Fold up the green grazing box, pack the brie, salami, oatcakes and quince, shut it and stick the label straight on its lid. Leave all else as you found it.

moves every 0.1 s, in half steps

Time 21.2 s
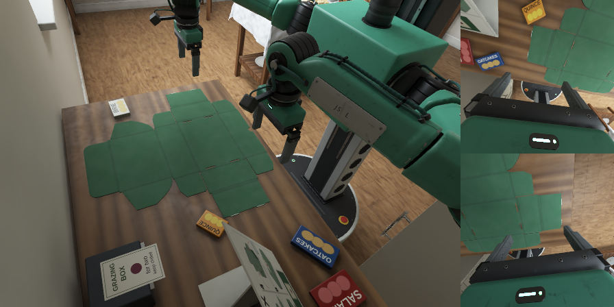C548 R476622454501600501456500590110e490578545 L532614361501600500455500589110e597570296

R502498501500500500495 L502498501
R516510503 L498508512500510500500
R539532509498502499494 L494522530500524500500
R559550514 L490532541500534500500
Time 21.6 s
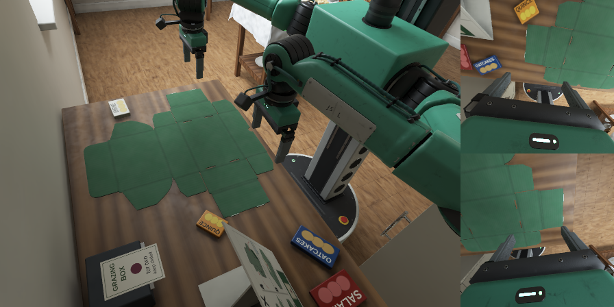C548 R481627456501600500456500590099e491579547 L531617365501600500466500594110e594571297

R568560517498502499494 L489532545500538500497
R572564517496502499500 L489532545499538502500
R574564518496502499494 L489534545499538502500
R569568514496502499500e509522516 L490534545500536500500
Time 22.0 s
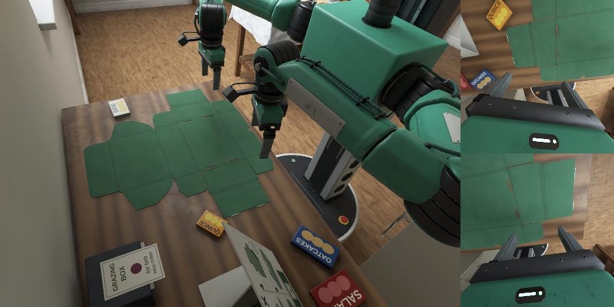C548 R496640459501600498458502590087e494585553 L528625374501600500493501600107e585575300

R562574511496504499495 L489534543500536500500
R547576506 L489534543500536500500
R528578499498502499500 L489534543500538500500e460516522
R512568496498502499500 L489534545502538501500e462514523
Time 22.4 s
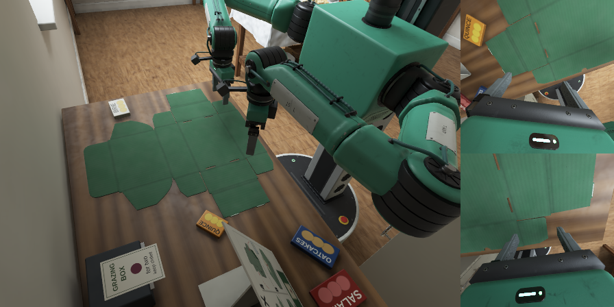C548 R504657460502600496459504591082e494591554 L525632383501600499521500598107e576578305

R506552496498502499500 L489532545501536503497
R503534497 L489532543499536502500
R503520497500500500497 L489532543500536500496
R503514497 L489534543500536500500
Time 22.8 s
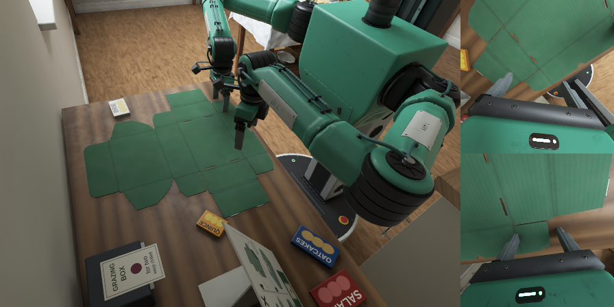C548 R504664460502600496460504592080e493595553 L523639393501600500546500589103e568582311

R503514497 L489534543500538500500
R503516497 L491536539500538500500
L489538537502536501500
L489540530502536501500
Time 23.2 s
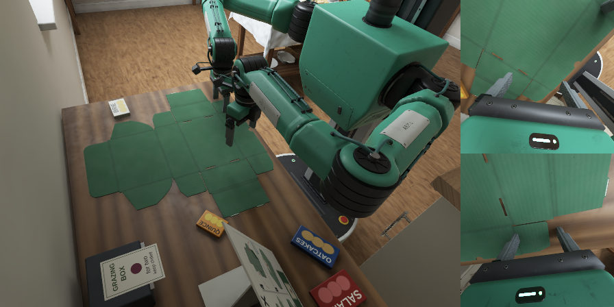C548 R504664460501600498460503592080e493595552 L520648402501600500568499573103e560587317

L491542525499538502497
L496546518499538502500
L499548510500536500500
L499548504500534500500e494522506
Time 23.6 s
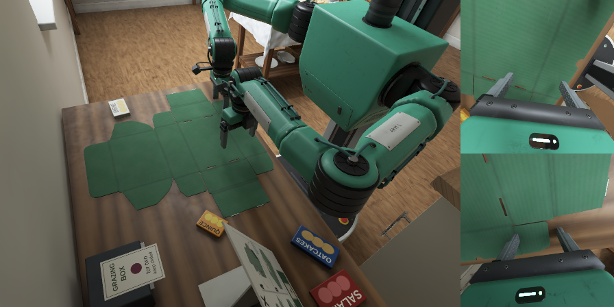C548 R504664460501600498460503592080e493595552 L519658405501600500586500552100e557594320

L500546500500532500500
L500538500502522501500
L500530500
L501522498
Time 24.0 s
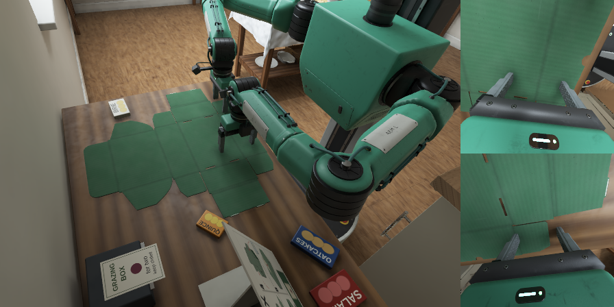C548 R504664460501600497460503592080e493594552 L519664405500600501592499540100e557597321

L501530498
L501534498
hold
hold
R508506488 L501528498
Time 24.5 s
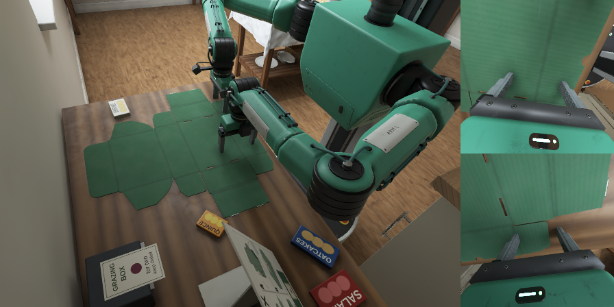C548 R504664460501600497460503592080e493594552 L519664405500600501592499540100e557598321

R514500479 L501522498
R517498474 L501520498499500502500
R515498476
R510498484
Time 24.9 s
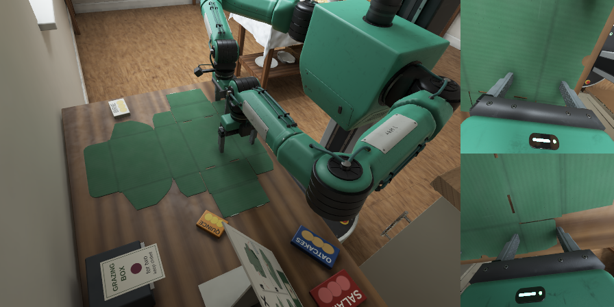C548 R507664456501600497460503592081e490595548 L519664405501600500592499540100e557598321

R506496489
R505490491
R506484489496500499500
R507476487
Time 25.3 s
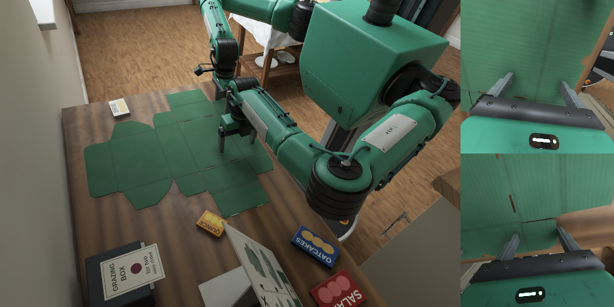C548 R507662456501600497460503592082e490594548 L519664405501600500592499540100e557597321

R507472486
R508468482
R512466479
R514466473494500498508e493478483
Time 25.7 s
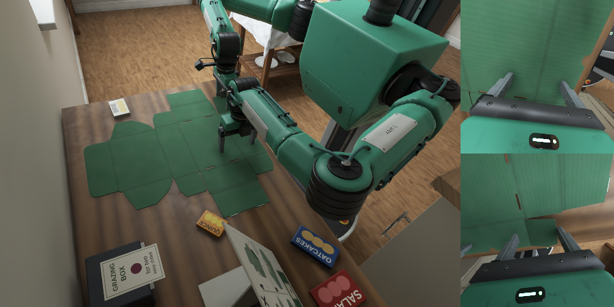C548 R507656455501600498460503592082e489591546 L519664405501600500592499540100e557597321

R516468465492500497490e491482478
R518478460485500495482
R521488452476498490470
R525502445469498485500
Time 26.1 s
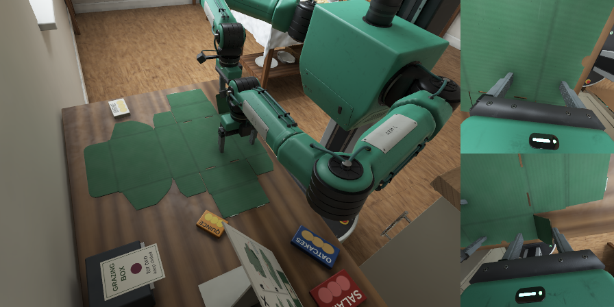C548 R509647450502600493461507592054e488587543 L519664405501600500592499540100e557598321

R527518440465498484486
R526536443465498484500
R520554454469500485496
R513566469474500489500
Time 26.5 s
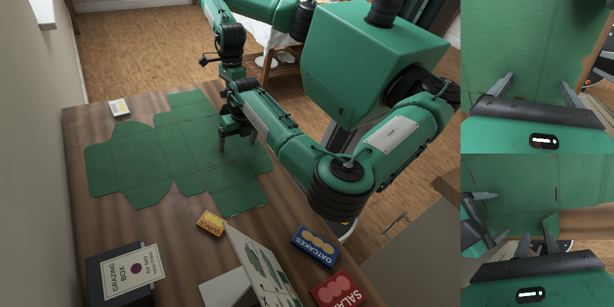C548 R514649438511596475462528588035e487592542 L519664405500600501592499540100e557598321

R511556474479500493500
R511536481
R507530486494500498500e497512490
R503518492
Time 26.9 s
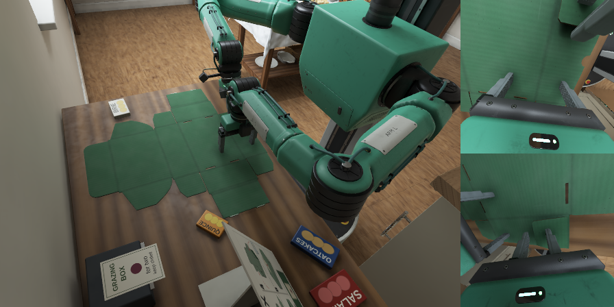C548 R516659434515593466463537585035e487598543 L519664405501600500592499540100e557598321

R501506496
hold
hold
R496472511507500505510
R489444526514500507525 L498516499
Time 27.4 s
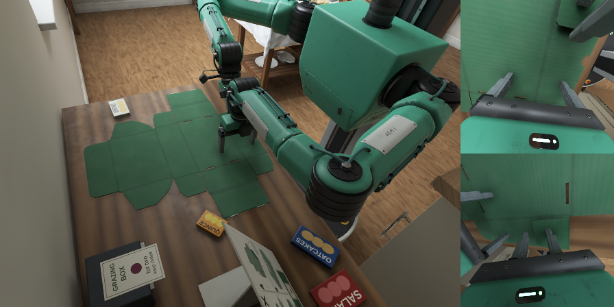C548 R516658435514593467463535586045e487597543 L519664405501600500592499540100e557598321

R478440539524500510500 L489494494e497490501
R465452545531500513506 L474474489
R442464539533500514500 L450466478
R419474525530500512505e491468476 L433474468
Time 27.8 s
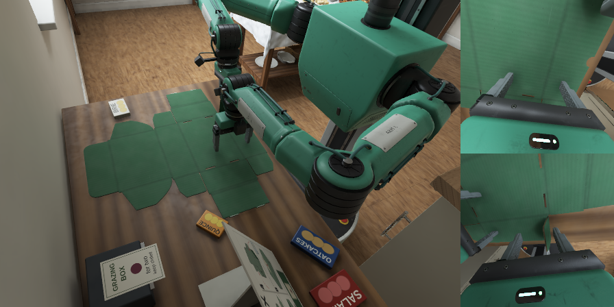C548 R508647444506599487461515591066e487589542 L513660403500600500592500540100e556595321

R403488504520500509500e490480480 L420486463
R394500488509500505503e491494478 L418494463
R391510483e491506482 L421500464
R391514485500500500504e491512484 L425502465
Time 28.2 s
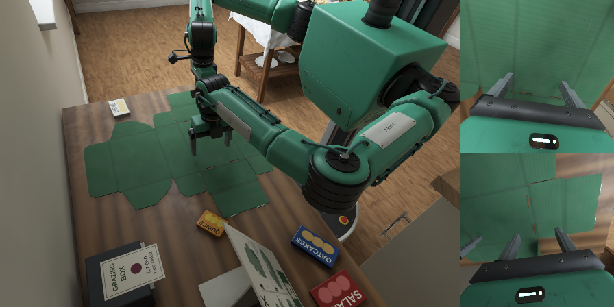C548 R486647443502600496460505592074e485586538 L496659395500600500592500540100e555594323

R392518488e489512477 L443512474
R394522488e487512470 L464520483
R406538484e486518468 L486524491
R423552484 L497522497
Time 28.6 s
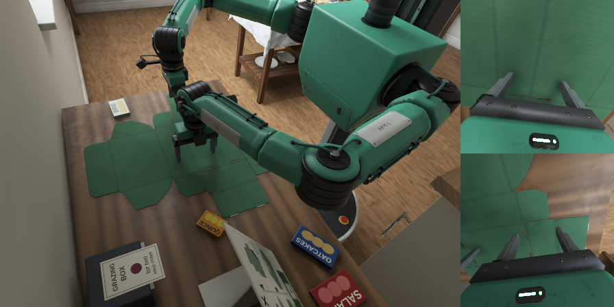C548 R463652440503600496460505592078e483589533 L487662391500600500592500540100e553597326

R450554487 L503520499
R474548491499500502503 L503520499
R492538493
R499530496499500502500
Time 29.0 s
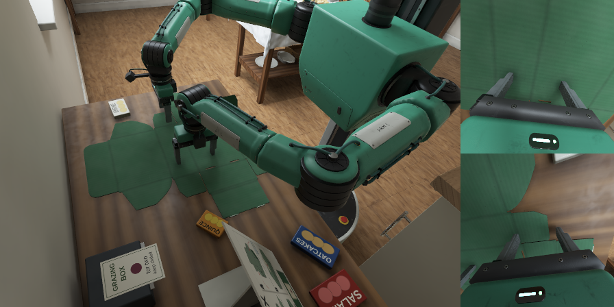C548 R456662438503600495460505591078e481594529 L487664391500600500592499540100e552598326

R501516498 L503516499
R503504499500500500503
R502502501500500500500
hold
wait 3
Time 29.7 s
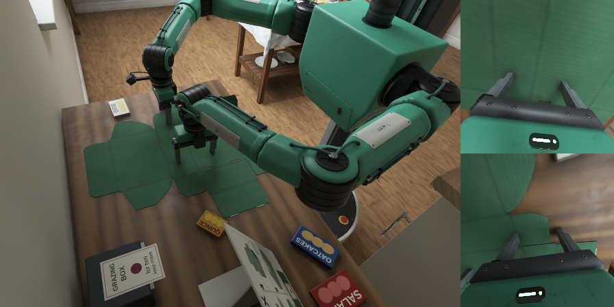C548 R456664438502600496460505591081e481595529 L487664391501600500592499540100e552598326

R505500491 L503518499
R508500482 L503520499
R510498476
R510498476498502499500
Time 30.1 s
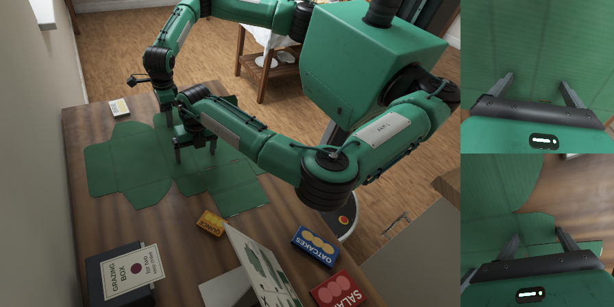C548 R457664435502600496460505592081e481595526 L487664391501600500592499540100e552598326

R507498486
R505498491498500499497
R505492491
R505484491
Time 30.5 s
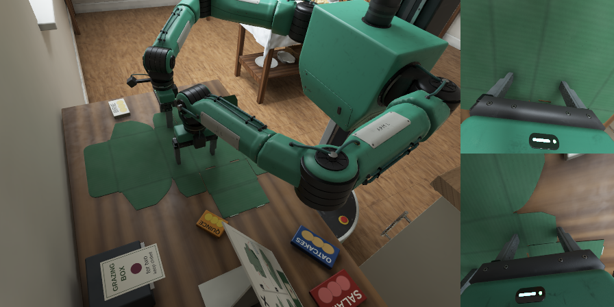C548 R457663435502600496461504592082e480595525 L487664391501600500592499540100e552598326

R506476487
R507472486
R510468482e498480489
R512464479e498480489
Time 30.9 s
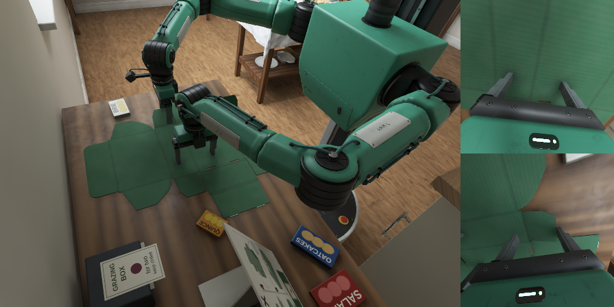C548 R458657433501600496461504592082e480592525 L487664391501600500592499540100e552598326

R514464471
R516468465496500499483
R521478459489500496500
R523492451478498490477
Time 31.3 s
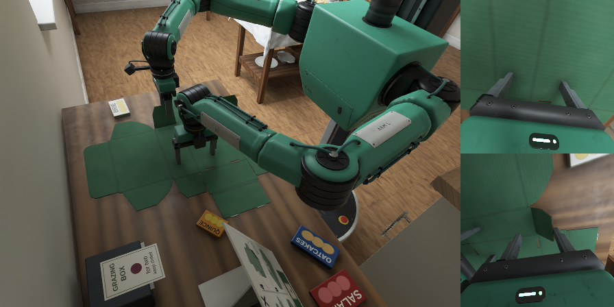C548 R460648429501600494461506592059e480588522 L487664391501600500592499540100e552598326

R527504448471498486500
R528518444467498484487
R525538447469498485500
R522554457471500486496
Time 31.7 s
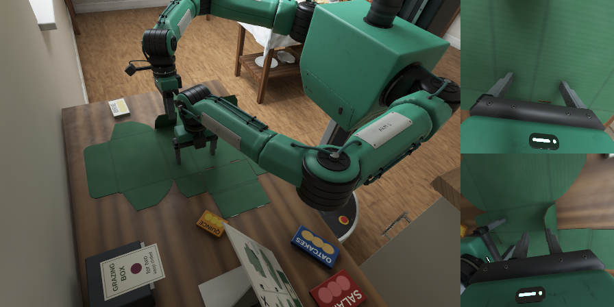C548 R465647417510596475461527588032e479591521 L487664391500600501592499540100e552598326

R515566469477500488500 L503520499
R511556476481500493500e502536507
R509536480
R507530486496500499500
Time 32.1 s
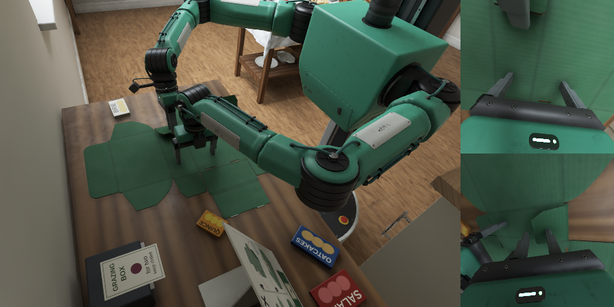C548 R467658413514593466463537585035e479599522 L487664391501600500592499540100e552598326

R505520491498500499500
hold
hold
R496470511508500503510
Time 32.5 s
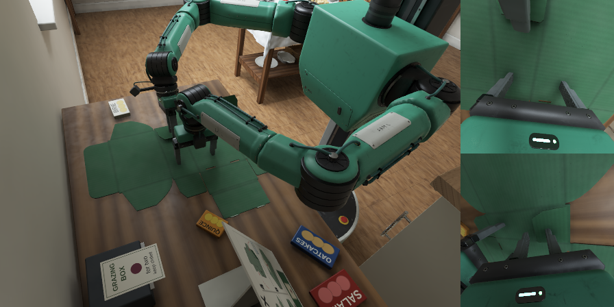C548 R467660413514593466463537585038e479600521 L487664391501600500592499540100e552598326

R491442526515500505519 L503516499499500502497
R484432541524500510500 L503492491499498502500
R481442548530500512500e500444494 L505466480499492502495
R485442543533498514500 L504456476501480503500
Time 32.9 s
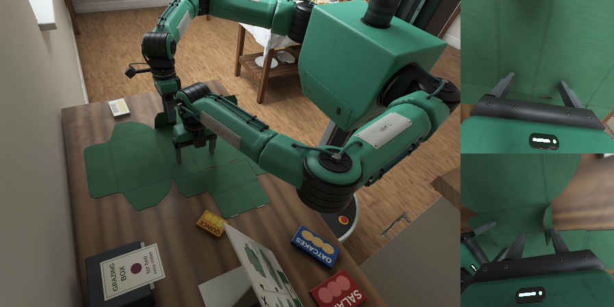C548 R463647421507598483461518590054e479591522 L487660388500600500590500544095e553596324

R497442533531496515500 L507462475502468501500
R507462517519484511500 L505474474503464499500
R511482506509470505503 L502478471502462501497e511488487
R513494498504462501500 L500482468502462501500e514490484
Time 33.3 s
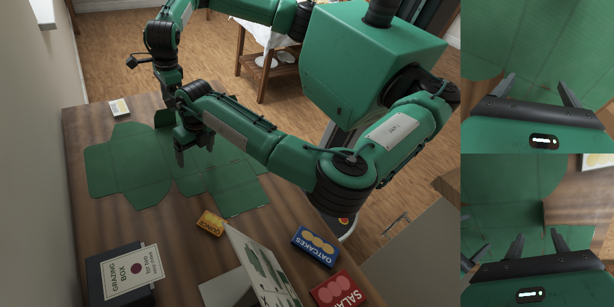C548 R464640425502600496447504585057e479584519 L487655382500600501575499566092e557593321

R519494494503460503500 L502482469500462500500e513488486
R522496493503462503500 L503484467501462498500
R522498493501462503500 L502482469503464499497
R519500494501462503500 L500482468502462501500
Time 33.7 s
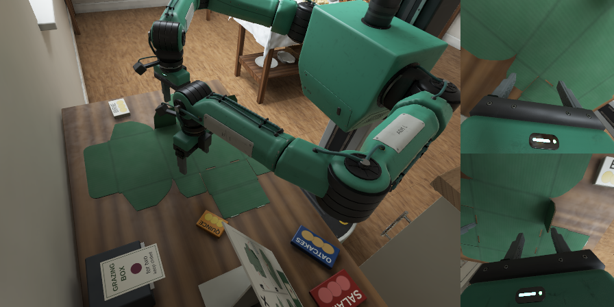C548 R468639423501600498425502566057e479584517 L487651376500600502554498584089e560591317

R517502493501462503503e498498489 L502486471502462501500
R517504493502462501500e498498489 L503490473502462501500
R515506495502462501507e498500489 L503494473503462499497
R515510495501462503500 L502500475501462498500
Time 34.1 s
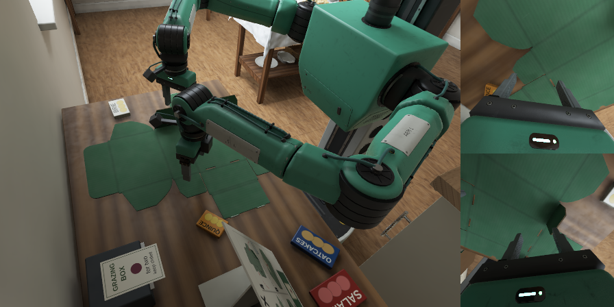C548 R470641422501600499410501543064e479583515 L487650370500600504528497596086e563590314

R515512493501462503507 L501504479500464500500
R515520493502462501500 L502510482502464501500
R513526492502462501507 L503514484502462501497
R511532493500462500500 L505520487503462499500
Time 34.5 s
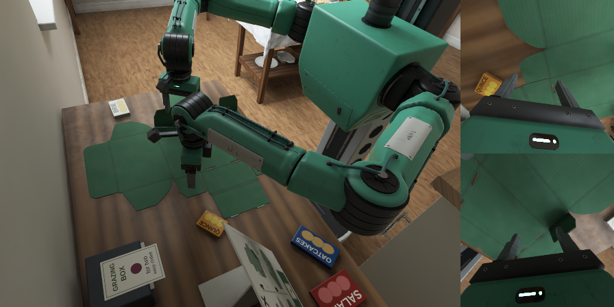C548 R473645420500600500401500515078e478586513 L487652366499600504500496600083e565592312

R508536494500462500508 L505526491503464499500
R506538496499462502500 L505530491500462500500e503510497
R504536495499462502507 L505532493500462500497
R504536495500462500500e498514489 L505530493502462501500
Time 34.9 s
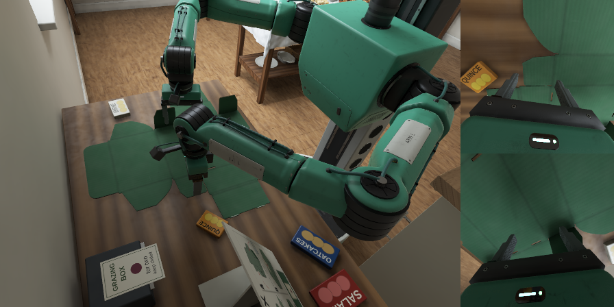C548 R474653419500600500400500491093e478590512 L488658365498600504476496597080e566594311

R504536495500462500507 L505532493502466501500
R504536495500462500500 L504524495500478500500
R503534497500464500500 L502518501
R503528499499478502500 L501514503
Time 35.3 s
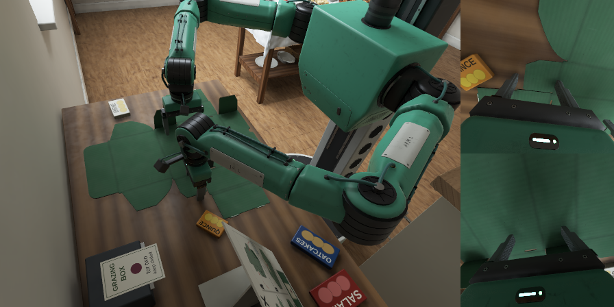C548 R474661418500600500408500461100e477594511 L488664364498600504460495592080e567597310

R502524501 L501514503
R502522501500500500500
R500520500
R500516500
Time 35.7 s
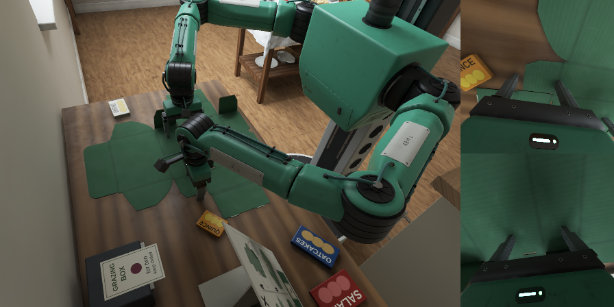C548 R474664418500600500408500460100e477595510 L488664364498600503460496592080e566597311

R500516500
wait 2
R500518500 L499504508
L497500516
L494498523
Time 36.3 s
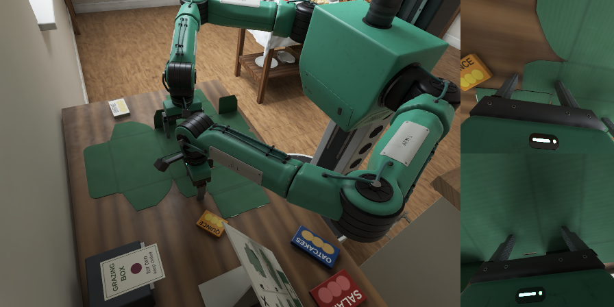C548 R474664418500600500408501460100e477596510 L488664365498600503460497592080e565597312

L492498523
L495498515
L497498509504500501500
L497492509
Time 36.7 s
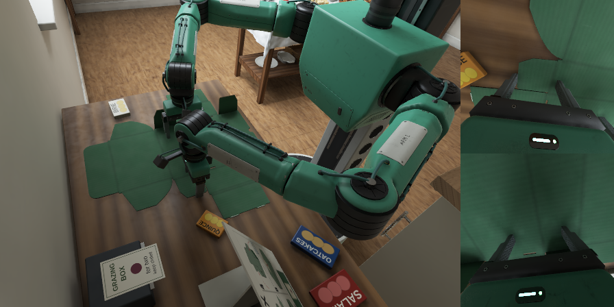C548 R474664418500600501408501460100e477596510 L487664367498600503460496592082e564598313

L497484509
L496476511
L495472513
L493468519
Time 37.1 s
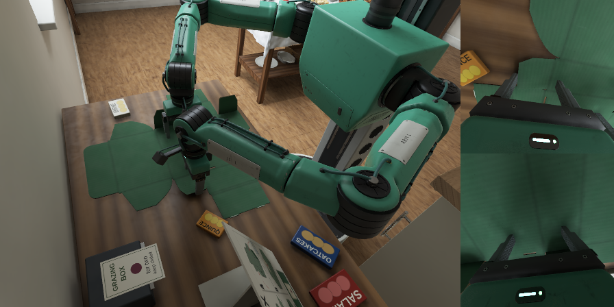C548 R474664418500600501408501460100e477596510 L487660367498600503460496591082e564596313

L492464523e490482509
L489464530e484480516
L487468536506500502483
L484480541513502505500
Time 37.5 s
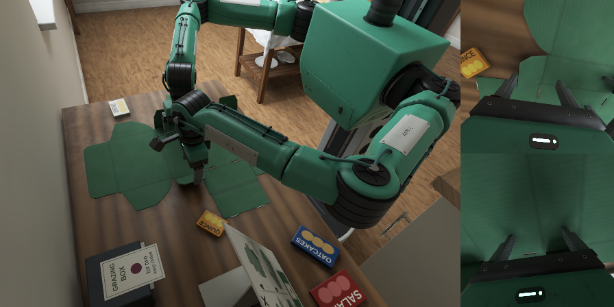C548 R474664418500600501408501460100e477595510 L485652370498600503459497591076e562591315

R501520498 L480492550522502510474
L478504556530502512500
L477520560534502512488
L480540552532500511500
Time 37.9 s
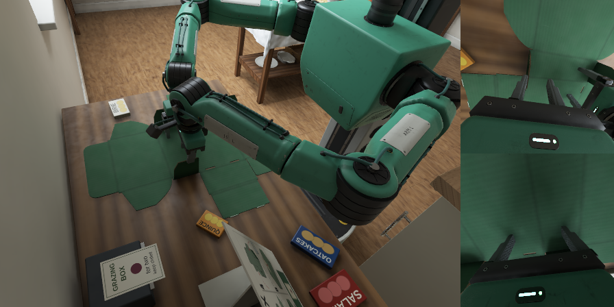C548 R474664419500600500408500460100e477595510 L481646380492598517461481590039e561593316

L483554543528500512496
L488566530522500510500
L490552524518500508500e505544498
L493536519511500506500e502528501
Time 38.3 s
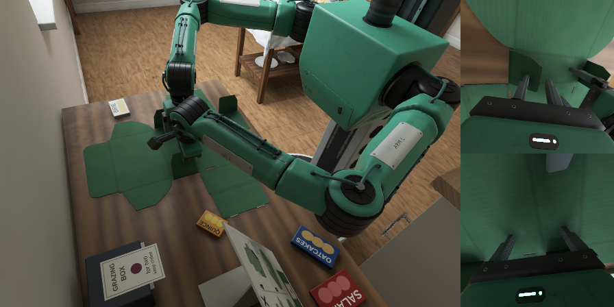C548 R474664419500600500408501460100e477595510 L478656387486594533462465586035e562603316

L495532513e499520504
L497520508
hold
hold
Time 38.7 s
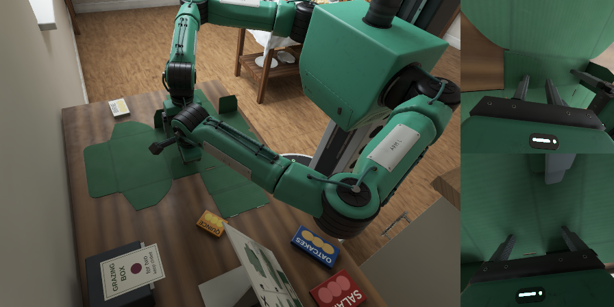C548 R474664419500600500408501460100e477596510 L478660389485593534463463585035e561605316

L507472487492500497510
R504514499 L513444475486500493525
R521492507 L522438461476500490500
R545468518 L537452454471500486506
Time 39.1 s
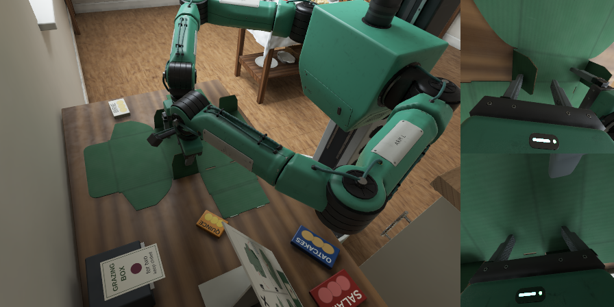C548 R476664419501600501408501460100e477595511 L480652384489596525461473588060e561598316

R574462530e505478529 L564462461469500487500e509442493
R598476541e506484532 L589472476470500488505e518450485
R608492544e505494529 L603488496480500491500e530470475
R602500542 L609502510493500495503e540492465
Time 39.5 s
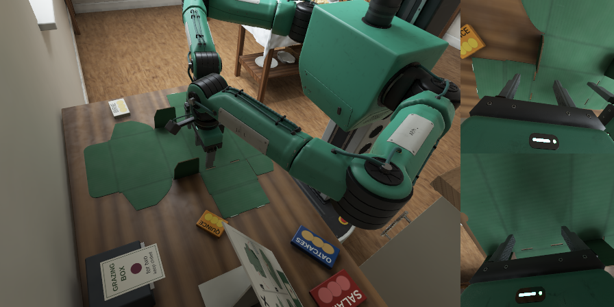C548 R494658427500600500408499461100e478592517 L496646379497600505460494591071e566588312

R582512533 L612512514e545502463
R560522523 L614516514500500500504
R531526513 L614520514
R511524506 L609526515
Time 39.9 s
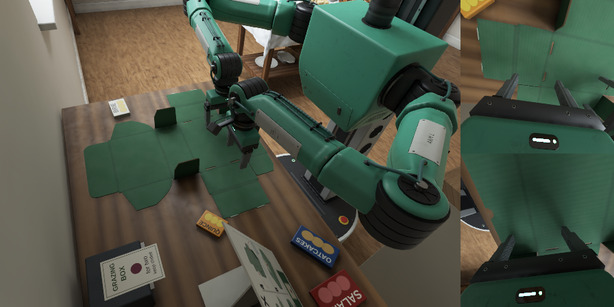C548 R507662432500600500408500461100e479594520 L520649381497600504460495591078e576588304

R502522501 L597540515
R500520500500498500500 L582554514
R500520500 L553556512e512530491
L528548510e500524500
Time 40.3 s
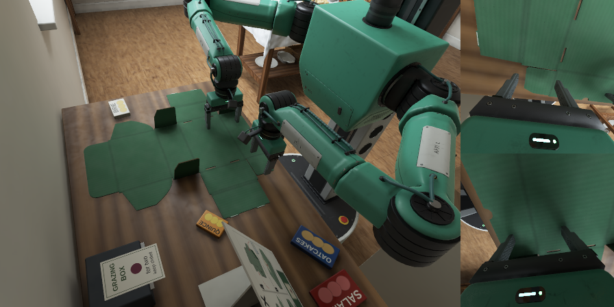C548 R507664432500600500408500461100e479595520 L537659384497600505460495591078e581594300

L509538505e498518499
L501528503
L499516502
hold
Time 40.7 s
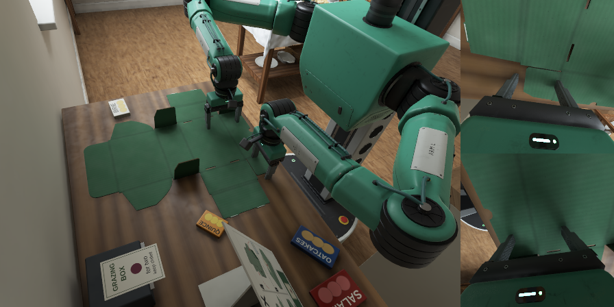C548 R507664432500600500408500461100e479595519 L538664385498600504460496591079e580596300

hold
L499504510
L497500520504502501500
L495498528
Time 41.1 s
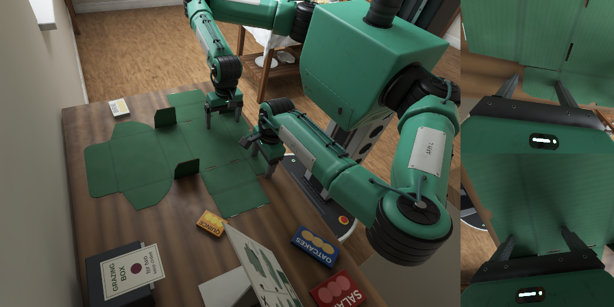C548 R507664432500600500408500461100e479595519 L538664386498600503461496592079e578596302

L491498526
hold
hold
L496492511
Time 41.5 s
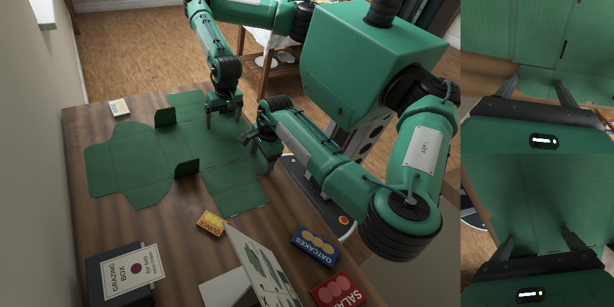C548 R507664432500600500408500461100e479595519 L537664388498600503460496592081e576596303

L496484511
L495476513
L495470515
L491466520
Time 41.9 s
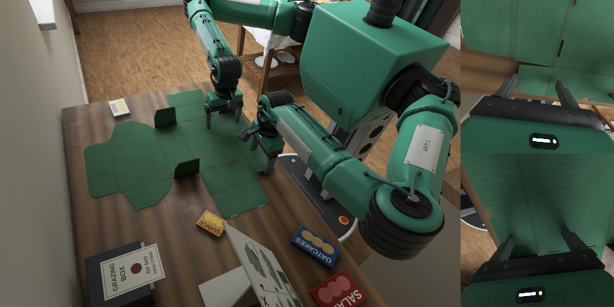C548 R507664432500600501408500460100e479595519 L537660389499600503460496592082e576594304

L490466524504500501509
L488466530
L486468535506500502490
L484478541514500507482
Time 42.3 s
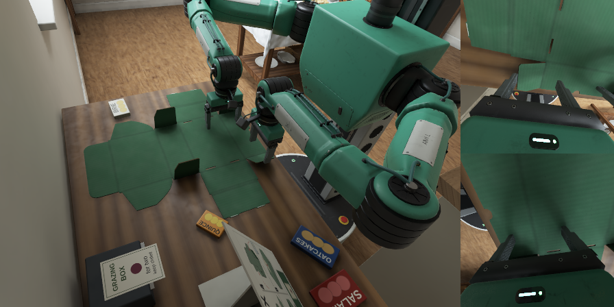C548 R507664432500600501408500460100e479595519 L535652392499600502460498592078e572590306

L478490550526502511472
L476504555531502513500
L474520561535502514486
L476538557535502514500e508556488
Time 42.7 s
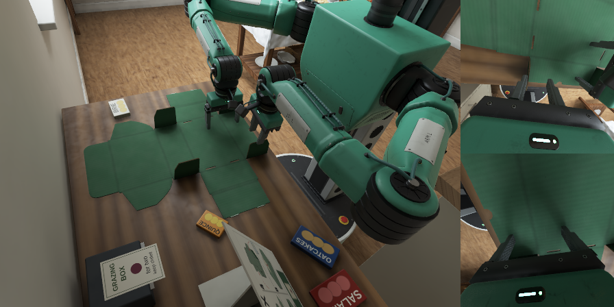C548 R507664432500600500408500460100e479595519 L531645401493598516461482590038e571591307

L480554544531500513497
L487566531524500510500
L489552526520500509500
L493534521
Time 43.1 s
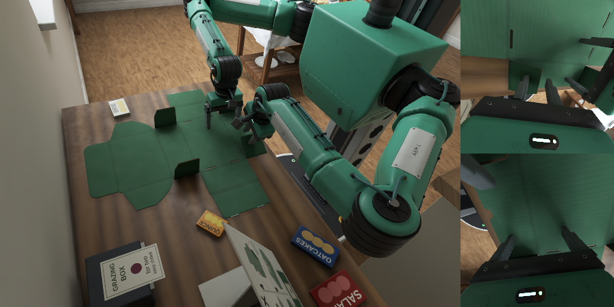C548 R507664432500600500408500460100e479595520 L528656409487593533463465586035e572602306

L495530513
L497518508501500503500
hold
hold
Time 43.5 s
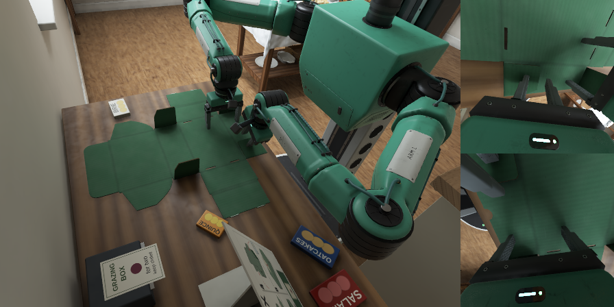C548 R507664432500600500408500460100e479595519 L527660411485593534463463585036e572605307

L506472489492500497510
R497516497499500502495 L511446474486500493500
R489494490 L519444458476500490500
R474472478499500502492 L524464449470500488500
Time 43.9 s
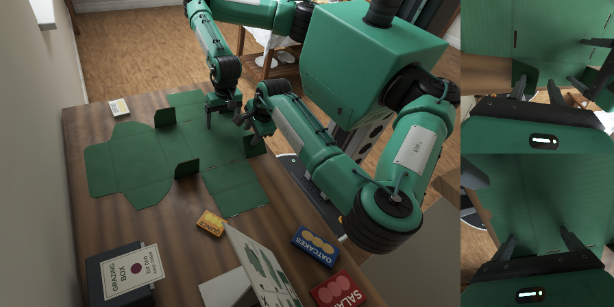C548 R506663431500600501408501460095e479595519 L529652406489596525462473588046e571597307

R454468463 L533486461465498496500
R442482454497500501497 L540502476465498509497e480452521
R448502461 L543508485467498516500
R462514474 L538508488469498517500
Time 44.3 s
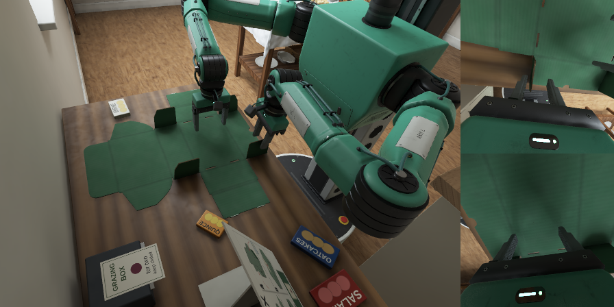C548 R495660423500600500408500460088e478593514 L537651399485599501461494592043e568587310

R481520487500500500500 L523506493480498510500
R495520496 L510502497
R500520500e499508496 L503500499
R502520501e499504496
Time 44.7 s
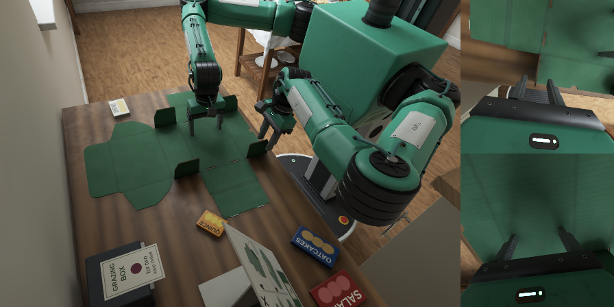C548 R492664422501600500408500460088e477595512 L539652398481598492460500592043e565584312

R502518501 L502500501500500500460
L500502500500500500460
L500500500500500500466
L500500500
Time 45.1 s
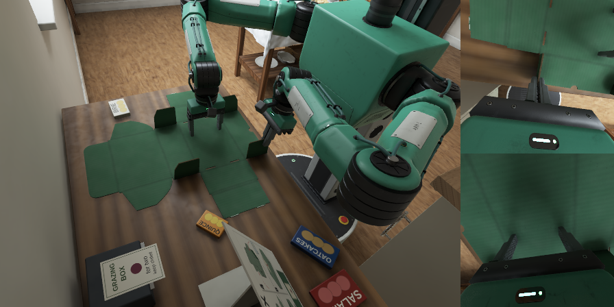C548 R492664422501600500408500460088e477595512 L540652398481598492460500592002e565585312

hold
hold
L487486495501500496500
L472476488505500493500
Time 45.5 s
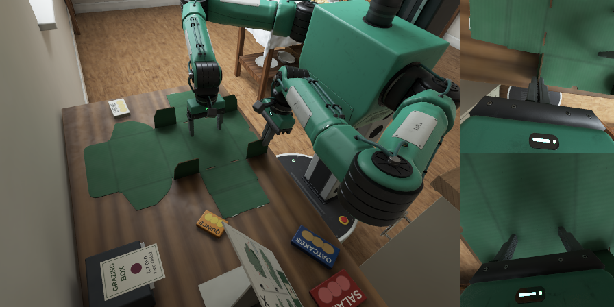C548 R492664422500600500408500461088e477595512 L538651398485599493461501592003e566585312

L454468480507500487500
L443468476510500482500
R504518501 L435476475512498479500
L433488474512496479500
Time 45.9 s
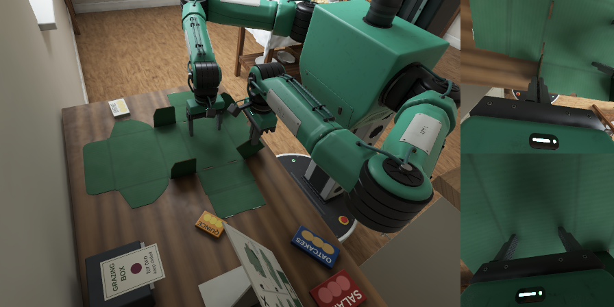C548 R492664421500600500408500461087e477595512 L528646393502600500462501592003e568585310

L433506474512496479500
L435520475511496481500
L444530478508496482500
L455538484507496486500
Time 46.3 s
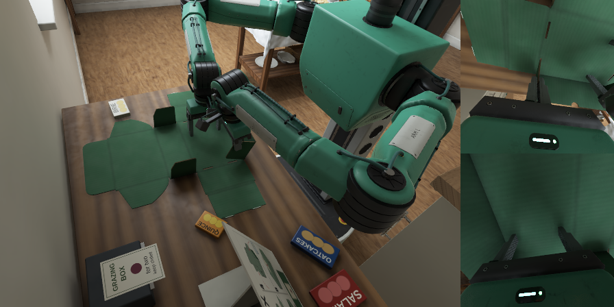C548 R492664421500600500408500461087e477595512 L516648388520598508462500592003e565590312

L470536489503496492500
L482530496501498498500
Le497504503
L500516500499498502539
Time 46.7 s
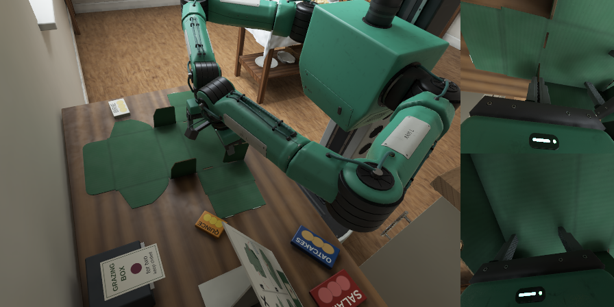C548 R492664421500600500408500461087e477595512 L513651387523597510461500592002e563592313

hold
hold
hold
hold
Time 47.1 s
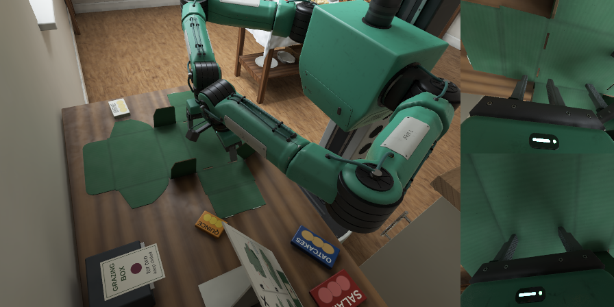C548 R492664421500600500408500461087e477595512 L513653387522597510461500592042e564593313

hold
hold
hold
L469498487499500504500
L435498473497500508503
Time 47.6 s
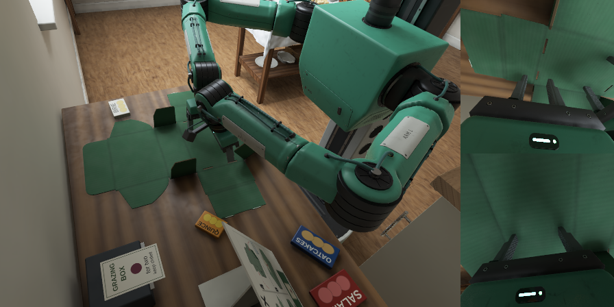C548 R492664421500600500408500461087e477595512 L509652385521597509461500592042e563593314

L413496463496500511500
L406496459493500513504
L404496458493500513500e472490531
L408496461494500511500
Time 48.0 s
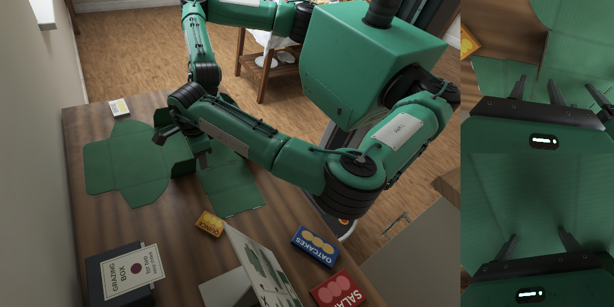C548 R492664421500600500408500461087e477595512 L489652377513599505461500592046e558592319

L421496466496500511500
L442498473497500509500
L469498485
L489498494
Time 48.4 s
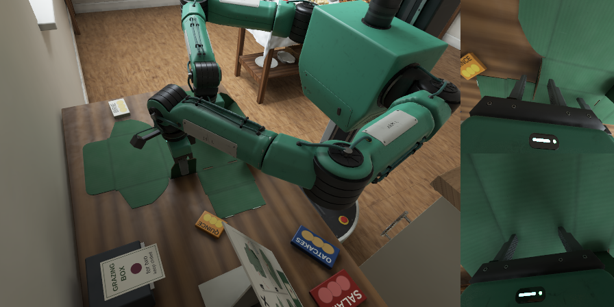C548 R492664421500600500408500461087e477595512 L478652372509600504460500592046e555592323

hold
L502498501499500502460
L502500501499500502460
L500500500500500500465
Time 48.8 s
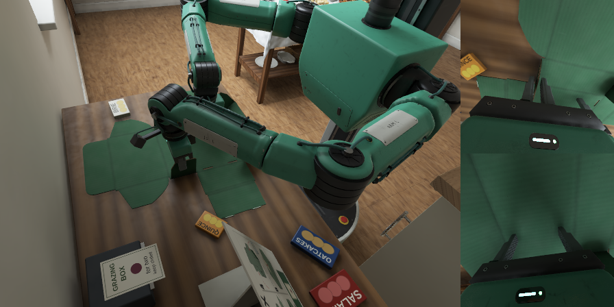C548 R492664421500600500408500461087e477595512 L478652372508600503461500592005e555591323

hold
hold
hold
hold
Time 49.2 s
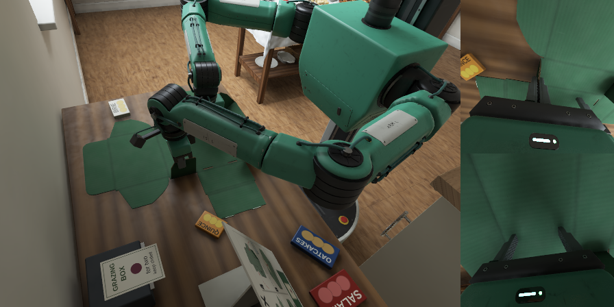C548 R492664421501600500408500461087e477595512 L478652372508600504461499592002e554592323

hold
hold
L513488500497498501500
L525478507497498503500
L542468515496498505500
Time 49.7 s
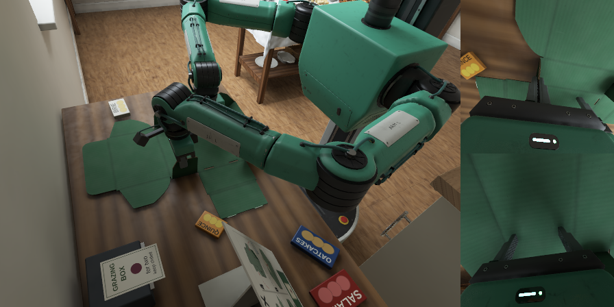C548 R492664421501600500408500460087e477595512 L479651373506600503461500592002e556591321

L552466522499500504500e520474479
L558474529498500506500
L561482532497500508500
L561492532500502506500
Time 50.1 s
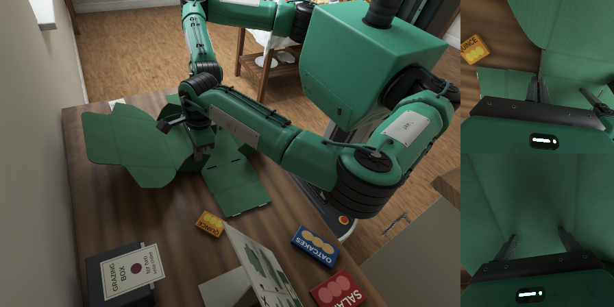C548 R493663421501600499409500458087e477595512 L489647376498600498460501591003e562586316

L557500531501502504500
L551510530500504506500
L547516529498504506500
L545524524498504506500
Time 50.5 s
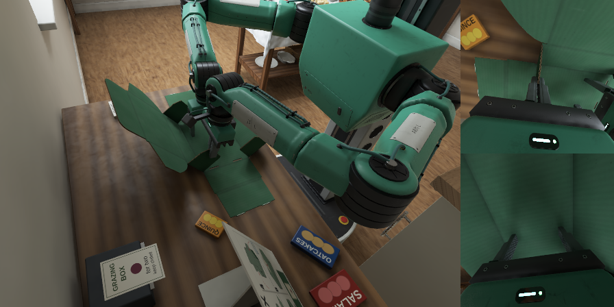C548 R493664421501600500409501458088e477595512 L500648381489599495459500591003e565586312

L539536522499504504500
L526558516e498524499
L513580511
L501584504
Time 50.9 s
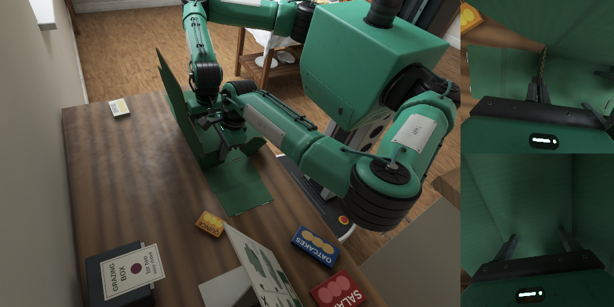C548 R493664422501600500409501459087e477595512 L506656384485599493460500591003e566589312

L494578498
L493556495
hold
hold
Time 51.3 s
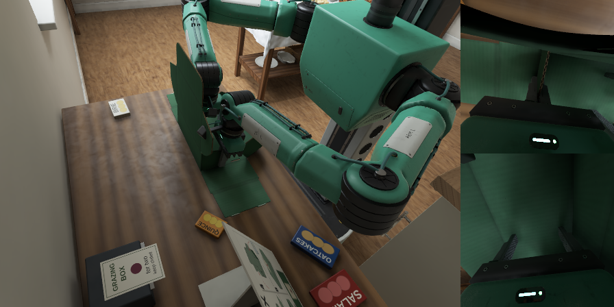C548 R493664421501600500408500460088e477595512 L506662384486599494461500592003e565593312

R509486505499500502496
R520452509499500502492
R526416511499500504500 L498530495501500496500
R526398511497500508500e505442515
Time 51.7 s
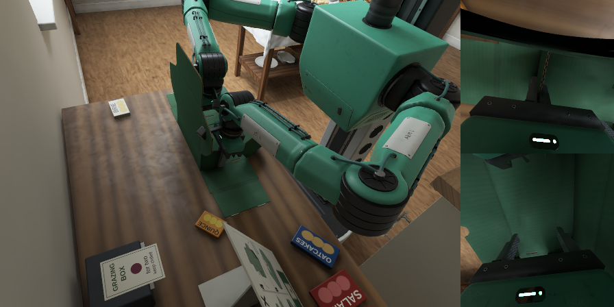C548 R496655423499600500408499460080e478591513 L506663384486599494461500592003e565593312

R520394509492500516500e509436518
R516396508489500526500e511436517
R515396505488500530500
R513394505487500531500
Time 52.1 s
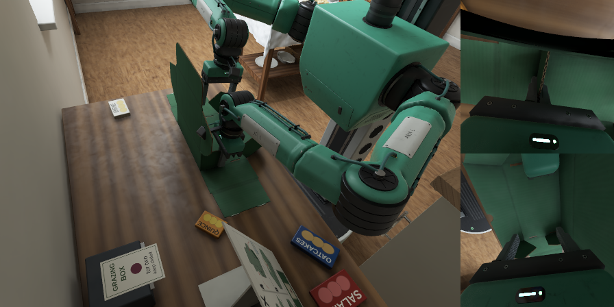C548 R500632425483598492410481461080e480577517 L506663384486599494461500592003e565593312

R506394500487502531500
R499394497487502531500
R489398490486500533500e518440502
R477404486486500533500e520444503
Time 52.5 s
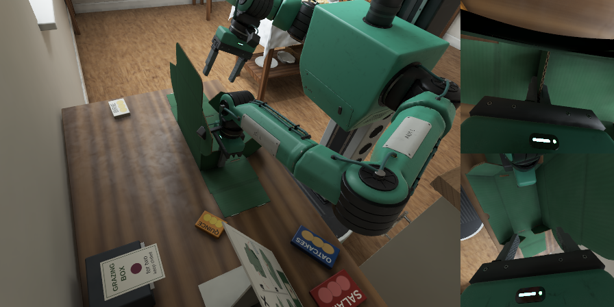C548 R500610424460590483417456465080e484565518 L506663384486599494461500592003e565593312

R469406481486500533500
R461412478486500533500
R445428470488500528500
R426452464490500522500
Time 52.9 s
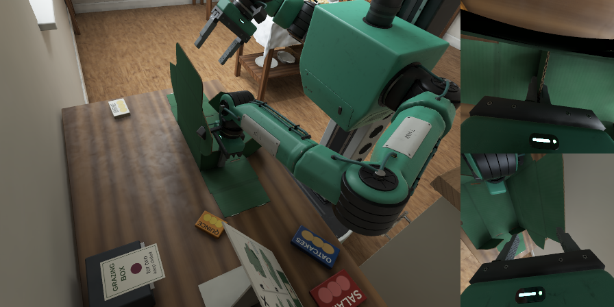C548 R491592420441576474430435470080e487557518 L506663384486599494461500592003e565593312

R412488461493500514500e493512495
R411518463497500509495e488522492
R428536469e486528491
R450544478499500502488
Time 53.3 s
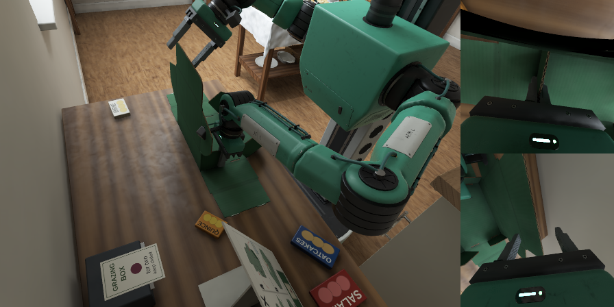C548 R474593412435571472435429472075e485561516 L506663384486599494461500592003e565593312

R478538490
R499528497500500500476
R508524501
R506524502500500500476
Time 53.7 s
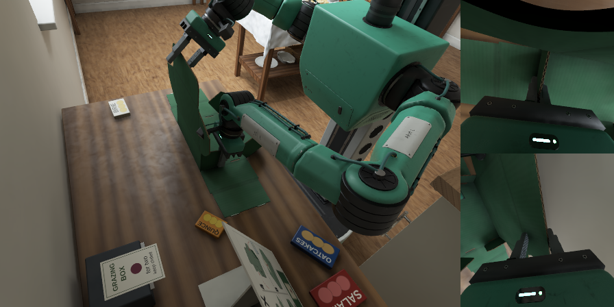C548 R472598412435570472435429472041e483564516 L506663384486599494461500592003e565593312

R500532500
R489536494500500500490
R467532484499500504490
R445530476495500509500
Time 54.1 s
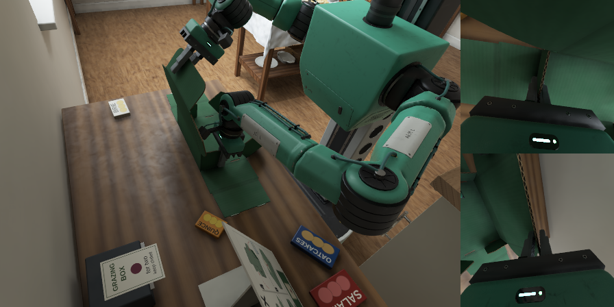C548 R470603411434570472436428472011e482567515 L506663384486599494461500592003e565593312

R436532471493500514497e492522493
R437536474492500516500
R443538476492500516500
R452538479495500515500
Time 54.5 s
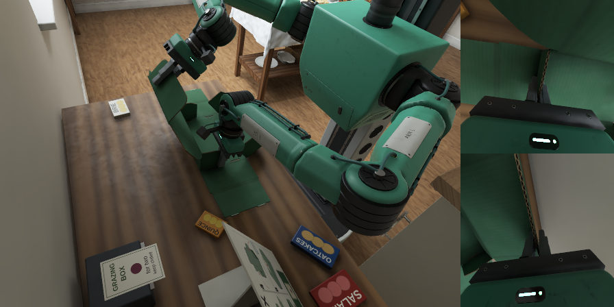C548 R458610405428561468444421476008e481573514 L506663384486599494461500592003e565593312

R470524488496502511500
hold
R496500499499500502504
hold
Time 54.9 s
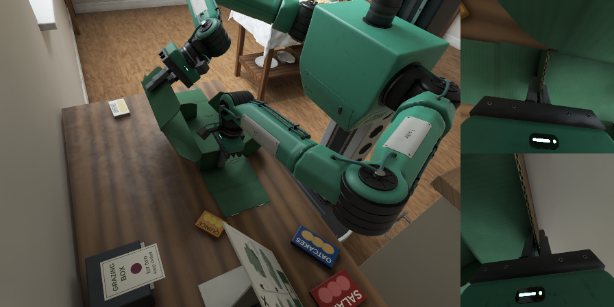C548 R454613404425558467447418477013e480575513 L506663384486599494461500592003e565593312

R498502499500500500497
hold
R498500499500500500500 L500500500500500500500
hold
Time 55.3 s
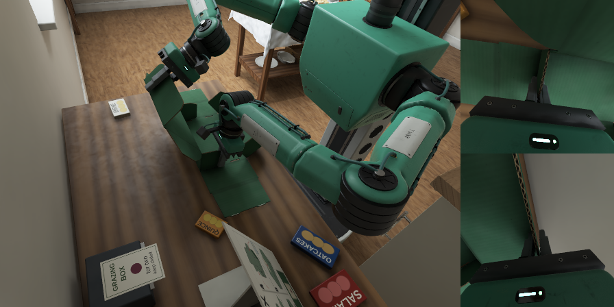C548 R454613404425558467447419477010e480575513 L506662384486599494461500592003e565593312

hold
hold
hold
R503500499499500502497
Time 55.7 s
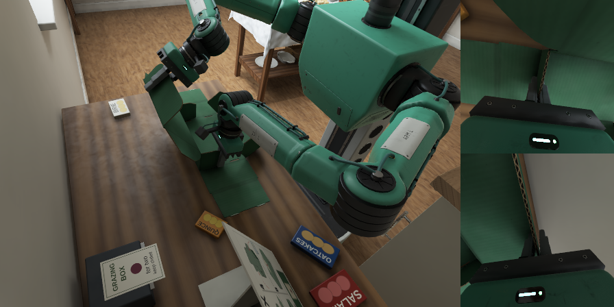C548 R454613404426558467447419477010e480575513 L505662384487599494461500592003e565593312

R502500501500500500521 L502502501
R508480503501500498500 L503512499
R514454507505502493536 L503526497502500501500
R526440511507502487500 L503530497
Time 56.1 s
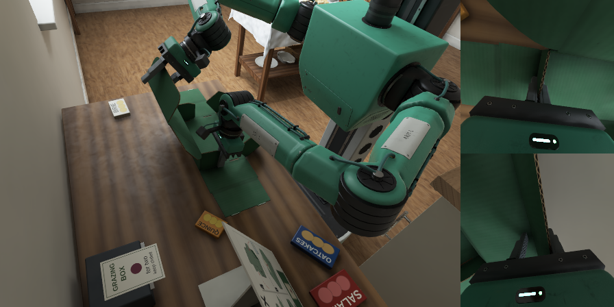C548 R456608405427560468445420476052e481572513 L505663384486599494461500592003e565593312

R534444512508500482505 L503532497
R541448516507500486500
R548442521503500491504e514462507
R563440531502500494500e517458517
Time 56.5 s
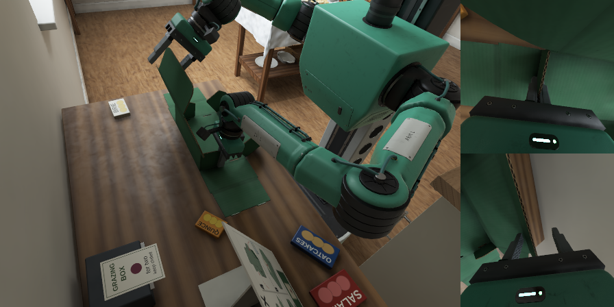C548 R464597408433569471437427473062e483565515 L505663384485599495461499592003e566593311

R579454536505500491508
R587484541507500487500
R590518544508500484508
R592540547508502482500e504498514
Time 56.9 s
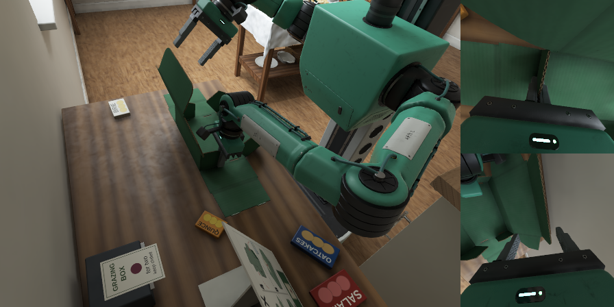C548 R482592417439575474431434470078e485560518 L505663384485599494461499592003e565593312

R592550547509502480508e502500511
R585560542510500478500e497510508
R576576537510500476508e492520504
R565590531511500474500
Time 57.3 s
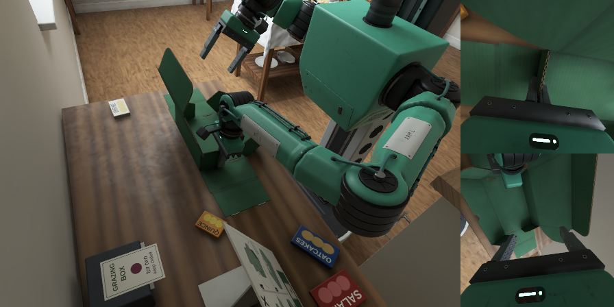C548 R500605426451585479422447466094e485561520 L505663384485599494461499592003e565593312

R555598524512500472508
R550600520512500472500
R548602519511500474508
R547602518511500474500
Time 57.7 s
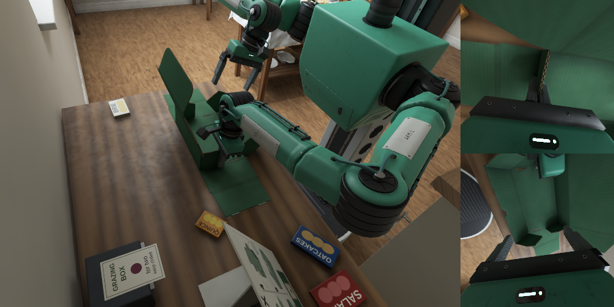C548 R511626431468594486414465463110e482571518 L505663384485599494461499592003e565593312

R541602516511500474500e486556491
R530600511508500482500e486556491
R513596505e489556490
R503580499501500498500e492546493
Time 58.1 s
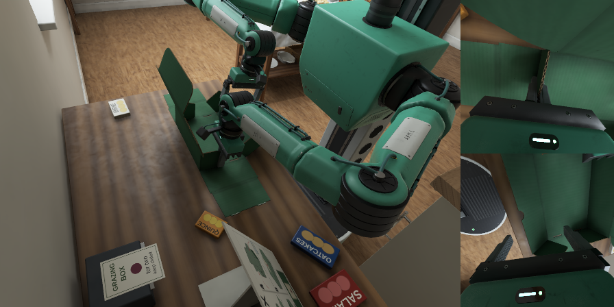C548 R518647434480598492410478461110e479583516 L505663384485599494461499592003e565593312

R499558497e496536494
R487530495
R473506493
R467482491
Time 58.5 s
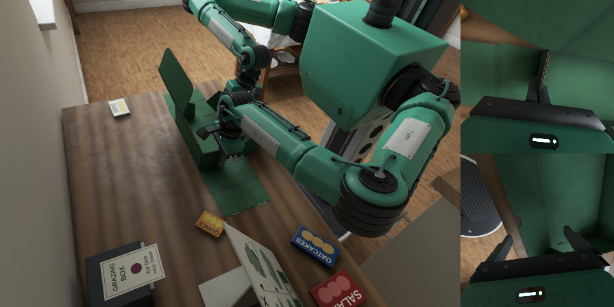C548 R516655433480598492410479462110e478588516 L505663384485599494461499592003e565593312

R469466491
R465460492
R455462490
R438468495
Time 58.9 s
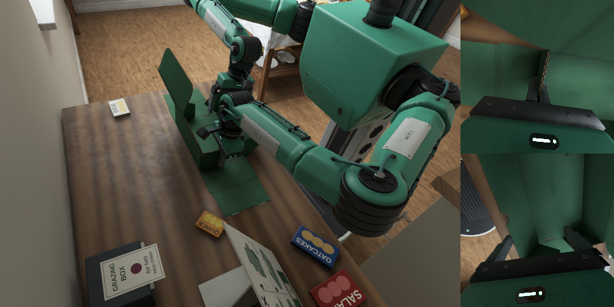C548 R507647431481598492410479461110e480585520 L505663384485599494461500592003e565593312

R427480504
R428490526e516496558
R437498552
R459500549
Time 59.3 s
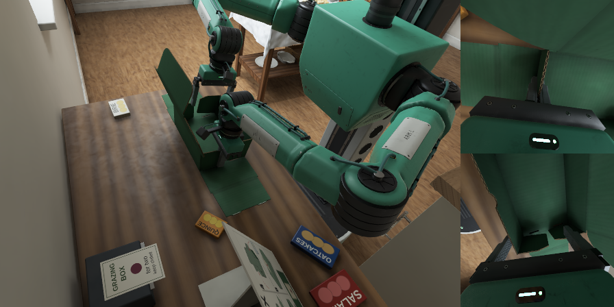C548 R493645437481598492410479462110e483584531 L505663384485599494460499592003e565593312

hold
R497500503
hold
hold
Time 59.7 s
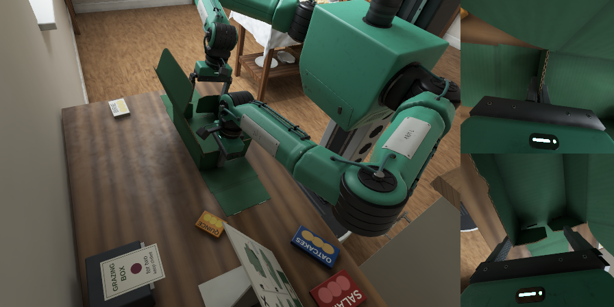C548 R491645440481598492410479462110e484585535 L505663384485599494460499592003e565593312

R481502500503492497500
R463504502506486489500
R470510502508490484500
R489516500508496484500
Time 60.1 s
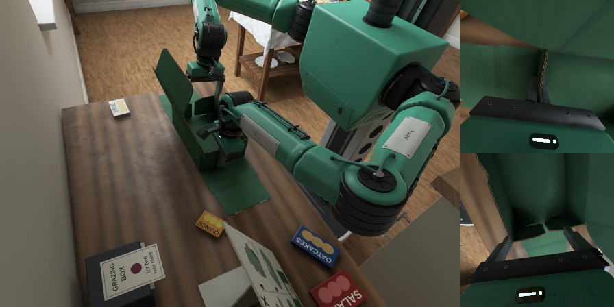C548 R486646441489599494411487456110e485586536 L505663384485599494460499591003e565593312

R504526501508500490500
R509532503503500497500
R511534504
hold
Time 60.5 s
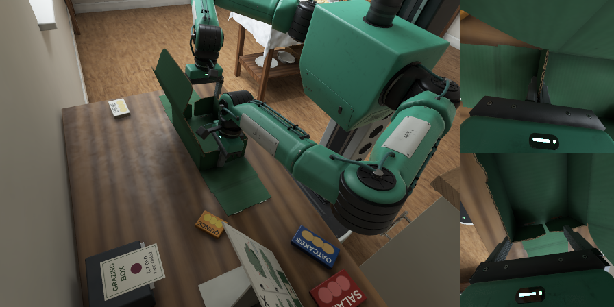C548 R486647441489599494411488455110e485587536 L505663384486599493460500592003e565593312

hold
hold
L506512496503502499527
L506490496503502497529
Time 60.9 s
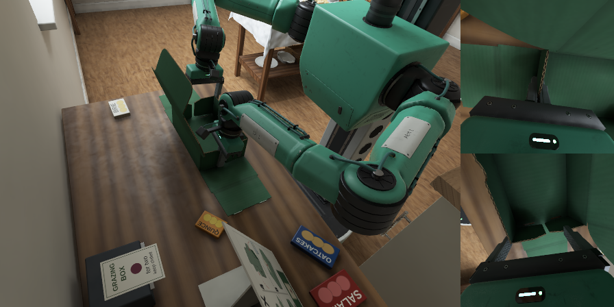C548 R486648441488599493412486456110e485587536 L505663384486599493460500592004e565593312

L508460496505502498500
L506424502507500498508e511462493
L508408503508498496500e513454492
L509404499508496494505e516458491
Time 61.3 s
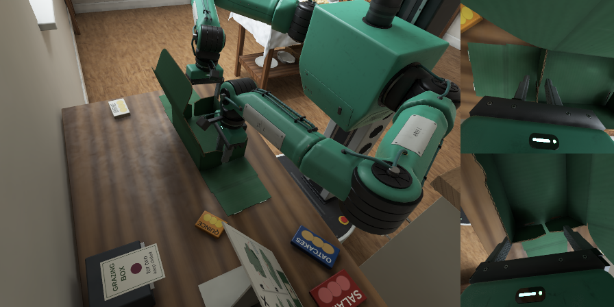C548 R486648441488599493411486456110e485587537 L507650384488599497459498591034e567587310

L518410485511496493500e527464484
L528426468511496493508
L541460444509494493500
L549496426508494494506
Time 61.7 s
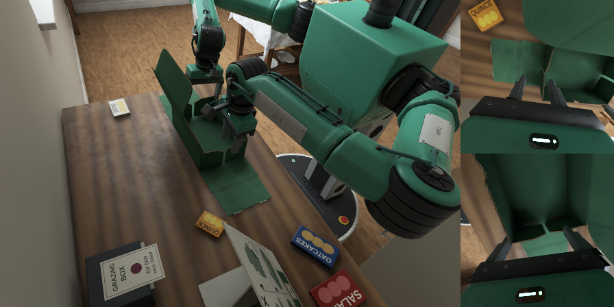C548 R486648441488599493412486456110e485587537 L512635377493600504456493589047e576582304

L550528422506498496500
L545546425503498497504e578530453
L538560433e565532466
L533570437501500498503e559536472
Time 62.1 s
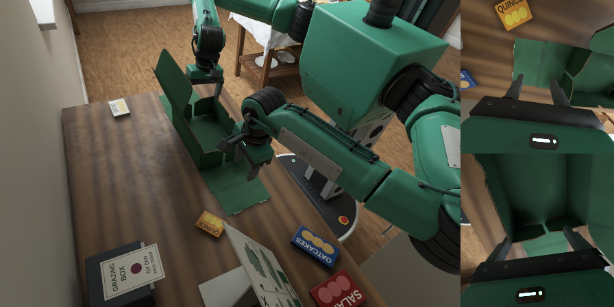C548 R486648441487599494411486456110e485587537 L522643362495600507454491588057e593588294

L527576448e550538477
L521574459e537536485
L512562477e520528492
L503546492
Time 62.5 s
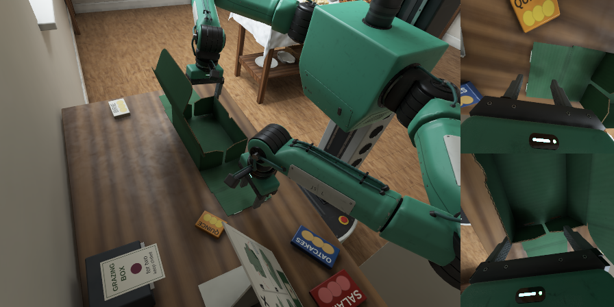C548 R486648441487599494411486456110e485587537 L526659353495600508455491589060e601595291

L499532502
L499522504
L499514502
L499510502
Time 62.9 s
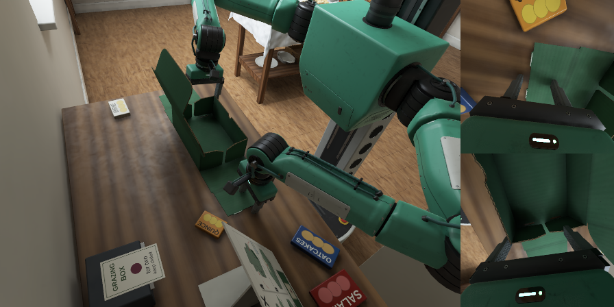C548 R486648441487599494411486456110e485587537 L526664353495600508454491589060e601597291

L499508502
hold
hold
L494506506
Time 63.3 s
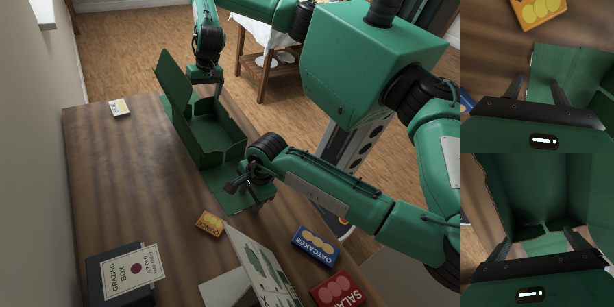C548 R486648441487599493411486456110e485587537 L526664353496600507454492589060e600597291

L489502513
L487502519
L486502521
L490502516
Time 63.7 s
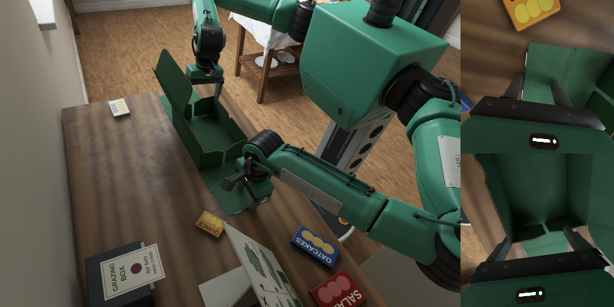C548 R486648441487599494411486456110e485587537 L524664355496600507454492589061e597598292

L495500509
L498494506
L497484508
L497474509
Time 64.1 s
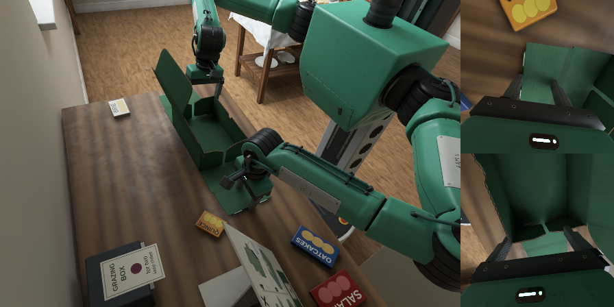C548 R486648441487599494411486456110e485587537 L524663356496600507454492589061e597597292

L493466513
L491462520
L488460528
L484462533e478480509
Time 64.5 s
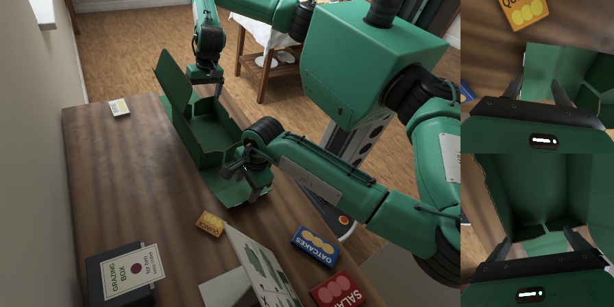C548 R486648441487599494411486456110e485587537 L523655358496600506454493588063e595594293

L482470538505500504503e475484512
L484486535518502510500
L488498528531502515500
L492506518538500518504
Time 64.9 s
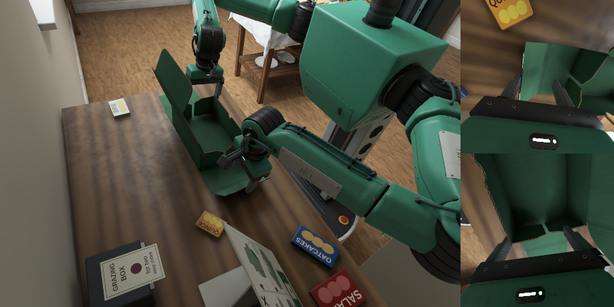C548 R486648441487599494411486456110e485587537 L520651363491598515455482588066e595594293

L492504516538500520509
L492504516538500520500
L492504518536502519504
L491506520534502518500
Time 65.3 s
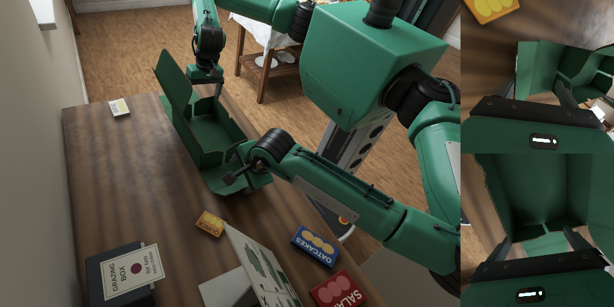C548 R486648441487599494411486456110e485587537 L519652366479589540459454579080e606602289

L491506520534500518500e538536494
L489510519528498516500e529532497
L488510521523500512500e515524499
L491500520511500504500e495510502
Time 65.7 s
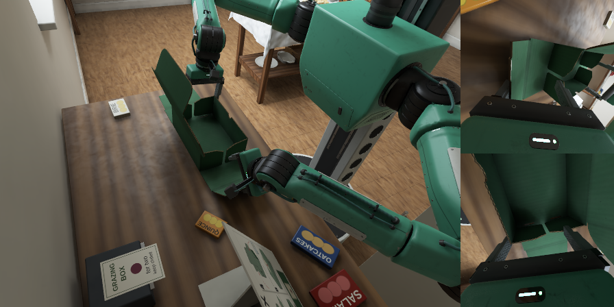C548 R486648441487599494411486456110e485587537 L517654370469576558465435567080e612609289

L492482516498500499500e482496504
L493472514491500497500e473486505
L495472515489500494500e466478507
L491466520487500493500e459470507
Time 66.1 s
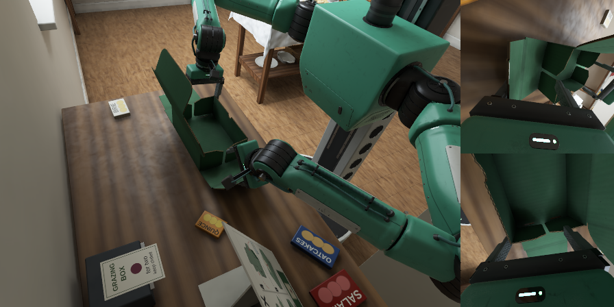C548 R486648441487599494411486456110e485587537 L515650373471578555464438570080e607606289

L487462525486500493500
L483458536484500492500
L478456545484500492500
L475458553487500493500
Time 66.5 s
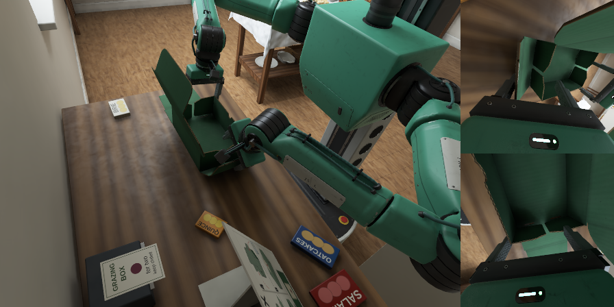C548 R486648441487599494411486456110e485587537 L512641379475586545461449576080e595598293

L471464558491500495500
L469474563491500495500
L467484565491500495500e422470547
L467498563493500495500
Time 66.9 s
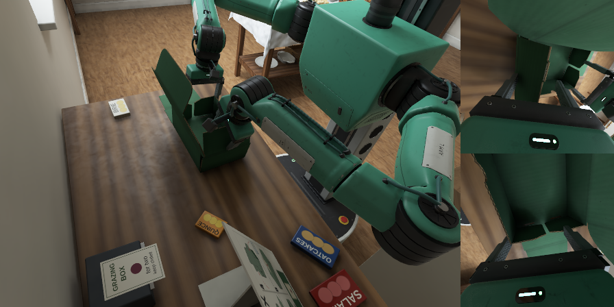C548 R486648441487599493411486456110e485587537 L505636392479590539459456580080e579592301

L471510558492500497500
L479520541492500497500
L486528529492500497500
L492536516495500496500
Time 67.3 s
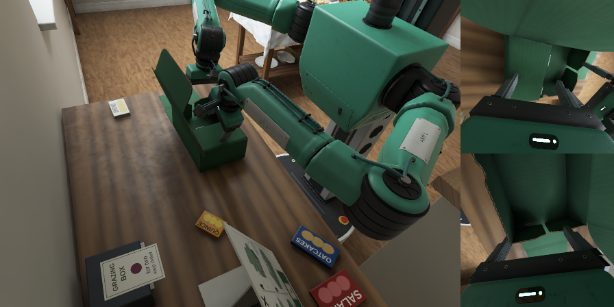C548 R486648441487599494411486456110e485587537 L501638400482593532457463583082e568589309

L494542511497500497500
L494540511
L497530509504500501500
hold
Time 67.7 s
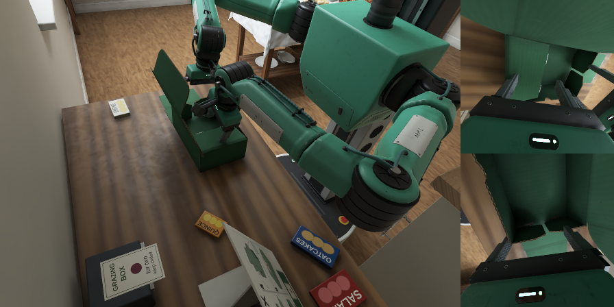C548 R486648441487599493412485455110e485587536 L501640400485595527456469585080e565588312

hold
hold
hold
hold
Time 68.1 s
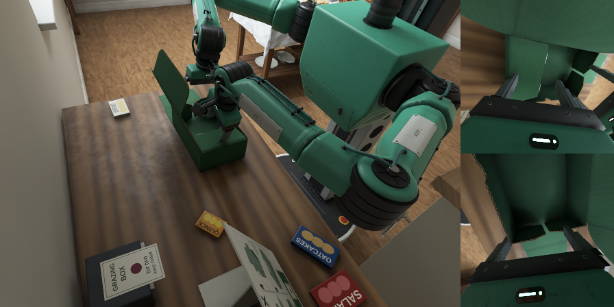C548 R486648441487599493412485455110e485587537 L501641400485595526456470585080e565588312

hold
hold
hold
hold
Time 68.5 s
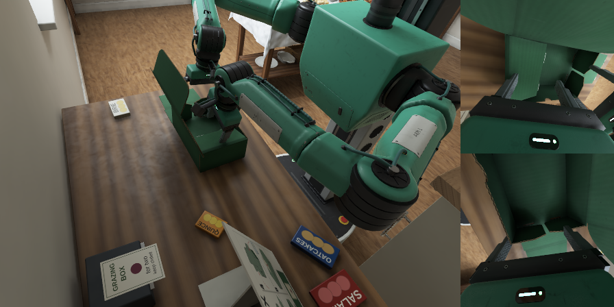C548 R486648441487599493412485455110e485587537 L501641400485595526456470585081e565588312

hold
hold
hold
L497524509
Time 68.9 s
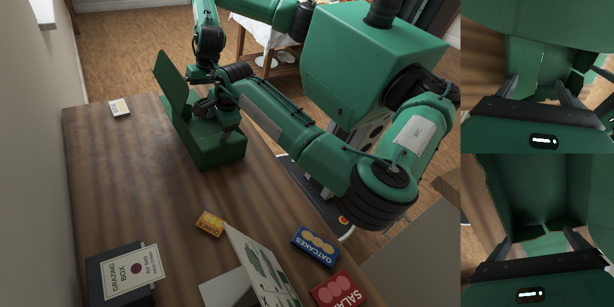C548 R486648441487599493412485455110e485587537 L501641400485595526456470585080e565588312

hold
L497522508
hold
hold
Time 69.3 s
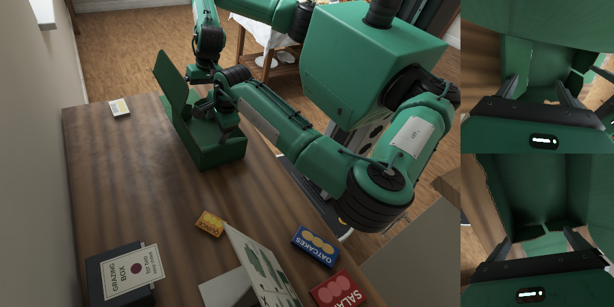C548 R486648441487599493412485455110e485587537 L500643401484595528457468584079e565590312

L510476484514500507511
L519446464525500513521e568508443
L533444437530500517500e600518425
L544468418528502516511e621534421
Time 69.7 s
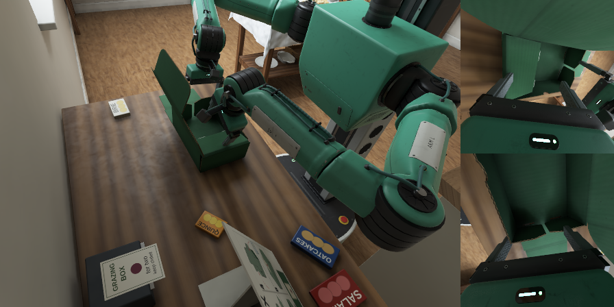C548 R486648441487599493412485455110e485587537 L504635395477588541459453578100e577592302

L545502414531502515500
L542528417529500514500
L533548435525500513500
L523558457521500512500
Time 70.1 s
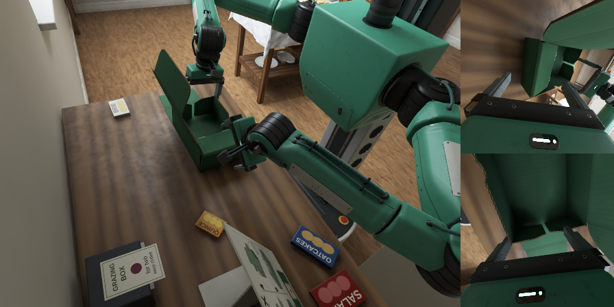C548 R486648441487599493412486455110e485587537 L512639378469575558466434567110e603604290

L507556486513500505500
L495544509506500502500
L484520528502500501500e477508507
L481494536504500501500
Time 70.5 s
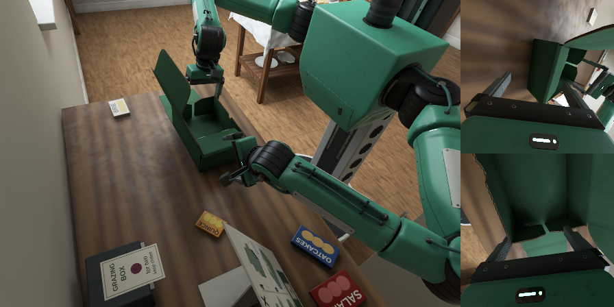C548 R486648441487599493412486456110e485587537 L512648379466570563468428562110e606611290

L484470535509500505500
L486458527513500507500
L488456530516500508500
L484460535516500508500
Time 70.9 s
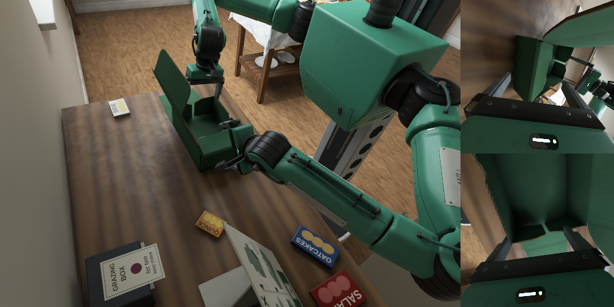C548 R486648441487599493412486456110e485587537 L509640385464563569471422556110e603611291

L480472538513500507500
L480482538507500505494
L490500522
L499512502502500501476
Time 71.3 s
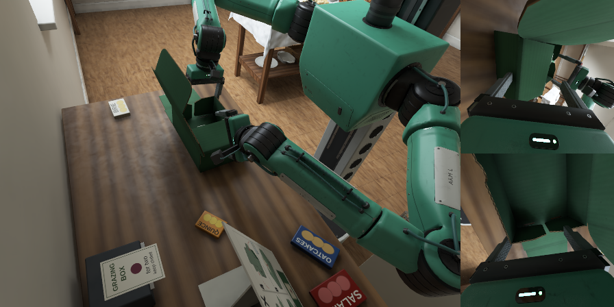C548 R486648441487599493412486456110e485587537 L506636391462557572474418551104e598613293

L505518491
L505518491498500499486e507500498
L503516499486500493500
L498510506475500487500
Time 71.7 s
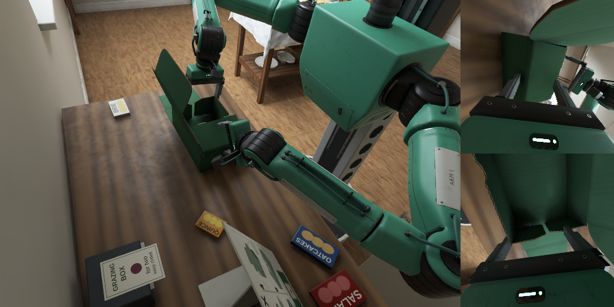C548 R486648441487599493412486456110e485587537 L507640390463561570472420554072e599612293

L495508509469500485500
L495510507467500484500
L495510507468500482500
L498512506470500483496
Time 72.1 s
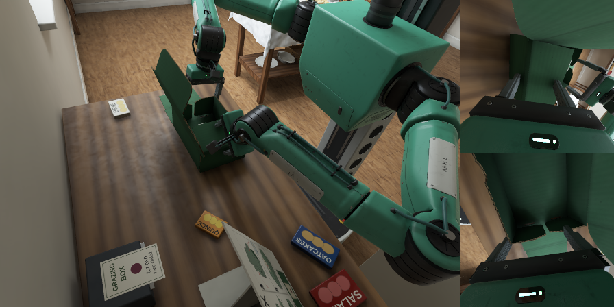C548 R486648441487599493412486456110e485587537 L506642391471579554464439570072e588603296

L498512506469498485500
Re494512492 L499512504467498484497e446452532
L499514504466498488500
L499516502465500492500
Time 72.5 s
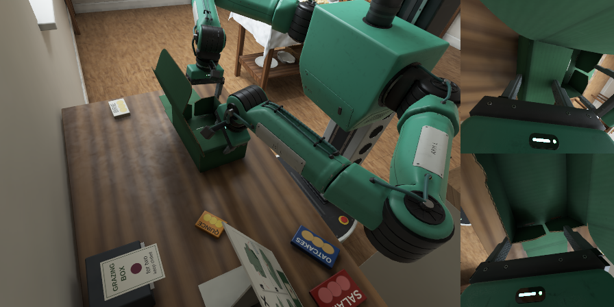C548 R486648441487599493412486456110e485587537 L506645392480592534458461582065e577593303

L501516503462500493500
L500516500463498496494
L499520497468496500500
L496524494473498505495
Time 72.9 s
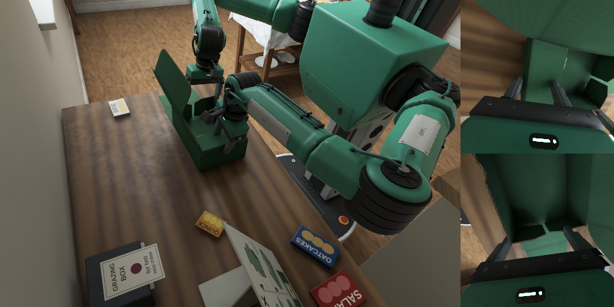C548 R486648441487599493412485456110e485587537 L506648392482598509456484588059e568586310

L493524491476498509500
L491526490477496511496
L488530492477496517500e480488521
L486534491476498526496
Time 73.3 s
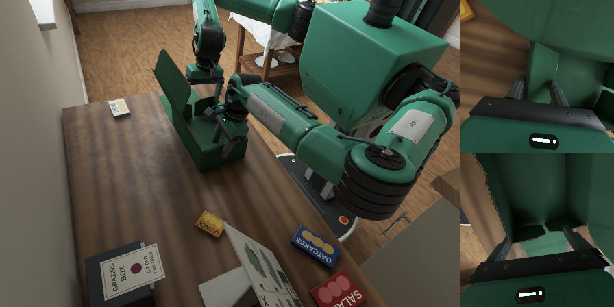C548 R486648441487599493412485456110e485587537 L504653390474596492455495589052e563583315

L487534489476498527500
L491530488480498527489
L496516486486498521500
R511526504 L498508487493500513484
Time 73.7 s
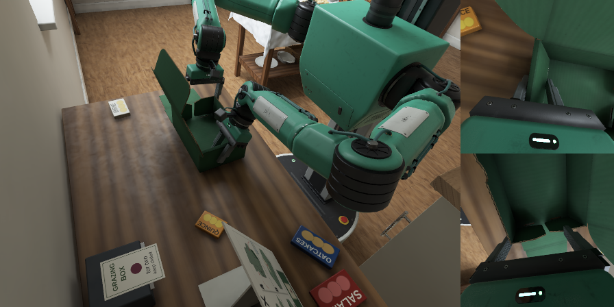C548 R486648441487599493412485456110e485587537 L502658387457587478454500589037e561584317

R509520503506500489500 L502500482
R508514503505500493500 L503494484
R504506501503500497500 L503494486
R504498501502500501500
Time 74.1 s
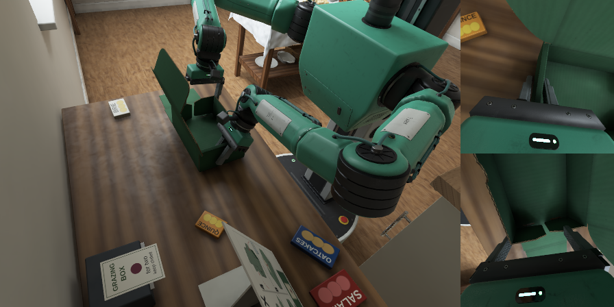C548 R486648441486599493412485456110e485587537 L502658384455586477454500589022e563583315

hold
R504498499 L504498501
L504498501500500500497
L502500501500500500490
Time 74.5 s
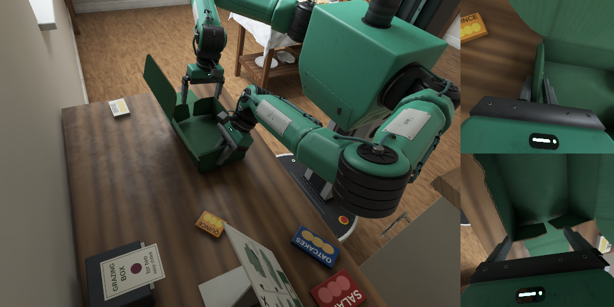C548 R486647441486599493412485456110e485587536 L502658384455586477454500589021e563583315

L502500501500500500490
L502500501500500500493
hold
hold
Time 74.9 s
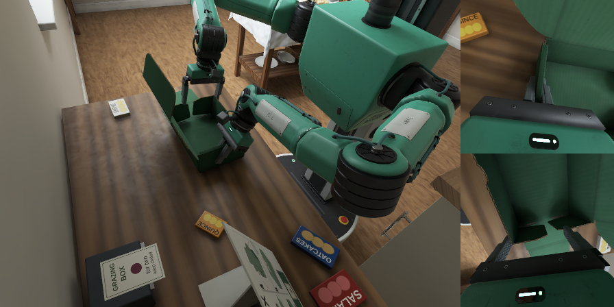C548 R486647441486599493412485456110e485587536 L502658384456586476453501588009e563583315

L502502501
L502506501501502503496
L502514501
L502524501
L502534501e499518497
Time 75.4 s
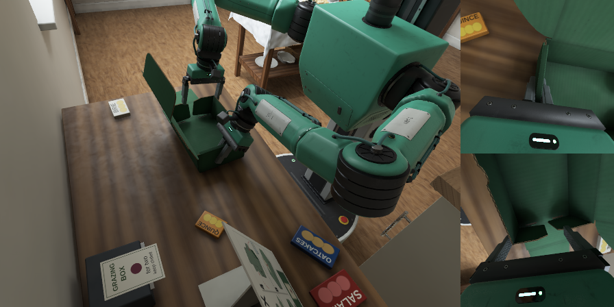C548 R487647441486599493412485456110e485587536 L502658384455586476453501588009e562584315

L502542501e495520502
L502542501
hold
hold
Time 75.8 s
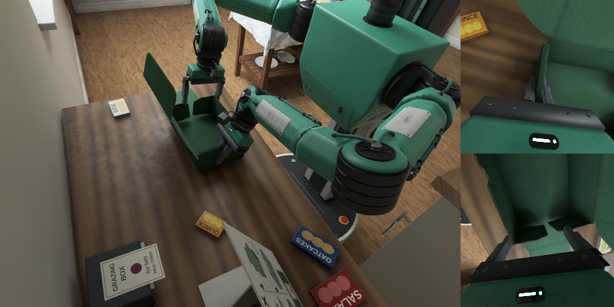C548 R487647441486599493412485456110e485587536 L502659384455586475453501588009e562583316

L502538501503504499500
hold
hold
L502540501502504501506
L502544501
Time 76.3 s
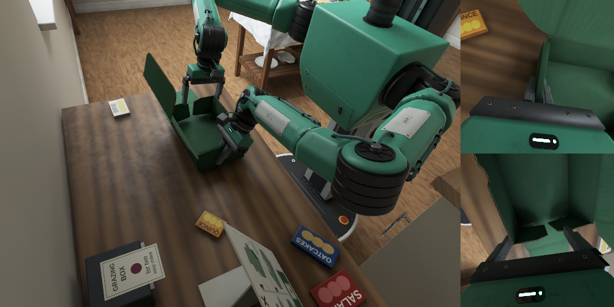C548 R487647441486599493412485456110e485587536 L503659384456587476453501588010e562584316

hold
hold
hold
hold
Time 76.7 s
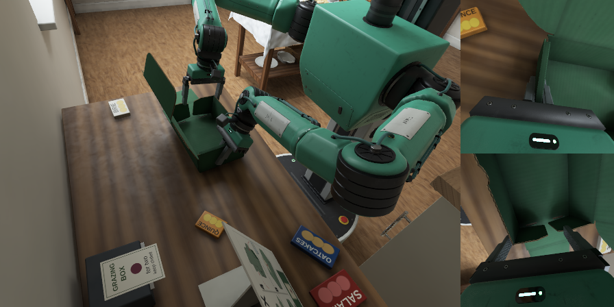C548 R487647441486599494412485456110e485587536 L503660384457587477453500588009e562584316

hold
hold
hold
hold
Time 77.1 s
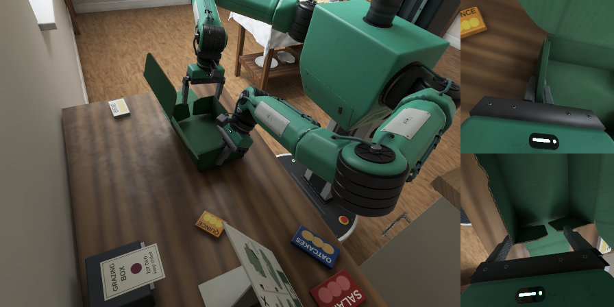C548 R487647441486599494412485456110e485587536 L503660384457587477453500588009e562584316

hold
hold
hold
hold
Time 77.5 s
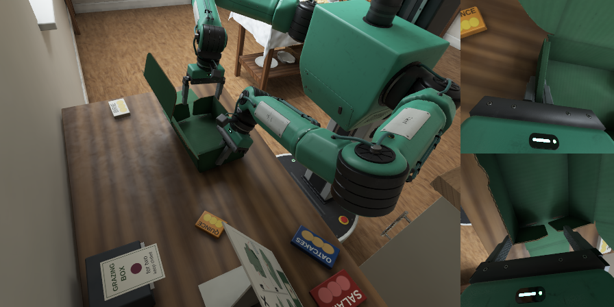C548 R487647441486599494412485456110e485587536 L503660384457587477453500588009e562584316

hold
hold
hold
hold
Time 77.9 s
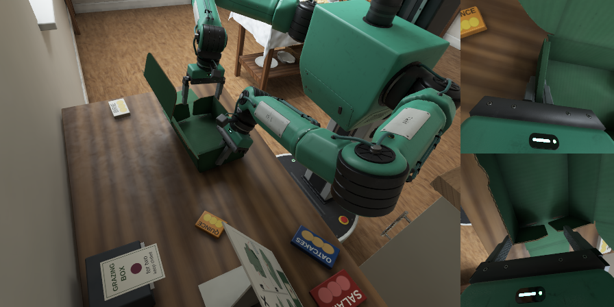C548 R487647441486599494412485456110e485587536 L503660384457587477453500588010e562584316

L499536497498504506500
hold
hold
hold
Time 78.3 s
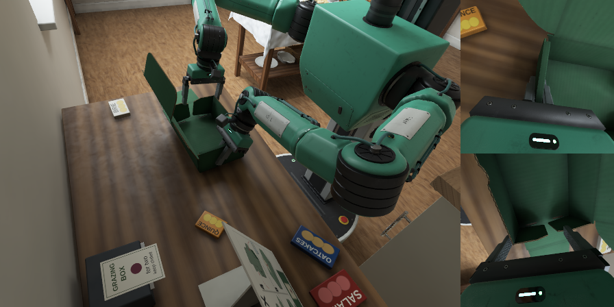C548 R487647441486599494412485456110e485587536 L503660384458588477453501588010e562584316

hold
hold
hold
hold
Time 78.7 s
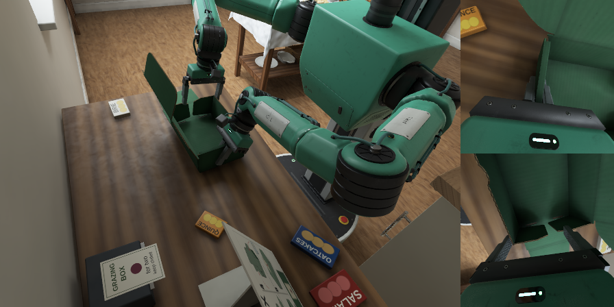C548 R487647441486599494412485456110e485587536 L503660384458588477453501588010e562584316

hold
hold
hold
L499536497498504506507
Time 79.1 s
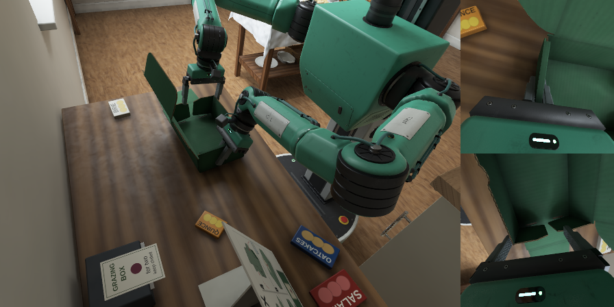C548 R487647441486599494412485456110e485587536 L503660384458588477453501588010e562584316

L499542497
L499548497
L497548497497504508500
L497548497
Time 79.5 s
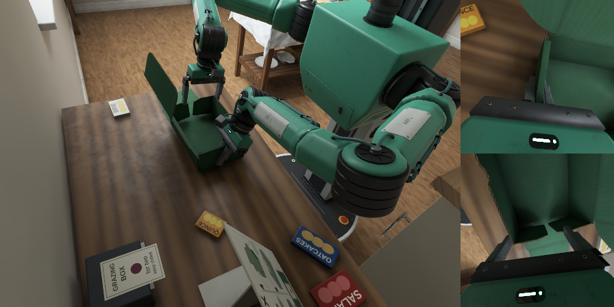C548 R487647441486599494412485456110e485587536 L503660384459588477453500588010e562585315

hold
hold
hold
hold
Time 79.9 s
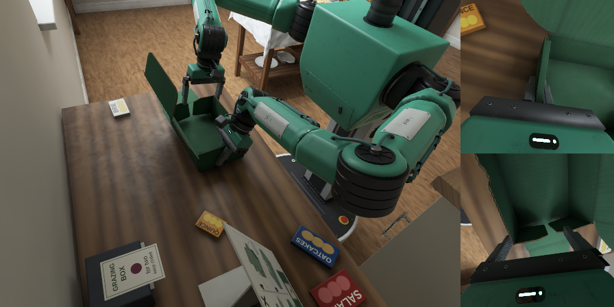C548 R487647441486599494412485456110e485587536 L503660384459588478453500588010e562585315

hold
hold
hold
hold
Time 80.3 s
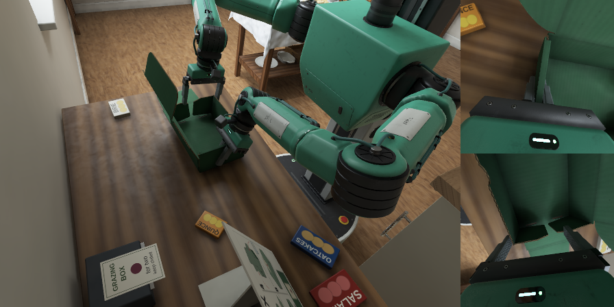C548 R487647441486599494412485456110e485587536 L503661384459589478453500588010e562585315

hold
hold
hold
hold
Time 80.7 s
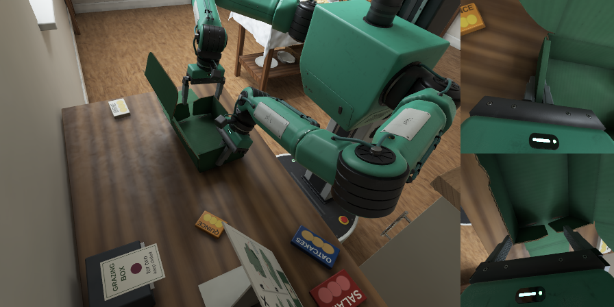C548 R487647441486599494412485456110e485587536 L503661384459589478453500588010e562585315

hold
hold
hold
R502478501 L495530496496502511490
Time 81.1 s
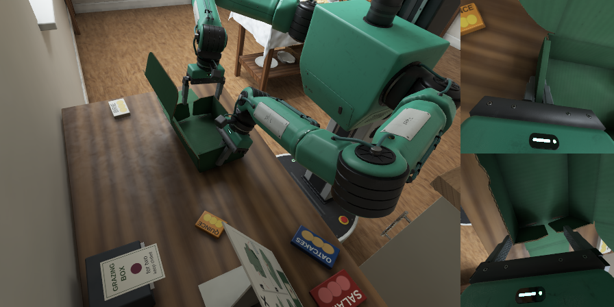C548 R487647441487599494412485456110e485587536 L503661384459589478453500588010e562585315

R503456503500500500490 L493518495496500511500
R501442509500504500500e508472513 L493516495
R495444515501510498494e510472514
R486460521500522494500e510482514
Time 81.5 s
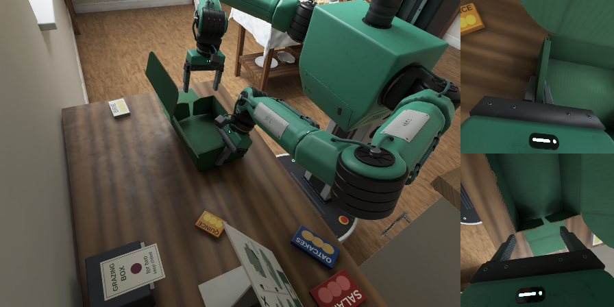C548 R486636443487599494409486460095e486582538 L503660384459589478454500589009e563585315

R479480522501532492495
R474492525501536490500
R471498528501536490495
R469502529501536490500
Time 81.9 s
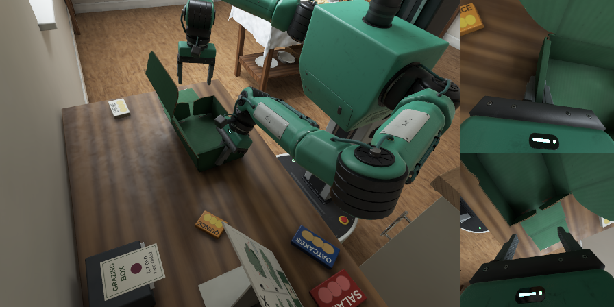C548 R480634449493600498401493485085e488582542 L503660385459589479454500589009e563585315

R471504528503536491495 L494516494
R472506526503536492500
R474508527501536492497
R476514526500538494500
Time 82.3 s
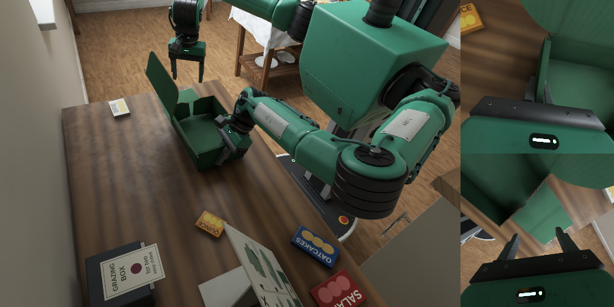C548 R474635455499600499401500512077e490583546 L503660385459589479454500589009e563585315

R479518524499538496497
R481522523499538497500e510506518
R481524523499538497497e510506518
R482526521499536497500e510512520 L494516494494498511500
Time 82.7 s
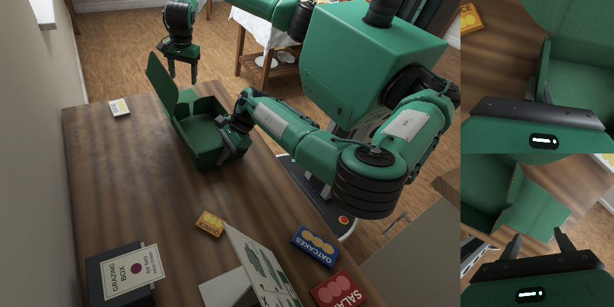C548 R470640460501600499408502539071e492585550 L503660385459589479454500589009e563585315

R484528522497536497497e510512518
R484528522497538497500
R484526522499538497500
R484528522499536497500
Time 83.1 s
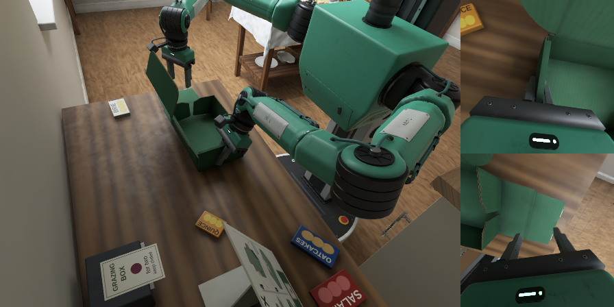C548 R466646465503600497422505563068e494588554 L503660385459589479454500589009e562585315

R484530522497538497495
R483530524497538497500
R484530522499538497497
R487534519499536497500
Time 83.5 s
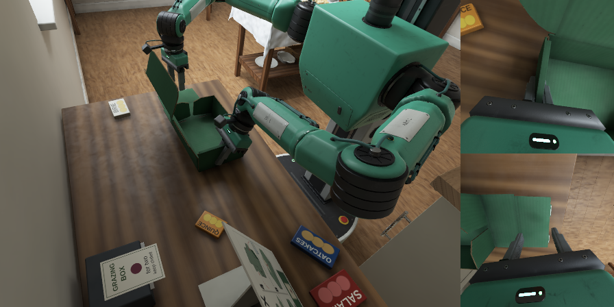C548 R463652469504600494440507580060e497591558 L503660385459589479454500589009e562585315

R489536513499532497500
R493540508498520499500
R497542501
R501534498500500500500
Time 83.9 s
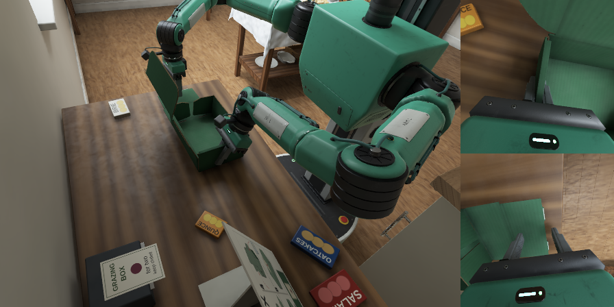C548 R462662471504600493453508588060e498594559 L503660385459589479454500589009e563585315

R501520496
R503512499e498494495
R503512499e496498494
Re497504497
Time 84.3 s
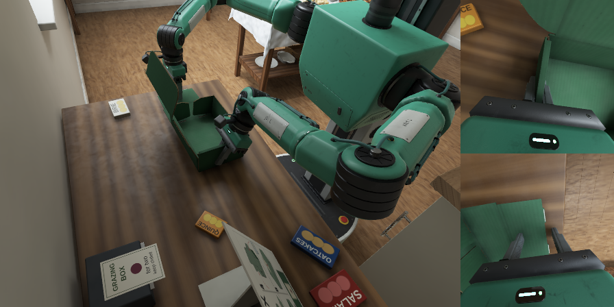C548 R462664471504600493453508588060e497594559 L503660385459589479454500589009e563585315

hold
L496516494
hold
hold
R506504494498502499500
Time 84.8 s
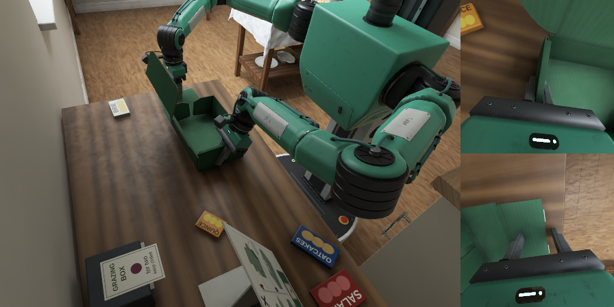C548 R462664471503600494453507588060e497594558 L503660385459589479454500589009e562585315

R512500489
R517500483
R515500480
hold
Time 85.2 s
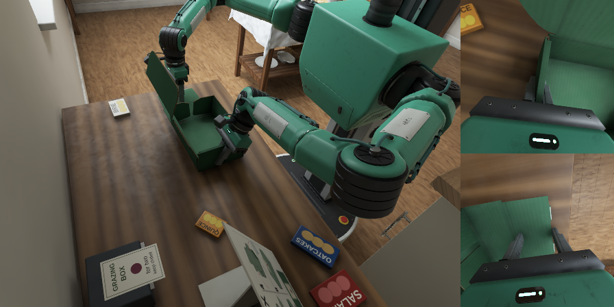C548 R464664469503600494454507588062e496594557 L503660385459589479454500589009e562585315

R505498493
R505492493
R505482493
R506472489
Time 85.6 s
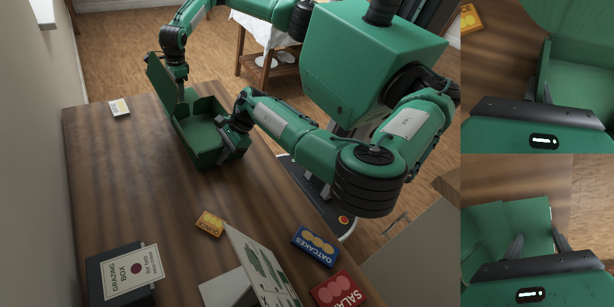C548 R464662469503600494454507588062e496594557 L503660385459589479454500589009e562585315

R509468486
R513462481
R515458476
R520462467e490482486
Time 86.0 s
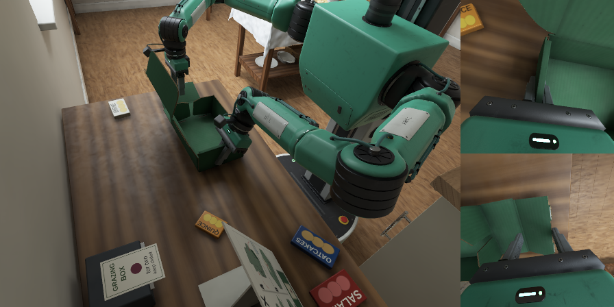C548 R465654466503600494454506589063e496592556 L503660385459589478454500589009e562585315

R521472463495500496503
R520486467482500490500
R516500474470498483505
R516508478463498479500
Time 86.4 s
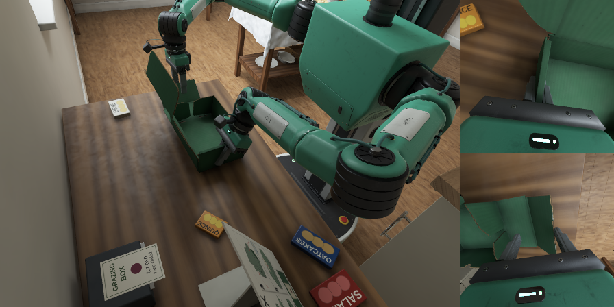C548 R467650462509598483454520587071e496590557 L503660384459589478454500589009e562585315

R514510479461500478503
R511506481460500480500
R508504482462500482505
R510504482464500481500
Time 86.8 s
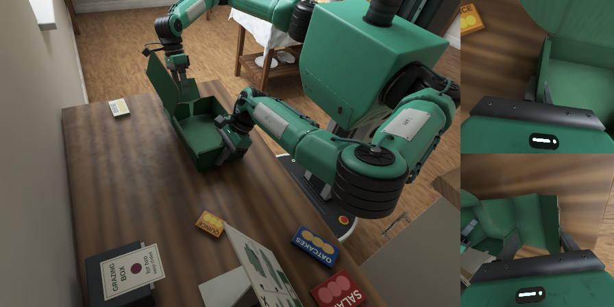C548 R469652458522588458459548578080e500595562 L503660384459589479454500589009e563585315

R511506481466500482500
R512508479471500486500
R512508479476500490500
R511498481489500494500
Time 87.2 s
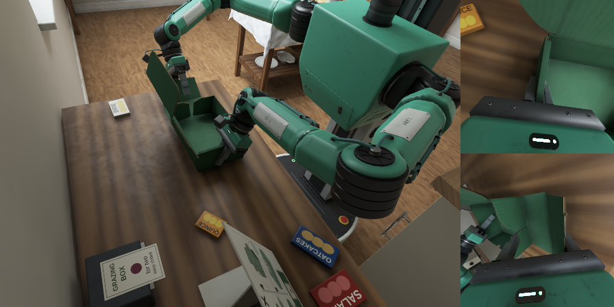C548 R471654454530575442465566567080e502599565 L503660384459589479454500589009e563585315

R510484484502500501500
R508472484509500505500
R507470486511500506500
R510466482513500507500e483478483
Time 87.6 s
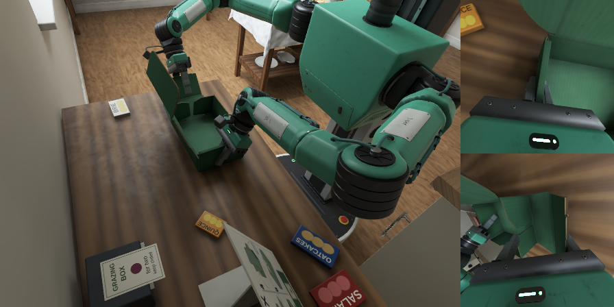C548 R473648451528580446463561571080e501598563 L503660384459589479454500589009e563585315

R514462477514500507500e480474474
R518458466516500508500e473476467
R523456457516500508500e468476457
R529458449513500507500e467470450
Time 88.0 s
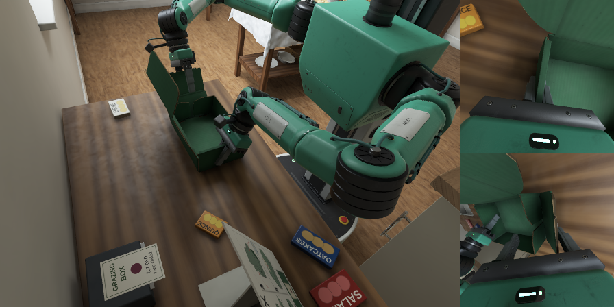C548 R477640444523587456460550577080e496592557 L503660384459589479454500589009e562585315

R531464443511500506500
R534474438509500505500
R535484436507500505500
R534498438508498503500
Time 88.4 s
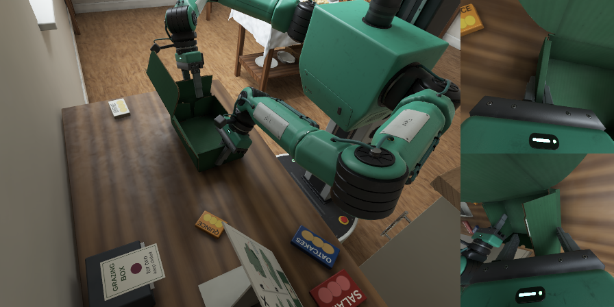C548 R483635431520590462458543580080e489587545 L503660384459589479454500589009e563585315

R531510443508500503500
R521520457507500505500
R516528472507500505500
R510536484506500502500
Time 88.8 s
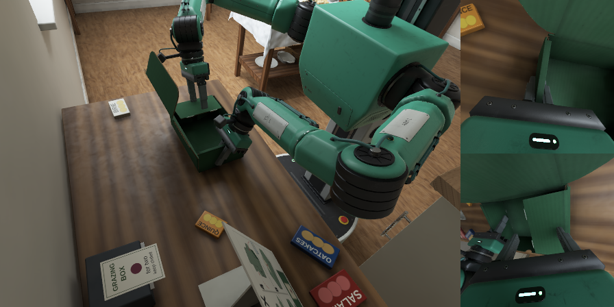C548 R487639424516594469457535583081e484585535 L503660384460589478454500589009e562585315

R508540490504500501500e492506480
R506532494502500501500
hold
hold
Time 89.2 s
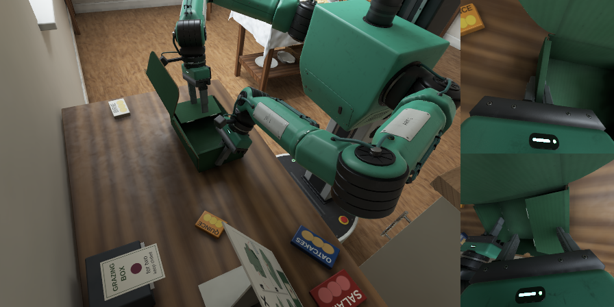C548 R487640424513595473456530585080e483583531 L503660384459589478454500589009e562585315

hold
R497490509483500488510
R488460530472498482520
R471456558466500482500
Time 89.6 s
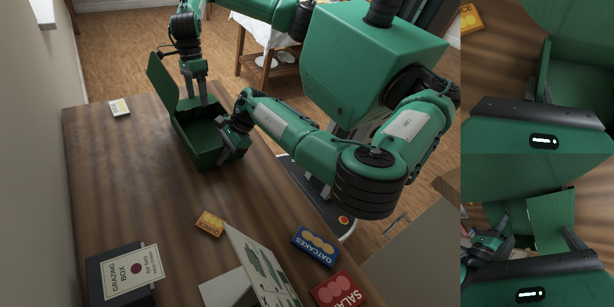C548 R485635428520591463458542581100e485585538 L503660384459589479454500589009e562585315

R462472578465500484510
R457502587466500482500
R456526582468500482500e560538589
R465548564473500486500 L496516494
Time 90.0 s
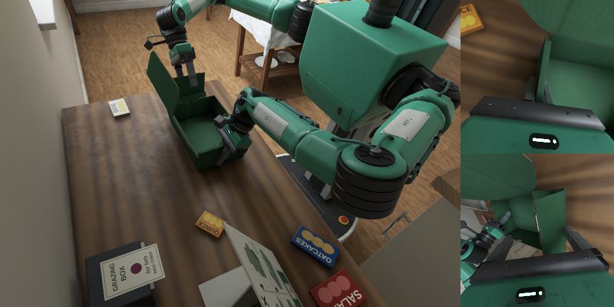C548 R476637445530577443464564568110e497594558 L503660384459589479454500589009e563585315

R477556543478500490500
R493554513487500493500
R506542489
R516518472498500499500
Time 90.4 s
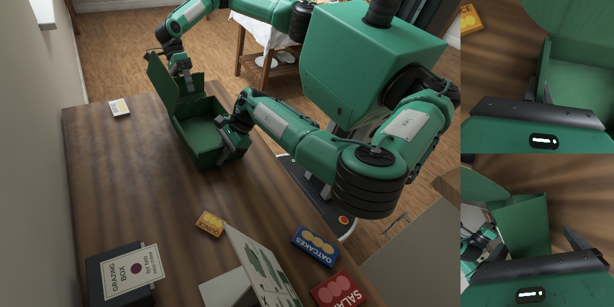C548 R475647447533571437467571563110e501599563 L503660384459589479454500589009e563585315

R518494466496500499500
R518470468491500495500
R516456474486500493500
R516454472484500492500
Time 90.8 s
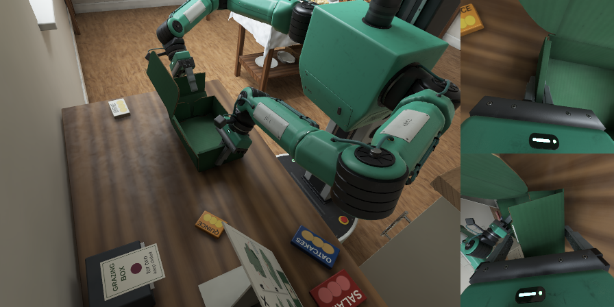C548 R478641440535564432470577557110e499599561 L503660384459589479454500589009e563585315

R518460466484500490500
R520470460487500493500e487498483
R521482463492500497494e486498480
R514498479e491500488
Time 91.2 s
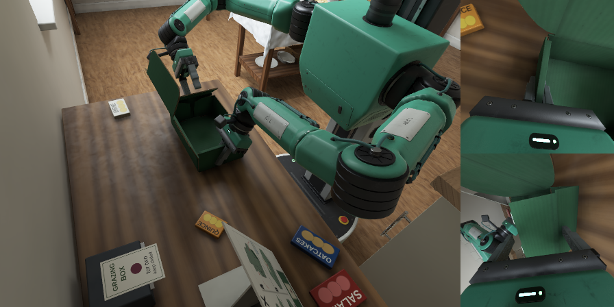C548 R482636433538558428473581551104e497599559 L503660384459589479454500589009e563585315

R501512498500500500480e498502499
R495516509
R495516509502500501487
R499516502513500505500
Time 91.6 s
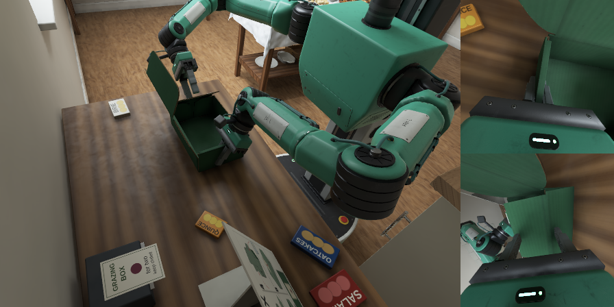C548 R481639435537558428473581552072e498600559 L503660384459589479454500589009e563585315

R504512495523500512500
R505508491530500517500
R505508491533500516500
R505510493533500516500
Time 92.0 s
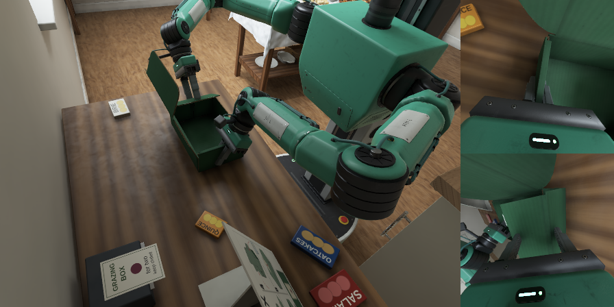C548 R482641433530577444464564568072e494595554 L503660384459589479454500589009e563585315

R504512495532500518496
R504512495530500517500
R504512495530500517497
R503514497531502521500
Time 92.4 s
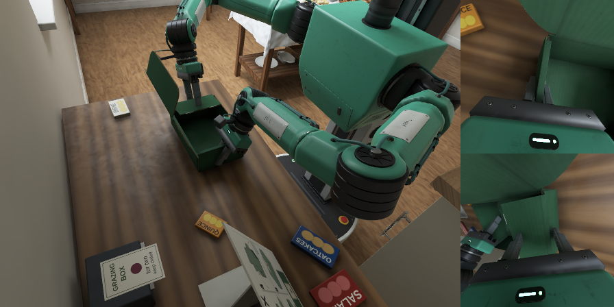C548 R482644433521589460458545579065e489590546 L503660384459589479454500589009e563585315

R503514499527502524497e481466457
R500514500527502526500
R500516500525502526497
R496520499519502526500
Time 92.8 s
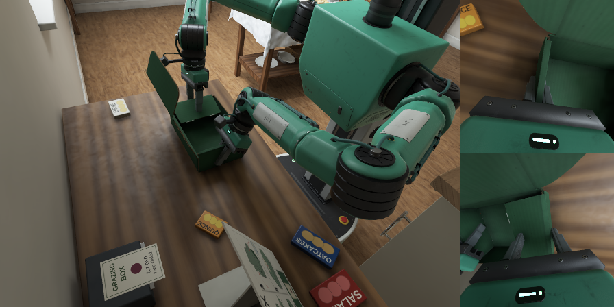C548 R482647433500598480454518587059e485583537 L503660384459589479454500589009e563585315

R494518500510502525496
R492520499506502525500
R490522499506502525496
R487528495500504530500
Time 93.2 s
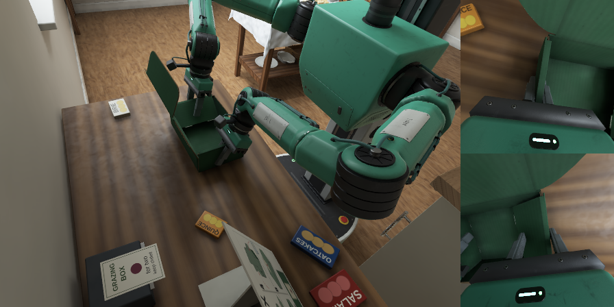C548 R480652433481597485453505588051e484582532 L503660384459589479454500589009e563585315

R485534495494504534495
R484534498490502535500
R484528498489502532491e498516499
R485516505492502523500
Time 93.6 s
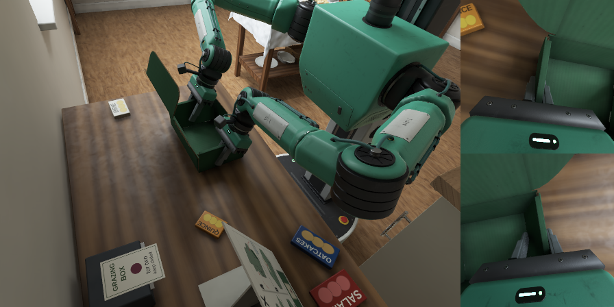C548 R477658432459589479454500589038e483585532 L503660384459589479453500589009e563585315

R488506509493500513490
R487498514496500505484
R487494514
hold
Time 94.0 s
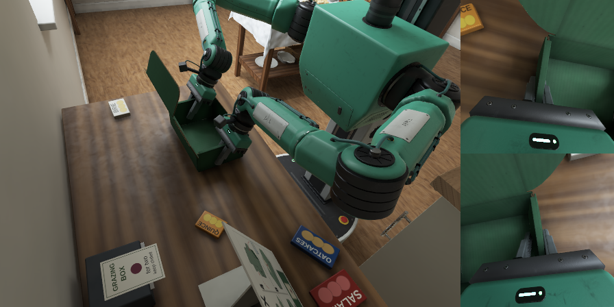C548 R475657434457587476453501588024e484586536 L502660385459589479453499588009e562585315

R491496507503502503490
R494498506503502503483
hold
hold
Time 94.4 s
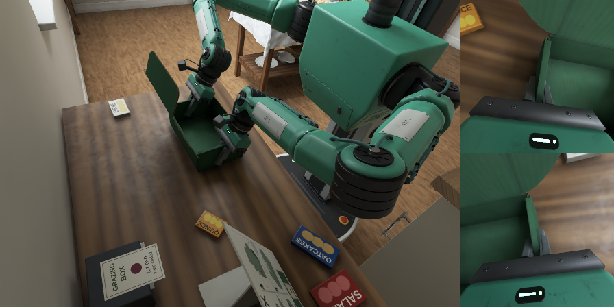C548 R474657435456586476454500589009e485586537 L502660385460589479453500588009e562585315

R501500498
R501504498
R501510498500500500496
R501520498
R501528498
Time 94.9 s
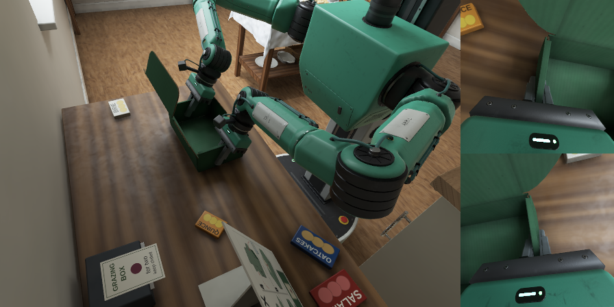C548 R474657435455586477454500589009e485586536 L502660384460589479453500588009e562585315

R501538498
R501542498
hold
R501534498501502498500
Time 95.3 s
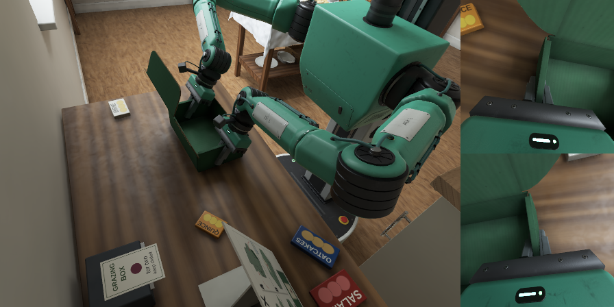C548 R474659435455587477453499588009e484587536 L502660384460589479453500588009e562585315

hold
hold
hold
hold
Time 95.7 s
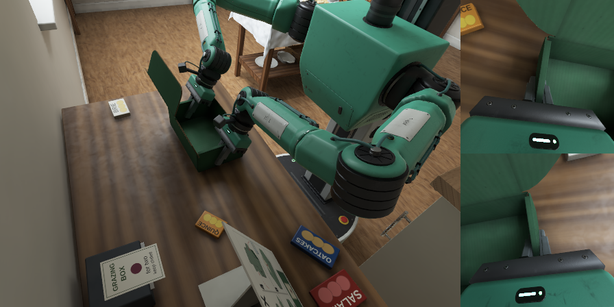C548 R474659435455586477453499589009e484587536 L502660384459589479453500588009e562585315

hold
hold
Re495510490
Re495506490 Le494502504
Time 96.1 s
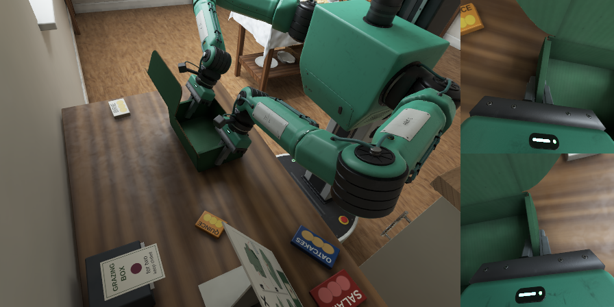C548 R474659435455586477454499589009e484587536 L502660384459589479453500588009e562585315

Re493504489 Le494500504
Re493506489 Le495502502
R501534498e493504489 L498518493e492502504
Re494504487 Le492500504
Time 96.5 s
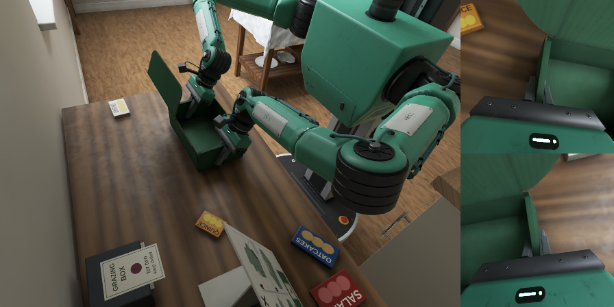C548 R474659435455586477454499589009e484585535 L502660384459589478453500588009e562583316

Re494502487 Le492500506
Re495502485 Le492502506
Re492500487 Le494500504
Re493500485 Le492500506
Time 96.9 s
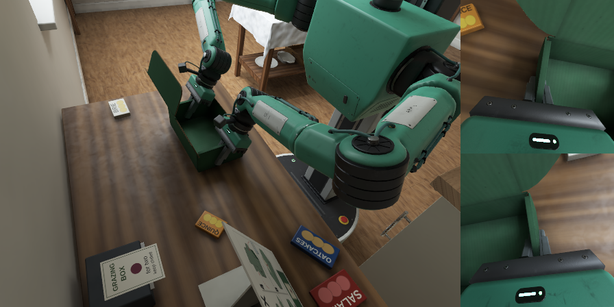C548 R474659435455586477454499589009e483582534 L502660385459589478453500588009e561581316

R499534497e493498485 Le491498507
Re495496483 Le491496507
Re493496483 Le492496510
Re493496483 Le495498509
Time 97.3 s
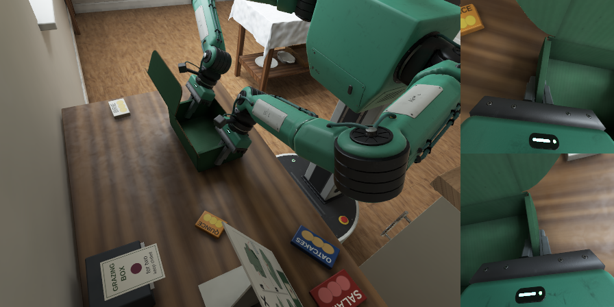C548 R474659435455586477454499589009e483578532 L502660385459589478453500588009e560577317

Re496496482 L496520492e493498508
Re496496482 Le495498509
Re496496482 Le494498511
Re496498482 Le497498509
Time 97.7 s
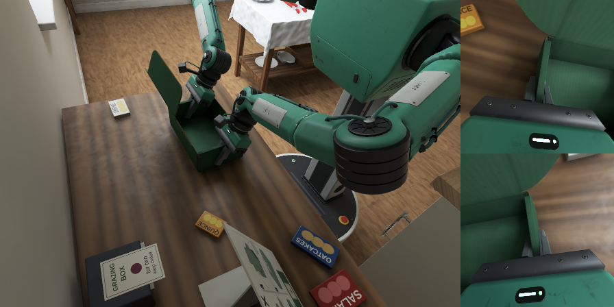C548 R474659435455586477454499589009e482573530 L503660385459588478453500588009e559574318

Re498498482 Le497500509
Re498498480 Le496500511
Re498498480 Le496500511
Re500502483 Le499504510
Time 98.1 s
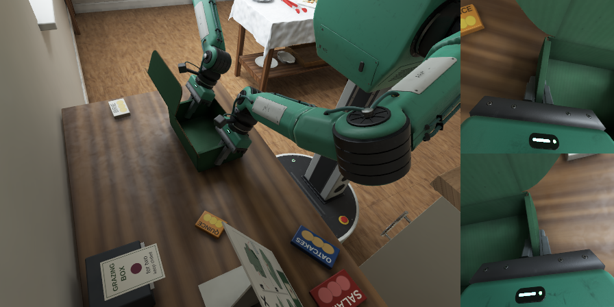C548 R474659435455586477453499589009e482569528 L503660385459588478453500588009e558570320

Re500502481 Le499504510
R498532495e500502481 L496518492e500502511
Re500500481 Le500500513
Re503500480 Le499500515
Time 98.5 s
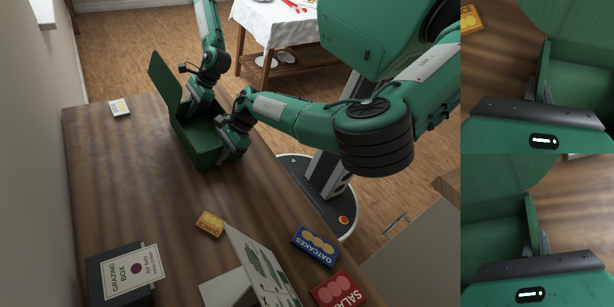C548 R474659435455587477453499589009e482565526 L503660385459588478453500588009e558567321

Re503498480 Le499498515
Re503500480 Le499500515
Re502504482 Le500504513
Re503508484 Le500508511
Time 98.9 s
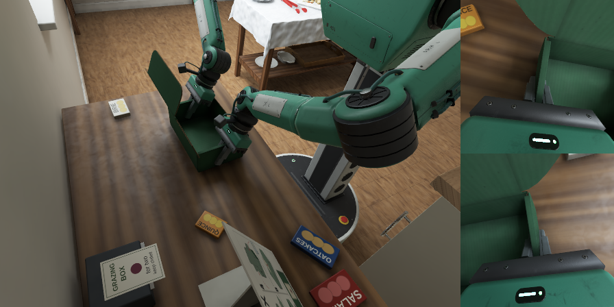C548 R475659436456587477453499589009e482562524 L503660385459588478453500588009e558564323

R498530495e503508484 Le503508510
Re503510484
Re503512486 Le501510509
L494518492
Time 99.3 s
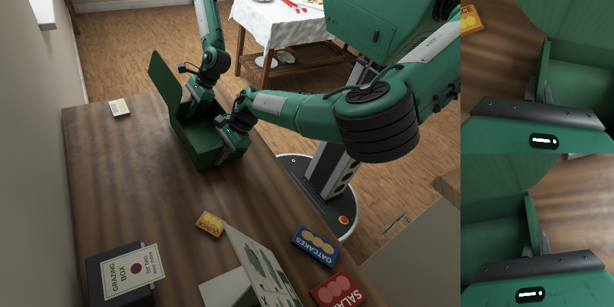C548 R475659436456587477453499589009e482560523 L503660385459588478453500588009e558563324

Re504516489 Le502512507
hold
hold
hold
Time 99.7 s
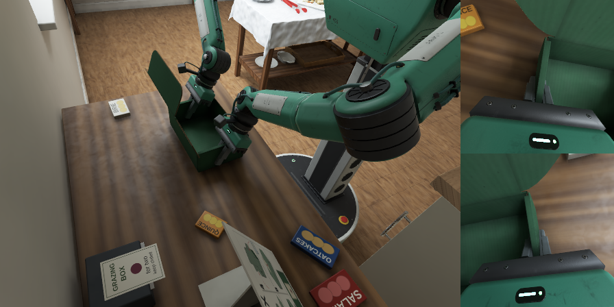C548 R475659436456587478453499588009e482560522 L503660385459588478453500588009e558562325

R491518495497500501525 L491504488493500513525
R489506494498500499500 L488488487493500514500
R497476501502502494500 L498458493495500507500
R518442510507500487500e493450513 L521430505505500493500e503452480
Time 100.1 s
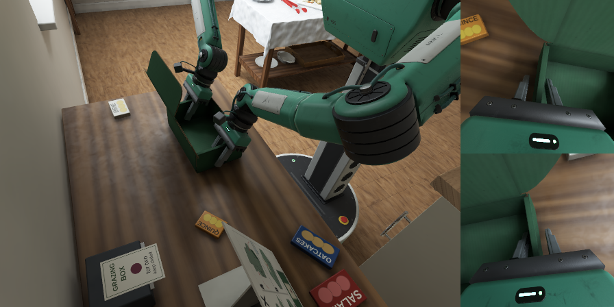C548 R474657435460589479454500589034e482558523 L502655384458588477453500588034e558561323

R534410518509500482500e492428516 L539406509511500481500e505426472
R538402524512502479500e495422521 L547398504515500476505
R532416524510508476500 L553408481516502484500
R520438522510514476500 L558420457517504495504
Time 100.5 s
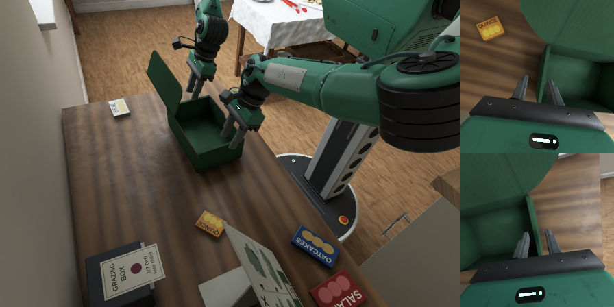C548 R480640440472595485456501590034e481543528 L510637383469594486453498589039e563545315

R514460515508522477500 L561436434516504502500
R509474512505530479503 L560446426515504505505e614464415
R507484511505532480500 L558454425514504507500e622468424
R504486512504532482500 L553458432513506507500e620472436
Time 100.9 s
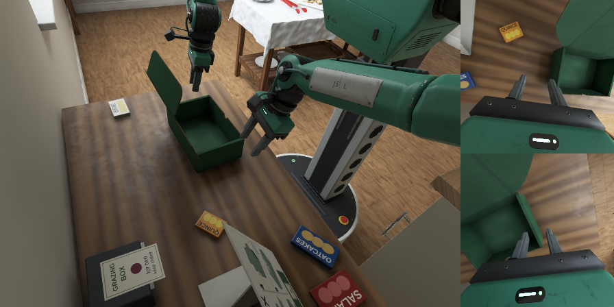C548 R481633443487599495477502597037e482539530 L523623367465594499457485589048e586537297

R502488511504532482500e500502500 L543466445511504506500e600480457
R499490515504534482503e499498502 L530476462507502505500e571486472
R495488520503534484500 L515488482
R485486524503532486505 L504496495500500500503
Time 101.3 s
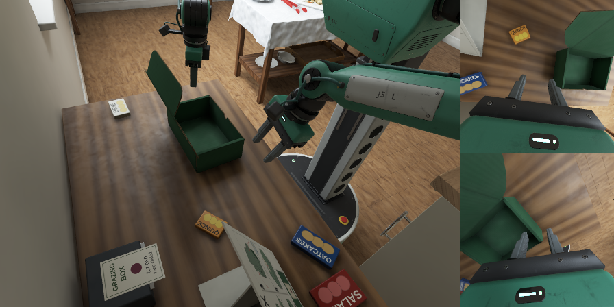C548 R481630446498600499502501600045e482538532 L529619360463593504459480589048e603534290

R460488543501532490500 L502500501500500500500
R437490560501532496506
R421494568500534500500
R414500563500534500505e515494535
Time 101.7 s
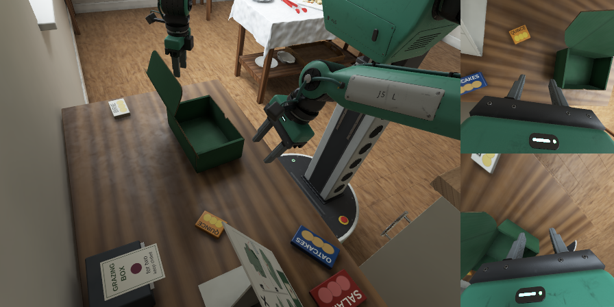C548 R467629458501600500526500597056e486538541 L529619360463593504459480589051e603534290

R409506553500536500500
R408508538499536502506
R407514512499536502500
R408520485500536500505 L502500501
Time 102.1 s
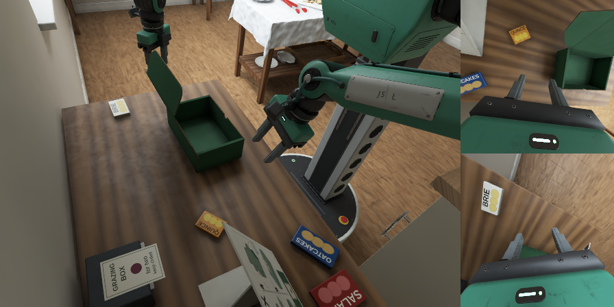C548 R447632464501600499551500586067e487539542 L529619360463593504459480589051e603534290

R412526461502536501500e468520421
R414528449502534501505e467520406
R414528442499534502500
R416530443499534502505
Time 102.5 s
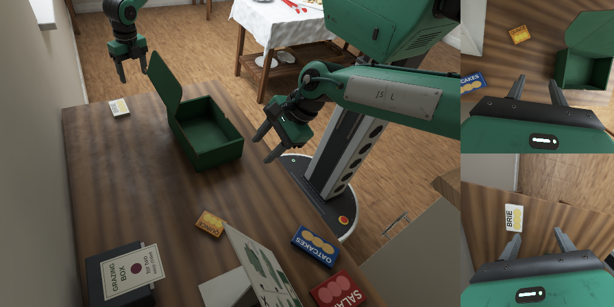C548 R427638454501600499571500570077e480544524 L528619360463593504459480589051e603533290

R418532444499532502500
R423534448499528502504
R446540460499522502500
R472540477501514503500
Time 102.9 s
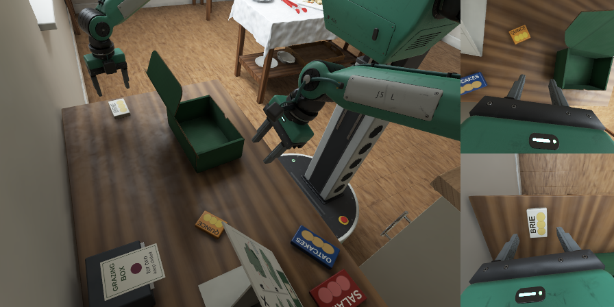C548 R413646445501600499583500555081e478553503 L528619360463593504459480589051e603533290

R491526490501508503500
hold
hold
hold
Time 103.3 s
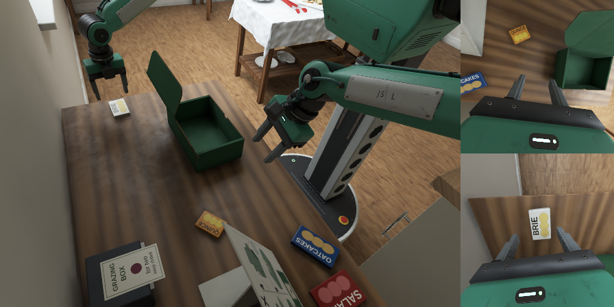C548 R412648444500600500584500554081e479556499 L529619360463593504459480589051e603533290

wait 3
R504496501 L504498501
hold
R504496501
hold
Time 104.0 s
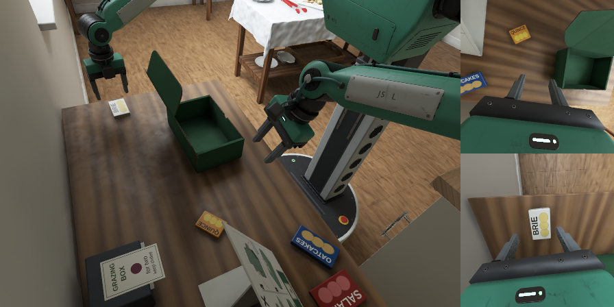C548 R412648444500600500584500554081e478556499 L529619360463593504459480589051e603533290

hold
R509522503499508497497e501512485
R515548505499516497500
R513558505498512499497
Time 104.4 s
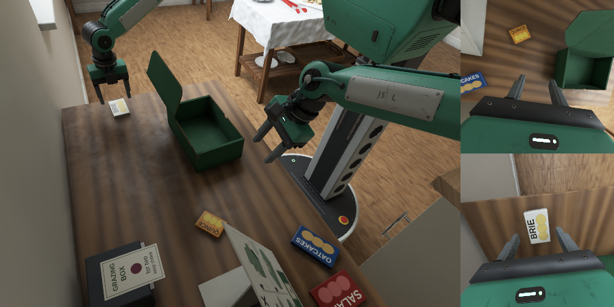C548 R414655444501600499588499548075e479558499 L529619360463593504459480589051e603534290

R506550502
R504542501
R504530501
R504516501
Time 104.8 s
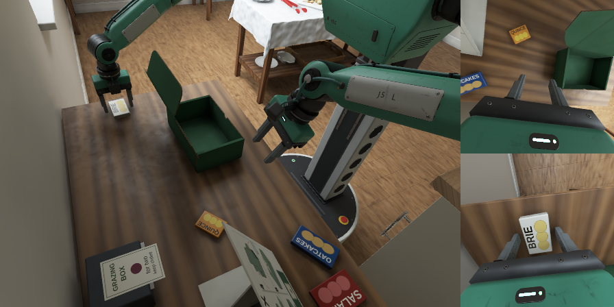C548 R414663445501600498588500547075e480564496 L529619360463593504459480589051e603534290

hold
R502496501500500500497
hold
R504498501500500500497
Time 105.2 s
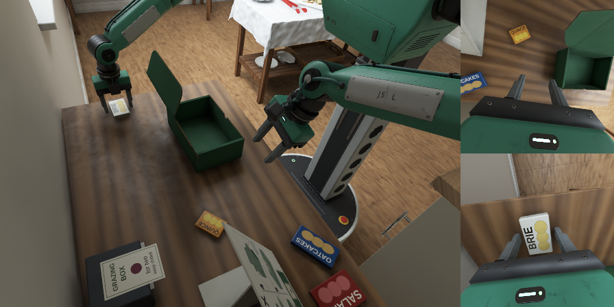C548 R414663445501600498588500547070e481565495 L529619360463593504459480589051e603534290

R504498501
R504498501500500500497
hold
R502498501500500500497
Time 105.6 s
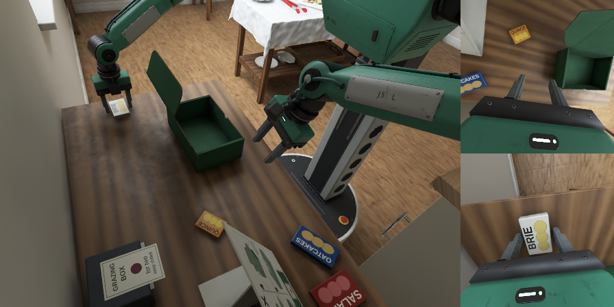C548 R414663445501600499588499547064e481565495 L529619360463593504459480589051e603534290

hold
R502496501500500500497
R504496501
R504496501499500502497
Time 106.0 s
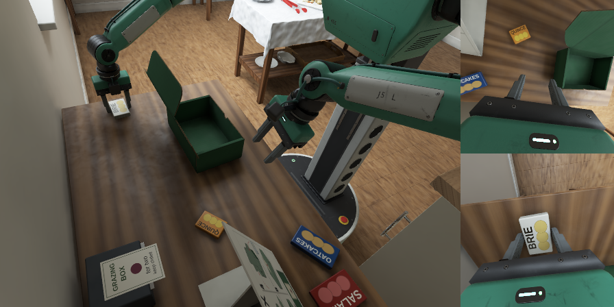C548 R414663444501600499588499547058e481565495 L529619360463593504459480589051e603534290

hold
R502498501500500500497
hold
R502498501500500500497
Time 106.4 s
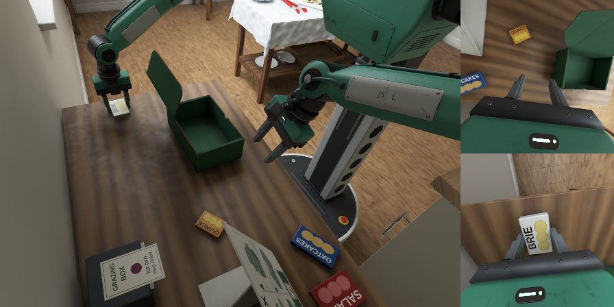C548 R414663444501600499588500547055e481565495 L529619360463593504459480589051e603534290

hold
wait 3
R504460501
R504422501e486448527
R510394508
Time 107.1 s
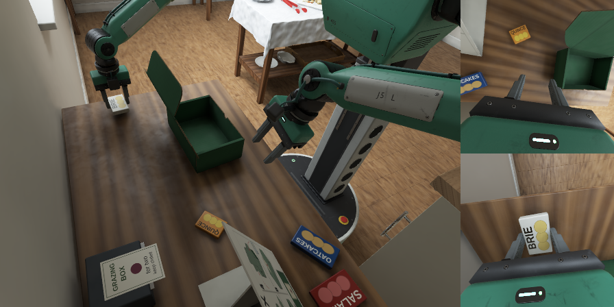C548 R414656444501600499588500547055e479559499 L529619360463593504459480589051e603534290

R523392514500498500500
R538408526500486500500
R553432536500470500500
R569454545500462500500e511460582
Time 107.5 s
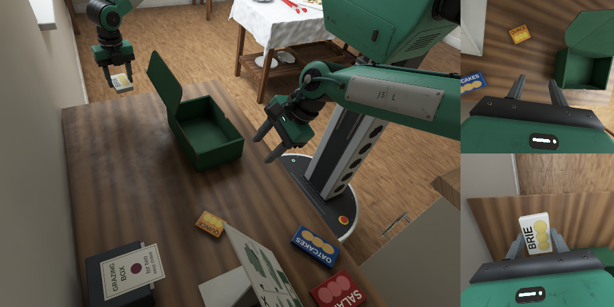C548 R422638449501600499583500556055e478546515 L529619360463593504459480589051e603534290

R580462551500460500500e518464587
R585468555501460498500e523468584
R585470553501460498500
R585472549500460500500
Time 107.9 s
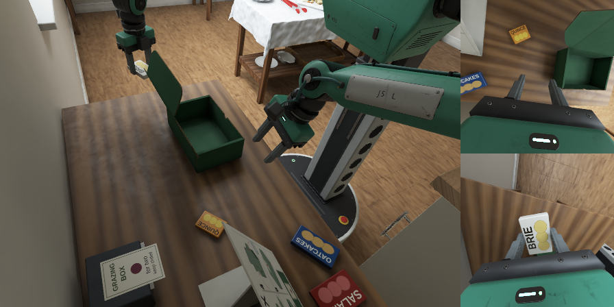C548 R438631460501600499563500577055e483539534 L529619360463593504459480589051e603533290

R587472541500460500500
R591476519501460498500
R595482495503460499500e508488520
R597488466502462501500e496490492
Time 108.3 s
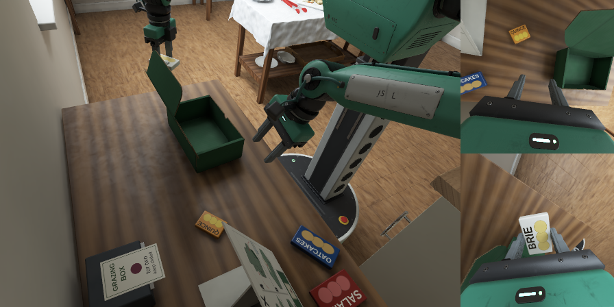C548 R457626464501600499538500592055e488536545 L529619360463593504459480589051e603533290

R596492444500462500500e485498471
R596494432501462498500e478500454
R591498428501462498500e472502441
R580502418500462500500e466502422
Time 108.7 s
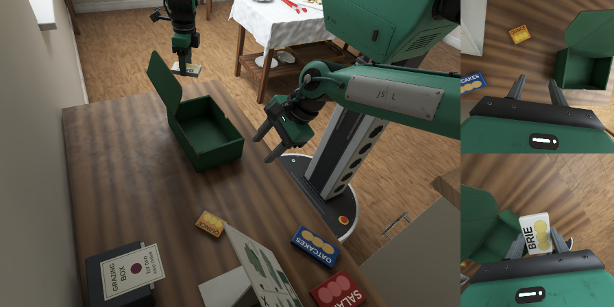C548 R476625451501600500511500599055e485536537 L529619360463593504459480589051e603534290

R568508409500462500500
R553512402500462500500
R541514396500464500500
R535516394498464499500e480516381
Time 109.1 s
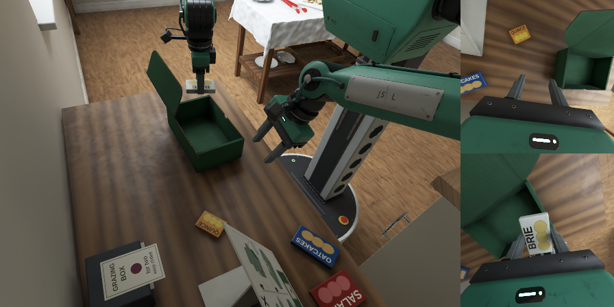C548 R488628430501600501484499599055e478538516 L529619360463593504459480589051e603534290

R535518394498464499500e487516385
R534518395500466500500e495520382
R532524401500470500500e502524392
R524532430498476499500e506530422
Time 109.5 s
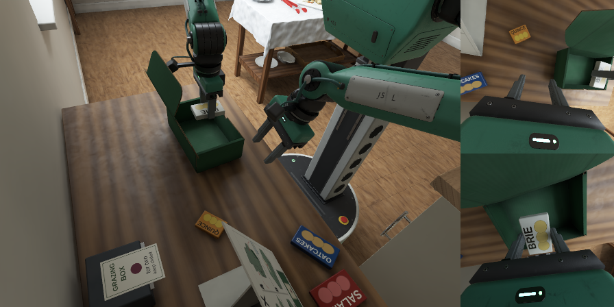C548 R495633408502600502460499592055e477542492 L529619360463593504459480589051e603534290

R514534460497484501500e506524451
R507526487
R501506498500498500500
hold
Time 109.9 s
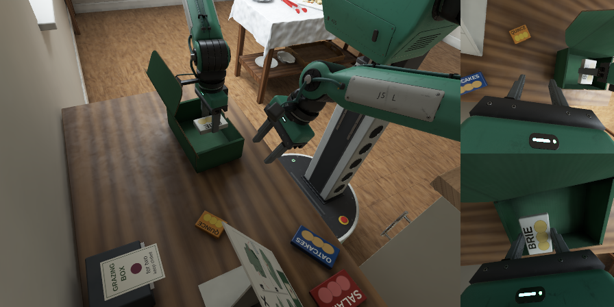C548 R496638402501600501453499588055e478545485 L529619360463593504459480589051e603534290

hold
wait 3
R501498504
hold
R501498504
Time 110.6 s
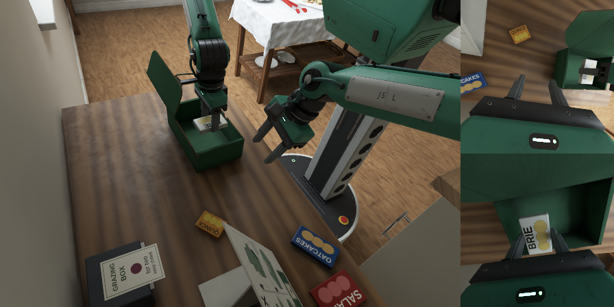C548 R496638403502600501453499588055e477545486 L529619360463593504459480589051e603534290

hold
hold
R496528499
R491560495
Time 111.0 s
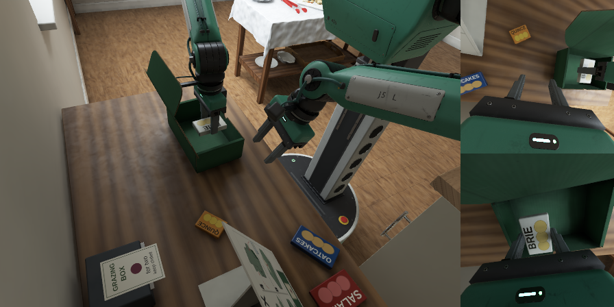C548 R495642403502600502453499588055e478547485 L529619360463593504459480589051e603534290

R495580496
R498580499
R501566503e510538484
R501550503
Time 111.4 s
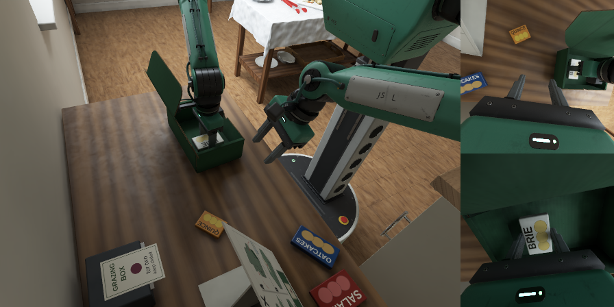C548 R495658402502600502453499588055e480557482 L529619360463593504459480589051e603534290

R502534501497498501500
R502524501497498501513
R502512501500500500500
hold
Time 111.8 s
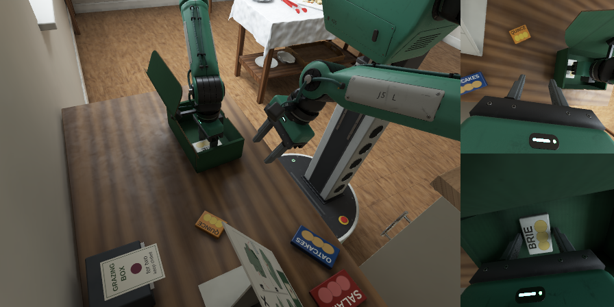C548 R495662402502600501452500588068e481560481 L529619360463593504459480589051e603534290

hold
hold
hold
R501464503 L520508473499500496504
R502428505e488458515 L541516442500500489511
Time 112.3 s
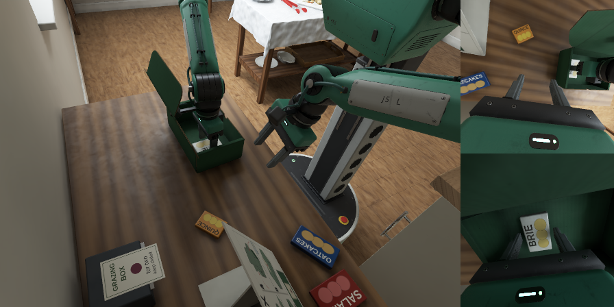C548 R495658402502600501453500588068e480559481 L531621356465594503459481589062e605534289

R505402504e486442516 L557522422498498487500
R506398508e487438519 L561524415498498487507
R496400524497500501500 L561526411499498485500
R487410544495500502496 L558524412499498485507
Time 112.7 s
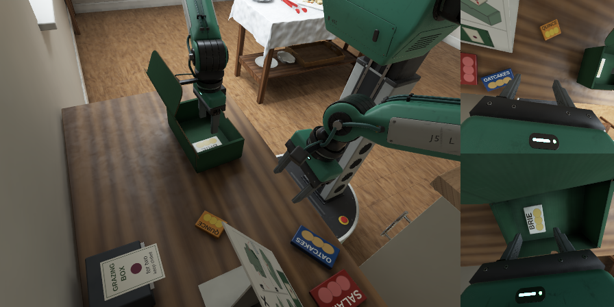C548 R494637405500600500453500588066e477546487 L544626337475597503456486589076e623533286

R476434570492500504500 L559524415497500484500e578512495
R467454588488498504500 L562526414497500484507e576518501
R463470595487498506500 L563526412497498484500e568512500
R464476598487498506495 L560524413498498487507e556506503
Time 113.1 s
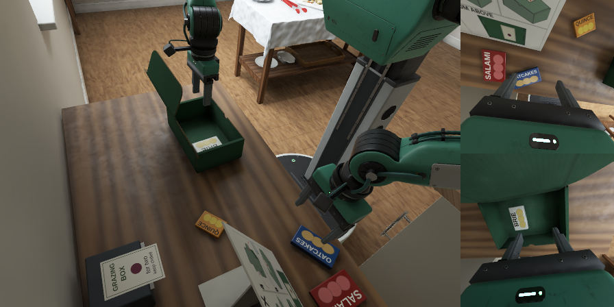C548 R488628423497600491452506587059e477539510 L556632319485599501454492589090e640536286

R462476597487498506500 L561526411499498485500
R462478597487500506497 L560526413497498484506
R462478597487500506500e541488618 L558528414496498486500
R462478597487500506500e551486613 L556532420498498489505e527514507
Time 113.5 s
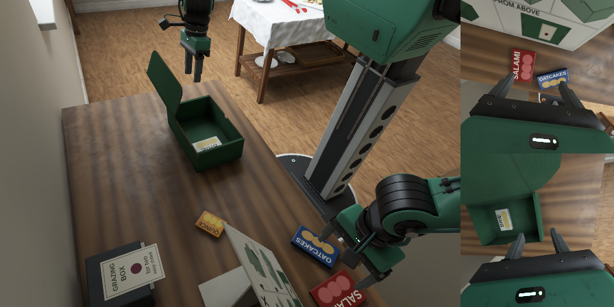C548 R479623443493598481451513586056e485536537 L569638300496600500453498588101e651537287

R462476597488498509500 L542538441499500491500
R464478596489498507495 L525538466498500493500
R465478589489500507500 L509522486
R469482582490500505500
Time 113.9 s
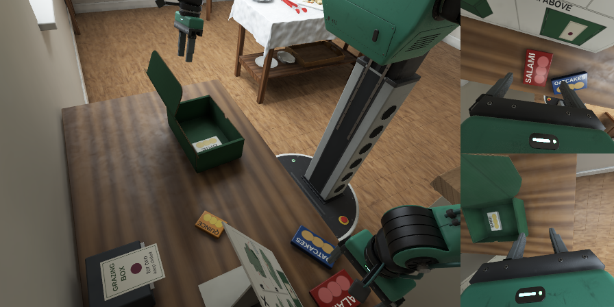C548 R472619462488596473449517584051e499535560 L573645293500600500453500588101e652539288

R477484566492500504500
R483488547494500504500 L501498503
R491492525497500503500
hold
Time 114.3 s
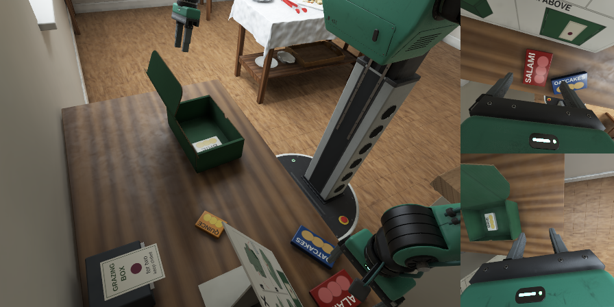C548 R469617471486594469449520584051e508536570 L573644293500600500453500588101e652539288

hold
hold
hold
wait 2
R503500499
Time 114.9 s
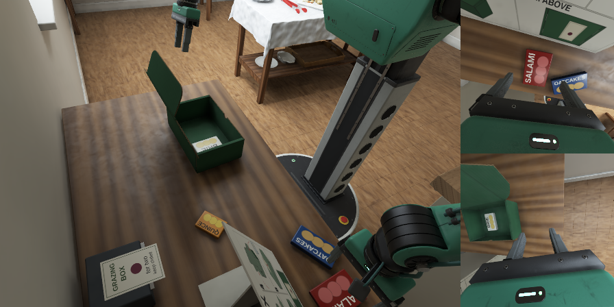C548 R469617471486594470449519584051e508536570 L573645293500600500453500588101e652539288

hold
R502498501 L501498503
hold
hold
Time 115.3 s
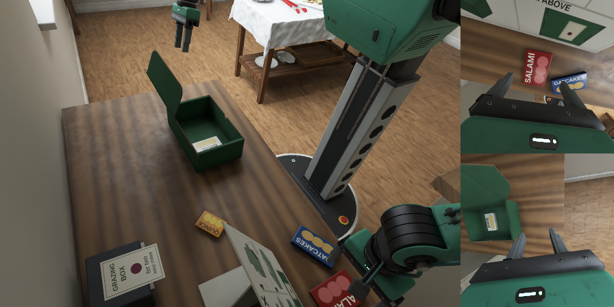C548 R469617470486594470449519584051e508536570 L573645293500600500453500588101e652539288

L506528502
L509558503500502500497
L510572501
L504568501e469530498
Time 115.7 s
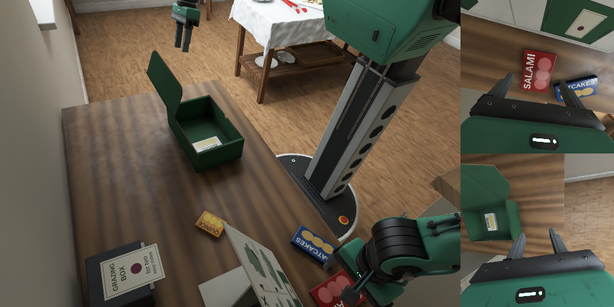C548 R469617470486594470449519584051e508536570 L575656294500600500453500588098e648542287

L504554501500500500497
L504538501
L502518501
hold
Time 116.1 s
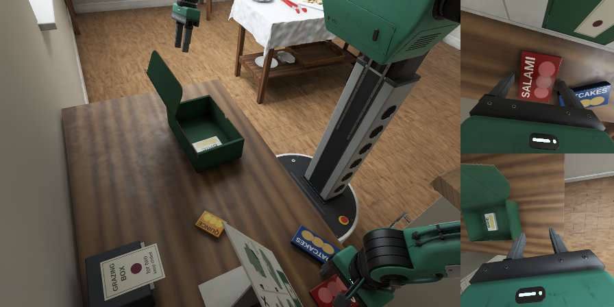C548 R469617470486594470449519584051e508536570 L575664294500600500453500589095e644546287

hold
L502498501500500500497
hold
L499498502500500500497
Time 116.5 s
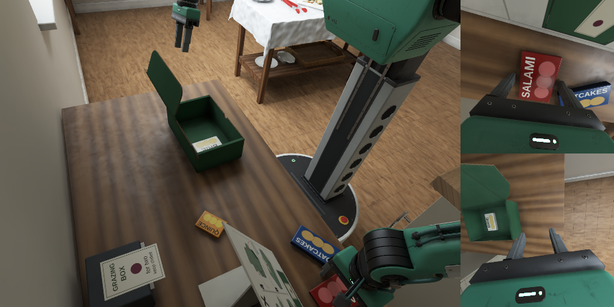C548 R469617470486594470449519584051e508536570 L575664294500600500453500589089e644546287

hold
L502498501500500500497
hold
L502498501500500500497
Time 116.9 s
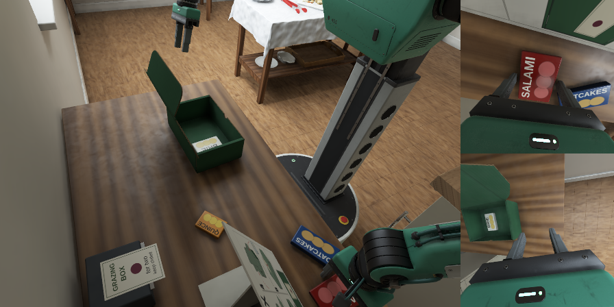C548 R469617470486594470449519584051e508536570 L575663294500600500453500589083e644546287

hold
L502498501500500500497
L502498501
L502498501499500502497
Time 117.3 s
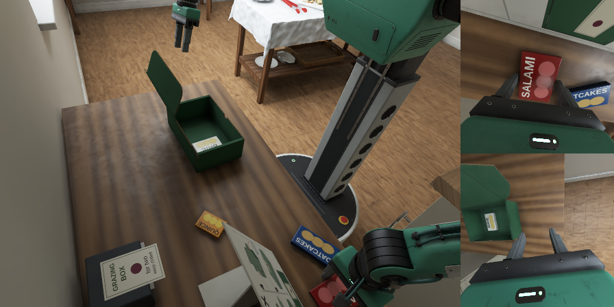C548 R469617470486594470449519584051e508536570 L575663294500600500453500589077e644546287

hold
L501498503500500500497
hold
L500498500500500500497
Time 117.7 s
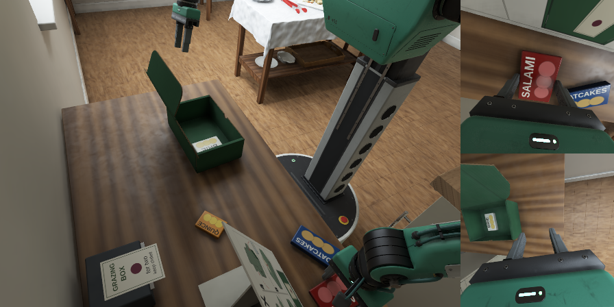C548 R469617470486594470449519584051e508536570 L575663294500600500453500589075e644546287

hold
L502498501
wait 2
L501464503
L501426503
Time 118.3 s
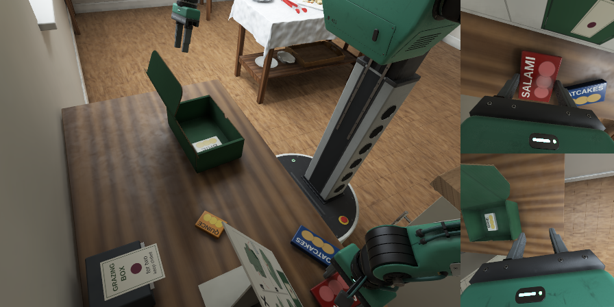C548 R469617470486594470449519584051e508536570 L575659294500600500453500589075e646545287

L497402509
L489400519
L470418544
L451444568e458490492
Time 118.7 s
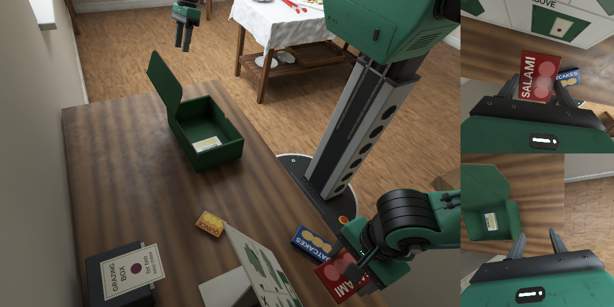C548 R469616471486594470449519584051e508536570 L570640300500600500453500588075e652541288

L439470583e426494489
L436484588
L437490590500498500500
L437492590
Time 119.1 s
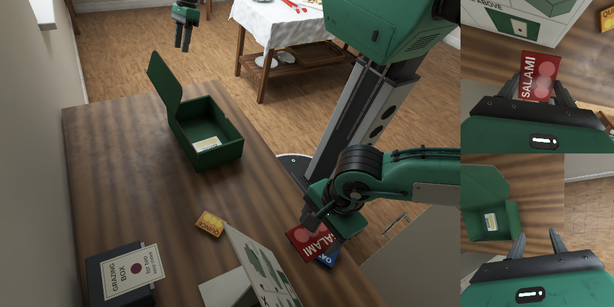C548 R468617470486594470449519584051e508536570 L556637318500600499453501588075e636540286

L437492590
L439492591e397506509
L439490591e395502514
L439490591e395506521
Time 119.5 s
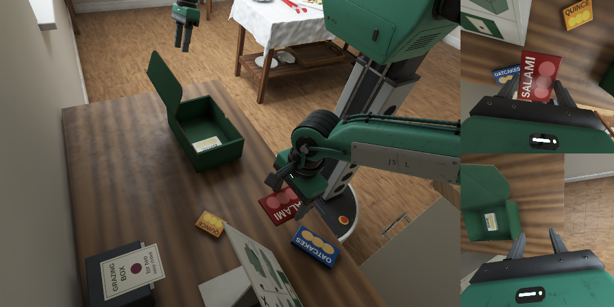C548 R469617470486594470449519584051e508536570 L543636337500600499453501588075e615542287

L440494591e398510526
L442494592e397514534
L440492591e399512539
L440492591e405512543
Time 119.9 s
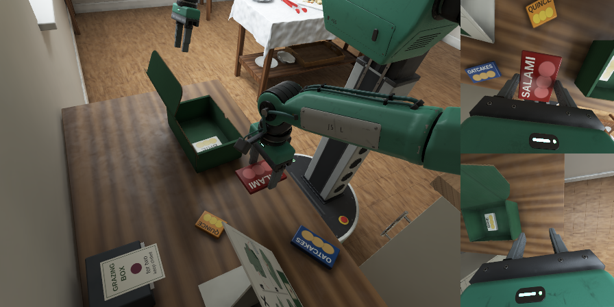C548 R469617471486594470449519584051e508536570 L530635357500600499453501588075e593544294

L442494592e407512548
L441492590e409512555
L441492590e411512562
L441494590502500501500e416510566
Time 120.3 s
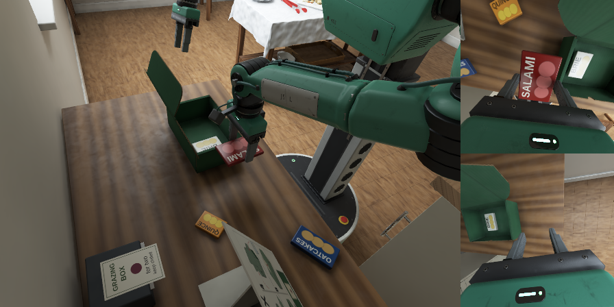C548 R468617471486594470449519584051e508536570 L517634376500600499453501588075e573546306

L441496590
L439496589
L439496589
L439496589e433512583
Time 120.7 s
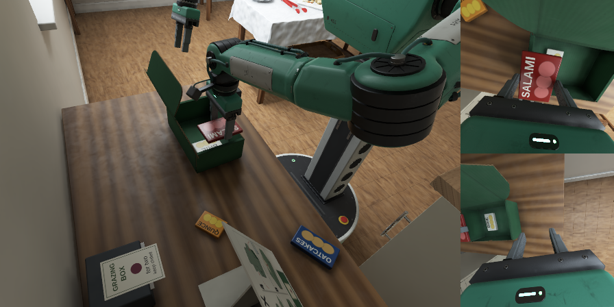C548 R468617471486594470449520584051e508536570 L503633395501600500453500588075e557550321

L439496589e435510590
L439496589e444510588
L442500588e449514592
L444504582e454514594
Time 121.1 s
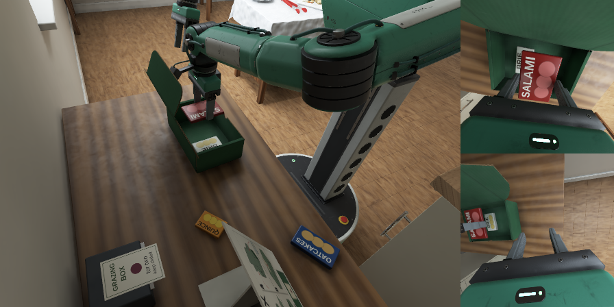C548 R468617471486594470449520584051e508536570 L490634414500600500452500588075e545552340

L460518560
L479528535
L493522513
hold
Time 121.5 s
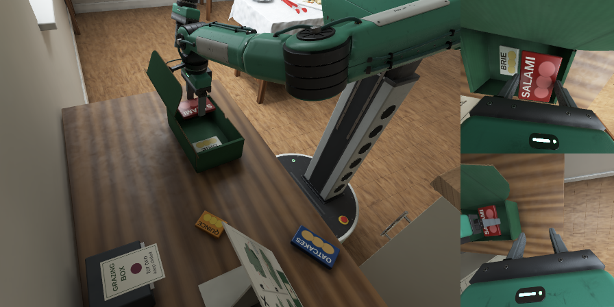C548 R468617471486594469449520584051e508536570 L485638421500600500452500588075e541555351

hold
L503498499
hold
hold
hold
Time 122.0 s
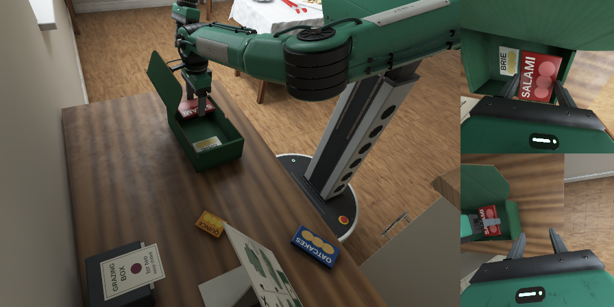C548 R468617471486594469449520584051e508536570 L485638421500600500453500588075e541555351

hold
L503498497
L504498495
hold
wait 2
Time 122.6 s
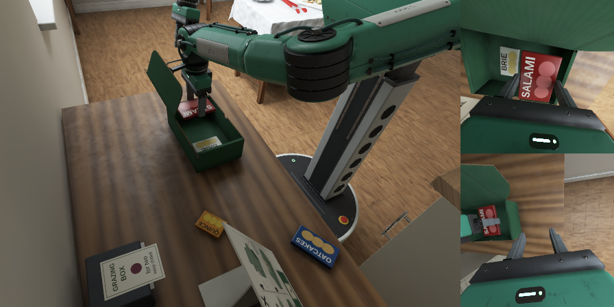C548 R468617471486594469449520584051e508536570 L485638421500600500453500588075e541555351

L503528499
L503560499
L504580499
L503578499e504546525
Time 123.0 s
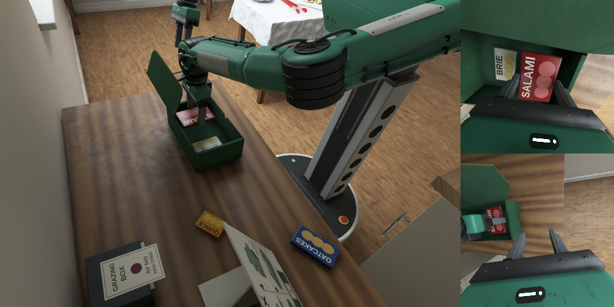C548 R468617471486594469449520584051e508536570 L485649421500600500453500588075e542562353

L503566499e502536524
L503548499
L503534499
L503524499500500500513
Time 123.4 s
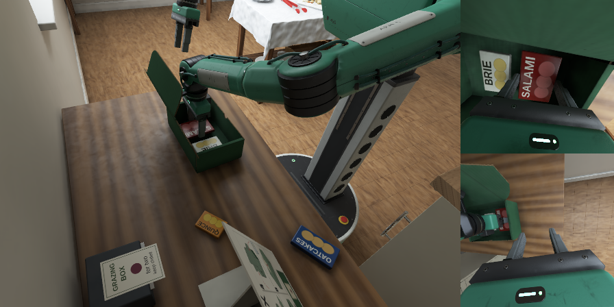C548 R468617471486594469449520584051e508536570 L485661421500600500453500588075e543569356

L503512499
hold
hold
hold
hold
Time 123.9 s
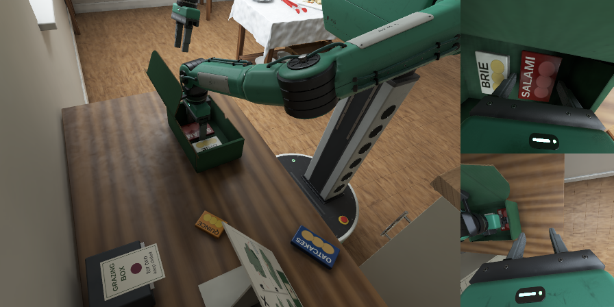C548 R468617471486594469449520584051e508536570 L485663421500600500453500588088e543570357

L502462501
L504424501
L506398500e490440475
L512394496500502500500e493436470
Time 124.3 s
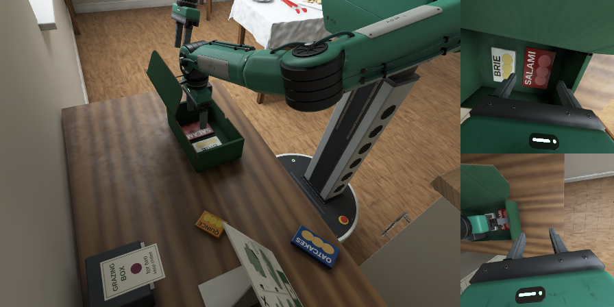C548 R468617471486594469449520584051e508536570 L486647421500600500453500588088e542562353

L526402475500508500500e504440453
L544420454500514500500
L560452432500522500500
L569480418500526500500
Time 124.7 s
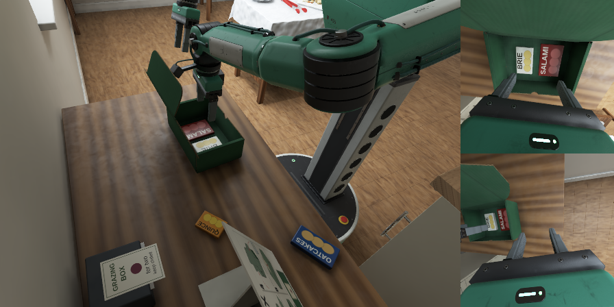C548 R469617471486594469449520584051e508536570 L495633410499600500464500593088e545551339

L573498413501528498500e552486412
L573500413499528497500e554480417
L573500411498528499500e559482421
L573502411498528499500e568486420
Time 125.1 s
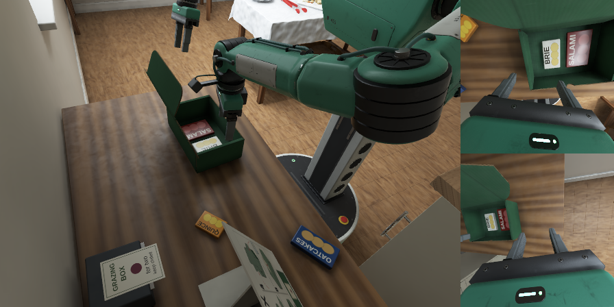C548 R468617471486594469449520584051e508536570 L510633392499600500484500599088e557548321

L573502413501528498500e570486427
L573502413501528498497e576484429
L573504413500528500500e580488435
L573506413498528499500e582488440
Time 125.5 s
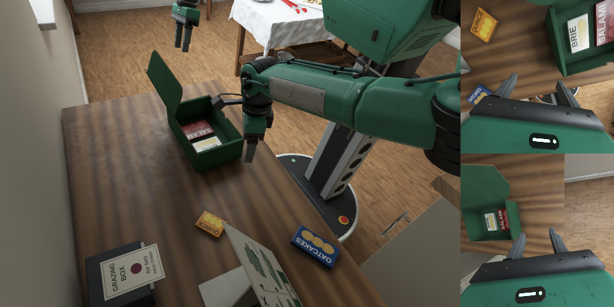C548 R468617471486594469449520584051e508536570 L525634374500600500505500600085e574544305

L573506413498528499500e587488444
L572508415500528500500e592486448
L573510413500528500500e594486455
L573510413498528499500
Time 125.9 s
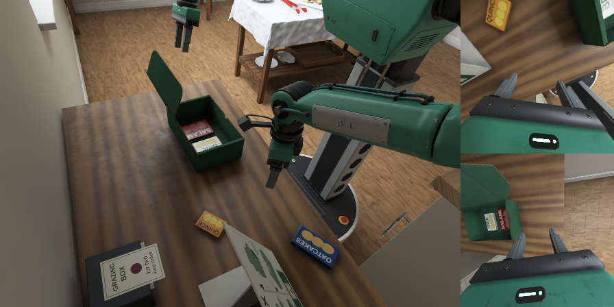C548 R469617471486594469449520584051e508536570 L538636358500600500523500597085e594541293

L571508412498526499500
L571508412498526499500
L571508412500528500500e605486477
Re495496496 L571508412500528500500
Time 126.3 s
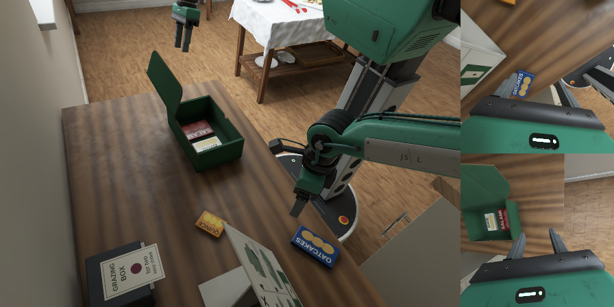C548 R469617471486594469449520584051e508536570 L555638337500600500544500590085e617539287

L571510412498526499500
L567516417498524499500e598508498
L551528439500520500500
L532532464500514500500
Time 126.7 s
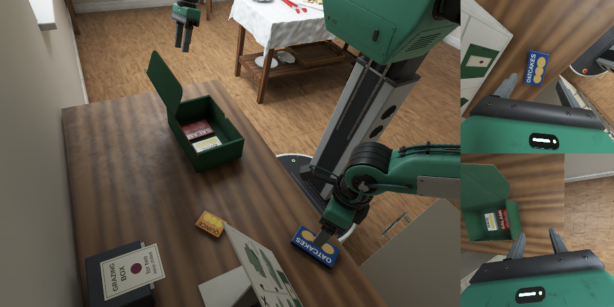C548 R469617471486594470449519584051e508536570 L566641323499600500557500582085e638539286

L512522485
hold
hold
hold
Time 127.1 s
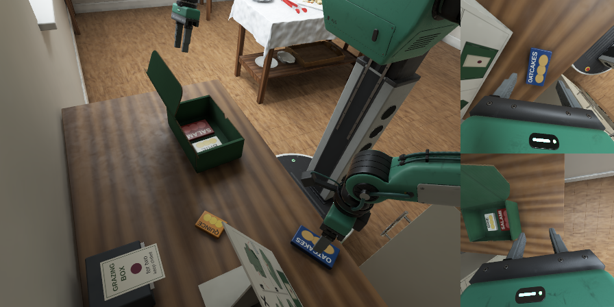C548 R468617470486594470449519584051e508536570 L567644321500600500559500581085e639540286

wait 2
L502498501
hold
L501498503
hold
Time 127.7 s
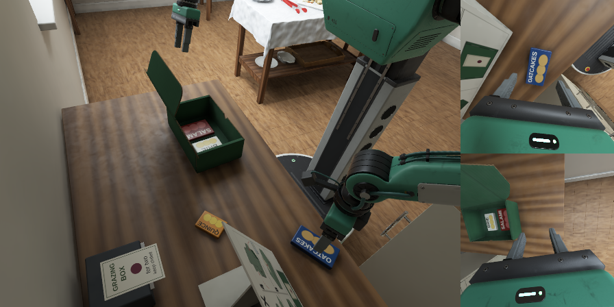C548 R469617470486594470449519584051e508536570 L567644321500600500559500581085e639540286

hold
hold
L501530503500500500497
L501560503e476538502
L501572503500502500497
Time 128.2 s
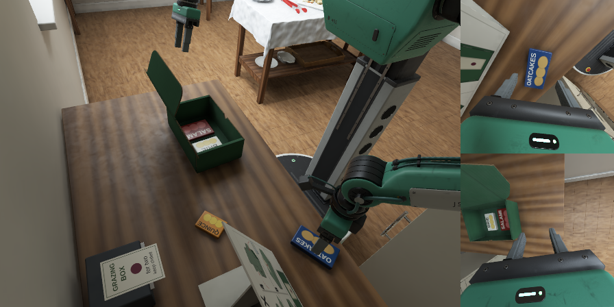C548 R469617471486594470449519584051e508536570 L567651321500600500559500581082e636543286

L502568501
L500554500500500500497
L502538501
L501518503
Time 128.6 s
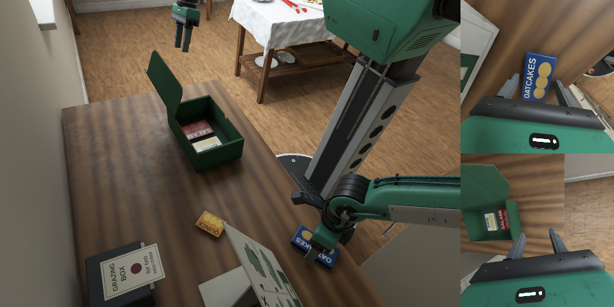C548 R469617470486594470449519584051e508536570 L567663321501600500560499580076e631549287

L502504501
hold
L502498501499500502497
hold
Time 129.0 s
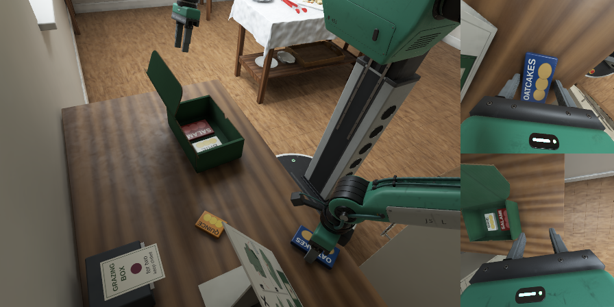C548 R469617470486594470449519584051e508536570 L567663321500600500560500580073e631550287

L502498501500500500497
hold
L500498500500500500497
hold
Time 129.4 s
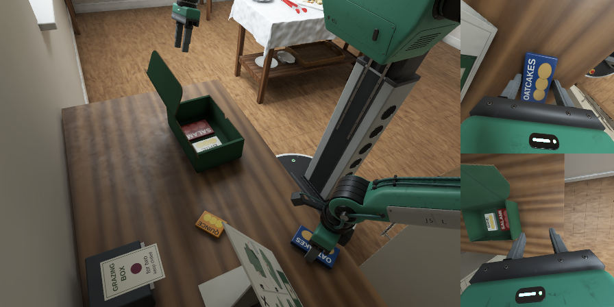C548 R469617471486594470449519584051e508536570 L567663321500600500560500580067e631550287

L502498501500500500497
hold
L502500501500500500497
hold
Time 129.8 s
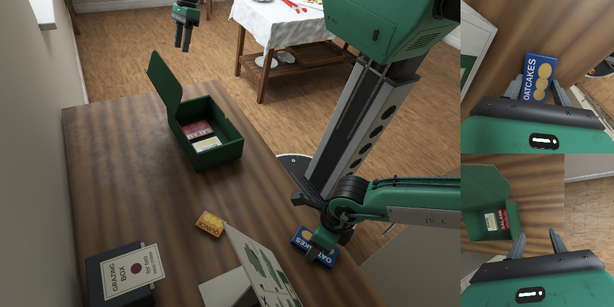C548 R469617471486594470449519584051e508536570 L567663321500600500560500580061e631550287

L502498501500500500497
hold
L502498501500500500497
hold
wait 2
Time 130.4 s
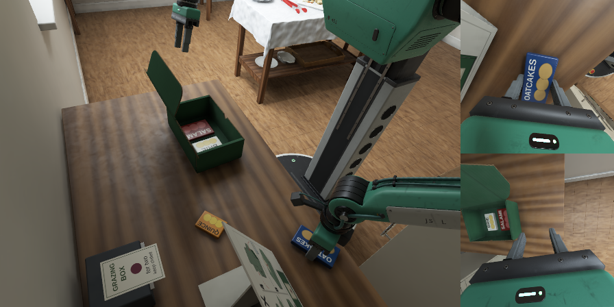C548 R469617470486594470449519584051e508536570 L567663321500600500560500580057e631550287

L502464501
L501428503
L497404508
L490402518500498500500e516464497
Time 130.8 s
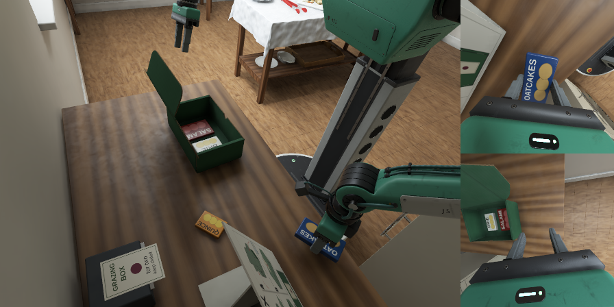C548 R469617470486594470449519584051e508536570 L567651322500600500560500580057e637545286

L469418540500488500500e478472497
L450442563500478500500
L439468578500474500500
L435482583500472500500
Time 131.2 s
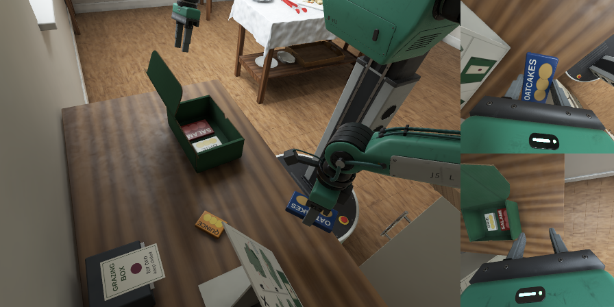C548 R469617471486594470449519584051e508536570 L558638333500600500549500587057e627542286

L437490584500472500500e391514515
L436490586500472500500e389510521
L434490585502472501500e390514529
L434490585502474501500e397518534
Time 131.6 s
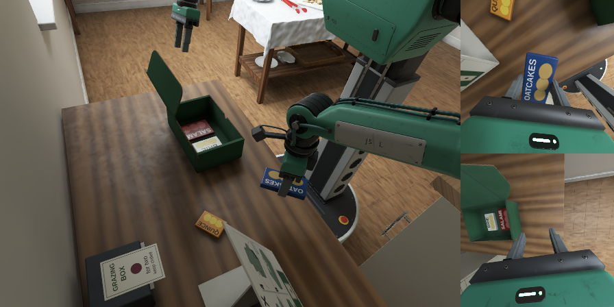C548 R469617471486594470449519584051e508536570 L543636351500600500529500596057e604545290

L433488583500474500500e397514540
L435488583500474500500
L433488583501472503500
L436490581501472503500
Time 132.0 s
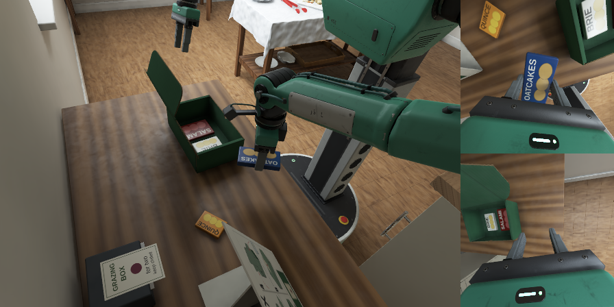C548 R468617471486594470449519584051e508536570 L529634369500600500510500600057e583548300

L436490581502474501500e413512561
L433494583500474500500
L433494583500474500500
L435496583502474501500
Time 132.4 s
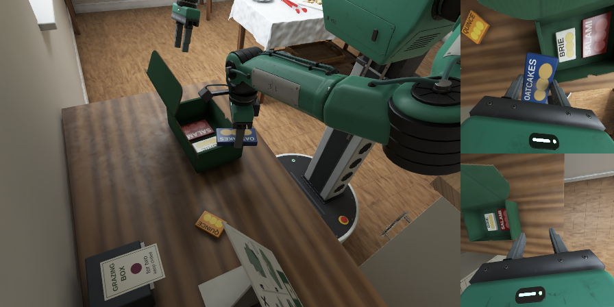C548 R468617471486594470449520584051e508536570 L514633387501600500490501600057e565552313

L434496581501474503500
L434498581501472503500e436512579
L434498581499472502500e439508585
L434498581500474500500e444512588
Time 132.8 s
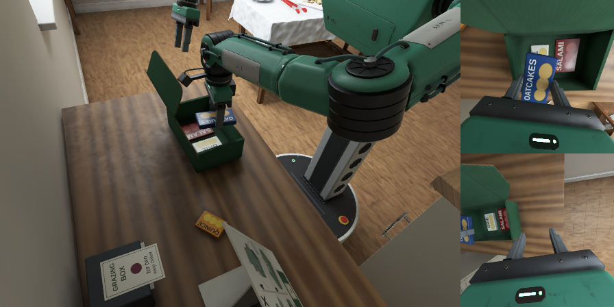C548 R468617471486594470449519584051e508536570 L499633404501600500470500595057e551554330

L436500581500476500500e449514592
L439506576501478503500
L456518554501482503500
L475528529501488503500
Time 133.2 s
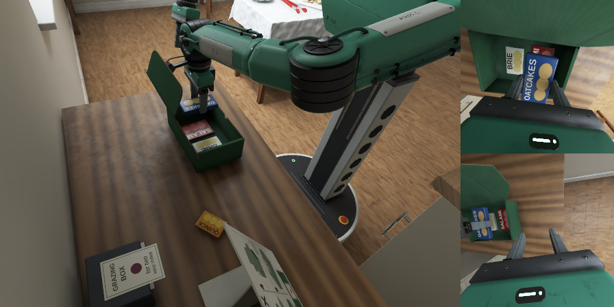C548 R468617471486594469449520584051e508536570 L487635420501600500455501589057e543558348

L490520509499494502500
L499506502
hold
hold
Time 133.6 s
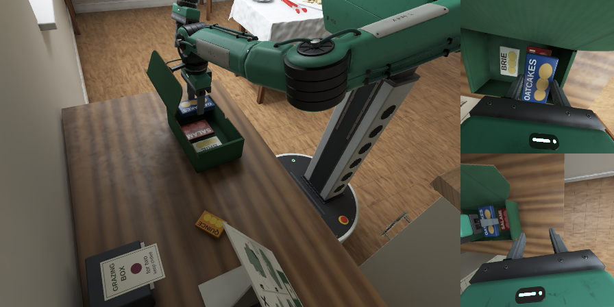C548 R469617471486594469449520584051e508536570 L485638421500600499453501588057e542560351

hold
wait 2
L503498497
hold
L503498497
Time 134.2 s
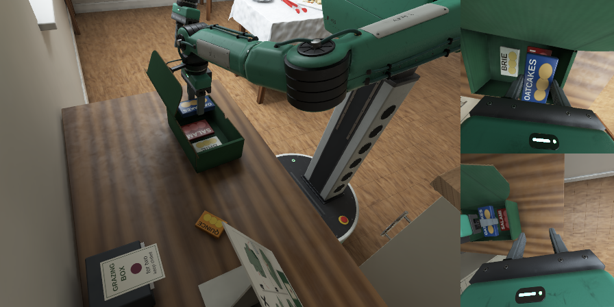C548 R468617471486594469449520584051e508536570 L485638421500600499453501588057e542560350

hold
hold
L503526499
L503554499
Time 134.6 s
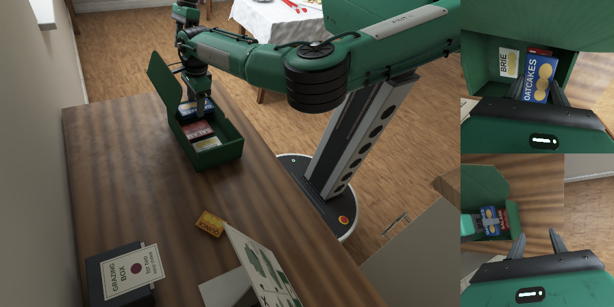C548 R469617471486594469449520584051e508536570 L485642421500600499453501588057e542561351

L504572499e503538522
L502568501
L503558499
L503544499
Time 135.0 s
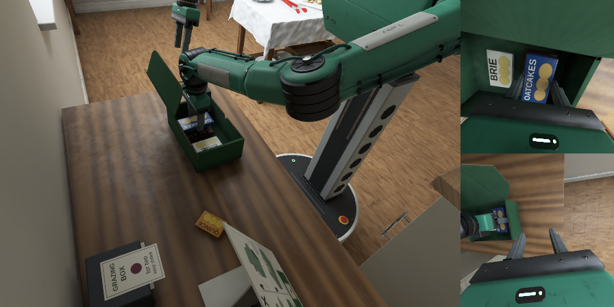C548 R468617471486594469449520584051e508536570 L485656421500600499453501588057e543569354

L503530499
L503520499502500501513
L503510499
hold
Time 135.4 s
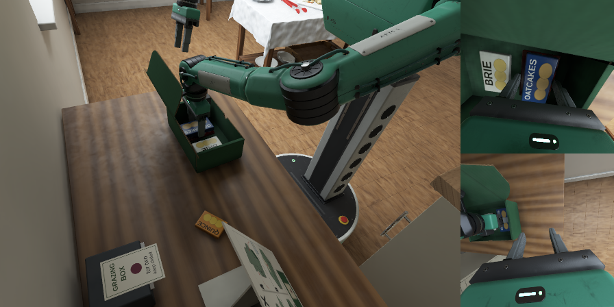C548 R469617471486594469449520584051e508536570 L485660421500600500453500588070e544572356

hold
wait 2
L504464499
L506428500e489456483
L507402498e490444475
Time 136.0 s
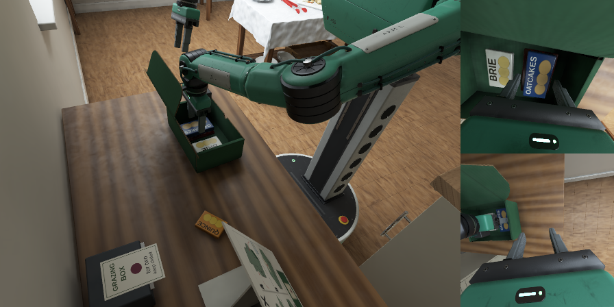C548 R468617471486594469449520584051e508536570 L485653421500600500453500588070e543568353

L513398494500498500503e493446472
L527408471500496500500
R503498499 L544430447500494500503
L555458426500490500500
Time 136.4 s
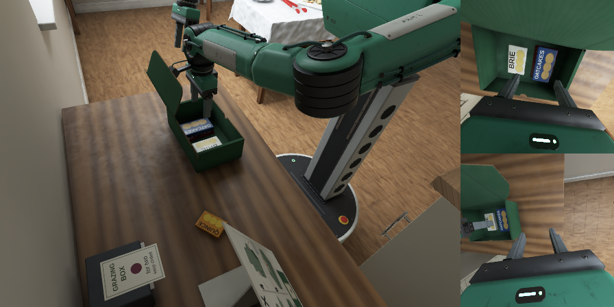C548 R468617471486594469449520584051e508536570 L490634415499600500451500587074e545557342

L563482416501488498503e547488415
L565494410501488498500e553488415
L565498410500488500500e558490419
L563498410498488499500e563494422
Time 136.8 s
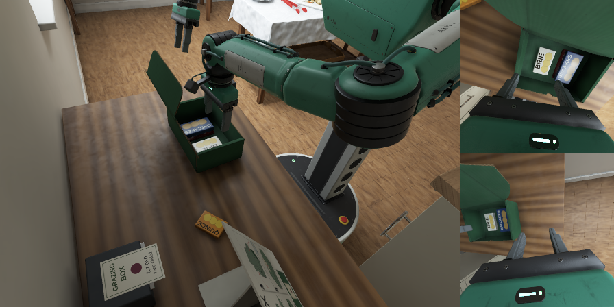C548 R468617471486594469449520584051e508536570 L503632397499600500443499582077e557555323

L560498409498488499505e566492428
L549498403500484500500e569488431
L538500399501482498500
L524500394501480498500
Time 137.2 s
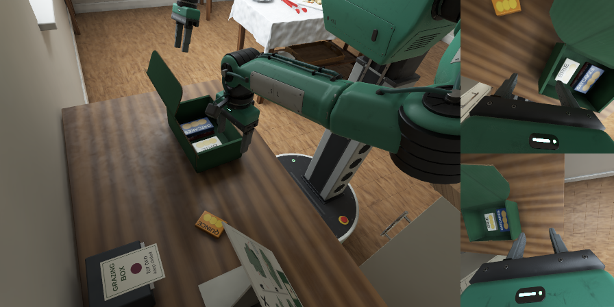C548 R469617471486594469449520584051e508536570 L513632377500600500434500575082e572552308

L516500393500480500504
L510500393500480500500
L505504394500480500503e554492468
L489510397500478500500e537494479
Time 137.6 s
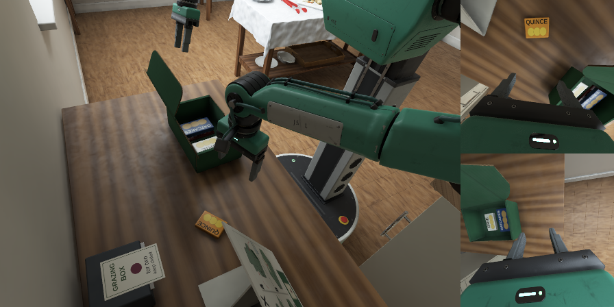C548 R469617471486594469449520584051e508536570 L515633354500600500424500565089e586551299

L473516402500476500500e518502491
L451528422500478500500e491516507
L439538438500480500504e470520519
L453544465497486501500
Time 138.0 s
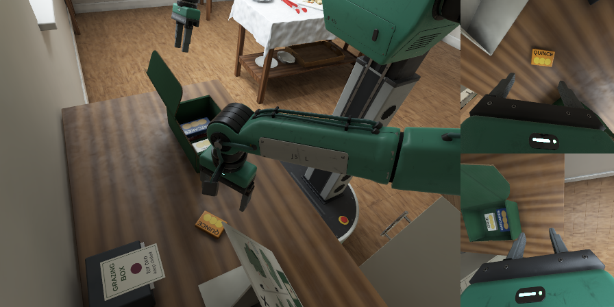C548 R469617471486594470449519584051e508536570 L506639337501600501414500552093e586553299

L474540483497492501500
L493524495
hold
hold
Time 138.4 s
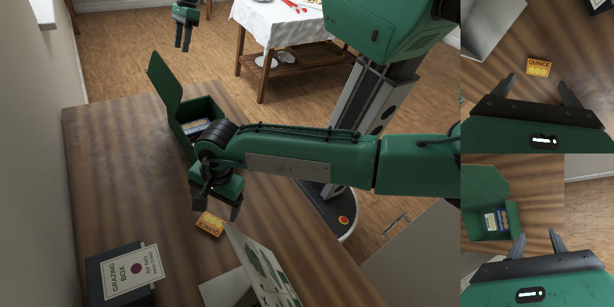C548 R469617471486594469449520584051e508536570 L502644335501600500413501548093e583556301

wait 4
L502498501
hold
hold
hold
L500530500500500500497
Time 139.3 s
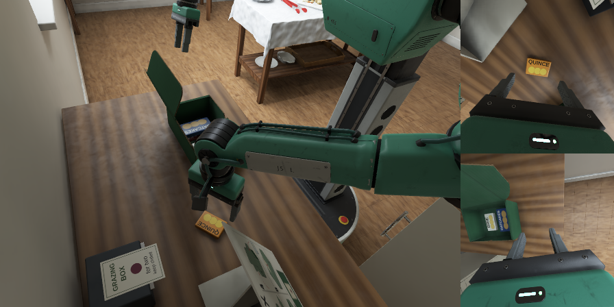C548 R468617471486594469449520584051e508536570 L502644335500600500413500549093e583556301

L498560499
L498574499500500500497
L499566497
L503554499499500502497e488526517
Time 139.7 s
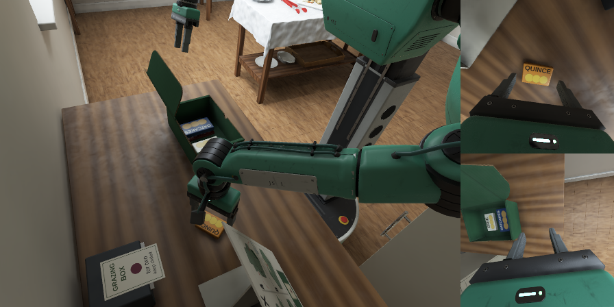C548 R468617471486594470449520584051e508536570 L502658334501600500413501549088e581564305

L502538501
L503518499
hold
L503498499
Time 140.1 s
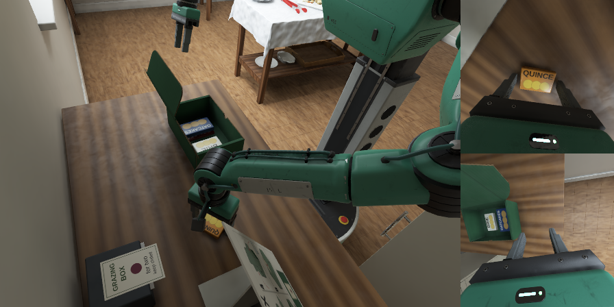C548 R469617471486594469449520584051e508536570 L502664335500600499413500549085e580566306

L502498501500500500497
hold
L503498499500500500497
L503498499
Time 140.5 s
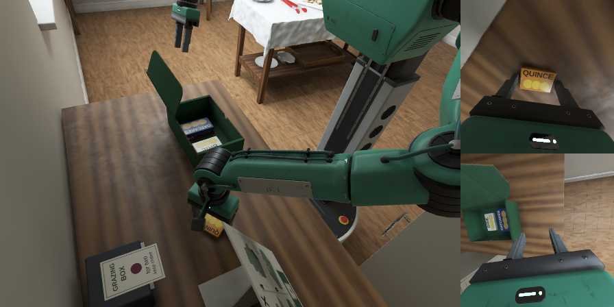C548 R468617471486594469449520584051e508536570 L502663335500600499413500549079e580566306

L503498499500500500497
hold
L502498501500500500497
hold
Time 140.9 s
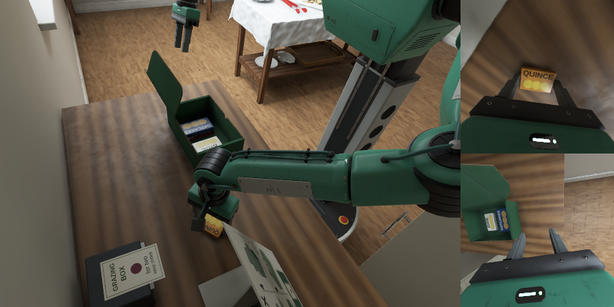C548 R468617471486594469449520584051e508536570 L502663335500600499413500549073e580566306

L502498501502500501497
hold
L503498499500500500497
hold
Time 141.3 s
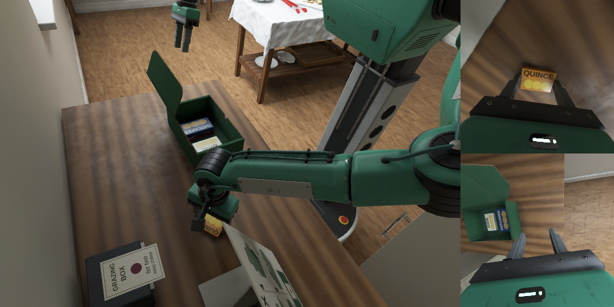C548 R469617471486594469449520584051e508536570 L502663335500600500413500549069e580566306

hold
L503500499500500500497
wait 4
L504464501
L504428501
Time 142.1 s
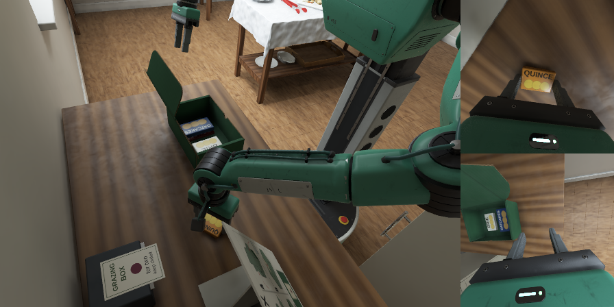C548 R468617471486594469449520584051e508536570 L502661335501600500413501549068e581565305

L506402502e512450477
L516398510500502500500e517450476
L535406521500508500500e524452474
L554424538500514500500e528458476
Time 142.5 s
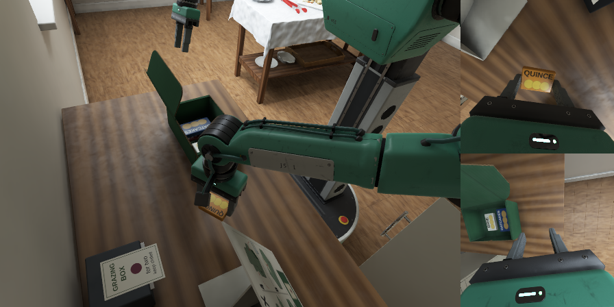C548 R468617471486594469449520584051e508536570 L505641337500600500414500551068e585554300

L560446559500520500500
L553464578500524500500
L535482595501522498500
L512490604501520498500
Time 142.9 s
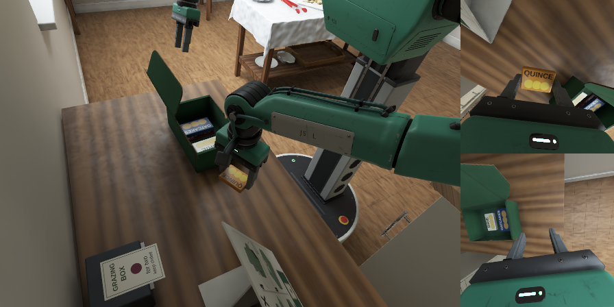C548 R469617471486594470449519584051e508536570 L515633352500600500423500563068e586551298

L500494608500522500500e438506538
L495496606500522500500e434504543
L486498605500522500500e429508551
L477498602500522500500e426510559
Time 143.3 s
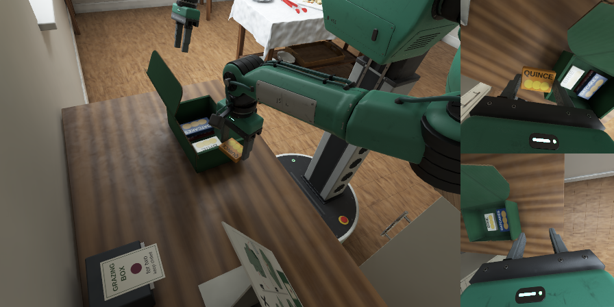C548 R468617471486594469449520584051e508536570 L513632375500600499434500575068e573552307

L462498597502522501500e426512567
L447500590502520501500e428512572
L437506582500520500500e430512579
L436512573500518500500e439514578
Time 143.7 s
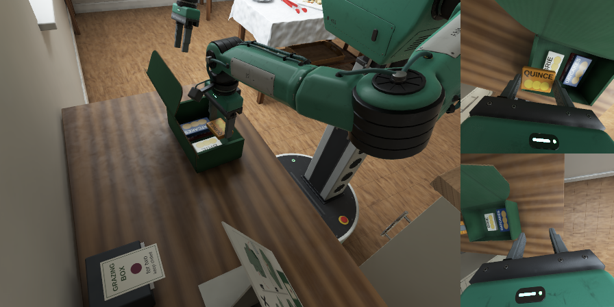C548 R468617471486594469449520584051e508536570 L503633394500600499446501584068e557554322

L454522552500514500500
L475530529502510501500
L490522509
hold
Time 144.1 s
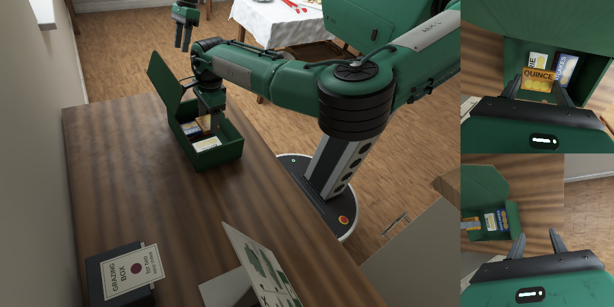C548 R468617471486594469449520584051e508536570 L495638402501600500453500588068e551558332

L503498499499500502500
hold
hold
L503524499
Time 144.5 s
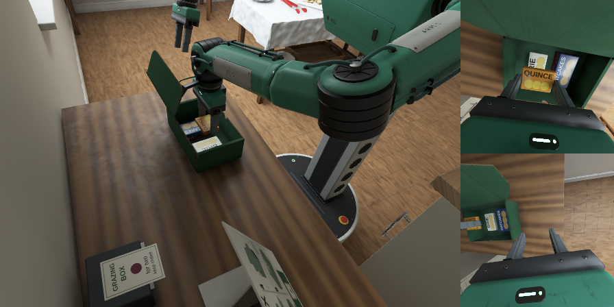C548 R468617471486594469449520584051e508536570 L495638402500600500453500588068e551558332

L503552497
L503568497
L503564499e500534517
L502552501e498526516
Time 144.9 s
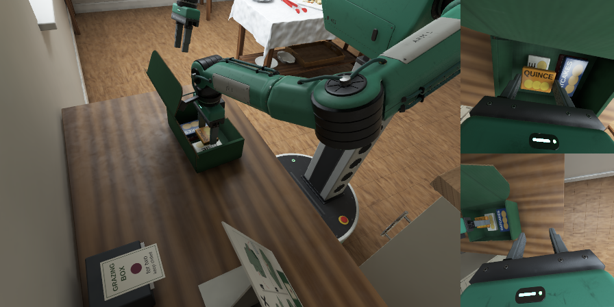C548 R468617471486594470449520584051e508536570 L495651402500600500453500588068e552565334

L503540499e500522513
L503528499e500518511
L503520499500500500513e502512507
L503510499
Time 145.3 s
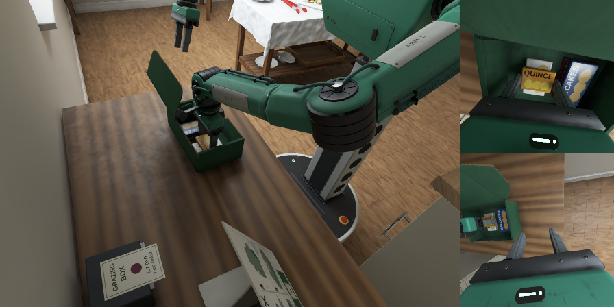C548 R468617471486594469449520584051e508536570 L495658402500600500453500588069e552569336

hold
hold
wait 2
R503492499e494492498 L502494501
R503480499e495478496 L502480501e499484502
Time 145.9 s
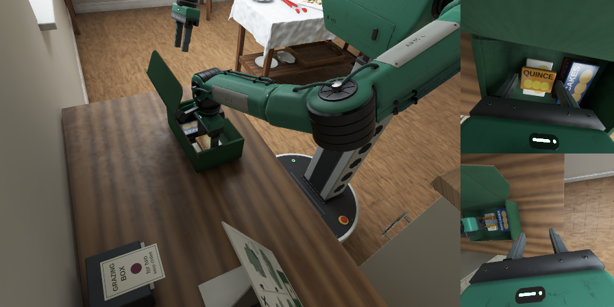C548 R468616471486594469449520584051e508535570 L495658402500600500453500588081e552569336

R503464499e497464497 L503462499e499468502
R504450499e499456497 L503450499e500456500
R504444499e498452499 L503446499e499452502
R504448499e497454497 L503450499e499454502
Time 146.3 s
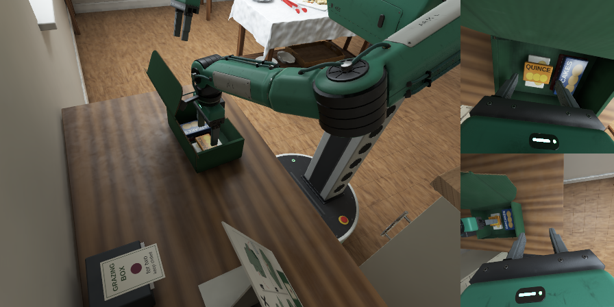C548 R469606471486594469449520584051e508527570 L495648402500600500453500588081e552560336

R503460499e495456496 L503458499e499458504
R503476499e494468494 L502474501e498472506
hold
hold
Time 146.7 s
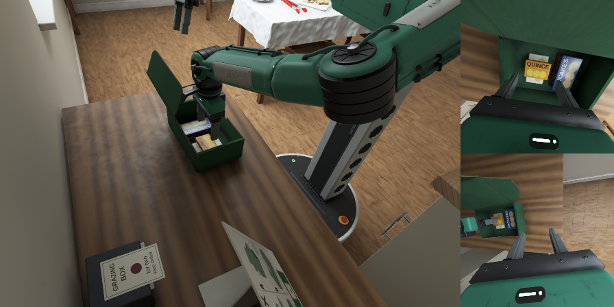C548 R469602471486594470449520584051e508520570 L495644402500600500453500588081e552554336

hold
hold
hold
R493498489497484503500 L502486484502514507497
R485500478496470505500 L500474468502528511496
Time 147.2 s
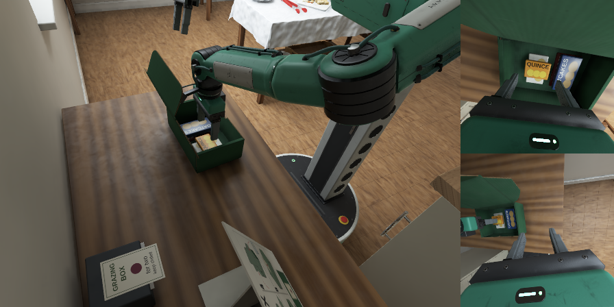C548 R468602470487594468445520581051e507520570 L495643401499600500456499590079e553553335

R482500473495464507500 L499468461504534512500
R482500473495464507500 L498470463504534512500
R481502474495464509500 L498470463504534512500
R481502474495464509500 L498468463504536512496
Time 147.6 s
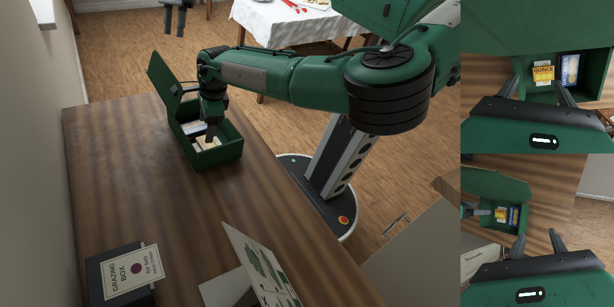C548 R463603464492592462425519563051e503521566 L494636393490599505480494598077e558548325

R481502474495464507500 L498468463504534514500e524474462
R482500473495464507500 L498468463504534514500e526472462
R482500473495464507500 L500470464504534512500
R482500473495462509503 L499470461504534512495
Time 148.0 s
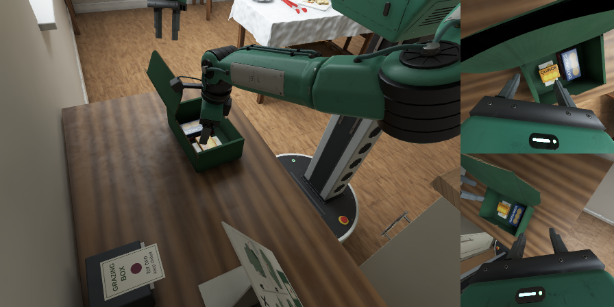C548 R459603459498590457410517540051e499521561 L493630386483598511507490599073e564543316

R481502474495464509500 L498470463504534512500
R481500474495464509500 L498468463504534514500
R481502474495464507500e473502463 L500468464502534513500
R482500473495464507500e473504461 L500470464502534511496
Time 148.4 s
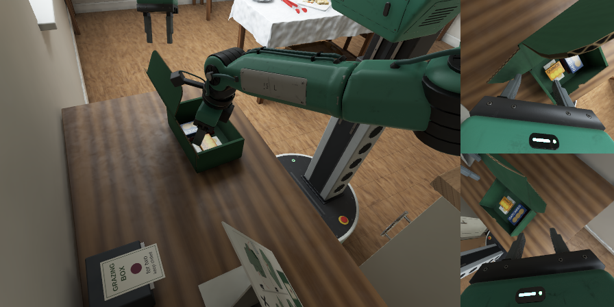C548 R454604454506589454402513514054e495523555 L493624378477596519532489594068e571540309

R482500473495464507500 L498470463504534512500
R483504475495464507500 L499470461504534512500e529488476
R481502474495464509500 L498470463504534514500e529490478
R481500474495464509500 L498468463504536514496e528492480
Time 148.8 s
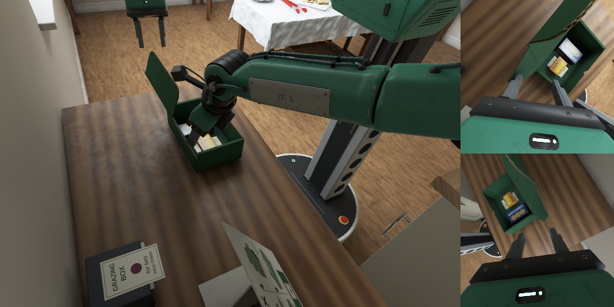C548 R450605448514587453401509487054e490525548 L492618370475593528556490583063e578537303

R481500474495464509500 L500468464504536512500
R482502473495464507500 L500468464504534512500
R482502473495464507500 L498470463504534514500
R483502475495466507500 L499470461504534514496
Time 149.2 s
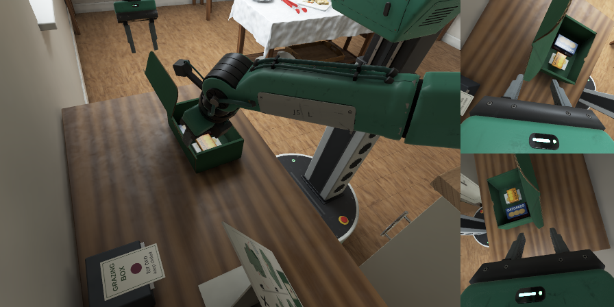C548 R445606442522587455408503461054e486528539 L491612363474589537575494566059e584536299

R490500486498478506500 L500470464502536511500
R499498496 L501472466502534511500
L500480481501520509500
hold
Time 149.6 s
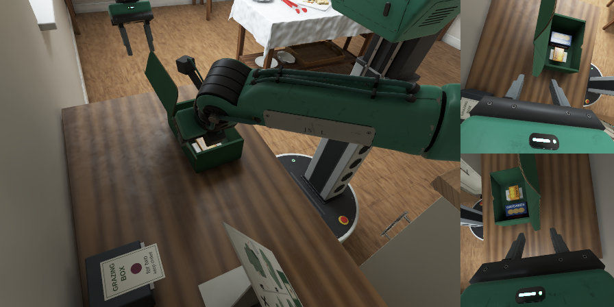C548 R444606440524587456412500452054e484530536 L490607356476586544588499548055e588537298

hold
L502500501500500500500
hold
hold
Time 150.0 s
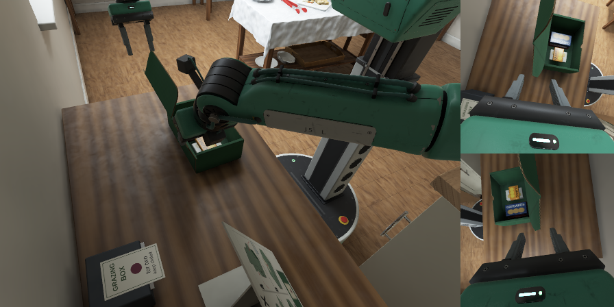C548 R444606441524587456412500452054e484530536 L490607356476586544588500547055e588538298

R511536481 L492536518e475518517
R520572462 L481572536e458534530
R522582457e489538454 L477582541
R520562467500500500474e492528463 L482562532500500500473
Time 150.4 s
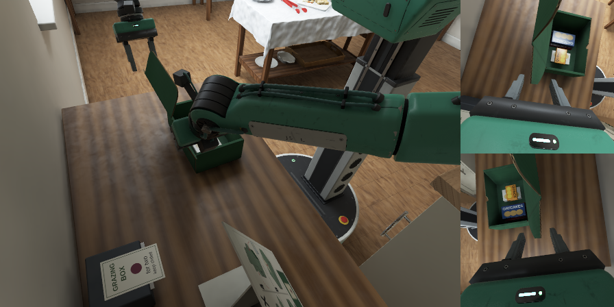C548 R446616436524587457412501452054e483535530 L487616361477586544588500547055e582543302

R527530488e500514489 L507530528
R533504509499500502460e504500512 L527504520500500500460
R533488516500502500471 L535490516500500500472
R528492516 L529494514501500498500
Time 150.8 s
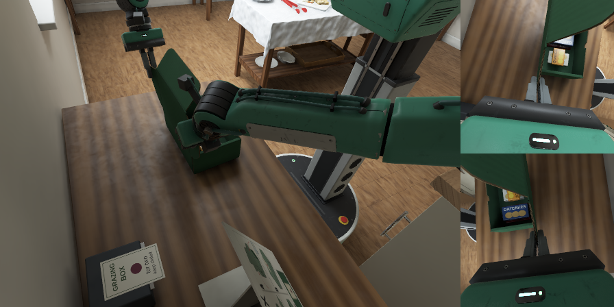C548 R452621434524587456412501452002e483535531 L490622366477586545588499547003e582544303

R514498507501500498500 L514500507
hold
L503498499
R502496501500500500500
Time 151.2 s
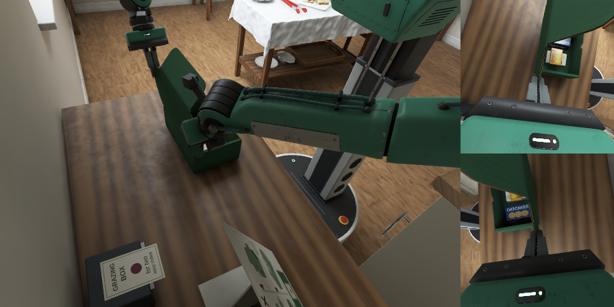C548 R454622435525587457412502452002e484535532 L491622367478586545588498547002e583544302

R504496501 L504498499500500500500
hold
R504496501500502500500 L504498501500496500500
R509496503501516498500 L509498503501484498500
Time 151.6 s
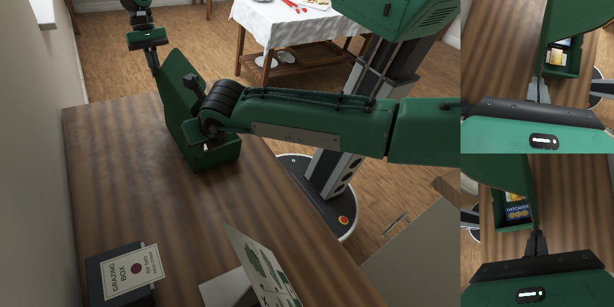C548 R454622435525587457412502453002e484535533 L492622367477586545588498548002e583544302

R517496506501530498500 L516496508501472496500
R521496507500536500500 L519496511501464498500
R521496507499538502500 L519498513499462502500
R521498505499538504500e507480522 L517498512499462504500
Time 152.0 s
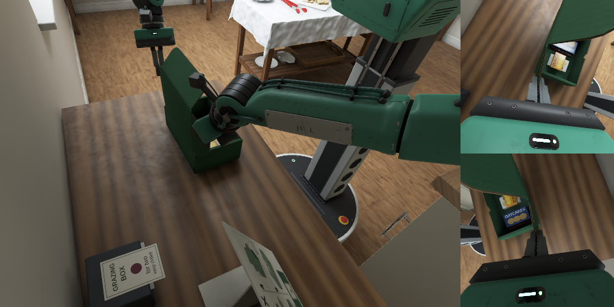C548 R457621437514587452403502476002e486533539 L494622369468587538574498568002e586542300

R521498505499538504500e505476517 L516500514499462504500
R520498503499538504500 L516500514499462504500
R520500503499538504500 L516500514499462504500
R521500501499538502500 L514500515499462504500
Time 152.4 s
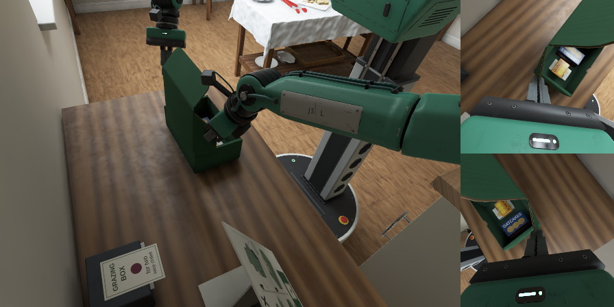C548 R461621437497586449400498503002e488528543 L497622372456586526552501585003e588544299

R523500502499538502500 L512502515501462504500
R522500499499538502500 L511502517501462504500
R522502497497538503500 L511502517501462504500e492536516
R520502496497538503500 L509502518501462504500
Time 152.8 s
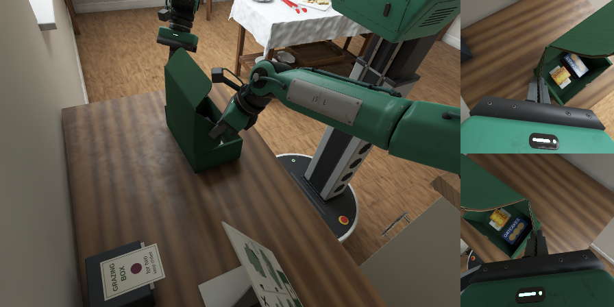C548 R465622437481585451405497530002e489531545 L499622376448585512527503596003e588552302

R520500496497538503500 L507502517501462504500
R517500493495538502500 L507502517500462506500
R518500491495538502500 L507502517500462506500
R518502491496538501500 L507504517502464505500
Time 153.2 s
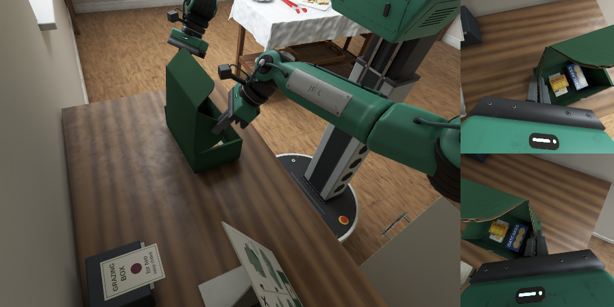C548 R469622436466583455417496556002e491539546 L500622379443582496498504600003e585561307

R518502491496538501500 L505504517502464505500e478534533
R518502491493538502500 L502504518502464507500e475532536
R516502491493538502500 L502504518502462507500
R515500488494536500500 L500504517502462505500
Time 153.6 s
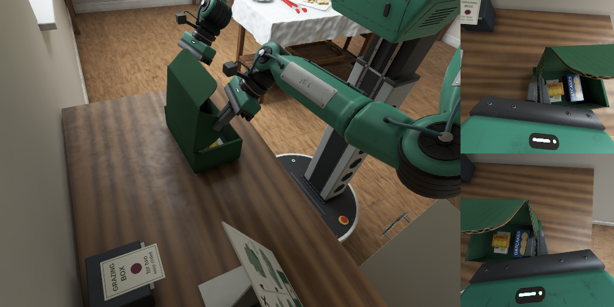C548 R472623434453580463436498577002e491547542 L500623383443580481471502596003e580568315

R515500488493536502500e494532464 L501504515502464507500
R518504491492534506500e497534467 L503506516500468513500
R519508494488528511500e504540476 L507510515498474518500
R520514503485516520500e515544493 L514516513491484525500
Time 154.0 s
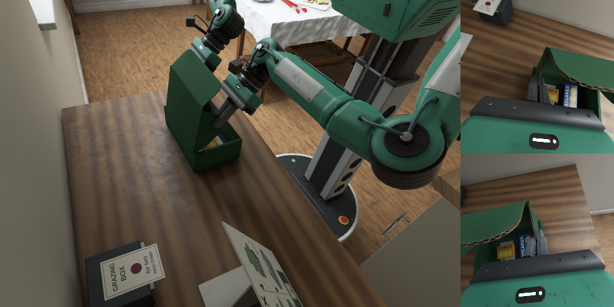C548 R475624433441575471457501590002e491555536 L501624386442575467449499586003e577576323

R523520508484504528500e523544506 L519522511486494529500
R523524512485498531500e526542511 L522526510482502532500
R519524511485496531500e526542509 L523526508482504532500
R516520508488498528500e521536505 L518524504484504526500
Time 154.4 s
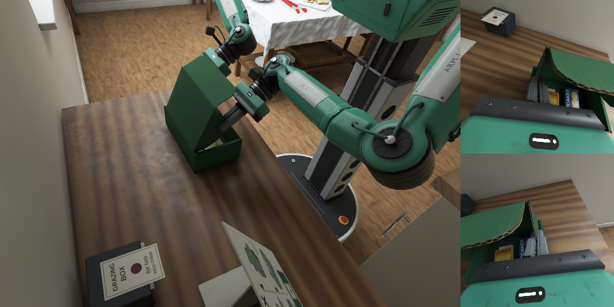C548 R479629435426555462456503590002e496565538 L504629389428555458449497586003e579582327

R513516507491498520500e517528500 L512520502488502521500
R509514503492498518500e513524498 L512518502490502518500
R509514503492498516500e513522498 L512516502490502516500
R508508503e508512496 L508510501494500511500
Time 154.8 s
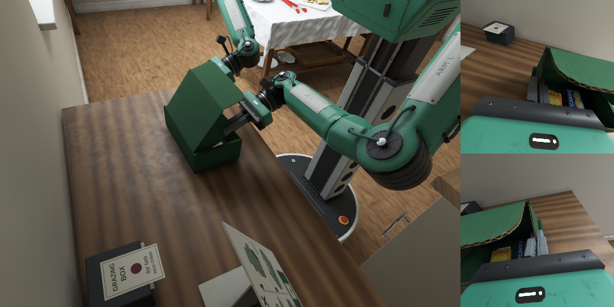C548 R481632436420542458455502589002e500570538 L506632389421542456450498587003e580585329

R504502501499500502500e501504496
Re499500497
hold
R502498501500502500520
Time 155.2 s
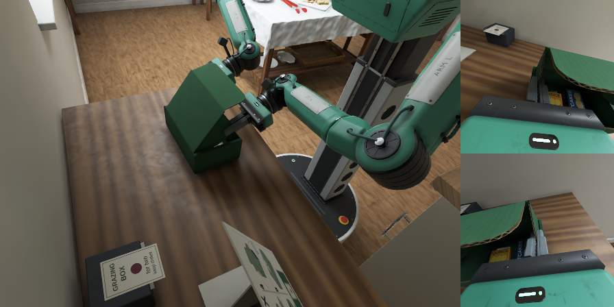C548 R481633436418539457454502589002e500571538 L507633390419539455450498587002e580585330

hold
hold
R503498499501500498500
R506496500
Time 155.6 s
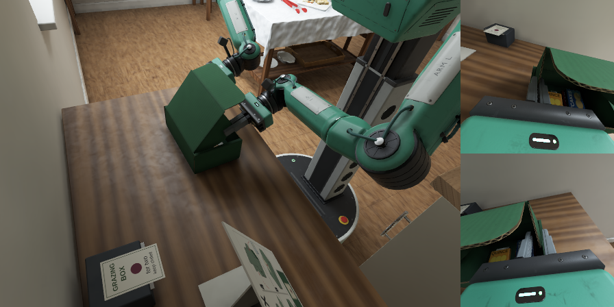C548 R481633436418539458455502589022e500571538 L507633390419538455451498587002e580586330

R529480514503498499500
R548464532506496496500e505480529
R546460539513492492500e499462538
R525464536522488491500e495450539
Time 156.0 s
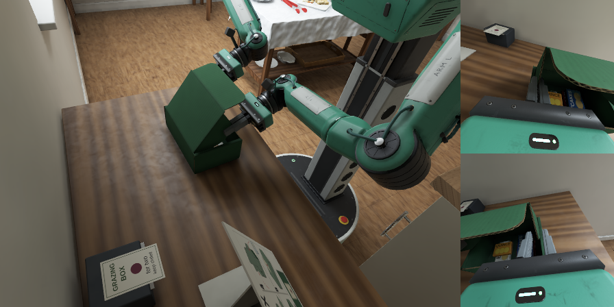C548 R488627441421544457452499588022e501567544 L507633390419538455450498587003e580586330

R510468533529486491500e490442535
R500472532531484490500
R492474529532482488500
R490472528534482488500
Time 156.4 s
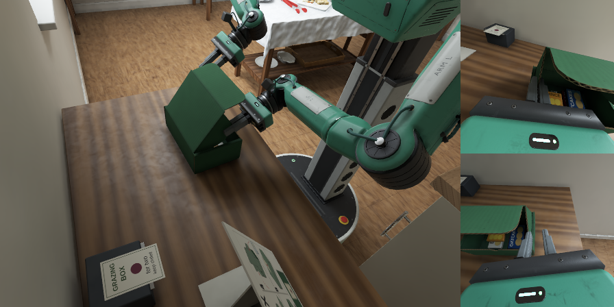C548 R488621448430559460442485580022e499554552 L507633390419538455450498587002e580586330

R491472526534482488500
R492470523532482488503
R492466516529480489500
R494464511529480489503
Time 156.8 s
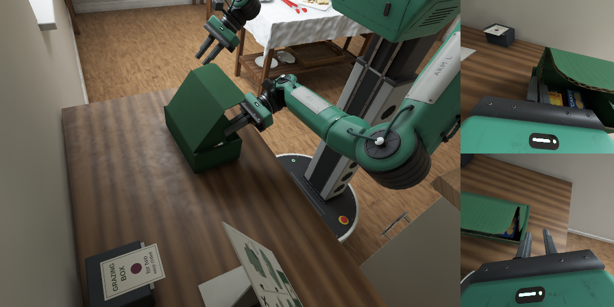C548 R486615454441573466430474566025e498542556 L507633390419538455450498587002e580586330

R495460502527478488500
R498458495526476486504
R500454489526474486500e480450485
R501454485526474486505
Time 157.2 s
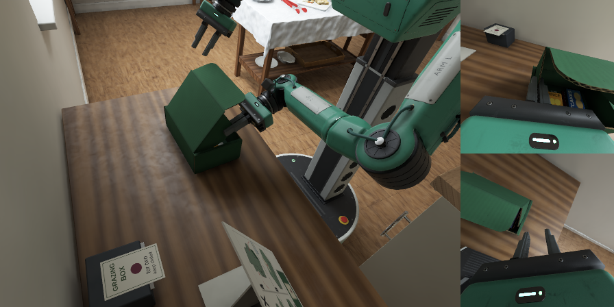C548 R485607453454584472417470547032e496532556 L507633390419538455450498587002e580586330

R500454483526474486500
R502458482526474486506
R504462476524474487500
R507468468522472486514
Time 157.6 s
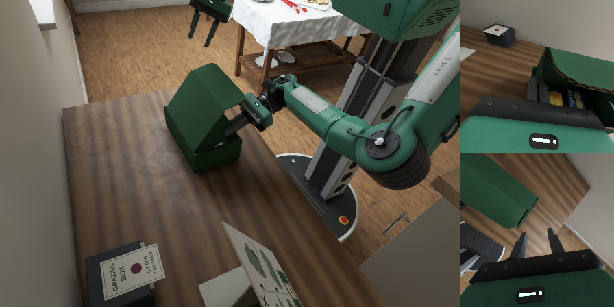C548 R484598449467593481407472524043e491524549 L507633390419538455451498587002e580586330

R510478455519470488500
R513486443517468489513
R516494436515466488500e466484422 Le499500502
R517496434513466488513e469486419
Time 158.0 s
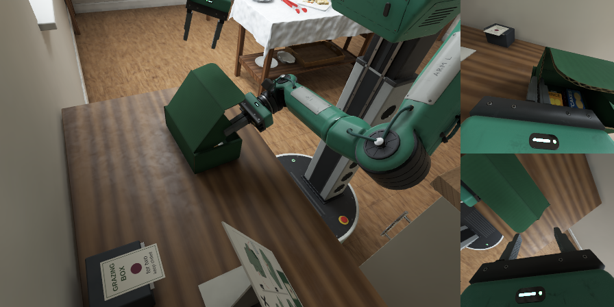C548 R486595438480597487402480498070e484520535 L507633390419538455450498587002e580586330

R517498432513466488500e471490418
R517498432513466488514e475492413
R518498430513466488500
R517498432512468489513
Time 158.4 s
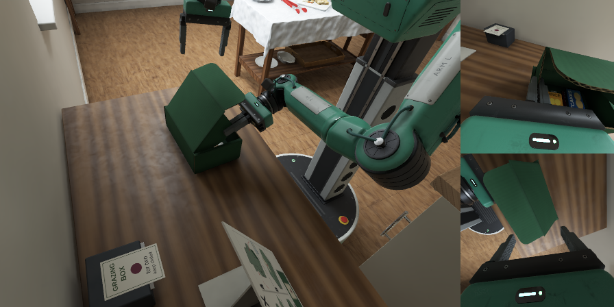C548 R489595424492599493404491472097e478518517 L507633390419538455450498587002e580586330

R517500432512468489500
R515500438512468489500
R512498460509480493500
hold
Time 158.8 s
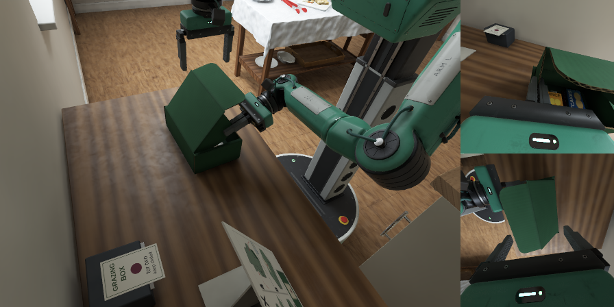C548 R492595412501600501412501453110e476519501 L507633390419538455451498587002e580586330

hold
hold
R503530503499498502500
R506558502499496502500
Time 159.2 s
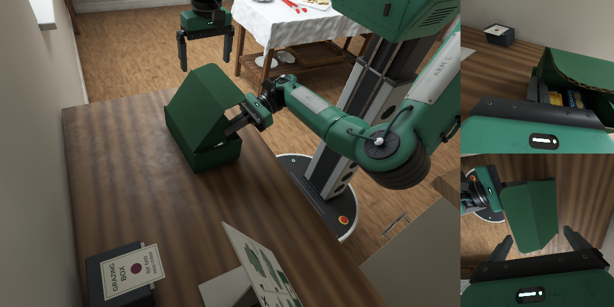C548 R492597412500600500412500452110e476520500 L507633390419538455450498587002e580586330

R508566503500496500500e500534494
R508554503e501526492
R506542502e501522492
R506532502e501522498 L503500499502500501520
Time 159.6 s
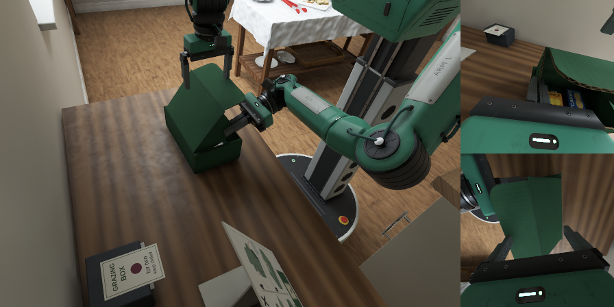C548 R493610413500600501413501450110e476526499 L507633390419538455451498587002e580586330

R504516501e501512498
Re500504500
hold
L506494502
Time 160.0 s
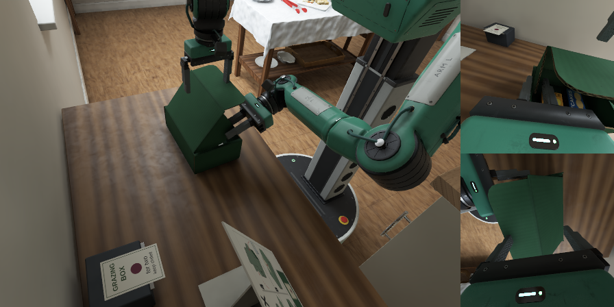C548 R493612413500600500413501450110e477527499 L507634389419538455451497587022e581586330

L530480511
L554466515501500496500e510498491
L556462503507500486500e512488477
L543466485513500475500e516476461
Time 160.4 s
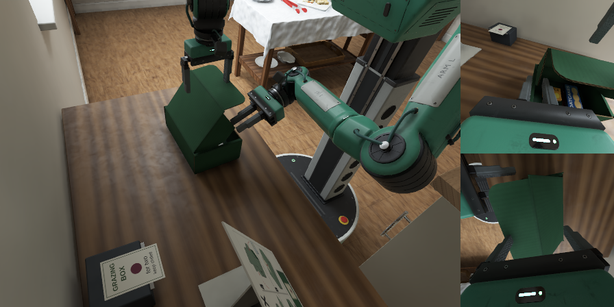C548 R493612413500600500413500450110e477527499 L515628391421543456451497587022e583585327

L532472469516500467500e523470451
L527474461516500465500e526462443
L521476457518500466500e525458445
L513478458518500466505
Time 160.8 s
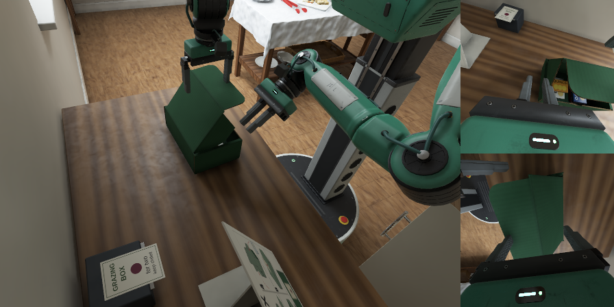C548 R493612413500600501413501450110e477527499 L521623384434566463450499587022e588578317

L501484456520502467500
L487492453523502470513
L470500452526502473500
L459506454526502473508e511458470
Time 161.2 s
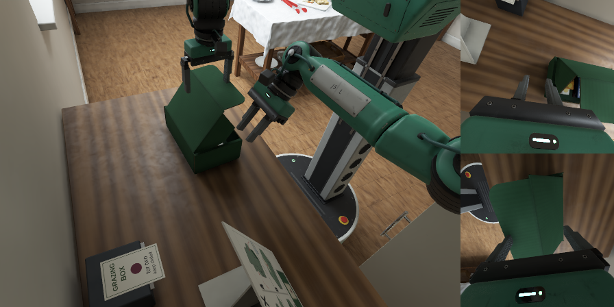C548 R493612413500600501413501450110e477527499 L518621374451584477451496587035e593569307

L450510455528504474500e499460478
L447512458528504474508
L447512464529502472500
L445512475528502474506
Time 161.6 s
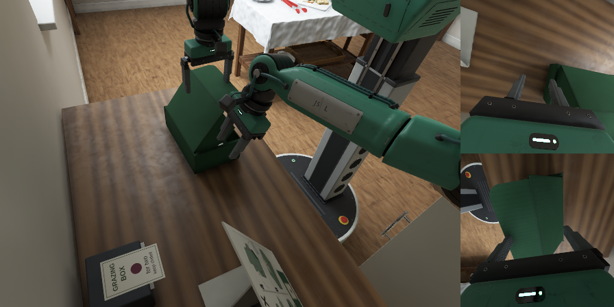C548 R493612413500600501413501450110e477527499 L508624365466594493451489587052e592563304

L440516490528504474500
L439520500528504474507
L437522510528502474500
L437524516526502473506
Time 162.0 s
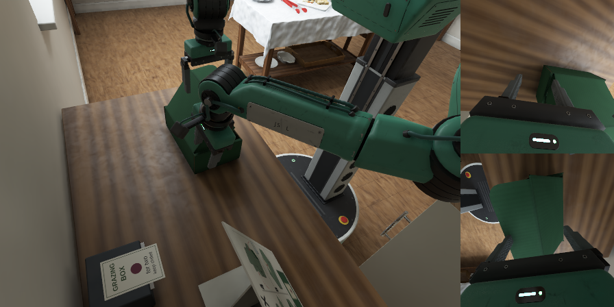C548 R493612413500600501413501450110e477527499 L493628363488598517450480584065e582563311

L441526524526502475500
L444530533525502477500
L452542553515502486500
L458552572e439518583
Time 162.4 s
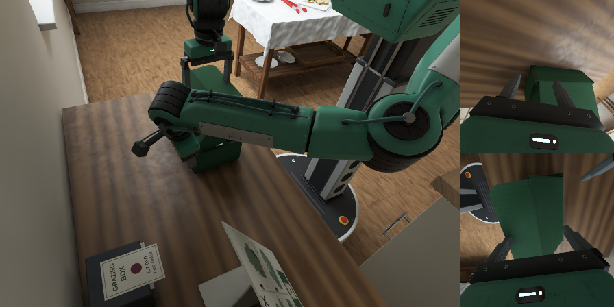C548 R493612413500600501413501451110e477527499 L481636371504594533447474581071e567567326

L472562579e455520575
L483562572
L499556552
L506542532
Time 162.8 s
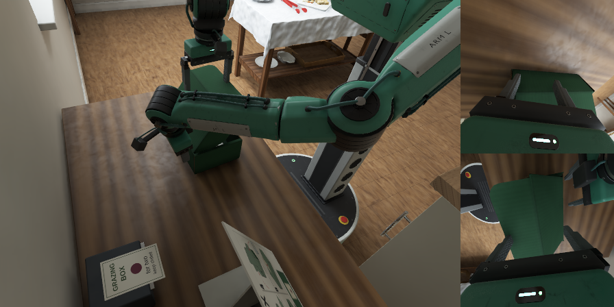C548 R493612413500600500413501451110e477527499 L476649386505594533448474581071e560572340

L508522513
hold
hold
L503498499
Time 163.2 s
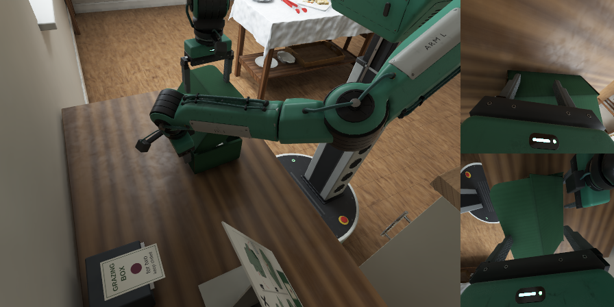C548 R493612413500600501413501450110e477527499 L477652387504594533448474581071e560573341

hold
hold
R503500499 L502498501
hold
hold
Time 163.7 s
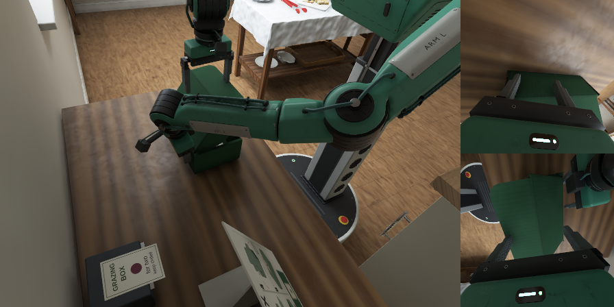C548 R493612413500600501413501450110e477527499 L477652387504594533448474581071e560573341

R503498499
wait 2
R506514500
R510532501500502500494
R511540504500504500500
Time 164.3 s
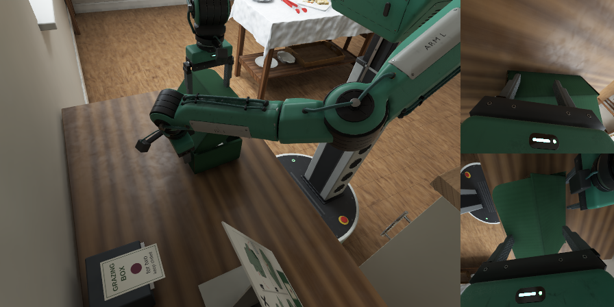C548 R494615413501600501413501451104e477529498 L477652387504594533448474581071e560573341

R508538503499504502494
R508546503
R504552499500500500491e503528491
R499548497e503526491
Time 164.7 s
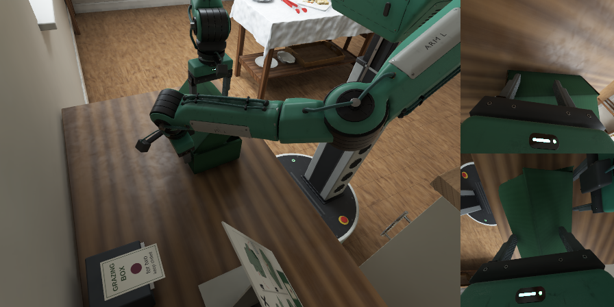C548 R495626413501600501412501452090e477535497 L477652387504594533448474581071e560573341

R492540493497500501494e503522491
R488534492e503516486
R486530491499500502493e503516486
R486522493500500500495
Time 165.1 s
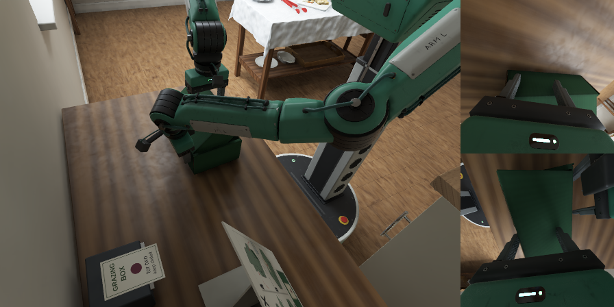C548 R493633412500600500412500452078e478538495 L477652387504595532448474581070e560573341

R489518494500500500503
R495516496
R500518500500500500505
R508518503
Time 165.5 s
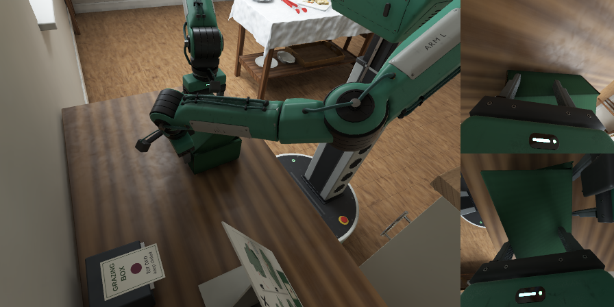C548 R491635411500600500412500452087e478540494 L477652387504595532448474581070e560574341

R513516507500500500496
R518514508
R521512512501500496497
hold
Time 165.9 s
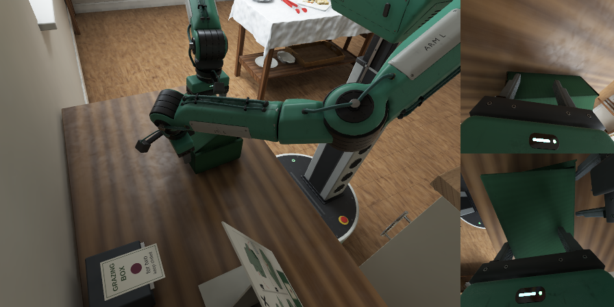C548 R494637412499600499412498452086e478541495 L477652387504594533448474581071e560574341

R513504507
hold
hold
R505504504
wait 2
R516508510503500497514
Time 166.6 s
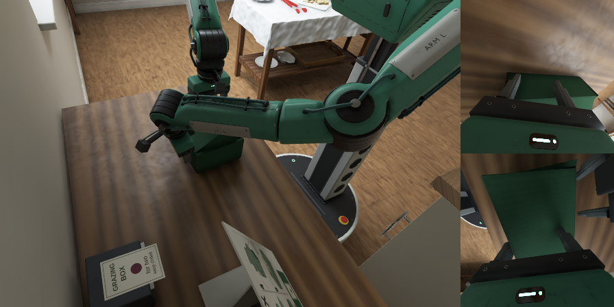C548 R494637413499600499412499452085e478541495 L477652387504594533448474581071e560574341

R524512515503500497525
R528518516
R519522511
R516526510
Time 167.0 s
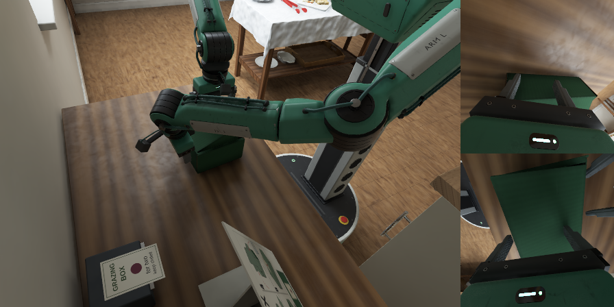C548 R498640415499600500412499452110e479543496 L477652387504594533448474581071e560574341

R511524506
R507520505
R506518502
R506514502
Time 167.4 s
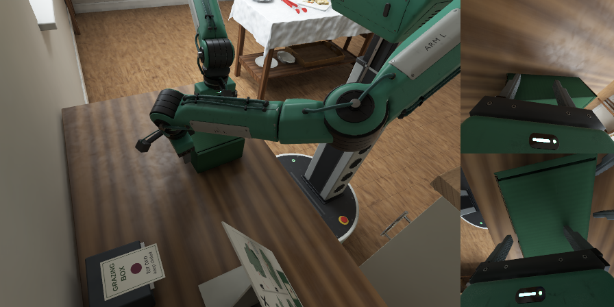C548 R499644415499600500412499452110e479546495 L477652387504594533448474581071e560574341

hold
hold
R502472507501500496496e495480507 L495466485
R497438516501502496492e490458522 L489432471500500500504
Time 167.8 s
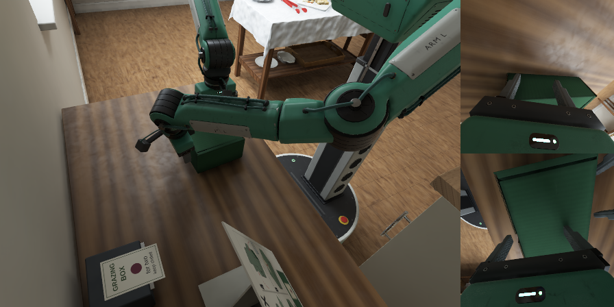C548 R499643416499600500412499452107e479545496 L477650386504594533448474581071e560573340

R483420536501514498500 L503412455499502502500
R473428560501526498496 L528414444497506501505
R458442577501532498500 L555426434496510501500
R453456585501532498495 L572442440495514502504e555474422
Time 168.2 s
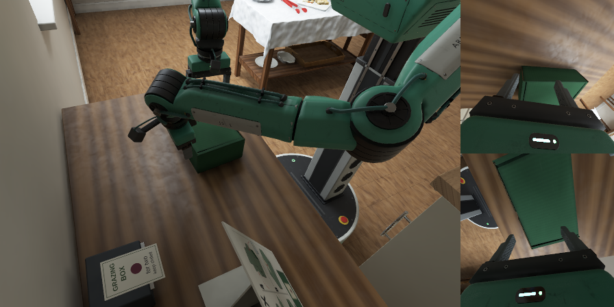C548 R492628427500600500406500466098e478535511 L481632375504595531451475584077e565566327

R450462588502532501500 L576450463494518504500e552476431
R450464588502534501496 L565448495494520504500e535476453
R450464588500534500500 L531458545495518502500
R449464590500534500496e529472586 L494470583495516502505
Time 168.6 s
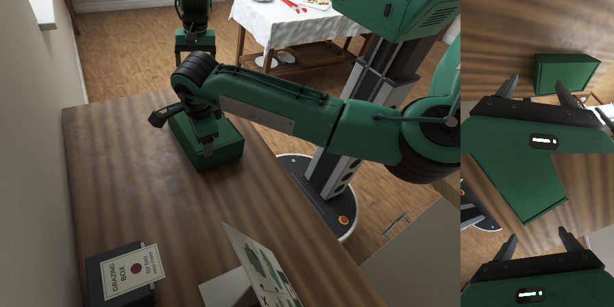C548 R482620445500600500400500490089e483530532 L493622373504596526463477590081e573561316

R447464592500534500500e532472579 L469478589494520504500
R448464590500534500497 L462480561492524506500
R452464583500532500500 L470488513491530507500
R460468573502528501500 L478492465488534509504
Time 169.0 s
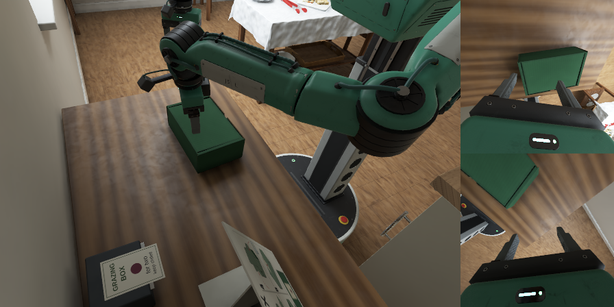C548 R470613464501600499401501515082e491525549 L485619386505598520480482596086e562558325

R470472555502522501500 L481496432488536511500
R478480539502516501500 L482498419488536511500
R488490521500510500500 L481500415488536509500
R497496508500504500497 L481500415488536509503
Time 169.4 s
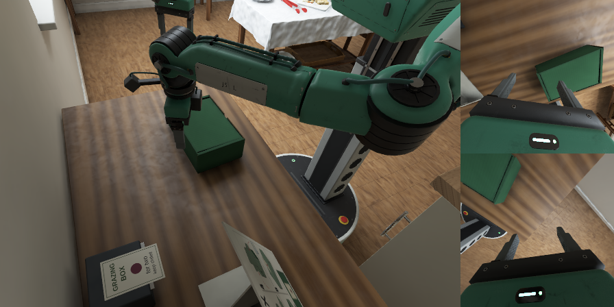C548 R465609473500600500404500527082e495523556 L481619370502599510508489599090e563554322

R502498501500500500497 L481500415488536511500e502474484
R504498499502500501497 L480498417488536511500e503474484
L481498415486534510500e505480487
L480498417486534510503e506490489
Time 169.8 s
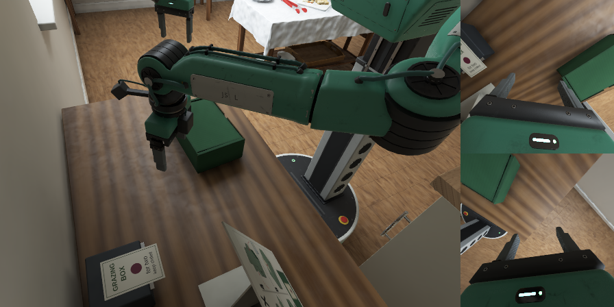C548 R465609474500600500404500528079e495523556 L476619352497600502534499594093e564549318

L480498417488536511500e506490489
L480498417488536509500
L481498415488536511500
L481500415488536511504
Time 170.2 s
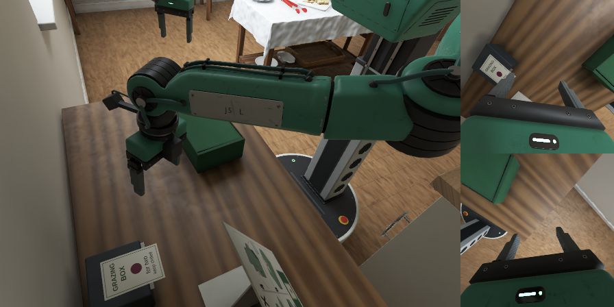C548 R465609474500600500404500528079e495523556 L471619335490599495557510582096e567547315

L482500411486536510500
L481502409486536510500
L485506414488536511500
L490510425488536511503
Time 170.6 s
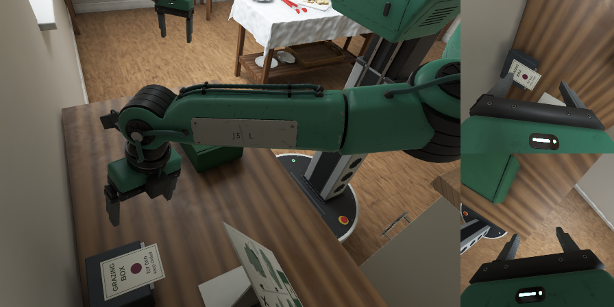C548 R465609473500600500404500528079e495523556 L467620316481598490575521562100e569547313

L495516430488534511500
L498524438488534509500
L499544449489526507500e499518508
L501560462494518506503e492528516
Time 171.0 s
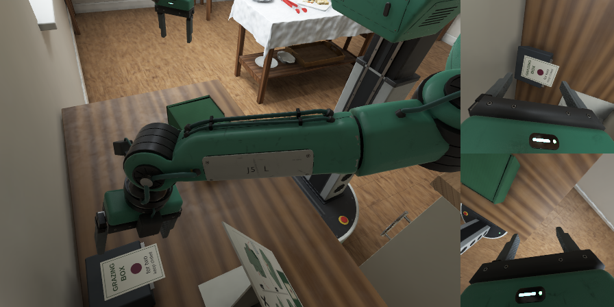C548 R465609473500600500404500528079e495523556 L466626303472595488586530541103e571549312

L501560479497508503500e488530523
L503548492
L502528501
hold
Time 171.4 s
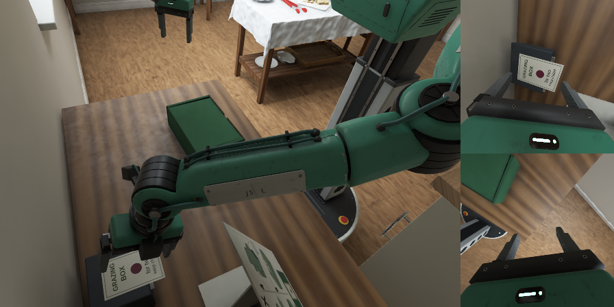C548 R465609473500600500404500528079e496524556 L465637300471595488587532537106e570554315

L504498501
hold
hold
hold
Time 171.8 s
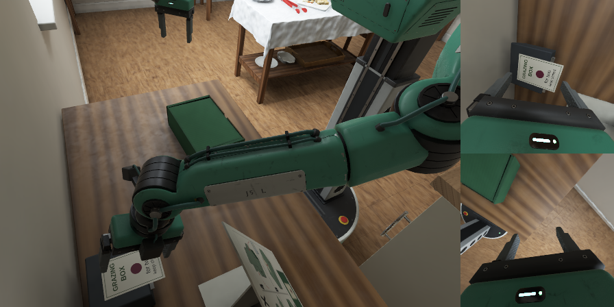C548 R465609473500600500404500528079e496524556 L465637300471595488587532538106e570554315

L505518498
L506536496
L501544496
L493536495
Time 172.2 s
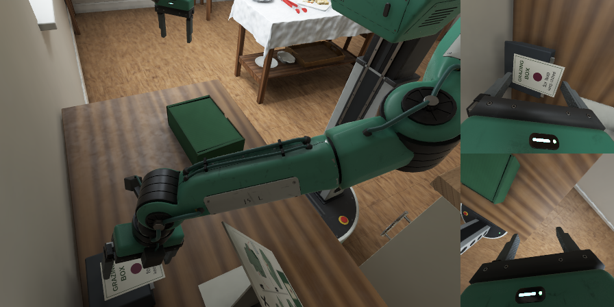C548 R465609473500600500404500528079e495524556 L465644299471595488587532538106e569558318

L489522496
R502498501 L489504494
L493484495
L499474497
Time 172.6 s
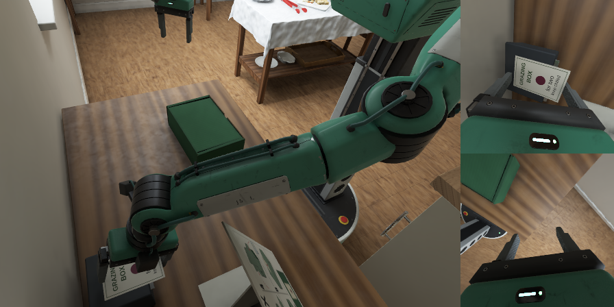C548 R465609474500600500404500528079e495524556 L463645298471595488587531537106e565559323

L495468496
L491470495
L487474493
L487478493500500500494
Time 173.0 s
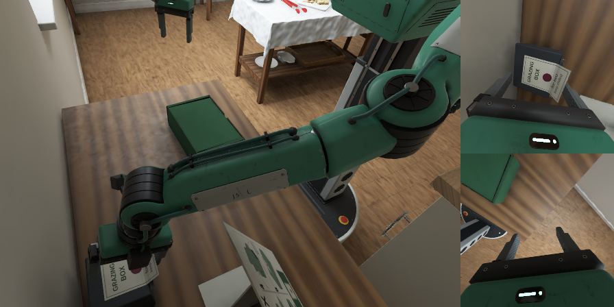C548 R465609473500600500404500528079e496524556 L461640297471595488587531538106e563556323

L494486498
L508498503499500502483
L515502505
L520502505500500500479
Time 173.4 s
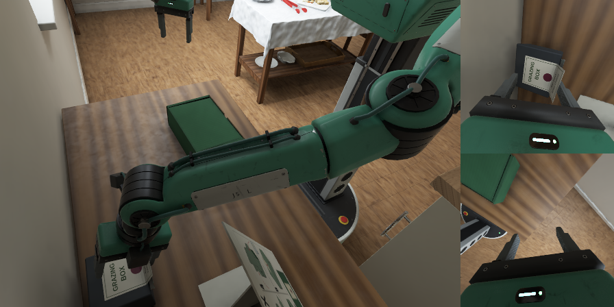C548 R465609473500600500404500528079e496524556 L461639298471595488587532537072e564556322

L521502505500500500500
L523504508500500500478
L523504508e515496486
L524504510500500500476
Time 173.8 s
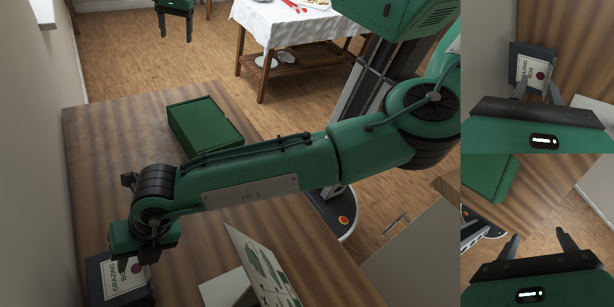C548 R465609474500600500404500528079e496524556 L465640299471595487587532537030e568556318

L525504509
L526508511
L517504506
hold
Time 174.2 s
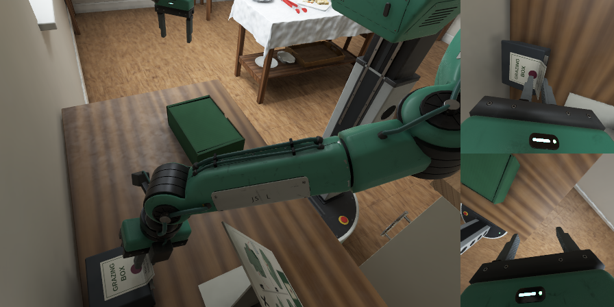C548 R465609473500600500404500528079e496524556 L469642301471595487587532537017e572556314

hold
L504498501502500501483
hold
hold
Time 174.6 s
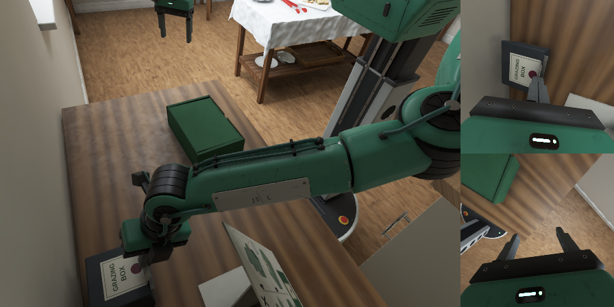C548 R465609474500600500404500528079e495524556 L469642301471595488587532538000e572556314

hold
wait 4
L506498500
hold
hold
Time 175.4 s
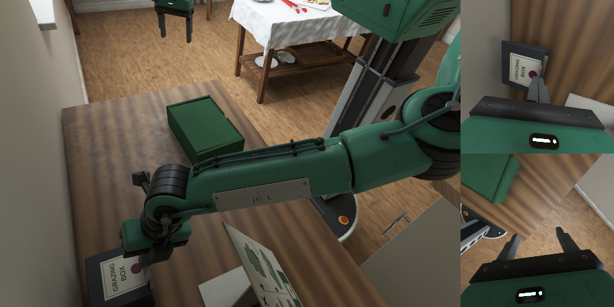C548 R465609474500600500404500528079e496524556 L469642301470595488587532537000e573556314

L495476496
L484452490
L467422484
L462412487
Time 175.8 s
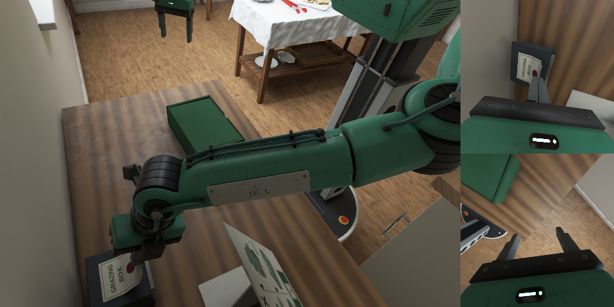C548 R465609473500600500404500528079e495524556 L465633299471595488587531538000e570553314

L475406504499500502500
L498412529496500505500e509460475
L521448562495498507500e526474469
L532488590497496509500e528496476
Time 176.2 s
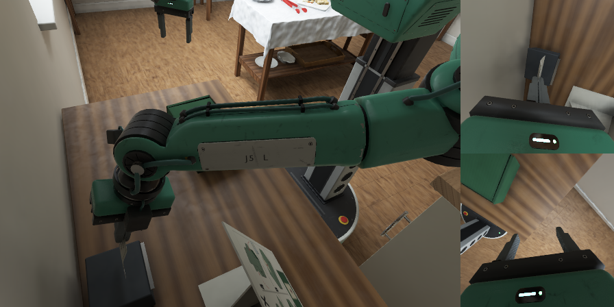C548 R465609474500600500404500528079e496523556 L463617305468594486586535537000e572545310

L535512606496498511500
L535512607494498511500
L532506609494498511500
L533502607496498511500
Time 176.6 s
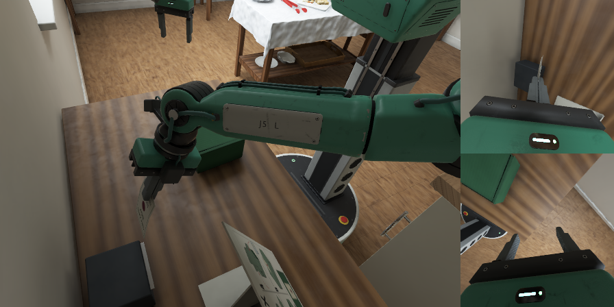C548 R465609474500600500404500528079e496524556 L470619327461590482582543537000e577547307

L533498607496498511500
R504500495498498499491 L533498607496496511500e487512514
R506512470491488497500 L530498608494496511500e478514522
R506524445480476495486 L528500607494498511500
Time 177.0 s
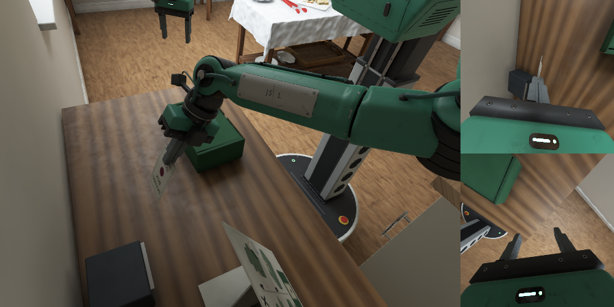C548 R465610471501600498403502524070e495524555 L476618350454586477577551538000e575550309

R510530429475470493500e480518467 L530500608494498511500
R511528427475470493490e478518465 L531500606494498511500
R511528427475470493500e478524460 L533498607496498511500
R510530429475470493490e480530461 L533498607496498511500
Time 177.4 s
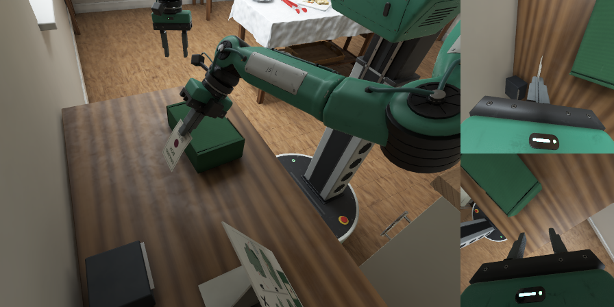C548 R467617456509598481401510502049e491528549 L482619373447581473572559536000e569556317

R510530429474472495500e480530459 L533496607494496511500
R510532429474472495490 L535498606495496509500
R510530429475470493500 L543494602494498511500
R510528429475470493489 L546494599493498513500
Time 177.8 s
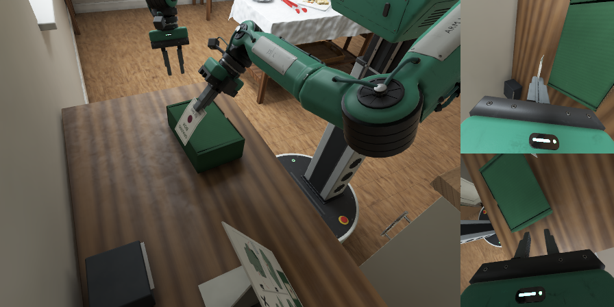C548 R468624442520592466403513478029e487536540 L489618396442575469566566535000e561562329

R512530428475472493500 L533506594496498511500
R511530432475472493494 L514520587497498508500e469528576
R508526439479474495500 L498530567
R506520451482480496500 L487526542
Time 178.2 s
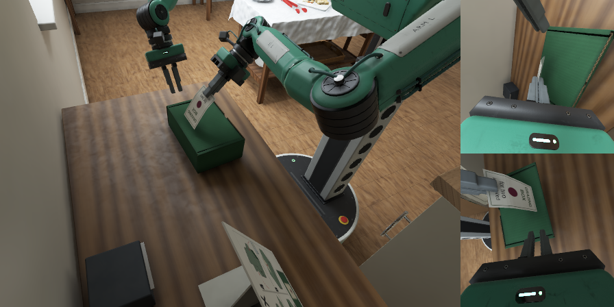C548 R470631427533584456411512456012e485546530 L493621414438571466562571535000e555569345

R505510472490490499500 L492516518
R506502489496496501500
hold
hold
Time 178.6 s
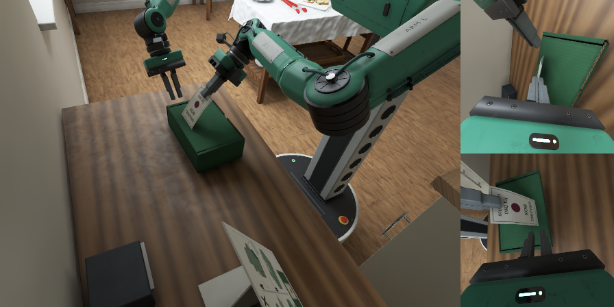C548 R470632424536581454413511451012e485549527 L491623416438571466562570535000e554570347

hold
hold
hold
hold
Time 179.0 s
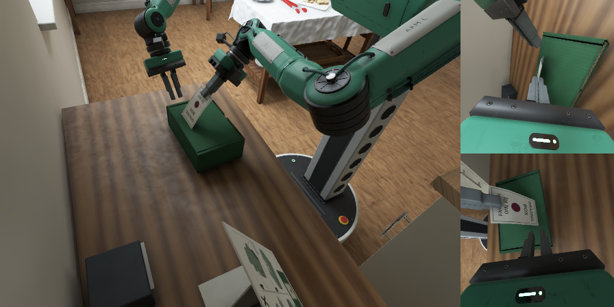C548 R470632424536581454413511452012e485549527 L491623416438571466562570535000e554570347

L501498498
hold
hold
hold
L503508497
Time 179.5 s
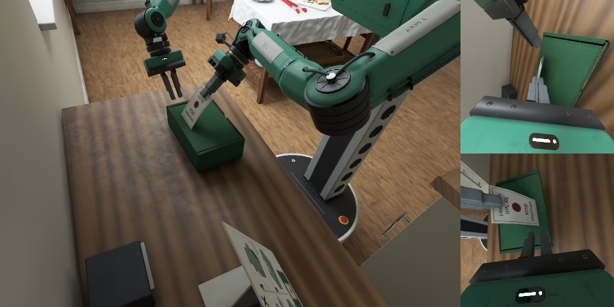C548 R470632424536581454413511452012e485549527 L491623416438571466562570535000e554570347

L505516498
L505520498
R506498496 L506518502
R522498474e493498478 L511522504
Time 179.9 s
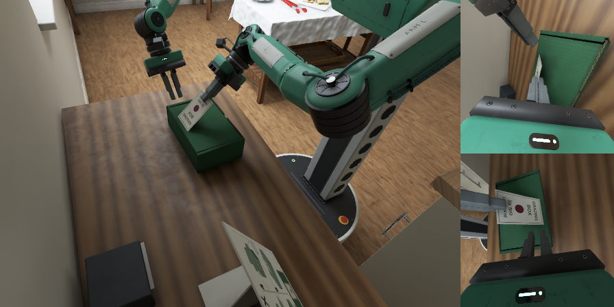C548 R470632424536581454413511452012e485549527 L491628416438571466562570535000e555572348

R542502451 L516526508
R552510436 L519530507
R551520439 L517530506
R537528454 L513526507
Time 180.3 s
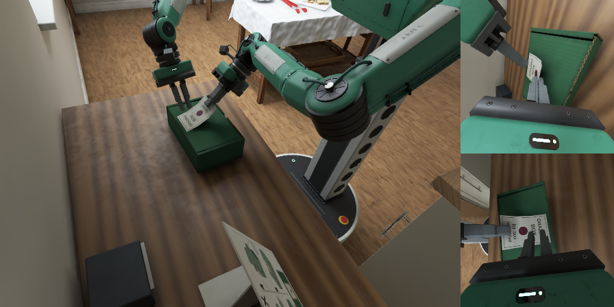C548 R479635412536581454413511451012e484551519 L494634417438571466562570535000e557575349

R520532473 L511522506
R508534488e500518475 L508518503e500504506
R503532497 L506514502
R503520499
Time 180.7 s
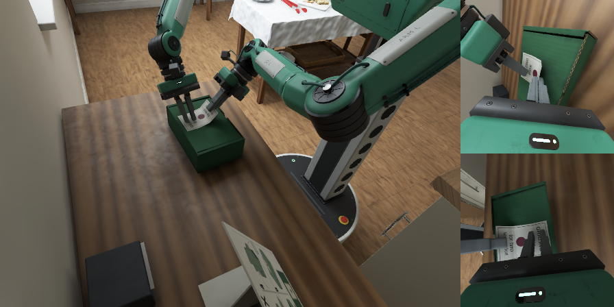C548 R482642409536581454413511451012e484555514 L496638418438571466562571534000e557577351

L504500499
hold
L503498499500500500510
L499494496500500500508
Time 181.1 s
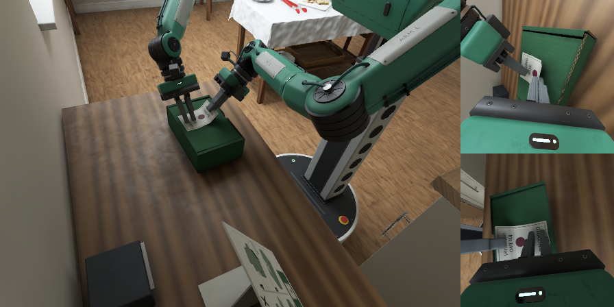C548 R482642409536581453413510451012e484555514 L496638418438571466562571534001e557577351

L498488495500500500517
L506484500
L519486507500498500514
L527490514
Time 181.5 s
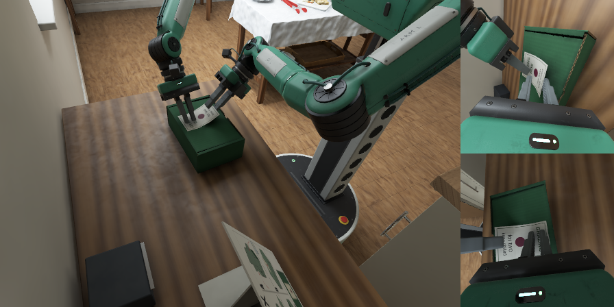C548 R482642409536581453413510451012e484555514 L497636419438571466562571535024e557577351

L532492518500500500503
L536490519
R502504505504500501510 L536490517501500498500
R492480523505500504500 L524494510507500487500e501498496
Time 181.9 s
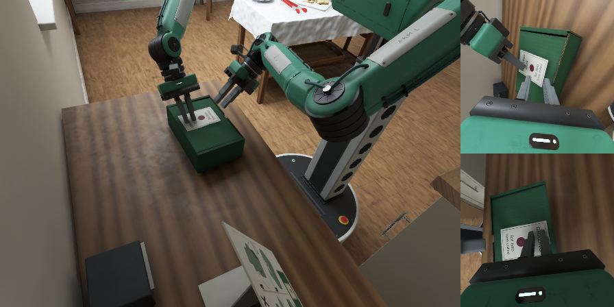C548 R482642409535581454413510451020e484555514 L504634423439571466562570535027e558579352

R475456546508500507513 L509498503515500476500e500492487
R464438568509498510500 L497498497517500470500
R460442585511498512511 L495500496518500468500
R454450594511500512500e507454564 L489502494519500469500
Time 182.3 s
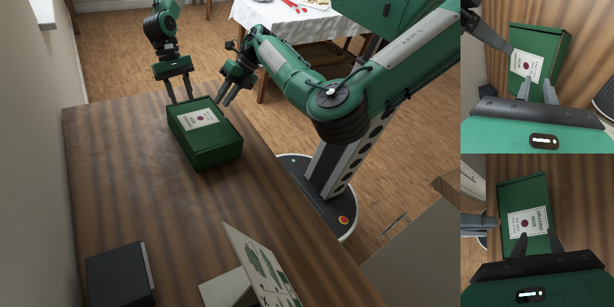C548 R475632422530586459413507451044e484546526 L504634423455585475575552541027e558577349

R453460598509500512511e512456563 L484504490519500471500
R451464597509498512500e515462560 L478504484517500470500
R451466597509498512510e518468557 L476504483517500470500
R451466593509500510500e521472554 L474504483517500470500
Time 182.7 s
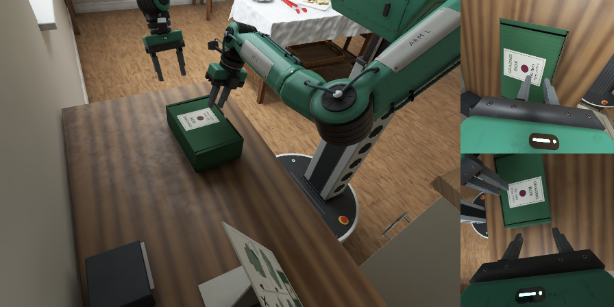C548 R464624443523591465413503451065e487537540 L499636420475596486584528547027e559576347

R456468589509500510505e520472547 L476502483517500470500
R467474569507498509500 L479502486519500471500
R478482550506498506500 L483502488518500472500
R490490524 L490500492510500482500
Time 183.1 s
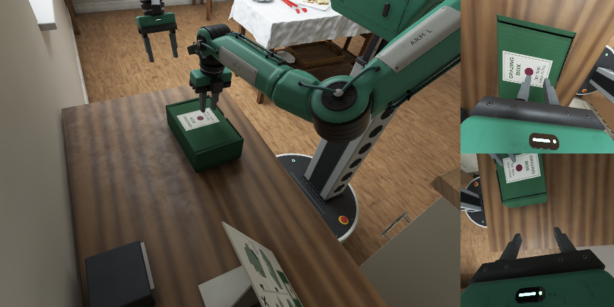C548 R456619458517594470413500451070e491532549 L494637417497600499587503549027e557575348

R497496508
L503498499500500500500
hold
hold
hold
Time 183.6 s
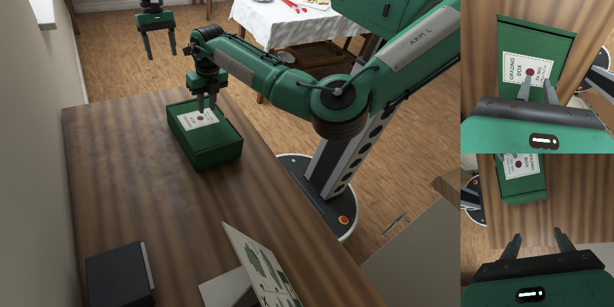C548 R455619459517594470413500451070e491532549 L494637417500600500587500549027e557575348

L497518497500502500500
L491536495
L494542498500502500500
L500534500
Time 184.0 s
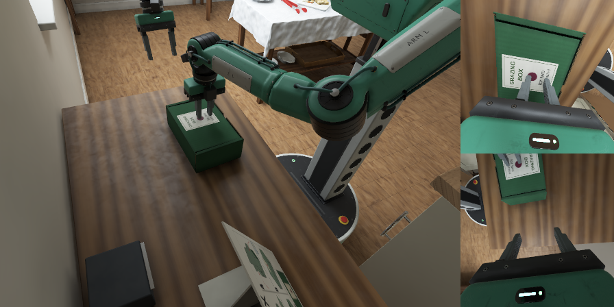C548 R455619459517594470413501451070e491532549 L492643417500600500588499548027e557577350

L504518499
L504506499500500500503
L503494499
L504482495
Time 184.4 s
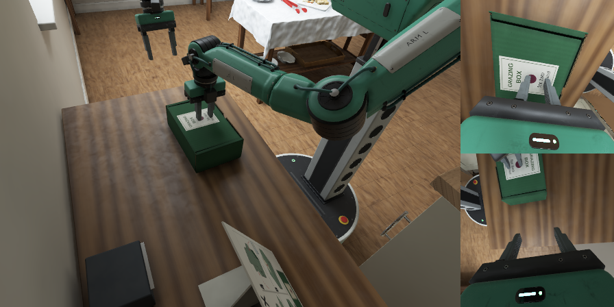C548 R455619459517594470413500451070e491532549 L492644417500600500588500548029e557577351

L512482477
L525492460
L522510467e516500474
L511522487
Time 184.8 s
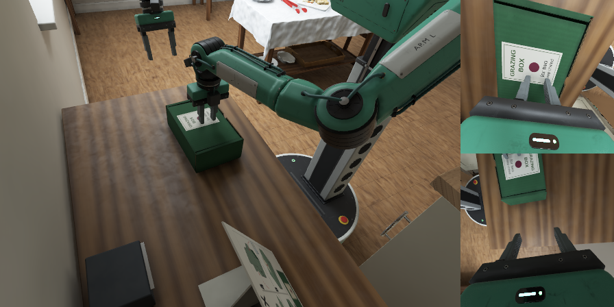C548 R455619459517594470413500451070e491532549 L495643411500600500588500548029e560577345

L503518499
L501506503
L501494503
L496482499
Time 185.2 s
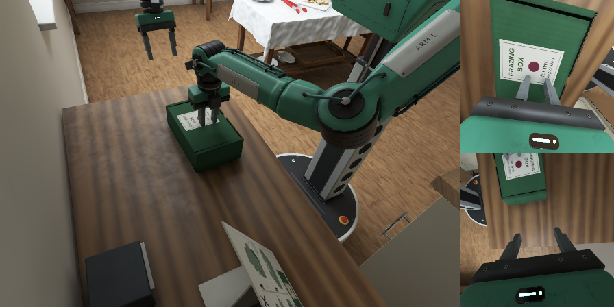C548 R455619459517594470413500451070e491532549 L495644411500600500588500548029e560577345

L469482485
L447490471
L458510475
L485522488
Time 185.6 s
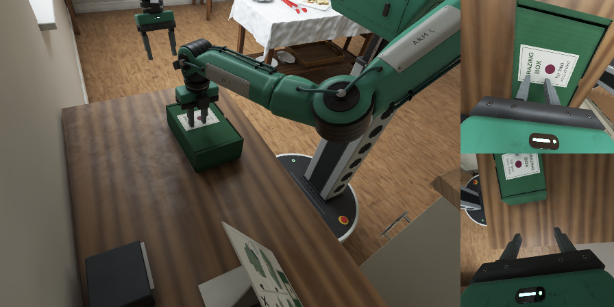C548 R455619459517594470413501451070e491532549 L487643407501600500588499548029e557574347

L501518498
L504508499
L504496499
L501484503
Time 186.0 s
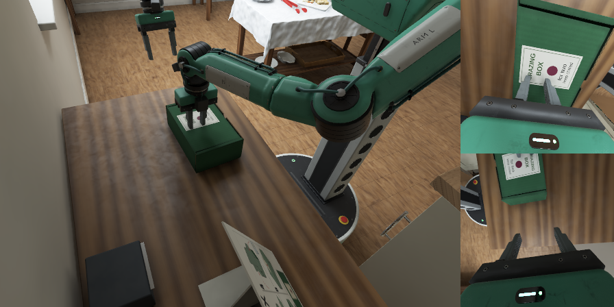C548 R455619459517594470413500451070e491532549 L487644407500600500588500548030e557575347

L491482520
L484490539
L489510532
L498524512
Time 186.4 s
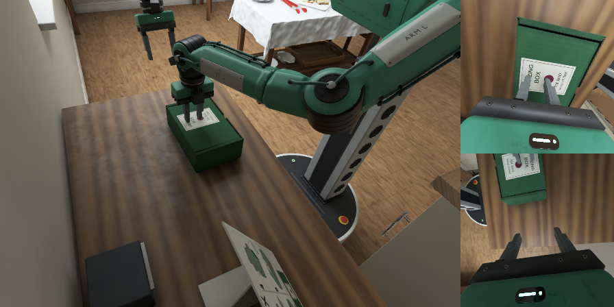C548 R455619460517594470413500451070e491532549 L484643412501600500588499548029e554574353

L503520499
L503508497
L503496497
L502484501
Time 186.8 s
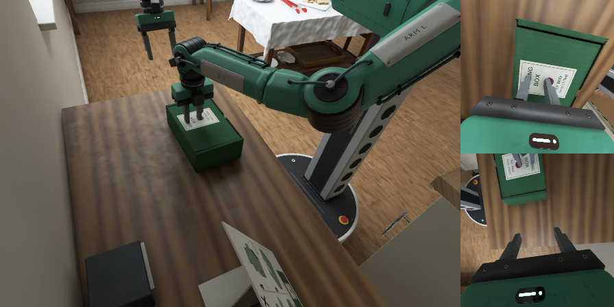C548 R455619459517594470413500451070e491532549 L484644413500600500588500548029e555575353

L492482518e485486518
L483490536e478486539
L489510530
L498524512
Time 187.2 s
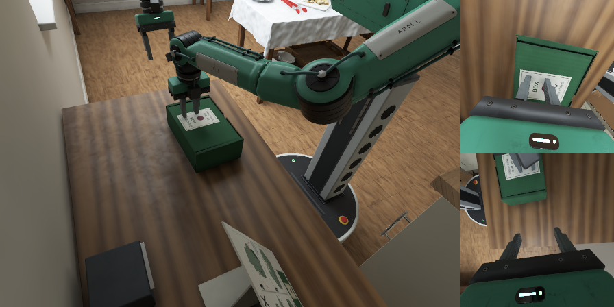C548 R455619460517594470413500451070e491532549 L481643418501600500588499548029e552573358

L502518501
L503508497
L503496497
L508484501
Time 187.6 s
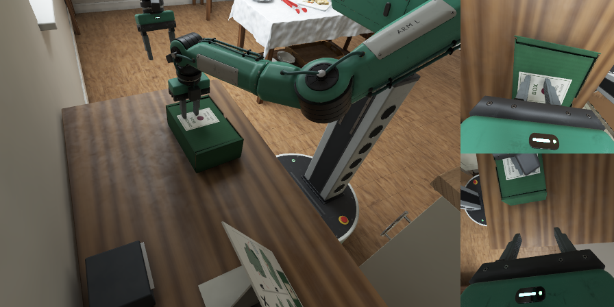C548 R455619459517594470413500451070e491532549 L481644418500600500588500548029e552573359

L535482516
L560492529
L550512522
L521522507
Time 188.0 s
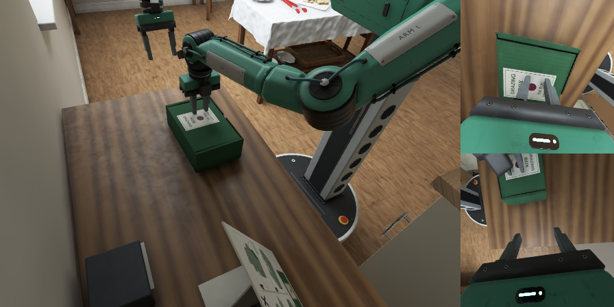C548 R455619459517594470413500451070e491532549 L489643422500600500588500548029e554576356

L504518501
hold
L502494501
L502482501
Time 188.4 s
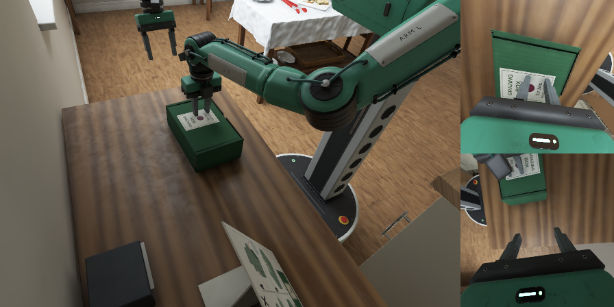C548 R455619459517594470413500451070e491532549 L489644422500600500588500548029e554576357

L500482500
hold
hold
hold
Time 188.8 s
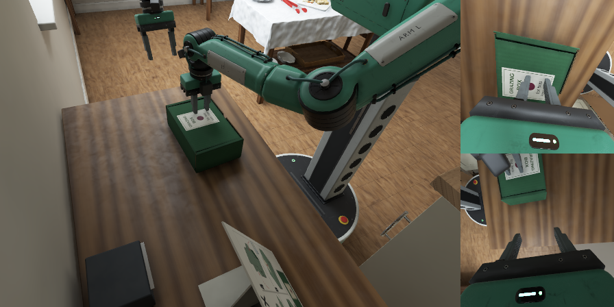C548 R455619459517594470413500451070e491532549 L489642422500600500588500548029e554576356

L506464494500500500505
L512432485500498500512e493472470
L523422464502488501500
L538434439500478500506
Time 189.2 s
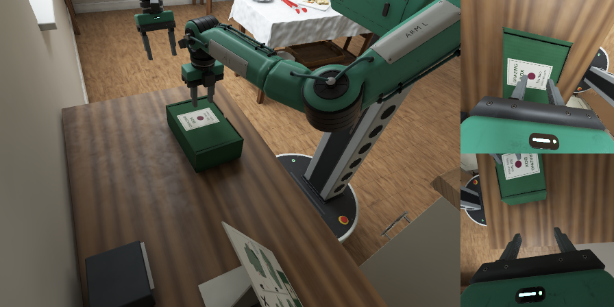C548 R455619460517594470413501451070e491532549 L491631419500600501586500551041e554572350

L549452420500472500500
L554466413500472500506
L554474411500472500500
L554474411500470500506
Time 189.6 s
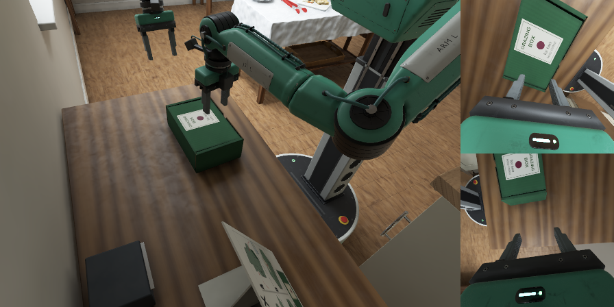C548 R455619459517594470413501451070e491532549 L501623401500600501574500567053e565572332

L556474412501470498500
L556474412501470498507e562488431
L554472411500470500500
L554472411500470500506
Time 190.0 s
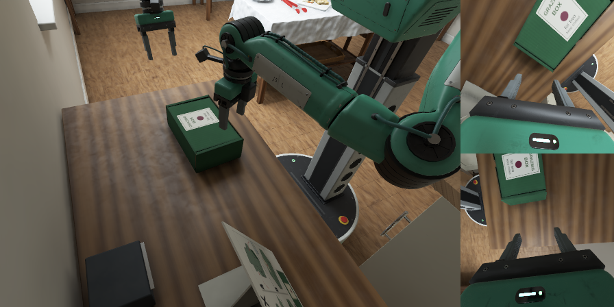C548 R455619459517594470413500451070e491532549 L513617383499600501558500582066e579570317

L554474411500470500500
L554474413498472499505
L552476419501474498500
L547478427501476498503
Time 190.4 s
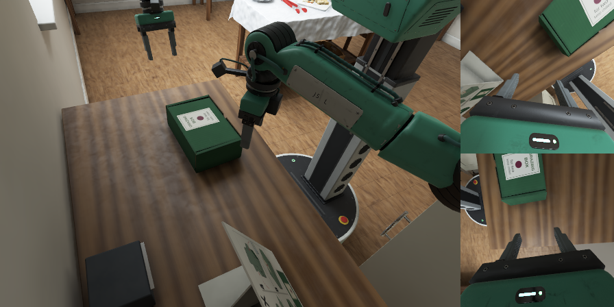C548 R455619459517594470413500451070e491532549 L523612364500600501539500592077e595567305

L538482441500480500500
L528486457500486500500
L516492478500492500500
hold
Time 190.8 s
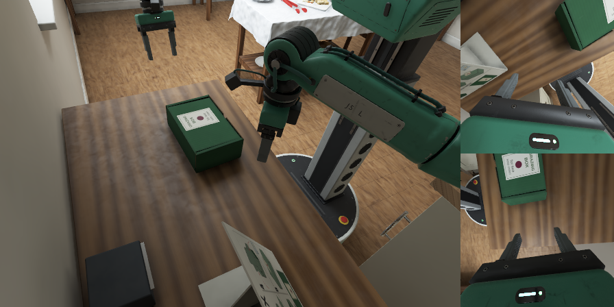C548 R455619459517594470413500451070e491532549 L529609355499600501529499596080e604564300

hold
hold
hold
hold
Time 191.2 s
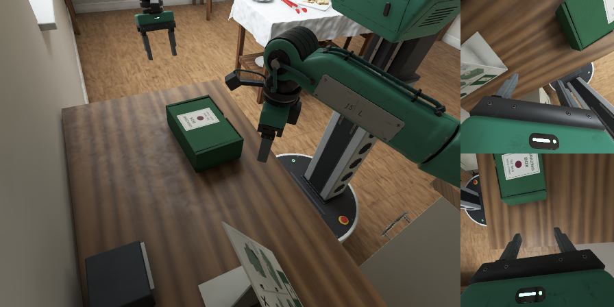C548 R455619459517594470413501451070e491532549 L529609355500600501529499596080e604564300

L502500501
hold
hold
hold
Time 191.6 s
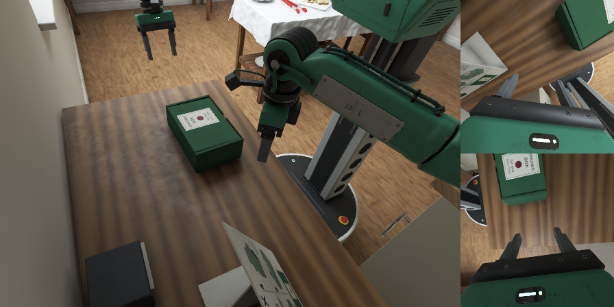C548 R455619459517594470413501451070e491532549 L529609355500600501529499596080e604564300

hold
hold
hold
hold
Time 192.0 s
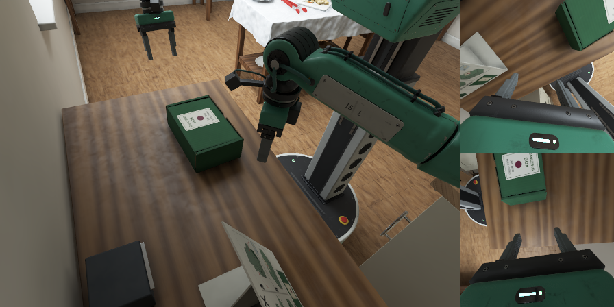C548 R455619459517594470413501451070e491532549 L529609355500600501529499596080e604564300

done
